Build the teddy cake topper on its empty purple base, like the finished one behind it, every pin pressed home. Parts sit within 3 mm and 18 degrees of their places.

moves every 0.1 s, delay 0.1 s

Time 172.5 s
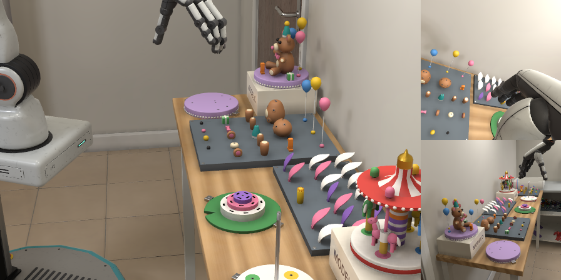C525 R482619652499600500595501468136t521485675i530648677m506649678r482650673l460647646e347561673

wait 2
Ri501500500m501500500r500485502l500497502
Ri503500500m502500500r501441491l502469509
Rm503500500r502417458l509424494
Ri502501500r503432425l510415454
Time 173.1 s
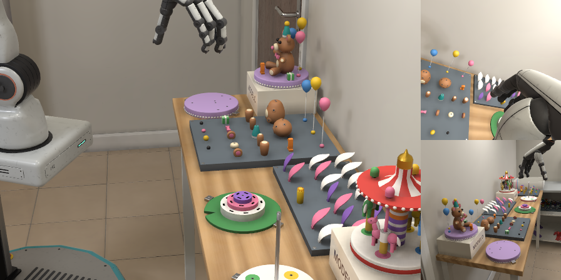C525 R482619652499600500595501468136t521485675i532648677m508649678r483586659l464606654e347561673

Rr502471436l506448436
Ri501500500r501495468l501487452
Rl500502483
Rr501500497l501500495
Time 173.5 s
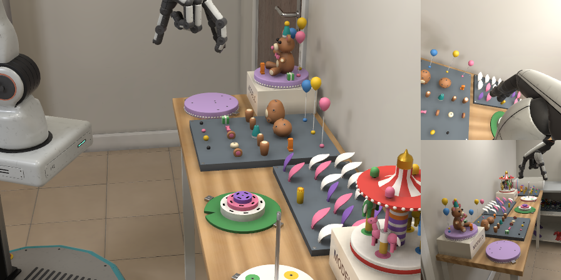C525 R482619652499600500595501468136t521484675i534647678m509649678r485556596l469554589e347561673

R499497500l501500497
R499491500l501500497e500491500
R500482499e500482500
R500475499l500501498e501478500
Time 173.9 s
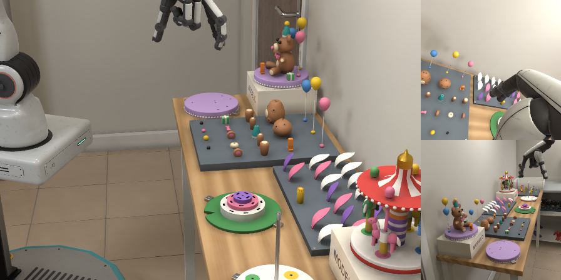C525 R482614652499600500595501468136t521484675i534647678m509649678r486557594l470554586e347558673

R499475499e501480500
R499477500e500480500
R499480500e500480500
R500480500e500480500
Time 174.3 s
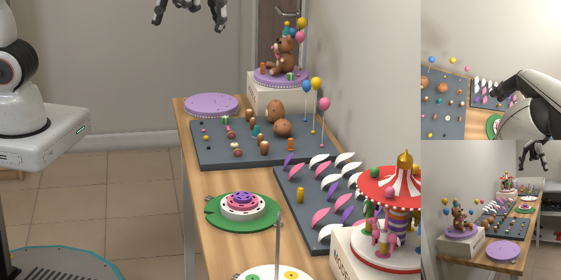C525 R482604652499600500595501468136t521484675i534647678m509649678r486557594l469555585e347549673

R500481499e500480500
R499486499e500480500
hold
hold
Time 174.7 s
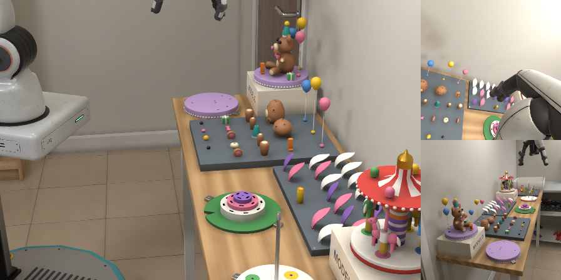C525 R482599652499600500595501469136t521484675i534647678m509649678r486557594l469555585e347541673

hold
hold
hold
B501499500
B507491500
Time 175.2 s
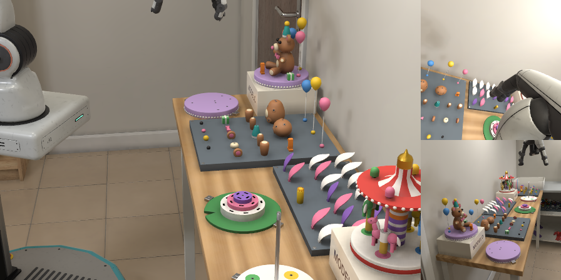C525 R482599652499600500595501468136t521484675i534647678m509649678r486557594l469555585e347542673

B516479500
R501500496 B524468500
B526464500
B522470500
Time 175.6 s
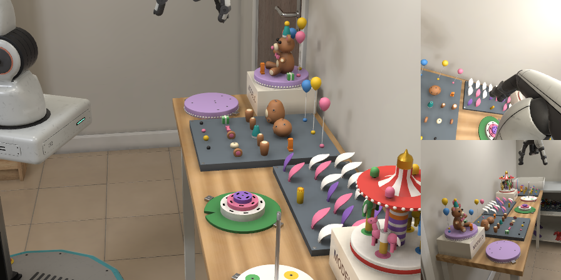C525 R486599639499600500595501468136t521484675i534647678m509649678r486557594l470555585e352542658

B513482500
hold
hold
hold
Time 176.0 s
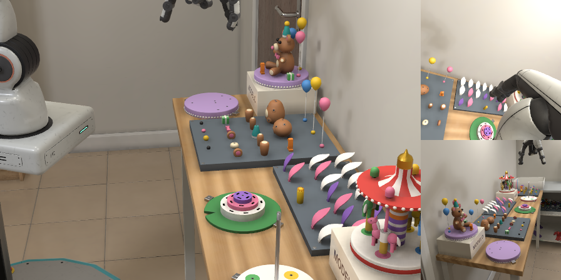C525 R488599631499600501595501469136t521484675i534647678m509649678r486557594l470555585e354541653

hold
hold
hold
hold
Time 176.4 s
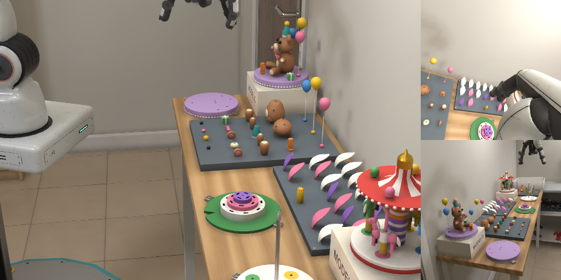C525 R488599632499600500595501468136t521484675i534647678m509649678r486557594l470555585e354541653

R506506507500502500500t500502501i500498501m500498500
R514514515500503501500t500507501i500492500m500492500
R522522523501505502500t500513501i500489500m500488500
R526526527501507502500t500514501i500490499m500488500
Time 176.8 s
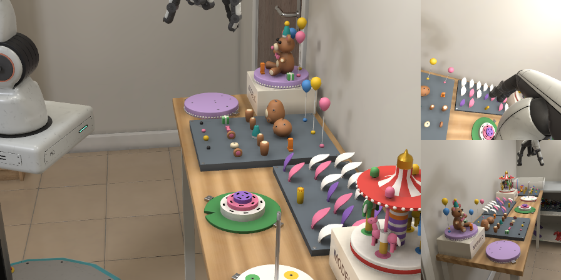C525 R492603636498600500594502465132t521488676i533640679m509644678r486557594l470555585e359541651

R528529531501507501500i500490500m500488500
R528529532500507501500i500488500m500488500
R527529532500507501500t500500498i500487500m500488500
R527530532501508500500t500501498i500488500m500488500
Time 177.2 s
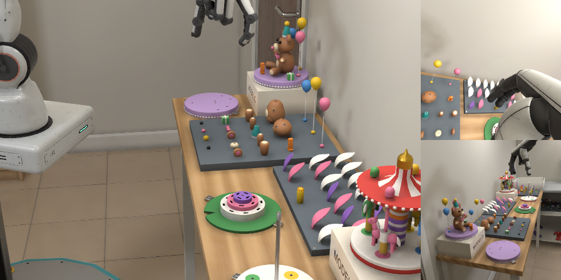C525 R504616650495600501589505455103t522502678i533625678m509627678r486557594l470555585e375540651

R526531532501508500500t500508499i500488500m500488500
R526530532500507499500t500511500i500495500m500490500
R526530532500507499500t500512500i500496500m500495500
R525531532500508499500t500512500m500497500
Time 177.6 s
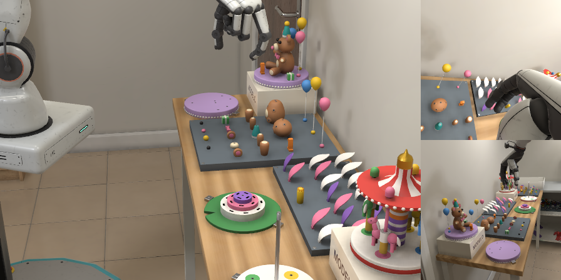C525 R516629665494600502583506445082t522510677i533613678m509613678r486557594l470555585e393543656

R524531532500508499500t499500500i500499500m500499500
R523531532500508498500t500509500i500494500m500493499r499501498l501501498
R523532532500508498500t500502500i500499500m501500500r499500500l501500500
R522533532500507498500t500505500i500501500m500501500r500500501
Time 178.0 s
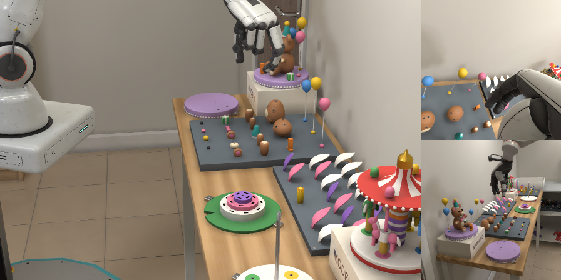C525 R527644679495600501575505434068t521519677i533609678m509608678r486557592l470556584e410551665

R521533531500507498500l500500501
R521534530500508497500m500501500
R519536528500508497500
R515536523500507497500
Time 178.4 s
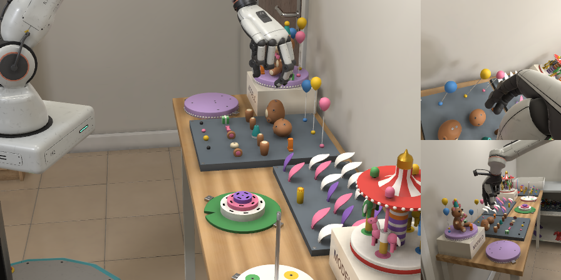C525 R537659693498600501567502426068t521521677i533611678m509611678r486557594l470556585e424563675

R509531514500505498500
R504524507500504499500
R501514502
hold
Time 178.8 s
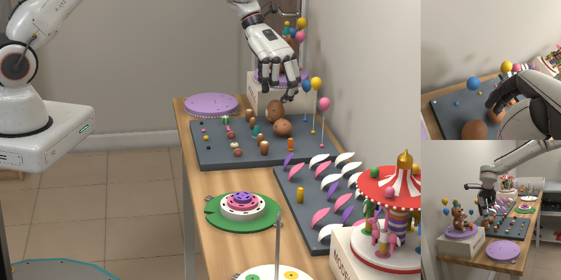C525 R541672699499600500560501420068t521521677i533611678m509611678r486557594l470556585e430571680

hold
hold
hold
hold
R498498499
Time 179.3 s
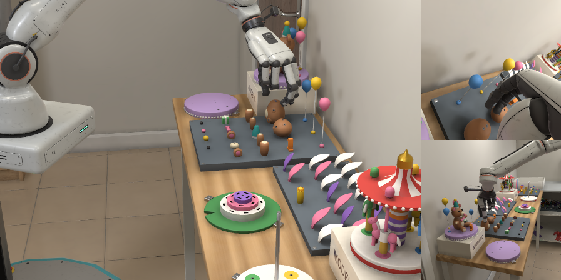C525 R541673699499600500561501421068t521521677i533611678m509611678r486557594l470556585e430570679

hold
hold
hold
R498508499
R498518499
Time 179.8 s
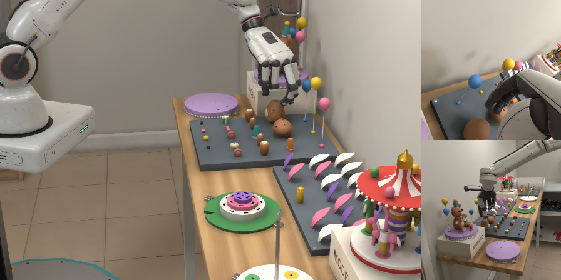C525 R541673699500600500561501421068t521521677i533611678m509611678r486557594l470556585e430570679

R498522499
R499518499
R498513499
R498509499
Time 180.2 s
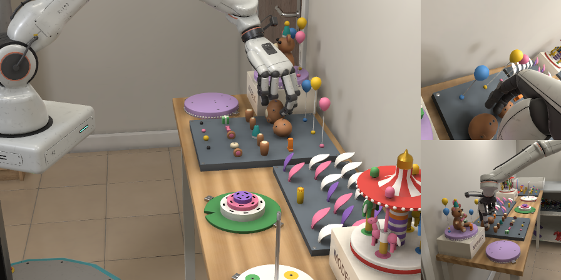C525 R541682699499600500561501421068t521521677i533611678m509611678r486557594l470556585e433573680

R499503500
hold
hold
Rt500503500i500497500m500497500
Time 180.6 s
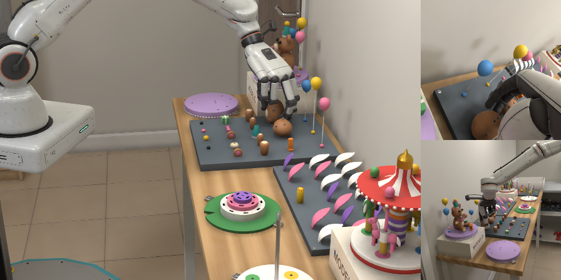C525 R541684699499600500561501421068t521521677i533611678m509611678r486557594l470556585e433574681

Rt500505500i500495500m500495500
Rt500505500i500495500m500495500
Rt500505500i500495500m500495500
Rt500504500i500495500m500495500
Rt500504500i500495500m500495500
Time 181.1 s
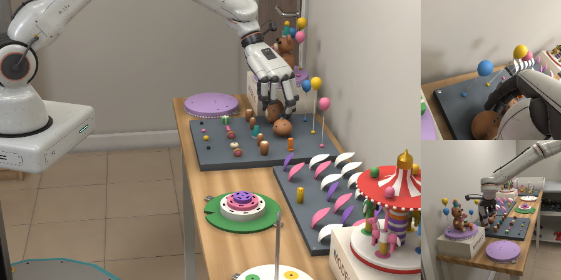C525 R541684699499600500561501421056t521528677i533604678m509604678r486557594l470556585e433574681

Rt500504500i500495500m500495500
Rt500505500i500495500m500495500
Rt500500499i500495500m499500500
Rt500505499i500498499m500498499
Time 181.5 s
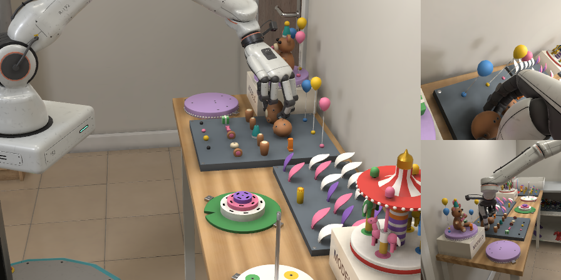C525 R541684699499600500561501421048t522530677i534599678m509599678r486557594l470556585e433574681

Rt501514497i499495498m500495498r500501496l500500497
Rt501522496i499492498m500491497r500500496l501500496
Rt502522495i499490498m500490497r500500496l501501496
R499495499i499489498r500500496l501501496
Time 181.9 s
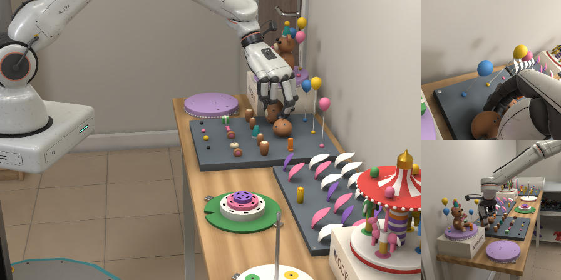C525 R541684699499600500561501421045t522533676i534599678m509599678r486557590l470556582e433574681

R499491499m500489497r500500496
R499489499r500501496l501501497
R498487500r500501496l500501497
R495479502
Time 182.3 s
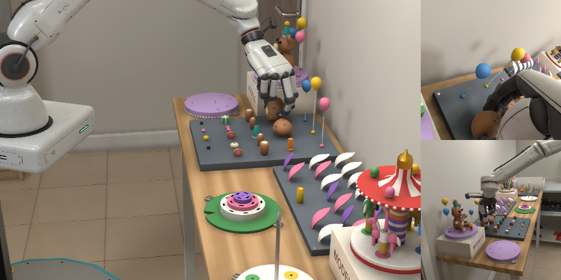C525 R541681699499600500561501421045t522533676i534599678m509599678r486558585l470557577e432572680

R490472506r499501496l500501497
R477472515
R464477524499500500500r499501497l500501497
R457483531
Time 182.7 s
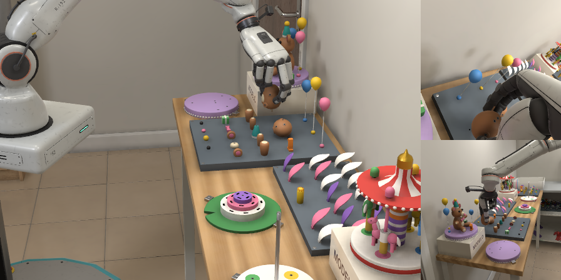C525 R534670703500600500561500421045t522533676i534599678m509599678r486559581l469559574e424565681

R456490534r500502498
R458498536
R459502539500500502500
R461506540
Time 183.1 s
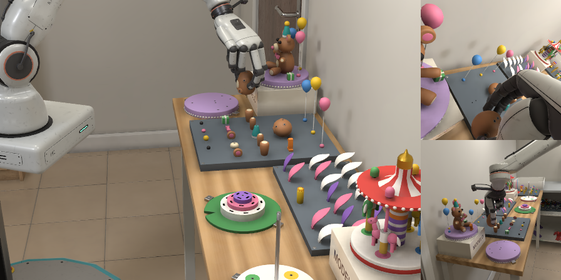C525 R515667718501600499561499421045t522533676i534599678m509599678r486560579l469559572e415560685

R463509539501500501500
R466514536
R471517530
R481520519
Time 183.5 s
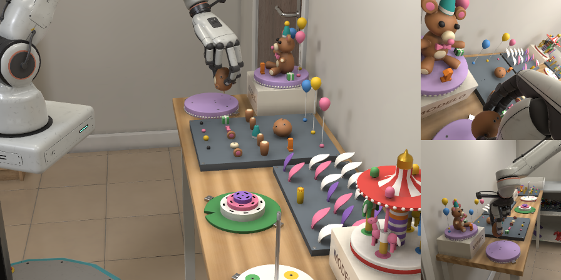C525 R500672735500600499561499420045t522533676i534599678m509599678r486560579l469559572e411562692

R491520508
R497513501
hold
hold
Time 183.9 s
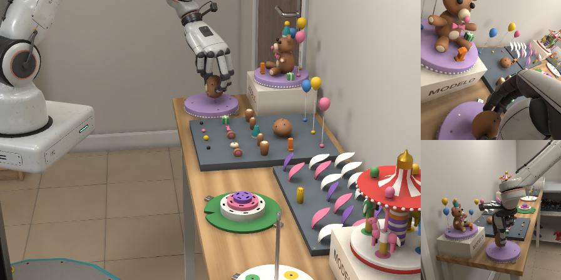C525 R497679738500600499561500421045t522533676i534599678m509599678r486560579l469559572e411564695

R501499500
R502501500501500501500
R501503500
R499505499
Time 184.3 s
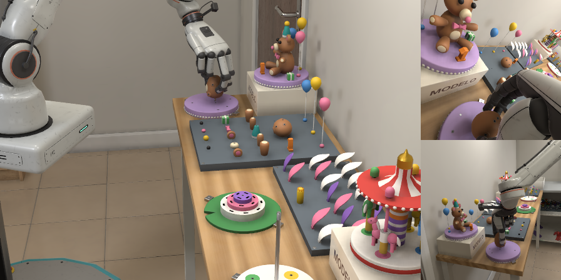C525 R497679739499600500561501421045t522533676i534599678m509599678r486560579l469559572e412564695

R499507499
R499507499
R499505500
hold
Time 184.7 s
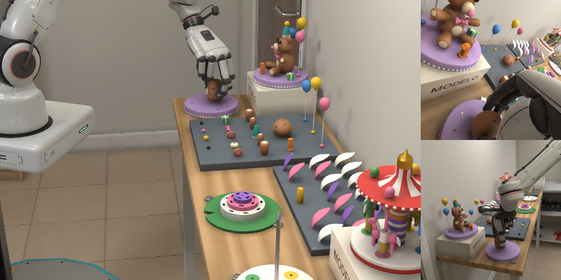C525 R497682738498600500561501420045t522533676i534599678m509599678r486560579l469559572e413565696

hold
hold
R499505500t503531492i498484496m499484495r500501501
R499512499t504541487i497479494m499480492
R499516499i497479494m499479492r499501500
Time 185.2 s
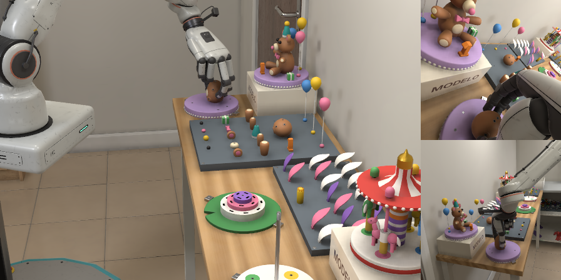C525 R497683739499600500561501420044t521533676i534598678m509599677r486561580l469559572e413566696

R499520499t504543486i497479494m499480493
R499520499
R498520499499500501500
hold
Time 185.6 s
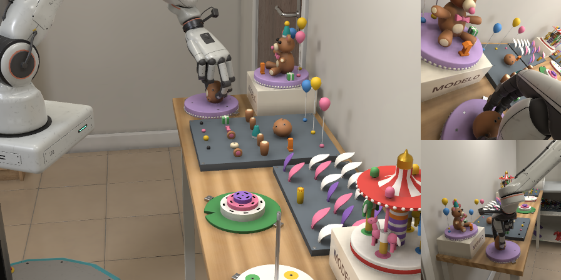C525 R497684739500600501560501420043t520533676i533598677m508598676r485561580l469559572e413566696

hold
R498511498t505538489i498481496m501482495r500500499
R498503498t504534490i499483496m501484496
R499498499t504532491i499484496
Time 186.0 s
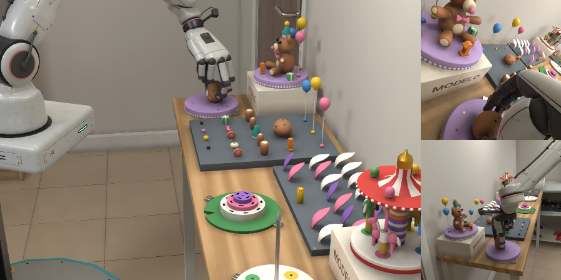C525 R497683739499600501560501420044t521534676i533598678m508599677r485561580l469559572e413566696

R499495499t503530492i498485496m500485495
R499494499t503528493i498486497m499485496
Rt502527493m499486496
Ri498486497
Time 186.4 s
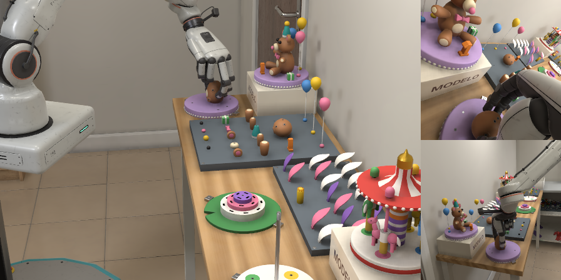C525 R497683739498600500560501420044t521534676i534598678m509599678r486561579l469559572e413566696

Rt502526493
hold
R499497500t502525494i498487497
R499498500t501519496i498490498m500490497
Rt500507499i500497499m500497499
Rt500499500i500501500m500501500
Ri500501500m500501500
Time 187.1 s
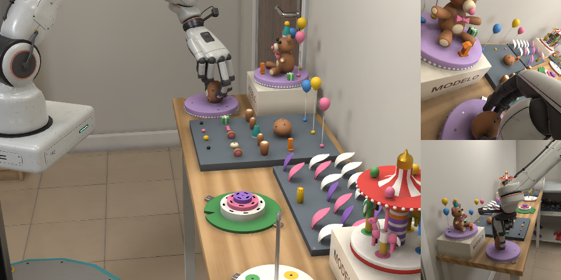C525 R497683739499600500561501420046t521532677i534599678m508600678r486561579l469559572e413565696

R499499499t500498500i500502500m500501500
Rt500498500i500502500m500502500
Rt500495500i500506500m500505500r500499502l500499502
Rt500493500i500507500m500507500
Rt500495500r500497508l501498507
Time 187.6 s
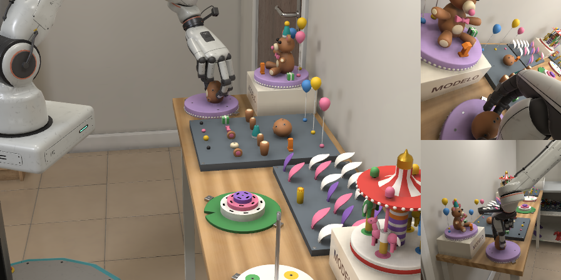C525 R497683739499600500561501420055t521528677i534604678m508605679r486560581l469558573e413565696

Rr500498505l501499505
Ri499501500m500500499r501496506l502497505
Rr500498505l501498504
R499497499l501498504
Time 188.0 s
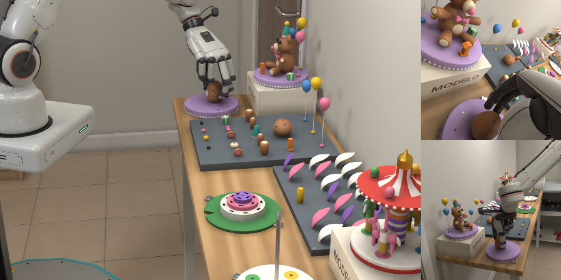C525 R497683739499600500561501420062t521525677i534608678m508608678r486556588l470555580e413565696

R500487499r500500503
R501475498500501500500t500498500i500502500m500503500r500501502l500501502
R507467490500504500500t500496500i500504500m501504500r500501502
R515468479500507500500r500501502l500501501
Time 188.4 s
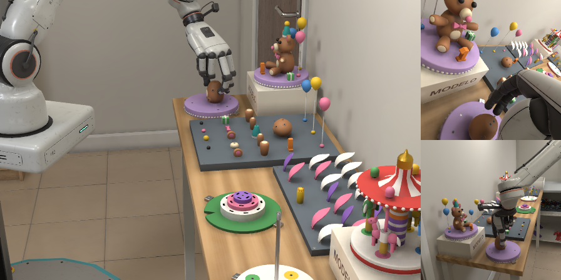C525 R498676738499600500560501420065t521523677i533609678m508610678r486556592l470555584e411563693

R524476468500509500500
R529487460500510501500
R532495456500510501500
R532498455499509500500
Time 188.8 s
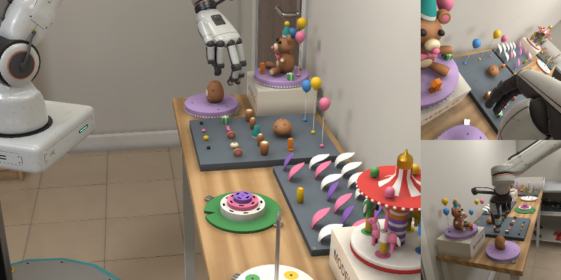C525 R509667724498600501548502412070t521521677i533612678m509612678r486557594l470555584e417563688

R532499455499508499500
R531500457499509499500
R531500455499509499500
R530500455499508499500
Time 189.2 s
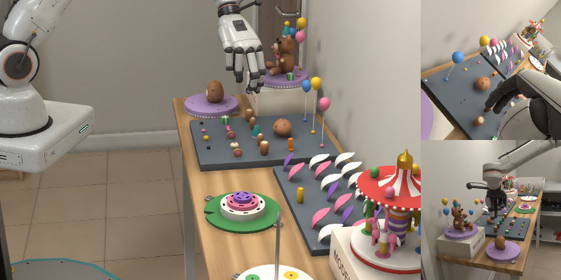C525 R524667705498600500536501407070t521521677i533612678m509612678r486557594l470555584e426567682

R530501455500508499500
R529503456500509499500
R528507458499509499500
R525512461499509498500
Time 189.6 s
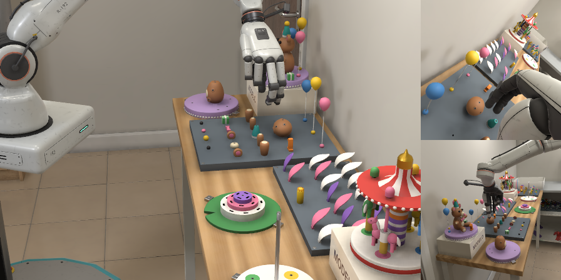C525 R537668685498600501523501403070t521521677i533612678m509612678r486557594l470555584e436575677

R517518473500507499500
R508520485500505499500
R502513495
hold
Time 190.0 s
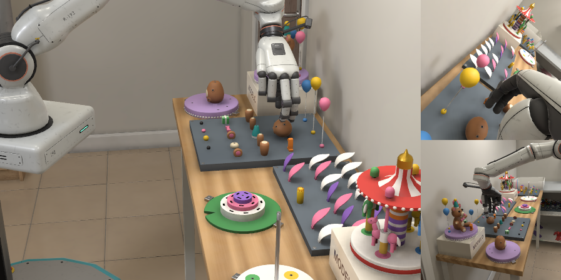C525 R544676675498600501513501401070t521521677i533612678m509612678r486557594l470555584e441582675

hold
hold
hold
R499511500
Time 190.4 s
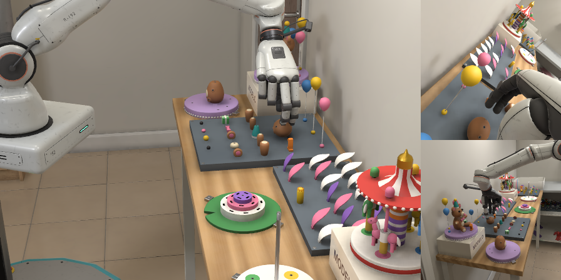C525 R544677675499600500514501401070t521521677i533612678m509612678r486557594l470555584e441581675

R499521500
R498521499
R499511499
R498505499
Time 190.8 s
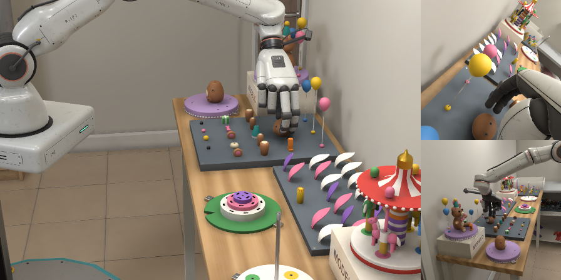C525 R544684675499600500514501401070t521521677i533612678m509612678r486557594l470555584e443584675

hold
hold
Rt500504500i500497500m500497500
Rt500506500i500495500m500495500
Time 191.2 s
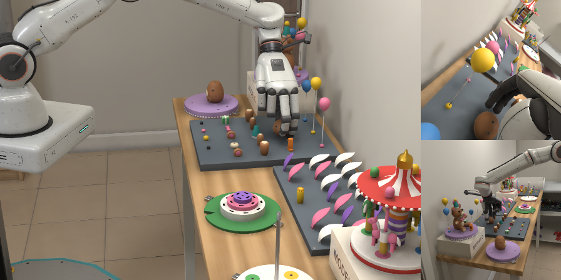C525 R544685675499600500514501401069t521521677i533612678m509611678r486557594l470555584e443584675

Rt500506500i500494500
Rt500505500i500494500m500495500
Rt500504500i500494500m500495500
Rt500504500i500494500m500495500
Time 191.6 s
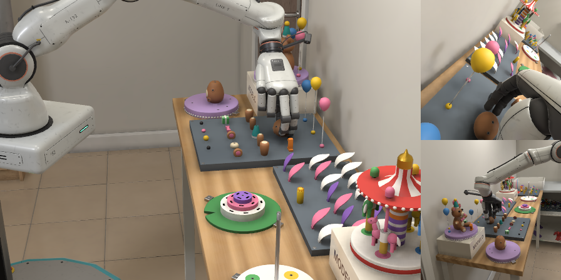C525 R544685675499600500514501401054t521528677i533603678m509604678r486557594l470555584e443584675

Rt500504500i500494500m500495500
Rt500499500i500499500m500495500
Rt500504499i500497499m500499500
Rt501512498i500494499m499497499r500501497l501501498
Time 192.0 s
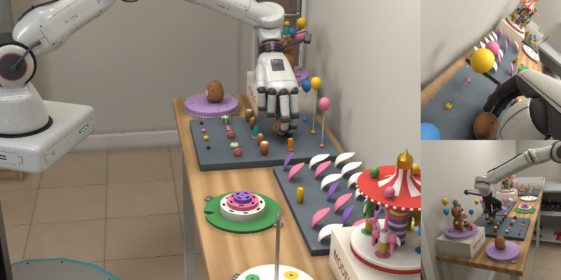C525 R544685675499600500514501401051t521528677i534600678m509601678r486557594l470555584e443584675

R499499500t502519496i499491498m499494498r500500496l501501496
Rt502520496i499491498m499492497r500500496
R499498499t501520496i499489497m500491497r500500496l501501496
R499495499i499489498r500500496l501501497
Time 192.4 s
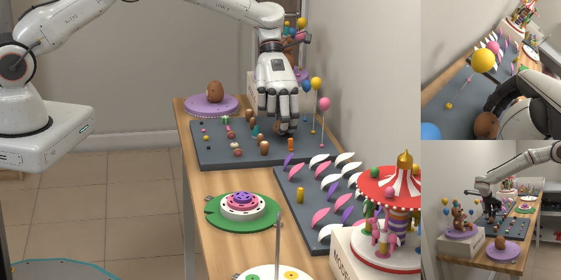C525 R544685675499600500514501401048t521531676i534599678m509601677r486557589l470557580e443584675

R499491500r500500496l500501497
R499489500r499501496l500500497
R498487500r499501496l500501497
R496480502
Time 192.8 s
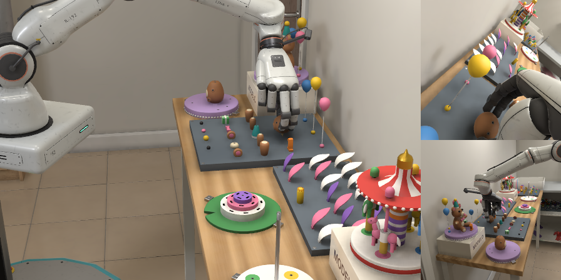C525 R544681675499600500514501401047t521531676i534599678m509601677r486558584l470558576e442583675

R494473507t502519496r500501497l500501497
R485471519
R477474531499501500500r500502498l500501498
R472479539
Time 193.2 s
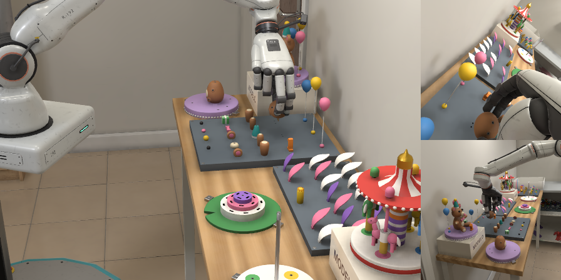C525 R538670684500600500513500401047t521531676i534599678m509601677r486559581l469559573e437577678

R470484541500500501500
R469487542r499502499
R468487542
R468488542
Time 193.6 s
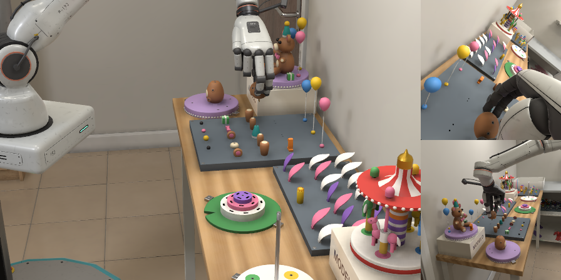C525 R526664702500600500513500401047t521531676i534599678m509601677r485561580l469560572e429572684

R469488541
R468488542
R468489541
R467491541
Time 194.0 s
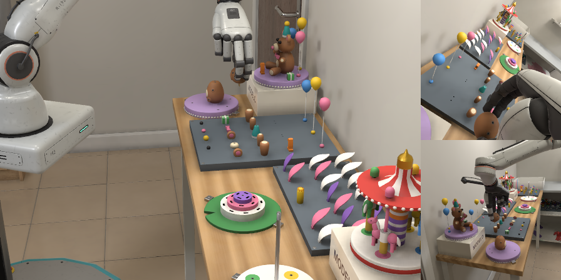C525 R512659720500600500513500401047t521531676i534599678m509601677r485561580l469560572e423570691

R467493540
R470498537
R475505532
R484512520
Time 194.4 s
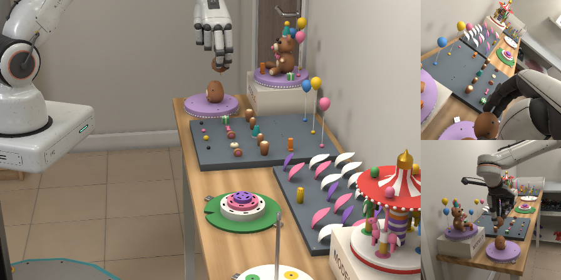C525 R499658736500600499513499401047t521531676i534599678m509601677r485561580l469560572e418571697

R492516509
R497511502
R499503499
hold
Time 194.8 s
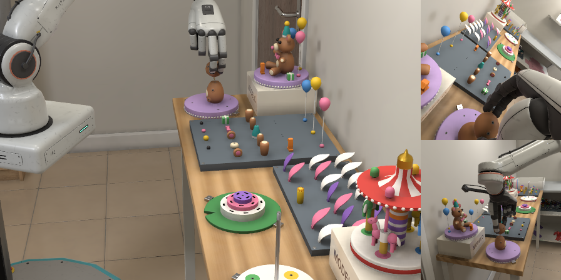C525 R497663739499600499513500401047t521531676i534599678m509601677r485561580l469560572e418572699

hold
R500501499502500500500
R501503499503500499500
R501504498503500499500
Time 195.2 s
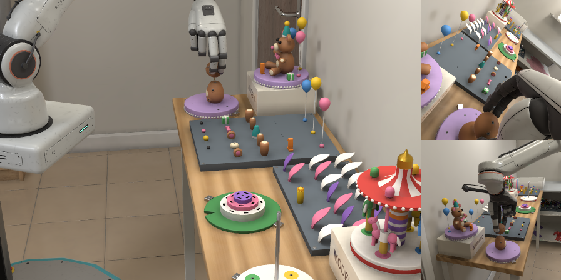C525 R498664739499600502513502401047t521531676i534599678m509601677r485561580l469560572e418571698

R500505499
R499506499
R499507500
R499506500
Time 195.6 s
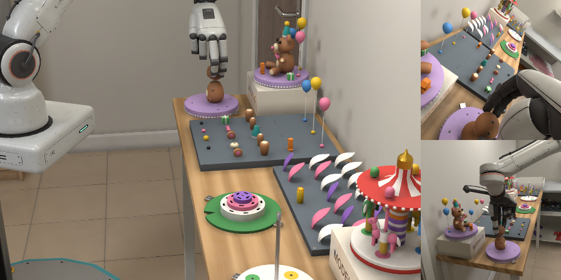C525 R498666739500600503513503401047t521531676i534599678m509600677r485561580l469560572e418571698

hold
hold
R498506499502500501500t503524495i498487497m500490497
R498509498503500501500t505537490i497481495m500483495l501499501
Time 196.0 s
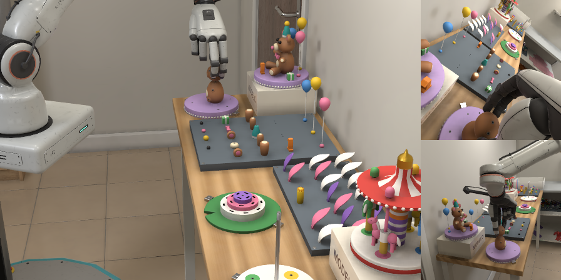C525 R498667738500600504513504401047t521531676i534599678m509600677r485561580l469560572e418571698

R498510500499500500500t505543487i497478494m499480494
R498512503495500500500t505544486i497477494
R498514501497500500500t504544486i497478494
R498517498502501501500l500501499
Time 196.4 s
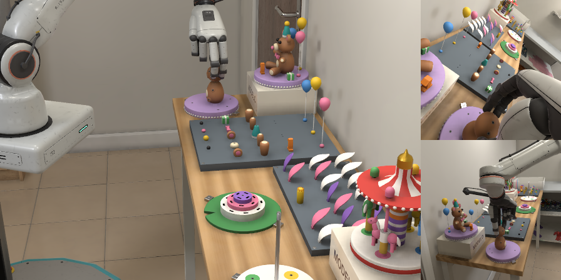C525 R498668739500600501513501401046t520532676i534598678m508600677r485561580l469559573e419573699

R498515498
R499517499500500501500
R498518500
hold
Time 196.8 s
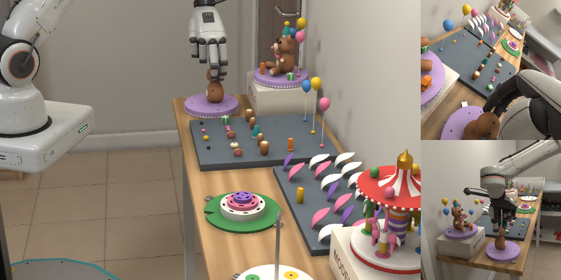C525 R498668739501600503513503401046t520532676i534598678m508600677r485561580l468560572e419572699

hold
R498510499t505538489i497481495m500482495
R498502499t505535491i498483496m500484496
R499498499t504532491i498484496m500485496
R499495499t504530492i498485496m500486496
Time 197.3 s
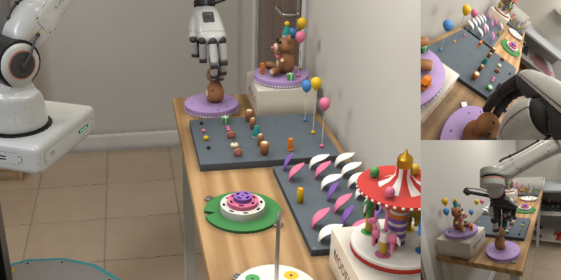C525 R498668739500600503513503401046t520532676i534598678m508600677r485561580l468560572e419572699

R499495499t503529493
Rt503528493i497486496m500486496
Rt503527494m500487496
hold
hold
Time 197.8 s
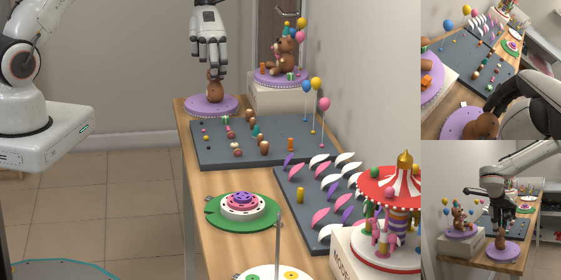C525 R498668739499600503513503401046t520532677i534598678m508600678r485561580l468560572e418572698

R499497499t503526494i498487497
R499498499t502520496i499490498m500491497
Rt501507499i500497499m500497499
Rt500499500i500501500m500501500
Rt500499500m500501500
Rt500499500i499502500m500502500
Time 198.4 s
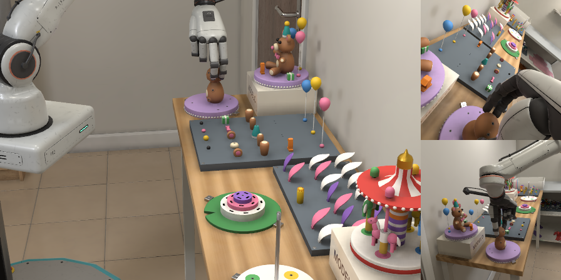C525 R498667739500600503513503401050t520530677i534599678m508602678r485561580l468560572e418572698

Rt500498500i500503500m500502500
Rt500494500i500507500m500505500r500499502l500499502
Rt501493500i500508500m500507500r500500505l501496504
Rt501496500m501504500r500499506l502495506
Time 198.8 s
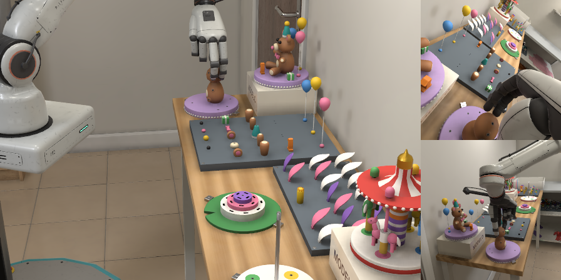C525 R498667739500600503513503401061t520525677i534606678m508607678r485561582l468558574e418572698

R499500500m501502500r501495506l501499505
Rr501496506l501500504
Rr500499506l501499504
R499498499r499501505l501499504
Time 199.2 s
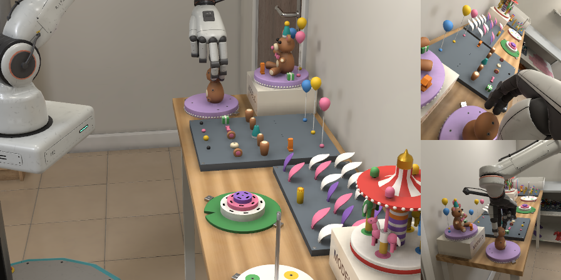C525 R498667739500600503513503401064t521523677i534609678m509609678r486557590l470555581e419572699

R499492498r500500503
R499486498r500500502l500500502
R499485499l500500502
R499488500
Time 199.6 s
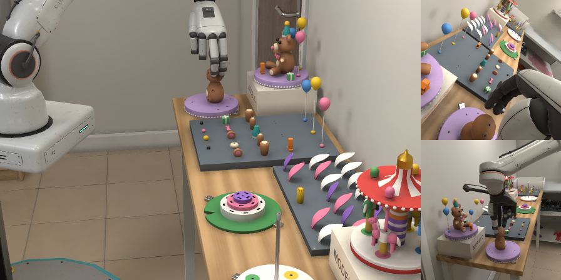C525 R498663739500600503513503401064t521523677i534609678m509609678r486557594l469555584e418571698

R499493499
hold
hold
hold
hold
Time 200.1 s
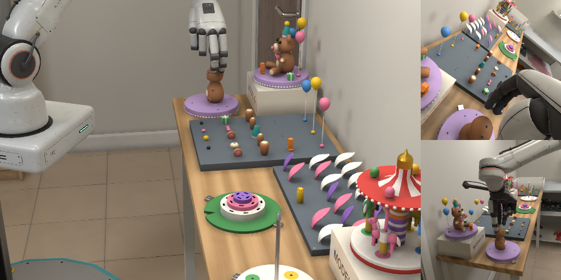C525 R498662739500600503513503401064t521523677i534609678m509609678r486557594l469555585e418570698

Ri500501500
Rt500496500i499506501m499494497
Rt500484502i495519503m498472482
Rt500471501i492526501m498461459
Rt500468498i492529497m500464442
Rt501478496i493520495m501483452
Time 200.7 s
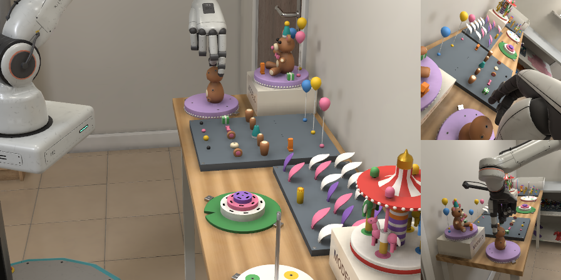C525 R498662739500600503513503401087t521494678i526638680m507567634r486557594l469555585e418570698

Ri497510497m501494478
Rt500497499i497503499m501498491
Rm501500495
Ri499502499
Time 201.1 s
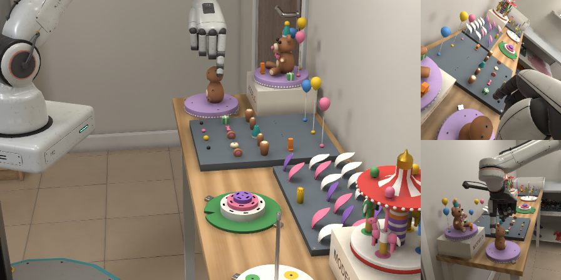C525 R498662739500600503513503401099t521485675i522648676m509561607r486557594l469555585e418570698

R499498498500501500500t500507502i500498501
R499496492500508500500t500513501i500492502
R500493484501515500500t500515501i500487502
R499492477502518500500t500511500i500485501
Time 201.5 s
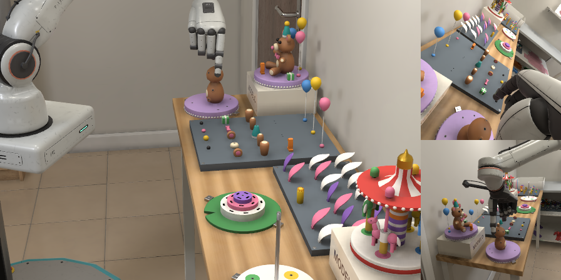C525 R498660735500600503501503400082t522498677i522639678m509562606r486557594l469555585e419571696

R496492473502518501500t500510500i500489500
R493496468501519501500t500512500i500490500
R491499464500519501500t500512500i500490500
R489503460499519502500t500510500i500490500
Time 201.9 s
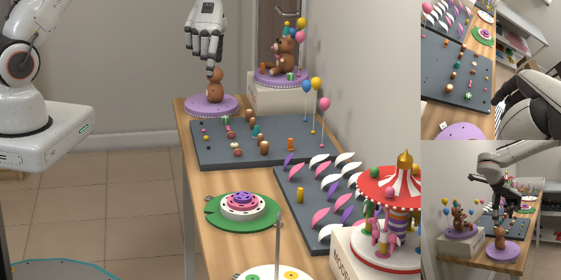C525 R496659722501600505473506404060t522512677i522624678m509562606r486557594l469555585e420567690

R489507458499519502500t500509499i500490500
R490512457499518502500t500509494i500489493
R490514457499518502500t500509489i500489487
R491518460499518501500t501508485i502489480
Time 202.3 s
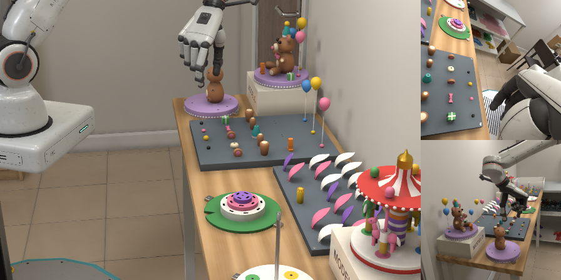C525 R492663704500600505447504415039t522524671i522608671m509562606r486557594l469555585e421563681

R492521463499518500500t500503491i502490485
R493525466499518501500t501505489i502490492
R495527469499519501500t501509493i501490499
R497529473498519501500t502512495i501495500
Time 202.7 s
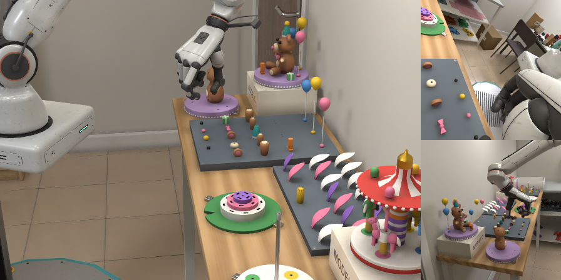C525 R489674689501600503425503434024t523533656i524594656m509562606r486557594l469555585e425563675

R497530478498518501500i500495500
R498530486498515501500t501505499i500496500
R499525492498511501500
R499514497t500501500
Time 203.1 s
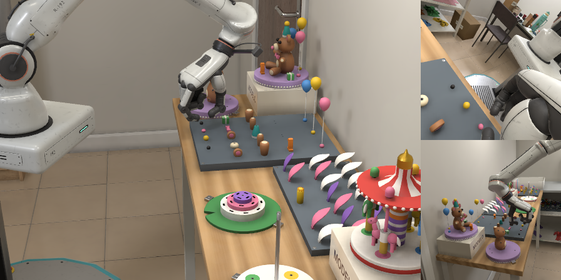C525 R489687682499600499412499453012t524542654i525589657m509562605r486557594l469555585e433570673

Rt500502500
R498498500501500500500t500503500
Rt500500499i500498499
R499501499t500501500i500499500
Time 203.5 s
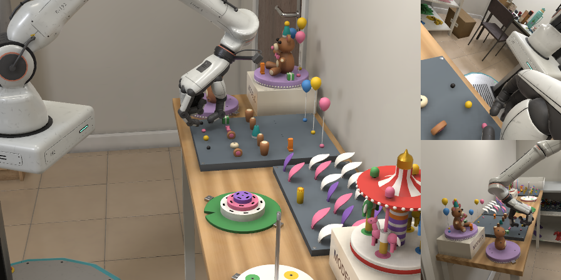C525 R489688682499600500411499454010t525544654i525588657m509562605r486557594l469555585e433570672

R499508499t500502500i500497499m500500499r500500499l501501499
R499514499t501505499i501495498m500500496r500500496l501501497
R499514499t500501500i500501500m499500500r500499500l501500500
R499509500r500500501l500500501
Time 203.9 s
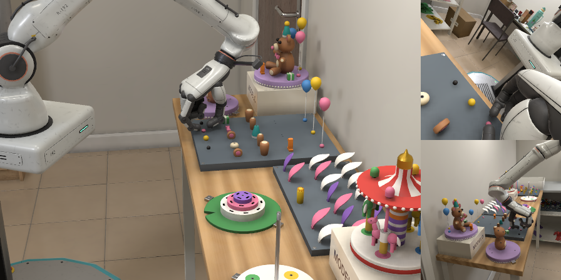C525 R489694682499600500411499454005t525547654i525585655m509562603r486557592l470556583e435572673

Rm500500503r500500502
R499500499
Rt500503500i500498501
Rt500506500i500496501
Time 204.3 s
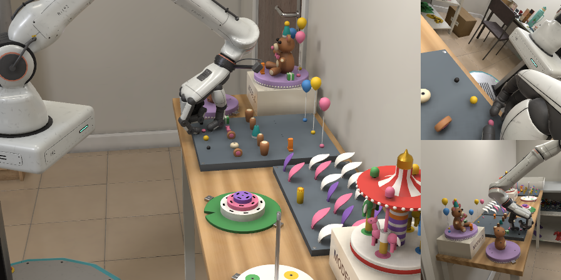C525 R488695682499600500411499454007t525546654i525587656m509562606r486557594l470556584e435573673

hold
Ri500496500
Rt500502500i501496500
Rt500502500i501496500
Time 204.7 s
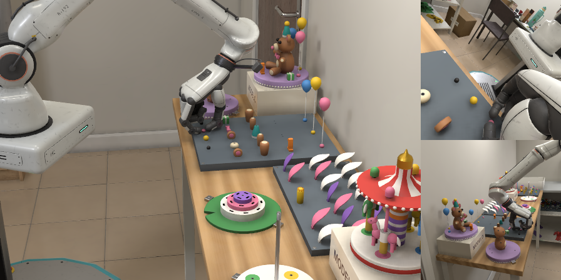C525 R488695682499600500411499454000t525551654i526582656m509562606r486557594l470556584e435573673

Rt499498500i500496501
Rt500497500i500496501
Ri500496501
Rt500499500i500496500
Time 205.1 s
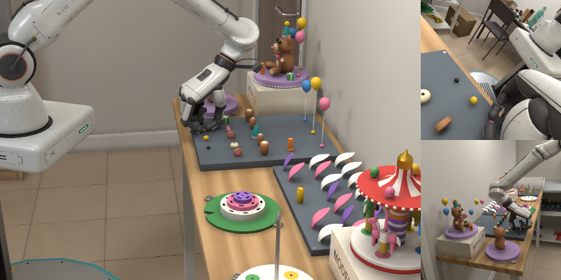C525 R488694682499600500411499454000t524549654i526577656m509562606r486557594l470556584e435573673

Rt500503500i500500499m500500499
Rt500504499i500499499m500500496r500500496l501500497
Rm500499495
Rt500503499i500497499m500500495r500500496l501501496
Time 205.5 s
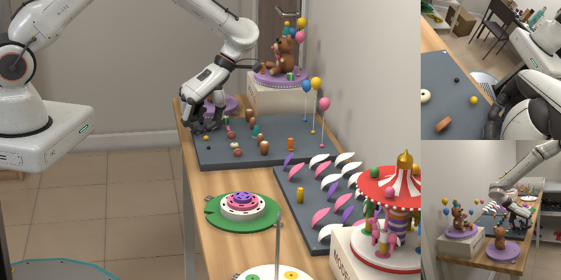C525 R489695682499600500411499454000t524551654i526577656m509562602r486557591l470556582e435573673

R499499500m500500495r500500496l501501496
R499497500m500500496r500500496
R499495500m500500496r500501496l500501497
R499495500
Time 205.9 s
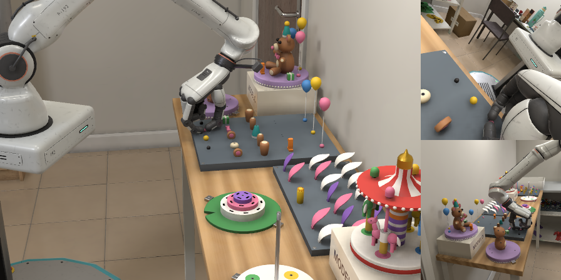C525 R489694682499600500411499454000t525551654i526577656m509562596r486557586l470557578e435572673

hold
Rm500501499r499502498l500500499
Rt500502499i500498499r499502499
R499499499m500500501r500501500l501500501
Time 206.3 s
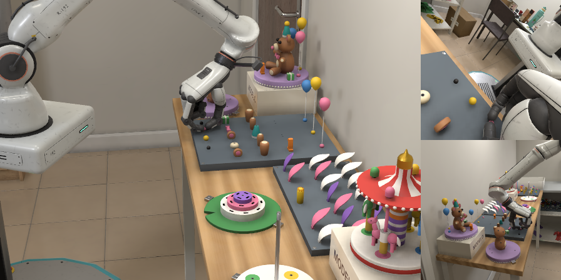C525 R489693682499600500411499454000t524551654i526577656m509563594r486559584l469558576e435572673

R499496499r500500502
R499491499
R500483498500504499500
R503476495499509499500
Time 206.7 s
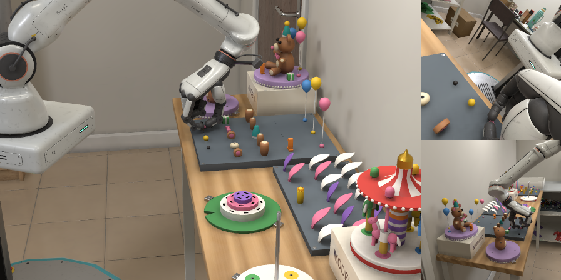C525 R489690682499600500410499456000t524551654i526577656m510562596r486559586l470558577e434571672

R510476487499513500500
R516482479499517500500
R520489473498519500500
R523493470498519499500
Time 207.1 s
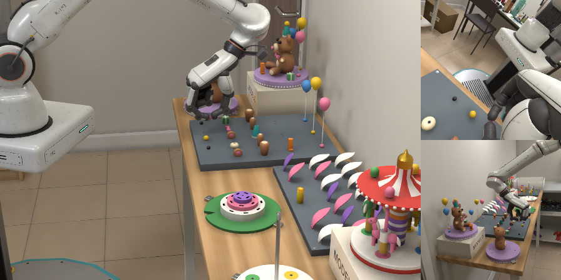C525 R495681674499600498402499478000t524551654i526577656m510562596r486559586l470558577e437572666

R524496469498519499500
R523499469499518499500
R521505472499518499500t500503499i500497498r500500499
R518510476498518499500m500501499l500500499
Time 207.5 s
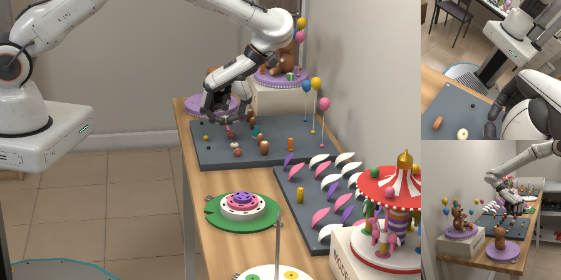C525 R506681661499600496400499506000t524551654i526577656m510562596r486559585l470558577e444580657

R512515484498514500500r500500498
R506517492499509500500
R501512497
R499504499500501499500
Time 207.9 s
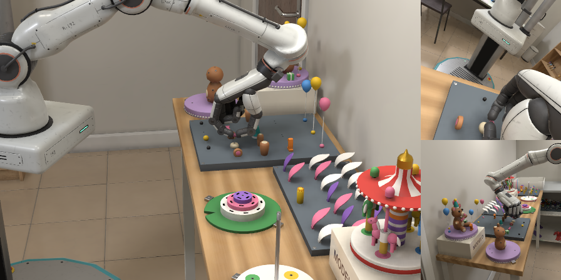C525 R510688657497600494402498522000t524551654i526577656m510563595r486559584l469558576e449587654

hold
Rt500502499i500498499
Rm500500501r500500501
R499500499501500499500t500502500l501500501
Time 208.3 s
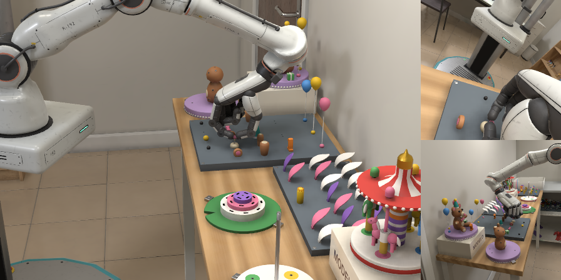C525 R510688657498600494402499522000t524551654i526577656m510563595r486559584l469558576e448587654

R499502499
R498504499
R498505499
R499504499
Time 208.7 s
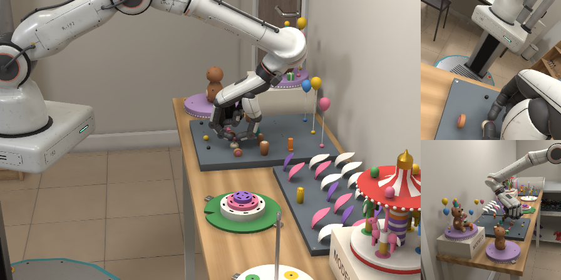C525 R510690657498600495402499522000t524552655i526577656m510563595r486559585l470557577e449587653

R499503499
R499502500m499499501r500500501
hold
hold
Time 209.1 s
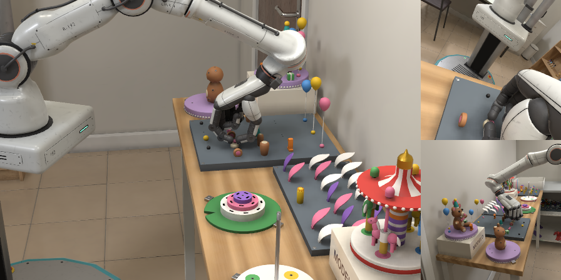C525 R510691657498600495402499522000t524552655i526577657m509562596r486559586l470557577e449588653

hold
hold
Rt501504498i501495498r499500500
Ri501496498m500501499r500500499l500500499
Rt500501499i500499499m500500499l500500499
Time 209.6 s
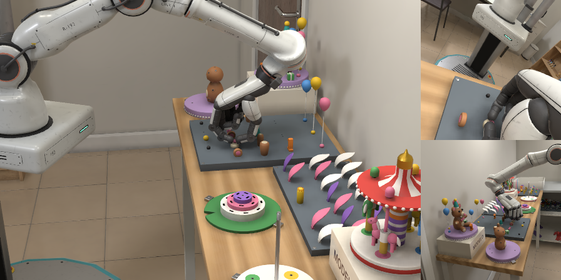C525 R510691657498600495402499522000t524552655i526577657m509562596r486559586l470557577e449588653

Rt500499500i500501500m500500501r501500500l501500500
Rt500498500i500502500m500499501r500500501l500500501
Rt500497500i500502500
Rt500497500i499503500
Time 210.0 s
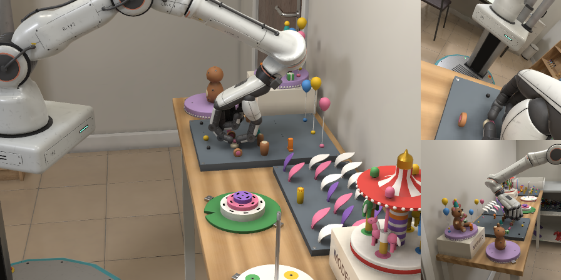C525 R510691657498600495402499522000t524551654i526579657m509562597r487559586l469557577e449588653

Rt500497500i499506500m500500503r500499503l501500502
Rt500499500r500498504l500500502
Rm500502505r500498504l500500502
Rm500500503r499500503l500500502
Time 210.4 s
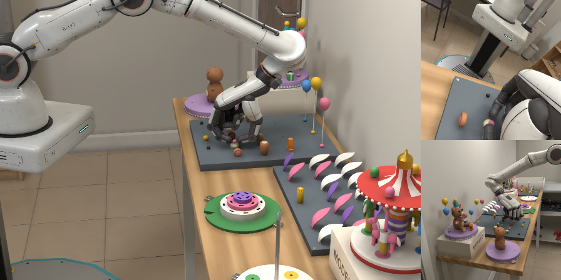C525 R510691657498600495402499522004t524548654i525585657m509561599r486557589l469557580e449588653

R499498499m500500503r499500503l500500502
R499493500m500500503r500500503l500500502
R500488501m500500503l500499502
R500491501
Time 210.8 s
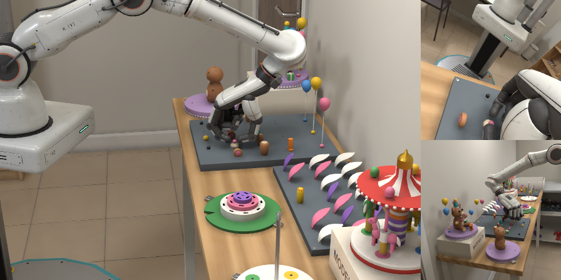C525 R510689657498600495402499522004t524548654i525585657m509562603r486557593l469557582e448587653

Rl501499501
Rm500500501l501499501
R499499499t500503500i500497500l501499501
Rt500505500i500495500
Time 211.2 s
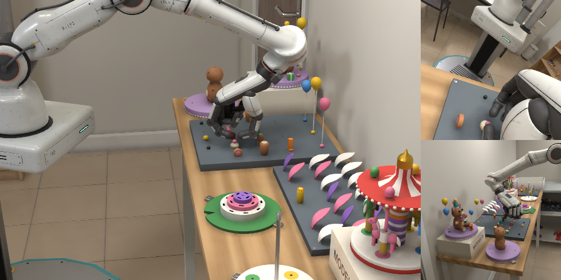C525 R510688657498600495402499522004t524548654i525585657m509561605r486557594l470556584e448587654

Ri500495500
Rt500503500i501495500
Rt500503500i501495500
Rt500503500i501495500
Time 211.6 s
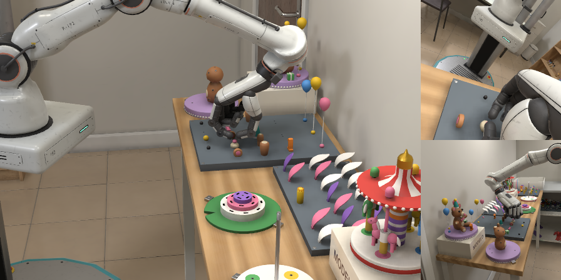C525 R510688657498600495402499522000t524553654i526579657m509561605r486557594l470555584e448587654

Rt500503500i500495500
Rt500504500
R499500499t500504500
R499505499t500501499i500497498
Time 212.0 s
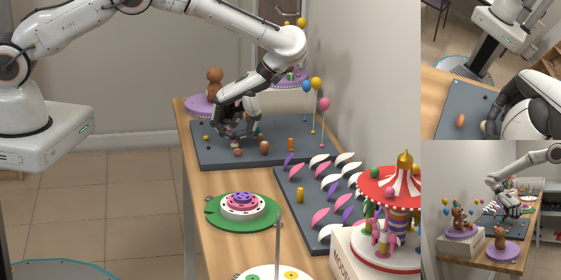C525 R510688657498600495402499522000t524557655i526575658m509561605r486557594l470555584e448587654

R499511499t501501499i501496498m500500497r500501497l500501498
R499514500m500500496r500500496l501501497
R499516500t501507497i501492497m500500496r500500496l501501496
R499516499t501512495i502489495m500500495r500500496l500501496
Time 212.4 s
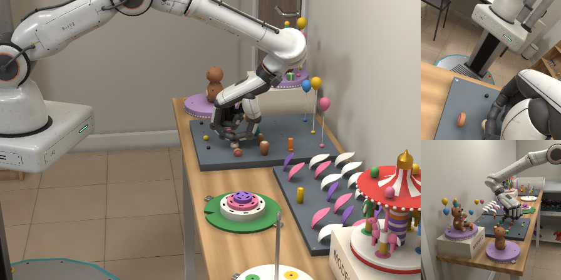C525 R510690657499600495403500522000t525557653i527573654m509561602r486557590l470556582e449588654

Rt501514495i502487495m500500495r500500496
R498515499m500500496r500501496l500501497
Rm500500496r500501496l501501497
R497512499t499494503i496509504m499500509r499500507l501498507
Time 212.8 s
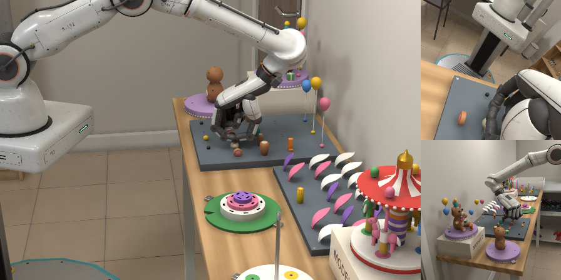C525 R511691657499600495403500522000t525557651i530571653m509562596r486558585l470558577e449588654

R497503499t499491503i495513504m499500509r499499508
R497492500i496513504m500501508
R496483500i497511504r500500502
R493478499501500499500
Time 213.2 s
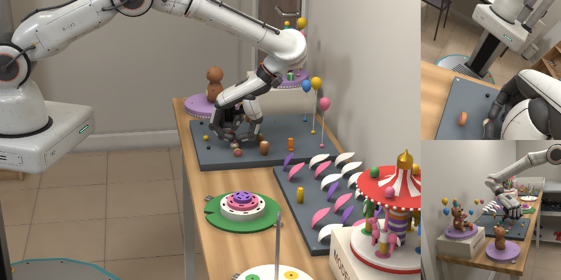C525 R510689657498600495402499522002t524549654i526583656m509562605r486557593l470555584e448586653

R480482497502500499500t500497500i499504500
R468489495502500500500i500502500
R463498494503500500500
R466506495503500501500
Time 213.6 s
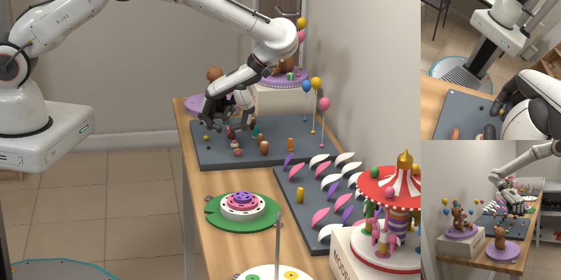C525 R501683656500600497402500522007t524547654i525587657m509562605r486557594l470555585e439573652

R476513496502500501500
R488516498
R495511499
hold
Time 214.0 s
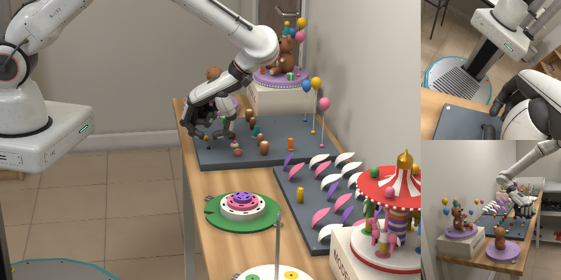C525 R493689654500600500402500522007t524546654i525587657m509562605r486557594l470555585e438571651

hold
hold
R499507500501500500500
R498515500
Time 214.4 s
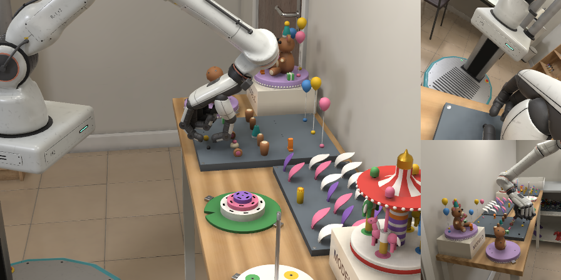C525 R492690655499600500402499522007t524546654i525587657m509562605r486557594l470555585e438572651

R498515499
R499510499
hold
hold
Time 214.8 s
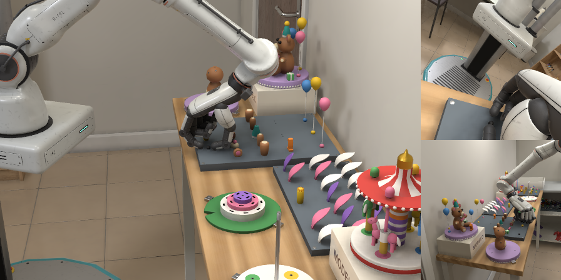C525 R492694655499600500402499522007t524546654i525587656m509562605r486557594l470555585e440574651

Rt501504501i500498501
Rt500506501i500496501
Ri500496500
Rt500504500i500495501
Ri500496501
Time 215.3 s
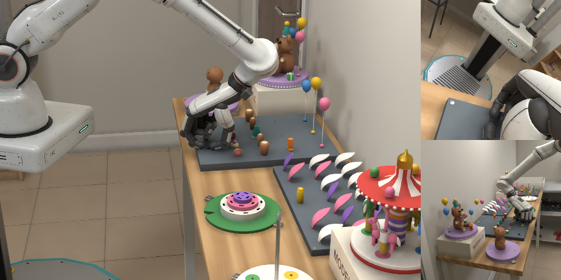C525 R492695655499600500402499522000t524552655i526583656m509562605r486557594l470555585e440574651

Rt500503500i500496501
Rt500498500i500495501
hold
Ri500499500
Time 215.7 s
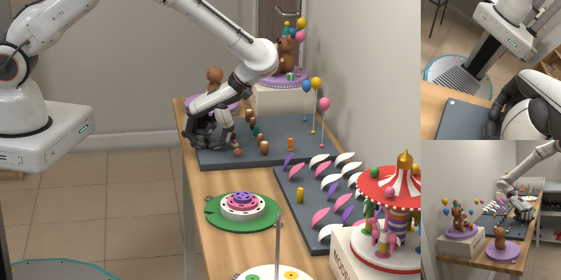C525 R492694655499600500402499522000t524552655i526578657m509562605r486557594l470555585e440574651

Rt500504499i500499499m500500499r500501499l500500499
Rt501506498i501498498m500500495r500500496l500500496
R499497499r500500496l501500496
R499494499m500500495r500500496l501501496
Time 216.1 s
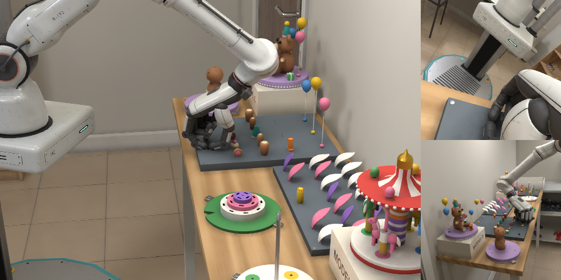C525 R492695655499600500402499522000t524553655i527578656m509562602r486557591l470555582e440574651

R499494499m500500496r500500496l501501496
Rm500500496r500501496
Rm500500496r500501496l500501497
R499499500m500500496r500501496l500501497
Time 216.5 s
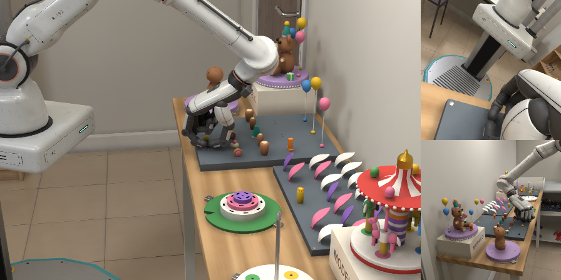C525 R492693654499600501402499522000t524553655i527578656m509562596r486557586l470557578e439573651

hold
Rm500501497r499502498l500501498
R499496499
R499492499
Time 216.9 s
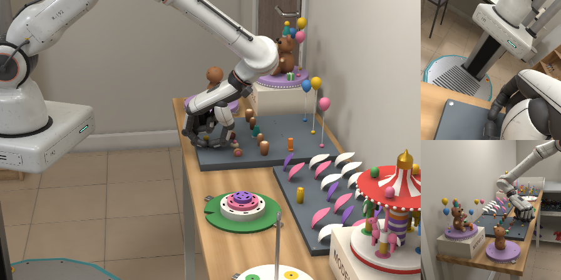C525 R492693655499600501402499522000t525553655i527578656m509563592r486559582l469558574e439573651

R498485501501499498500t500503499i500497499r500501500l501500500
R497477504504499496500m500500501
R496472512507500493500l501500501
R494474524511500490500t500502499
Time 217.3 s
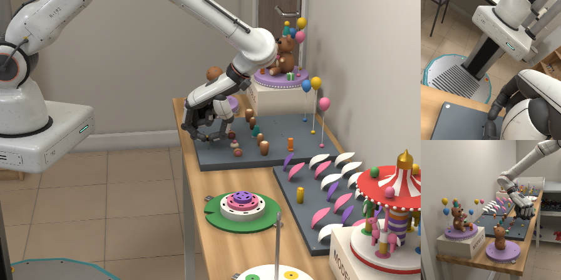C525 R492685656504600504402503521000t524553655i526578657m509563592r486560582l470558574e433566651

R492479535513500488500
R491482542514500487500
R491485545515499487500
R491487547515499487500
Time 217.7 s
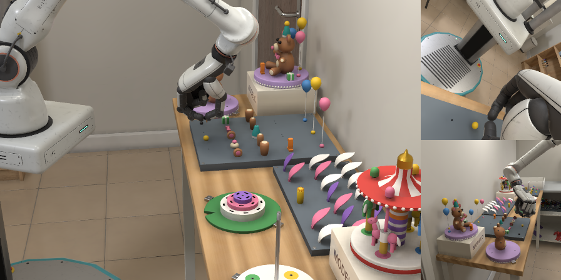C525 R490677673522595523404516523000t524553655i526578657m509563592r486560583l470558575e419554652

R491488548514499487500m500500501r500500501
R490488549514499487500
R490488550515499487500
R491489549515500487500
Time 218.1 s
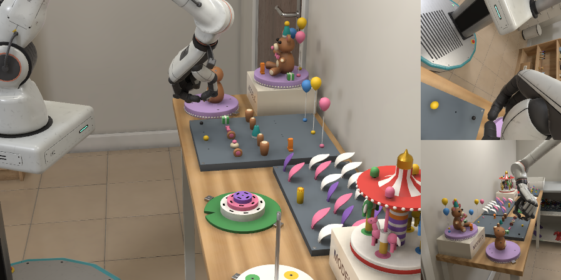C525 R487671696539583541408530527000t524553655i526578657m509563593r486560583l470558575e407548655

R491490550515500486500
R492491550515499486500
R495493548514499486500
R500496544513500487500
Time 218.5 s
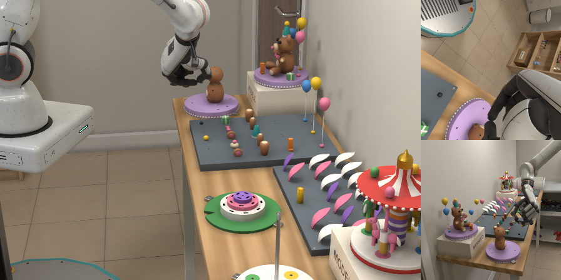C525 R485667718554563556416541534000t524553655i526578657m509563593r486560583l470558575e399545657

R504500534510500489500
R508504523507500492500
R508505513504500496500
R504503505
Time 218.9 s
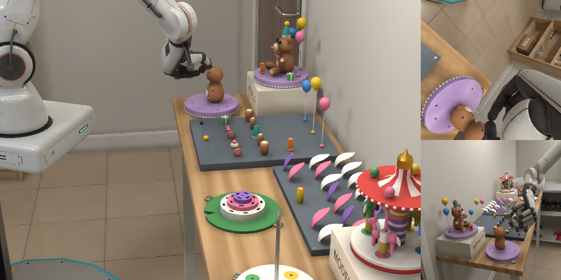C525 R488667732562548561422548541000t524553655i526578657m509563593r486560583l470558575e401546660

R500500500501499499500
R499500499
R499500500501500500500
hold
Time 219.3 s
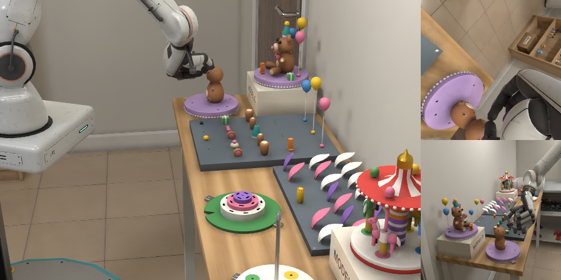C525 R489667733562547562423549541000t524553655i526578657m509563593r486560583l470558575e402546660

R499499499
R500500499
R502501501499500500500
R504502502
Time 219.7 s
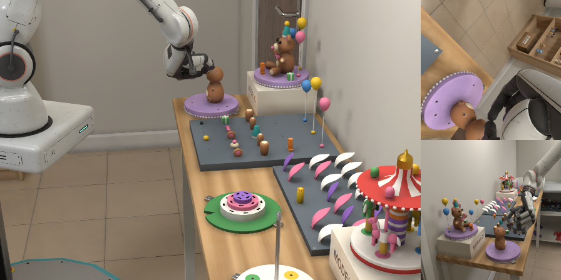C525 R489668733562547562423548541000t524553655i526578657m509563593r486560583l470558575e402547660

R504501503
R504501504
R505502504
R504503503
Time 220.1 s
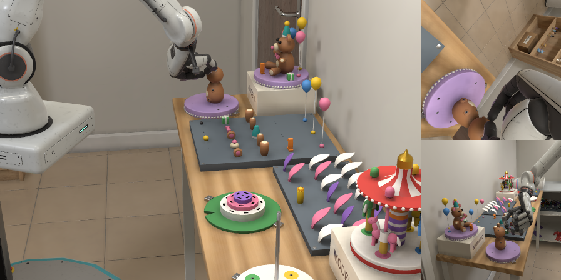C525 R492669735562548562422548541000t524553655i526578657m509563593r486560583l470558575e405548662

hold
hold
hold
Rt500506498i501494496m500499502l500499501
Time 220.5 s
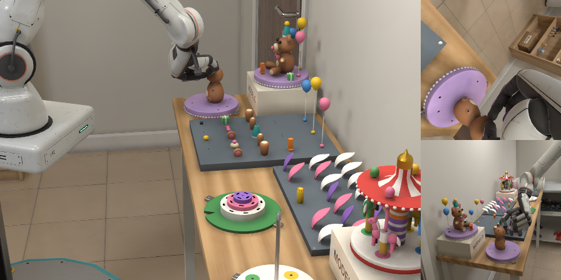C525 R492669736562548562422548541000t524553655i526578656m509562594r486560584l469558576e405548662

Rm500500501
Rt500502499i500498499l501500500
Rt500499500i500501500m500501499l500501499
Rt500498500i500502500
Rt500497500i500503500
Rt500497500i500503500
Rt500496500i499504500l501500501
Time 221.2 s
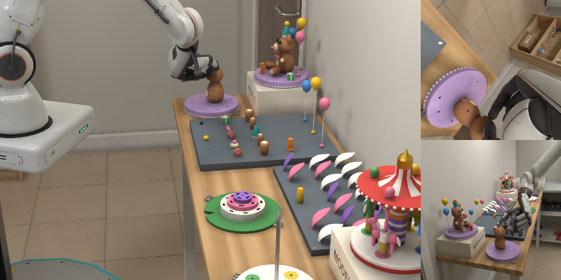C525 R492669735562548562422548541000t524550655i526581656m509563593r486560584l469558575e405548662

Rt500498500i499504500m500500503r500499503l501498504
Rm499499508r500501505l501498504
Rm499500506r499501505l500499502
R499498499m500500503r500500503l500500502
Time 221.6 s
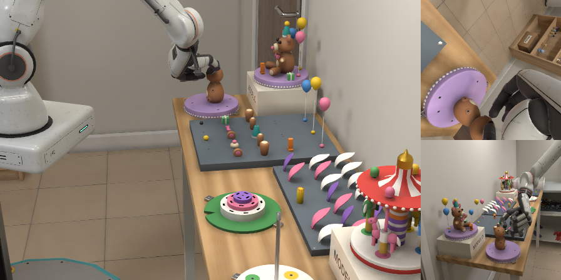C525 R492669736562548562423548541004t524548655i525585657m509562600r486560588l469557579e405548662

R495495496m500500503r500500503l500500502
R492492494m500500503r500499502l500500502
R494494495m500500503r500499502l501500502
Rm500500503l501500502
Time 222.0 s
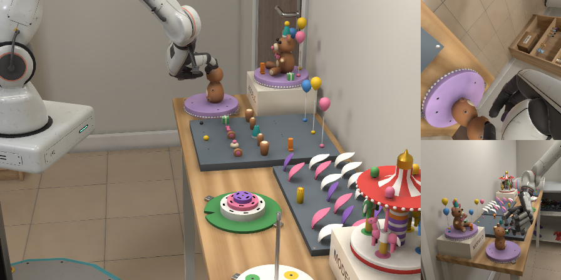C525 R490667734562548562423549541004t524548655i525585657m509562602r486559591l469556582e403547661

Rr500499502l501500502
Rt500503500i500497500m500500502r500498502l501499502
Rt500505500i500495500
hold
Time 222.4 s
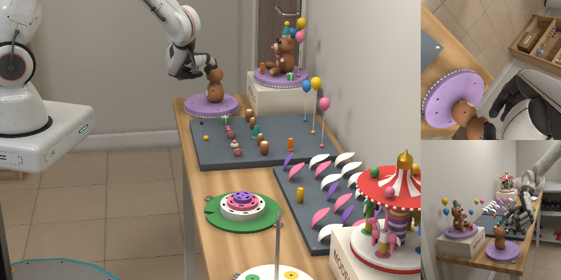C525 R490667734562548562423548541000t524551655i525583657m509562605r486557594l470556584e403547661

Rt500504500i500495500
Rt500503500i500495500
Rt500503500i500495500
Rt500504500i500495500
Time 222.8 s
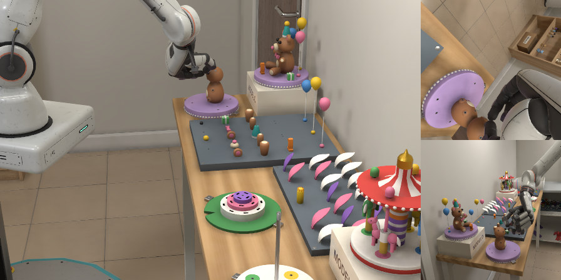C525 R490667734562548562423548541000t524555655i526577657m509562605r486557594l470555584e403547661

Rt500504500i500496500
R500499500t501501499i501497499
R503501502t501503498i501496497m500500496r500500496l500501497
R505503505m500499495l500500496
R506504505i500497499m500500495r500500496l501500496
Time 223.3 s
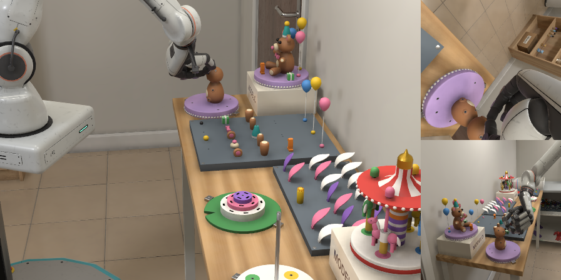C525 R491668735562548562423548541000t525557654i527575657m509562603r486557592l470556582e404547661

R508504506t500504499i500495499m500500497r500501497l500501498
hold
hold
R507504505t501505500i501495499l501500500
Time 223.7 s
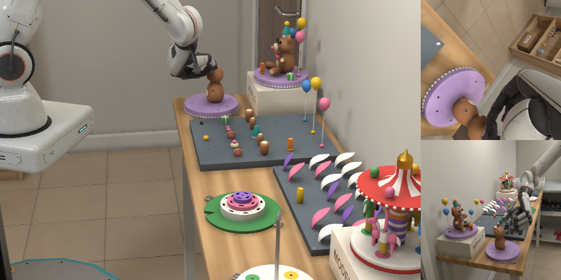C525 R492668735562548562422548541000t524557653i527574655m509562599r486558588l469557579e405548662

hold
R506503504t501505499
R501500500t501502501i500499500m499500501r500500501l500499501
R495497494500500501500t500496502i499506501m499500503r500500503l500500502
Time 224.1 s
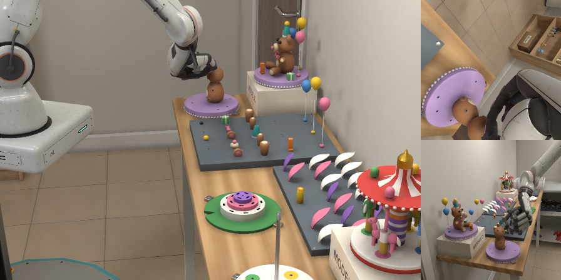C525 R491668735562548562423548541000t524558653i527574655m509562599r486558588l470557579e404548661

R491493486501499503500t500492502i498510501l501498504
R492491478502497506500t500497501i499504501m500500503r500500503l501499504
R507495469502494511500t500494500i499506500m500500503r500500503
R525501462502493514500t500490500i499509500m500500503
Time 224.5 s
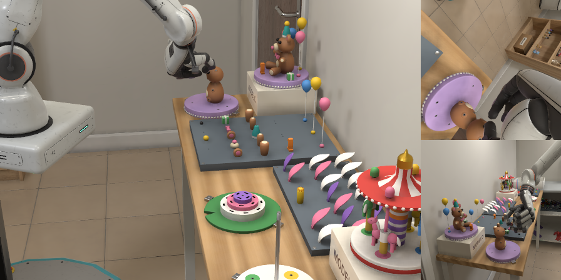C525 R489666729557551565418543539000t524552655i526582657m509562602r486558592l470555584e406548658

R537508459502493515500t500487500i499512500m500500503
R540511461501494514500t500490501i499509500
R541513463501495513500t500495500
R541514464501496512500
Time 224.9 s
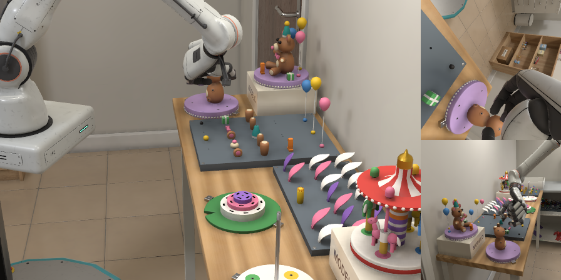C525 R504669713538559571407523531017t524539655i525594657m509561606r486558593l470555584e429562653

R538516469501496511500
R533518475501496510500
R524520485501497509500
R517523495501498507500
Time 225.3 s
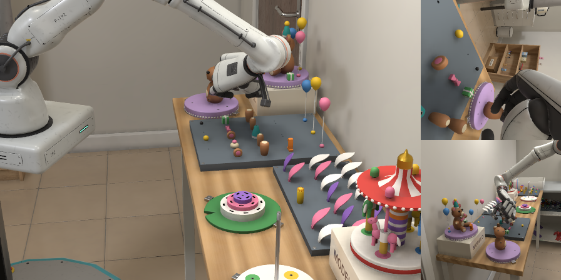C525 R519677701521564574403505524018t524538655i524595656m509561606r486558593l470555584e447585649

R509518502501499504500
hold
hold
R499498499
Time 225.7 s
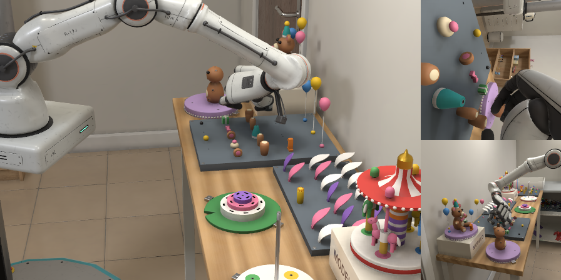C525 R522683701516564575402499522018t524538655i524595656m509561606r486558593l470555584e451593649

hold
R500504501
R500511505
R500514506
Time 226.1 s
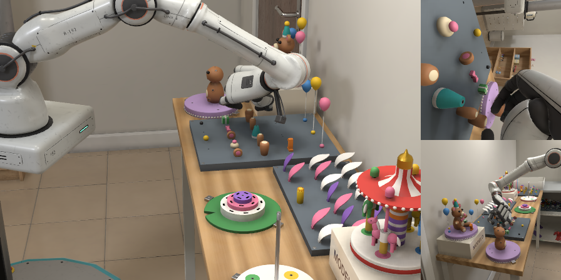C525 R522684702517564575403499522018t524538655i524595656m509561606r486558593l470555584e452594650

R499510504
R499504501
R499501500
hold
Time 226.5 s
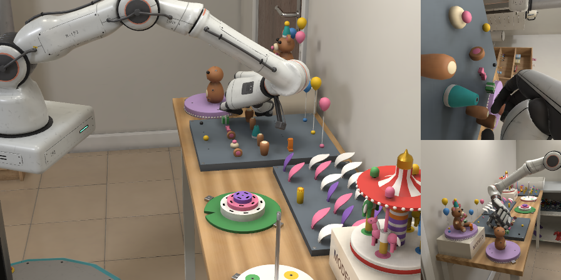C525 R522688704517564575402499522018t524538655i524595656m509561606r486558593l470555584e453596650

Rt500504500
Rt500508500i500495500
hold
Rt500503500i500495500
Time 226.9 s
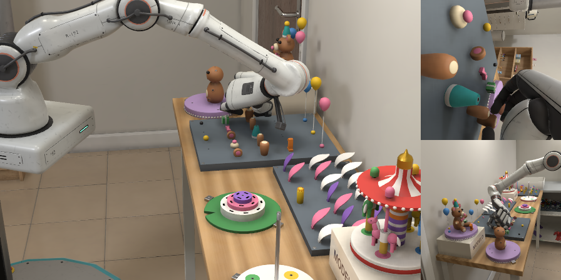C525 R522688704517564575403499522010t524545655i524591657m509561606r486558593l470555584e453596650

Ri501495500
Rt500497500i501495500
Rt500500498i500497498m500500499
Rt501509495i501491495m500500496r500500497l500501497
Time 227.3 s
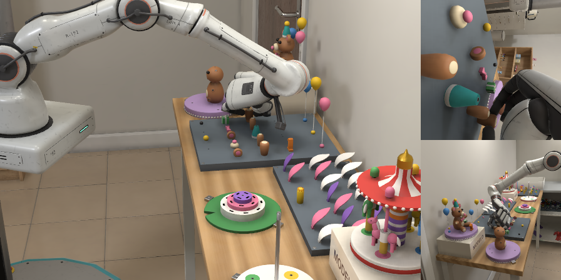C525 R522688704517564575403499522010t524543654i525587657m509561605r486558593l470555584e453596650

Rt502517492i503486492m500499495r500500496l501500496
R499497500t502517493i503486493m500500495r500500496l501501496
R499493500t502518494i503484493m500500495r500500496l501501496
R499489499t502517494m500500495r499500496
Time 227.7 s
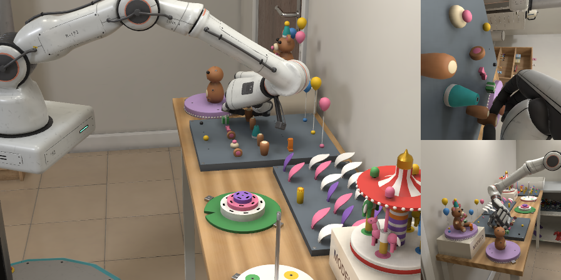C525 R522687704517564575403499522006t525547653i526586655m509561599r486558588l470556580e452595650

R499488499m500500496r499501496l500501497
R498485500497498500500i503483492m500500496r500501496l500501497
R498480502494496499500m500500496r500501496l500501497
R496477506490494499500m500501496r500501496l500501497
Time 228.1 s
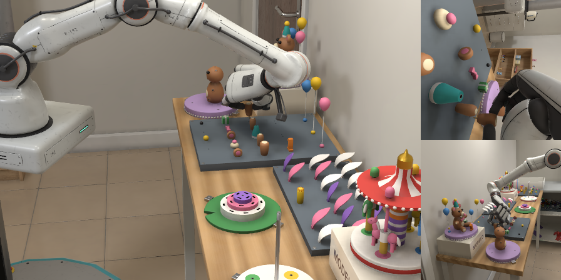C525 R522681704515567573402501520006t525547653i527586656m509561593r486558583l470558575e451592652

R492478509487491499500
R489481513485489499500m500502498r499502498l500501498
R487482516484489499500
R484484518484490498500
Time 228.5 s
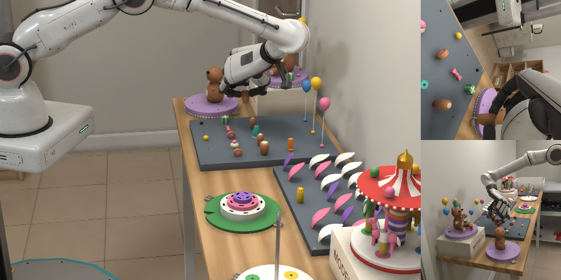C525 R518674708507581559400506505007t525547654i527586656m509563590r486560580l469559573e448587660

R481484519484490498500
R479485520484489498500
R478487521484489498500
R476488522484490498500
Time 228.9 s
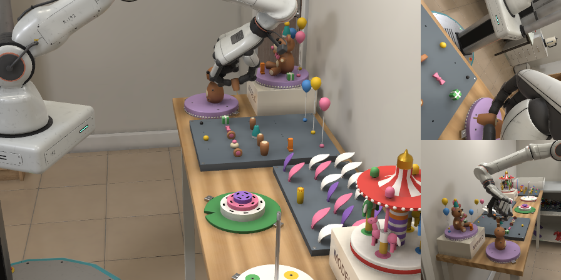C525 R509668715503592539401509487007t525547654i527586656m509564590r485560580l469559573e442581671

R475488522484490497500
R473490522485490497500
R472491522485490496500
R471493522485490495500
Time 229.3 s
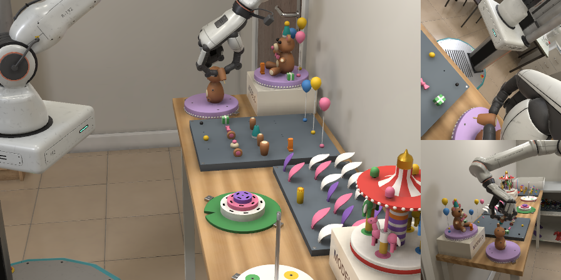C525 R499665724505598518405510470007t525547654i527586656m509564590r485560580l469559573e434576682

R470494521485490495500
R470498520485489494500
R470501521486489493500
R473505521487489493500
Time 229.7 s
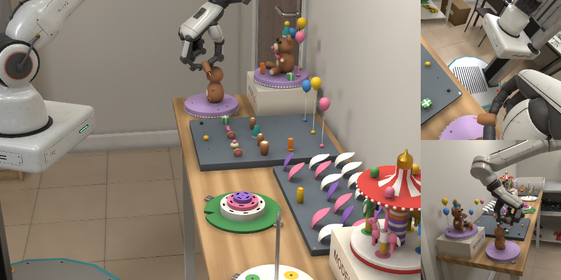C525 R487664732514599498413511453007t525547654i527586656m509564590r485560580l469559573e425572692

R477510521487489493500
R481518520487489493500t504517493m500501499r500501499
R484524520488489493500
R488527518489489493500
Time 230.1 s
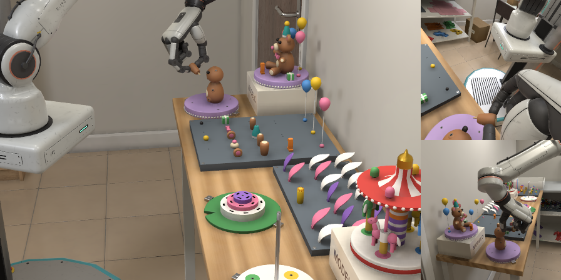C525 R479671740527595482423509436007t525547654i527586656m509564589r486561580l469559572e418576703

R490530517489488493500
R493532514489488492500
R495531512489488492500
R499529509489487492500
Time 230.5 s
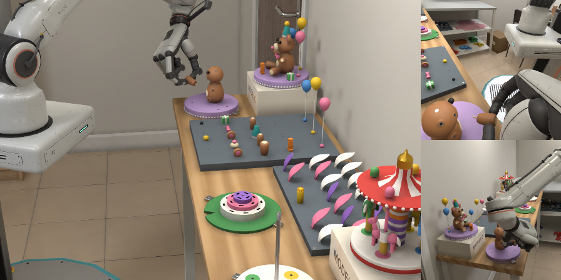C525 R477684746541587472437505423007t526547654i527586656m509564589r486561580l469559572e415586715

R503526505490487492500
R507519500492488493500
R510510496494491494500
R508503495496495496500
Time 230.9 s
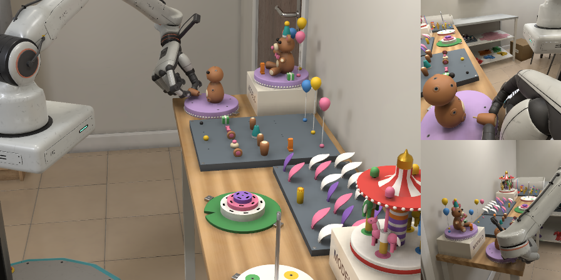C525 R480693747555578469451500413007t526547654i527586656m509564589r486561580l469559572e412593720

hold
R500499499500499500500
hold
hold
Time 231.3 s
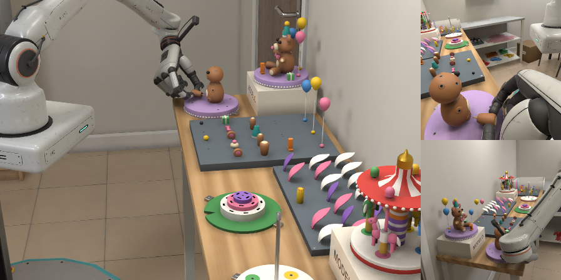C525 R482693746557577469454499411007t526547654i527586656m509564589r486561580l469559572e412594720

R501500499500501499500
R503501498499503498500
R504501497499503498500
R506500497
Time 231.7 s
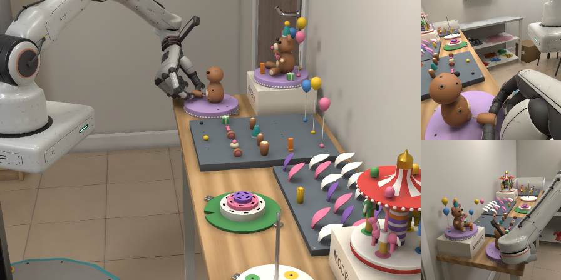C525 R483693746557575467451499413007t526547654i527586656m509564589r486561580l469559572e413596721

R506499496
R507499495
R507499495
R507500495
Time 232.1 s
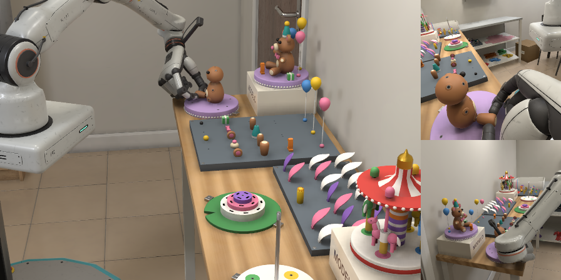C525 R486693744557575467451499413007t526547654i527586656m509564589r486561580l469559572e415596720

R505500496
R506500495
R507500495
hold
R506500496
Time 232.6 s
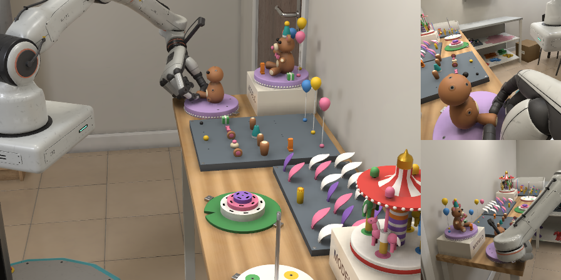C525 R486693744558575467451499413007t525547653i527586655m509564589r486561580l469559572e415597720

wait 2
R504500497t502516493i502483492
R501500498
R499500499
R497500500
R497500500
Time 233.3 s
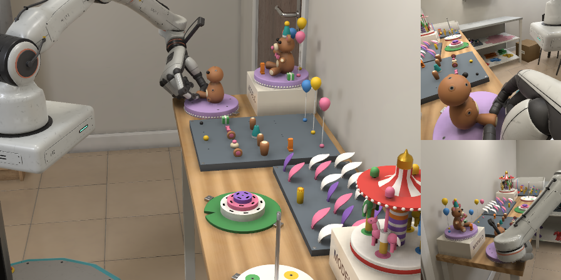C525 R486693744558575467451499413007t525547653i526586655m509564589r486561580l469559572e415596720

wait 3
R499500499t501513495i502487494
Rt500504498i500495498
Rt500499500i500501500
Rt500499500
Rt500499500i500502500
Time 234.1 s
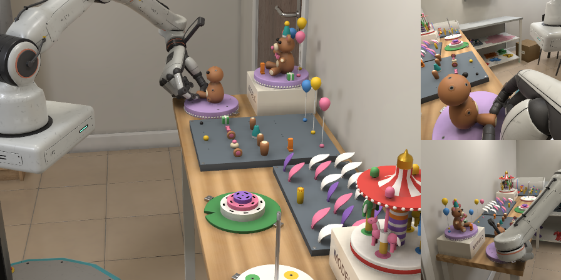C525 R486693744557575467451499413010t525545654i526588656m509564589r486561580l469559572e415596720

Rt500498500i500502500
Rt499494501i499506500m500499502r500499502l500499502
Rt499493501m500499508r500500505l500500504
Rt499497500m500499508r500498505l500498504
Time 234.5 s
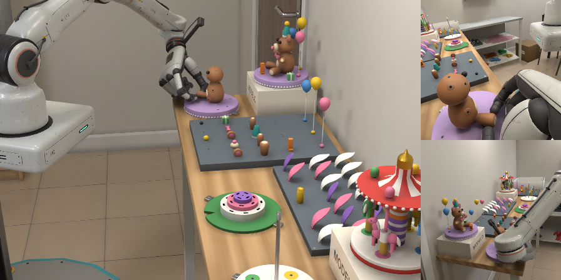C525 R486693744557575467451499413018t524539654i525593656m509563592r486560582l468559574e414596720

Ri499501500m500500509r500497509l501497508
R498498500t500501500m500499508r500498507
R491494503500498501500m500499507r500499507l501501504
R484489504500497503500t500503501i500498501l501500503
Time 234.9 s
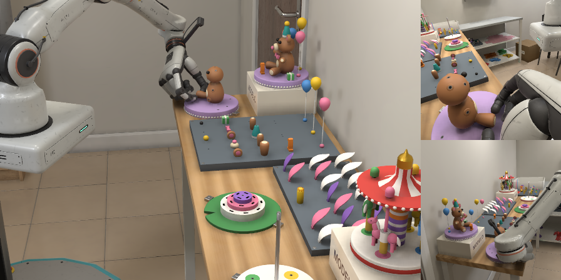C525 R484693745557575468452499412018t524539654i524594656m509562603r486558591l469556582e413595720

R482483496501494507500t500503500i500498500
R484480485501490510500t500508497i501492497m500500497r500500498l501499499
R492481470501489512500t500500499i500498499m500500501r500500501l500500501
R500485460500489513500t501505498i501494498m500500498r500500498l500500499
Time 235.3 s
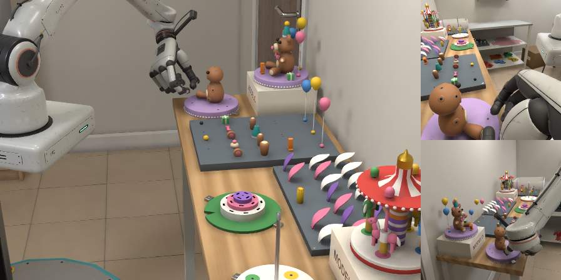C525 R478686739551583476465495407010t524545653i525589655m509562603r486557592l470556583e409579713

R507489453500489514500t500497502i499502502m500500502r500500501l500500502
R510492450500490513500r500500501
R512494448500490512500
R512494447500490512500i500501500
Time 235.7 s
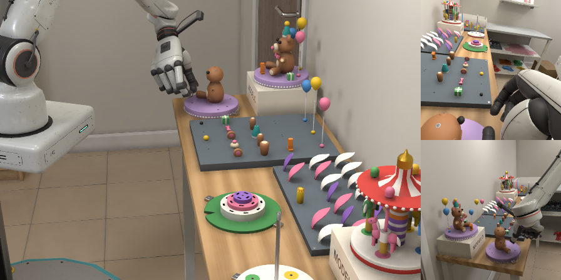C525 R481683719537592485483490402013t524542655i524591657m509562605r486557594l469556585e408564698

R512495447500490511500
R512496448501490511500
R511497449501489510500
R511497447501489510500
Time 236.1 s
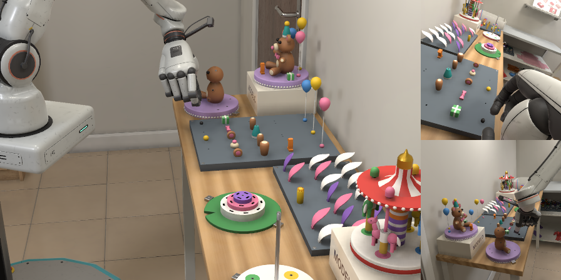C525 R486682697523597492501492400014t524541655i525591656m509562605r486557594l469556585e407555683

R511498447501489510500
R510500449501489510500
R509505451501488509500
R508509456501488509500
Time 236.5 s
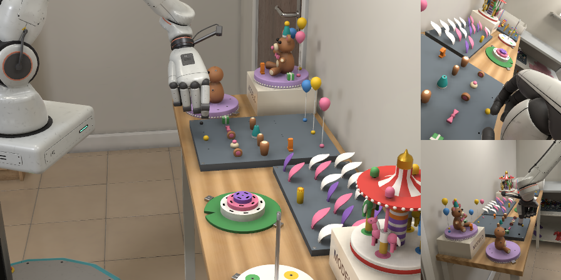C525 R490683676508600498520497402014t524541655i525591656m509562605r486557594l469556585e406550671

R505515469501490508500
R503518483500493505500
R501512493499496502500
R501503497
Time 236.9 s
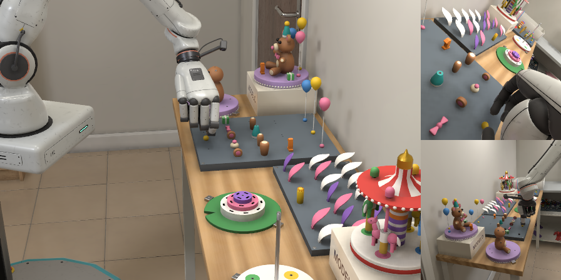C525 R491689668499600500531501405014t524542655i525591656m509562605r486557594l469556585e409551668

hold
hold
hold
hold
R499507500
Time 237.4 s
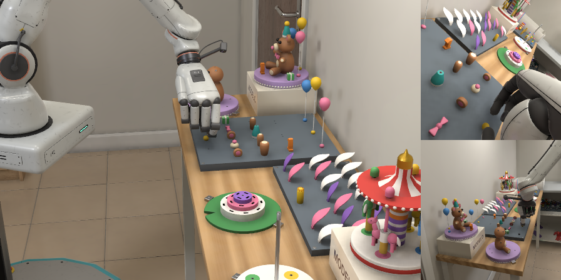C525 R491689667499600500531500405014t524542655i525591656m509562605r486557594l469556585e409551668

R499513500
R499512500
R499507499
R499503499
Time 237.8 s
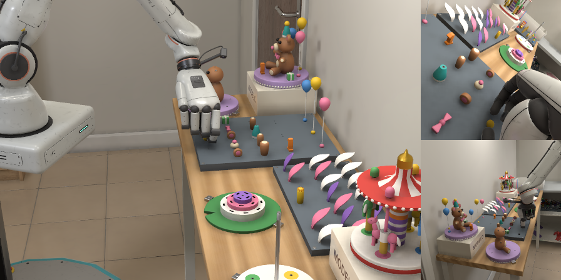C525 R491694667499600500531500405014t524542655i525591656m509562605r486557594l469556585e413553669

hold
hold
Rt500506500i500495500
hold
Ri500495500
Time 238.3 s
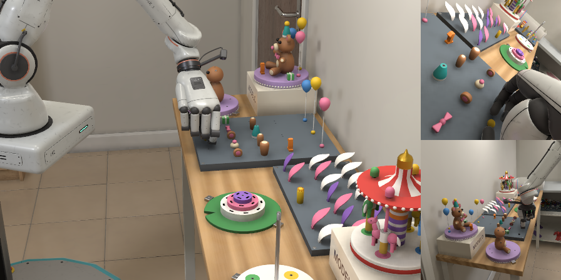C525 R491694667499600500531500405007t524546655i525588657m509562605r486557594l469556585e413553669

Rt500502500i501495500
Ri501495500
Rt500502500i501495500
Rt500503500i500495500
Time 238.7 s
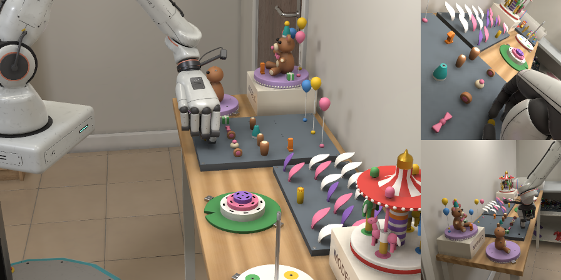C525 R491694667499600500531500405002t524548655i526582657m509562605r486557594l469556585e413553669

Rt500504500i500495500
Rt500500499i500499499
Rt501502498i501498498m500500499r500500499l501500499
Rt501504497i501496497m500500496r500500496l501500496
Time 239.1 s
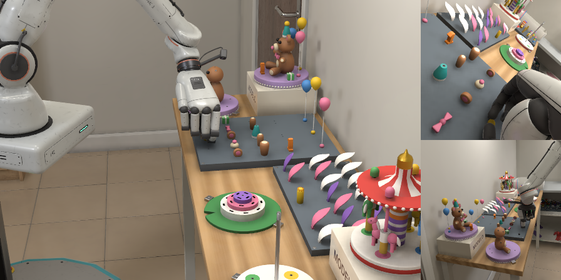C525 R491694667499600500531500405001t524549655i526580657m509562605r486557594l470556585e413553669

Rt501506497i501495497m500500495
R499498499t500505498m500500495r500500496l501501496
R499494499t500505499i500494498m500500495r500500496l501501496
R499490499501501500500t500504499i500496499m500500496r500500496
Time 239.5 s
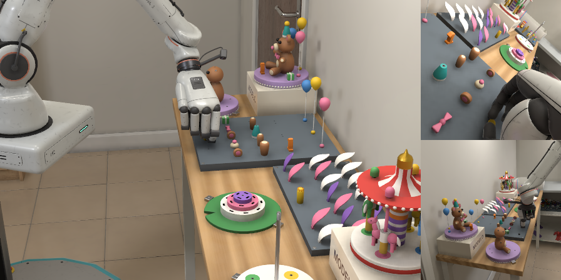C525 R491693667499600500531500405000t525550654i526580656m509562598r486557588l470557579e412553669

R499489499t500502499i500498499m500500496r500501496l500501497
R500485500500498500500t500502499m500501497r500501497l500501497
R503477500500494500500r499502498l500501498
R511474501500490500500
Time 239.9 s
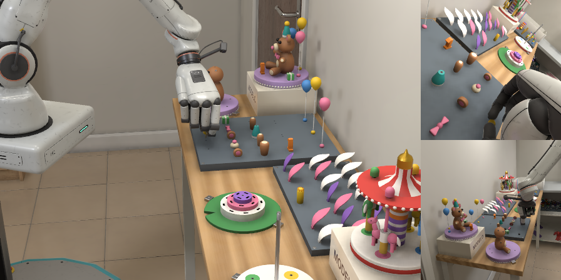C525 R492686668499600500535500406000t524550654i526580656m509563594r486558584l470558576e408550667

R522476502500486500500t500503499i500497499m500500501
R532480504500483500500i501496499m499500500r500501499
R538483505500481499500t500504499i501496498m500500499r500501498l500500499
R541487505500481499500t501505498i501495497m500501497r500501497l500501498
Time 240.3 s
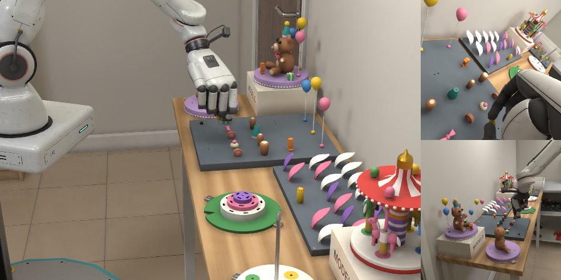C525 R505678670499600500557501418000t524550654i526579657m509563594r486559583l469558575e407549664

R541491504500482499500i501495497m500501497r500501497l500501498
R538496504501482498500t501506498i501494497m500501497r500502498
R534502504501482498500l501500499
R525508503500484499500t500504499i500497499r499501499
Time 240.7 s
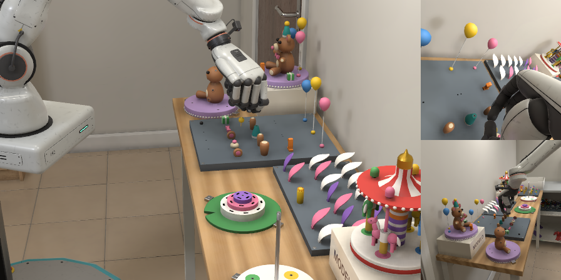C525 R522676672498600500577501436000t525555653i527574654m509564590r486561580l469559573e413552663

R514514502500488499500m500500499
R505514501501493499500t499502502i499500503m500498516r500496514l501496512
R500508500
Rt500503501i500499501
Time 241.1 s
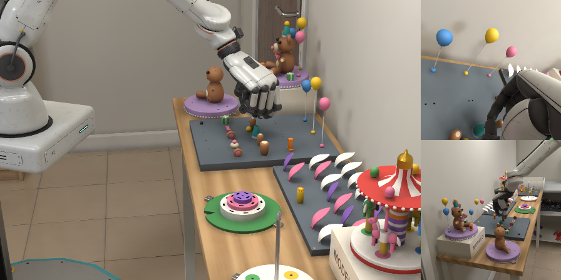C525 R526681673498600500584502446000t524556655i526575657m509561602r486557591l470555583e417554663

Rt500501499r500500502
Rt501502498i501497498m499500498r500501498l500501498
Rt500502499m500500496r500500496l501501497
Ri500497499m500500495r500500496l501501496
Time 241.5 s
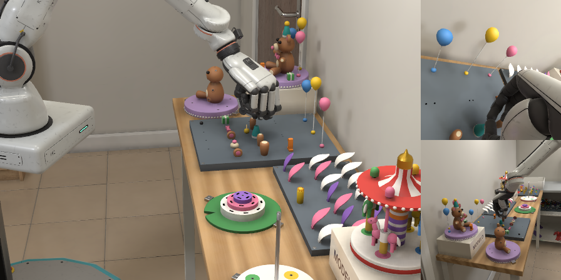C525 R526681673499600501584501446000t525557654i527574656m509562603r486557592l470556583e416554663

Rm500500496r500500496l501501496
Rm500500496r500501497l500501497
Rr500501497
Rl500500499
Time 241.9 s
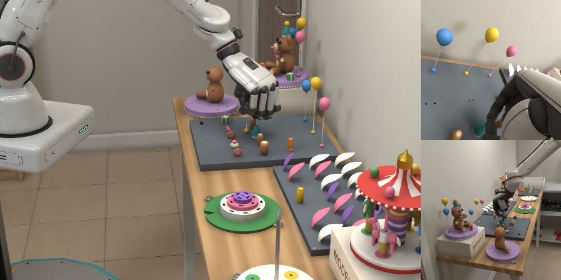C525 R526681673499600501584501446000t524556655i527574657m509562598r486558587l470557579e416554663

hold
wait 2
R497499502497493501500t500502499i500499499m500500499
R495500506493487501500t500500499i500501499m500500501r500500501l501500501
R493501508492484501500t500494500i499508500m500500503r500500503l500500502
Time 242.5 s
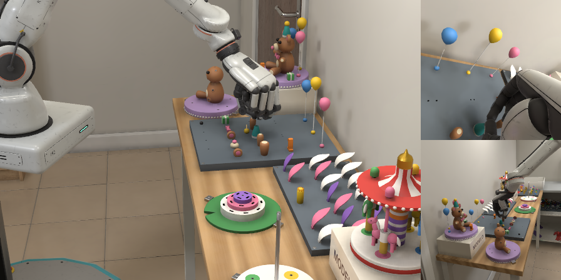C525 R525682674498600495589500454000t524556655i526575657m509562597r486558586l470557578e416554664

R493502507493485501500t500489500i498513500m499502505r500498505l501498504
R494501506493485500500t500489500i498513500m499502505r500498505l501498504
R493501506492484501500m500500503r500500503l501499503
R493501507493485501500i500503500m500499502r500501502l500500502
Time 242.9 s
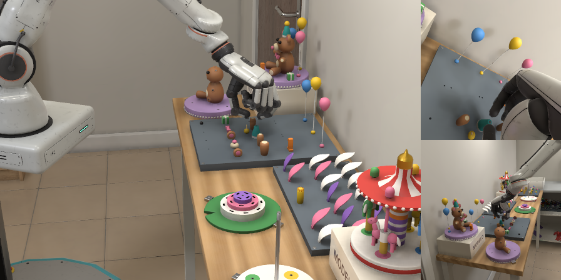C525 R523683676499599483597497477010t524545654i525589656m509563603r486556592l470555583e414553665

R493502506493485501500m500499502r500501502
R494503505493485501500m500499502
R494503505493485501500t500501500
R494504505493485501500
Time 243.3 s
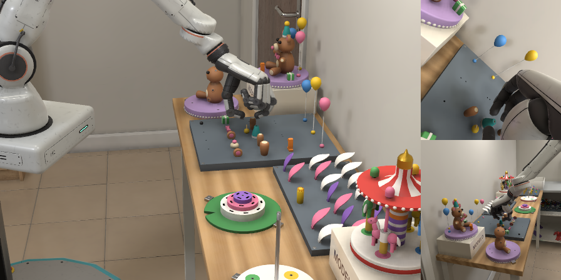C525 R520684678503596472600497500010t524544654i525589656m509562605r486557594l470555584e413552665

R495506504493485501500
R496510501494487502500
R498512499495490502500
R499508499497494500500
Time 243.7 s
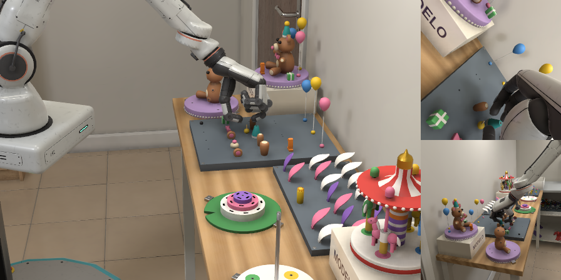C525 R519688679506593464598501520010t524545654i525589656m509562605r486557594l470555584e414553666

hold
R499498499501500500500
R499498499
hold
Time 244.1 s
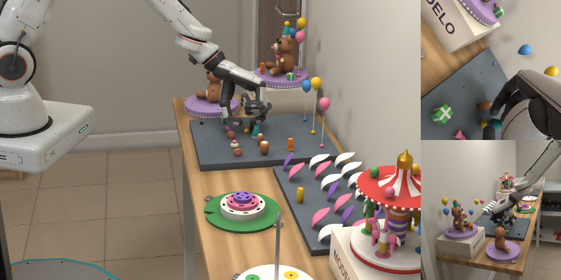C525 R519689679507593463597501522010t524545654i525589656m509562605r486557594l470555584e414553666

R499500499
R499506498
R500512497
R500512497
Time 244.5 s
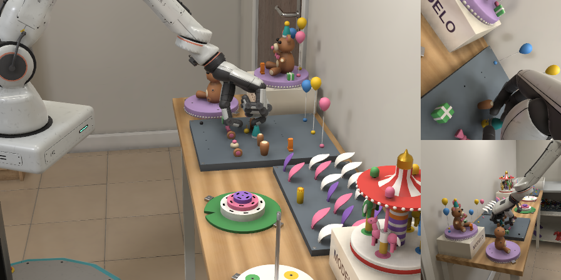C525 R519692678507593463598501522010t524545654i525589656m509562605r486557594l470555584e416554666

R500507498
R499503498
hold
hold
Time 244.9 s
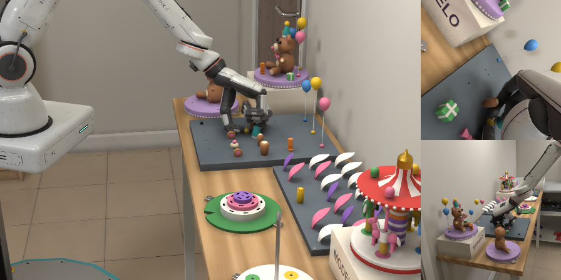C525 R520694678507593464598501522010t524545654i525589656m509562605r486557594l470555584e418555666

Rt500502500i500499500
Rt500504500i500496500
Rt500504500
Rt500503500
Rt500502500i500497500
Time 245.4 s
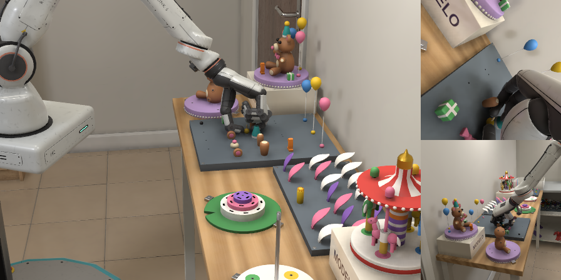C525 R520694678507593464598501522004t524548654i525586656m509562605r486557594l470555584e418555666

Rt500502500i500497501
Rt500503500i500497501
Rt500503500i500496500
Rt500503500i501496500
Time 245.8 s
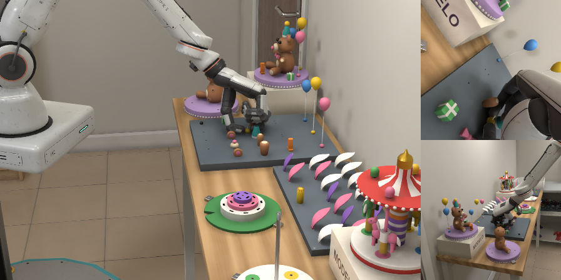C525 R520694678507593464598501522001t524551655i525584657m509562605r486557594l470555584e418555666

Rt500500499i500499499r500500499
Rt501502498i501497498m500500497r500500497l500501498
Rm500499495r500500496l501501496
R499499500t500503499r500500496
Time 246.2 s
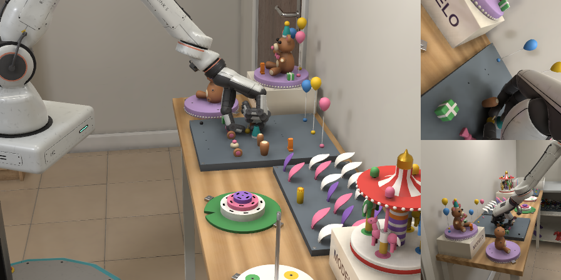C525 R520694677507593464598501522000t524551654i526582656m509562604r486557592l470556583e418555666

R499496500t500503499m500500495r500500496l501501496
R499492500m500500495r500500496l500501497
R499489499t501501500i500498500r499501496l500501497
R499489499m500501497
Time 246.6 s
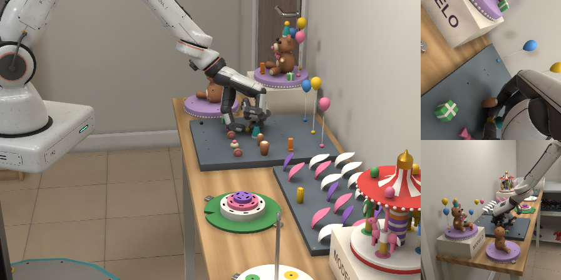C525 R520692678507593464597501522000t524551654i526582656m509561597r486557587l470557578e416554666

R499492500m500501499r499501499
Rt500502499m500501500r500501500
hold
hold
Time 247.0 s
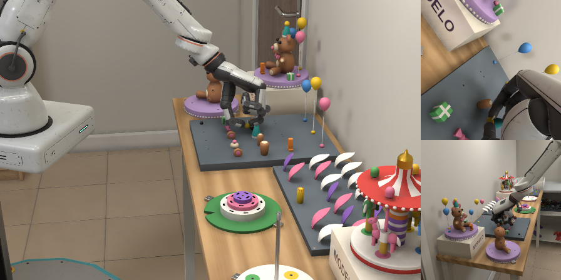C525 R520690678507593464597501522000t525551654i526582657m509562595r486558585l470557577e415554665

R499490499500501500500
R499481499499503500500
R499480499497509499500t500503499l500500501
R497486498496515500500
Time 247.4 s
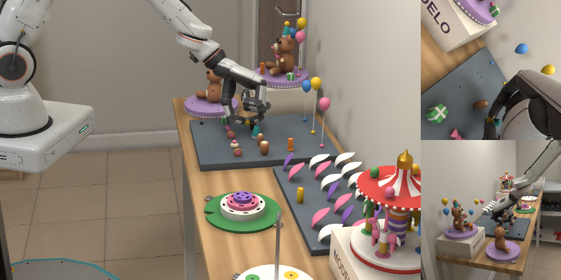C525 R520685677506592462598501519000t525551654i526582657m509562596r486558585l470557577e412552666

R494491497495517502500i500497499r500501499l501500500
R492494495495518502500t500503499m500500498r500501498l501500498
R490496494495518502500i500496498m500501498r500501497
R489497494495518503500i501496498
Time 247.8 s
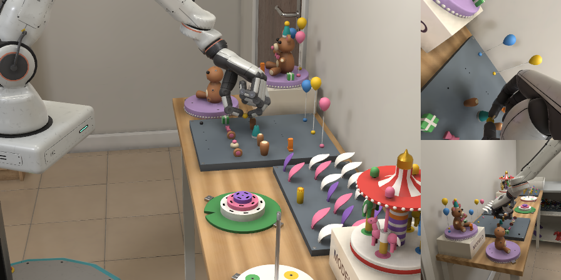C525 R517681676494590456600503492000t524551654i526582657m509562594r486559584l470558576e414554670

R489499493495518503500r499500499
R489500492495518503500t501504499r499500500
R488501492495517504500
R488502491494518504500r500500501
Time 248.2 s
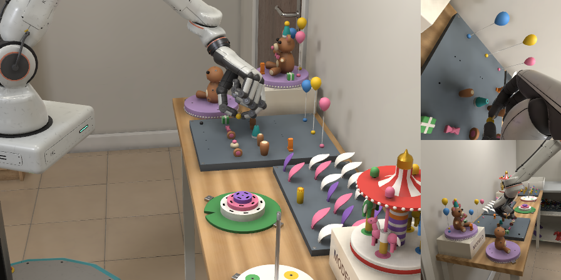C525 R511681673479586454594505466000t525552655i526582657m509563594r486559583l470557575e419558673

R487503491494518504500
R487503491495518503500
R487503490495518503500
R488504490495517504500
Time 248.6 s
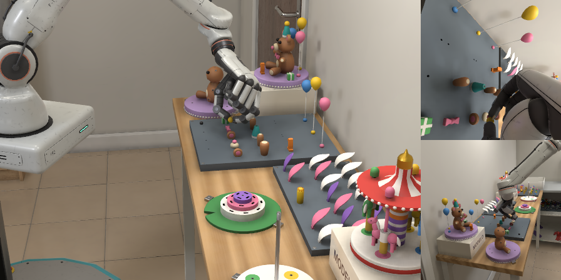C525 R505682669463582456581506442000t525552655i526582657m509563594r486559584l470557576e425564676

R488505490495517504500
R489506491495518504500
R489507491495518504500
R490507491495517503500
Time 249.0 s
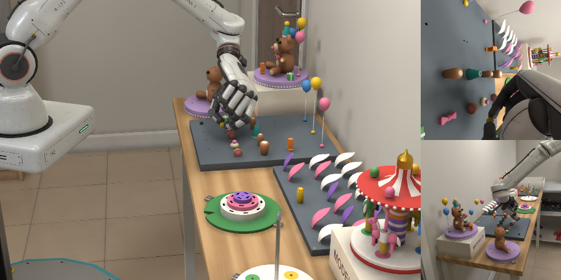C525 R500684666448577463563505422000t525552655i526582657m509563594r486559584l470557576e433572678

R490509492496517503500
R492510493496518504500
R495512494496516503500
R497513495496514502500
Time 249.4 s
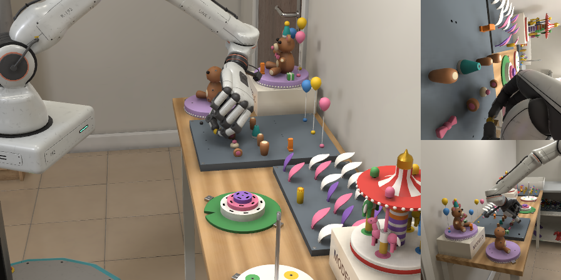C525 R496688663436572474540502408000t525552655i526582657m509563594r486559584l470557576e440581677

R497512498498508502500
R498509499
R499504499
Rt500503498i500497499r500500499
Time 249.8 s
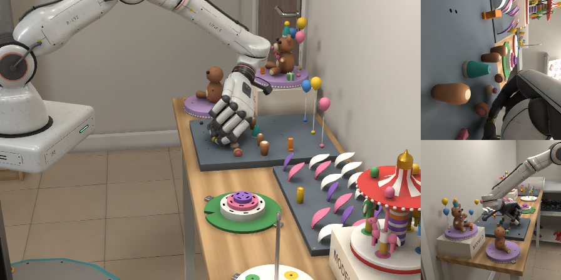C525 R495693663432570478530500405000t524552655i526582656m509563594r486559584l470557576e444587677

R499500499i500498499m500499501r500501500l500500501
Ri500497499
Rm500500499l501501500
Rr500500499
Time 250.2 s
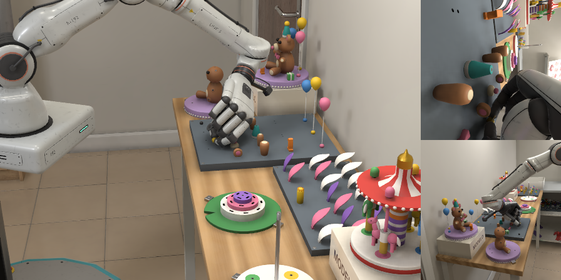C525 R495693663432570478531500405000t524551654i526582656m509563593r486560583l470558576e444587677

Rm500500499l500500499
Rt500501500i500499500m500500501r500500499l500499500
Rt500499500i500501500r500500501
Rt500499500i500502500m500500501r500500501l500500501
Rt500498500i500502500
Rt500497500i499503500
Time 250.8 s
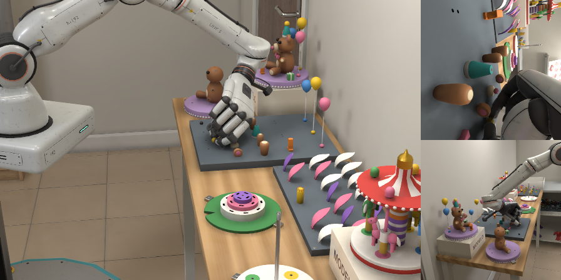C525 R495693663432570478531500405001t524550654i526583656m509563594r486560584l469557576e444587677

Rt500494500i499506500m500499502r500500501l501500501
Rt501494500i499507500m500498505r500498504l500500502
Rt501494500i499506500m500500508r500498506
Ri500502500m500500508r500498506l500500502
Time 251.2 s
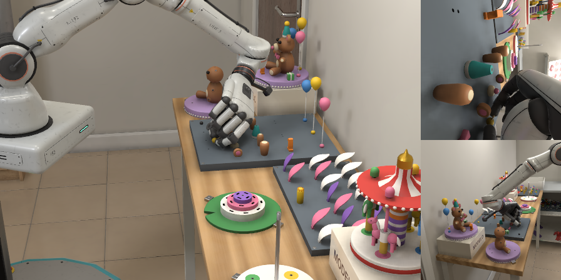C525 R495693663432570478531500405009t524545654i525589656m509561598r486558587l469557578e444587677

R499498500500501499500i500499501r500499504l501500502
R498492499500501497500m499500503r500500503l501500502
R498486499500501494500t500501501r500500502l500500502
R498485499501502489500t500502500l500500502
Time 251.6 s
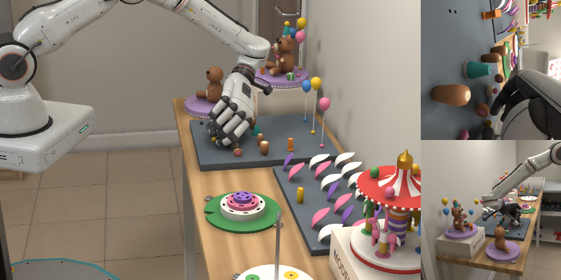C525 R495691663434572479529499404013t525541654i525590657m509561605r486557593l469557580e442583676

R497489499502504485500t500503500i500499499l500500502
R496492499502504483500
R497493500501504483500l501499501
R497494500501504483500
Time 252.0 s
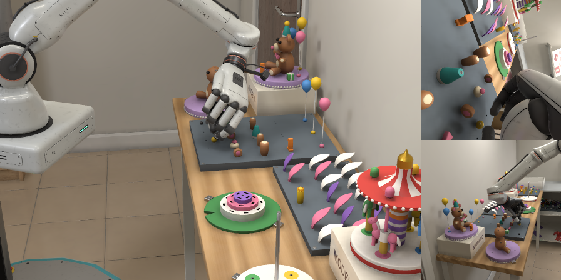C525 R495688663451586484524496403010t525544655i525589656m509561605r486557593l469557583e433571674

R497495499502504483500l501499501
R497495499502504483500l500499501
R497495500502504483500l500499501
R496496500502503483500
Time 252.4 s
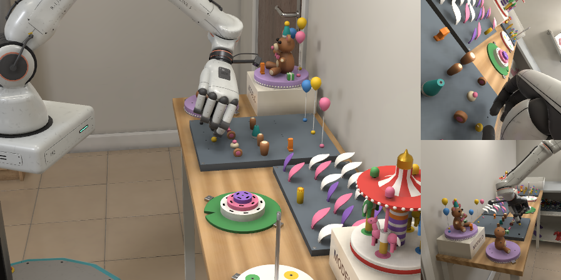C525 R496687663474596489517493402009t525545654i525589656m509561605r486557593l470556584e424562672

R496497499502503483500
R496497499502504484500
R497498499503504484500
R497499499503504483500
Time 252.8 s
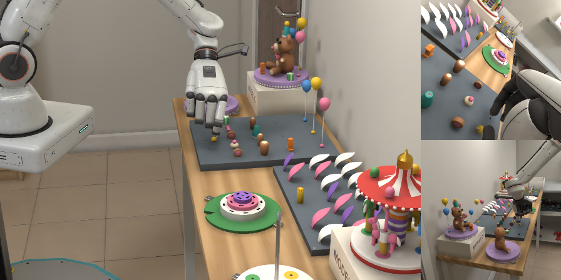C525 R496686663498600493510493401009t525545654i525589656m509561605r486557593l470555584e416555669

R496500499503504483500
R496501499503504483500
R496502498503504484500
R497506499503503486500
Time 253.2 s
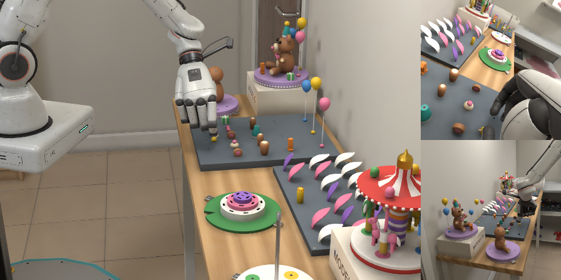C525 R496687663524597497502497400009t525545654i525589656m509561605r486557593l470555584e409551668

R498508500503502488500
R499506499
R499501499501501498500
hold
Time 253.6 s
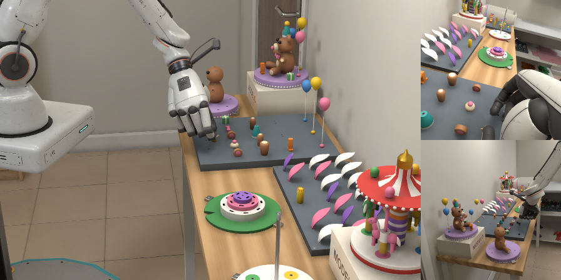C525 R496689663537593500500500400009t525545654i525589656m509561605r486557593l470555584e409551669

hold
R500500499499493503500
R500501500498485505500
R499501500499483505500
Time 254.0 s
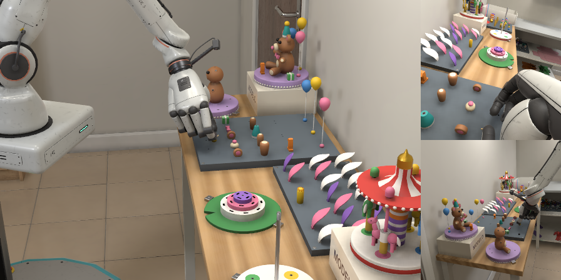C525 R496689663534594502507499400009t525545654i525589656m509561605r486557593l470555584e408550667

R499500500499483505500
R500500500499482505500
R501501500499483505500
R500505500500490503500
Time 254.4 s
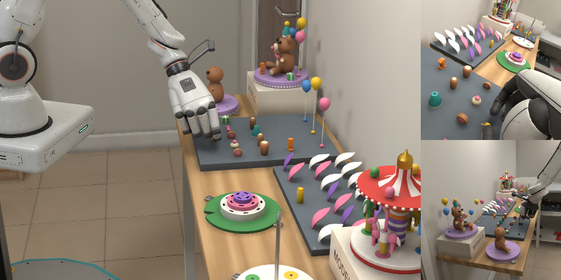C525 R496690664525596508533499406009t525545654i525589656m509561605r486557593l470555584e405548664

R500510500
R500510500
R501506500
R500502500
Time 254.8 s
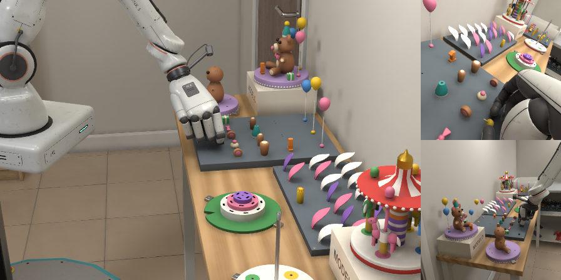C525 R496694665523597510538500408009t525545654i525589656m509561605r486557593l470555584e408550665

hold
hold
Rt500502500i500497500
Rt500504500i501495500
Rt500504500
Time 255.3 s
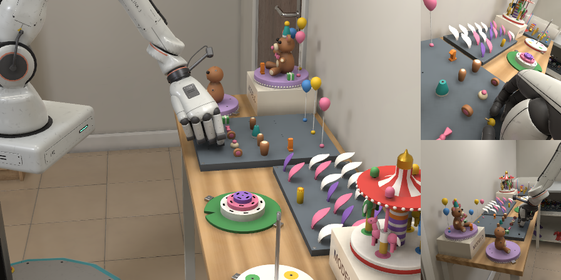C525 R497695665523597510538500408008t525546655i525588657m509561605r486557593l470555584e408550665

Rt500503500i501495500
Rt500502500i500495500
Rt500503500i500495500
Rt500499500i499500500
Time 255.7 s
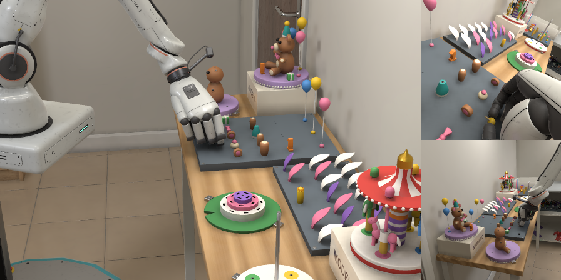C525 R497695665523597510538500408001t525549655i526583657m508561605r486557593l470555584e408550665

Rt500500499i500498499m500501500
Rt500503498i501496497m500500496r500501496l501501497
Rt500504498i501495497m500500495r500500496l501501496
Rt500505498i501495498m500500495r500500496
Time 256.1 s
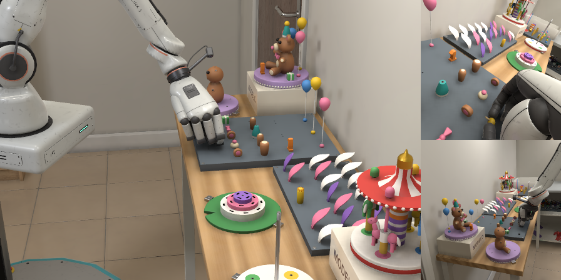C525 R497695665523597510538500408001t525550654i526581656m509562602r486557591l470556582e408550665

R499496499m500500495r500500496l501501497
R499494499m500500496r500500496l501501497
R499493499m500500496r499501496l500501497
R499493499m500500496r499501496l500501497
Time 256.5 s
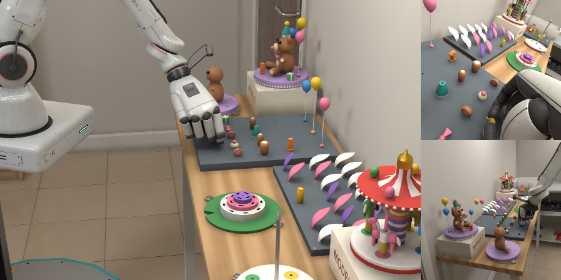C525 R496693665523597510538500408000t524550654i526581656m509562596r486557586l470557578e407549664

Rt501505499m500500496r500501496l500501497
Rm500501496r500501496l500501497
R500499500
Ri501495498m500502498r499502498l500501498
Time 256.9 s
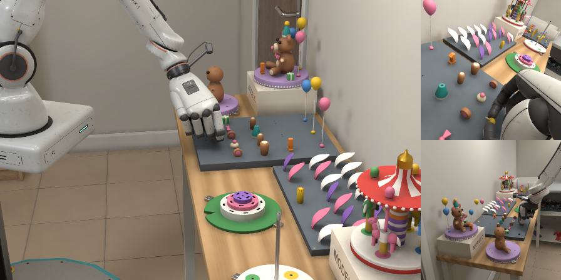C525 R496692665523597510538500408000t524551654i526581656m509562591r486558581l469559574e406549664

R499499499499500501500
R500499499498501506500
R501499499496503512500i500495498m500500499r500502499
R502500500495503516500
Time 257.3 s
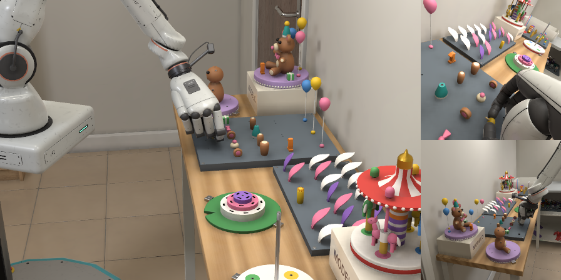C525 R496692664517598507537500407001t525551654i526581657m509564590r486560580l469560573e408550665

R501501500495503517500
R501500500495503516500
R501500500495503516500
R501500500496503516500
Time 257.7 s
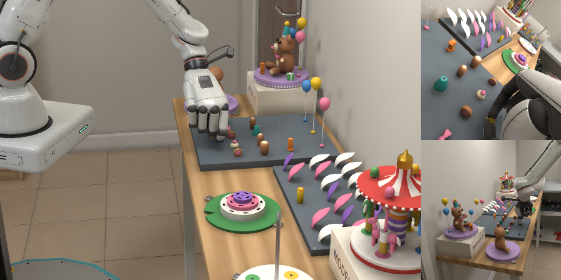C525 R496692664493600499532501405000t525550654i526581657m509564589r486561580l469560572e417556668

R501501499496503516500
R501501499495503516500
R501501500495503516500
R501500500495502516500
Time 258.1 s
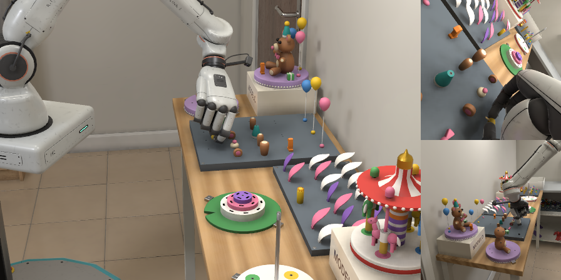C525 R495692664469595493527501404000t525550654i526581657m509564589r486561580l469560572e428565672

R501501499495502516500
R501501499495503516500
R501502499495503515500
R500503499497502509500
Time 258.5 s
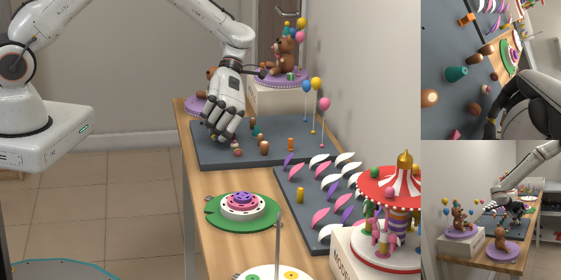C525 R495692664446584488523500403000t525550654i526581657m509564589r486561580l469560572e439578675

R499503498
R499501498
hold
hold
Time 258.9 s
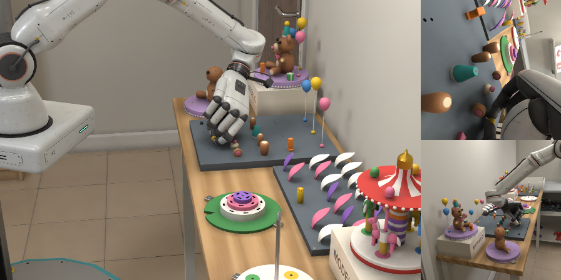C525 R495693664442580487521500402000t525550654i526581657m509564589r486561580l469560572e440580675

hold
Rt501503498i501496498
Rt500501499i500499499
Rt500499500i500501500
Rt500499500i500502500
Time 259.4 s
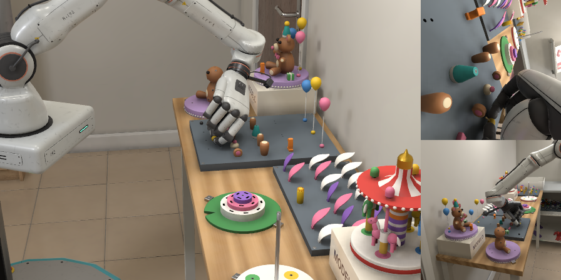C525 R495693664442580487522500402002t525549654i526581656m509564589r486561580l469560572e440580675

Rt500498500i500502500
Rt500498500i500503500
Rt500494500i499507500m500499503r500499502l500499502
Ri499508500m500499508r500500505l500500504
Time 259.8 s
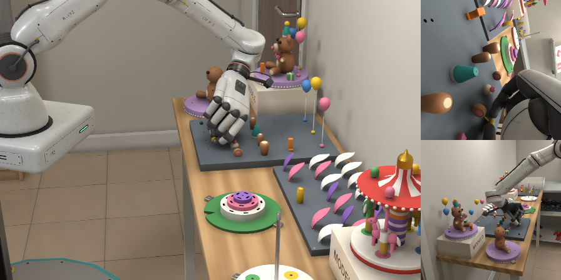C525 R495693664442580487522499402007t524546654i526585656m509563590r486561580l469559573e440580675

Ri499507500m500497510r500499506l500498505
Ri499501500m500499510r500499504l501497508
R498498500m500500508r500496506
R498491500501500497500m500500503r500497506l501498504
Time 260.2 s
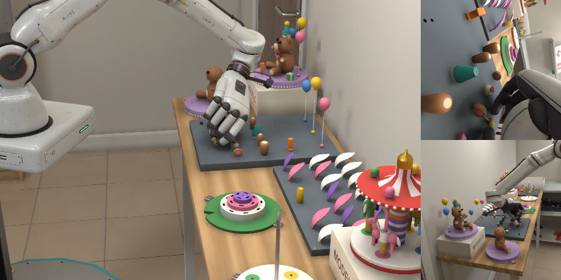C525 R495693664442580487522500402012t524542654i525590656m509561602r486559587l469556581e440580675

R498485499501500493500t500501500i500499500m500501503r500498505l501500502
R497485499502500487500t500502500i500499500r500500503l501500502
R496489499502500483500r500500502
R496491499503500482500m500500501
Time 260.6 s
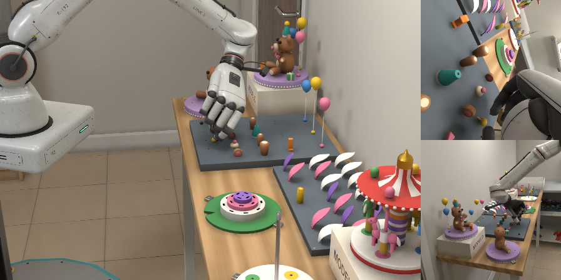C525 R495688664457590489522498402011t524544654i525590656m509562605r486557593l470556584e432569673

R496493499503499481500r500500501
R496494499503499481500
R495495500503500481500
R496495499503500481500
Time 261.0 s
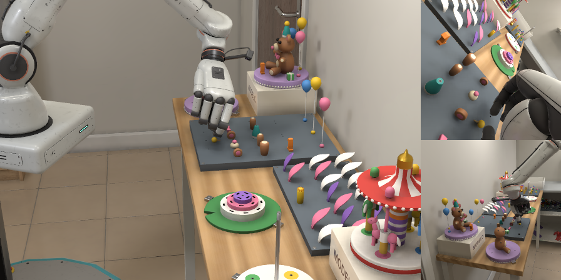C525 R495687664484599494522497402010t524544654i525590656m509562605r486557594l470556584e419557670

R496496499504500481500
R496497498504500482500
R496499498504500482500
R497500498505500482500
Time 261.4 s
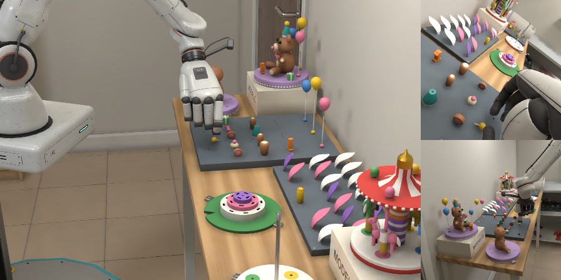C525 R495686664512599500522497402010t524544654i525590656m509562605r486557594l470556584e408550667

R496502498505500482500
R497506499505500485500
R498509499504500488500
R499506499502500493500
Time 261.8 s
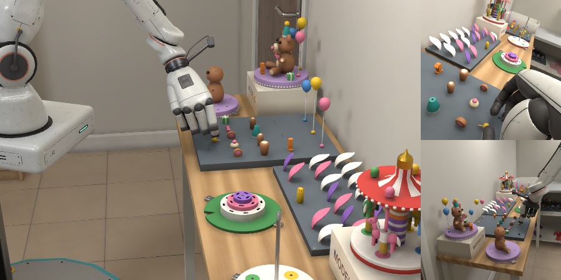C525 R496689664534594507522500402010t524544654i525590656m509562605r486557594l470556584e404548665

hold
hold
hold
R501506498500498500500
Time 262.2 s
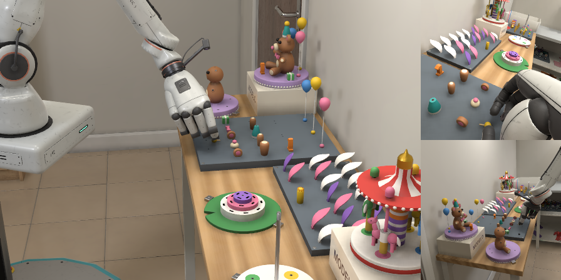C525 R496689664536593508522499402010t524544654i525590656m509562605r486557594l470556584e404548665

R502513498500497500500
R502513498500498500500
R501507500
R500503500
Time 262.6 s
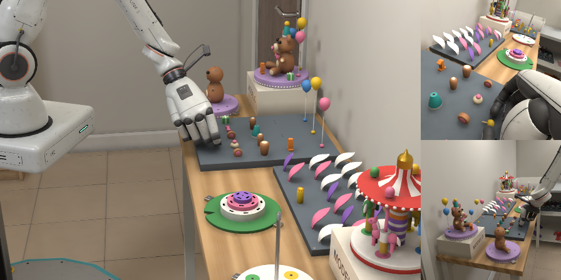C525 R497694664535593509525499403010t524544654i525590656m509562605r486557594l470556584e408550667

hold
hold
Rt500502500i500497500
Rt500504500i501495500
R499499499i501495500
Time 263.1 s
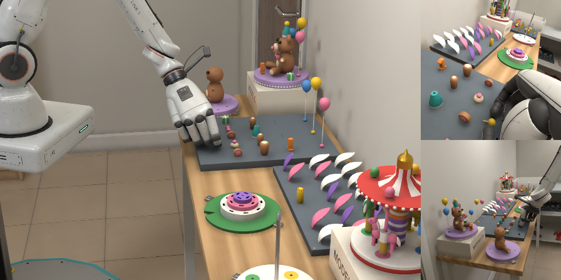C525 R497694664536593509525499403007t524546654i525588657m509562605r486557594l470556584e409550667

Rt500503500i501495500
Rt500502500i500495500
R499499499t500502500i500495500
Rt500503500i500495500
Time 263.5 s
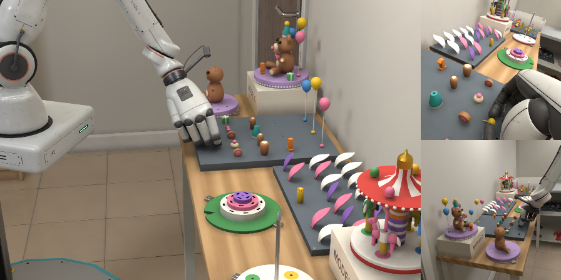C525 R497694664536593509525499403001t525549655i526582657m509562605r486557594l470556584e409550667

Rt500500499i500499499
Rt500502499i500498498m500500498r500501498l500500499
Rt500503498i501496497m500499495r500500496l501500496
Rr500500496
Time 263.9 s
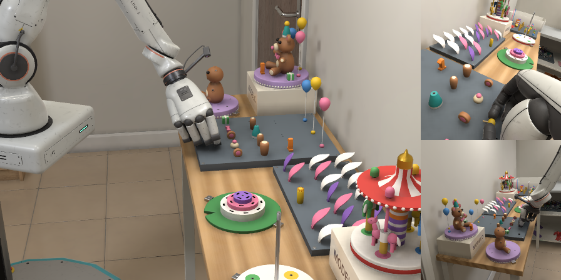C525 R497694664536593509525499403000t524549654i526580656m509561603r486557592l470556583e408550667

R499495499t501505498i501496498m500500495r500500496l501501496
R499492499m500500495r500500496l501501496
R499489499r500501496
R499490500i500496499m500500496r500501496l500501497
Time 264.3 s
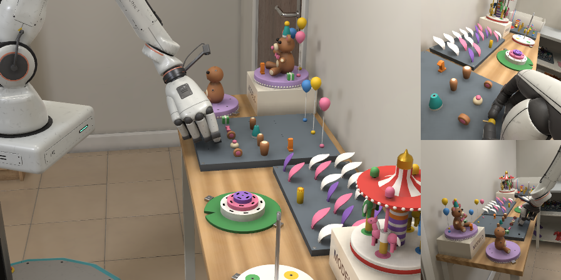C525 R497691664536593509525499403000t525550654i526580656m509561596r486557586l470557578e406549666

R499493500m500500496r499501496l500501497
Ri501495498m500500496r499501496l500501497
Rt500505499m500501497l500501497
R500500499m500501497r500502498
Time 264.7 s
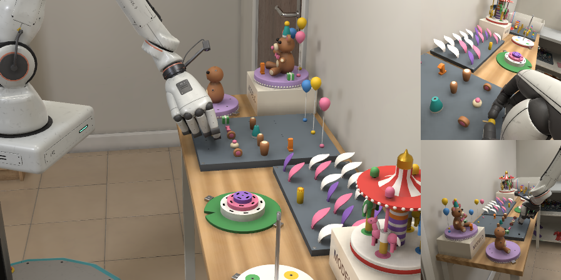C525 R497690664536593509525499403000t525550654i526580657m509561592r486558581l469558574e405548665

hold
Rt501505498m500502498r500502499l500501499
R500494500499499501500
R501486500496497504500t501504498r499502499
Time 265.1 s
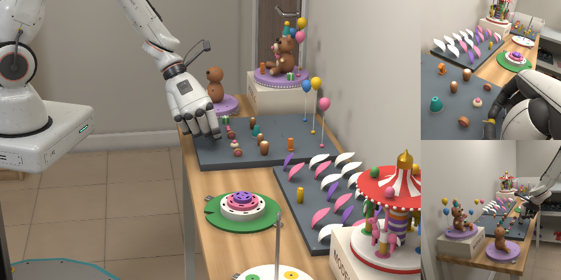C525 R497689664535593508525499403000t524550655i526580657m509564589r486560580l469560572e405548665

R503482501493494506500i500496498
R507484502490491508500m500500501
R510487503488490510500
R512489503488491511500l501499501
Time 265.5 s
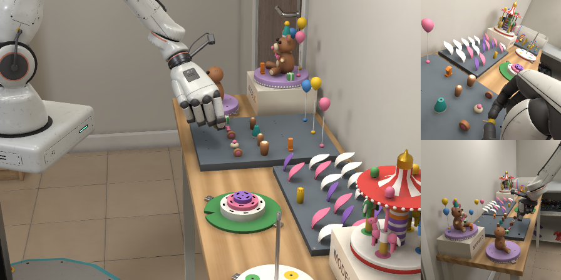C525 R499683664523597498538489408000t525550654i526580657m509564589r485561580l469560572e404548666

R513490504488491511500m500500501r500500501
R514491504488490510500
R515492504488490510500
R515493504488490510500
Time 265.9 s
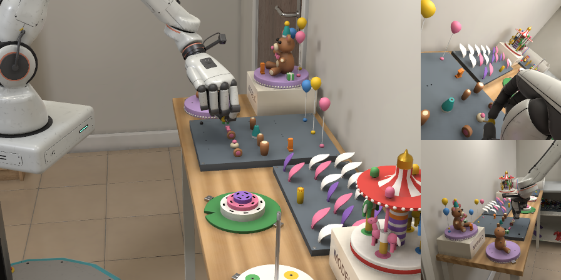C525 R505679666508598482553481417000t525550654i526580657m509564590r486561581l469559573e410551669

R516494505488490511500
R516495505488490511500
R516495505489490510500
R516496505489490510500
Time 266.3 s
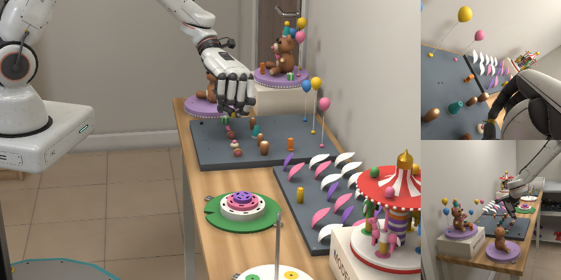C525 R512677667495594465568477431000t525550654i526580657m509564590r486561581l469559573e417557673

R515497505488491510500
R515497505488491511500
R514498505489490511500
R514499504489490511500
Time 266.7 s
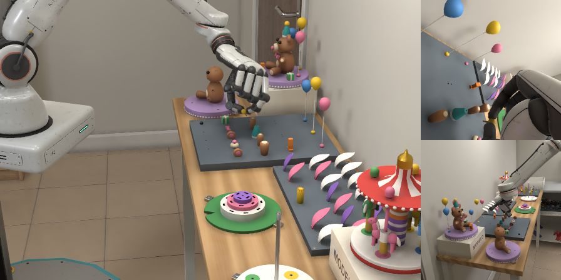C525 R518675669486584448581479445000t525550654i526580657m509564590r486561581l469559573e424563678

R513501504488491511500
R511503505488491511500
R510505504488491511500
R508507503489491511500
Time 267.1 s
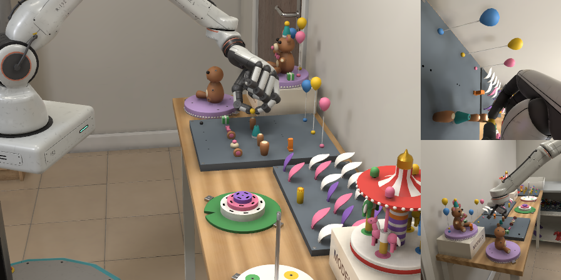C525 R524676670481570431591486460000t525550654i526580657m509564590r486561581l469559573e430572683

R505510503490492510500
R503513502491493508500
R501511501494495505500
R499505500498498502500
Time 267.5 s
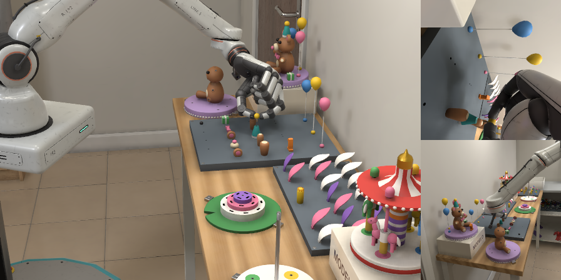C525 R526681671479557421595494471000t525550654i526580657m509564590r486561581l469559573e434579687

hold
hold
R499500499500500501500
R498502499
R498504500500500501500
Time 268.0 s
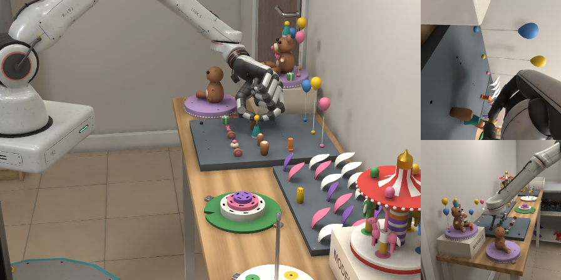C525 R526681670479557420596495471000t525550654i526580657m509564590r486561581l469559573e434579687

R499505500
R499507500
R499507499
R499504499
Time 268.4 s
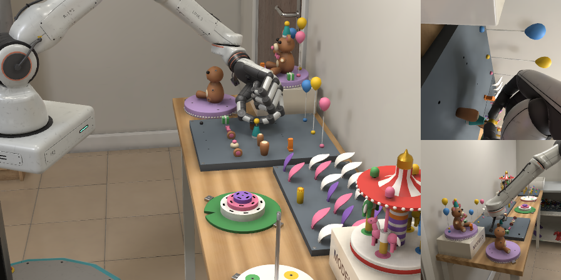C525 R525684671479557420596496471000t525550654i526580657m509564590r486561581l469559573e435581687

hold
hold
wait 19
Rt500503499i500497499m500500501
Rt500501500i500499500
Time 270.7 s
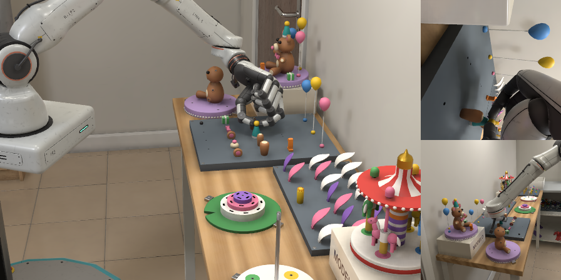C525 R526685671479557420596496471000t525550654i526580657m509564590r486561581l469559573e435581687

R499500500t500499500i500501500m500500499
Rt500499500m500500499
Rt500498500i500502500
R498499499t501497500i500503500
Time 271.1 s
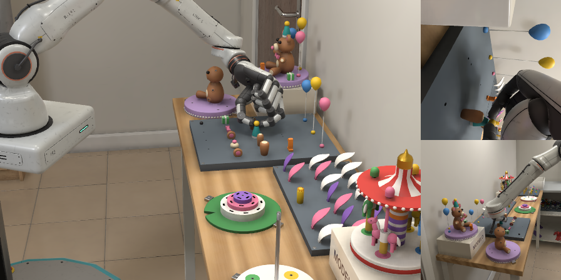C525 R526685671479557420596496471003t524549655i526582657m509564590r486561581l469559573e436582688

Rt500494500i499507500m500499503r500499502l500499502
Rt500496500m500499508r500497505l501498505
Rm500500508r500499504l500499504
Rm500500509r500496505l501497505
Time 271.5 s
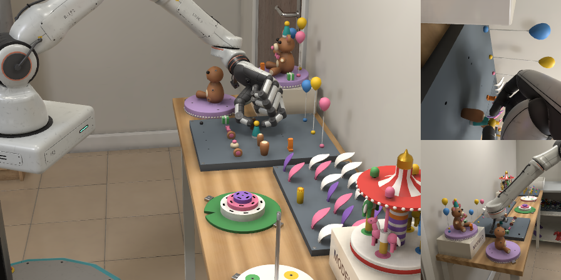C525 R525685671479557420596496471011t524544654i525588657m509563597r486559585l469557577e435581688

R499497500501500500500t500501500m500499507r500497505l501497504
R500492502503501499500r500498505l501498504
R501486504506502497500m499500503
R501485503511503495500r500500503l501501502
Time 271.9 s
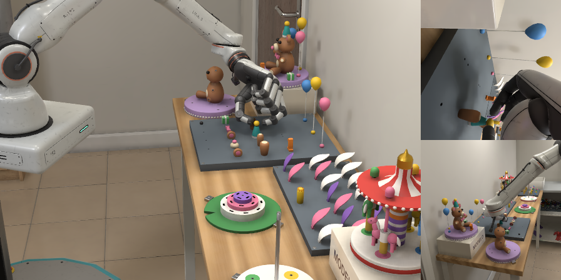C525 R526683672479560423595495470010t525544655i525589657m509562604r486556591l469554582e434579687

R500487500515504494500r500501502l501501502
R499489497517505493500m500500501r500501502
R498490496517505493500
R498491496517504493500l500500501
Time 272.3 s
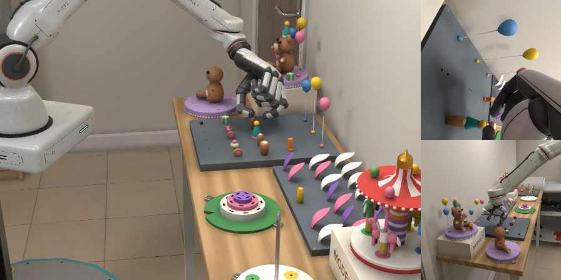C525 R526679673481579441592494462010t525544654i525589657m509562605r486557593l470555584e429569680

R498492496518504493500
R497493496518504493500
R497494496517504493500t500502500i500496499
R497495496516504493500t500505500i501494499
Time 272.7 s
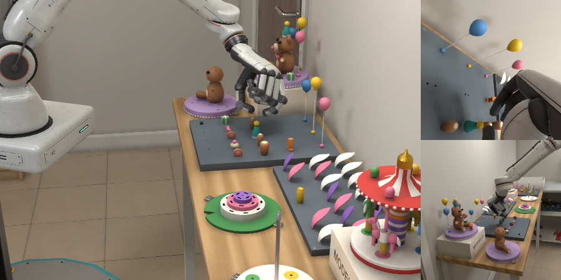C525 R526678672487593465589496455009t525545654i525588657m509562605r486557593l470555585e422560672

R497496496517505493500
R497497495517505493500i501495500
R497499495516504493500t500502500i500496500
R497505496514504494500t500502500i500495500
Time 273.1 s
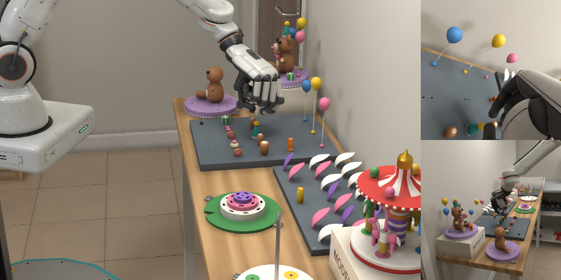C525 R525677672495599489586499449001t525550655i526582657m509562605r486557593l470555585e416554665

R497509497511503496500t500503500i500495500
R498507498507501498500t500504500i501495500
Rt500504500i501495500
Rt500504500
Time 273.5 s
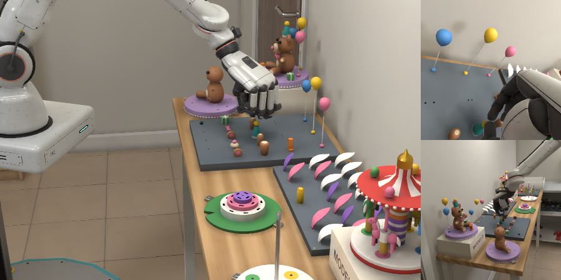C525 R525680672499600501584502446000t525554655i527576657m509562605r486557593l470555585e415553663

Rt500504500i500497500
Rt500504500
R499501500t500501499i500498499
R499504500t500502498i500496498m500500497r500501497l501501497
R499509499m500500496r500500496l501501496
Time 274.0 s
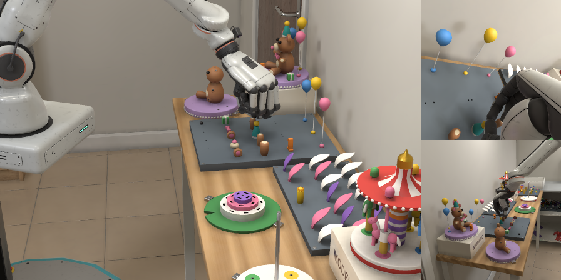C525 R525681672499600501584502447000t524556655i527575657m509562605r486557593l470555585e416554663

R499512499t500502499m500500495r500500496
R499514499m500500496r500501496l500501497
R498516499t501505499i501497499
R498517499t502511497i502492497m500500497r500501497l500501498
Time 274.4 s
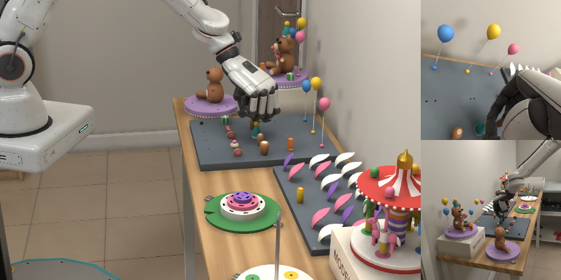C525 R526684672499600501585501447000t524556653i527572655m509562599r486558588l470557580e418555663

Rt503516495i502488495m500500496r500501496l500501497
Rt503515495m500500496l500501497
Ri501489495m500500496r499501496l500501497
R498513498m500500497
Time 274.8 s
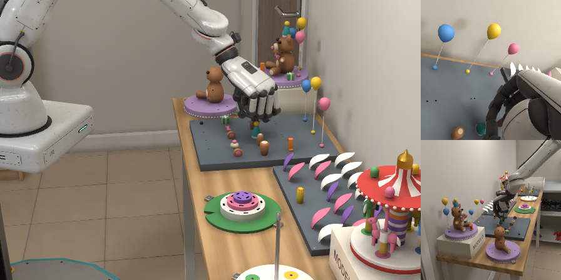C525 R526684673500600501585501447000t523556652i529570653m509562595r486559584l469558576e418555663

R498503498t503509498i500495498m500500501r500500501l501499501
R498493497499500501500t503500501i499506502m500501505r500498506l500499502
R498485497497497500500t502493502i498513503m500500506r500499505l500498505
R499480498494493499500t501492502i498512502
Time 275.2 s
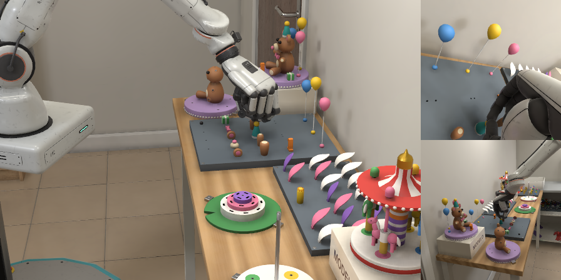C525 R525683672499600500585501447000t524556653i527575655m509562596r486558586l469557577e416554663

R499483497491490499500m500500503r500500503
R499488495489488499500t500498500i500502500m500500503l501500502
R499492492488486499500t500494500i499505500m500500503r500500503l501500502
R499495489488486499500t500490501i499510500m500500503r500500503l501500502
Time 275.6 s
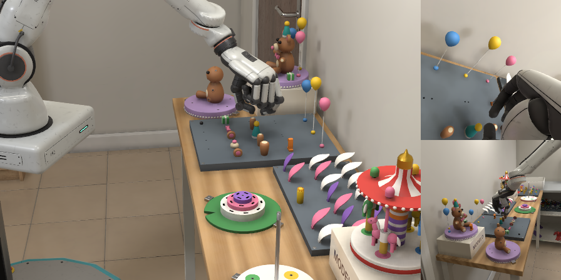C525 R526676670502599485592493462003t524549654i525585657m509562601r486558590l469556581e412552663

R500497487488487499500t500491501m499500503r500500503l500500502
R500498486488486500500t500495500m499500503l500500502
R500500486488486500500m500500502r500500502
R500500486489487500500l501499501
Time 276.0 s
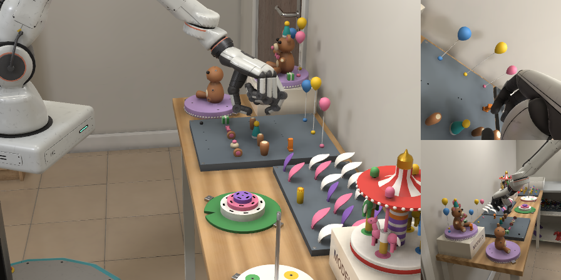C525 R526675663507595468598488485018t524539655i524595657m508562605r486558593l469556584e411551662

R500501485489487500500
R500502484488486500500
R500503484488486501500
R500503485488487501500
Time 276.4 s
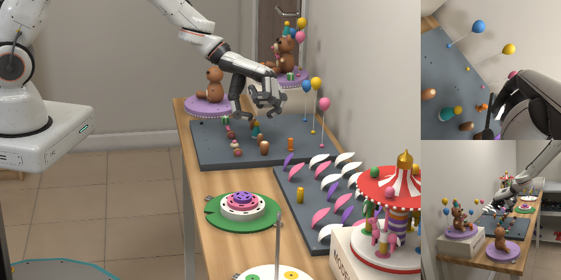C525 R527676656515588454599488508018t524539655i524595657m509562605r486557594l470555584e411551660

R500505485488487501500
R500506485489487501500
R500508486488486501500
R500509487489486501500
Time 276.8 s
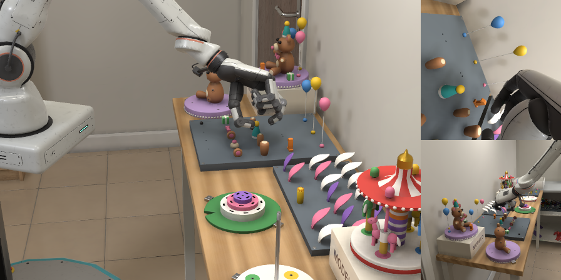C525 R528678649524579443595493530018t524539655i524595657m509562605r486557594l470555584e413551658

R500513490490488501500
R501514491492491501500
R501509495496495501500
hold
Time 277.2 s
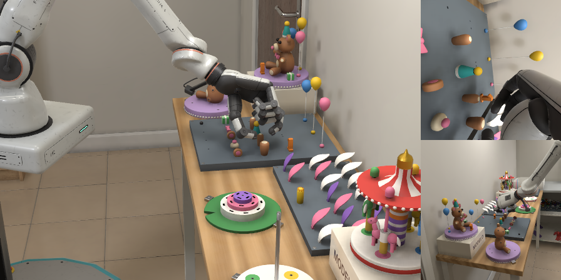C525 R530683645532571437589501546018t524539655i524595657m509562605r486557594l470555584e417553657

hold
hold
R500506496
R501513494
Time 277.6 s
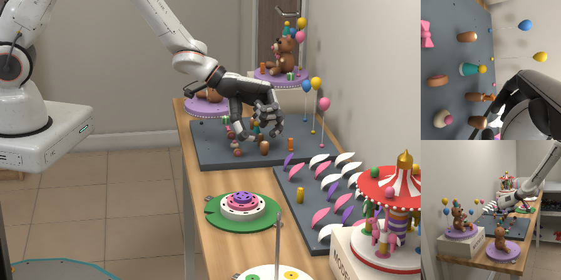C525 R530683645532571437589501546018t524539655i524595657m509562605r486557594l470555584e418554657

R501513494
R501508496
hold
hold
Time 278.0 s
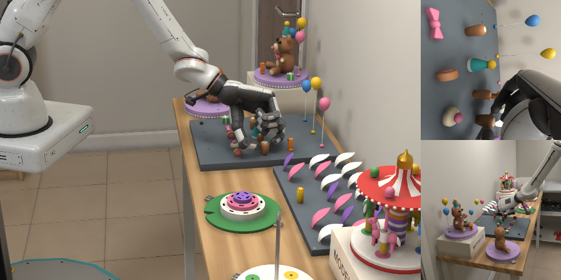C525 R531689643532571437589501546018t524539655i524595657m509562605r486557594l470555584e421556656

hold
Rt500505500i500495500
hold
Ri501495500
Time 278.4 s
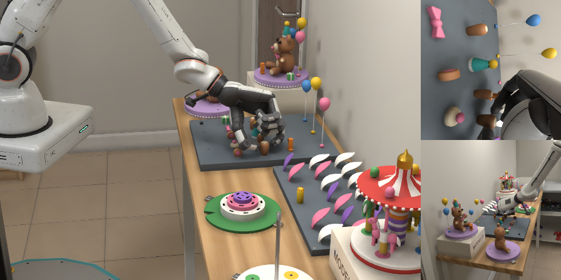C525 R531689643532571437589501546013t524542655i524591657m509562605r486557594l470555584e421556656

Rt500502500i501494500
hold
Rt500498500i500494500
Rt501504498i501494497m500500499r500500498l500500499
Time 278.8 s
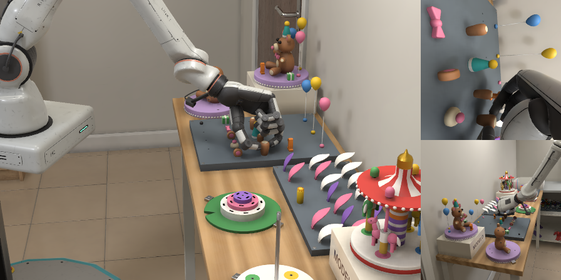C525 R531689643532571437589501546010t524543655i525586657m509562605r486557594l470555584e421556656

Rt501513494i502488493m500500495r500500496l501500496
Rt502520491i503484490r500500496
Rt502518492i503485492m500500495r500500496l501501496
R499497499t502519492i503484492m500500496r500500496l501501496
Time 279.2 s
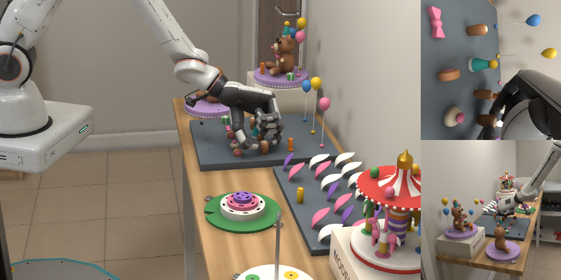C525 R531689643532571437589501546007t524545654i526584655m509562600r486557590l470556580e421556656

R499494499m500500496r500500496
R499490499m500500496r500501496l500501497
R499489500m500500496r500501496l500501497
R498486500498498500500m500500496r500501496l500501497
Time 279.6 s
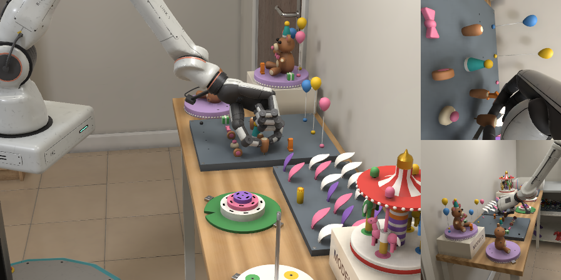C525 R531686643532571437589501546007t524545654i525584655m509562594r486558584l470557576e419555656

R497483501495496501500m500500496r499501496l500501497
R496483503491493502500
R494486506488490504500m500502498r499502498l500501498
R492488507487489504500
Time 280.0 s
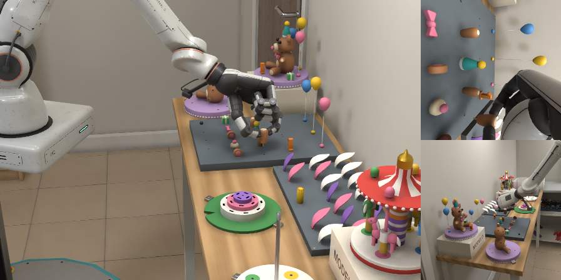C525 R530679644537564433583510555007t524545654i525584655m509562590r486559581l469558573e414552657

R491490509486488504500
R490491511486488504500m500501499r500502499l500501500
R489492511486488504500
R488493511486488504500
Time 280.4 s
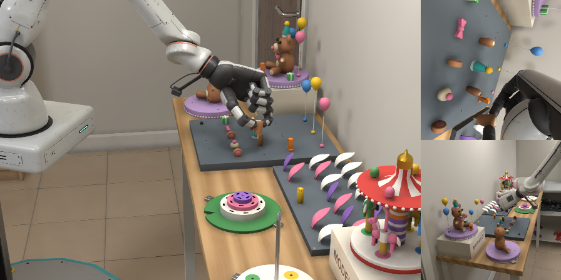C525 R526674649547551428571527565008t524545654i525584655m509564589r486561580l469560572e409549658

R488494511487489504500
R488494512487488505500
R488494512486488505500
R487496512486489504500
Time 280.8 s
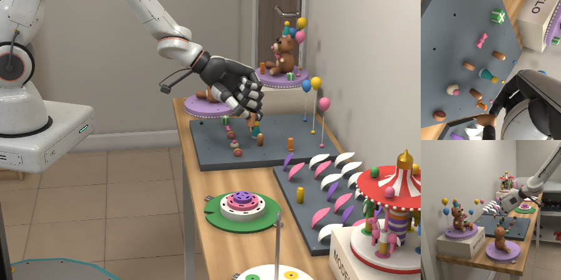C525 R522671654558539428555546570008t524545654i525584655m509565589r486561579l468560572e405548660

R488497511486489504500
R488498511486488504500
R487498511486488504500
R487498511486489504500
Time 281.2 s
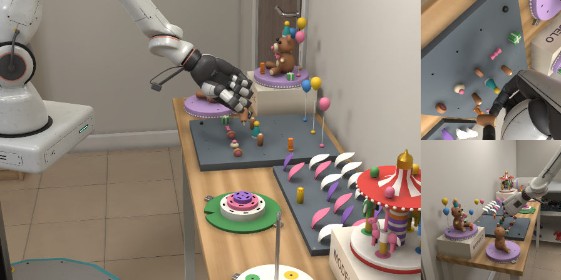C525 R517670660569528433540563566008t524545654i525584655m509565589r486561579l468560572e402547661

R487498510486489504500
R488499511486489504500
R487499511486488504500
R488499511486488503500
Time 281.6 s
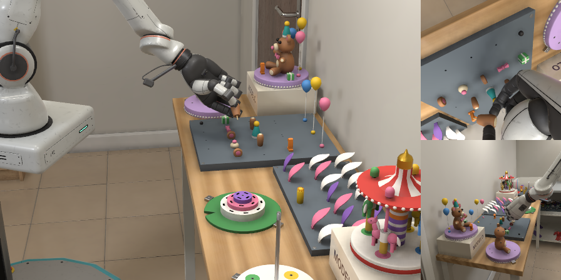C525 R513669665579518441524579556008t524545654i525584655m509565589r486561579l468560572e399546663

R488499511486489503500
R488500511486489504500
R488500511486489504500
R488501510486489503500
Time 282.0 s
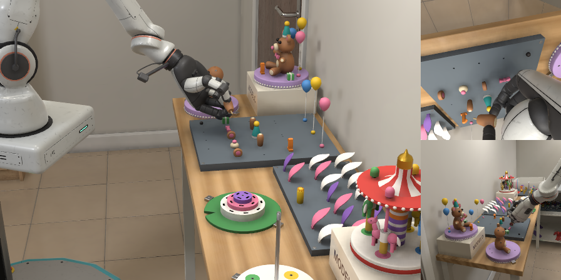C525 R508669671588511453511590541008t524545654i525584655m509565589r486561579l468560572e397545664

R488501511486488503500
R489501512486488503500
R489501511486489503500t503519492i503484493
R490502511486489503500
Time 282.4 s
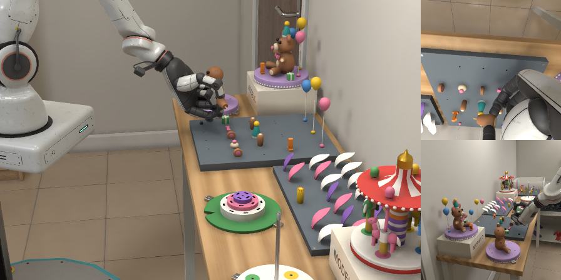C525 R504669677595506468501598521008t524545654i525584656m509565589r486561579l468560572e396545666

R489502511486488502500
R489502512486488502500
R490503512485489502500
R491503512485489502500
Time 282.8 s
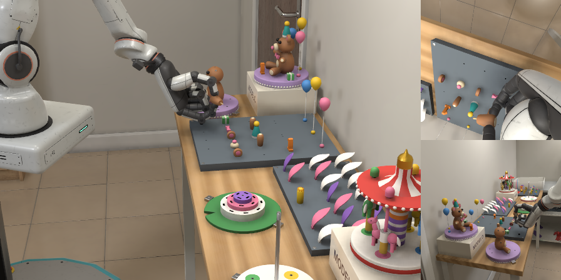C525 R499670683599504485496600499008t524545654i525585656m509565589r486561579l468560572e395545668

R490503512486489502500
R490503512486489502500
R491503512486489502500
R492503512486489502500
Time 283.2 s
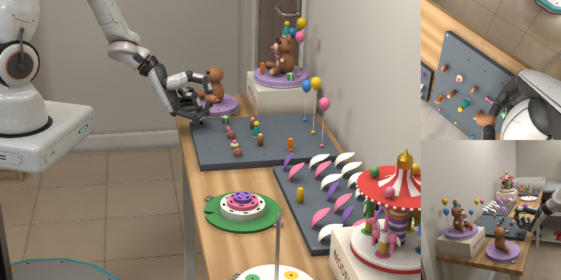C525 R495672690600506501495597476008t524545654i525585656m509565589r486561579l468560572e395546671

R491504512485488502500
R491505512485489502500
R492505513485489501500
R493505513485489501500
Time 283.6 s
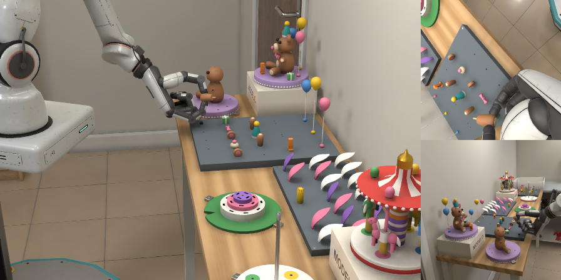C525 R492674696598510517499589454008t524545654i525585656m509565589r486561579l468560572e396547674

R492506512485489502500
R492506512486489502500
R492505512486489502500
R493505511485489501500
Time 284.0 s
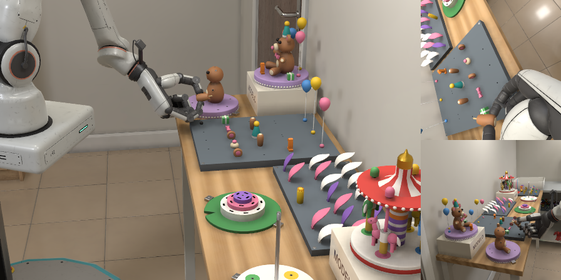C525 R488678703593519530506576435008t524545654i525585656m509565589r486561579l468560572e396549678

R493505511485489501500
R493505511486489502500
R493504511486489502500
R494505511485488502500
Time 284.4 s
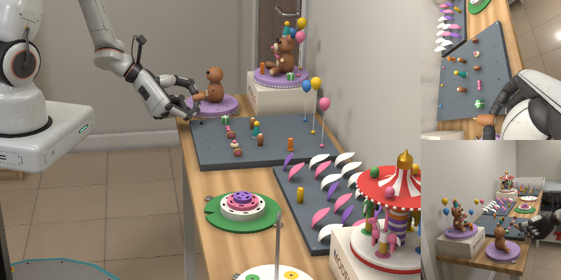C525 R485680708587529540516560421008t524545654i525585656m509565589r486561579l468560572e396550681

R495505511486488502500
R496503508489491501500
hold
R499500500
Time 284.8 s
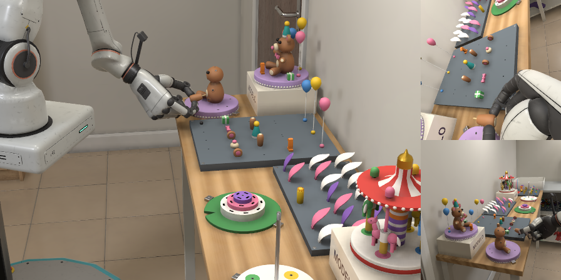C525 R483683712580538546526547416008t524545654i525585656m509565589r486561579l468560572e396550683

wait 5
R500500499
hold
R500499499
hold
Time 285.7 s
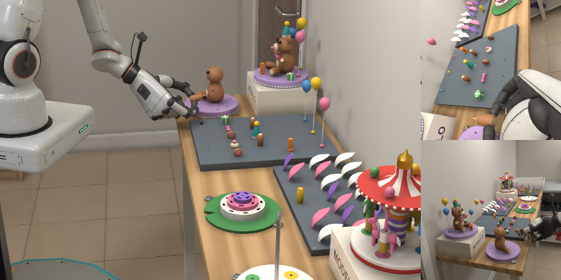C525 R483683712581538546526547416008t524545654i525585656m509565589r486561579l468560572e397551683

R499500500499499501500
R498502504493495501500
R497503508488490501500
R497504510486488502500
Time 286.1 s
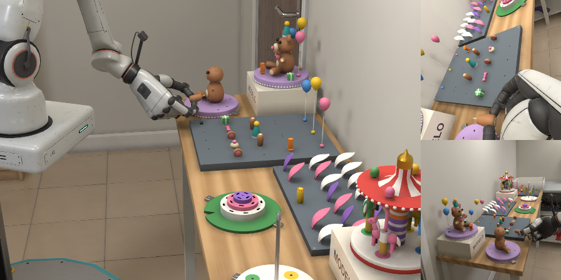C525 R482684714576543548532539414008t524545654i525585656m509565589r486561579l468560572e397551684

R497504510485488502500
R499505510486488502500
R500505509486488502500
R501506508486488502500
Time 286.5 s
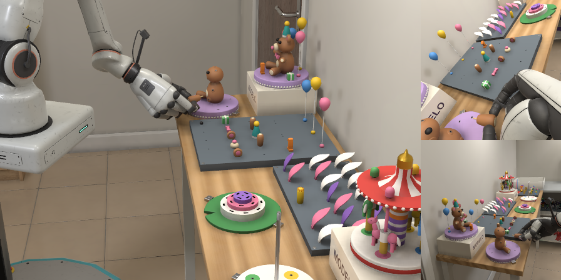C525 R481687719565557550547521414008t524545654i525585656m509565589r486561579l468560572e397551685

R502506509487488502500
R505507509487487501500
R507508509488487500500
R509507509490488499500
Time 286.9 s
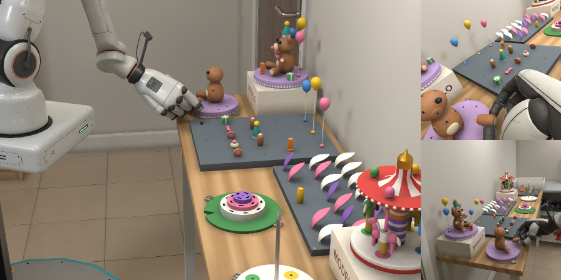C525 R483691723554568549563506422008t524545654i525585656m509565589r486561579l468560572e400553686

R510503509493491499500
R506501506496495500500
hold
hold
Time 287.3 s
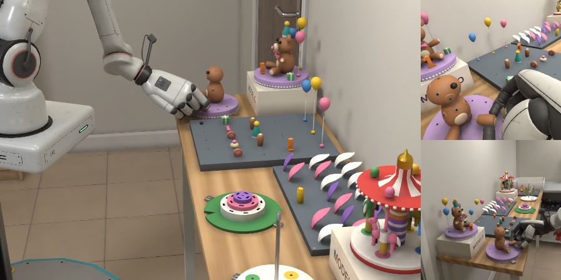C525 R485693726550572549570500428008t524545654i525585656m509565589r486561579l468560572e402554687

hold
R501499500501500498500
R502499501502500497500
R503499502
R504499503
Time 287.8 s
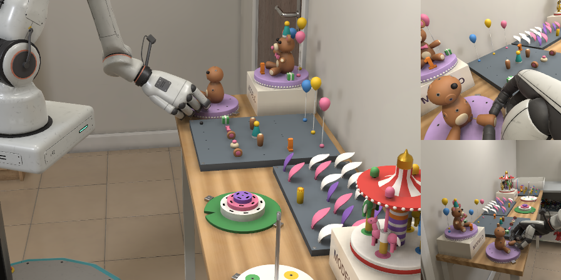C525 R486693727552570550570499428008t524545654i525585656m509565589r486561579l468560572e403555688

R505499505
R506499505
R506499505
R505499504
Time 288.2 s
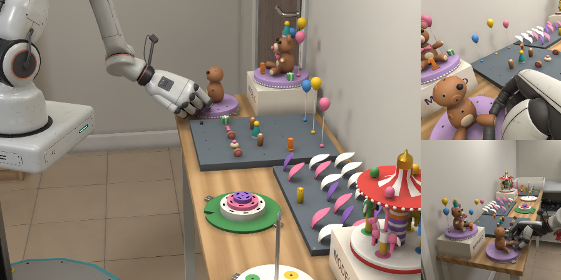C525 R488693729552569550570499428008t524545654i525585656m509565589r486561579l468560572e404556689

R505498504
R506498505
hold
Rt503518493i503482491
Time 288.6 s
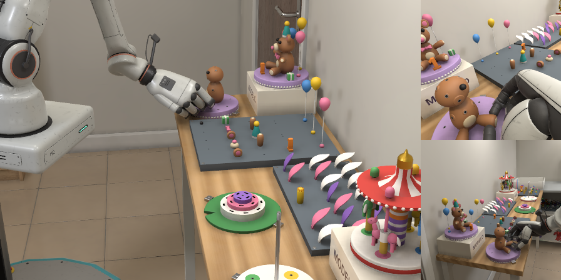C525 R489693729552569550569500428008t523545653i525584655m509565589r486561579l468560572e404557689

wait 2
R502498502
R500498500
R499499498500500500500
R498499497
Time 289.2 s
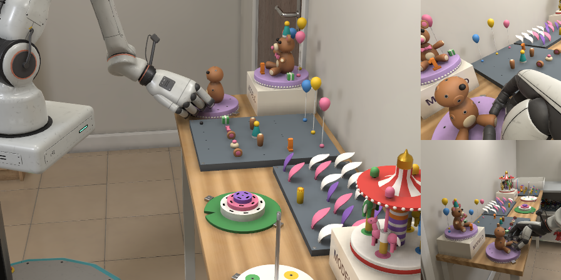C525 R489693729552569550569500428008t524545654i525584656m509565589r486561579l468560572e404556689

R498498497
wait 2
R499499498
R499499499t502514494i503486493
Rt501505498i501495498
Rt500499500i500501500
Rt500499500
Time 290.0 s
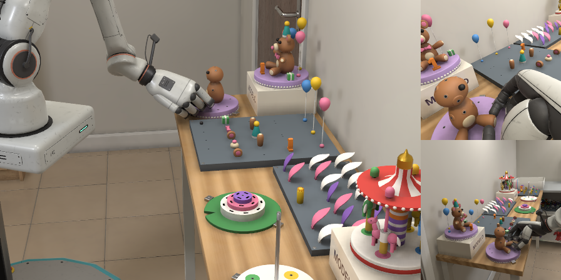C525 R488693729552569550569500428010t524544654i525585657m509565589r486561579l468560572e404556689

Rt500498500i500501500
Rt500498500i500502500
Rt500495500i499507499m500499503r500499502l500499502
Rt500495500i499508499m500499508r500500505
Rt500498500m500499508r500497508l501498505
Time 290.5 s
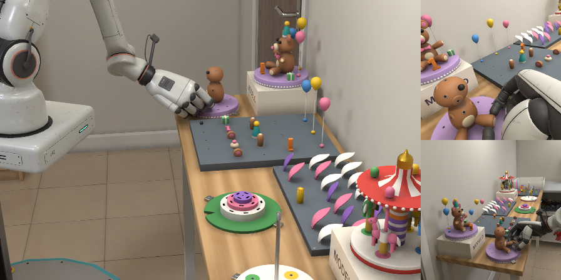C525 R488693729552569550569500428016t524540654i525591656m509564591r486561581l468559573e404556689

Ri500502500m500500509r500499504l502497508
R499498498i500500501m500499507r500496506l501499505
R494496494502503500500m500499507r500498507l500501504
R489494489503506501500r500498505l500500502
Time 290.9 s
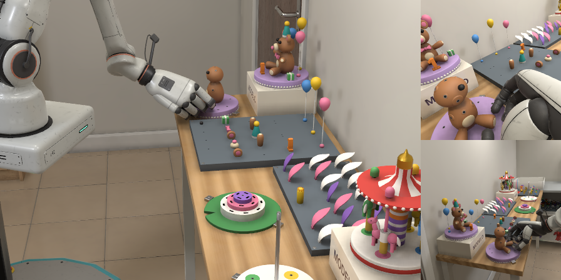C525 R488692728552569550569500428019t524539654i524595656m509562602r486557589l469557580e403555688

R489493488505510501500r500500503l500500502
R492494490508514501500t500499500i500501500l501499502
R494494491509517501500r500501501
R496494491508518501500
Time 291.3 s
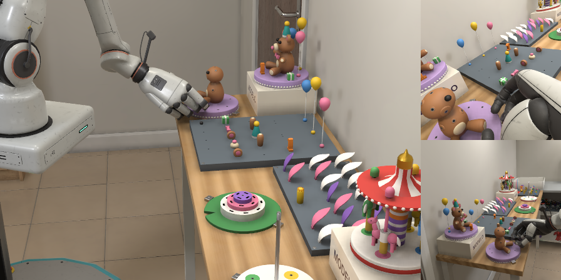C525 R484689723560565546555508417019t524538654i524595657m509562605r486557593l469556583e399554688

R498495490508517501500l501499501
R499496489509517501500
R500495490509517501500
R500495490508516501500
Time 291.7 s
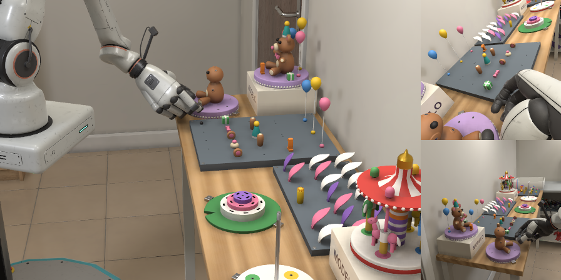C525 R484687719571560537532520407020t524538654i524596657m509562605r486557594l470556584e398553688

R501496489509516501500
R502496489509517501500
R502496490508517501500
R502496490508517501500
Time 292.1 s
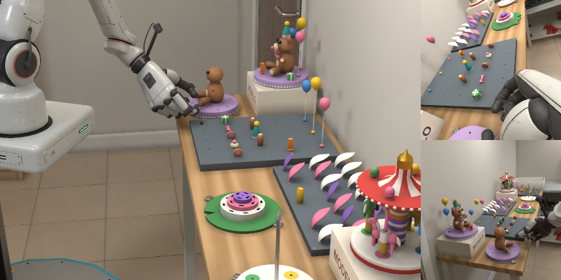C525 R485685714578557526507533406020t524538654i524596657m509562605r486557594l470555584e398553687

R503497489509516501500
R504497489509516501500
R504496489509516501500
R503497489509517501500
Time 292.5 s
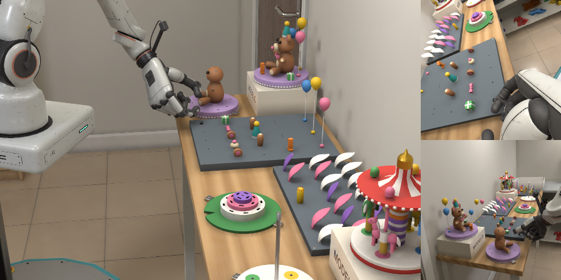C525 R487684709582556513483545412020t524538654i524596657m509562605r486557594l470555584e399552685

R504497489509517501500
R504497489508516501500
R504496489508516501500
R505496490509516501500
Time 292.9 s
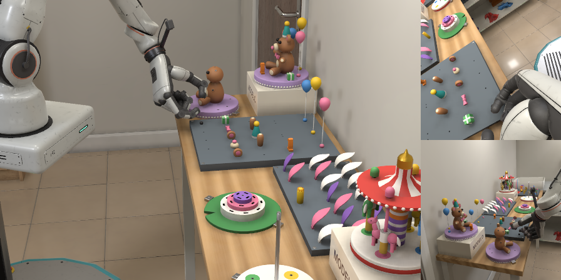C525 R488683704583556499462555426020t524538654i524596657m509562605r486557594l470555584e401552683

R505497489509516501500
R505497489509517501500
R505497489509517501500
R505497489509516501500
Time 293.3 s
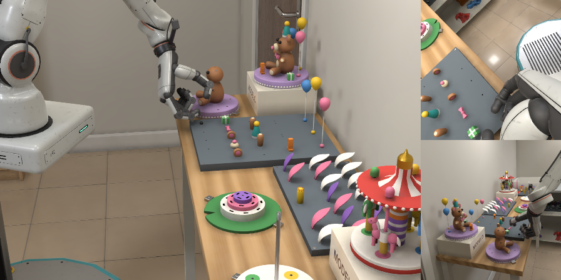C525 R491682699580558485444564446020t524538654i524596657m509562605r486557594l470555584e404552680

R505497489509516501500
R505497489510517501500
R506498489510516501500
R506498488509516500500
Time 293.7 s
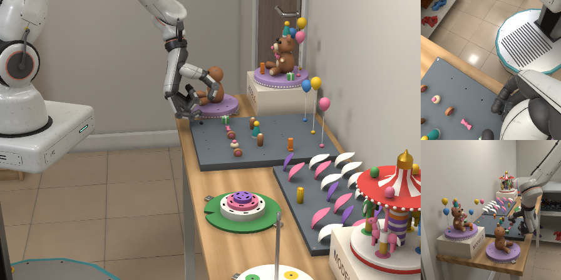C525 R493681694574562474433568472020t524538654i524596657m509562605r486557594l470555584e406552677

R506497488509516500500
R505497489509516501500
R506497489509516501500
R505498488509516501500
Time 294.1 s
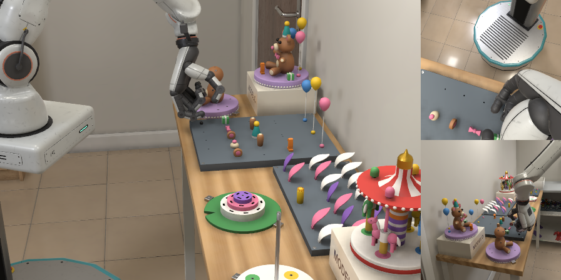C525 R495681689565567465428570499020t524538654i524596657m509562605r486557594l470555584e409552673

R506498488509516500500
R506498488509516500500
R506498489509516500500
R505498488509516501500
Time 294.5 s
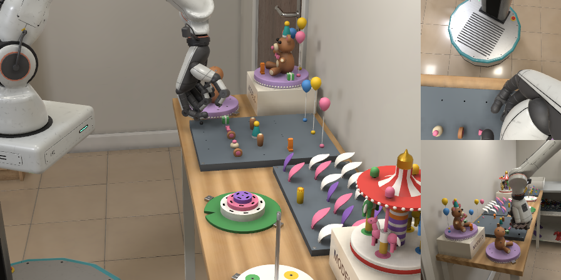C525 R497680684555573459431567527020t524538654i524596657m509562605r486557594l470555584e411552669

R505497488509516501500
R506497488510516500500
R506498487509516500500
R506498487509516500500
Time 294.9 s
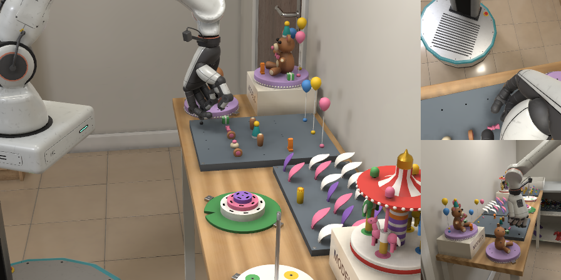C525 R500680679544579457440561552020t524538654i524596657m509562605r486557594l470555584e413552664

R506498488509516500500
R506498488509516500500
R505498487509517500500
R505498487509516500500
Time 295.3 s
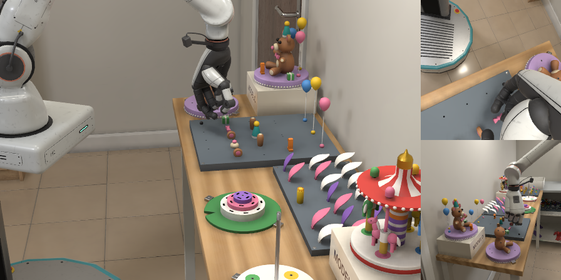C525 R502680674532585459456552573020t524538654i524596657m509562605r486557594l470555584e415552659

R506498487510516500500
R506499488509516500500
R505499488509516500500
R505499488509516500500
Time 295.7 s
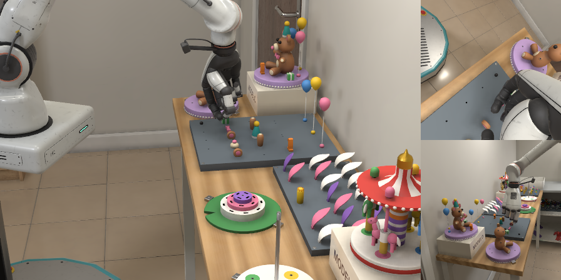C525 R504680669521591464476541588020t524538654i524596657m509562605r486557594l470555584e416553654

R505499487509517500500
R505499487509517500500
R504500488509516500500
R504501489509516500500
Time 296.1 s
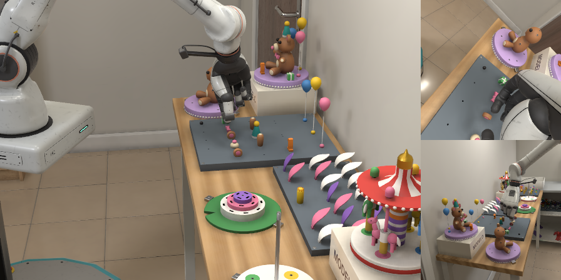C525 R507680664512595472500528596020t524538654i524596657m509562605r486557594l470555584e417553649

R504501489509516500500
R503501489508515500500
R501501493505509500500
R499500498502503500500
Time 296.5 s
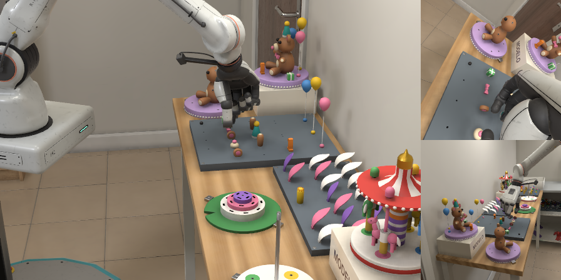C525 R508681660506598482522516596020t524538654i524596657m509562605r486557594l470555584e417554646

R499499500
hold
R499499500
hold
R498499500
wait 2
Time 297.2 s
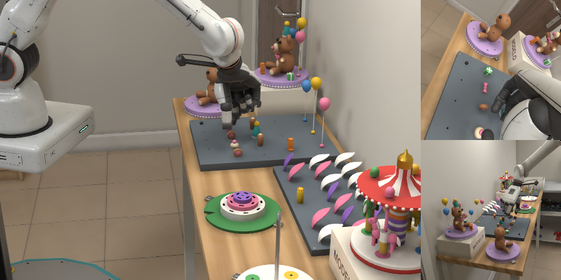C525 R508681660506598483523515596020t524538654i524596657m509562605r486557594l470555584e417554646

hold
R500501496504507500500
R502503493508514501500
R502505491509517501500
R502507492509516501500
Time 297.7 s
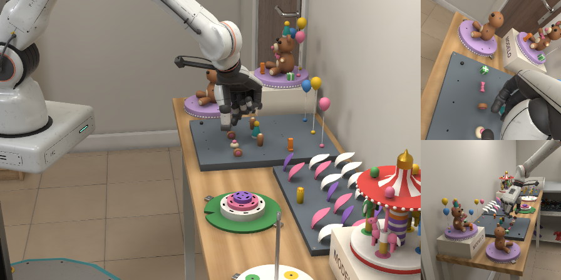C525 R509682659502599490536509593020t524538654i524596657m509562605r486557594l470555584e418554643

R501509494508514501500
R501510495506512500500
R499507498503507500500
hold
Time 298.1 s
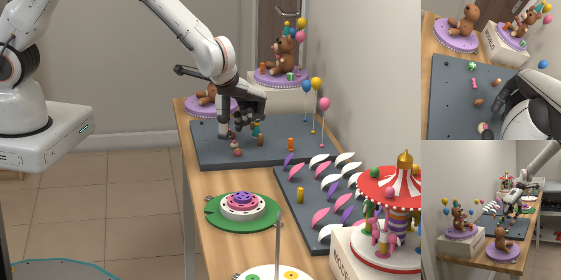C525 R510687657499600500554500584020t524538654i524596657m509562605r486557594l470555584e419555641

hold
hold
R499509500
R499518501
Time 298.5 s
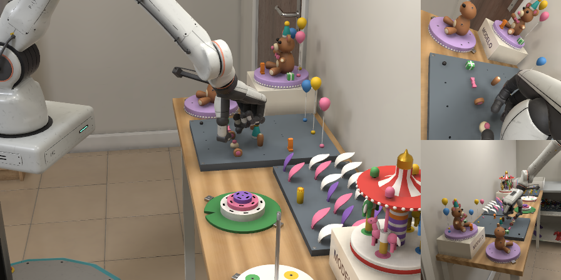C525 R510688657500600500554500584020t524538654i524596657m509562605r486557594l470555584e420556641

R499518501
R499511500
R499504499
hold
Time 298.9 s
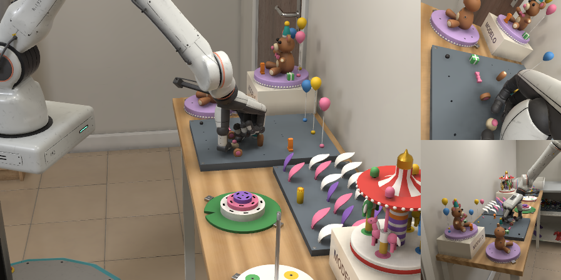C525 R510694658499600500554500584020t524538654i524596657m509562605r486557594l470555584e423558640

hold
R499500500t500503500i500497500
Rt500505500i500495500
Ri500495500
Rt500503500i500495500
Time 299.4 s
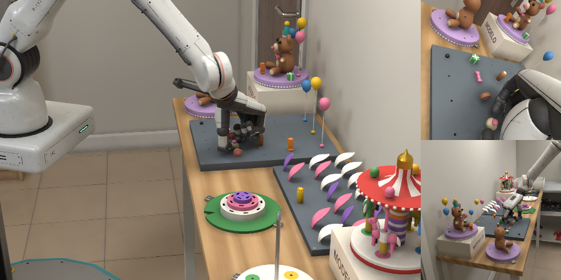C525 R510694658500600500554500584014t524541654i524592656m509562605r486557594l470555584e423558640

Ri501495500
Rt500502500i501495500
Rt500502500i501495500
Rt500503500i500495500
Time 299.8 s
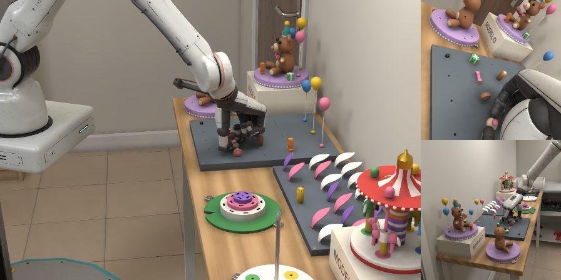C525 R510695658500600500554500584009t524544655i525586656m509562605r486557594l470555584e423558640

Rt500504500i499500500
Rt500499500i499500500
Rt500501499i500498499m499500499r500500498l500500499
R499499500t501502499i501496499m500499495r500500496l500500496
Rr500500496l501500496
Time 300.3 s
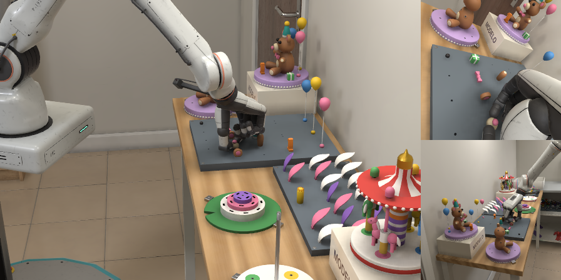C525 R510695658500600500554500584006t524545654i525584656m509562604r486557593l470556584e423558640

R499495500t500504499i500496499m500500495r500500496l501501496
R499491500m500500495r500500496l501501496
R499489500t500505499r500500496
R499488499i501496498m500500496r500501496l500501497
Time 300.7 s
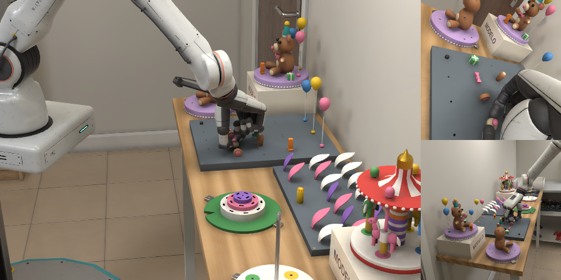C525 R510692658500600500554500584005t524546655i525583657m509562597r486557587l470557578e422557641

R499485499503502503500m500500496r500501496l500501497
R499482500506505506500
R498483502508508509500t500504498m500501497r499502498l500501498
R497486505510509511500
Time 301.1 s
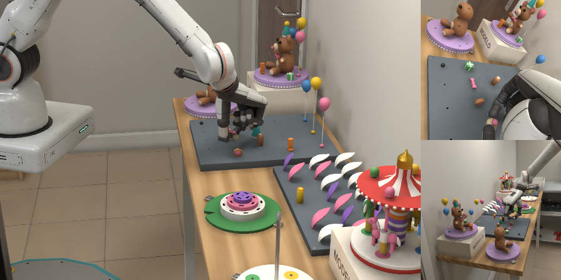C525 R510686658494600506559499581005t524546655i526583657m509562593r486558583l470558575e420556640

R496489506511510512500
R495491507511510512500m500501500r500501499
R494491509511510512500
R494491510511510512500
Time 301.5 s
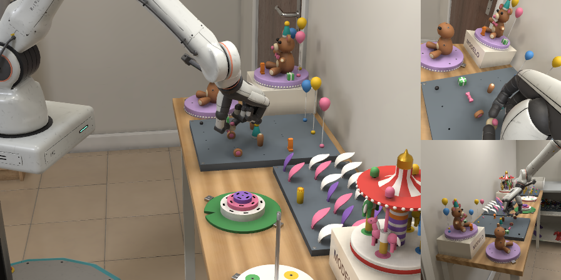C525 R507681662478595523570498571006t524546655i526583657m509563591r486560582l469558574e422558638

R494492510511510513500
R493492511511510513500
R493493512510510513500
R492493512510510513500
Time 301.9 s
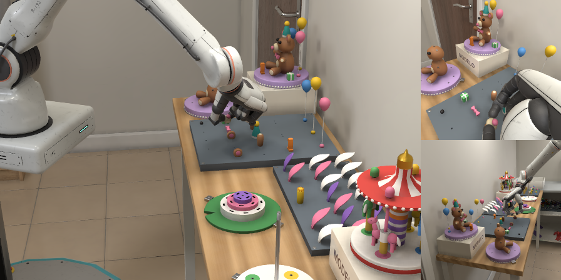C525 R504677668466584542580503559006t524546655i526583657m509563591r486560582l469558574e424560637

R492493512510509513500
R492494513510509513500
R492494514510510514500
R492494513510509514500
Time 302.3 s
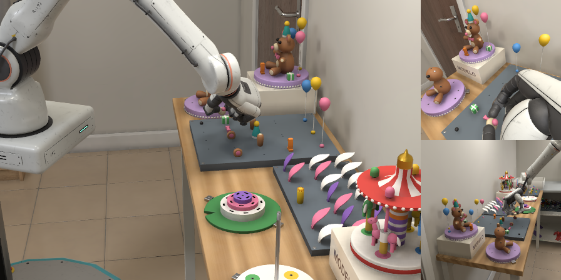C525 R501674675457569559587513548006t524546655i526583657m509563591r486560582l469558574e425561636

R492494513510509513500
R492494513509509513500
R491494514510509514500
R492494514510509514500
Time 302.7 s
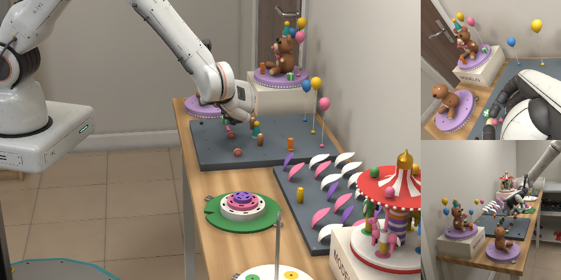C525 R497670682454550574589525538006t524546655i526583657m509563591r486560582l469558574e426561636

R492495514509509514500
R492495515509509514500
R491495515509508514500
R492494514509508514500
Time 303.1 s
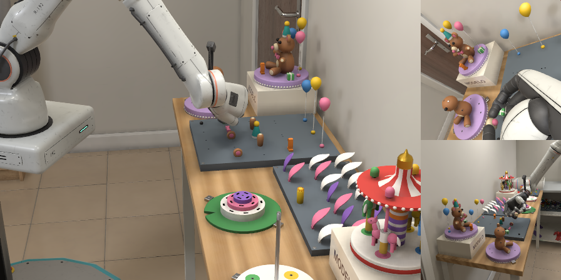C525 R494667689457529585587540531006t524546655i526583657m509563591r486560582l469558574e426561637

R492494514509509514500
R491495515509509514500
R491495515509508515500
R492495515509508515500
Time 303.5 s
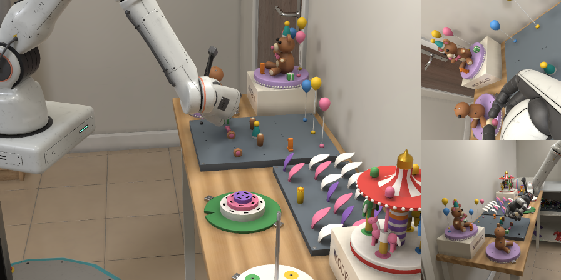C525 R491664696464508593580555526006t524546655i526583657m509563591r486560582l469558574e426561638

R492496515509508515500
R491496516509508515500
R492496515509508515500
R492496515509508514500
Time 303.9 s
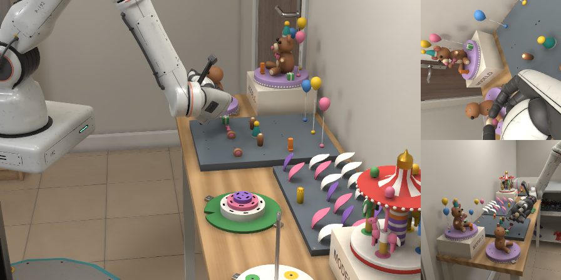C525 R489661703477488597568569525006t524546655i526583657m509563591r486560582l469558574e426560641

R492497516509508514500
R492498516508508515500
R492499516508508515500
R493499515509508515500
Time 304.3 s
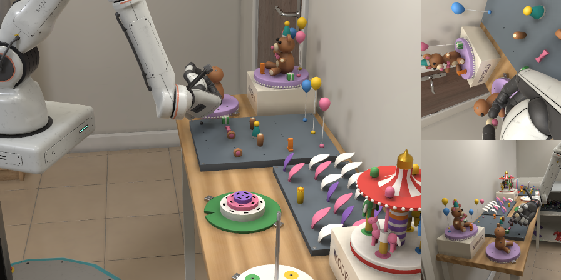C525 R487660710494472596555579527006t524546655i526583657m509563591r486560582l469558574e426560645

R493500516510507515500
R493501516509507514500
R494502517509508514500
R494503517509508515500
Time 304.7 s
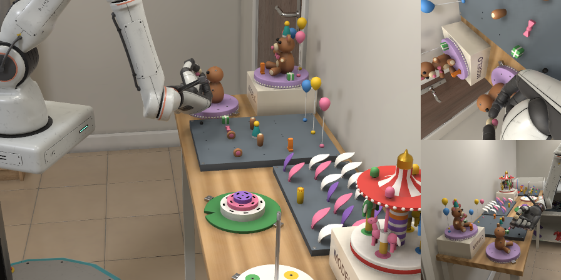C525 R485659717512460591540586533006t524546655i526583657m509563591r486560582l469558574e427560650

R494504517509508515500
R494503516509507515500
R495503516509507515500
R495504516509508515500
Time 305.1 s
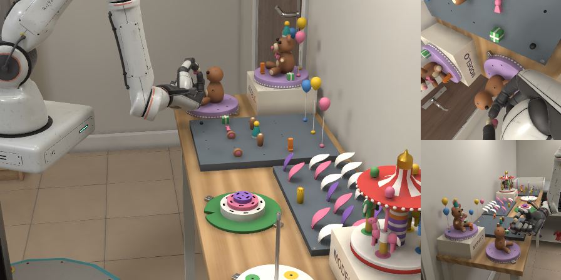C525 R485661724533453582523588541006t524546655i526583657m509563591r486560582l469558574e427561658

R495504516509508514500
R495504516509507515500
R496504515508507515500
R497505514508508515500
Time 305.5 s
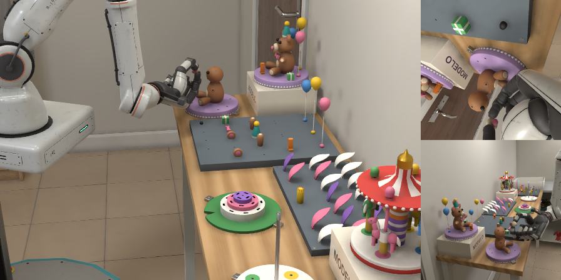C525 R484663731553453570509586551006t524546655i526583657m509563591r486560582l469558574e426562668

R497505514509508515500
R498505513508508514500
R499503508504505509500
R499501502
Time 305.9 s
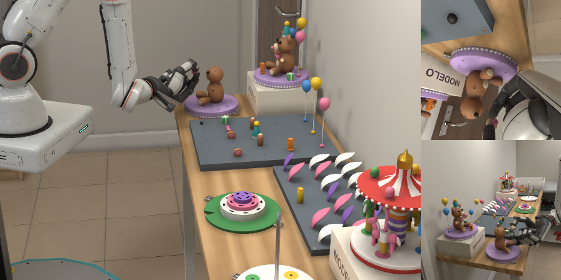C525 R484666736571458557498580560006t524546655i526583657m509563591r486560582l469558574e422561676

Rt501503499
R499499499
R499499500501500501500
R499503505504503506500
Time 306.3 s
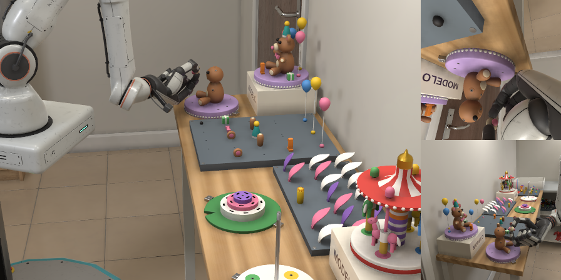C525 R484666736571459557497580560006t525546655i526583657m509563591r486560582l469558574e422561676

R499506509507507511500
R499507510509509513500
R498508508510509514500
R497507504510510513500
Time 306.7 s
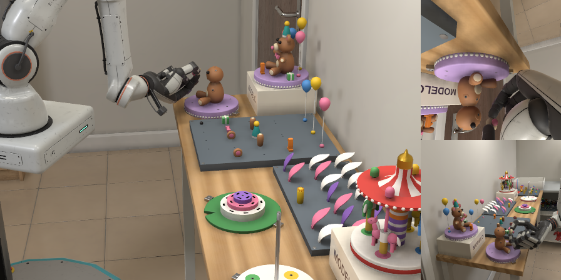C525 R485670739583466545492572569006t525546655i526583657m509563591r486560582l469558574e419562683

R496506501510512512500
R496505498510512511500
R497504496510511511500
R502501497509509509500
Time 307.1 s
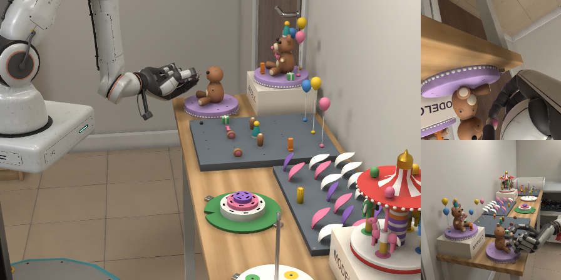C525 R485673738594477525493559581006t525546655i526583657m509563591r486560582l469558574e414562689

R506499499507507507500
R505498499504504504500
hold
R500499499
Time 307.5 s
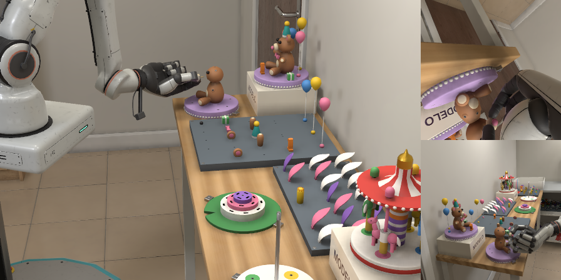C525 R486674737598483514496551586006t525546655i526583657m509563591r486560582l469558574e412561690

R500500499500500500500
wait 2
R500499499
R501499499
hold
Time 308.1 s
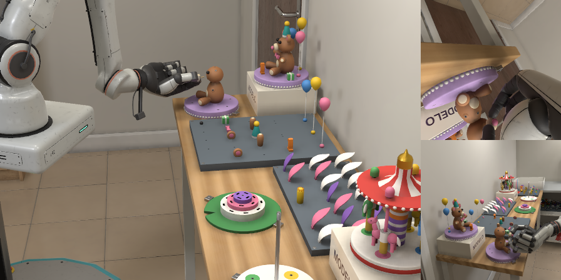C525 R487674737598484515496551586006t525546655i526583657m509563591r486560582l469558574e412561689

hold
R499499499
hold
R500499499500500501500
R501499499500499502500
R503498499500498502500
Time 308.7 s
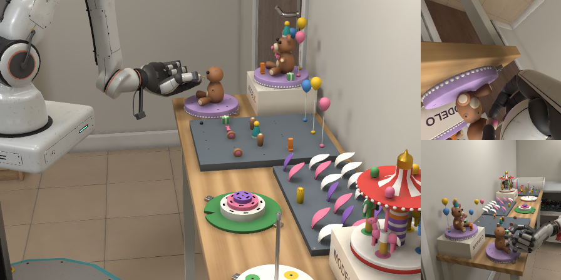C525 R487674737598485515495551586006t525546655i526583657m509563591r486560582l469558574e412560688

R505498500
R507498501
R508498500
R506498500
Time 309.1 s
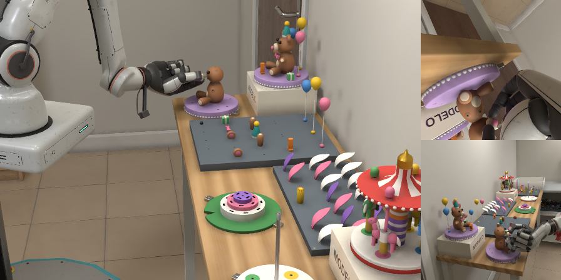C525 R490673738598486516493551586006t525546655i526583657m509563591r486560582l469558574e412560687

hold
hold
hold
hold
R503498499t500505499i501494497m500500501l500500501
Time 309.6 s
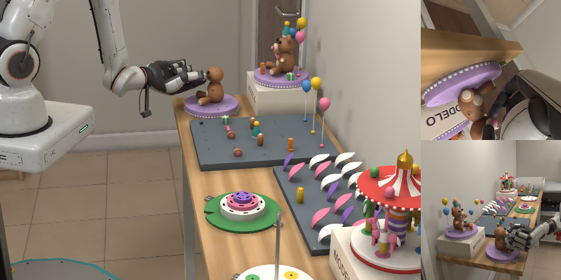C525 R491673738598486516493551586006t525546655i526583657m509563591r486560582l469558574e413560687

R506498500t501511496i502488494r500500501
R506498500t501517492i503483490
R506498500t502518492i504482490m500500499r500501499l501500499
R505498500500500500500m500500498r499501498
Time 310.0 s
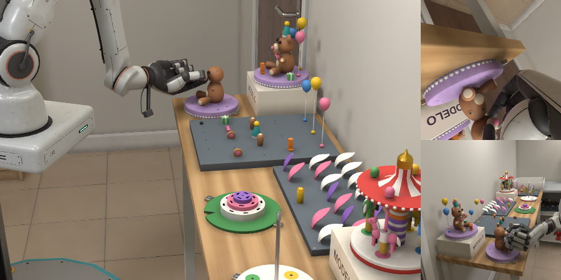C525 R492673738598486516493551586004t525547653i527581656m509563592r486560582l469558574e413560686

Rr499501497l500501498
R504498501t502516495i498486492m500501498
hold
R503497502
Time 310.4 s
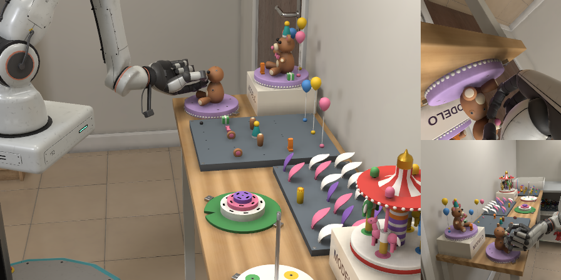C525 R493674737598487516493552585000t526551652i526578655m509564589r485561580l468559572e413560686

R500495502
R497495501
R496495501t499514495i503485492
R495495502
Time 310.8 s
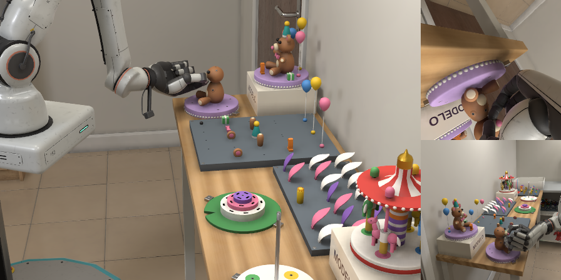C525 R493674737598486516493552585000t528553653i526578655m509564589r485561580l468559572e414560686

hold
R496495502t499514493i503484491
hold
hold
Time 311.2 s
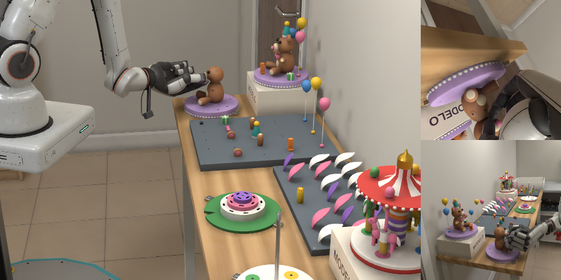C525 R492674737598486516493552585000t530559650i526578657m509564589r485561580l468559572e414560686

hold
Rt496507497
Rt496501499i502492493m500499503r500499502l501499502
Rt494489503i499505498m500497510r500499505l501498505
Rt494481505i498514499m500500511r500497512l502496508
Rt493480506i497515500m500501507l501497509
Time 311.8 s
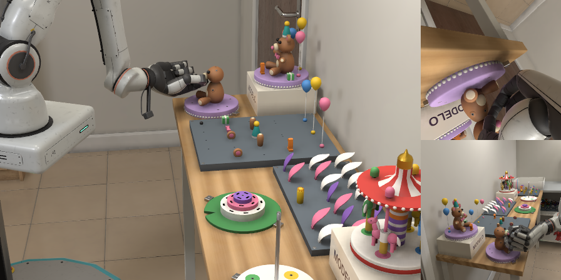C525 R492674737598486516494551586000t530556650i526581656m509562596r486559584l469558576e413560686

Rt493483504i498511501m499502505
Rt498495501i500503501r500500503
Rt500501500m500500502l501500502
R498500499m500499502
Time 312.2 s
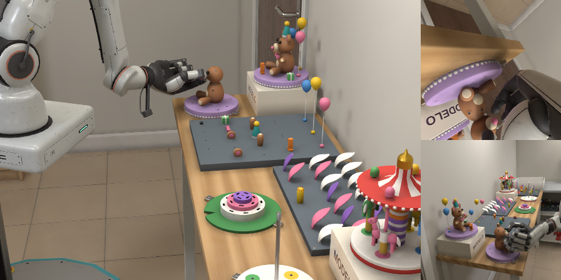C525 R491673738598486516493551585020t523538655i524594657m509564603r486557593l469555583e413559686

R490501498r500500501
R482502496500498500500
R486502495500492500500m500499501
R495501494500485500500m500499501
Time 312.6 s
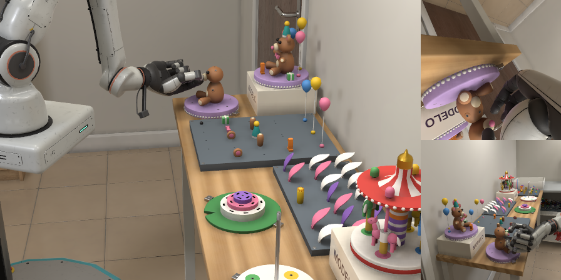C525 R486674737597486519490551585017t524540655i525594657m509563604r486557594l470555585e413559685

R500501490501482500500
R501501486501482499500
R501501481499482499500
R502501477499483499500
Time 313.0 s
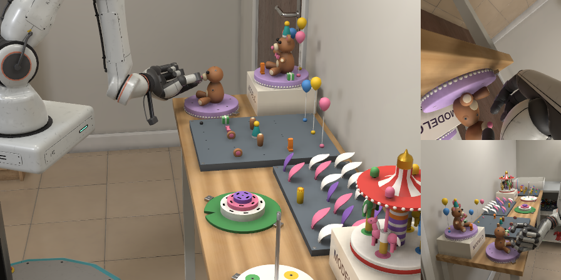C525 R486675734589486543469551581016t524540655i525594657m509562605r486557594l470555585e422560672

R503500472498483499500
R504500470497483500500
R506500469496483503500
R508500470494484505500
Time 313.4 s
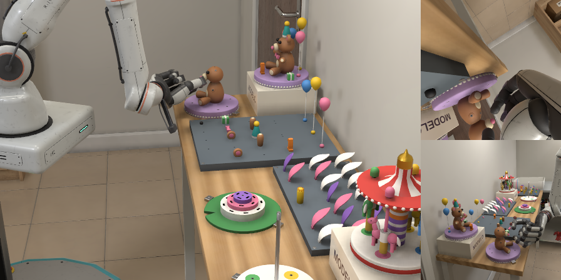C525 R486675724576489564449553568016t524540655i525594657m509562605r486557594l470555585e426560656

R511501471493484506500
R512501473494485508500
R513501476493486510500
R514501479491487511500
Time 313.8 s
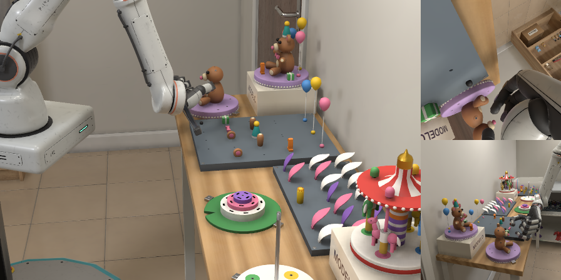C525 R490676713559503581430551549016t524540655i525594657m509562605r486557594l470555585e427561648

R514500481490488511500
R514500483490490511500
R513500484489491512500
R513500486489491512500
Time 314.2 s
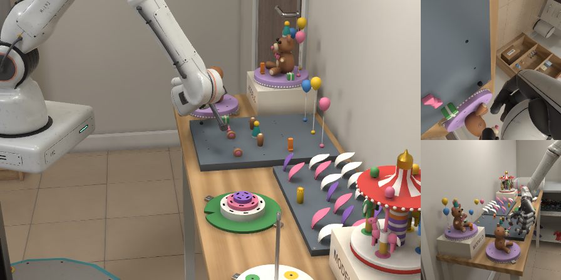C525 R495678706541523588415543529016t524540655i525594657m509562605r486557594l470555585e430563646

R513500488488491512500
R512501490488492511500
R512501491488493511500
R511501492487493511500
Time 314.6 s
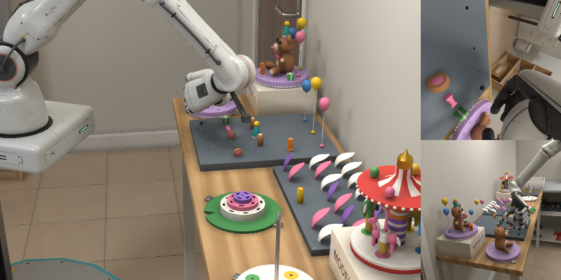C525 R499679701523545586405531510016t524540655i525594657m509562605r486557594l470555585e436570648

R511502494486493511500
R510503496486494511500
R508506498486494511500
R507507500487495511500
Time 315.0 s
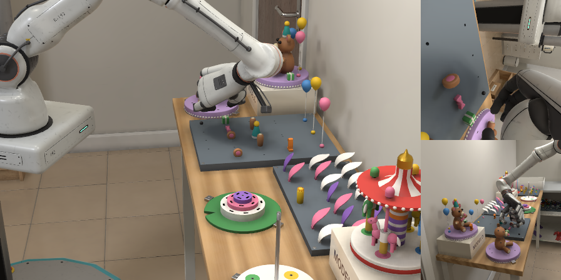C525 R503682698505564576401514495016t524540655i525594657m509562605r486557594l470555585e444579653

R505510503488496509500
R502512504490497507500
R500508503494498504500
hold
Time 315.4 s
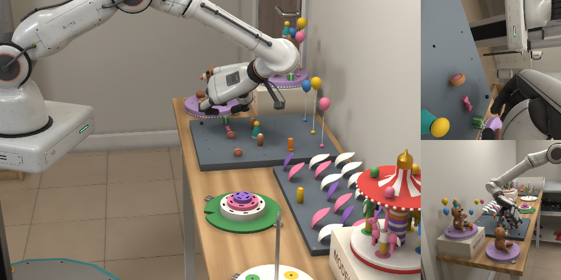C525 R504687699492576564401500487016t524540655i525594657m509562605r486557594l470555585e449589657

hold
hold
hold
hold
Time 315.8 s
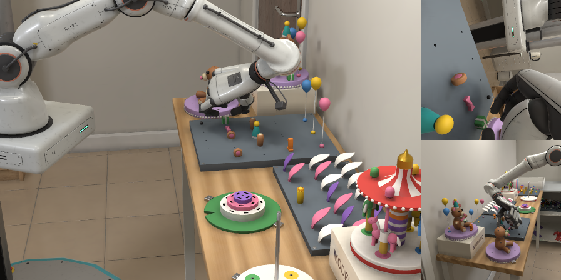C525 R504687699491576564401499487016t524540655i525594657m509562605r486557594l470555585e449589657

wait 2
R498505502
R498512505
R498512505
R499507502
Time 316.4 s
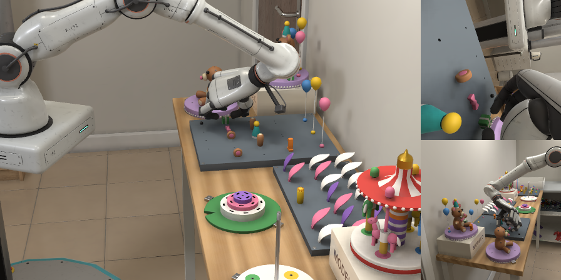C525 R504691701491576564401499487016t524540655i525594657m509562605r486557594l470555585e450591658

hold
hold
hold
Rt501502500i500497500
Rt500504500i500495500
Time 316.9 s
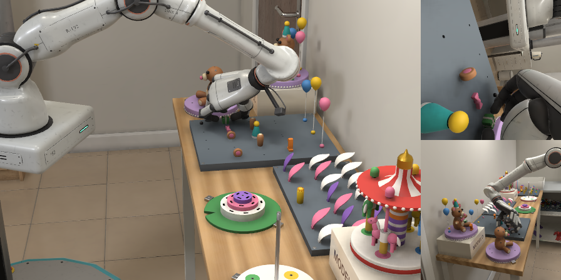C525 R504692701491576564401499487016t524540655i525593657m509562605r486557594l470555585e450592658

Rt500504500i500494500
Rt500503500i500494500
Ri501494500
Rt500502499i501494499
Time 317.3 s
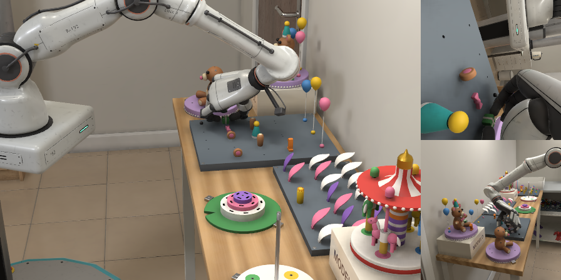C525 R504692701491576564401499487008t524545655i525587657m509562605r486557594l470555585e450592658

Rt500503499i501494499
Rt500500499i500498499
Rt501503498i501496497m500500498r500500497l500501498
Rt501507497i501493496m500500495r500500496l501500496
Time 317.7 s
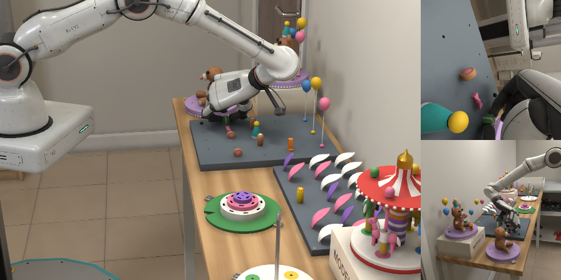C525 R504692701491576564401499487006t524545654i526584657m509562605r486557594l470555585e450592658

Rt501508497i501492496r500500496l501501496
R499496500t501509497i501492497m500500495r500500496l501501496
R499492500m500500496r500500496l501501496
R499489499m500500496r500501496
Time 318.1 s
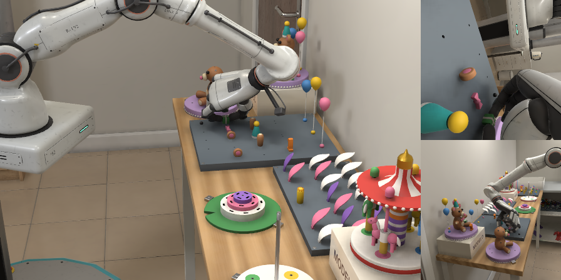C525 R504691701491576564401499487004t525547654i526583656m509562599r486557588l470556579e450591658

R499487500i502491496m500500496r500501496l500501497
R498480504m500500496r500501496l500501497
R496475511m500500496r500501496l500501497
R493479527m500501496r500501496l500501497
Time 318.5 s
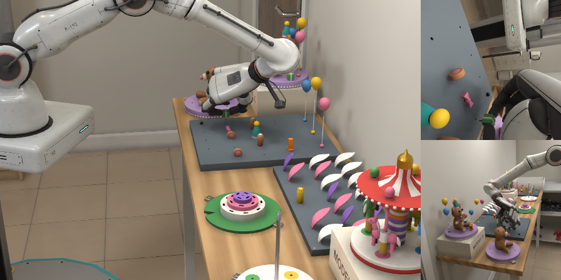C525 R504684702492576564401500487004t525547654i526582656m509562593r486558583l470558575e448586659

R490488543
R489500547m500502498r499502498l500501499
R490508541
R493515525
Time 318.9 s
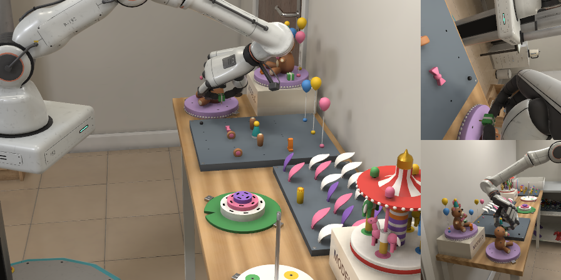C525 R500681720491577563401499487005t525547654i526582656m509564590r486560580l469559573e446586668

R496517511501500500500
R498512502
hold
hold
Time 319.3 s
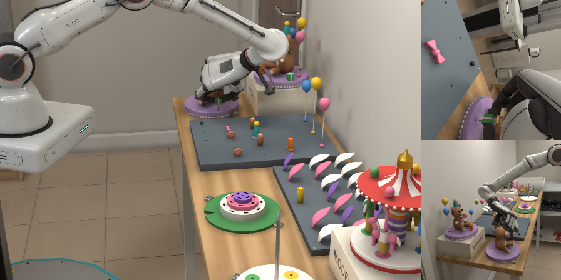C525 R499687725491577564401499487005t525547654i526582656m509564589r486560580l469559573e447588669

hold
R499500500498500501500
R499501500497500503500
R499504500498500502500
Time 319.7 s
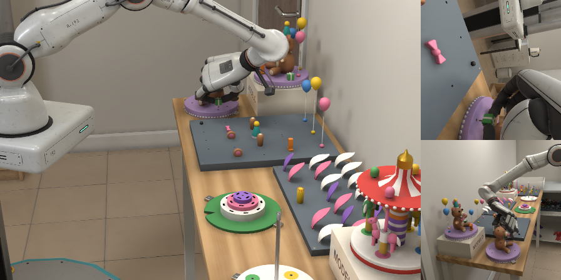C525 R498687725490578562401498487005t525547654i526582656m509564589r486560580l469559573e448590670

R499506499
R499506499
R499507499
hold
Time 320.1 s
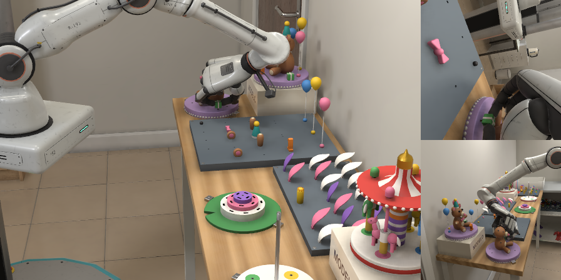C525 R498690725489578561401496487005t525547654i526582656m509564589r486560580l469559573e448592670

hold
hold
R499499500
Rt501510497i501490495
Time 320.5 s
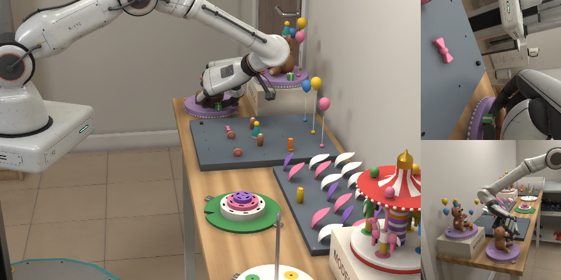C525 R498691725489578561401496487005t525547654i526582657m509564589r486560580l469559573e449592670

Rt501513495i502486493
Rt501510496i502489495
Rt500503499i501496499
Rt500499500i500501500
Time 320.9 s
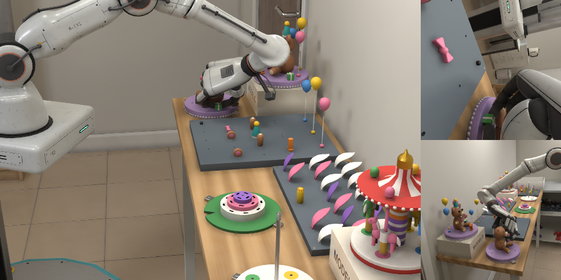C525 R498691725489578561401496487005t524547654i526582657m509564589r486560580l469559573e449592670

Rt500498500i500501500
Rt500498500i500502500
Rt500498500i500502500
Rt500496500i499506499m500499502r500499502l500499502
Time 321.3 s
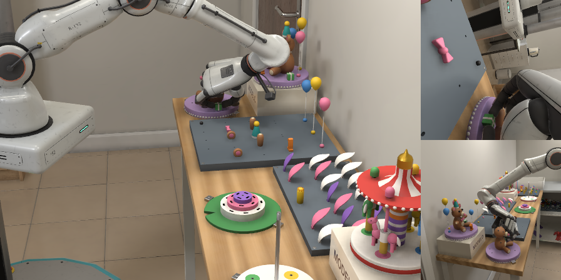C525 R498691725489578561401496487009t524544654i526585657m509564589r486560580l469559573e449592670

Rt500497500i499506499m500499508r501496504l500500504
Rt500499500i499504500m500497510r500498508l501498504
Rt500501500m500499510r500499506l502496505
R499497499m500500507r500500504l501497505
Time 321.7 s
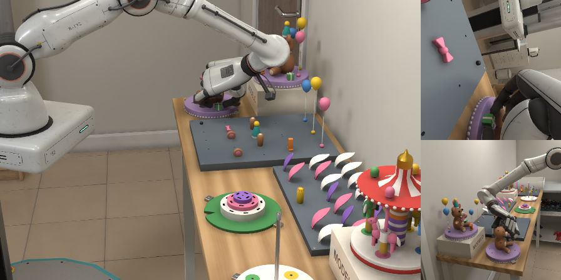C525 R498691725489578561401496487013t524541654i525591657m509561598r486557586l469557577e449592670

R500490498m500500503r500500503l500500503
R500484497m500500503r500500503l501500503
R500487498r500500503
R499495499r500500503l501500503
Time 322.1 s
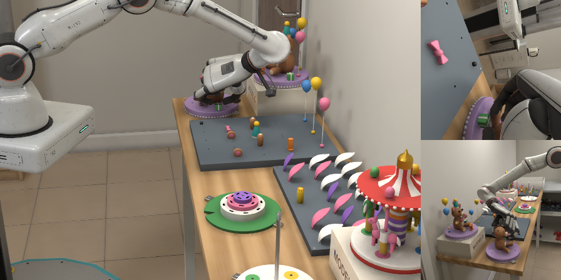C525 R499687724489578562401497487013t524542654i524591657m509561604r486557591l470555582e448590670

Rr500500503
Rt500502501i500497500
Rt500505501i501495500l500500501
Ri501495500
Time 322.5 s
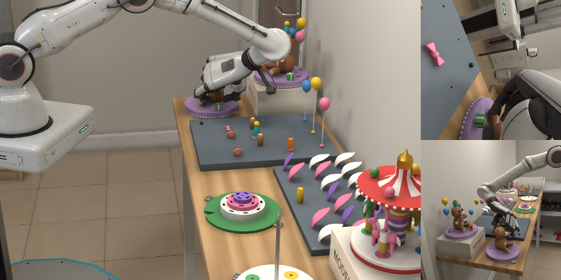C525 R499687724489578561401496487011t524543655i525590657m509561605r486557594l470555584e448590670

Rt500504500i501494500
Ri500495500
Rt500503500i500494500
Rt500503500i500494500
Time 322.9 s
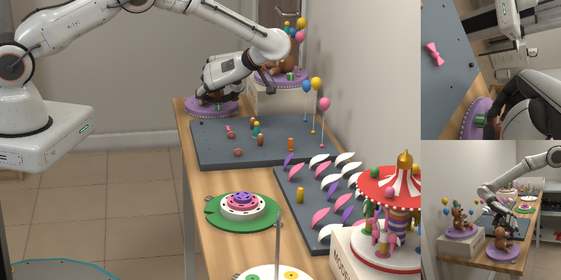C525 R499687724489578561401496487003t524548655i526583657m509561605r486557594l470555585e448590670

Rt500504499i501494499
Rt500504499i501494499
Rt500504500
Rt500504500i500497500
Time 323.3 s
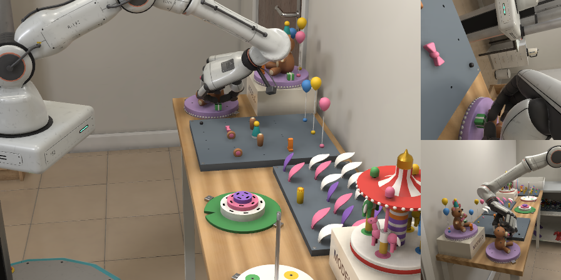C525 R499687724489578561401496487000t524553654i527576657m509561605r486557594l470555585e448590670

Rt500504500
R499500499t500505500
R499505499t500500499
R499510500t501502498i501497498m500500498r500500498l500500498
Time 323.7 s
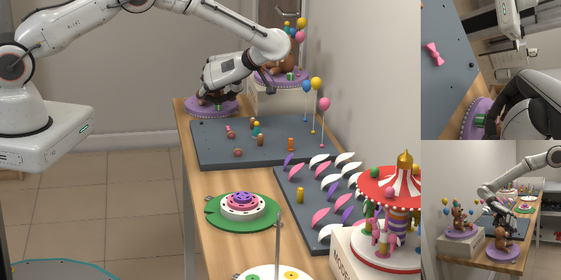C525 R499687724489578561401496487000t524557655i526575657m509561605r486557594l470555585e448590670

R499516499m500500496r500500496l501501496
R499519499m500500496r500500496
R499520498t501506498i501492499m500500496r500500496l500501497
Rt502511496i502487497m500500496r500500496l500500497
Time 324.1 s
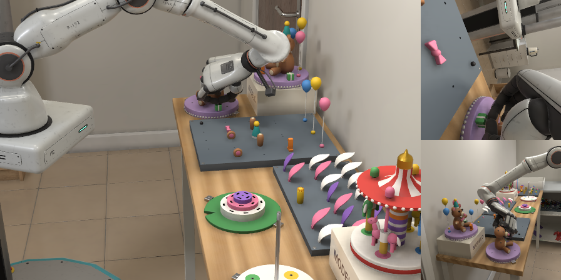C525 R499688725490578562401497488000t524557653i527575654m509562601r486557590l470556581e448591670

R500519497t502513495i502485496m500500496r500500496l500501497
Rm500500496r500501496l501501497
R501517496i501486496m500500496r500500497
R502509495t501507497i498492498m500500501r499500500l501499500
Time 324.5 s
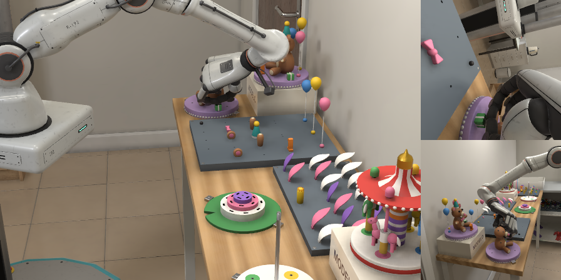C525 R498688725489579561401496488000t524559653i531573653m509562596r486558585l470557577e448591670

R501498495501498500500t501497500i497503501m500500507r499501505l501498504
R498486496498497498500t501491501i498510502m499500509r500500505l501497505
R496476495494496497500t501497501i499506502m499500507l501498504
R492476488489494495500t500494501i499508501r500500503l500500503
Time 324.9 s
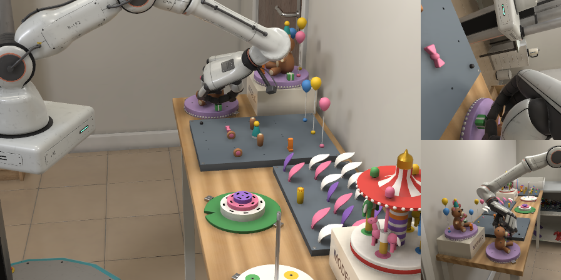C525 R499684723489581558401497485000t525553654i526579656m509561603r486557590l470555581e446587671

R488484480485492494500t500493501i499507501m500500502r500500503l500500502
R485491475484491494500i499506500r500500503l500500502
R485496472483491495500l500501502
R484500471483491495500l500501501
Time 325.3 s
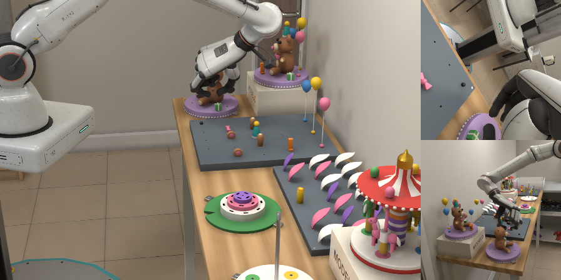C525 R494679713492592539403502474007t525546655i525587657m509561605r486557593l470555584e438576672

R484503471482491495500
R485507472482491496500
R487512476483492496500
R490518484485492496500
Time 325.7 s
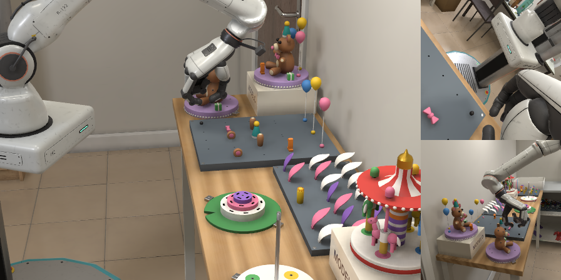C525 R488682700496599514408502461008t525545655i525587657m509561605r486557593l470555584e433571675

R493520492488494497500
R496513496493497498500
R498504498
hold
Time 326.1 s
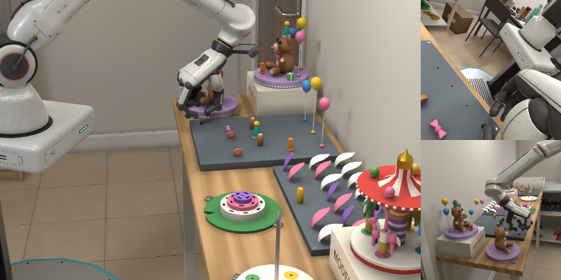C525 R487689696500600500411500454008t525545655i525587657m509561605r486557593l470555584e432572678

hold
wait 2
R499500499
hold
hold
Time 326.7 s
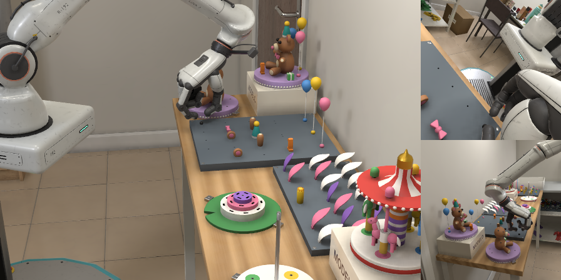C525 R487689696500600500411500454008t525545655i525587657m509561605r486557593l470555584e433572678

hold
R498508500
R499515500
R499515499
R499508499500499500500
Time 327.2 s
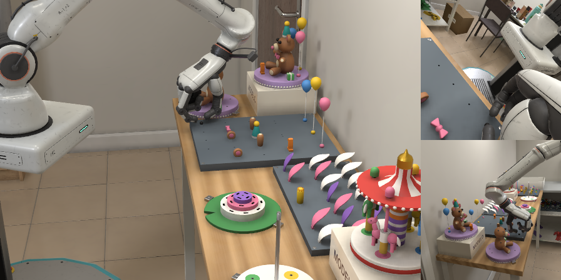C525 R487693696499600500411499454008t525545655i525587657m509561605r486557593l470555584e434574679

R499504499
R500501500500500500500
Rt499500500
R499501499t500503500i500498501
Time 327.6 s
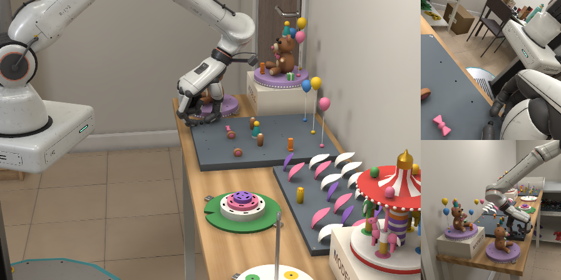C525 R486695696499600500411499454007t525546655i525587656m509561605r486557593l470555584e435575679

Rt500505500i500496501
Rt500505500
Rt500504500i500496501
Ri500496501
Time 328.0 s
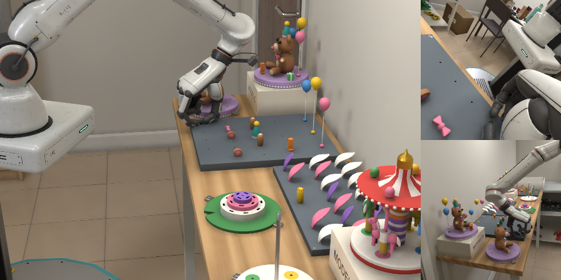C525 R486695695499600500411499454000t525551655i526583656m509561605r486557593l470555584e435575679

Rt499498500i500496501
Rt500497500i501496501
Rt500498500i501496501
Ri500496501
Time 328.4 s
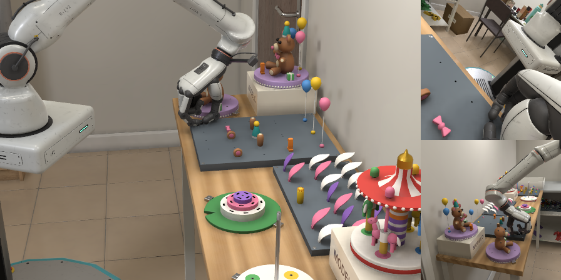C525 R486695695499600500411499454000t524549655i527578656m509561605r486557593l470555584e435575679

Rt500501500i499501501
Rt500504499i499499500m500501499r500500499l500500499
Rt500505498i500498499m500500495r500500496l501500496
R499500500l501501496
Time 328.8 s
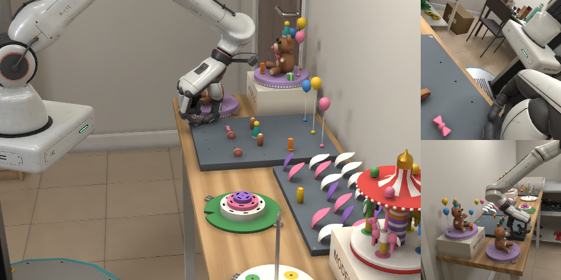C525 R486695695499600500411499454000t524551654i526576656m509562604r486557593l470555584e435575679

R500497500m500500495r500500496l501501496
R500494500m500500495r500500496l501501496
R499494499r500500496
Ri501497498m500500496r499501496l500501497
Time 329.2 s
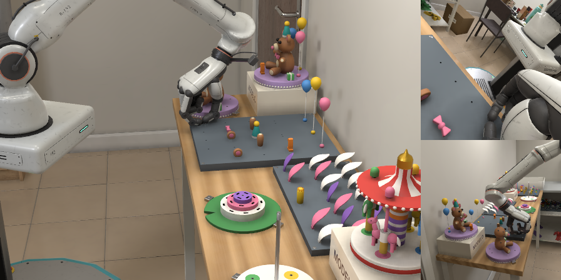C525 R487693696499600500411499454000t524552654i526576656m509562597r486557587l470557578e434574679

Rt501503500m500500496r499501497l500501497
R499499500
Rm500501497r500502498l500501498
hold
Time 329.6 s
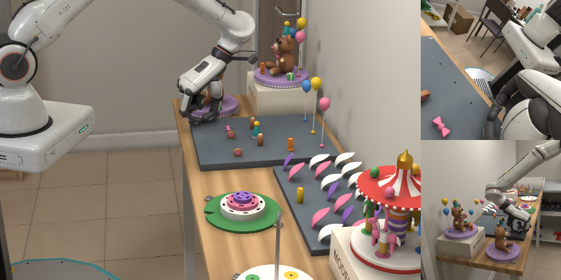C525 R486693696499600500411499454000t525552654i527577656m509562593r486558583l470558575e434574679

R499497499
R499493499
R499486501498498499500t500502499i500497499m500500501l501500500
R498478503495496498500l501500501
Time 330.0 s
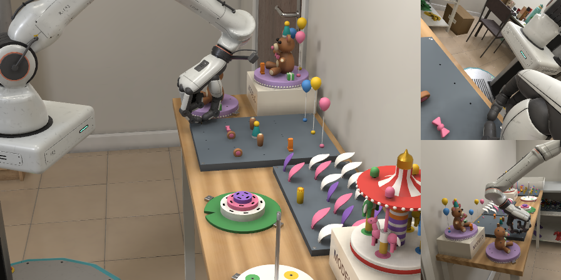C525 R487691695499600500411499454000t525552654i527577656m509563591r486559582l469559574e433573679

R497475508491493497500
R495475512488491496500t500501499m500500502r500500501l500499501
R494476518486489494500
R493477521485489493500
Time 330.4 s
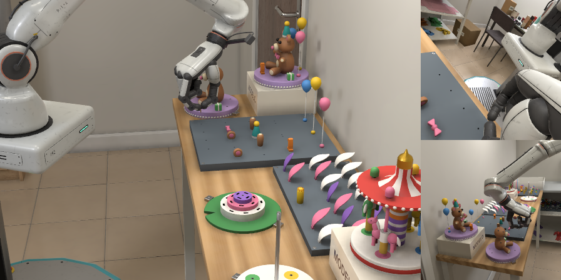C525 R486681699505599486417497444000t525552654i526576656m509563593r486559583l469558575e427570685

R492479523485489494500t500502500i501497498
R491481524485489494500
R491483526485489493500
R491484527486489492500
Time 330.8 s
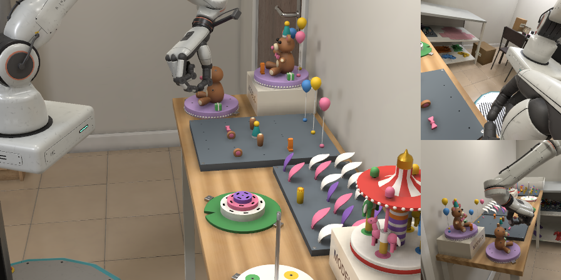C525 R483671708519593467428491432000t525552654i527576656m509563594r486559583l469558575e421571696

R491485527486490492500
R492487528486490492500
R493490529486489491500
R495493529486489491500
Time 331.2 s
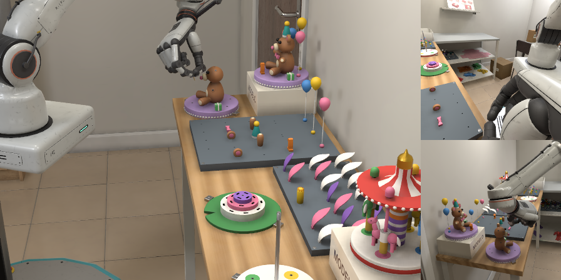C525 R481664720536581454438484423000t525552654i527576656m509563594r486559583l469558575e415576706

R496496529486490490500
R497500528487489489500
R499502526489488489500
R501504524490488489500
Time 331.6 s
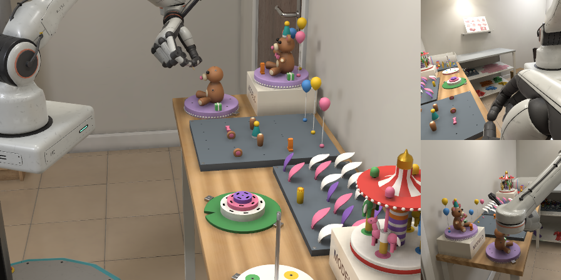C525 R481662732555565447448477418000t525552654i527576656m509563594r486559583l469558575e410585717

R503506522490488488500
R506509519491488487500
R509511512492489488500
R513511503494491490500
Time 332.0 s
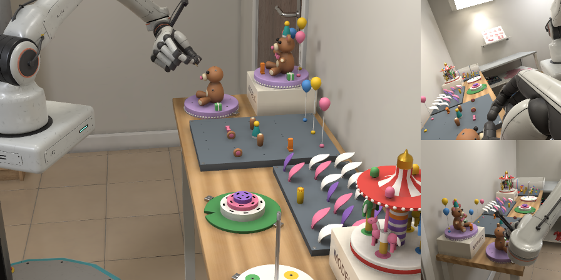C525 R484664741574546451458473413000t525552654i527576656m509563594r486559583l469558575e407595724

R512508498496494494500
R506503498
hold
hold
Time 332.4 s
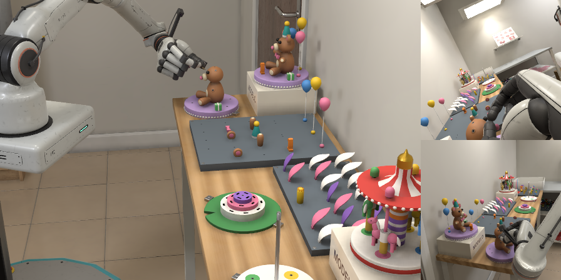C525 R488667742580538454463471412000t525552654i527576656m509563594r486559583l469558575e408597724

hold
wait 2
R501499498
hold
hold
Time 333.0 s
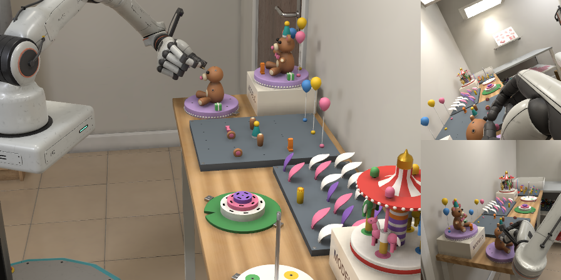C525 R488667742580538454463472412000t525552654i527576656m509563594r486559583l469558575e408597724

hold
R500501498499499497500
R501502498499499494500
R503502497499499495500
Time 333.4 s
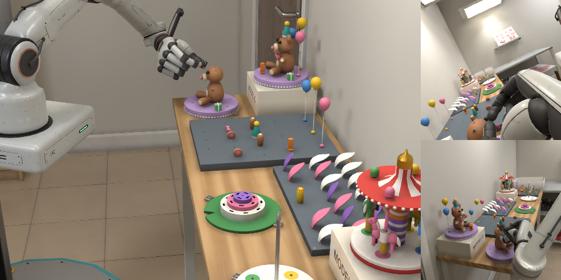C525 R488667741582535454463472412000t525552654i527576656m509563594r486559583l469558575e408598725

R505501496
R507502495
R507503496
Rm500500501r500500501l501500501
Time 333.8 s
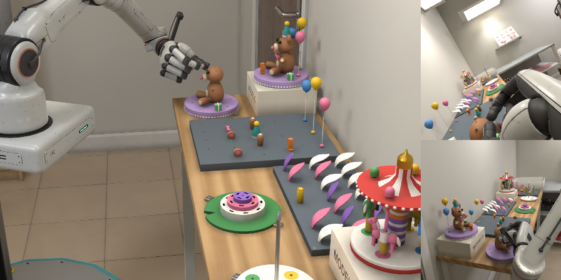C525 R491668740583532454462473412000t525552654i527576656m509563594r486559583l469558575e410600724

hold
hold
Rm500500501l500500501
Rt500503499i500495497r499500501
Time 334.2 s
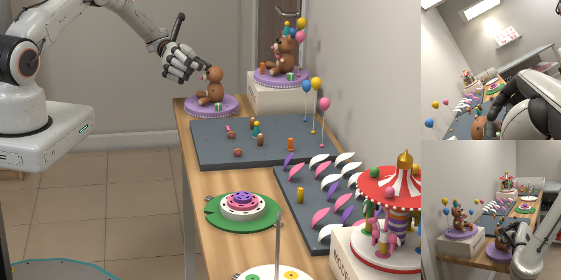C525 R492668740583533455462473412000t525552654i527576656m509563595r486559584l470558576e410600724

Rt500507498i501492496
Rr500500499
Rt500502499i501497498r500500499
Rt500498500i500501499
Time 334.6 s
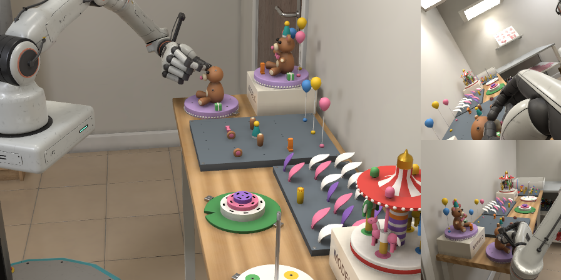C525 R492668740583533455462473412000t525553654i526576657m509563595r486559585l469558577e410600724

Rt500497500i500502499
Rt500497500i500502500
Rt500497500i500503500
Rt500497500i499506500m500500503r500500503l500499502
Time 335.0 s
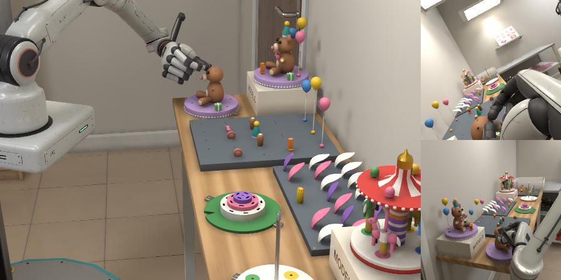C525 R492668740583533455462473412000t524550654i526578656m509563595r486559584l469558577e410600724

Rt500499500r500499506l501498504
Rm499501505r500498507l501499505
Rm500500503l501499504
R499499499m500500503r500500503
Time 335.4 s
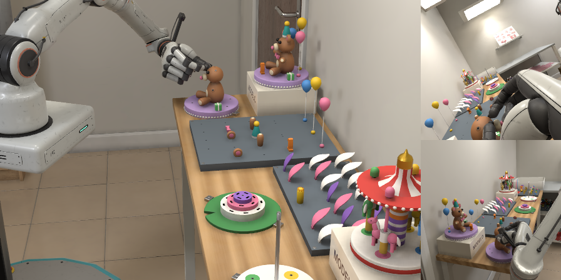C525 R492668740583533455462473412004t524548654i526584656m509563600r486557591l470556582e410600724

R495498502m500500503r500500502l500500502
R490496504t500503500i500498500m500499505
R492497503t500505500i500496500
Ri500496500l501500501
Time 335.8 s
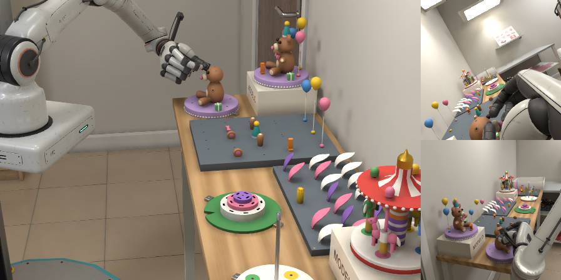C525 R489668742583533455462473411001t524550654i526584656m509562604r486557594l469556584e408599725

R500500499t500503500i501495500
Rt500503500i501495500
Rt500503500i501495500
Rt500503500i500495500
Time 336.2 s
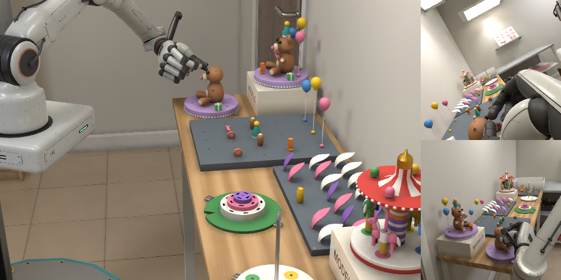C525 R489668742583533455462473412000t525555654i527578657m509561605r486557594l470556585e408599725

Rt500504500i500497500
Rt500504500
R504501497t501503498i501496498m499500499r500500499l500500499
R508503495t500501498m500500496r500500496l500500496
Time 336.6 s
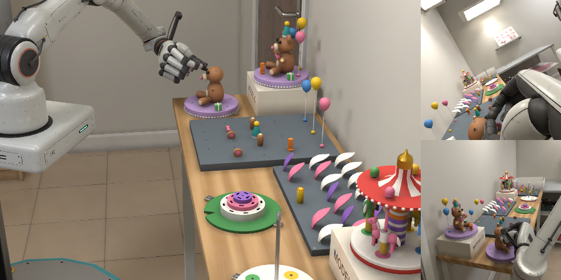C525 R490668741583533455462473412000t525558655i527575657m509561605r486557594l470556585e409599725

R509504495t500501499m500499495
R508503495t500504498i500495498m500500496r500500496l501501497
R508503496t501510497i501490496m500500496r500501496l501501497
R508503496t502514494i503485493m500500495r500500496l501501497
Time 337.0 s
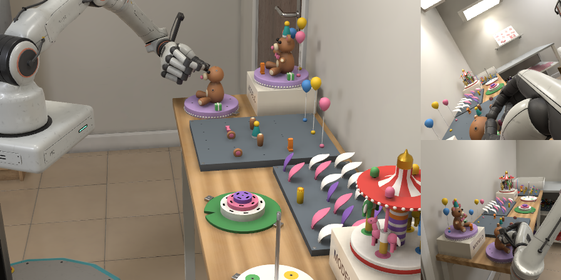C525 R491668741583532455462473411000t525558653i527575655m509561600r486557588l470557580e410600725

Rr500501496l500501497
Rm500500496r500501496l500501497
R506503497i503486493m500500497
R500500500t501507497i501492496m499500500r500500501l501499501
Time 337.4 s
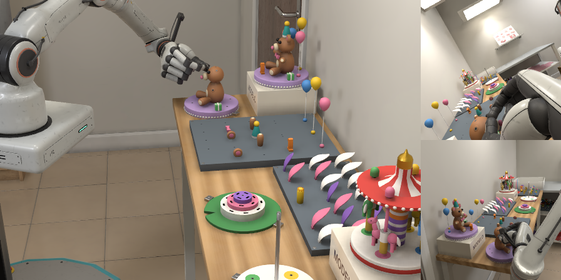C525 R491668741583532455462473411000t525559652i527574655m509561594r486558584l469558576e410600725

R493496502500500502500t500497500i500502500m500500503r500498504l501498505
R486491503499501504500t500490502i499509501m500500510r500499509l500499505
R482486500499501508500t500495502i499505501l500499503
R486483489499502513500t500493501i499508501m500501506r499501505l500500502
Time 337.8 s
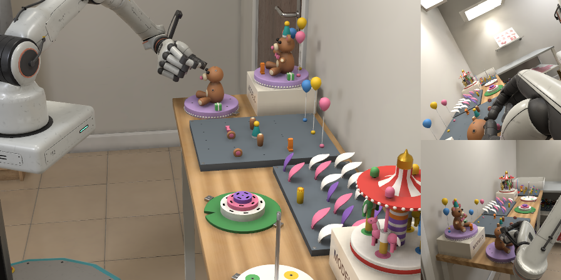C525 R486666742580537454464469412000t524552654i526581656m509561603r486557592l469556581e407596724

R493482476498503516500t500493500i499507500m500501503l500500502
R499484465499502518500i499506500l500500503
R504486458500501518500
R506488451501500518500
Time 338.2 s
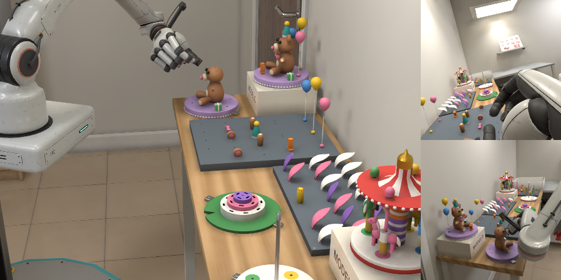C525 R485660728568556452472460413008t524546654i525588656m509562605r486557594l469556584e407579714

R508492448502500518500l501500501
R510495447504499517500
R512498446505498517500
R513501446505498516500
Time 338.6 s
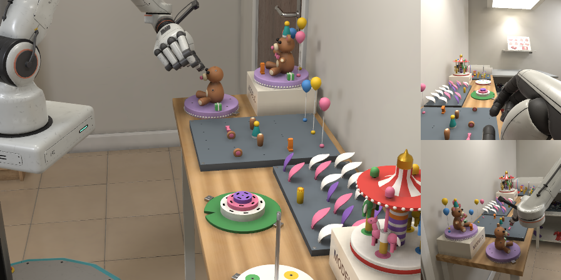C525 R488659706552574457485459410008t524545654i525588656m509562605r486557594l470556585e407563698

R514503446506498515500
R515506447506498514500
R517508448506498514500
R519511449507498513500
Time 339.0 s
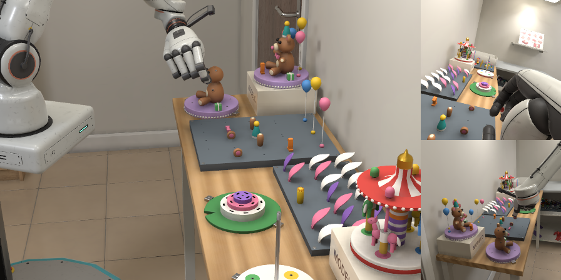C525 R494663684535588466497465406008t524545654i525588656m509562605r486557594l470556585e407555683

R519513450507498512500
R520515450507498511500
R520517451507498511500
R521518452507498510500
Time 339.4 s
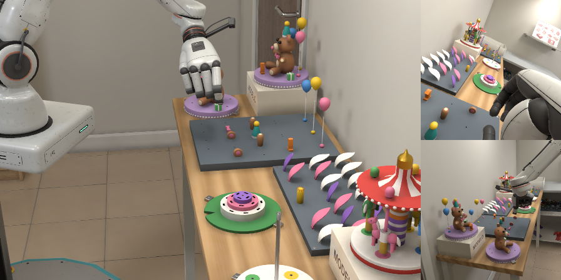C525 R502670663518596478506476403008t524545654i525588656m509562605r486557594l470556585e411553672

R521521454507498510500
R519525457507498509500
R516527462507497508500
R511527473506497506500
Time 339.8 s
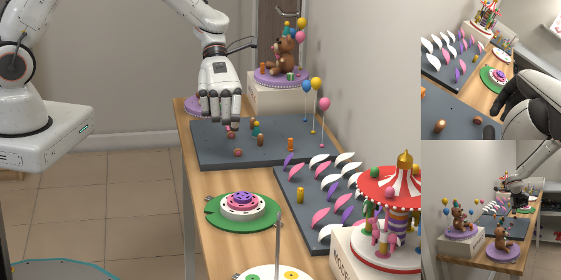C525 R510682646504599490512489401008t524545654i525588656m509562605r486557594l470556585e420557664

R506524484504498504500
R502514493
hold
R499499499500500499500
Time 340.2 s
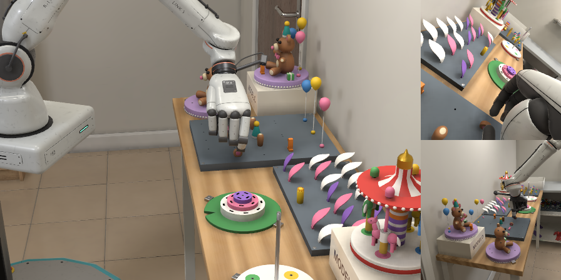C525 R511688642500600493514493401008t524545654i525588656m509562605r486557594l470556585e424559662

hold
R499500499
R499506500
R499512500
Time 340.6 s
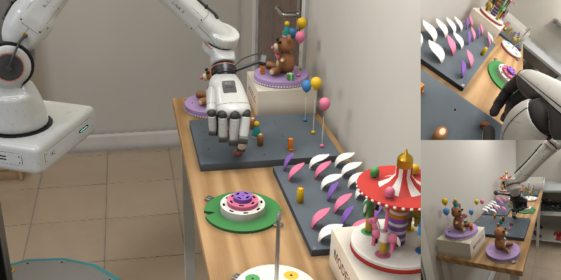C525 R511690642500600493514494401008t524545654i525588656m509562605r486557594l470556585e425560662

R499512500
R499508499
hold
hold
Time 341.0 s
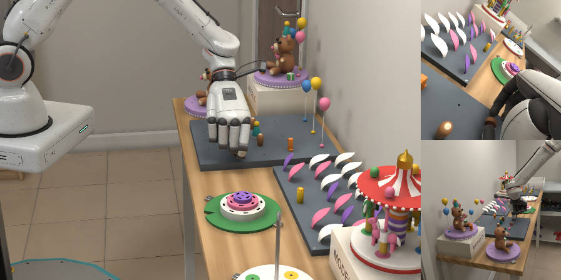C525 R512694642500600493514493401008t524545654i525588656m509562605r486557594l470556585e427562662

Rt500503500i500497500
Rt500505500i501495500
hold
Rt500503500i501495500
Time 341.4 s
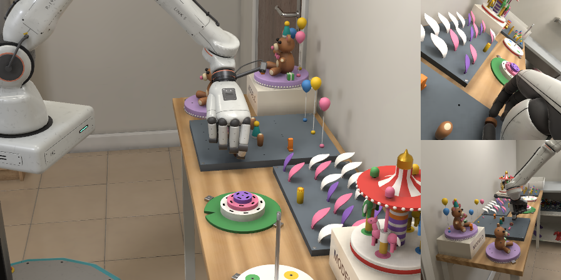C525 R512694642500600493514493401002t524549654i526584657m509562605r486557594l470556585e427562662

Rt500502500i500495500
Rt500502500i500495500
Rt500503500i500495500
Rt500502499i500497498m499500499
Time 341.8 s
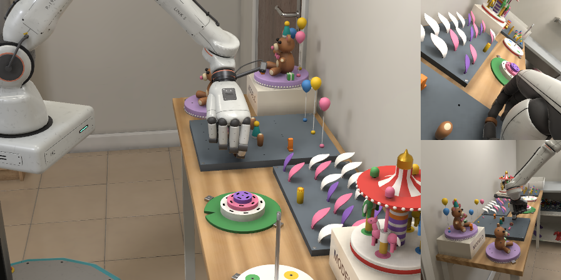C525 R512694642500600493514493401000t524551655i526579657m509562605r486557594l470556585e427562662

Rt501507496i502493495m500500496r500500496l500500497
Rt502512493i503488492m500499495l501500496
Rt502513494m500500495r500500496l501501496
R498496500t502514494i502487493m500500495r500500496l501501496
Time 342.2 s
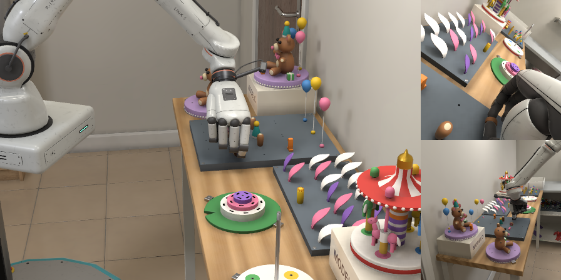C525 R511694642500600493514493401000t524552653i527578656m509561600r486557590l470556581e427562662

R499492500m500500496r500501496
R499489499m500500496r500501496l501501497
R499487500m500500496r500501496l500501497
R499481503499497502500m500500496r500501496l500501497
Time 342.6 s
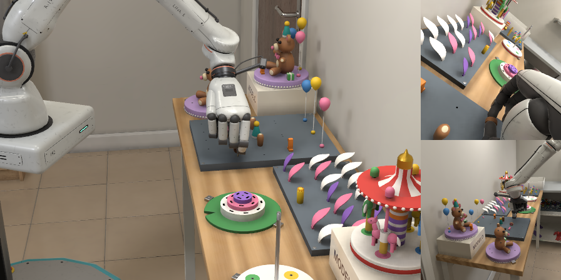C525 R511690642500600493514493401000t524553654i527578656m509562595r486558585l470558576e425560662

R499474509497493503500m500500496r500501496l500501497
R498473520495489504500
R496477531493485506500m500502498r500501497l500501498
R496482540492484507500
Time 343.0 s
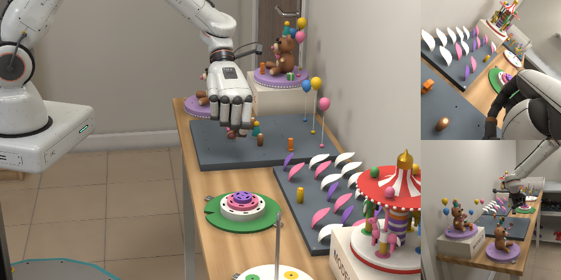C525 R511679650496599486530488405000t524553654i527578656m509562590r486559581l469559573e420556665

R496485544493484507500m500502498r499502498
R495486547493483507500
R494487548493483506500
R494488548493484506500
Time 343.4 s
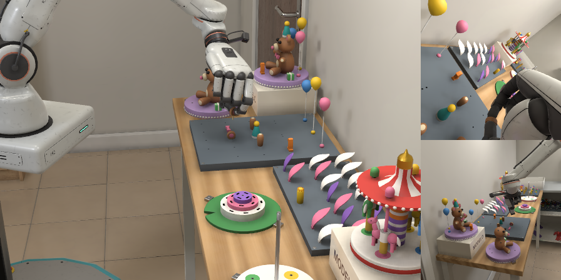C525 R509673670491596473554482418000t524553654i527578656m509564589r485561579l469559572e416556673

R494488548493484506500
R493488549493484506500
R492489549494484506500
R493489549494484506500
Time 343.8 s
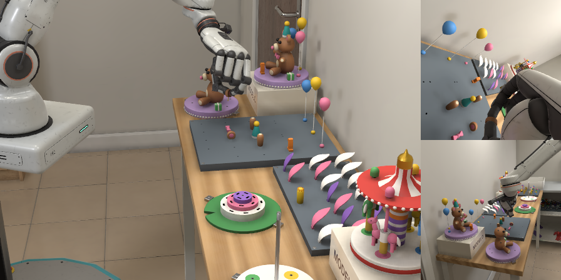C525 R506668690491591460574479436000t524553654i527578656m509564589r485561579l469559572e413558682

R492489548493484506500
R492489548493483506500
R491489548493483506500
R491489548493484505500
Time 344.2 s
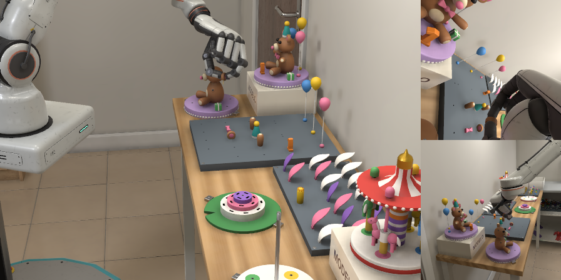C525 R503662711495585447589480459000t524553654i527578656m509564589r485561579l469559572e411561691

R491490547494484505500
R491491546494484505500
R490492546493483505500
R490494543493483505500
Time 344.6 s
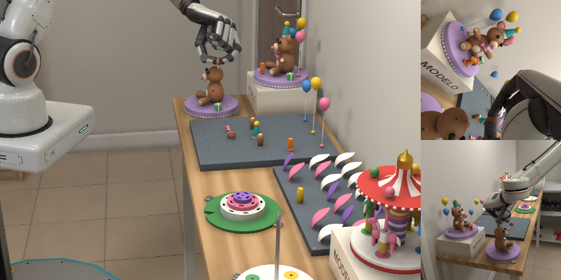C525 R499658732503578437598484485000t524553654i527578656m509564589r485561579l469559572e407564699

R491497540493484505500
R493503535493484505500
R494508528493484505500
R496512512494487504500
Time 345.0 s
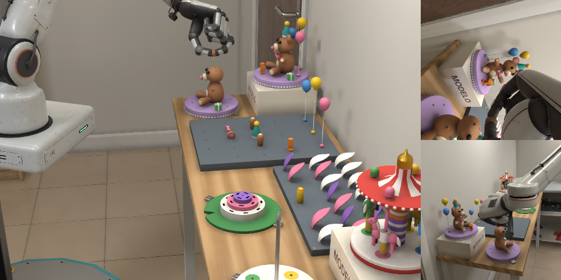C525 R496659747513570430599492510000t524553654i527578656m509564589r485561579l469559572e405568705

R499514499495491503500
R501510494498495502500
R500503496
hold
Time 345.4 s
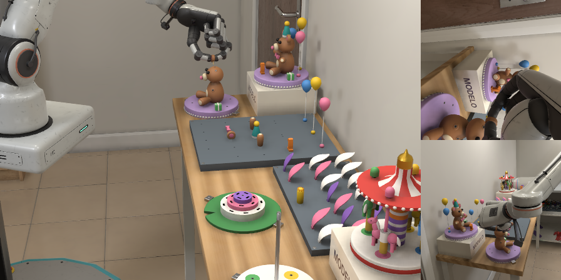C525 R496663747518567428598495520000t524553654i527578656m509564589r485561579l469559572e405568705

hold
R500500497
R500501496502500499500
R500502495t504514493i502487493
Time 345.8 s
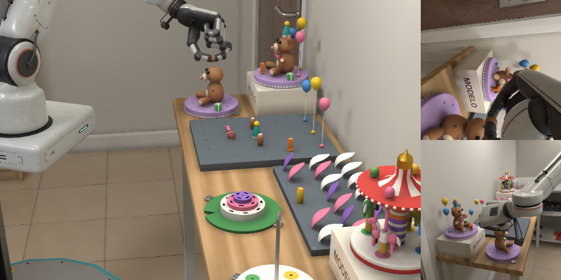C525 R496664746518568429598495519000t524553654i527578656m509564589r485561579l469559572e404567705

R500503494
R501504493
R500505493
hold
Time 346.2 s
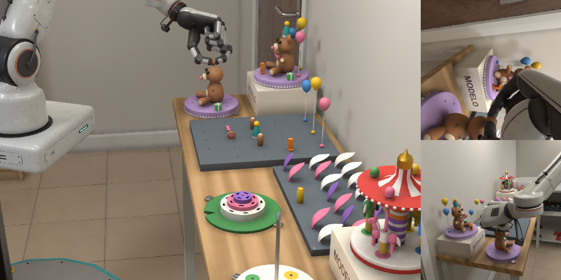C525 R497666744518568429598494519000t525553654i527578656m509564589r485561579l469559572e405567704

hold
hold
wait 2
R500502496t504519490i503482490m500500501
R501505493t504520490i503481489
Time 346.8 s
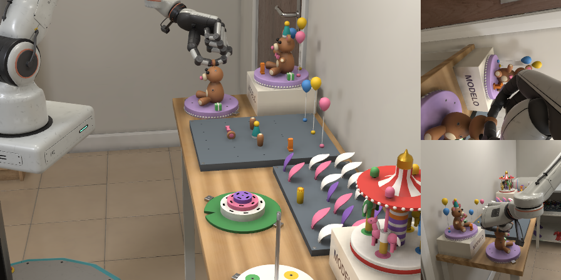C525 R497666743518568429598494519000t524552654i526578656m509564589r485561579l469559572e405567704

R500506492t505521489
R500507492
R500508492
hold
Rt503520490i504480488
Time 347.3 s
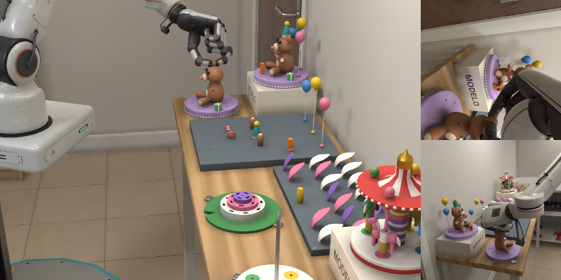C525 R497666743519569430598493520000t524553653i527579656m509564589r485561579l469559572e405566703

hold
R500507493
R500504496
R499501499
R499499501
R499497502
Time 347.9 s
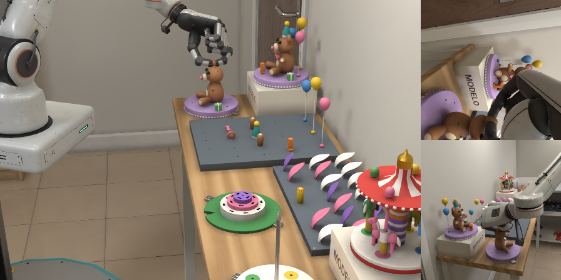C525 R497666743518569429598494519000t524553653i527578656m509564589r485561579l469559572e405567703

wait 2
R499498500
R499499499t502515492i502484491
Rt501505497i501494497
Rt500499500i501500500
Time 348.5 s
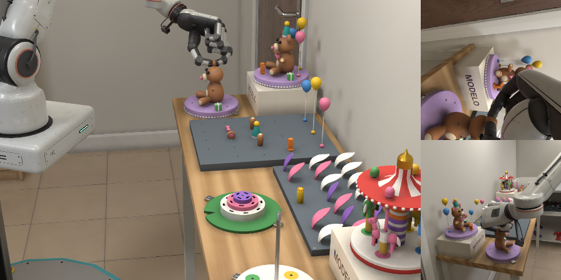C525 R497666743518568429598494519000t524553654i526578657m509564589r485561579l469559572e405567704

Ri501501500
Rt500498500i500502500
Rt500498500i500502500
Rt500494500i499507499m500499502r500499502l500499502
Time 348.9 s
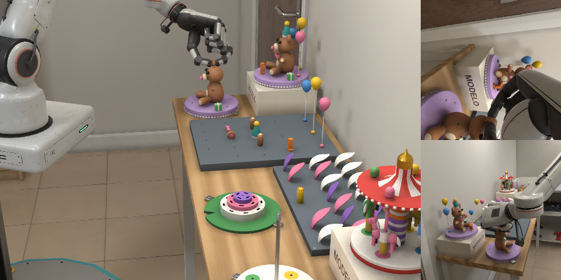C525 R497666743518568429598494519001t524550654i527581657m509564589r485561579l469559572e405567704

Ri498507499m500499508r501496504l500500504
Rt500497500m500497511r500498508l500499505
R500499499m500498510r500499506l502497508
R500498500m500500503r500500504
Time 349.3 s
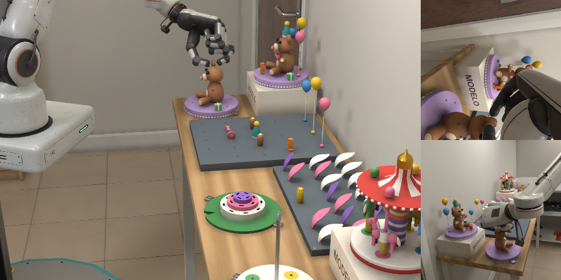C525 R497666743518568429598494519008t524545654i525588656m509561600r486558587l469557579e405567704

R498492505501498502500m500500503r500500503l501499503
R496485510501495505500m500500503r500500503l500500503
R494481507503492509500m500500503r500500503
R493483500504490512500m500501502r500500503
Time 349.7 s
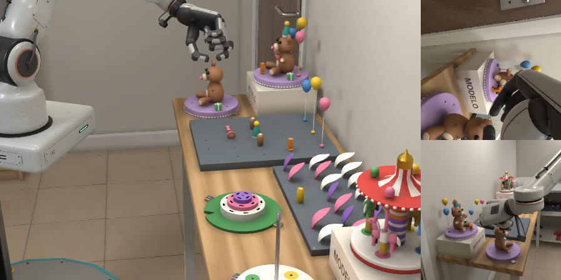C525 R495661747517571432597501526008t524545654i525588656m509561604r486557591l469556584e403563701

R494484490504488514500r500500503l501499501
R495487484504488514500
R497491478505488514500
R499495474505488514500
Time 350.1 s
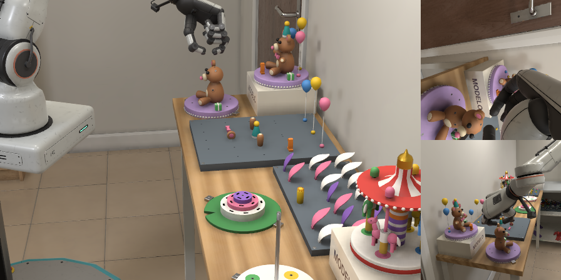C525 R493656741514577438588519544008t524545654i525588656m509562605r486557594l470555585e400554688

R503498471505488514500
R506501469505488513500
R509504467506487513500
R510505466507487512500
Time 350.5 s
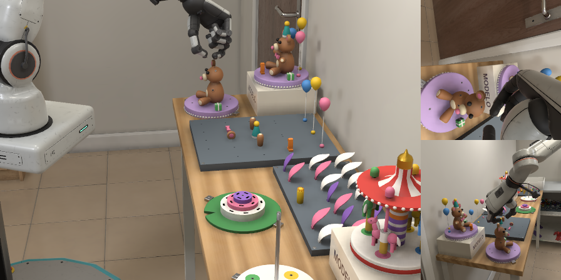C525 R495658729509584446572532561008t524545654i525588656m509562605r486557594l470555585e399549676

R511506466507488510500
R510507467506489508500
R509507468506490508500
R509507468506490507500
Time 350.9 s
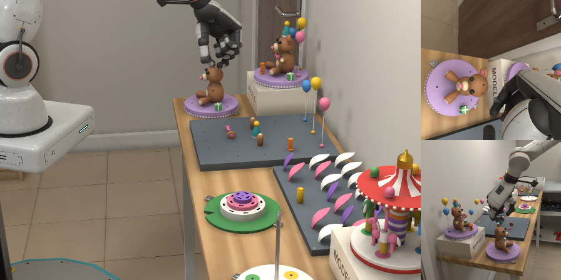C525 R500661716506589455555535576008t524545654i525588656m509562605r486557594l470555585e401547669

R509508469506490506500
R508509469506490506500
R506510469506489506500
R506510469506489505500
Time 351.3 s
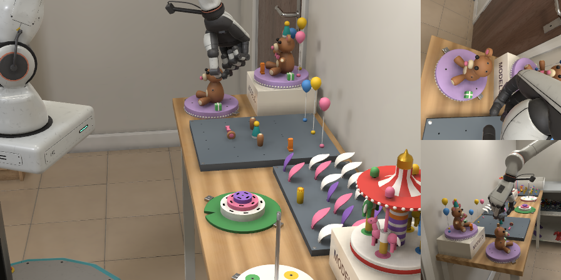C525 R503665703504593464539531586008t524545654i525588656m509562605r486557594l470555585e405548663

R506511468507489505500
R506512467508489505500
R505513466509488505500
R504515464510487504500
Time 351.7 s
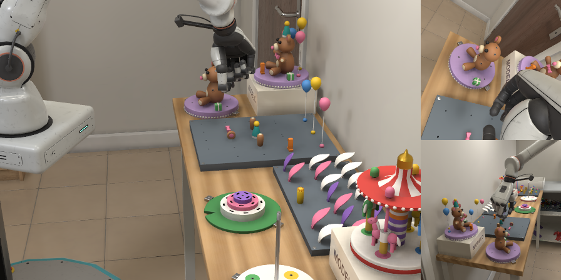C525 R506671690502597477521522595008t524545654i525588656m509562605r486557594l470555585e413551657

R504518464511487504500
R504519464511487503500
R503521467511486503500
R501522472512486503500
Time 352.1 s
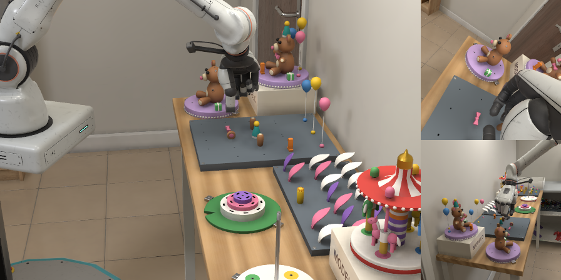C525 R508679676501600495501505600008t524545654i525588656m509562605r486557594l470555585e425559649

R500525479511488502500
R500524487508491501500
R499514495504495501500
R499504499
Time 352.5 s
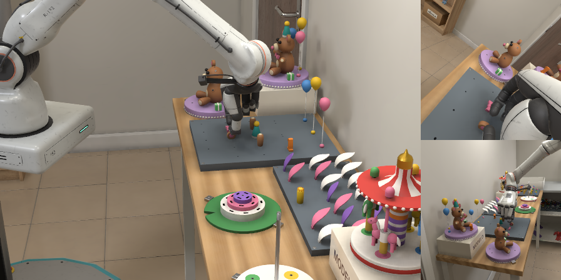C525 R509688671498600508487492599008t524545654i525588656m509562605r486557594l470555585e435568643

hold
hold
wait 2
R498499500
hold
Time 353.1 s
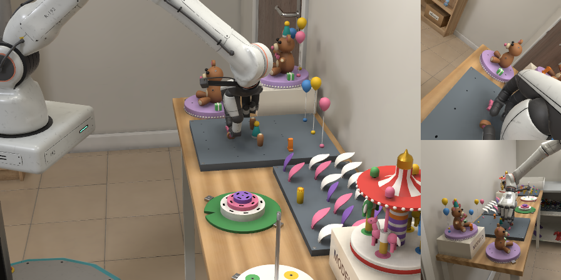C525 R509688671498600508487492599008t524545654i525588656m509562605r486557594l470555585e435568643

hold
hold
R499506500
R499512500
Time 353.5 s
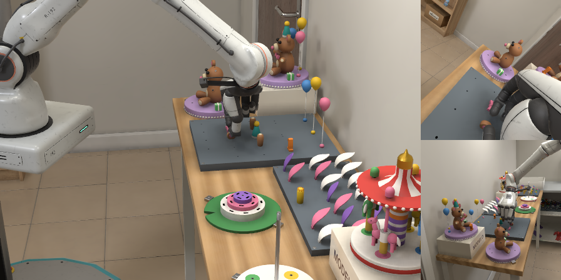C525 R509689671498600508487492599008t524545654i525588656m509562605r486557594l470555585e435568643

R499512500
R499507500
R498503500
hold
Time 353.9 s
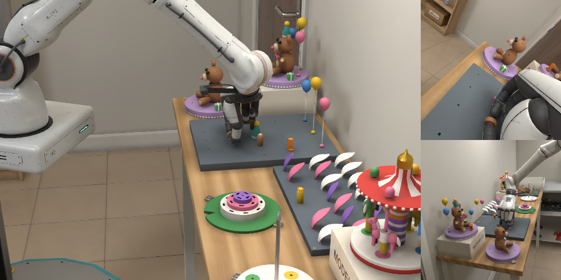C525 R509694671498600508487492599008t524545654i525588656m509562605r486557594l470555585e437570643

hold
Rt500503500i500498500
Rt500505500i500496500
Ri500496500
Rt500503500i500495500
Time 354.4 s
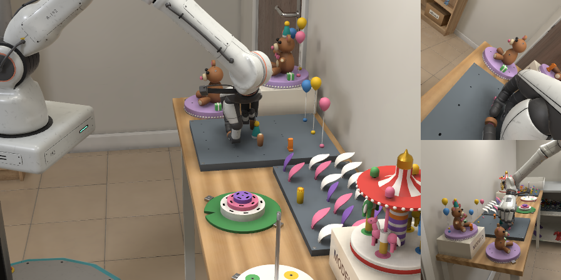C525 R508693671498600508487492599003t524549654i525585656m509562605r486557594l470555585e436570643

Rt500502500i500495500
Rt500502500i500495500
Rt500503500i500495500
Rt500499500i500499500
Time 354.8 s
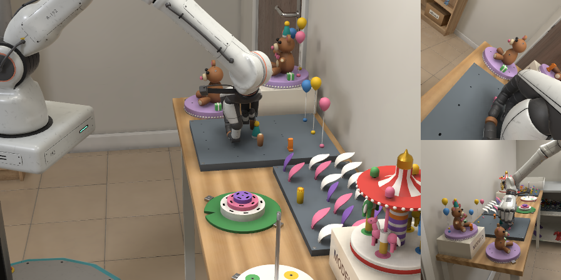C525 R508693671498600508487492599000t524551654i526580657m509562605r486557594l470555585e436570643

Rt501504498i501496497m499500499r500500498l500501498
Rt502510495i502491494m500500495r500500496l501500496
Rt502514493i503487493r500500496l501501496
R499496499i502488494m500500495r500500496l501501496
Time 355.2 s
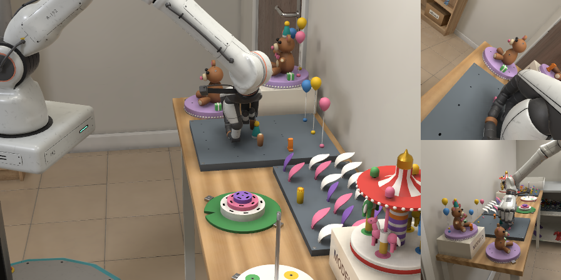C525 R508693671498600508487492599000t524552654i526579656m509562601r486557591l470555582e436570643

R499492500t502514494i502487494m500500496r500500496l501501496
R499489500m500500496r500501496
R499487500m500500496r500501496l500501497
R499482500501504501500i502487493m500500496r500501496l500500497
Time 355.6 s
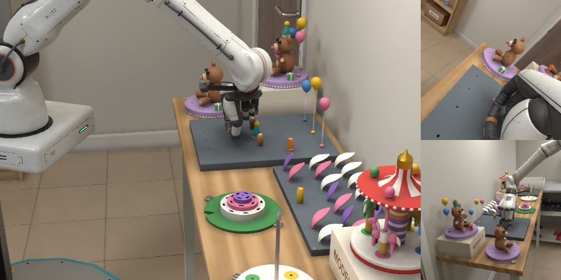C525 R509690671498600507487492599000t524553654i527578656m509562596r486558586l471557578e435568643

R499478502503508503500m500500496r499501496l500501497
R498478506505512505500m500501496r499501497l500501497
R497481511506515506500
R496483515506516506500m500502498r500502498l500501498
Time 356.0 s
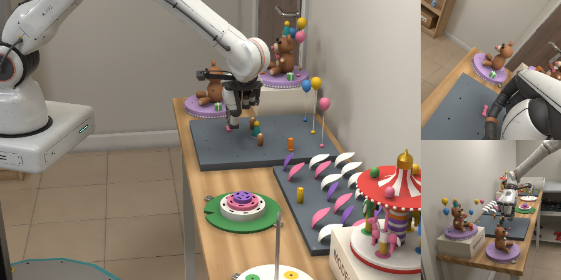C525 R508682674494599513501487599000t524553654i526578656m509563591r486559581l470558574e431564643

R496485517507516506500
R496487519507516507500
R496488520507516507500
R495488521507516506500
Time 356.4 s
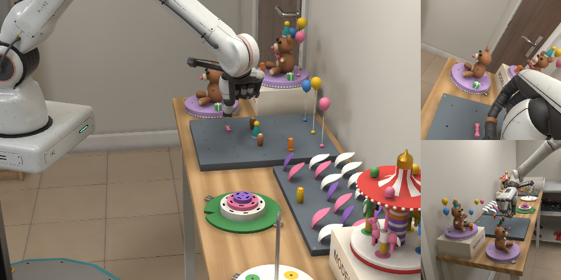C525 R507676683488596524527480594000t524553654i526578656m509564589r486560580l469559572e426560644

R495489522507516506500
R495489523507516506500
R495489523507515507500
R494489522507515507500
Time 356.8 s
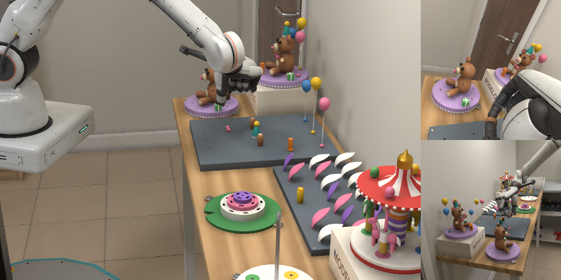C525 R505671693486592537551475582000t524553654i526578656m509564589r486560580l469559572e421556646

R494489522507516506500
R494490522507516506500
R495490522506516507500
R495490523506515507500
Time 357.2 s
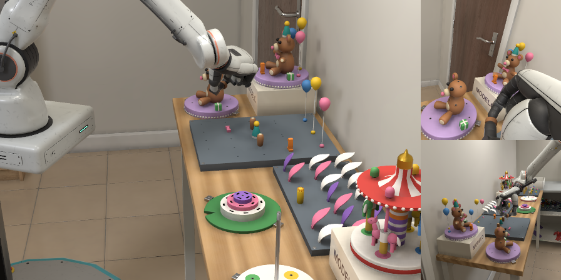C525 R503667704486586549572475565000t524553654i526578656m509564589r486560580l469559572e414552650

R494490523507515507500
R494491522507516507500
R494492522507516507500
R494493522506515507500
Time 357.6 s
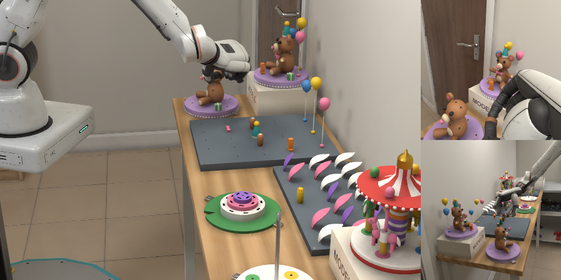C525 R501663714489579560588480543000t524553654i526578656m509564589r486560580l469559572e407548653

R494494521506515508500
R494497521506515508500
R495501521506515508500
R496505519505512506500
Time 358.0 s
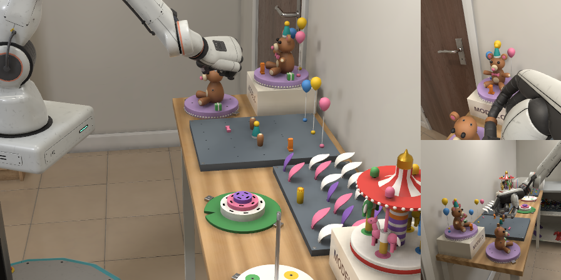C525 R499661725494572569597489520000t524553654i526578656m509564589r486560580l469559572e402546657

R496508515503509505500
R497506508502505503500
hold
hold
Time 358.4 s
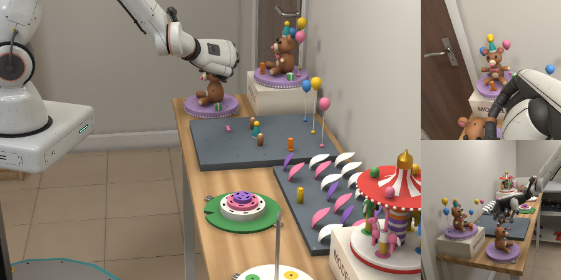C525 R498664730497569573599495509000t524553654i526578656m509564589r486560580l469559572e403547659

hold
R499499500499500500500
R499500501498500500500
R499502503
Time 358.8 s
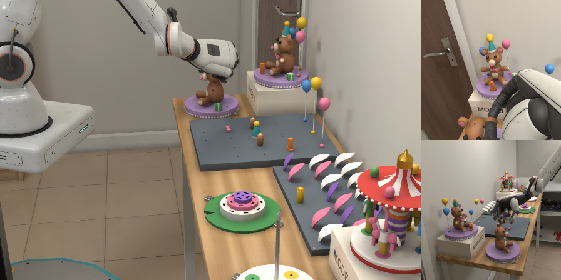C525 R498664730497570572599495509000t524553654i526578656m509564589r486560580l469559572e402546659

R499503504
R499505505
R498504505
R498503503
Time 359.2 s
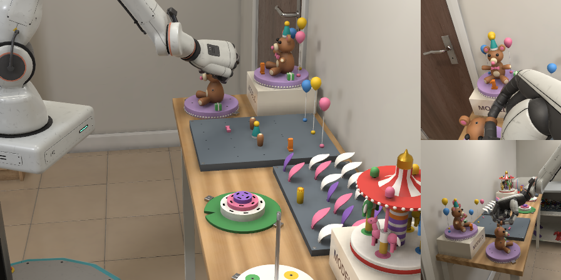C525 R498666732497570571599495509000t524553654i526578656m509564589r486560580l469559572e404547661

hold
hold
R499499499
Rt504517491i503485491r499501499
R499502502t505520489i504482489
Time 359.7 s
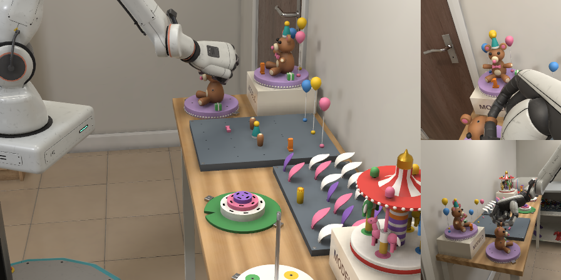C525 R498666733497570571599495509000t524553654i526578656m509564589r486560580l469559572e404547661

R498504505t504521489i504481489
R498506506t504522488
R497507506i504480489
R497507506t503522490i504479488
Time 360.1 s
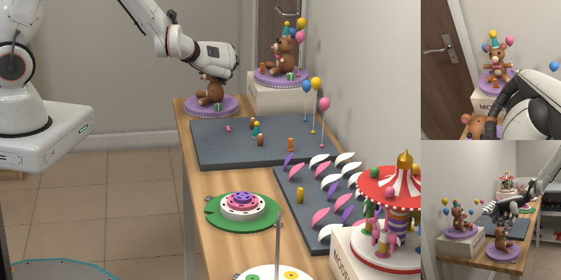C525 R498667734498570572599495509000t524553653i526579656m509564589r485561579l469559572e405548661

hold
hold
hold
R498502501
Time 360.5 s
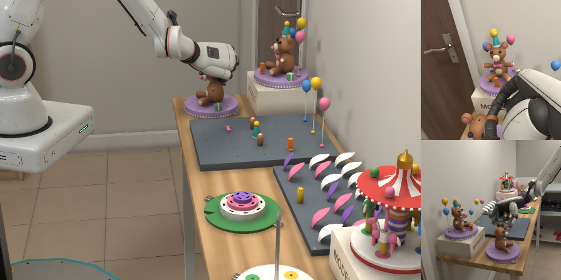C525 R498668735498570571599495509000t524554653i527578656m509564589r485561579l469559572e405548662

R498500499
R498499498
R498498497
hold
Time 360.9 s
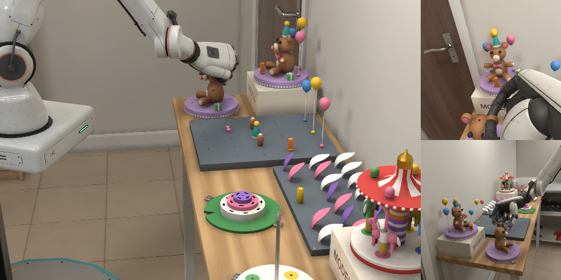C525 R498667734497570571599495509000t524554654i527579656m509564589r485561579l469559572e405548661

R499498498
hold
hold
R499498499
R499499500t503516492i502484491
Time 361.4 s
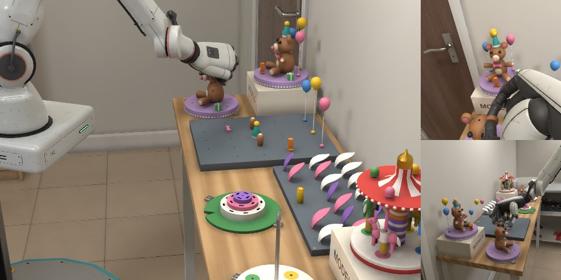C525 R498667734497570571599495509000t524554654i527579657m509564589r485561579l469559572e405548661

Rt501505497i501494497
Rt500499500i501500500
Rt500499500i500501500
Rt500499500i500502500
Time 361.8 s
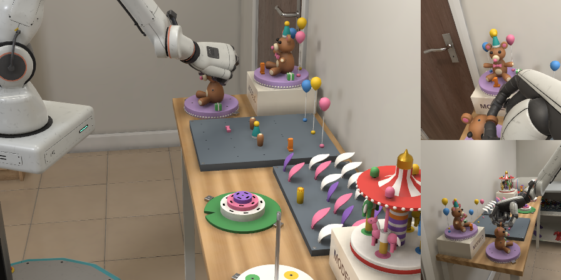C525 R498667734497570571599495509000t524552655i527580657m509564589r485561579l469559572e405548661

Rt500498500i500502500
Rt500495500i499506500m500499502r500499502l500499502
Rt500492500i498508499m500499508
Rt500496500i498505500m500499508r500497508l501497507
Rm500500509r500498506l501498505
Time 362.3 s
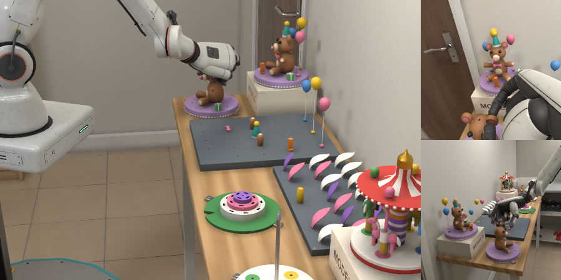C525 R498668734497570571599495509008t524546655i526587656m509563595r486559581l468558574e405548661

R499498498m499499507l502497505
R500492491499499499500m500500503r500500503l501498504
R502486481497497498500t500498500i499501499m500500503r500500503
R508487469494494497500t500492500i499507499m500500503r500500503l501500502
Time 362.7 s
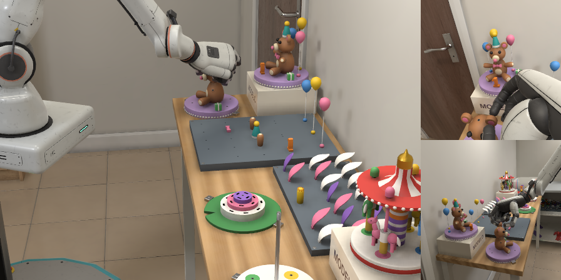C525 R498665732497571570599494510008t524546655i525588657m509562602r486558589l470554581e402547659

R515492461490491495500t500491500i499508500r500500503l501501502
R520499457489490495500r500500503
R521504456488490496500r500500503l500501502
R522507455488490496500
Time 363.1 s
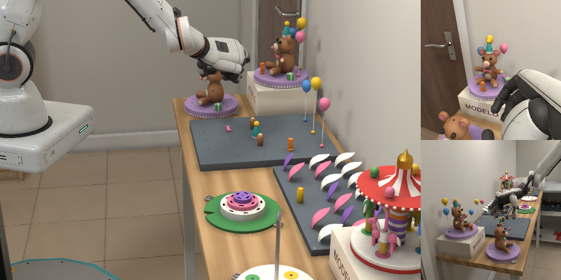C525 R505664715494580559597490524021t524537654i524596657m509562605r486558592l470555583e405547654

R522507456488490496500
R521508457488490497500
R521509458488490497500
R521509457488490497500
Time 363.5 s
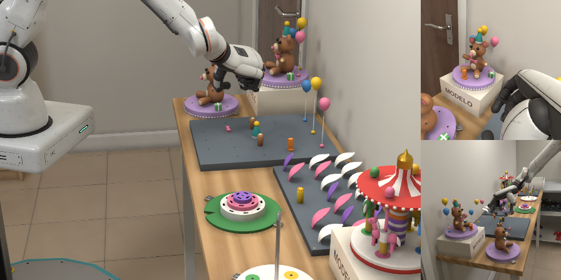C525 R515668695490590543591491541022t524536655i524596657m509562605r486558594l470555584e414551649

R520510458487490497500
R519514462487490497500
R517518467487490497500
R510521480489492498500
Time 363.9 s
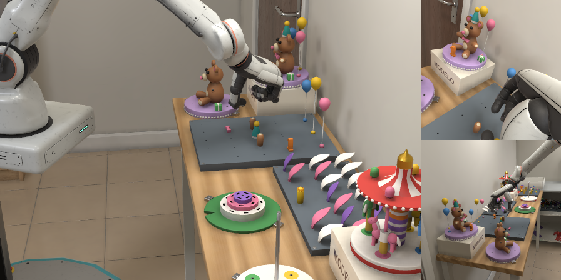C525 R524675677488596524583496556022t524536655i524596657m509562605r486558594l470555584e423558645

R504520491492495499500
R500513498496497499500
hold
hold
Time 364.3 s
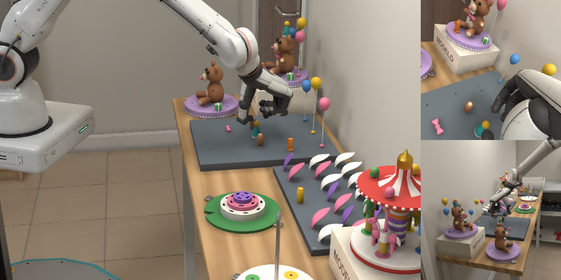C525 R527682672488598514578501562022t524536655i524596657m509562605r486558594l470555585e426560645

hold
R498510500
R498520501500501500500
R497524502
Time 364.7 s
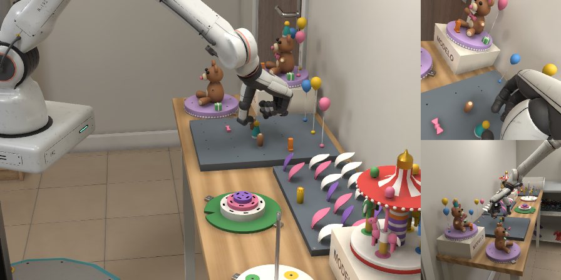C525 R526685672488598514578500562022t524536655i524596657m509562605r486558594l470555585e428562645

R498520502
R497515501
R498510500
hold
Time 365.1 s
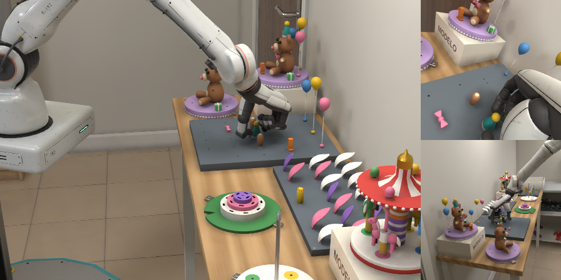C525 R526693673488598514579501561022t524536655i524596657m509562605r486558594l470555585e431564645

hold
hold
R499499500t500505500i500497500
Rt500507500i500495500
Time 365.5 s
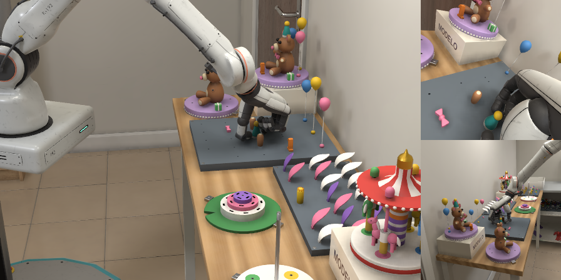C525 R526694673489598514579500561021t524537655i524596657m509562605r486558594l470555585e431565645

Ri500495500
Ri501494500
Ri501494500
Ri501494500
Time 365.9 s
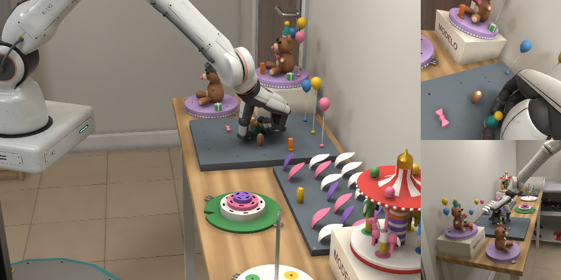C525 R526694673489598514579500561011t524543655i525590657m509562605r486558594l470555585e431565645

Rt500502500i500494500
Rt500503500i500494499
Rt501502499i501496498
Rt501509496i502490495m500500497r500500497l500501497
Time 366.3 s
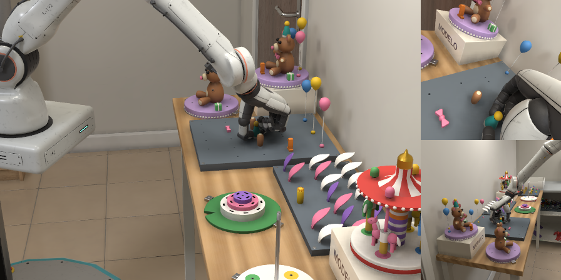C525 R526694673489598514579500561008t524544655i525585658m509562605r486558594l470555585e431565645

Rt502516493i503484491m500500495r500500496l501501496
Rt502518492i503483490r500500496
R499498499t502520491i504481490m500500495r500500496l501501496
R499495499m500500496r500500496
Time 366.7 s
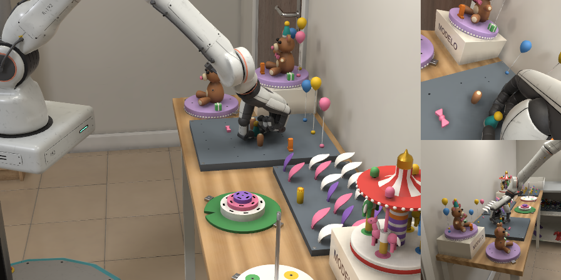C525 R526694673489598514579500561007t525545654i525584657m509562600r486558589l470556581e431565645

R499491499m500500496r500501496l501501497
R498489500m500500496r500501496l500501497
R498488500
R498481502m500500496r500501496l500501497
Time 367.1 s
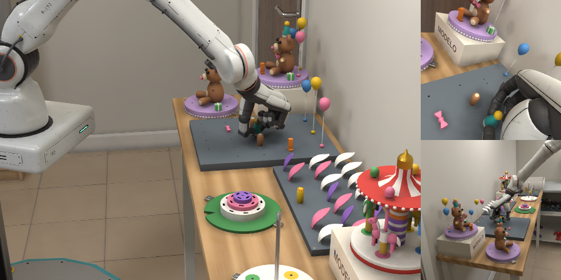C525 R526691673489598514579500561007t524545654i528584657m509562594r486558584l470558576e429563646

R497472506500499500500m500501496r500501496l500501497
R492467518499498501500
R487466531499497502500i501480489m500501498r499502498
R484469539499496502500
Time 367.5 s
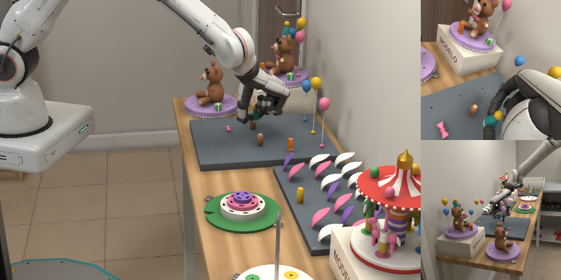C525 R524679679488598513578501563007t524545654i528584658m509563590r486559580l469559573e422557649

R482473541499496502500
R481476542499497501500
R481476543500497501500
R481478543500497501500
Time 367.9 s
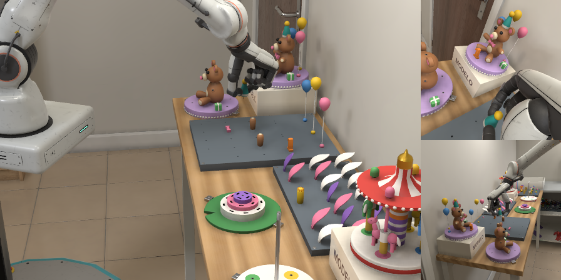C525 R516668697486598510575504567007t524545654i527584658m509564589r486561580l469559573e414552655

R481479544501497500500
R480480544501497499500t504519491r500501499
R479480543501497499500
R479483544502497499500
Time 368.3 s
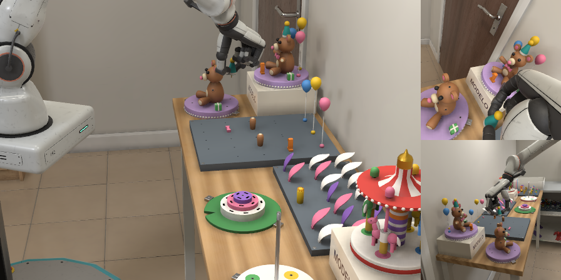C525 R508659716486599510572504570007t525545655i527584658m509564589r486561580l469559573e406548660

R479487544503497498500
R480495540503496498500
R482503534
R489512521502498499500
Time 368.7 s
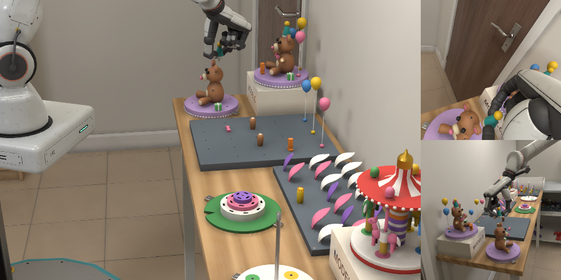C525 R499655735488599511568500573007t525545655i527584658m509564589r486561579l469559573e402547664

R495515509
R498511501501499500500
hold
hold
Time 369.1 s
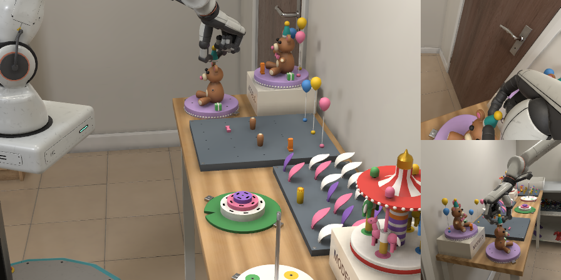C525 R497661739488599512567499575007t525545655i527584658m509564589r486561579l469559573e404548666

hold
R500500500497500498500
R500502501495500496500
R500503501496500497500
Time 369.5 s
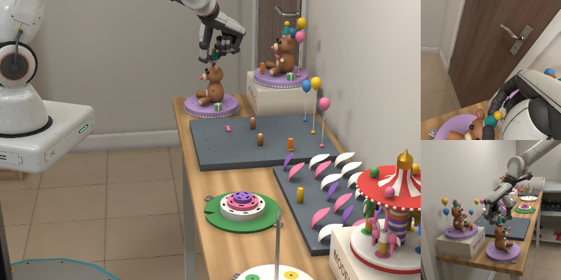C525 R497661739490599509567500575007t525545655i527584658m509564589r486561579l469559573e403548666

R499505500
R499506499
R499508499
R499509499
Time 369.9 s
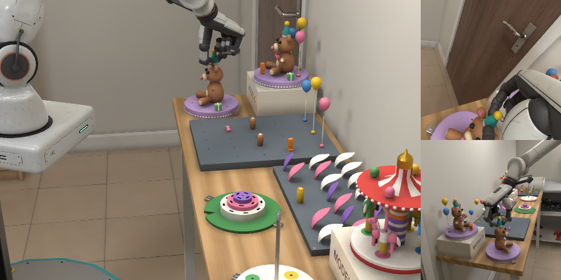C525 R497664739491599507567501575007t525545655i527584658m509564589r486561579l469559573e404548667

R499510499
R499511499
R498513499
R498513499t501520492
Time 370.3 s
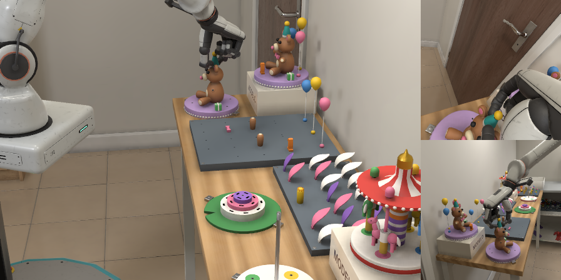C525 R498666739492599507567500574008t526544654i528583656m509564589r486561579l469559573e406549667

hold
hold
R497506499
R497501499
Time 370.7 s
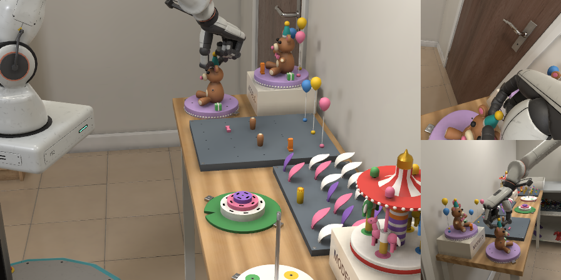C525 R498666739492599507567500574008t526544654i528583656m509564589r486561579l469559573e405549667

R497497499
R497495500
R498495500
hold
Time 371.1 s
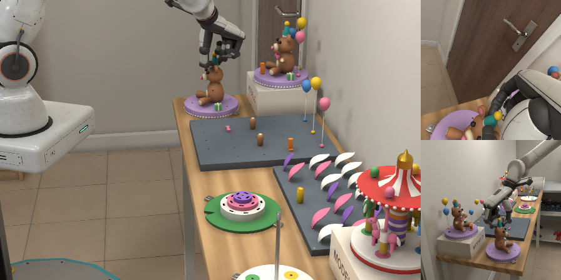C525 R498665739491599507567501574008t526545655i527584658m509564589r486561579l469559573e405549667

hold
R500501498502500501500
R500505497504501502500
R500508497503501502500
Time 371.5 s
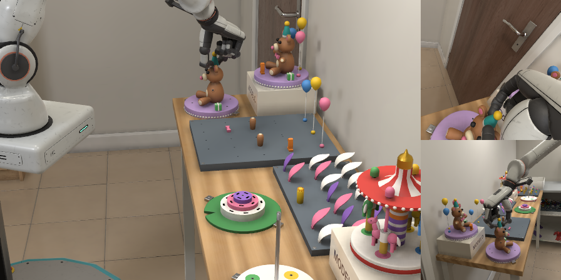C525 R498665739490599510567499574008t525545655i527584658m509564589r486561579l469559573e406549667

R499510498
R498507499
R498504499
R498502499499499500500
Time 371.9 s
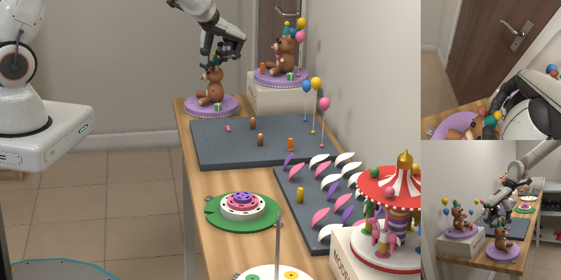C525 R498666739489599511568499573008t525544654i527583657m509564589r486561579l469559573e406549667

R498500500498499500500
hold
R498500499
hold
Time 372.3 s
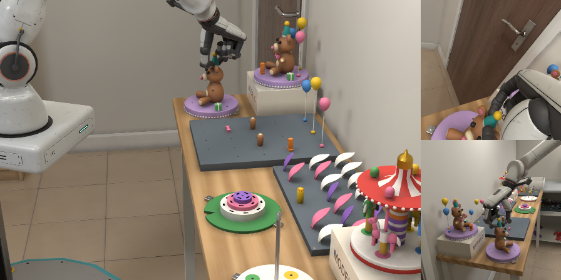C525 R498665739489599509567500574008t525544655i527583657m509564589r486561579l469559573e406549667

hold
R499499499
R499498499t501516493i501486492
Rt500505498i500495498
Rt500499500i501500500
Ri501501500
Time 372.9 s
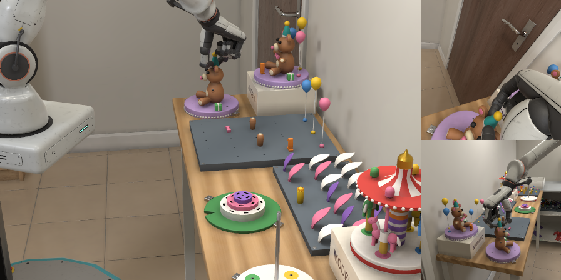C525 R498665739489599509567501574009t525544655i527584657m509564589r486561579l469559573e406549667

Rt500498500i500502500
Rt500497500i500503500
Rt500494500i499507499m500499502r500499502l500499502
Rt499493499i498510499m500499508l500500504
Rt499497499i498507499m500499508r500497508l500498504
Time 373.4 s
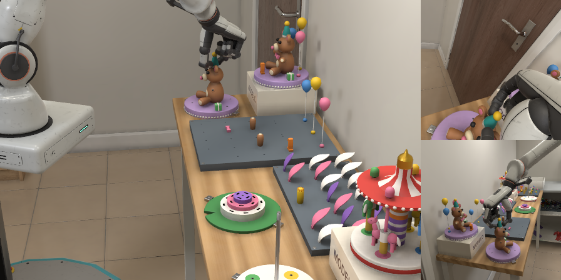C525 R498665739489599509567501574017t525539655i527590657m509563591r486560581l469559574e406549667

Rt499501500i498503500m500500509r500498505l501497508
R499497499m500500508r500496506
R499488499m500500506r500498505l501499506
R500477498t499498500i499502500m500500504
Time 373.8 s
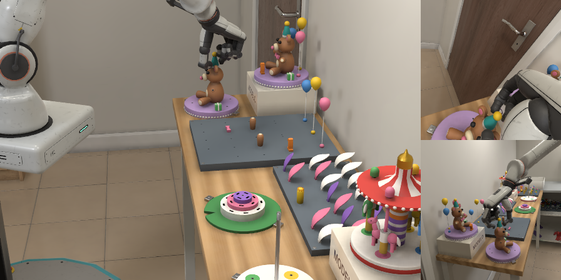C525 R498664739489599509567501574019t524538655i524595657m509562603r486556588l469555582e405549666

R502470493498495500500r500500503
R504470486496489501500r500501502
R505480476495485502500i500501500r500501502
R505493466494484502500
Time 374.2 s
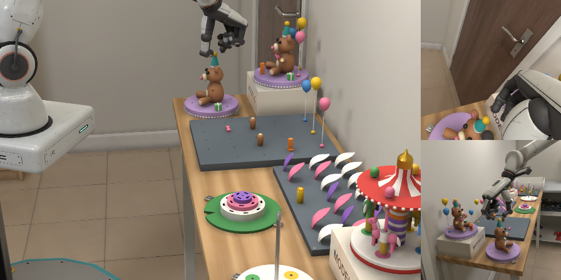C525 R499653735488599504559503581022t524536655i524597657m509562605r486556592l469556584e404548664

R504506460495483502500
R503514458496482502500
R503522457498483501500
R504526456499483500500
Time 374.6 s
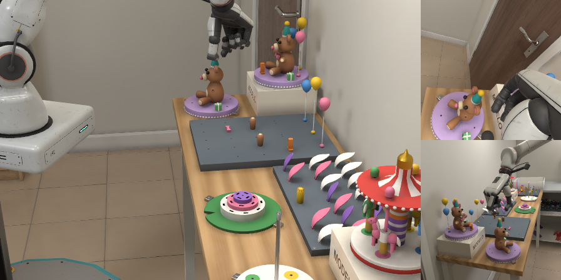C525 R501656718487599495537509593023t523536655i524597657m509562605r486557593l469556584e411551661

R503529456500484499500
R504530459501485498500
R504533460502485498500
R505535462503485497500
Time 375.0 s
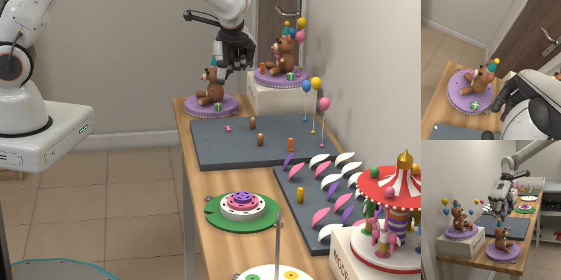C525 R504669699492599494514507599023t523536655i524597657m509562605r486557593l469556584e420556656

R504536466503485496500
R503536472503486496500
R501533481503489497500
R500525490502493498500
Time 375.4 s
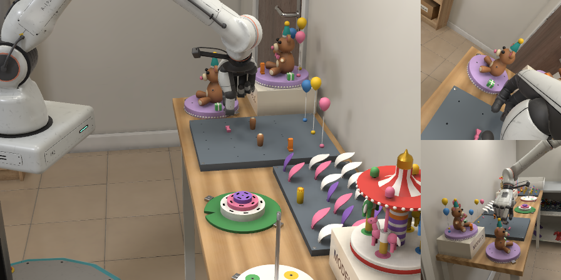C525 R506685686498600499492501600023t523536655i524597657m509562605r486557593l469556584e431564651

R499512497
R499504499
hold
hold
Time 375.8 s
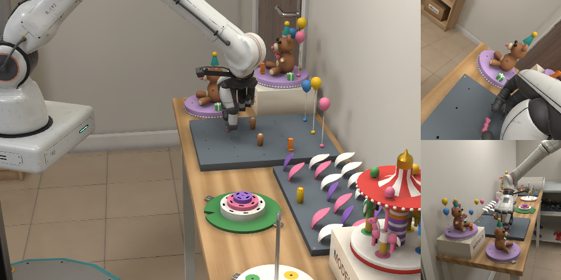C525 R507690685499600500488500599023t523536655i524597657m509562605r486557593l469556584e432565651

R499505500
R499510500
R498511499500499500500
R498506499
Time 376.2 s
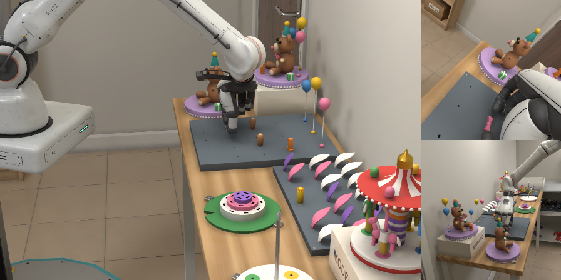C525 R506694685499600500487500599023t523536655i524597657m509562605r486557593l469556584e434567651

R499502499
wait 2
Rt501504500i500497500
Rt501506500i500495500
hold
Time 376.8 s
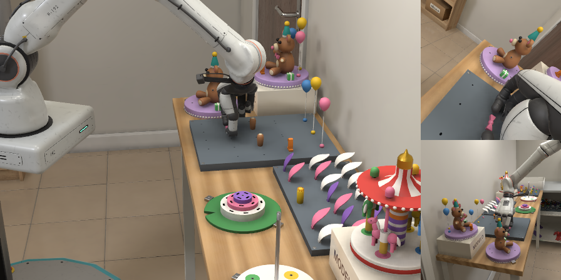C525 R507694685499600500487500599020t524538655i524596656m509562605r486557593l469556584e434568651

Ri500496500
Ri501496500
Rt500501500i501496501
Rt500502500i501496501
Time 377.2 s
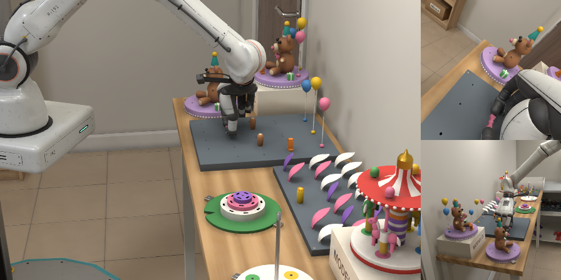C525 R506695685499600500487500599014t524542655i525591656m509562605r486557593l469556584e434567651

Rt500501499i500498499m500500499
Rt500504497i500496497m500500495r500501496l501501497
Rt501508496i501493496r500500496l501501496
R499498500t501507497i501494497m500500495r500500496
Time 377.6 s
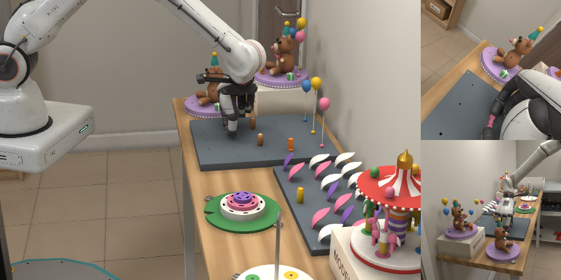C525 R506695685499600500487500599012t524542654i525589655m509562602r486557591l470556582e434568651

R499495500t501508498i501492498m500500496r500500496l501501497
R499491500m500500496r500500496l501501497
R499489500t501509498m500500496r500501496l500501497
R499488499m500500496r500501496l500501497
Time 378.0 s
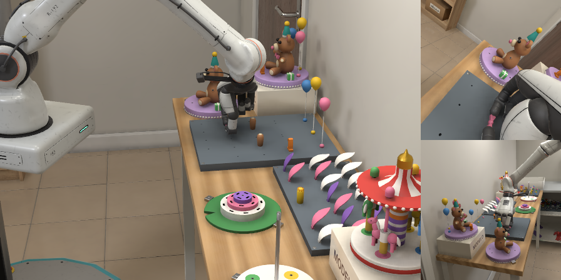C525 R506692685499600500487500599011t525543654i525588656m509562597r486557586l470557578e433566651

R499486500498496500500t501509497m500500496r500501496l500501497
R498483501496492501500m500500496r499501496l500501497
R498483504494488501500
R498485505492485501500m500501497r499502498l500501498
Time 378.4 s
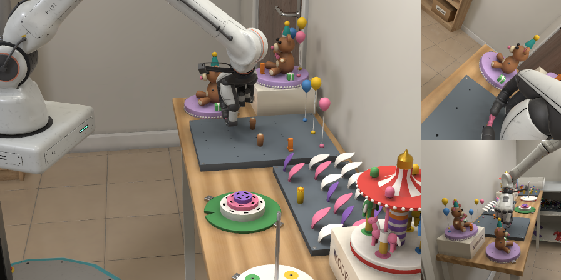C525 R506686685499600496479504598011t525543655i525588656m509562591r486558581l469559574e432565653

R497487507491483502500
R497488508492483502500
R496489509492483502500m500501500r500502499
R495489509491483502500
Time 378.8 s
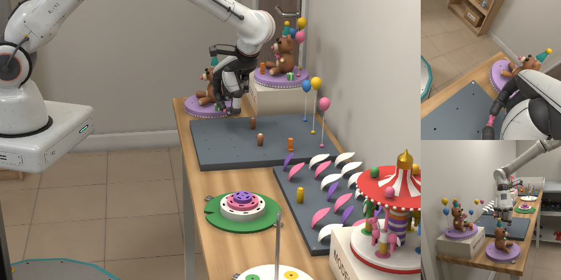C525 R505681688500599484455514588012t525543655i525588656m509563589r485560580l469560573e433567659

R494489510491483501500
R494490511491483501500
R493490511491483501500
R492490512491483501500
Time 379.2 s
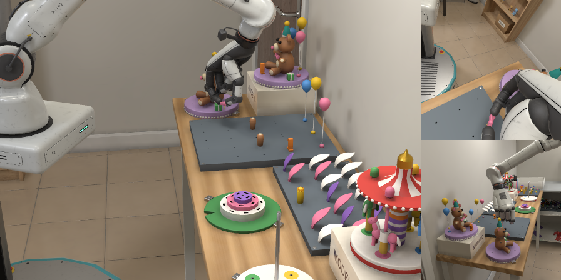C525 R504677691505596472434524571012t525543655i525588656m509564589r486561579l469560573e433568667

R491490512491484501500
R491491512491483501500
R490491512491483501500
R489491513491483501500
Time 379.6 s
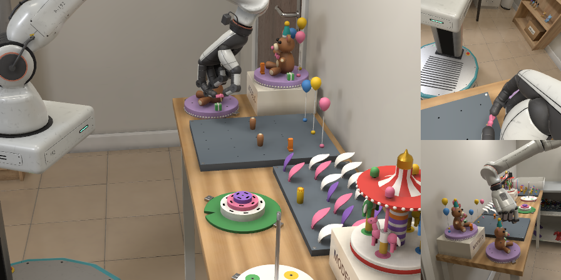C525 R501672696513592462418531549012t525543655i525588656m509564589r486561579l469560573e431569674

R489491513492483500500
R489492513492483499500
R488493514491484499500
R487495515490484500500
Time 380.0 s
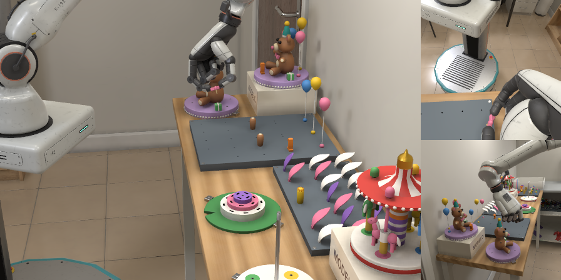C525 R497669701524587456409536522012t525543655i525588656m509564589r486561579l469560573e427568682

R487496515490485500500
R487496516489485499500
R487497517488485499500
R487499517488485498500
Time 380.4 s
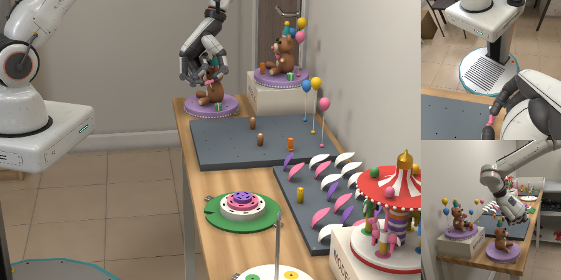C525 R492667708537579450408539494012t525543655i525588656m509564589r486561579l469560573e422569690

R487500516489486498500
R486500516489485498500
R486501516490485497500
R486502515490485496500
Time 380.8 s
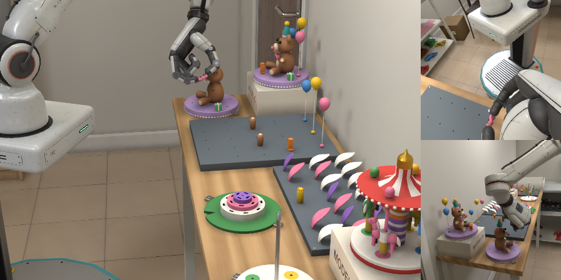C525 R488666715551569448414538466012t525543655i525588656m509564589r486561579l469560573e416569698

R487503514491484497500
R487504514491484497500
R489504513491484497500
R490505512491485498500
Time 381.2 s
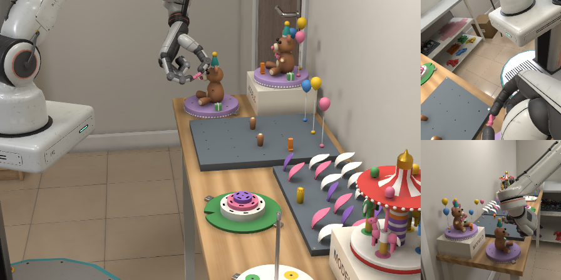C525 R483668722567559454428536441012t525543655i525588656m509564589r486561579l469560573e409569704

R491506511490485499500
R492508510490484498500
R494508509491484498500
R495508508492484498500
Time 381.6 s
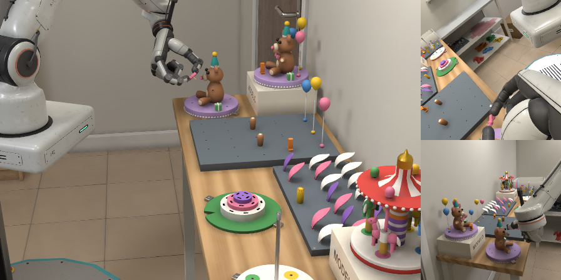C525 R481670727578550463445527421012t525543655i525588656m509564589r486561579l469560573e404571709

R496508508492483498500
R497508506492483498500
R499508505492484498500i502491496
R501508505493484498500
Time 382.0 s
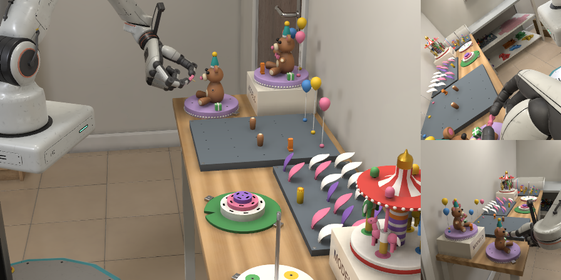C525 R480674732587544479468518407012t525543655i525588656m509564589r486561579l469560573e400572712

R503507505493483498500
R505506504493483498500
R508505503493483498500
R510504502493483498500
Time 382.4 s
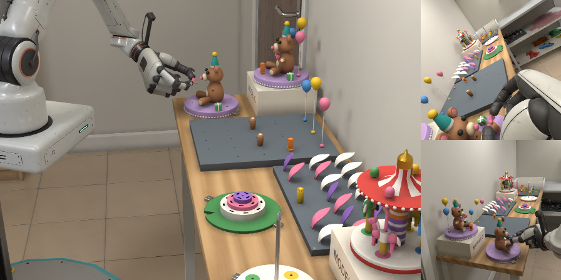C525 R482677735592540497494507400012t525543655i525588656m509564589r486561579l469560573e398571712

R511504501495486498500
R512504500496489498500
R508502500498494499500
R502500499
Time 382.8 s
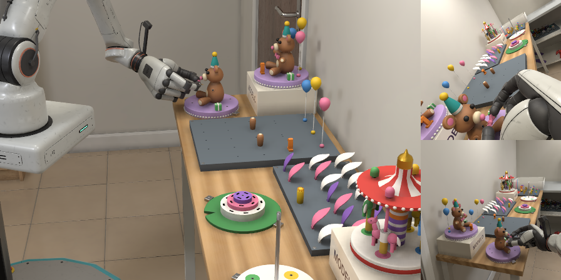C525 R487679737592538513514500401012t525543655i525588656m509564589r486561579l469560573e399571712

hold
hold
hold
hold
R501499498
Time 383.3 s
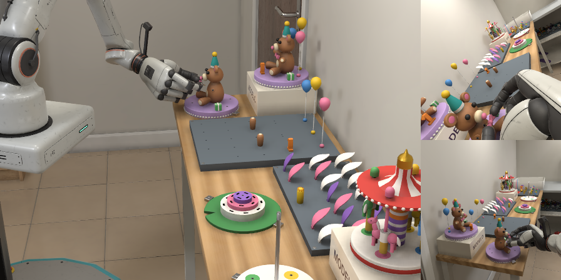C525 R487679737592538513514500401012t525543655i525588656m509564589r486561579l469560573e399571712

hold
hold
R500499499
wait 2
R501500499500499500500
R502501500501498499500
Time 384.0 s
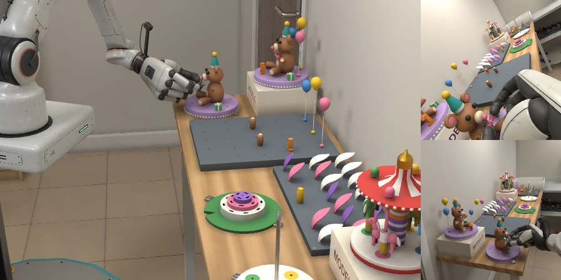C525 R488679736592538513514500401012t525543655i525588656m509564589r486561579l469560573e399571711

R504502500
R506502500
R507502500
R507503500
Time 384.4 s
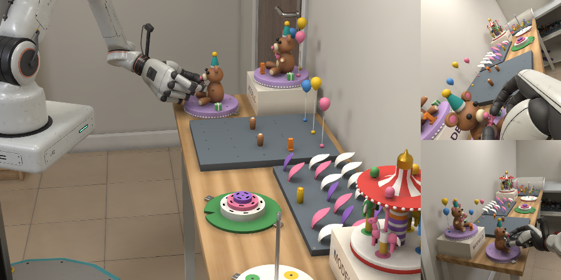C525 R490680737592537515516500401012t525543655i525588656m509564589r486561579l469560573e401572712

hold
hold
R500499499
hold
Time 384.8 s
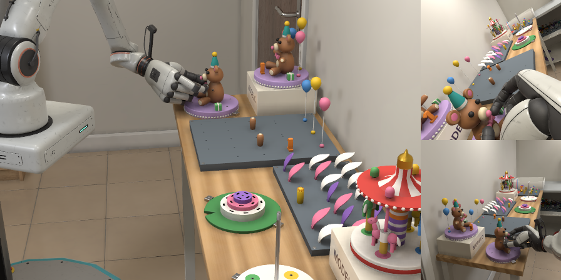C525 R492681737592537515516500401012t525543655i525588656m509564589r486561579l469560573e402573712

Rt501510496i501490495
R503500500t502515494i502485493
R506501500t502516494
R507502500t502517494i503484493
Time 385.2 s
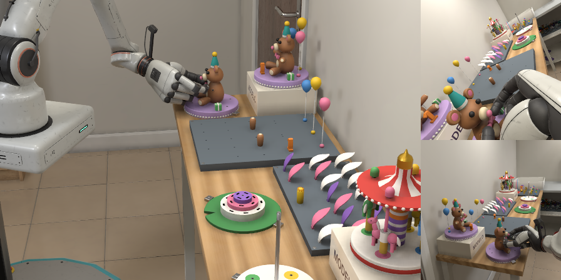C525 R492681737592537515516500401012t525543654i525588656m509564589r486561579l469560573e402573712

R508502500
hold
R507502500
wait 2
R503501500
R500499499
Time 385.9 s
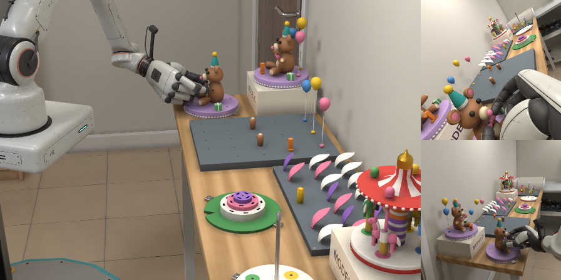C525 R492681737592537515516500401012t525543654i525588656m509564589r486561579l469560573e402574712

R498498499
R497498499
R497498499
hold
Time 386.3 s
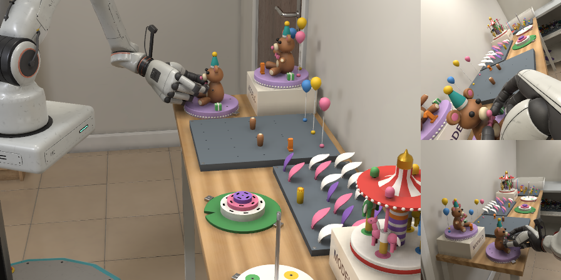C525 R492681737592537515516500401012t525543655i525588657m509564589r486561579l469560573e402573712

Rt501517492
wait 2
R499499499
R500499499t501513494i502487494
Rt500504498i501496498
Rt500499500i500501500
hold
Rt500498500i500502500
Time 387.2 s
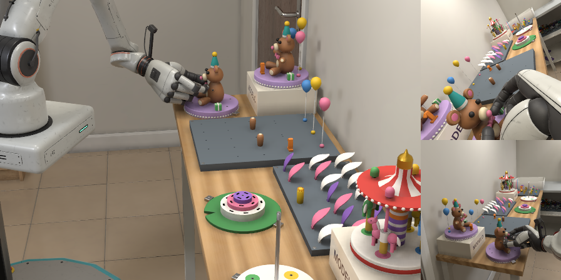C525 R492681737592537515516500401014t525542655i525590657m509564589r486561579l469560573e402573712

Rt500498500i500502500
Rt499494500i499506499m500499502r500499502l500499502
Ri499507500m500499508r500500505l500500504
Ri499505500m500497511r500498505l500498505
Rt500499499i500501500m500498510r500497509l501497508
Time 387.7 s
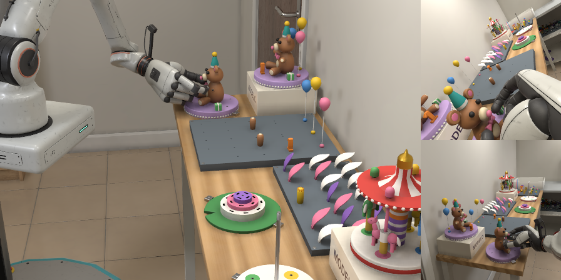C525 R492681737592537515516500401022t524536655i524597657m509562597r486560584l468559576e402573712

Rm500500507l502497505
Rm500501504r500501505l501498504
R498499499m500501503r500500503l501500502
R493497498503501498500l500500502
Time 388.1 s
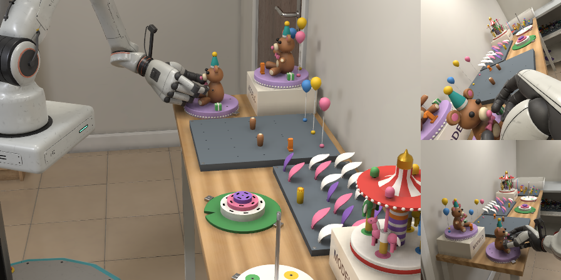C525 R492681737592537515516500401022t524536654i524597657m509562604r486558592l470556583e401573712

R487494497507503496500r500499502
R485493497512505495500l500500501
R485494497515507493500t500503500i500497500l501500501
R487494496515507492500t500502500i500498499
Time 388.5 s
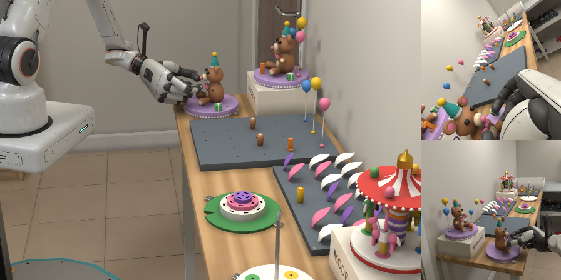C525 R486678736595527513509516402022t524536654i524596657m509562605r486557593l469556584e398571712

R489493496516507492500t500507499i501494498m500500497r500500498l501500498
R491493494516508493500t500504500i500497500m499500500r500500501l501500500
R493494493516508493500t500503499i500496499m500500499r500500499l500500499
R495494492516508493500t500498501i500500501m500500502r500500501l500500501
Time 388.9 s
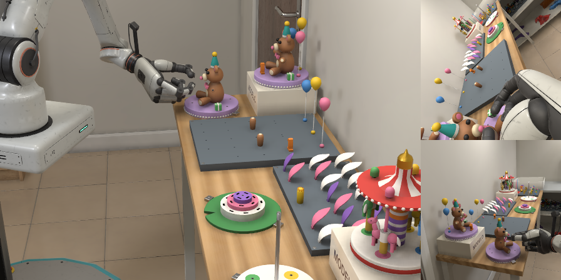C525 R482674734599513507501538408014t524542654i524592656m509562604r486557593l470556584e396570711

R496494490516508493500t500499500i500498500m500500501
R497494490516508493500t501506498i501492498m500500497r500500497l500500498
R498494489515508493500t501501500i500501500m500500501r500500501l500500501
R500494488515508493500t500499501r500500501l500500501
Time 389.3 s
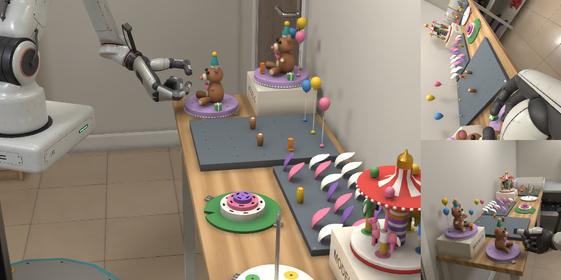C525 R481671729600501496496560420009t525544653i525587655m509562603r486557592l470556583e396568709

R501495488516508493500
R501495488516508493500
R501494488515508493500
R501494487515508493500
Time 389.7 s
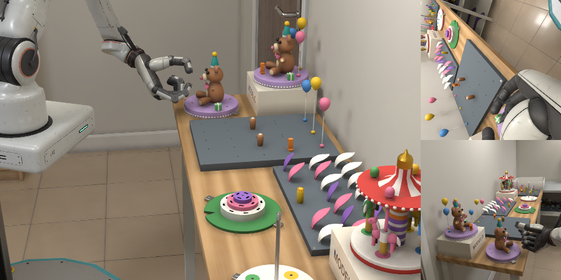C525 R481669723598492483495577437015t524541655i525592656m509562606r486557594l469556585e396565706

R502494487516508493500
R502495486516508493500
R502495486516508493500
R503494486516508493500
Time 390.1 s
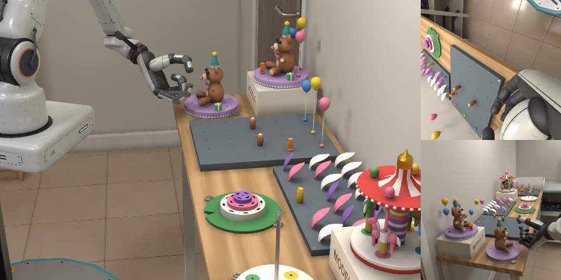C525 R482666717594487468498591458015t524541655i525592656m509562606r486557594l469556585e397561702

R503494486515508493500
R503494487515508493500
R503494487515508493500
R503494486516509493500
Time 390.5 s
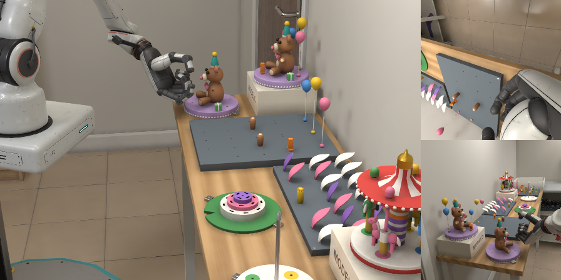C525 R483664711588486454505598481015t524541655i525592656m509562606r486557594l469556585e397558697

R503495486516508493500
R504495486515508493500
R505495487515508493500
R505495487516509493500
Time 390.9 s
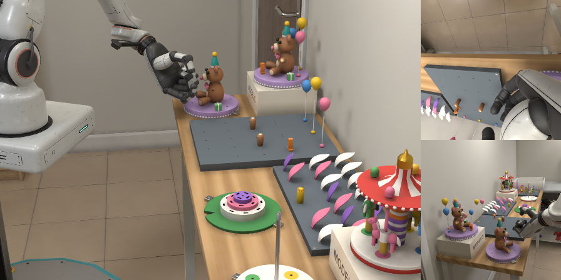C525 R485662704579490440515599503015t524541655i525592656m509562606r486557594l469556585e397554691

R505495487516508493500
R506496487515508493500
R508496487515508492500
R509497488515508492500
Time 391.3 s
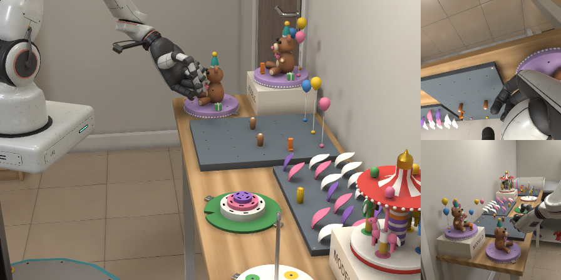C525 R487661698570497429527593523015t524541655i525592656m509562606r486557594l469556585e396551685

R509498489515509492500
R510499490515509493500
R511499490515508493500
R512500490515509492500
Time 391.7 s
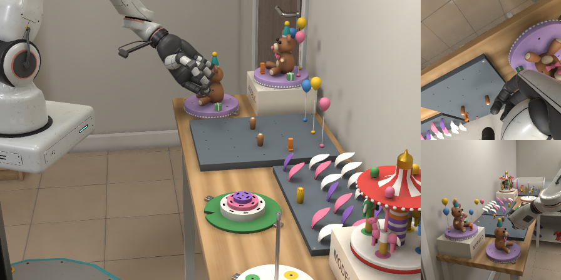C525 R491661693559508420542582539015t524541655i525592656m509562606r486557594l469556585e397550681

R513501491514509492500
R515502493514510492500
R516504493513511492500
R517505494513512493500
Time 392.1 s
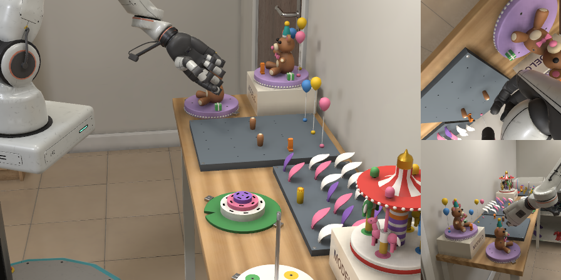C525 R497663690547519414558567546015t524541655i525592656m509562606r486557594l469556585e400551680

R518505495512512493500
R518506496513511493500
R518507497514511494500
R517506496515510494500
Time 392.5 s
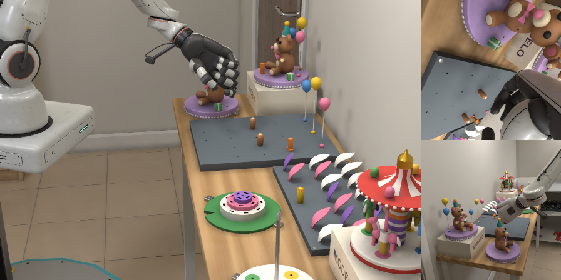C525 R505667688533533411573551546015t524541655i525592656m509562606r486557594l469556585e406553681

R517506497515509494500
R518507497515510494500
R517507497515510494500
R516507497515510494500
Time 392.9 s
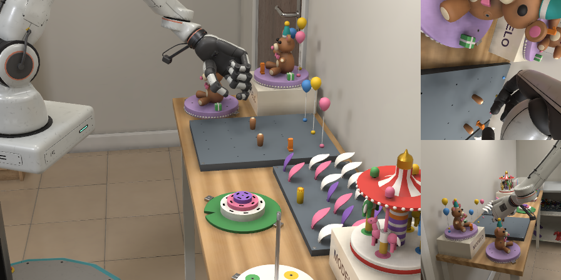C525 R512672688522550416584534542015t524541655i525592656m509562606r486557594l469556585e410555679

R516506496515510495500
R515507497515510495500
R514507496516510494500
R512508496516510494500
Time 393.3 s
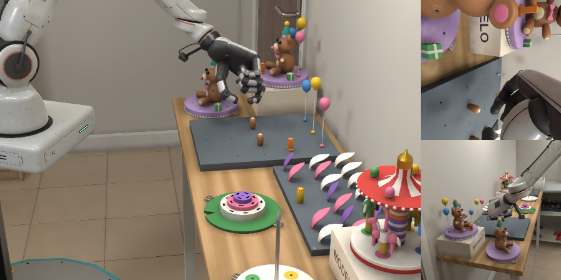C525 R519676687513567427592519534015t524541655i525592656m509562606r486557594l469556585e414556677

R512507496515510495500
R510507496515510495500
R508507496514510495500
R503505496509506497500
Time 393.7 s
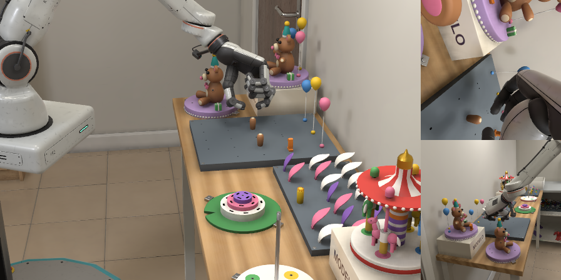C525 R523681686508581442598506521015t524541655i525592656m509562606r486557594l469556585e417557675

R500501499
R499498500500500499500
hold
R499499499
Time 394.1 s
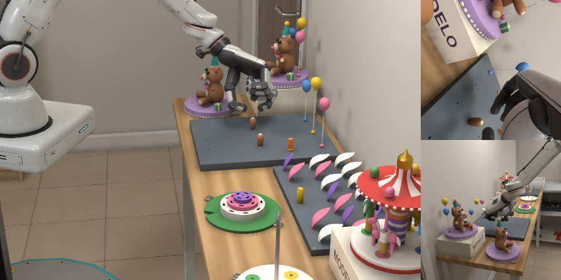C525 R524681687508583444598504519015t524541655i525592656m509562606r486557594l469556585e417557675

hold
hold
R498499500
hold
hold
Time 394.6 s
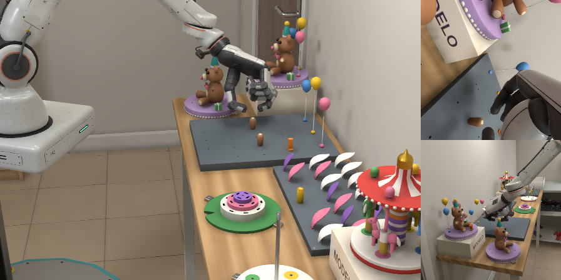C525 R523681687508582444598504520015t524541655i525592656m509562606r486557594l469556585e417557675

hold
R500504497505503499500
R501509495508506498500
R501508495506505498500
hold
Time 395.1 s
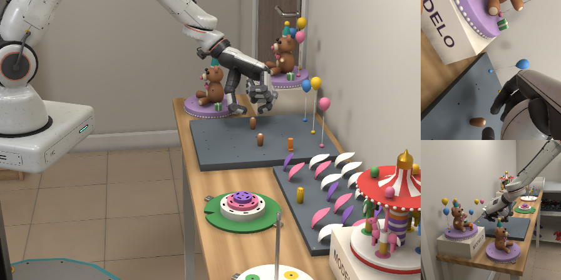C525 R524684685506586449599501514015t524541655i525592656m509562606r486557594l469556585e418558674

hold
hold
R499505498
R499512497
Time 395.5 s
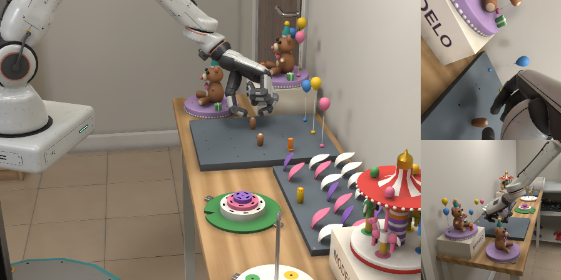C525 R524685686506586450599501514015t524541655i525592656m509562606r486557594l469556585e418558674

R499513496
R500507497
R499502498
R499500499
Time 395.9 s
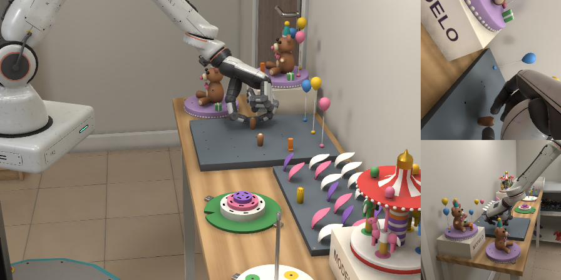C525 R524690684506586450599501514015t524541655i525592656m509562606r486557594l469556585e420560674

hold
Rt500504500i500498500
Rt500506500i500496501
Ri500496500
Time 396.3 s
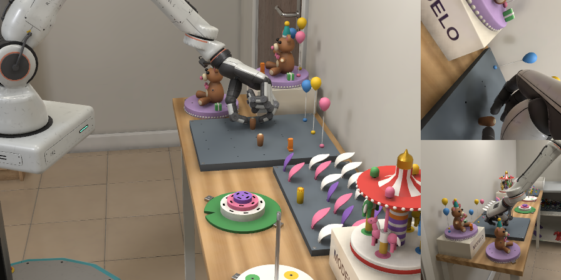C525 R524690684506586450599501514010t524545655i525591656m509562606r486557594l469556585e420560674

Ri500495500
Rt500501500i501495500
Rt500501500i501495500
Rt500502500i501495500
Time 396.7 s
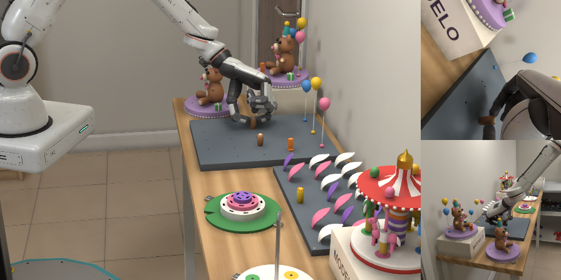C525 R524690684506586450599501514005t524547655i526585657m509562606r486557594l469556585e420560674

Rt500499500i500499500
Rt500502498i500497498m500500499r500500499l501500499
Rt501506497i501494497m500499495r500500496l501501496
R499498500t501509496i501492496
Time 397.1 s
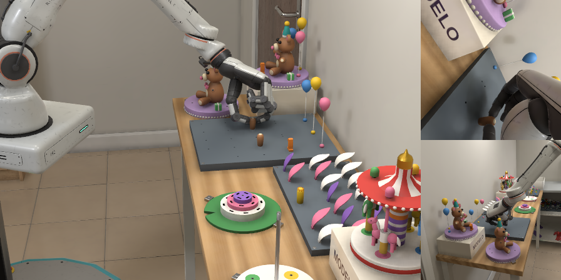C525 R524690684506586450599501514003t524548654i526583656m509562604r486557592l470556583e420560674

R499495500t501508497m500500495r500500496l501501496
R499491500t501509497i501492497m500500495r500500496l501501497
R499489499r500500496l501501497
R498488499m500500496r500501496l500501497
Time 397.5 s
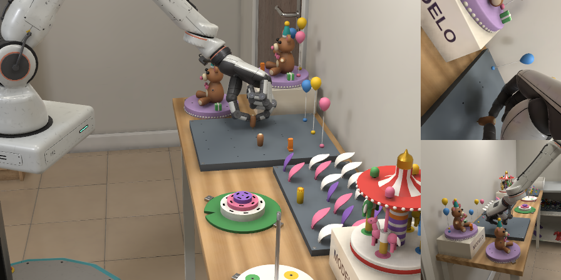C525 R524687685507586450599501514002t525549654i526582656m509561597r486557587l470557578e419558674

R494482501497499499500m500500496r499501496l500500497
R489474505493497499500m500500496r499501496l500501497
R475472513489495498500m500501496r499501496l500501497
R462475519486494498500
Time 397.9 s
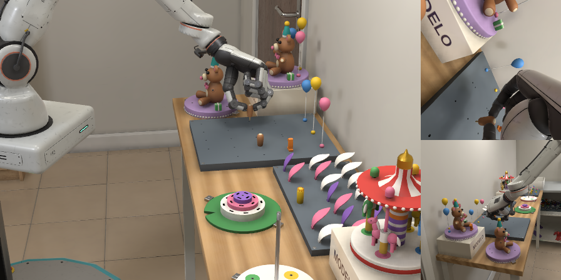C525 R519677687511581443598500518002t524549654i526582657m509562592r486558582l469559574e412554674

R453479523485494498500m500502498r500502498l500501498
R452482524486495498500
R453485525486495498500
R453487528487495498500
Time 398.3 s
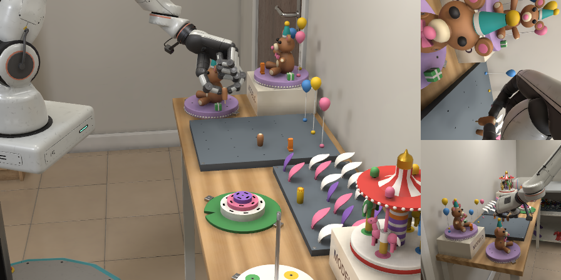C525 R500668696521567429596500527003t525549654i526582656m509564590r486560580l469560572e400550678

R456489532487495497500
R459491536487495497500
R464495541487495498500
R469499546486495498500
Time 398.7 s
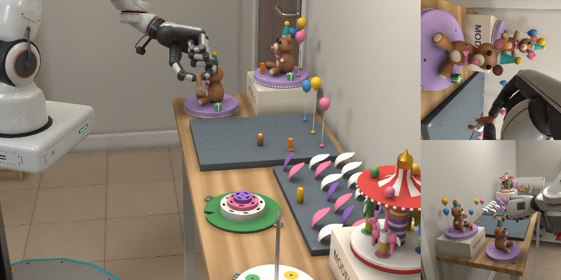C525 R483663711531552420593500536003t525549654i526582656m509564590r486560580l469560572e394551687

R477503549485494497500
R485506550484493497500
R493509546483493497500
R499512541482493496500
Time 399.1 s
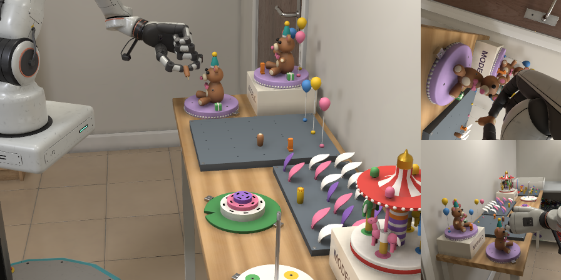C525 R476664732542530414589505545003t525549654i526582656m509564590r486560580l469560572e393563705

R505515535483493496500
R509517532483493496500
R513519529483493495500
R515519525483492495500
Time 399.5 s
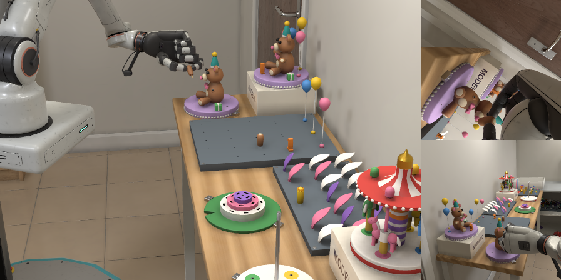C525 R480670747551505414585511551003t525549654i526582656m509564590r486560580l469560572e396580720

R516519519483492495500
R517517512484492495500
R516515501486494496500
R513511491490495497500
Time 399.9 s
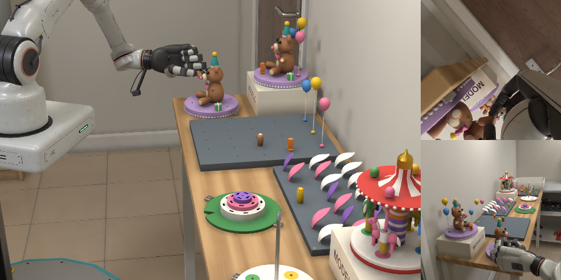C525 R488676753558481421581518555003t525549654i526582656m509564590r486560580l469560572e400595727

R508506491494497499500
R503502496
hold
hold
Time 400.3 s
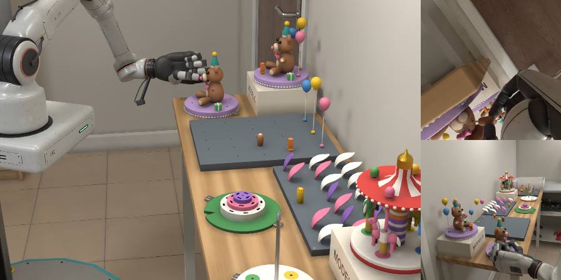C525 R490677751560476424580521556003t525549654i526582656m509564590r486560580l469560572e402596727

hold
hold
hold
R501499499
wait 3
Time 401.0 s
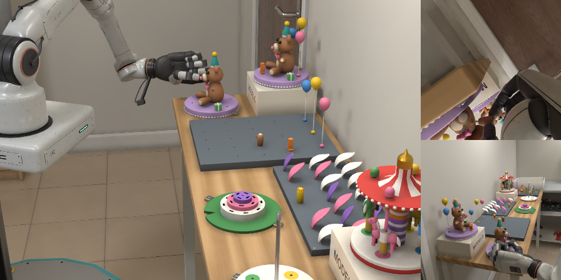C525 R490677751560477424580521556003t525549654i526582656m509564590r486560580l469560572e402596727

R500499497501499500500
R501500495502498500500
R502500494
R503500494
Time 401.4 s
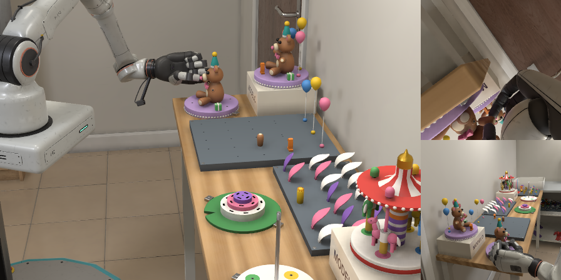C525 R491678750561478424579520558003t525549654i526582656m509564590r486560580l469560572e402595726

R504501493
R504501493
R502501495
hold
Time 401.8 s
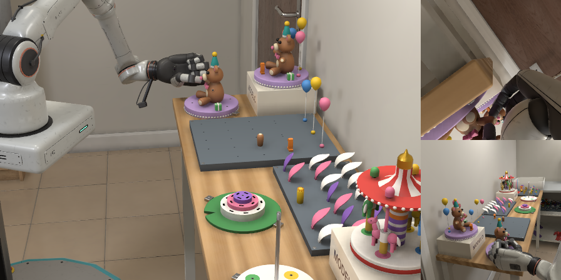C525 R492678747561478424579520558003t525549654i526582656m509564590r486560580l469560572e404594725

hold
hold
R501500497t501513494i502487493l501499501
R503501494t502518491i503483490
R504501493r499501500
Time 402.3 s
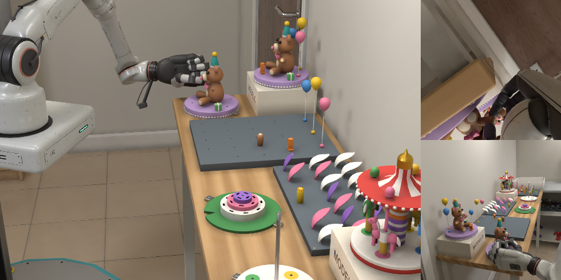C525 R493678747562478424579520558002t524549653i526582656m509564590r486560580l469559573e404594725

R504501492t503519492i504482491m500500499l500500499
Rr500501499
Rt503518493
hold
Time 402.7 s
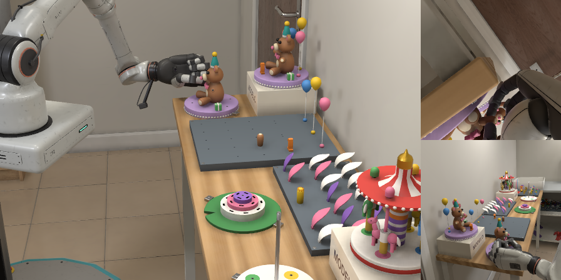C525 R493678747562478425578519559001t524550653i532581656m509564589r486561580l469559572e404594725

hold
R501501497t504515495i497485492
R499499499t503513496i496487493
R499498501t504512496i497487493
R498497502t504511496i500488494
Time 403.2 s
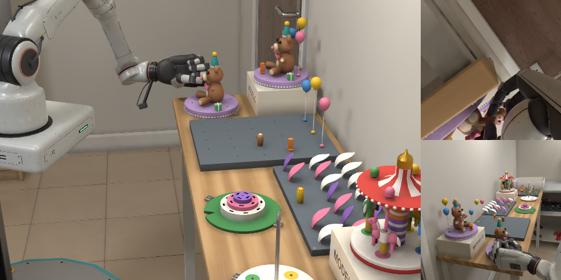C525 R493679746562478424579520558002t523550654i527582656m509564589r486561579l469559572e404595725

R498496502t505511496i502489495
Rt505510496i502490495
Rt504510496
R499497501i501490495
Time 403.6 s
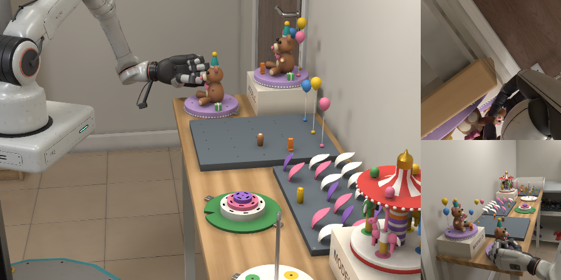C525 R493679747561478424579520558002t524549654i526582657m509564589r486561579l469559572e404595725

R499497501501500500500
hold
R499498500t503507497i501493496
Rt501503499i500497499
Rt500499500i500501500
Rt500499500i500501500
Rt500498500i500501500
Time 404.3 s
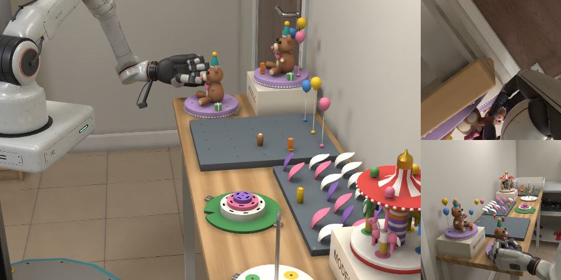C525 R492678747561478424579520558005t524548655i526584657m509564589r486561579l469559572e404594725

R500499499t500498500i500502500
Rt500494500i499506499m500499503r500499502l500499502
Ri499508499m500499508r500500505
Rt500497500i499505500m500498510r500498505l500499506
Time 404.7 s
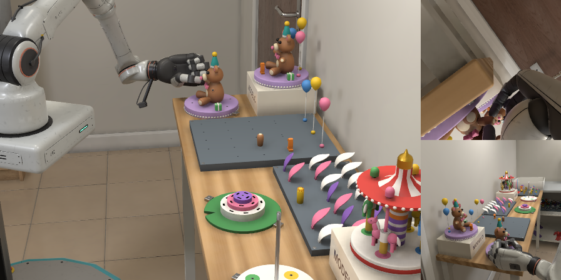C525 R493678747561478424579520558011t524544654i525588657m509563591r486560581l468558573e404594725

Rm500499510r500497509l501499504
R499499500m499500508l502498508
R494496507502501500500r500499507
R489491513505502500500t500499500r500500503l501499505
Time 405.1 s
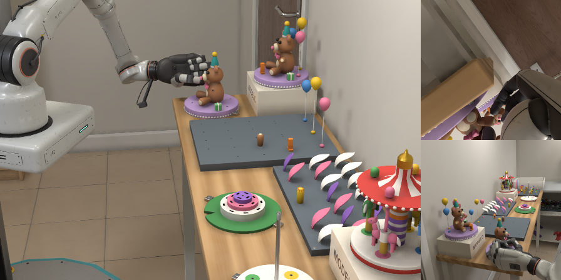C525 R492678748561478424579520558014t524542654i525592657m509562604r486557590l470556581e403594725

R489476509509504501500m500500501r500500502
R494461499513507501500r500500501
R499451489514508501500m500500501l500500501
R503450481514508501500
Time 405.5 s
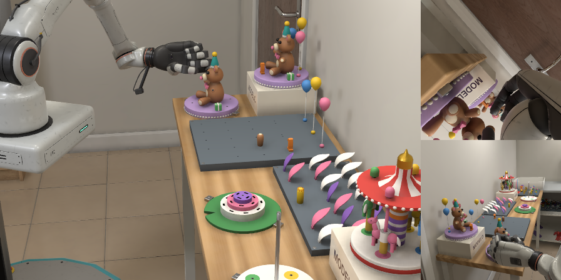C525 R488667750555491417583512554014t524541654i525592657m509561605r486557593l470555584e399583720

R509452473513508500500
R514458467512508500500
R520469462512509501500
R525479457512510501500
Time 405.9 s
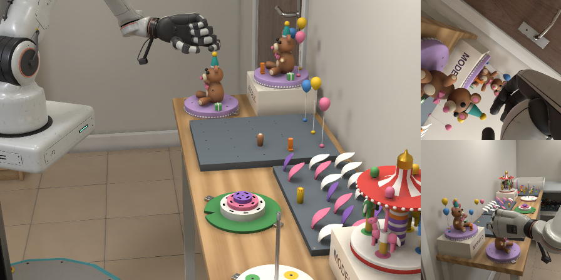C525 R493648737546509411589503546014t524541654i525592657m509561605r486557594l470555585e400567707

R529494455511510502500
R531503455511511502500
R531509456511511502500
R529511457511510503500
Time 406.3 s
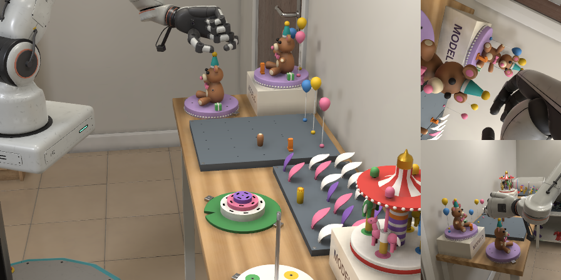C525 R505648718530526408595500531014t524541654i525592657m509561605r486557594l470555585e407563698

R526514454511508503500
R522517453510506502500
R517519452509505502500
R514519452509504501500
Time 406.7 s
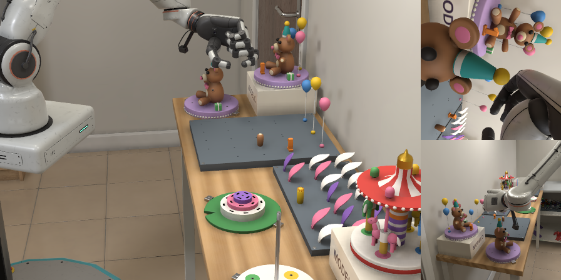C525 R515656698516541410598500518014t524541654i525592657m509561605r486557594l470555585e413561689

R512520452509503501500
R511521452509503501500
R512523453509504501500
R514525455509505500500
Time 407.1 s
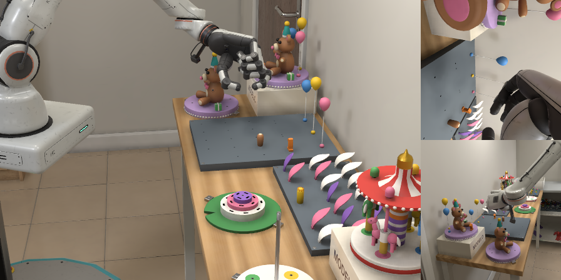C525 R521665678509553416599501512014t524541654i525592657m509561605r486557594l470555585e417559680

R516529459508507500500
R516530464507509500500
R511528473505508500500
R506523482504506499500
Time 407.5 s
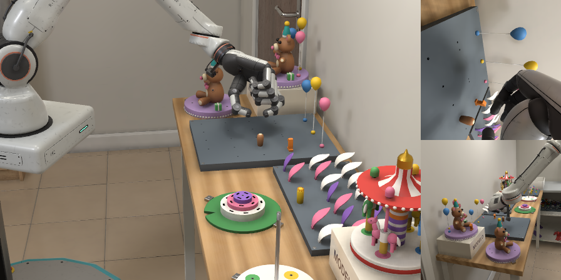C525 R527679661499562422600501499014t524541654i525592657m509561605r486557594l470555585e426565676

R501512492
hold
R499499500
hold
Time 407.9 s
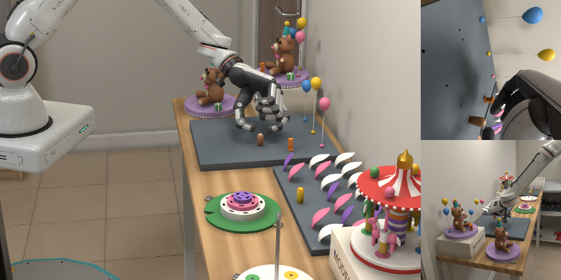C525 R528684658496564423600501496014t524541654i525592657m509561605r486557594l470555585e428566675

hold
hold
R498499500
hold
hold
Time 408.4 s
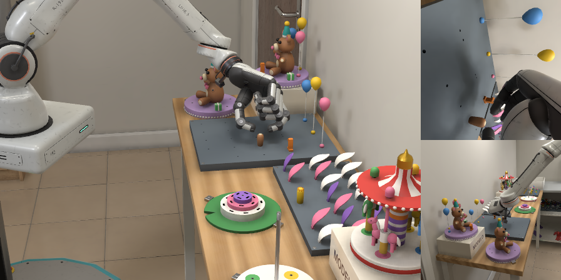C525 R528684658497564423600501496014t524541654i525592657m509561605r486557594l470555585e428566675

hold
R498506496
R498512493
R498512493
R499507496
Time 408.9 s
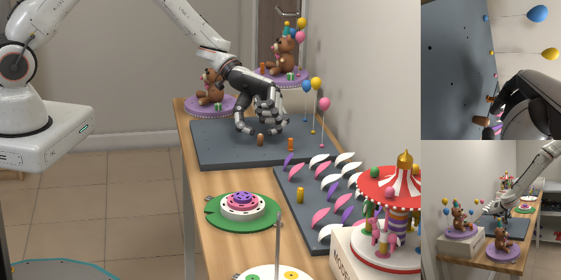C525 R528687657496564423600501496014t524541654i525592657m509561605r486557594l470555585e430568675

hold
hold
R499499500
Rt500505500i500494500
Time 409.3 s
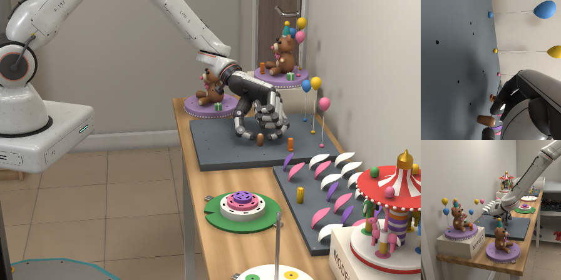C525 R528689656496564423600501496014t524541654i525592657m509561605r486557594l470555585e430568675

hold
Ri500494499
Rt500502500i501494499
Rt500502500i501494500
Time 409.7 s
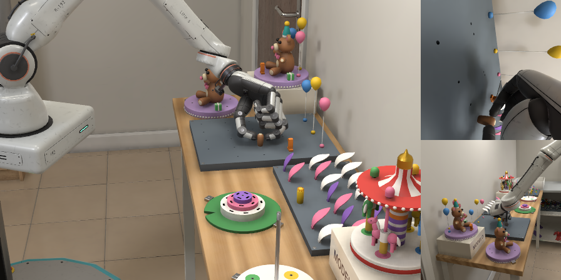C525 R528689656496564423600501496006t524546654i525585657m509561605r486557594l470555585e430568675

Rt500502500
Rt500500499i500499499
Rt501503498i501496497m500500498r500500498l501500498
Rt501507497i501493496m500500495r500500496l501501496
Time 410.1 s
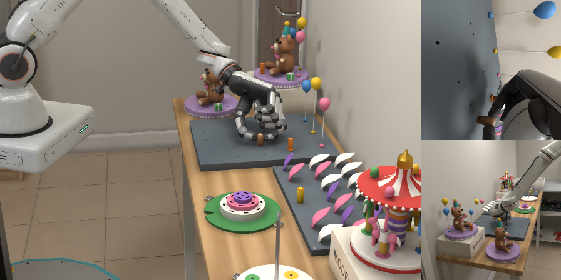C525 R528689656496564423600501496004t524547654i526582656m509561605r486557593l470555584e430568675

Rt501508497i501493496r500500496
R499497499t501509497i501492497m500500495r500500496l501501496
R499493499m500500496r500500496l501501497
R499490500m500500496r500500496l501501497
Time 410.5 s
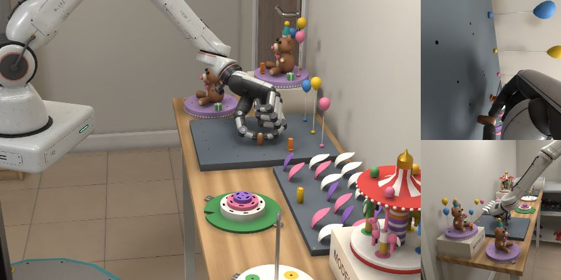C525 R528688656497564423600500496002t525548654i526581656m509562598r486557588l470557579e430568675

R499489500m500500496r500501496l500501497
R498485500502501500500m500500496r500501496l500500497
R497478501505503500500m500500496r499501496l500501497
R495476505509505501500m500501496r499501496l500501497
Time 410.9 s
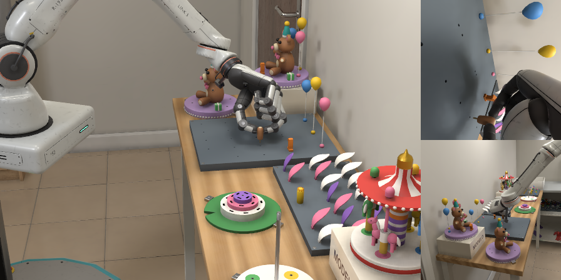C525 R527682657495567426600501494002t525548654i526581656m509562593r486558583l470558575e426564673

R491480511514507501500
R487486516516508502500m500502498r500502498l500501498
R485491520516508502500
R484495522517508502500
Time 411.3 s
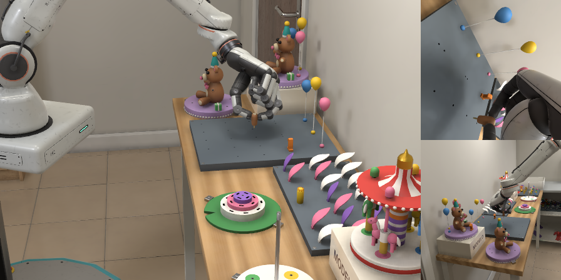C525 R522676664486581443599505484003t525548654i526581656m509564590r486560580l469559572e420558670

R483497523517508502500
R482498524517508502500
R481499525517508503500
R481500525517508503500
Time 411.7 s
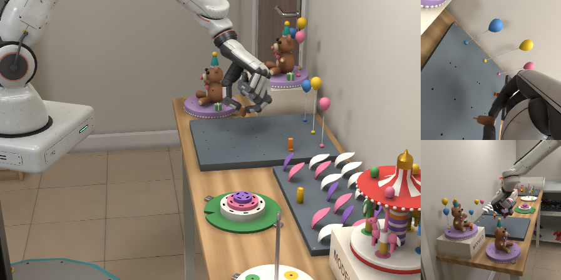C525 R514676676478591466596513475003t525548654i526581656m509564589r486560580l469559572e415554669

R481500525517508503500
R481501525516508503500
R480501526517508503500
R480502526517508503500
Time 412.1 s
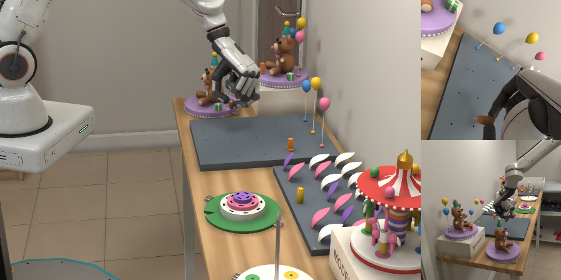C525 R506677689472596491592524468003t525548654i526581656m509564589r486560580l469559572e410551667

R481502525517509502500
R481503526517509503500
R481502526517508503500
R482503526517508502500
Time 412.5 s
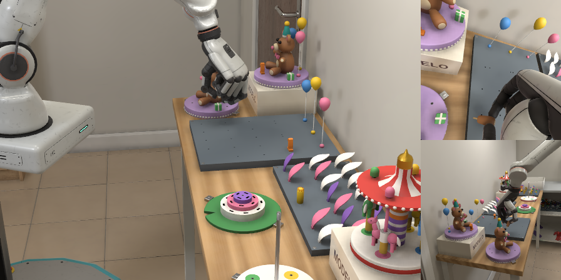C525 R498678702470594518586535464003t525548654i526581656m509564589r486560580l469559572e406549665

R482504527517509502500
R484505528517509503500
R488505527516509503500
R493506525514508502500
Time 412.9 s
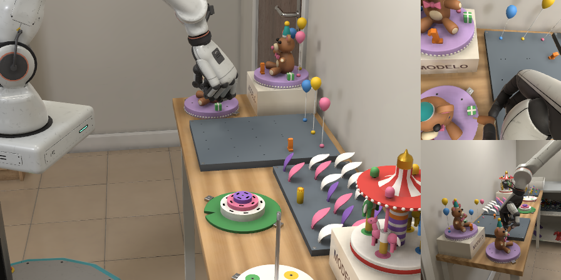C525 R492680716471585543580547462003t525548654i526581656m509564589r486560580l469559572e405548665

R497506521510505501500
R499505515506503501500
hold
hold
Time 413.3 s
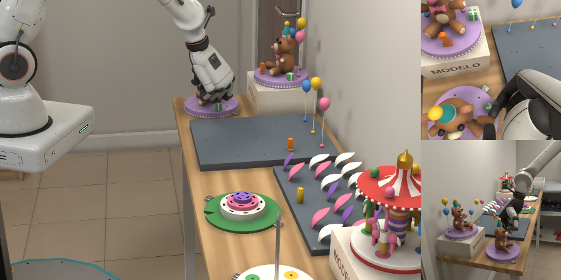C525 R491681723472580553577551463003t525548654i526581656m509564589r486560580l469559572e406549666

hold
hold
R500500501501501499500
R501500502
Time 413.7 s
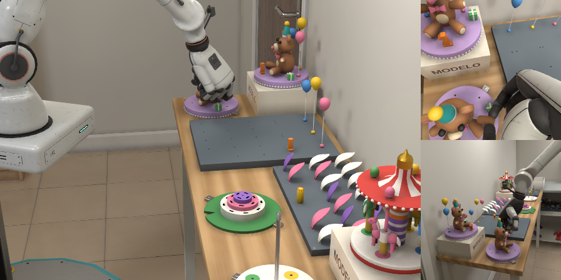C525 R491682724473580554577551463003t525548654i526581656m509564589r486560580l469559572e406549666

R500501503501501499500
R501501505
R501501507
R502501507
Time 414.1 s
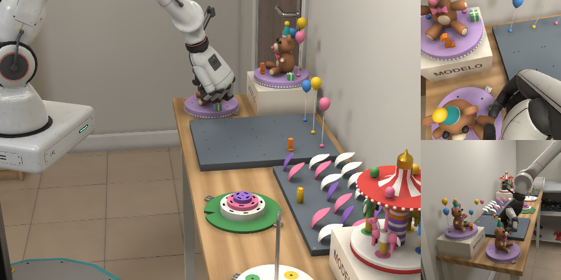C525 R492682726474580554578551462003t525548654i526581656m509564589r486560580l469559572e407550667

R500501504
hold
hold
hold
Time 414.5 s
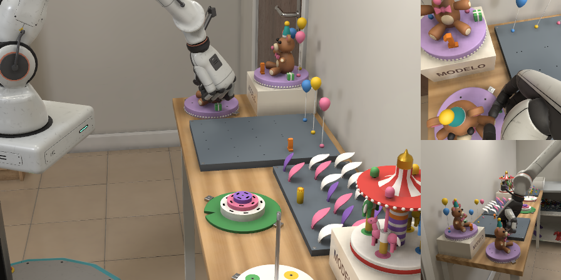C525 R492683727474580554577551462003t524548654i526581656m509564589r486560580l469559572e408550667

R500500502t501510496i502490495r499501500
R501501505t502516493i503484491l500500501
R501501507t502518492i503483490
R501501507i504482491
Rt503518493l501500500
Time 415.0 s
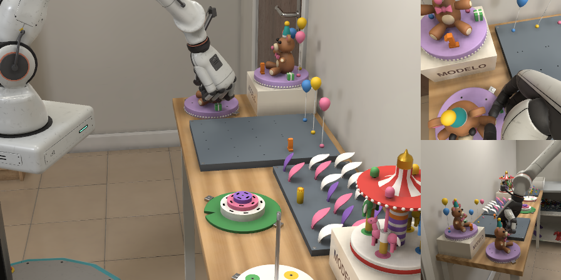C525 R493683728474580555577551462002t523549653i526581655m509564589r485561580l468560573e408551668

Rr500501499
R500501504t506518493
hold
Rt507517494i490485491
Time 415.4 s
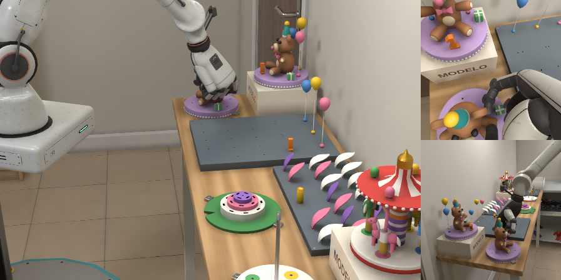C525 R493683729475580555577551461001t521549653i539578656m509564589r485561580l469560573e408551668

R499501502t508515495i490487492m500500499
R497502497t508513495i494487492
R495501494t506511496i501488494
R495501494t504510496i501489494
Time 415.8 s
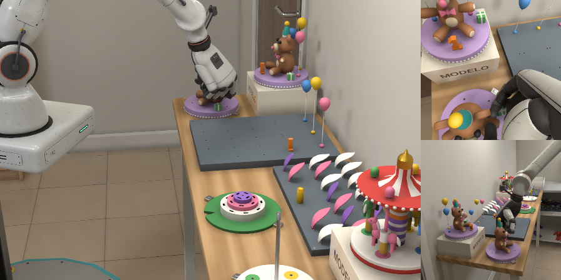C525 R494683729475580554578550462001t524550653i527580657m509564589r486561580l469560573e408550668

R496501495i501490494
Rt502509496
Ri501491495
hold
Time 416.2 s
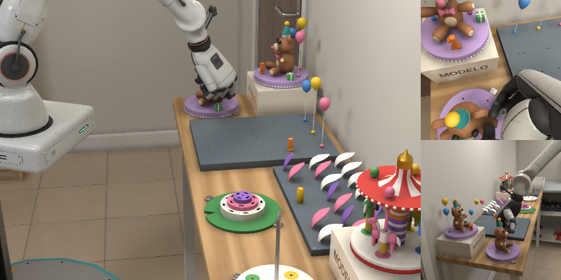C525 R493683728474580554578550463002t526549654i526580656m509564589r486561580l469560573e408550668

Rt501509496
hold
R497501498t500507497i501493497
Rt500502499i500498499
Rt500499500i500501500
Rt500499500i500501500
Rt500498500i500502500
Rt500498500i500502500
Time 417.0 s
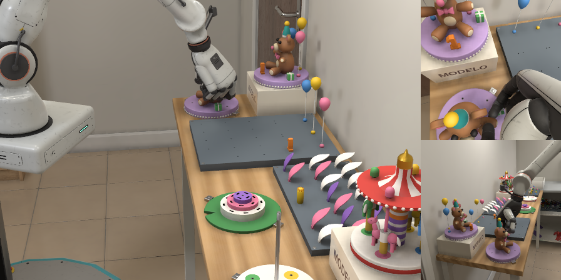C525 R493683728474580554578551463005t527547654i526582657m509564589r486561580l469560573e408550668

Rt499494500i499507500m500499503r500499502l500499502
Rt498492501i498510500m500499508r500500505l500500504
R499499499t498495501i499507500m500497510r500497508l500498505
Rt499500500i500502500m500499510r500499504l501497508
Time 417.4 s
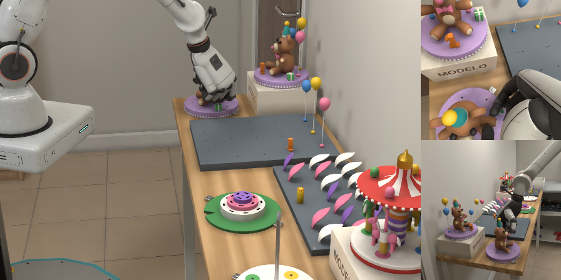C525 R493683728474580554577551462015t525540655i524591657m509562594r486561583l468559576e408550668

R499498498m500500508r500496506l502497505
R500492490499501500500r500497505l501498504
R501486481497503501500m500500503l501500503
R509483470495506501500m500500502r500500503
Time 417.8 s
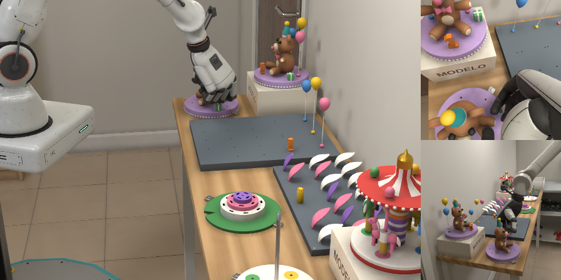C525 R493681725475580554577551461014t525541654i525592657m509562604r486556591l470555582e406549666

R517486462492510502500r500501502
R524490459490512502500l500500501
R528494459489512501500r500501501
R531496460488512501500
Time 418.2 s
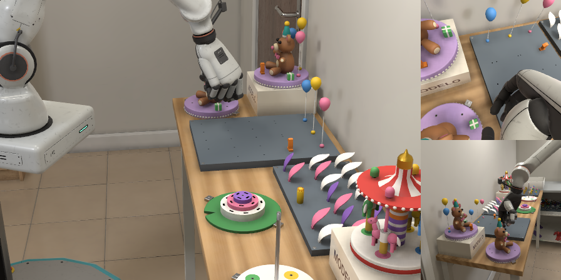C525 R502676709480586548569547444014t525542654i525592657m509561605r486557593l470556585e408549664

R531497460488512500500
R531498460488512500500
R531499460488513500500
R531499460488513499500
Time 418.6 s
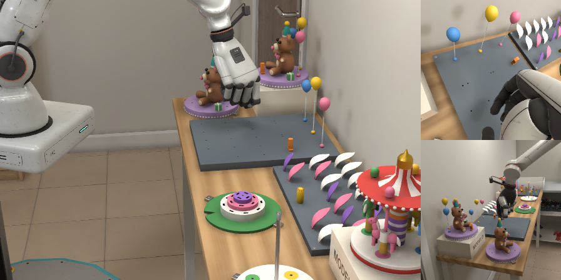C525 R516675692487592536557537426014t525542654i525592657m509561605r486557594l469556585e416554664

R530500460488513499500
R530500460488513499500
R530501461488513498500
R530501460487513498500
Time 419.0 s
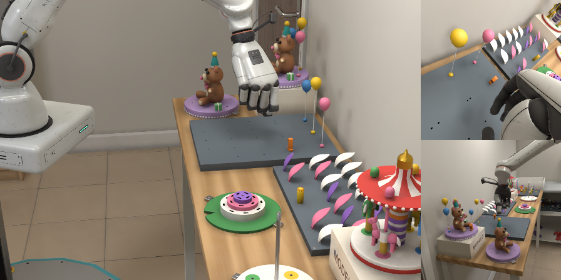C525 R530676674493597522541523412014t525542654i525592657m509561605r486557594l469556585e427562664

R529503461487514498500
R526508464487514497500
R522514468487513497500
R515519479490510498500
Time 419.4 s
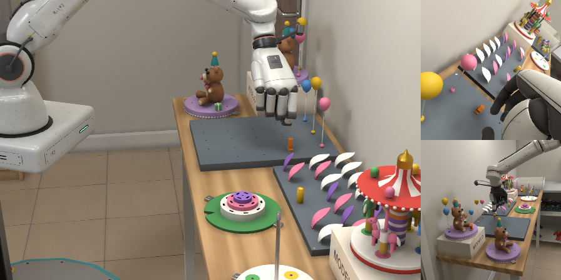C525 R543678657499600505522505403014t525542654i525592657m509561605r486557594l469556585e439574665

R508521489493507499500
R502513495495504499500
R500504498
hold
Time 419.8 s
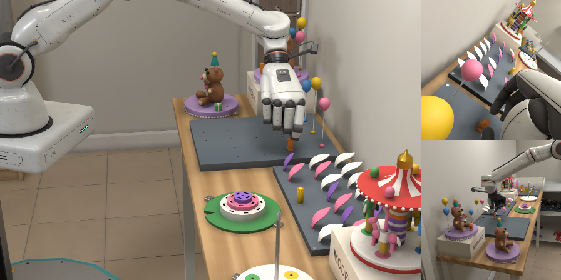C525 R546685652500600495513496401014t525542654i525592657m509561605r486557594l469556585e443581666

R499500500
R499501500
R499507500
R499512499
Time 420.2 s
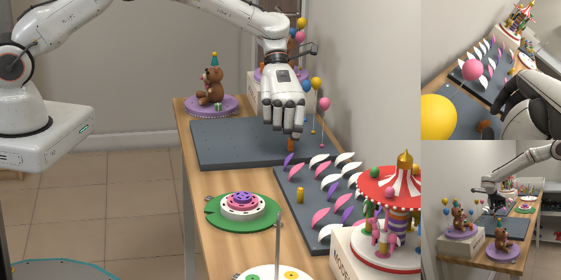C525 R546686652500600495513495401014t525542654i525592657m509561605r486557594l469556585e444582667

R499512499
R499507499
R498503499
hold
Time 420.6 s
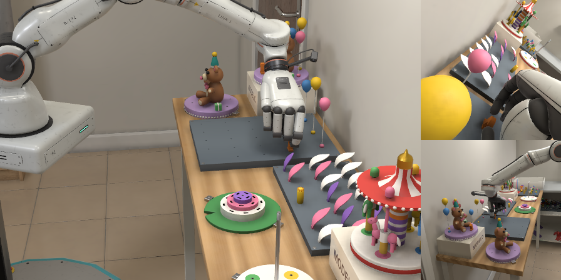C525 R546691652500600495513495401014t525542654i525592657m509561605r486557594l469556585e445584667

hold
Rt499502500i500497500
R499499500t499505500i500495500
hold
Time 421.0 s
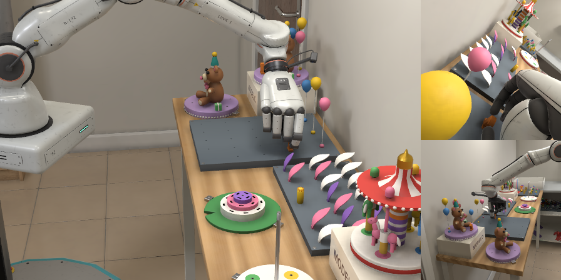C525 R546691652500600495513495401010t524544654i525589657m509561605r486557594l469556585e445584667

Rt500503500i500495500
Rt501502500i501495500
Ri501495500
Rt500503500i501495500
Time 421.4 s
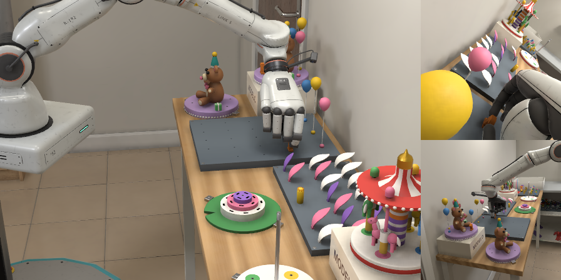C525 R546691652500600495513495401004t525547654i526584657m509561605r486557594l469556585e445584667

Rt500500499i500498499
Rt500503498i500497497m500500497r500500497l501500498
Rt501506497i501494496m500499495r500500496l501501496
Rr500500496
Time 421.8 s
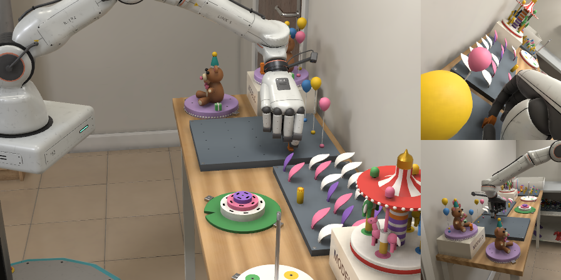C525 R546691652500600495513495401003t525548654i526582656m509561602r486557591l470556583e445584667

R499495499t501507498i501493498m500500495r500500496l501501496
R499491499m500500495r500500496l501501497
R499489499m500500496r500501496l501501497
R498487500m500500496r500501496l500501497
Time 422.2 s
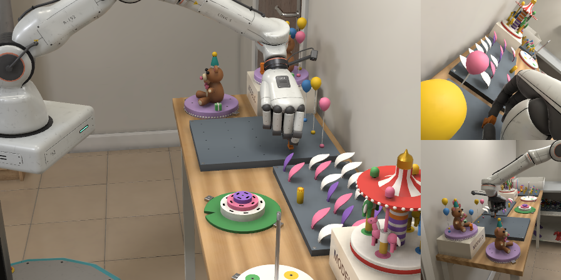C525 R546688652500600495513495401002t525548654i526582657m509561596r486557586l470558578e444583666

R497480503m500500496r500501496l500500497
R493474508m500500496r500501496l500501497
R483473519501500501500m500501497r499501497l500501497
R474476530501500502500
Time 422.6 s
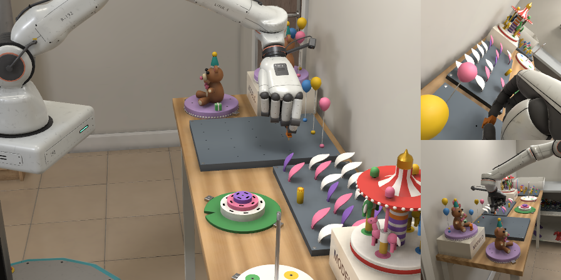C525 R543679656500600496513496401002t525548654i526582657m509561591r486558582l469559574e440577668

R468480538501500503500m500502498r499502498l500501498
R466485540
R466488539500501502500
R466490539500501503500
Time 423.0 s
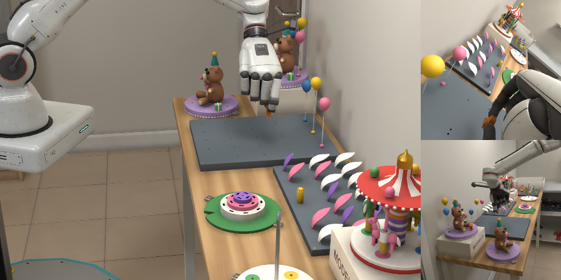C525 R529672673498600496513497401003t525548654i526582657m509563590r485560580l469560572e431568673

R465491540
R464491539501500502500
R463491539501500502500
R463493538
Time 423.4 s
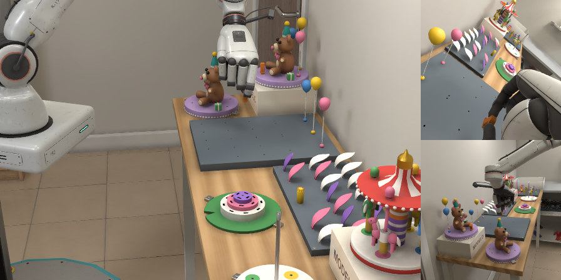C525 R513668690496600497513497401003t525548654i526582657m509563590r485560580l469560572e423563679

R462495538
R462496538501500501500
R462497539
R463500539501500500500
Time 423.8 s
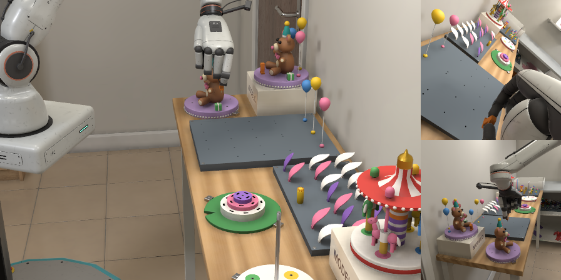C525 R497666707496600497513497401003t525548654i526582657m509563590r485560580l469560572e415560684

R464504540
R466509541500500500500
R470515541500500499500
R475521540500500499500
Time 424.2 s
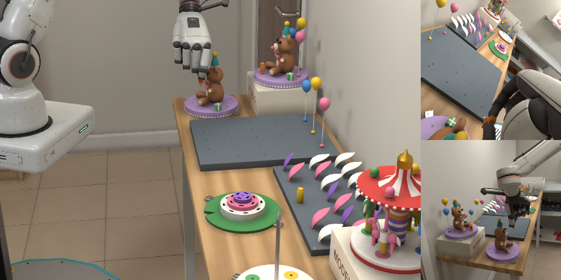C525 R483670725498600496513496401003t525548654i526582657m509563590r485560580l469560572e410561692

R483528533500500499500
R492532525500499498500
R498529514
R500523507501500500500
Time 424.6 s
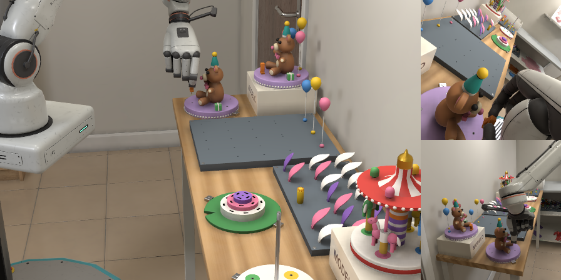C525 R478682736500600494514494401003t525548654i526582657m509563590r485560580l469560572e412569701

R501512501
R500503499
hold
hold
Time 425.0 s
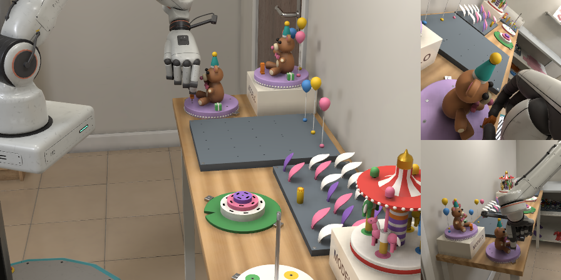C525 R478685736500600495513495401003t525548654i526582657m509563590r485560580l469560572e412570702

hold
hold
R500500499
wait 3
R499501498501500498500
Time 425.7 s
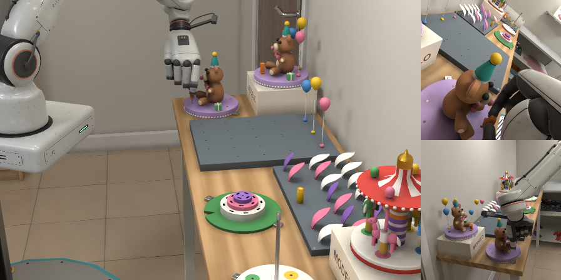C525 R478686736500600495513495401003t525548654i526582657m509563590r485560580l469560572e413570702

R499504498501500496500
R499505498501500497500
R499505499
R500507499
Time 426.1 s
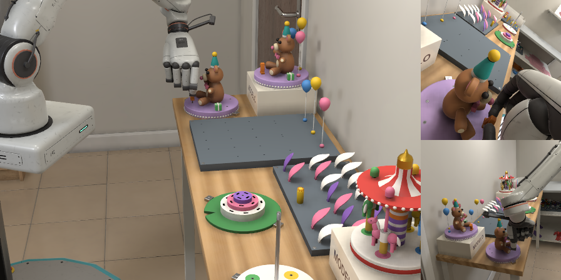C525 R478688736503600497513496401003t525548654i526582657m509563590r485560580l469560572e412570702

R500508499
hold
R499501499
hold
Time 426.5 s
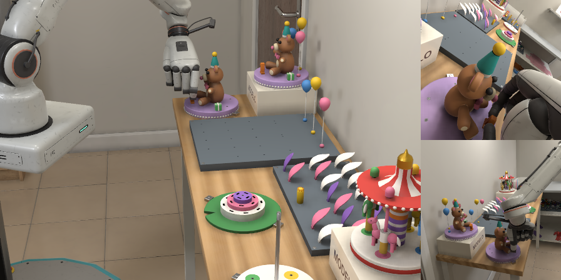C525 R479690736503600497513496401003t525548654i526581656m509563590r485560580l469560572e412571703

hold
Rt501509497i502492497r500501500
hold
Rt500503499i500497499r500501500
Rt500499500i499500500r500499500
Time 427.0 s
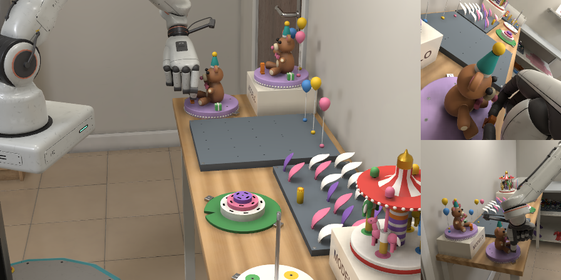C525 R478690736503600497513496401003t525548654i526581656m509563590r486561580l469560572e412571703

Rt500498500i499502500
Rt500498500i500502500
Rt500498500i500503500
Rt500497500i499503500
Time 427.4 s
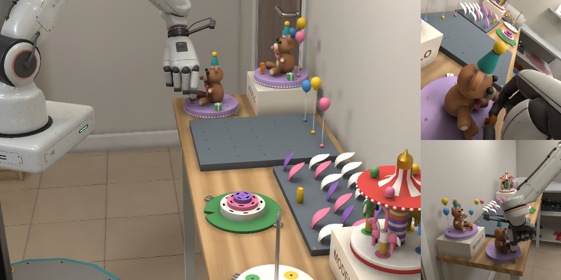C525 R479691736503600497513496401007t524545654i525583657m509563590r486560580l469560572e413571703

Rt500498500i499504500m500499504r500499503l500499502
Rt500500501m500499508r500496505l501496504
Ri500502500m500498510r500498508l500498505
R500497499t500501500m500500509l501497505
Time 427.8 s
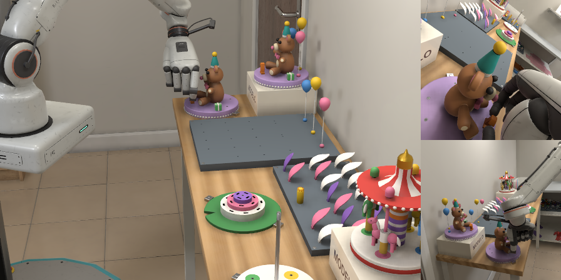C525 R478690736503600497513496401010t524544655i525588657m509562596r486557584l469557575e412571703

R500488499m500500503r500500504l501499507
R501480498m500500503r500500503
R500484498m499500503r500500503
Rr500500503l500500502
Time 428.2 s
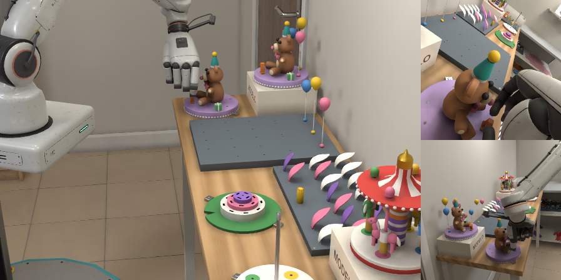C525 R479685736503600497513496401009t524544654i525589657m509561602r486557590l470555583e411568701

Rm500501502r500500503
Rt500503500i500497500
Rt500505500i500495500m500500501
Ri500495500
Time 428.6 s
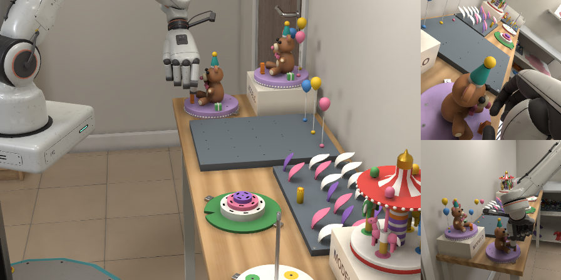C525 R479685736503600497513496401007t524546654i525587657m509562605r486557593l469555584e411568701

Rt500503501i501495500l501500500
Ri501494500
Rt500503500i501494500
Rt500504500i500494500
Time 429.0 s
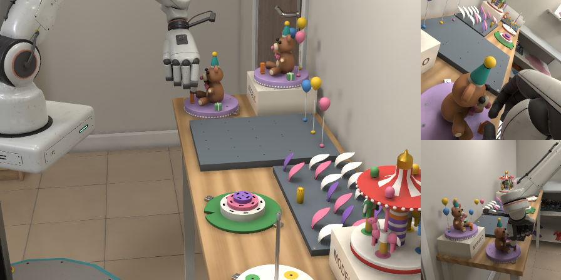C525 R479685736503600497513496401000t524550655i526581657m509561605r486557594l470555584e411568701

Rt500504499i500494499
Rt500504500
Rt500504500
R500500499t500504500i500498500
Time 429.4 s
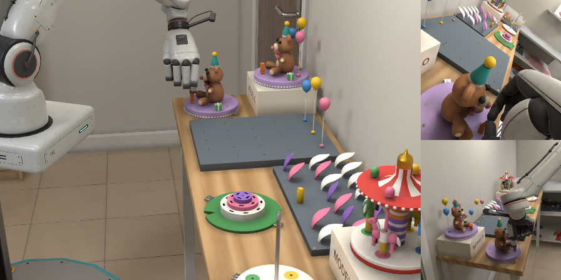C525 R479685736503600497513496401000t524555655i526575657m509561605r486557594l470555584e411568701

R500505499t500505500
R500511500t500503498i501496498m500501500r500501499l500500499
R499515500t501504498i502494498m500500495r500500496l501500496
R499518499t502507496i502491496r500500496
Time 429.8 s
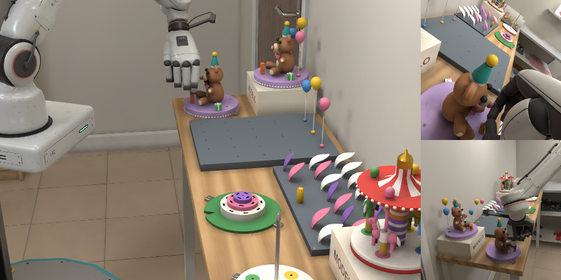C525 R479686736504600497513496401000t524558653i527575655m509562604r486557593l470555584e412569702

R499518499t502512495i502486494m500500495r500500496l501501496
Rt502513495m500500496r500500496l501501496
Rm500500496r500500496
Rm500500496r500501496l500501497
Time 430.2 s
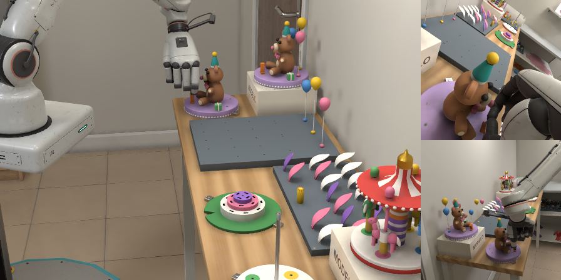C525 R479687736505600497513497401000t524558651i528574653m509562598r486557587l471556578e412569702

R498515498m500500497r500500497
R498505498t502507498i501492498m500500501r499500500l501500500
R498496498t501498501i499503502m500498505r500499503l501499505
R499494499t501491502i498511503m500500510r499502507l500499505
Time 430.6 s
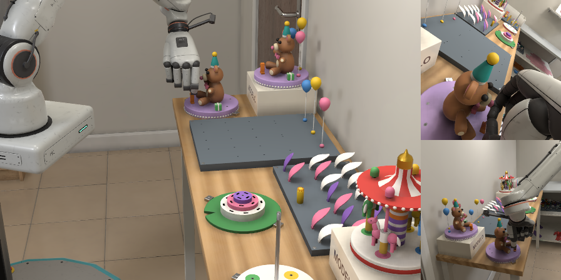C525 R479686736504600497513497401000t524558653i528573654m509561596r486557585l470557577e412569701

R499495499i498511502m500501508r500501506
R499495499m500502505r500501505l500500502
R499494499r500500503l500500502
R500490499r500499502l500500503
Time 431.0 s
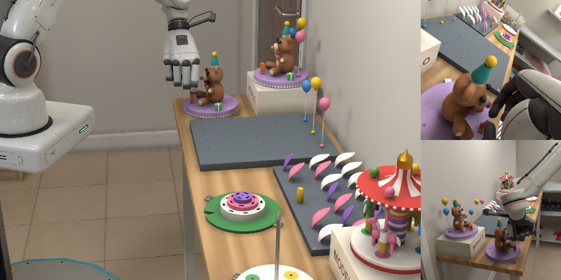C525 R479684736503600497513496401002t525550654i526585657m509562605r486558592l470556582e411568701

R500487499
R499490499l501499501
Rl501499501
hold
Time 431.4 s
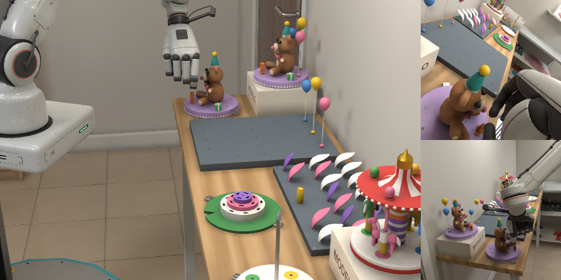C525 R479680736503600497513496401003t525549654i526585657m509562605r486557594l470556584e410567700

hold
hold
Rt500495506i499503504m499499506
Rt499478519i497526520m498507532
Rt498456522i504549522m497539561
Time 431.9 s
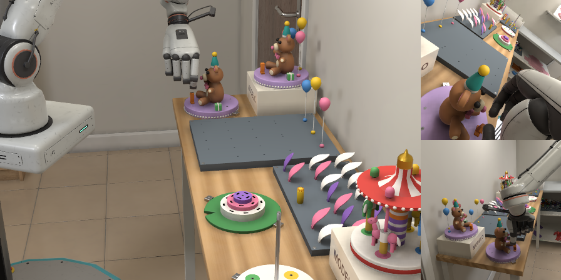C525 R479681736503600497513496401015t525541663i524594667m508561617r486557594l470555585e410567700

Rt501448513i507552511m499575561
Rt499461502i507533500m501569535
Rt498480498i505515498m503547509
Rt497492498i503504499m502520500
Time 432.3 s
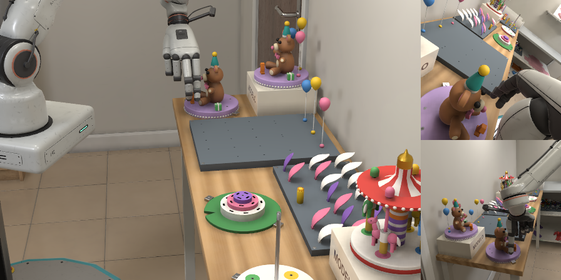C525 R479681736503600497513496401136t523487676i532648677m508640679r486557594l470555585e410567700

hold
hold
R504490495501497501500t500507501i500497501m500498500
R509479490502494502500t500512502i500491501m500492500
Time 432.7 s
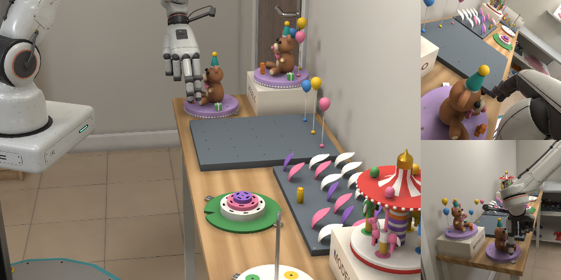C525 R480679735503600497515497401136t522487676i533648677m509648678r486557594l470555585e410566699

R514468485503491503500t500516501i500488501m500488500
R518462481503488503500t499512500i501490499m500488500
R522460478503487504500t499510500i501491500m500488500
R525461477502488504500t500511500i500489500m500488500
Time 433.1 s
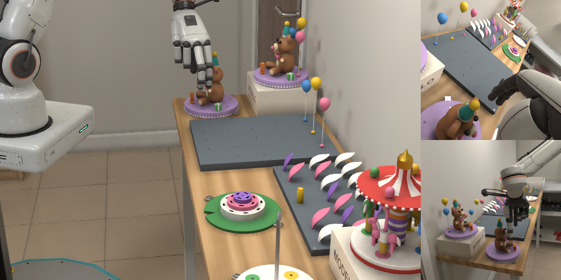C525 R487664728497600502531503405107t521504677i534632678m509633678r486557594l470555585e407557688

R529466476501488504500t500513500i500488500m500488500
R533471477501488504500t500511500i500490500m500488500
R539478480501489503500t500509500i500489500m500488500
R545484483501490502500t500509500i500489500m500488500
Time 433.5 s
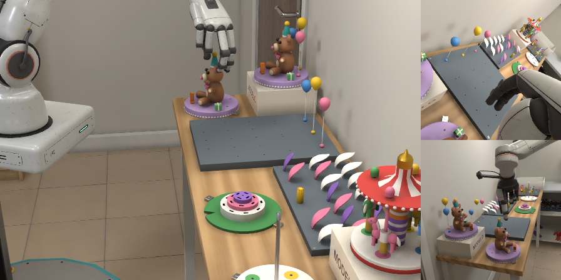C525 R502651719490599503548508412078t521518677i534618678m509617678r486557594l470555585e410556681

R547490485500490501500t500508500i500488500m500488500
R548492485501489500500t500509500i500488500m500488500
R547494485501490499500t500509500i500489500m500495500
R548496485501490498500t500503500i500494500m500495500
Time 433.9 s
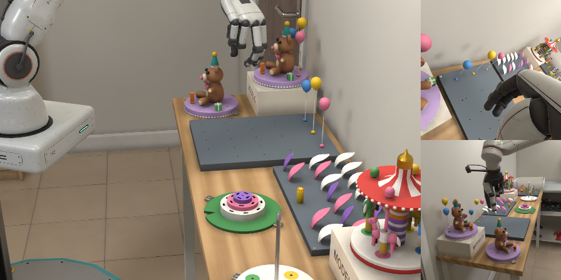C525 R523648712486599503561510421052t521529677i534602678m509603678r486557594l470555585e420562681

R548498485501490497500t500503500i500497500m500496500
R547500485501490496500t500502499i500498499m500498499
R546502485501489495500t501511498i499494499m500495499r500501497l500501497
R546504485501489494500t500502500i500499500m500499500r500501500l500501500
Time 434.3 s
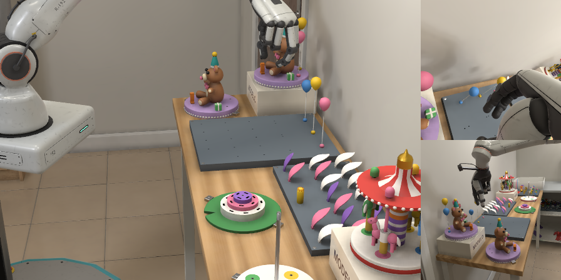C525 R545648706489599501573509432042t521535676i533597678m509599677r486557593l470555584e431570679

R543509486500489492500t500506499i500498499m500496499r500501498l500500498
R539514488500489492500t500496501i500503501m500502501r500500501l500499501
R525519492500491493500
R513520496500494495500t500496501i500503501m500502501
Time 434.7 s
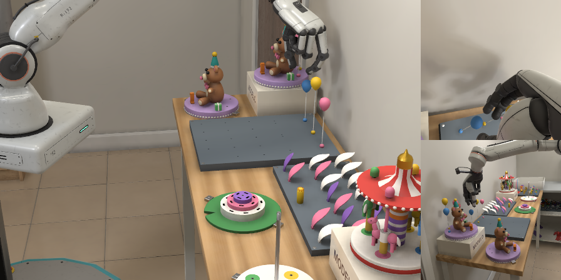C525 R561654701496600500583503445042t522535676i533598678m509599678r486557593l470555584e437577676

R503513500500497496500
hold
hold
hold
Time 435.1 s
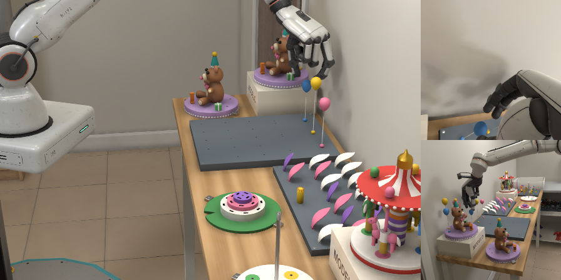C525 R563657701499600500585500447044t521534677i533599678m509599678r486557593l470555584e437576676

hold
hold
hold
R498498500
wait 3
R499507499
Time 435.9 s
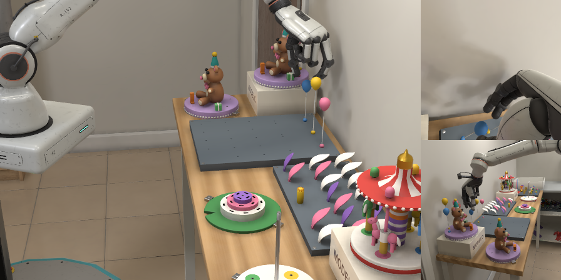C525 R563657701500600500585500447044t521534677i533599678m509599678r486557593l470555584e437576676

R499515499
R498516499
R498509499
R498503499
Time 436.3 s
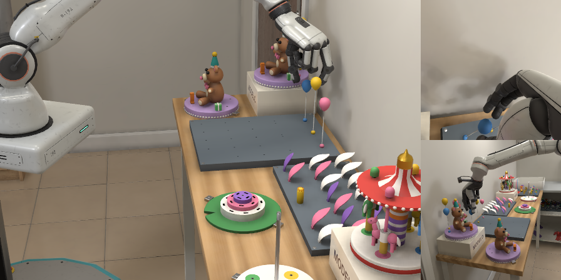C525 R563663701499600500585500447044t521534677i533599678m509599678r486557593l470555584e437577676

hold
R499499500
Rt500504500i500496500m500497500
Rt500506500i500494500m500494500
Rt500506500i500493500
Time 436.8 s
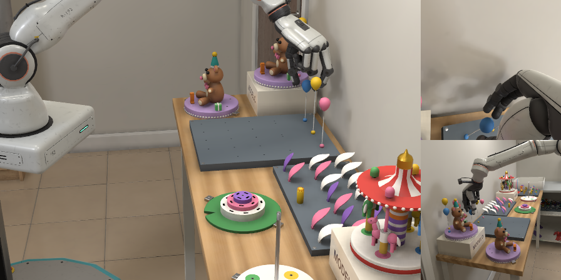C525 R562664701499600500585500447040t522536677i533597678m509597678r486557593l470555584e437577677

Rt500505500i500493500m500494500
Rt500505500i500493500m500494500
Rt500504500i500493500m500494500
Rt500504500i500493500m500494500
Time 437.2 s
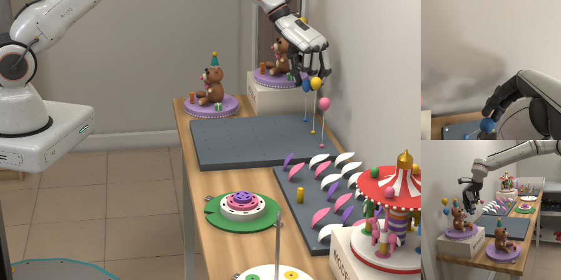C525 R562664701500600500585500447025t522543677i533588679m509589678r486557593l470555584e437577677

Rt499500500i500498500m500494500
Rt501515496i499493497m500494497r500500499l501501499
Rt503530490i498487495m500489494r500500496l501501497
Rt503536487i497484494m499486493l501501496
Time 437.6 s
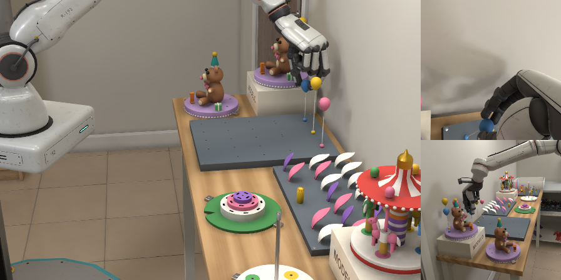C525 R563663701500600500585500447020t522544677i534584678m509586678r486557593l470556583e437577677

R499495499m499485493r500500496l501501496
R499491499t504535487i497482494m499484493r499500496l501501496
R499488499i497482493m499483492r499500496
R498487500t504536486i497481493r500501496l500501497
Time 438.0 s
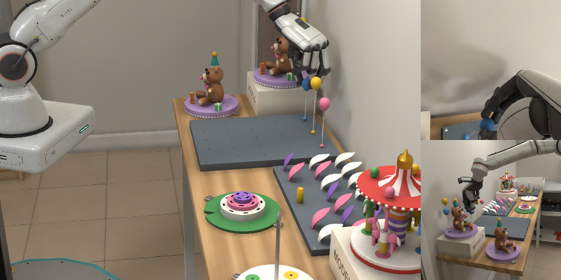C525 R563661701500600500585500447018t521546676i534584678m508586678r486557587l470557578e437576676

R495480502500500501500i496481493r500501496l500501497
R490472505t504537486m500482492r500501496l500501497
R477468512499501502500t505538485i495481493m500481491r500501497l500501497
R464471519498501504500r499501497
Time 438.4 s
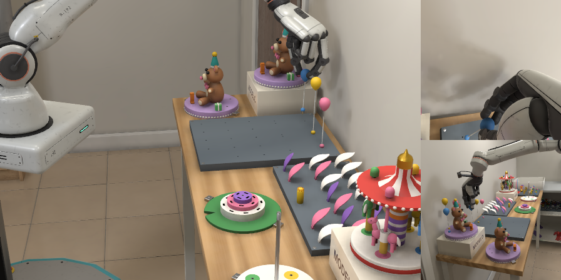C525 R560652702499600500585501447017t521546676i534584678m508586678r486558582l470558574e433572677

R457476525498500504500
R455480527498500504500r499502499l500501499
R454485529498501504500
R454489530498500504500
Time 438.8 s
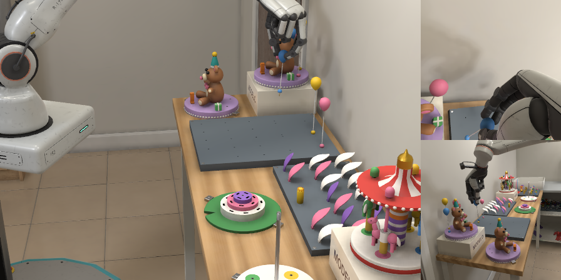C525 R541642713494600497584503446017t522546676i534584678m508586678r485560580l469560572e423563680

R455494533499500503500
R457499535
R460506538501500501500
R463511540501500499500
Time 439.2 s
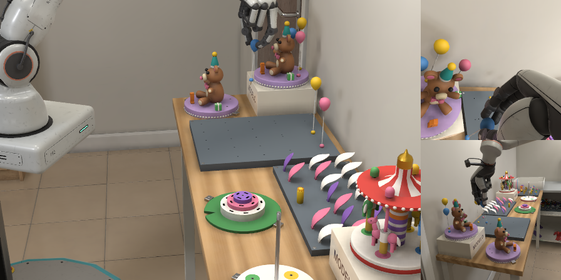C525 R523641728492600496584504446017t522546676i534584678m508586678r485560580l469560572e413559683

R465515540501500498500
R465518540502499497500
R469522534502499497500
R475524526502500498500
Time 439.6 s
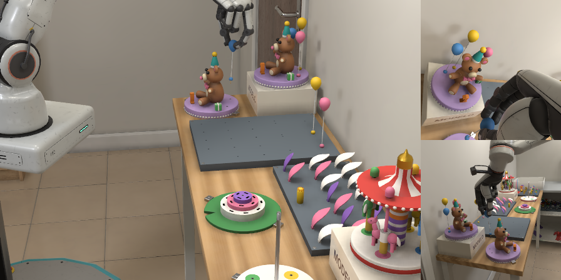C525 R508648745497600498584501446017t522546676i534584678m508586678r485560580l469560572e407558689

R484525516502500499500
R492521506
R497512501501499500500
hold
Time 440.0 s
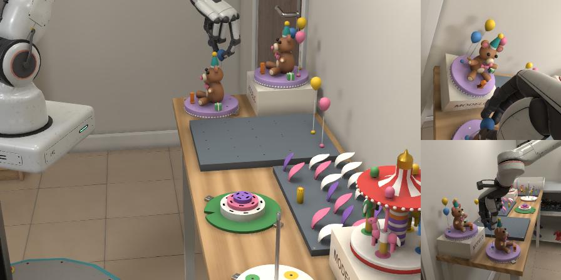C525 R502658751499600499584500446017t522546676i534584678m508586678r485560580l469560572e407559692

hold
hold
Rt504537485i496479492r500501499
hold
R500499499
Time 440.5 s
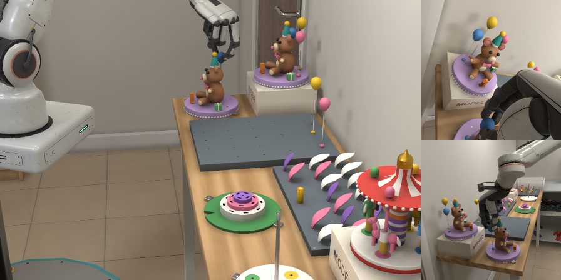C525 R502658751499600499585501447017t522546676i534584678m508586678r486561579l469560572e407559691

hold
hold
hold
R499501499501500498500
R499503500501500496500
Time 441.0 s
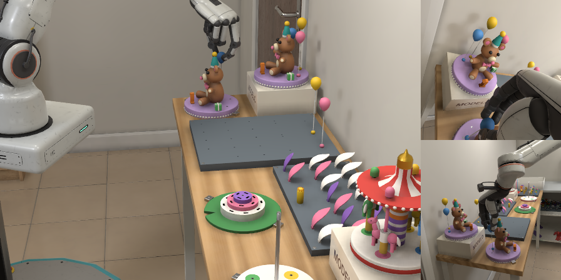C525 R502658751499600500585500447017t522546676i534584678m508586678r486561579l469560572e407559691

R499504500
R499506500
R500507499
R500509499
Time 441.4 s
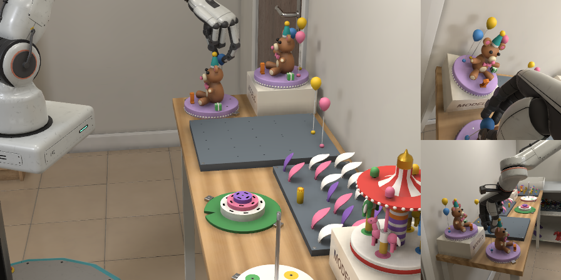C525 R502661752502600500585498447017t522546676i534584678m508586678r486561579l469560572e407559692

R499511499
R499513499
R498517498
R498521498
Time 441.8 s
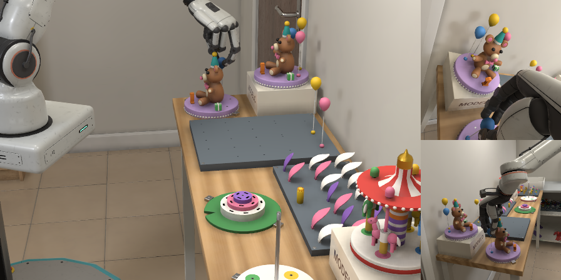C525 R503663752503600501585498447017t522547676i534584678m508586677r486561579l469560572e407560693

R498521498
hold
hold
R498512497t503532489i497483494m501485494
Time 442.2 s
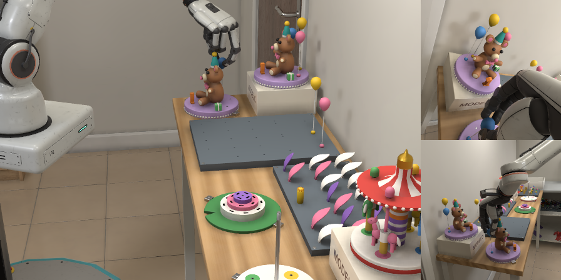C525 R503663752504600501585497447017t521547676i533584678m507586677r486561579l469560572e407560693

R498504497t503527491i498485495m501487495
R498499498t502524492i498487495m500488495
R499496498t501522493i497488496m500489496
R499495499t501520494i497489496m500490496
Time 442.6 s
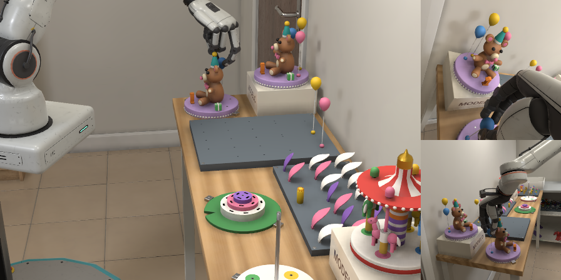C525 R503663752502600500585498447018t522546676i534584678m508586678r486561579l469560572e407560692

Rt501519494
Rt501518495i498490497m500491496
hold
R499496499t501517495i498491497
R499497499
R499498499t501513497i498493498m500493498
R499499500t500504499i499498499m500498499
Rt500499500i500501500m500501500
Rt500499500i500501500m500501500
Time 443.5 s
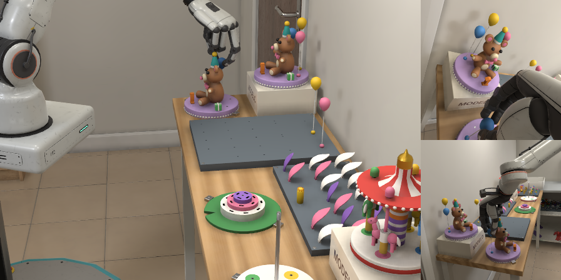C525 R502663752502600500585498447022t522544677i535586679m508588679r486561579l469560572e407559692

R499499499t500498500i500502500m500502500
Rt500498500i500502500
Rt500495499i500507499m500505499r500499502l500499502
Rt500496500i500508500m501506499r501496505l500500504
Ri499506500m501504500r500498508l501498505
Ri499502500r500499505l501497508
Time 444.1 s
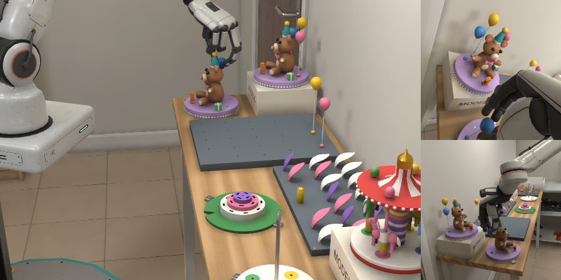C525 R502663752502600500585498447034t522539676i534594678m509594678r486558583l468559575e407559692

R500497499r500500503l501498505
R500488498r500500503
R502477495500501500500t500498500i500502500m500502500l501500502
R512472483500502501500t500495500i500505500m500505500r500500503l500500502
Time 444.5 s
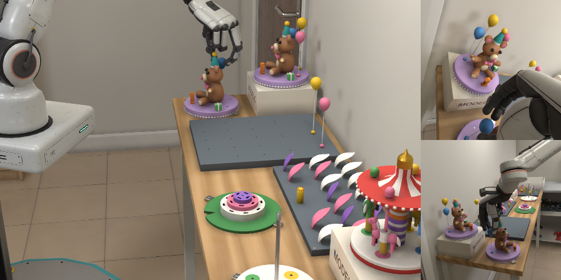C525 R503659751502600500585498447035t521538677i534595678m509595678r486558589l469557581e406558691

R522475470499503503500i500504500r500500503l500500502
R529482462499503503500r500500503l500499502
R531487459499502503500r500500503l501499501
R532491457499502502500l501499501
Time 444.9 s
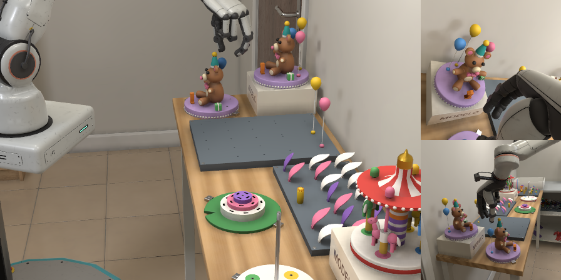C525 R513650738499600499582501443044t521534677i534599678m509599678r486558592l469556584e410558685

R531492457499503501500
R530493458500503501500
R531493457500502501500
R530495456499502501500
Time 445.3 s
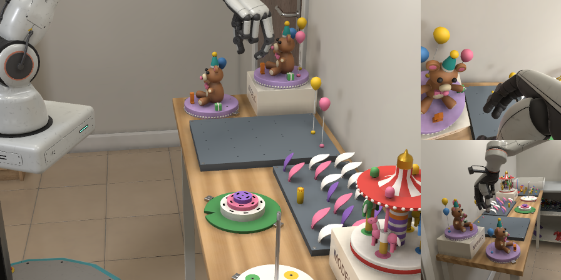C525 R527647720495600499580503440044t521534677i534599678m509600678r486557594l470555585e417559680

R529495455499502500500
R529495456500502499500
R528495456500502499500
R528496455499502499500
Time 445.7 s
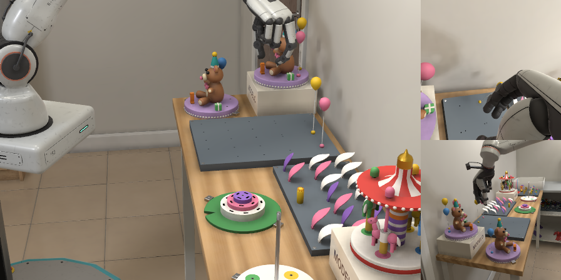C525 R541645701494600499579505438044t521534677i534599678m509600678r486558594l470555585e424562674

R527496454500503498500
R526498454
R526498454500502498500
R526500455499502497500
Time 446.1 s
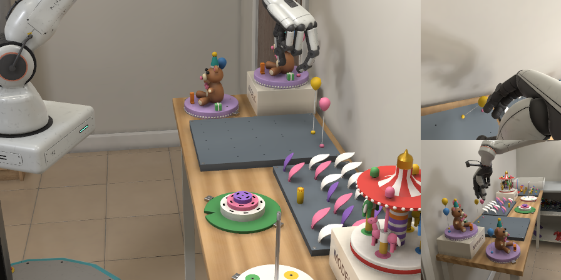C525 R553644681494600500577504436044t521534677i534599678m509600678r486558594l470555585e431566668

R525502455500502496500
R524506456500502496500
R522510459500503497500
R515517472
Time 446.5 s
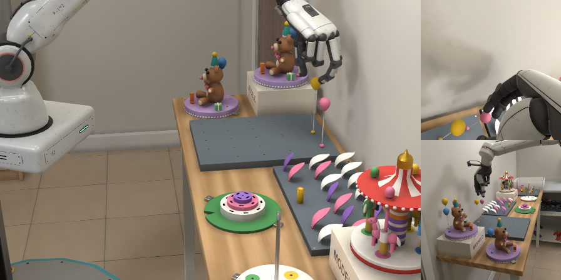C525 R565647662498600500575502434044t521534677i534599678m509600678r486558594l470555585e438572661

R507520486500501498500
R502513495
hold
hold
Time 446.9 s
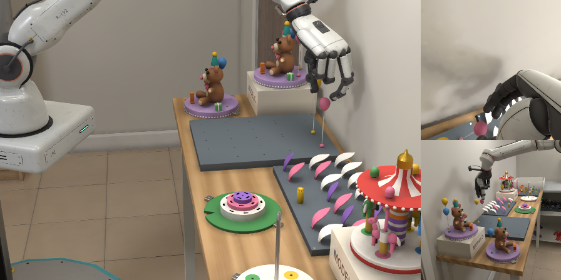C525 R569653656499600500574501432044t521534677i534599678m509600678r486558594l470555585e439574660

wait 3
R498499500
hold
R498499500
hold
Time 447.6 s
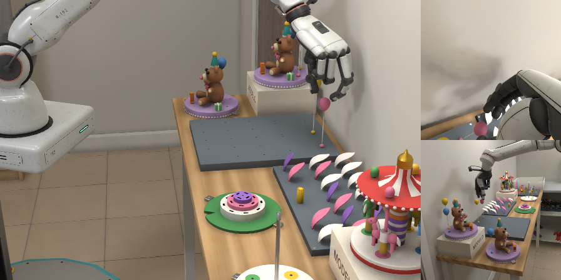C525 R569653656499600500574500432044t521534677i534599678m509600678r486558594l470555585e439574660

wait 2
R498507500
R498515500
R499515499
R499509499
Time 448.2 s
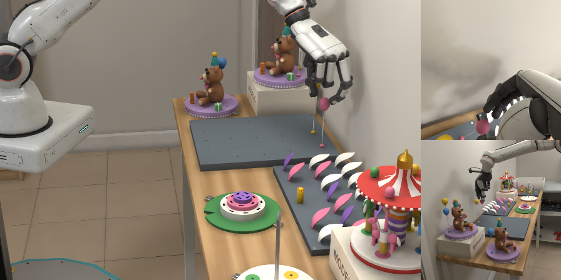C525 R568658657499600500574501432044t521534677i534599678m509600678r486558594l470555585e440575660

hold
hold
hold
Rt500503500i500497500m500496500
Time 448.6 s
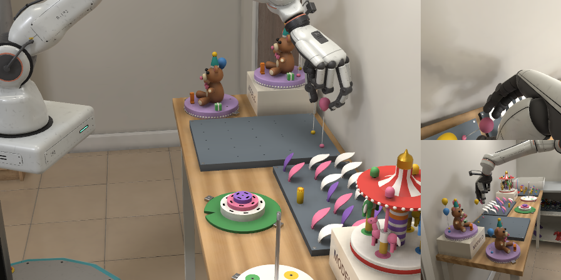C525 R568660656499600500574500432044t521534677i534599678m509600678r486558594l470555585e440575660

Rt500506500i500495500m500494500
Ri500495500m500494500
Rt500505500i500495500m500494500
Rt500504500i500495500m500494500
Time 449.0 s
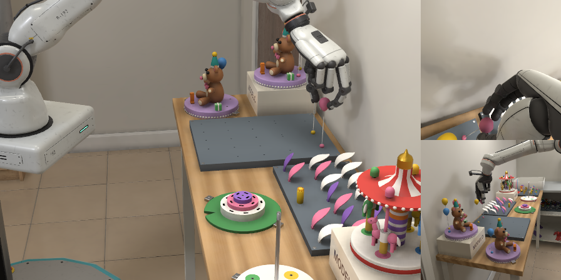C525 R568660656499600500574500432032t522540677i534593678m509592678r486558594l470555585e440575660

Rt500504500i500495500m500494500
Rt500504500i500495500m500494500
Rt500505500i500495500m500494500
Rt499500500i500494500m500499499
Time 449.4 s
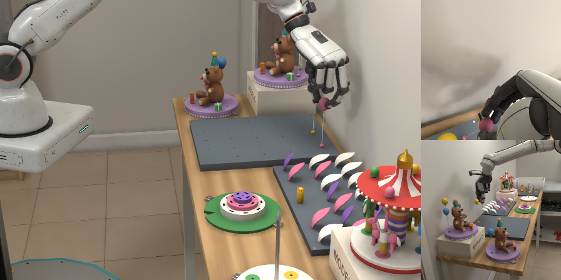C525 R568659656499600500574500432022t522543677i534587678m509586679r486558594l470555585e440575660

Ri500494500
Rt501516495i499494497m499491496r500500498l500500498
Rt503530491i498490496m499486495r500500496l501500496
Rt504528491i498491496r500500496l501501496
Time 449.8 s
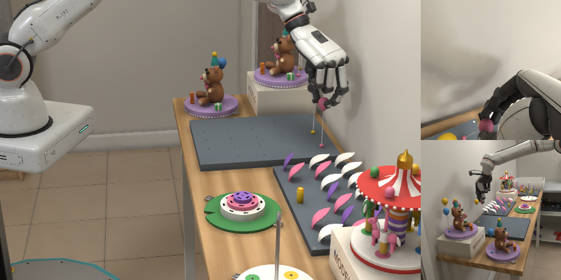C525 R568660656499600500574500432019t521544677i534584678m508585678r486557592l470555583e440575660

R499495499t503530490i498488496m500486494r500500496l501501496
R499492500r500500496l501501496
R499489500m499485494r500500496
R498487500r500501496l500501497
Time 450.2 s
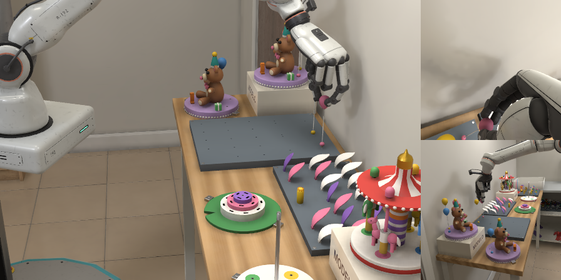C525 R569657656500600500574500432018t522545677i534584678m509585678r486557586l471557578e440574660

R495480503500502500500r499501496l500501497
R491474508500505500500
R482475522500508500500t503530490i497487495m500484493r499501496l500501497
R472482534500511501500
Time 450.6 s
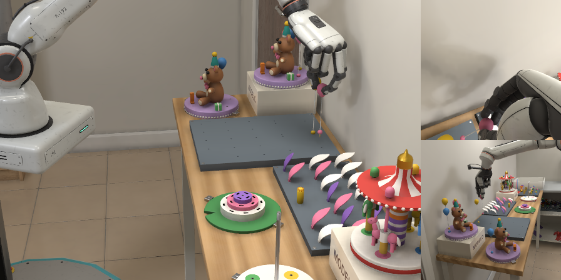C525 R565648661500600500569500427018t522545677i534584678m509585678r486558582l470558574e437571662

R466490542499512501500t504534487i497485494m499482491r500502498l500501498
R465494543499511502500t504538485i496483493m498480490r500502499l500501499
R465498543500510502500t504539484r500502499
R465499542500510502500i496482493
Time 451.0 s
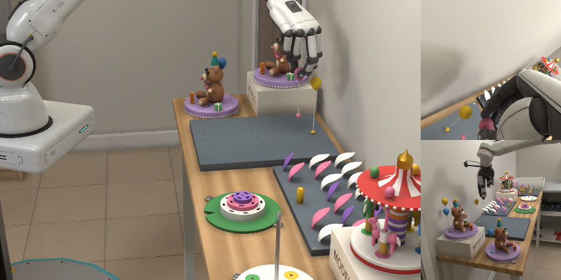C525 R550645679499600500556500417017t522546676i533584678m508584678r486560580l469559572e431567671

R463499542500510502500
R463499542500510502500
R463500541500510501500
R463501541500509501500
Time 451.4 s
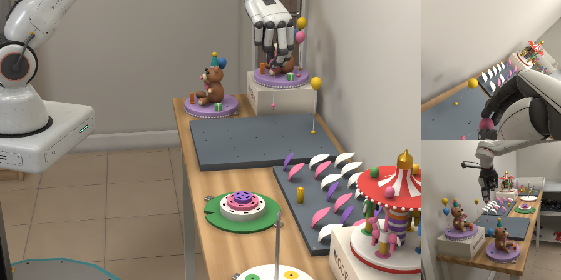C525 R535645698499600500542500409017t522546676i533585678m508585678r486561580l469560572e425565679

R463501541501509501500
R463501541501510501500
R462502541500510501500
R462504540500510501500
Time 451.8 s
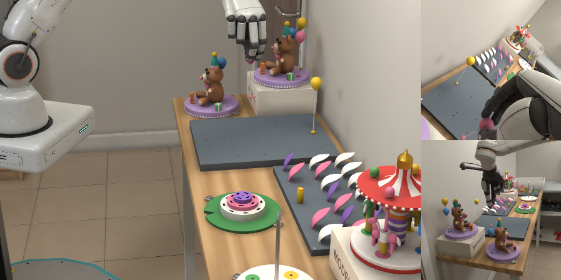C525 R519646715500600500529500404017t522546676i533585678m508585678r486561580l469560572e421565686

R465509536500510501500
R470515530500509501500
R481518519500507501500
R491518508500505501500
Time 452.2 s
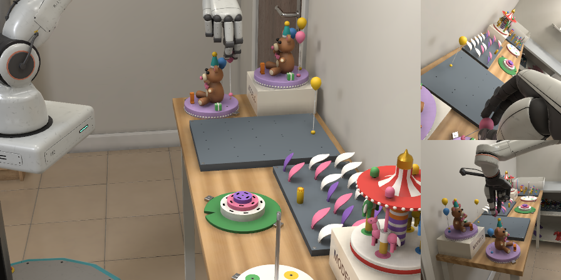C525 R507651728500600499516499401017t522546676i533585678m508585678r486561580l469560572e420569693

R496512502
R498504500t502535487i498483494
Rt502536486
Rt501530489i498486495m500483492r499501499
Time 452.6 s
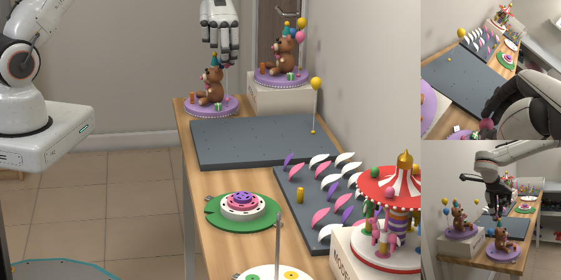C525 R506654729499600499514499401017t522546676i534584678m508585678r486561580l469560572e420570694

Rt501527491i497488496m500484493
hold
R499500499
R500501499499500501500
R500503499
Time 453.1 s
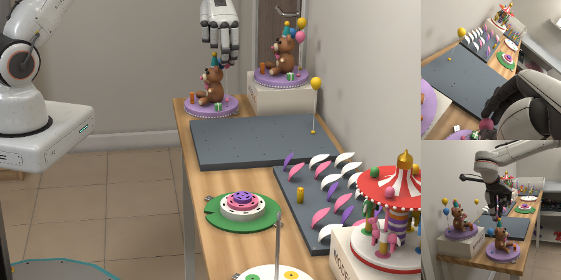C525 R506655729498600499514499401018t522545677i534584678m508585678r485561579l469560572e421571695

R500505499
R499505499
R499507499
R499510499
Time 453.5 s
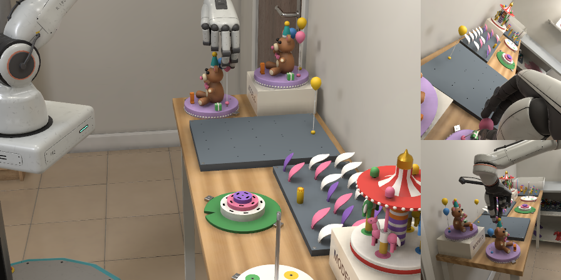C525 R506658729498600498514499401018t522545677i534584678m508585678r485561579l469560572e422572695

R499513499
R498516499t501529490i498487495m500483492
R498520499t503534488i497485495
R498521499t504537485i497483494m500482492
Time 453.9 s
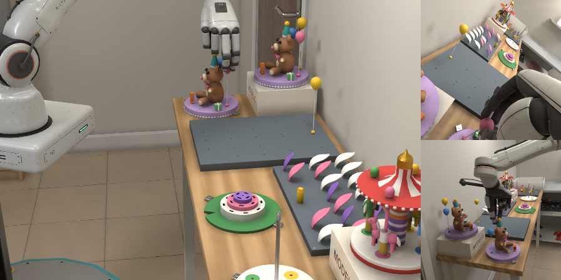C525 R507659729500600499513499401017t522546676i534584677m509584677r485561579l469560572e422572695

R498521499t504539485m499481492
Ri497482493
R498521499
hold
R498517499t503533488i497486495m500483494
R498508499t503528490i497488496m500486495
R498502499t502525492i497490497m500487496
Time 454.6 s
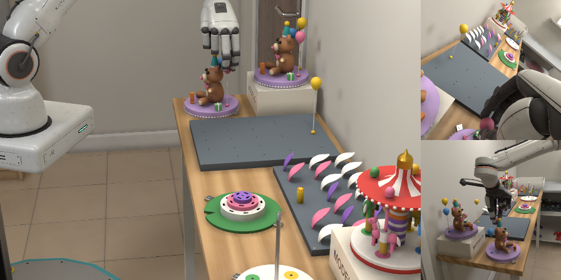C525 R507659729499600499513499401017t522546676i534584677m508585677r485561579l469560572e422572695

R498498499t502523493m500488496
R498496499t501521494i498491497m500488496
Rt501519494m500489495
Rt501517495i498492497m500490496
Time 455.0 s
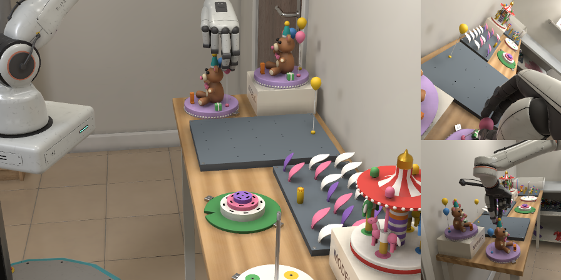C525 R506659729498600498514498401018t522546677i534585678m509585678r485561579l469560572e422572695

Rt501518494m499489495
Rt501518495m499489496
Rt501517495
R499499499m500490496
Rt500509498i499496499m500495498
Rt500501500i500501500m500500499
Rt500499500m500501500
Rt500499500i500502500m500502500
Rt500498500i500502500m500502500
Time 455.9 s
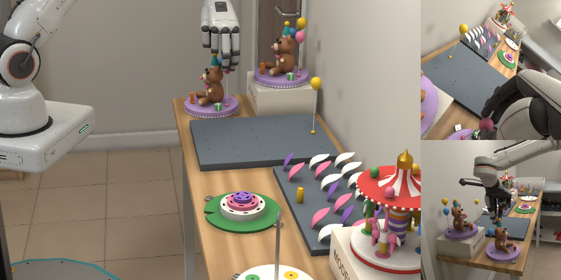C525 R506658729498600498514499401023t522543677i534587678m508588678r485561579l469560572e422572695

Rt500498500i500503500m500503500
Rt500494500i500506500m500507500r500498505l501498504
Rt500496500l500498504
Rr500497509l501497508
Rm501500499r500499506l500499505
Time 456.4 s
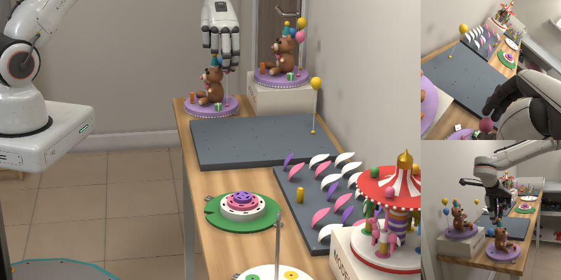C525 R506659729498600498514499401034t522538677i534593678m508594678r485559584l469558576e422572695

R499494499t499500500r500500505l501500504
R500483499500499500500r500500503l501500502
R507474493500495500500t500496499i500505500m500505500r500500503l501500502
R519473482501491500500r500500503l501500502
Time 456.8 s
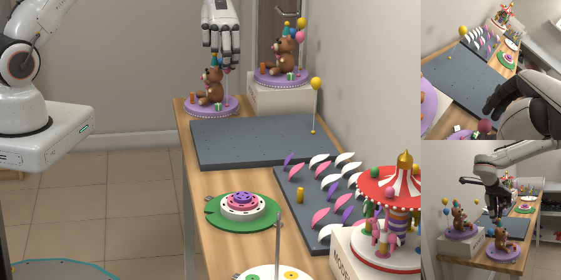C525 R507654729498600498515499401035t521538677i534594678m509594677r486558591l469556582e421570694

R530477473501488500500t500496500i500504500r500499502l501500502
R536483468501488500500r500499502
R538488467500489500500l500499501
R538491466500489499500
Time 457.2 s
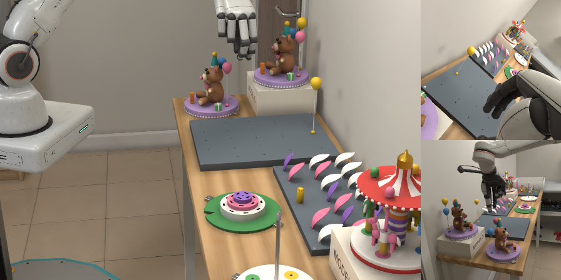C525 R521645717497600499532500405044t521533677i534599678m509599678r486557594l470556584e424568687

R538492466500489499500
R538492466500489498500
R538493465500488498500
R537493465501488498500
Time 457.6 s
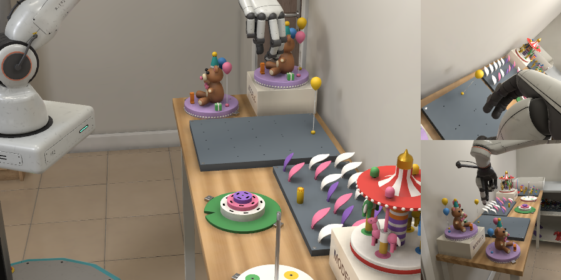C525 R538642703497600499547500412044t521533677i534599678m509599678r486557594l469555584e429569680

R537494465501489498500
R537495465501489497500
R536499465500488497500
R535502466500487497500
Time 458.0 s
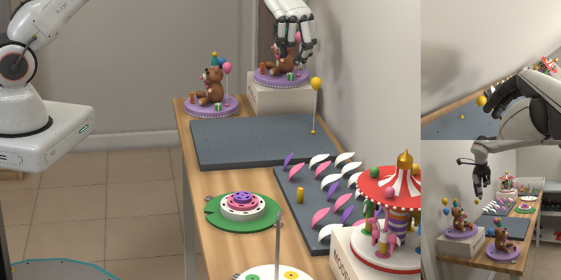C525 R555641688498600500562501422044t521533677i534599678m509599678r486557594l469555584e435572673

R527510474500489498500
R516517484501492499500
R507516493501495499500
R502508498
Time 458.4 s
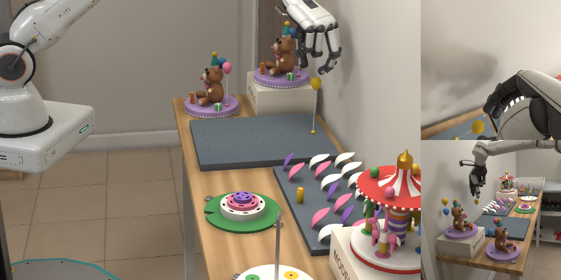C525 R565646678498600500573502432044t521533677i534599678m509599678r486557594l469555584e439575669

hold
hold
hold
R498508500
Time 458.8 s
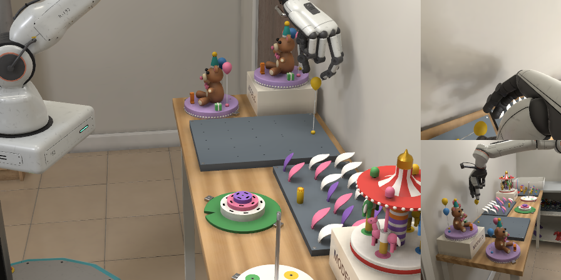C525 R566647678499600500574501433044t521533677i534599678m509599678r486557594l469555584e438575669

R498515500
R499516499
R499509499
hold
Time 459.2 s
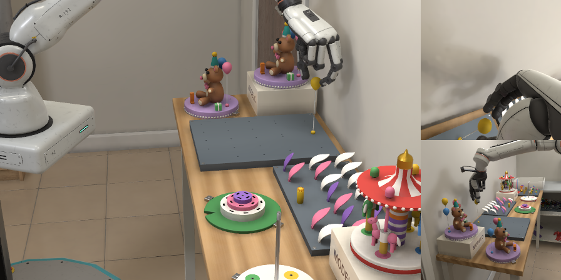C525 R566653678499600500574501433044t521533677i534599678m509599678r486557594l469555584e439576669

hold
hold
Rt500506500i500495500m500495500
hold
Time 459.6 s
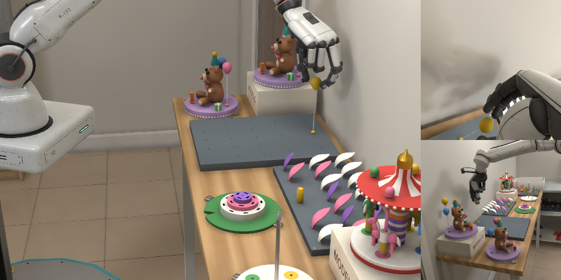C525 R566653678499600500574501433042t521535677i534598678m509598678r486557594l469555584e439575669

Rt500506500i500495500m500495500
Rt500505500i500495500m500495500
Rt500505500i500495500m500495500
Rt500504500i500495500m500495500
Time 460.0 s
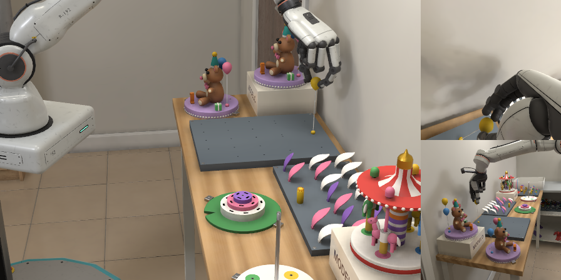C525 R566653678499600500574501433027t521542677i534590678m509590678r486557594l469555584e439575669

Rt500505500i500495500m500495500
Rt500505500i500495500m500495500
Rt500501500i500499500m500499500
Rt501515495i498494497m499494497r500500498l501500499
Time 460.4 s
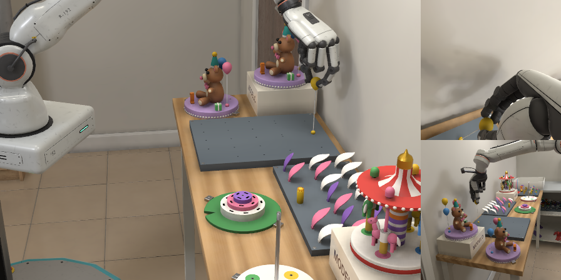C525 R566653678499600500574501433022t521544678i534587679m509587678r486557594l469555584e439575669

Rt503530489i497487495m499488494r500500496l501501496
Rt504540484i497481493m499482491r500500496
R499497499t504537485r500500496l501501496
R498494499t504537485i497481493m499482492r500500496l501501497
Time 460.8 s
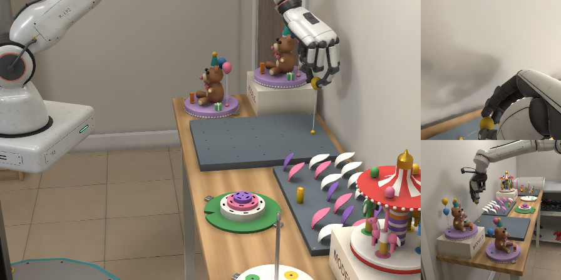C525 R566653678499600500574501433018t522547676i534586678m509586677r486557590l470557580e439575669

R498490500r500501496l501501497
R499488500r500501496l500501497
R498484501
R495477503r500501496l500501497
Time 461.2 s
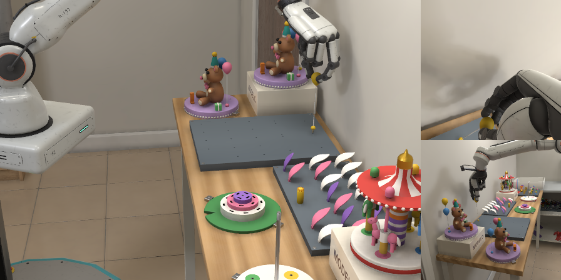C525 R565649679499600500574501432017t522547676i534586678m508586677r486558585l469558576e438575669

R489471512500499501500
R479471524500499503500t503537485r500501497l500501497
R471476533499500504500r500501497
R468480537499500503500
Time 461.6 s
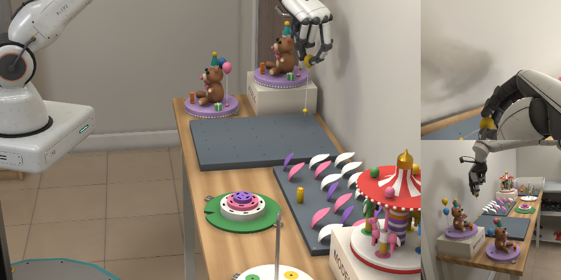C525 R558637688496600500574503433017t521548676i534586678m508587678r486559581l469559573e434571672

R466485538500500503500r499502499
R465488538
R464490538499501502500
R463491538
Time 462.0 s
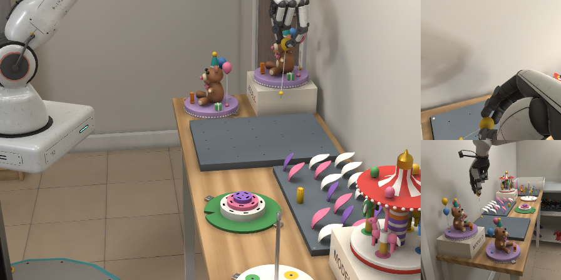C525 R543631705494600499574503432017t521548676i534586678m508587678r486560580l469559572e425565678

R463495539
R463499538499500500500
R463504539500500499500
R465509540
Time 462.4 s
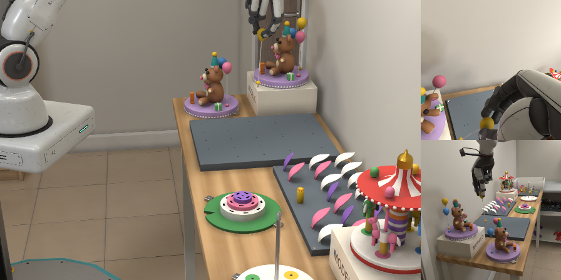C525 R527631722496600498573502432017t521548676i534586678m508587678r486560580l469559572e417560682

R467514539501500499500
R467519539501500499500
R470521535501500499500
R476522528501499499500
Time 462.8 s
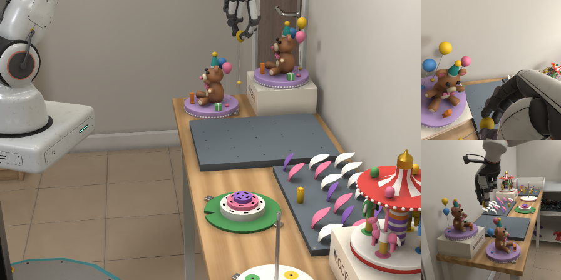C525 R513639739498600499573500432017t521548676i534586678m508587678r486560580l469559572e411560688

R483523520501499499500
R491522510
R496516503
R498507500
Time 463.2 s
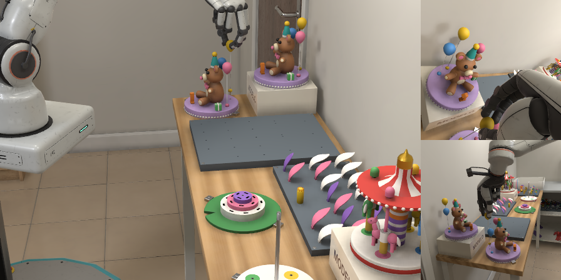C525 R509648744500600499574500433017t521548676i534586678m508587678r486560580l469559572e410561691

hold
hold
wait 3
R500499498
hold
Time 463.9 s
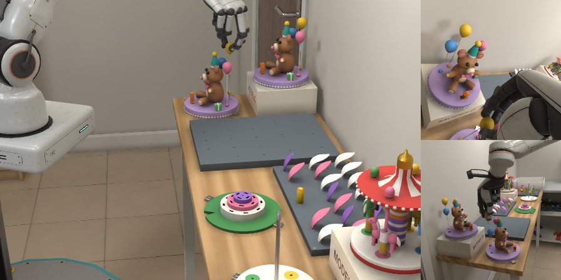C525 R509648745499600499574500433017t521548676i534586678m508587678r486560580l469559572e410561691

hold
hold
R499500500499500499500
R498502501499500498500
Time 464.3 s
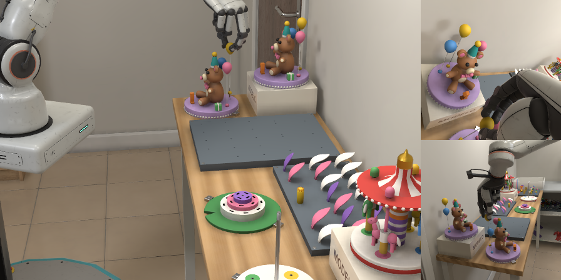C525 R509649744500600499574499433017t521548676i534586678m508587678r486560580l469559572e410561691

R498504501t503536485i496481493m500481491r500501499
R499505500
R499507499
R499508499
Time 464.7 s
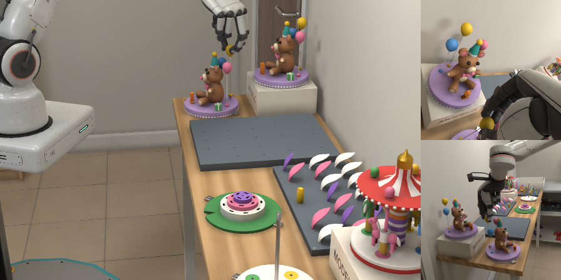C525 R509651745501600498574498433018t521547676i534586678m509587677r486561579l469559572e410561692

R499510499
R499513499
R499518499
R498522498t504537485m499482492
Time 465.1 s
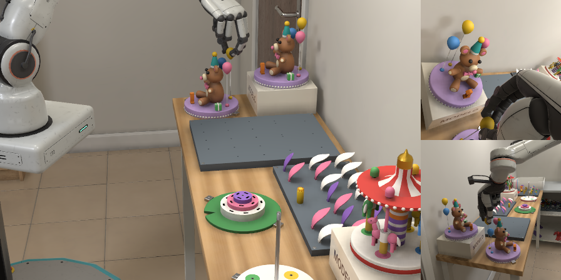C525 R509653745502600499574498433017t521547676i534586677m509586677r486561579l469559572e411562692

R498522498
hold
hold
R498513498t504534487i497483495m499484494
R498505498t503529490i497486496m499486495
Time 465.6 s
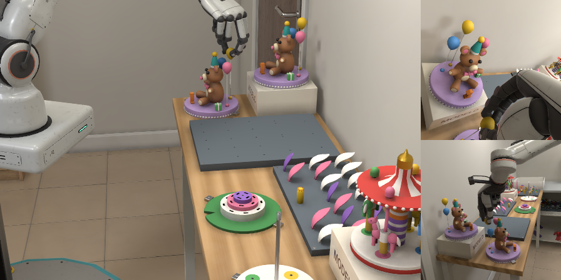C525 R509653745502600499574498433017t521548676i534586677m509587677r486561579l469559572e411562692

R498500498t503525492i498488496m500488496
R498497498t503522493i498489496m500489496
R499496498t502520494i498490497m500490496
Rt502519494i498491497m500491496
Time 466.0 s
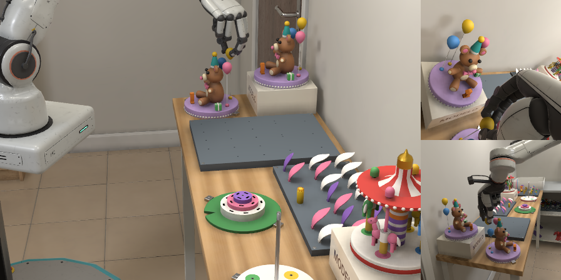C525 R509653745501600498574498433018t521547676i534586678m508587678r486561579l469559572e410562692

Rt502518494
Rt502518495i498492498
Rt502517495m500492497
R499498499
R499500499t501513497i499494498m500494498
Rt500504499i500498499m500498499
Rt500499500i500501500m500501500
Rt500499500i500501500m500501500
Rt500498500i500502500m500502500
Rt500498500i500503500m500502500
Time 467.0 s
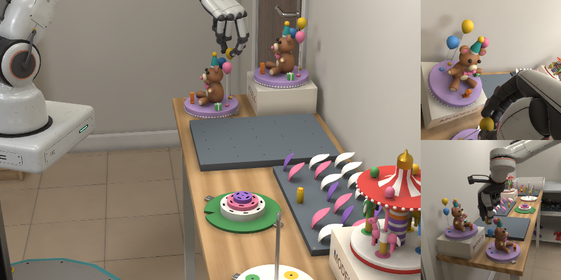C525 R509653745501600499574498433023t521544677i534588678m509589678r486561579l469559572e411561692

Rt500495500i500507500m500506500r500499502l500499502
Rt500495500l500500504
Rt500497500i500503500m500503500r500497508l500498504
Rr500498506l501497508
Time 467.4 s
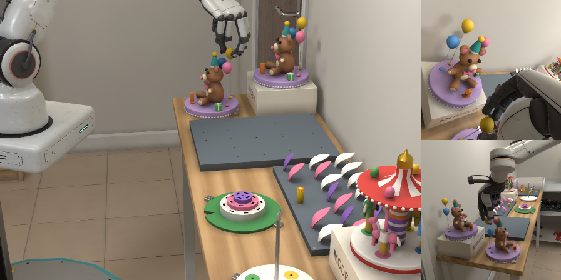C525 R509653745501600498574498433034t521539677i534594678m509595678r486559583l468558576e411561692

R499497500
R498487500r500500503l500501504
R496476503r500500503l501500503
R488472515r500500503
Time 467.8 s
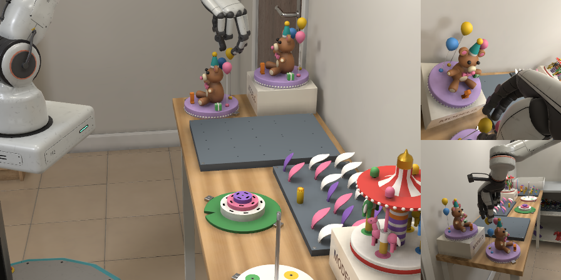C525 R508648745501600499574498433034t521539677i534594678m509594678r486558589l469557583e410560691

R479475529r500500503
R472484539r500500503
R469491542
R469496540r500499502
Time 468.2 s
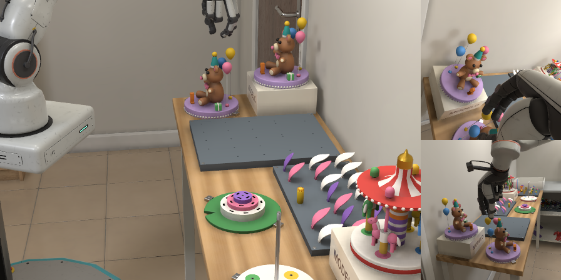C525 R498640760501600498574498433034t521539677i534594678m509594678r486558593l470556584e406563698

R472497536
R482499521
R494499506
hold
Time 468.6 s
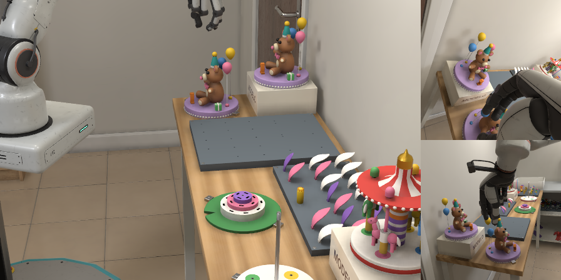C525 R490639771502600498574497433034t521539677i534594678m509594678r486557594l470556584e405566703

hold
hold
hold
hold
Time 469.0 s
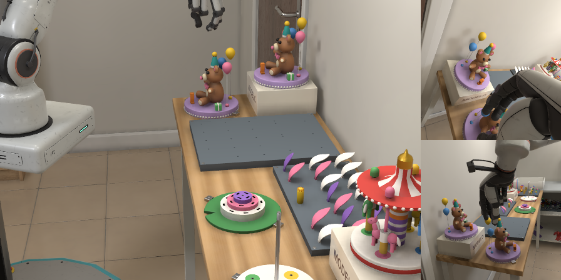C525 R490639771501600498574498433034t521539677i534594678m509594678r486557594l470556584e405566703

hold
hold
hold
hold
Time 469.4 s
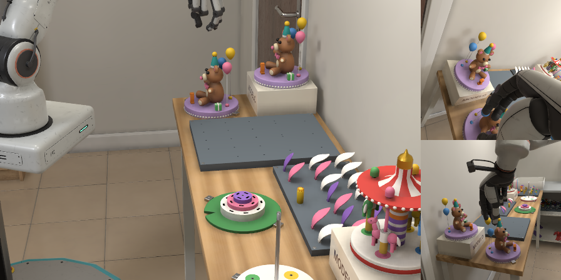C525 R490639771501600498574498433034t521539677i534594678m509594678r486557594l470556584e405566703

hold
hold
hold
hold
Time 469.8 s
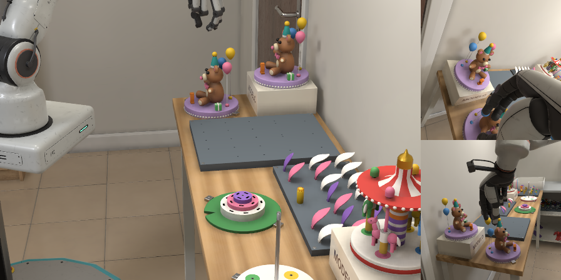C525 R490639771501600498574498433034t521539677i534594678m509594678r486557594l470556584e405566703

done
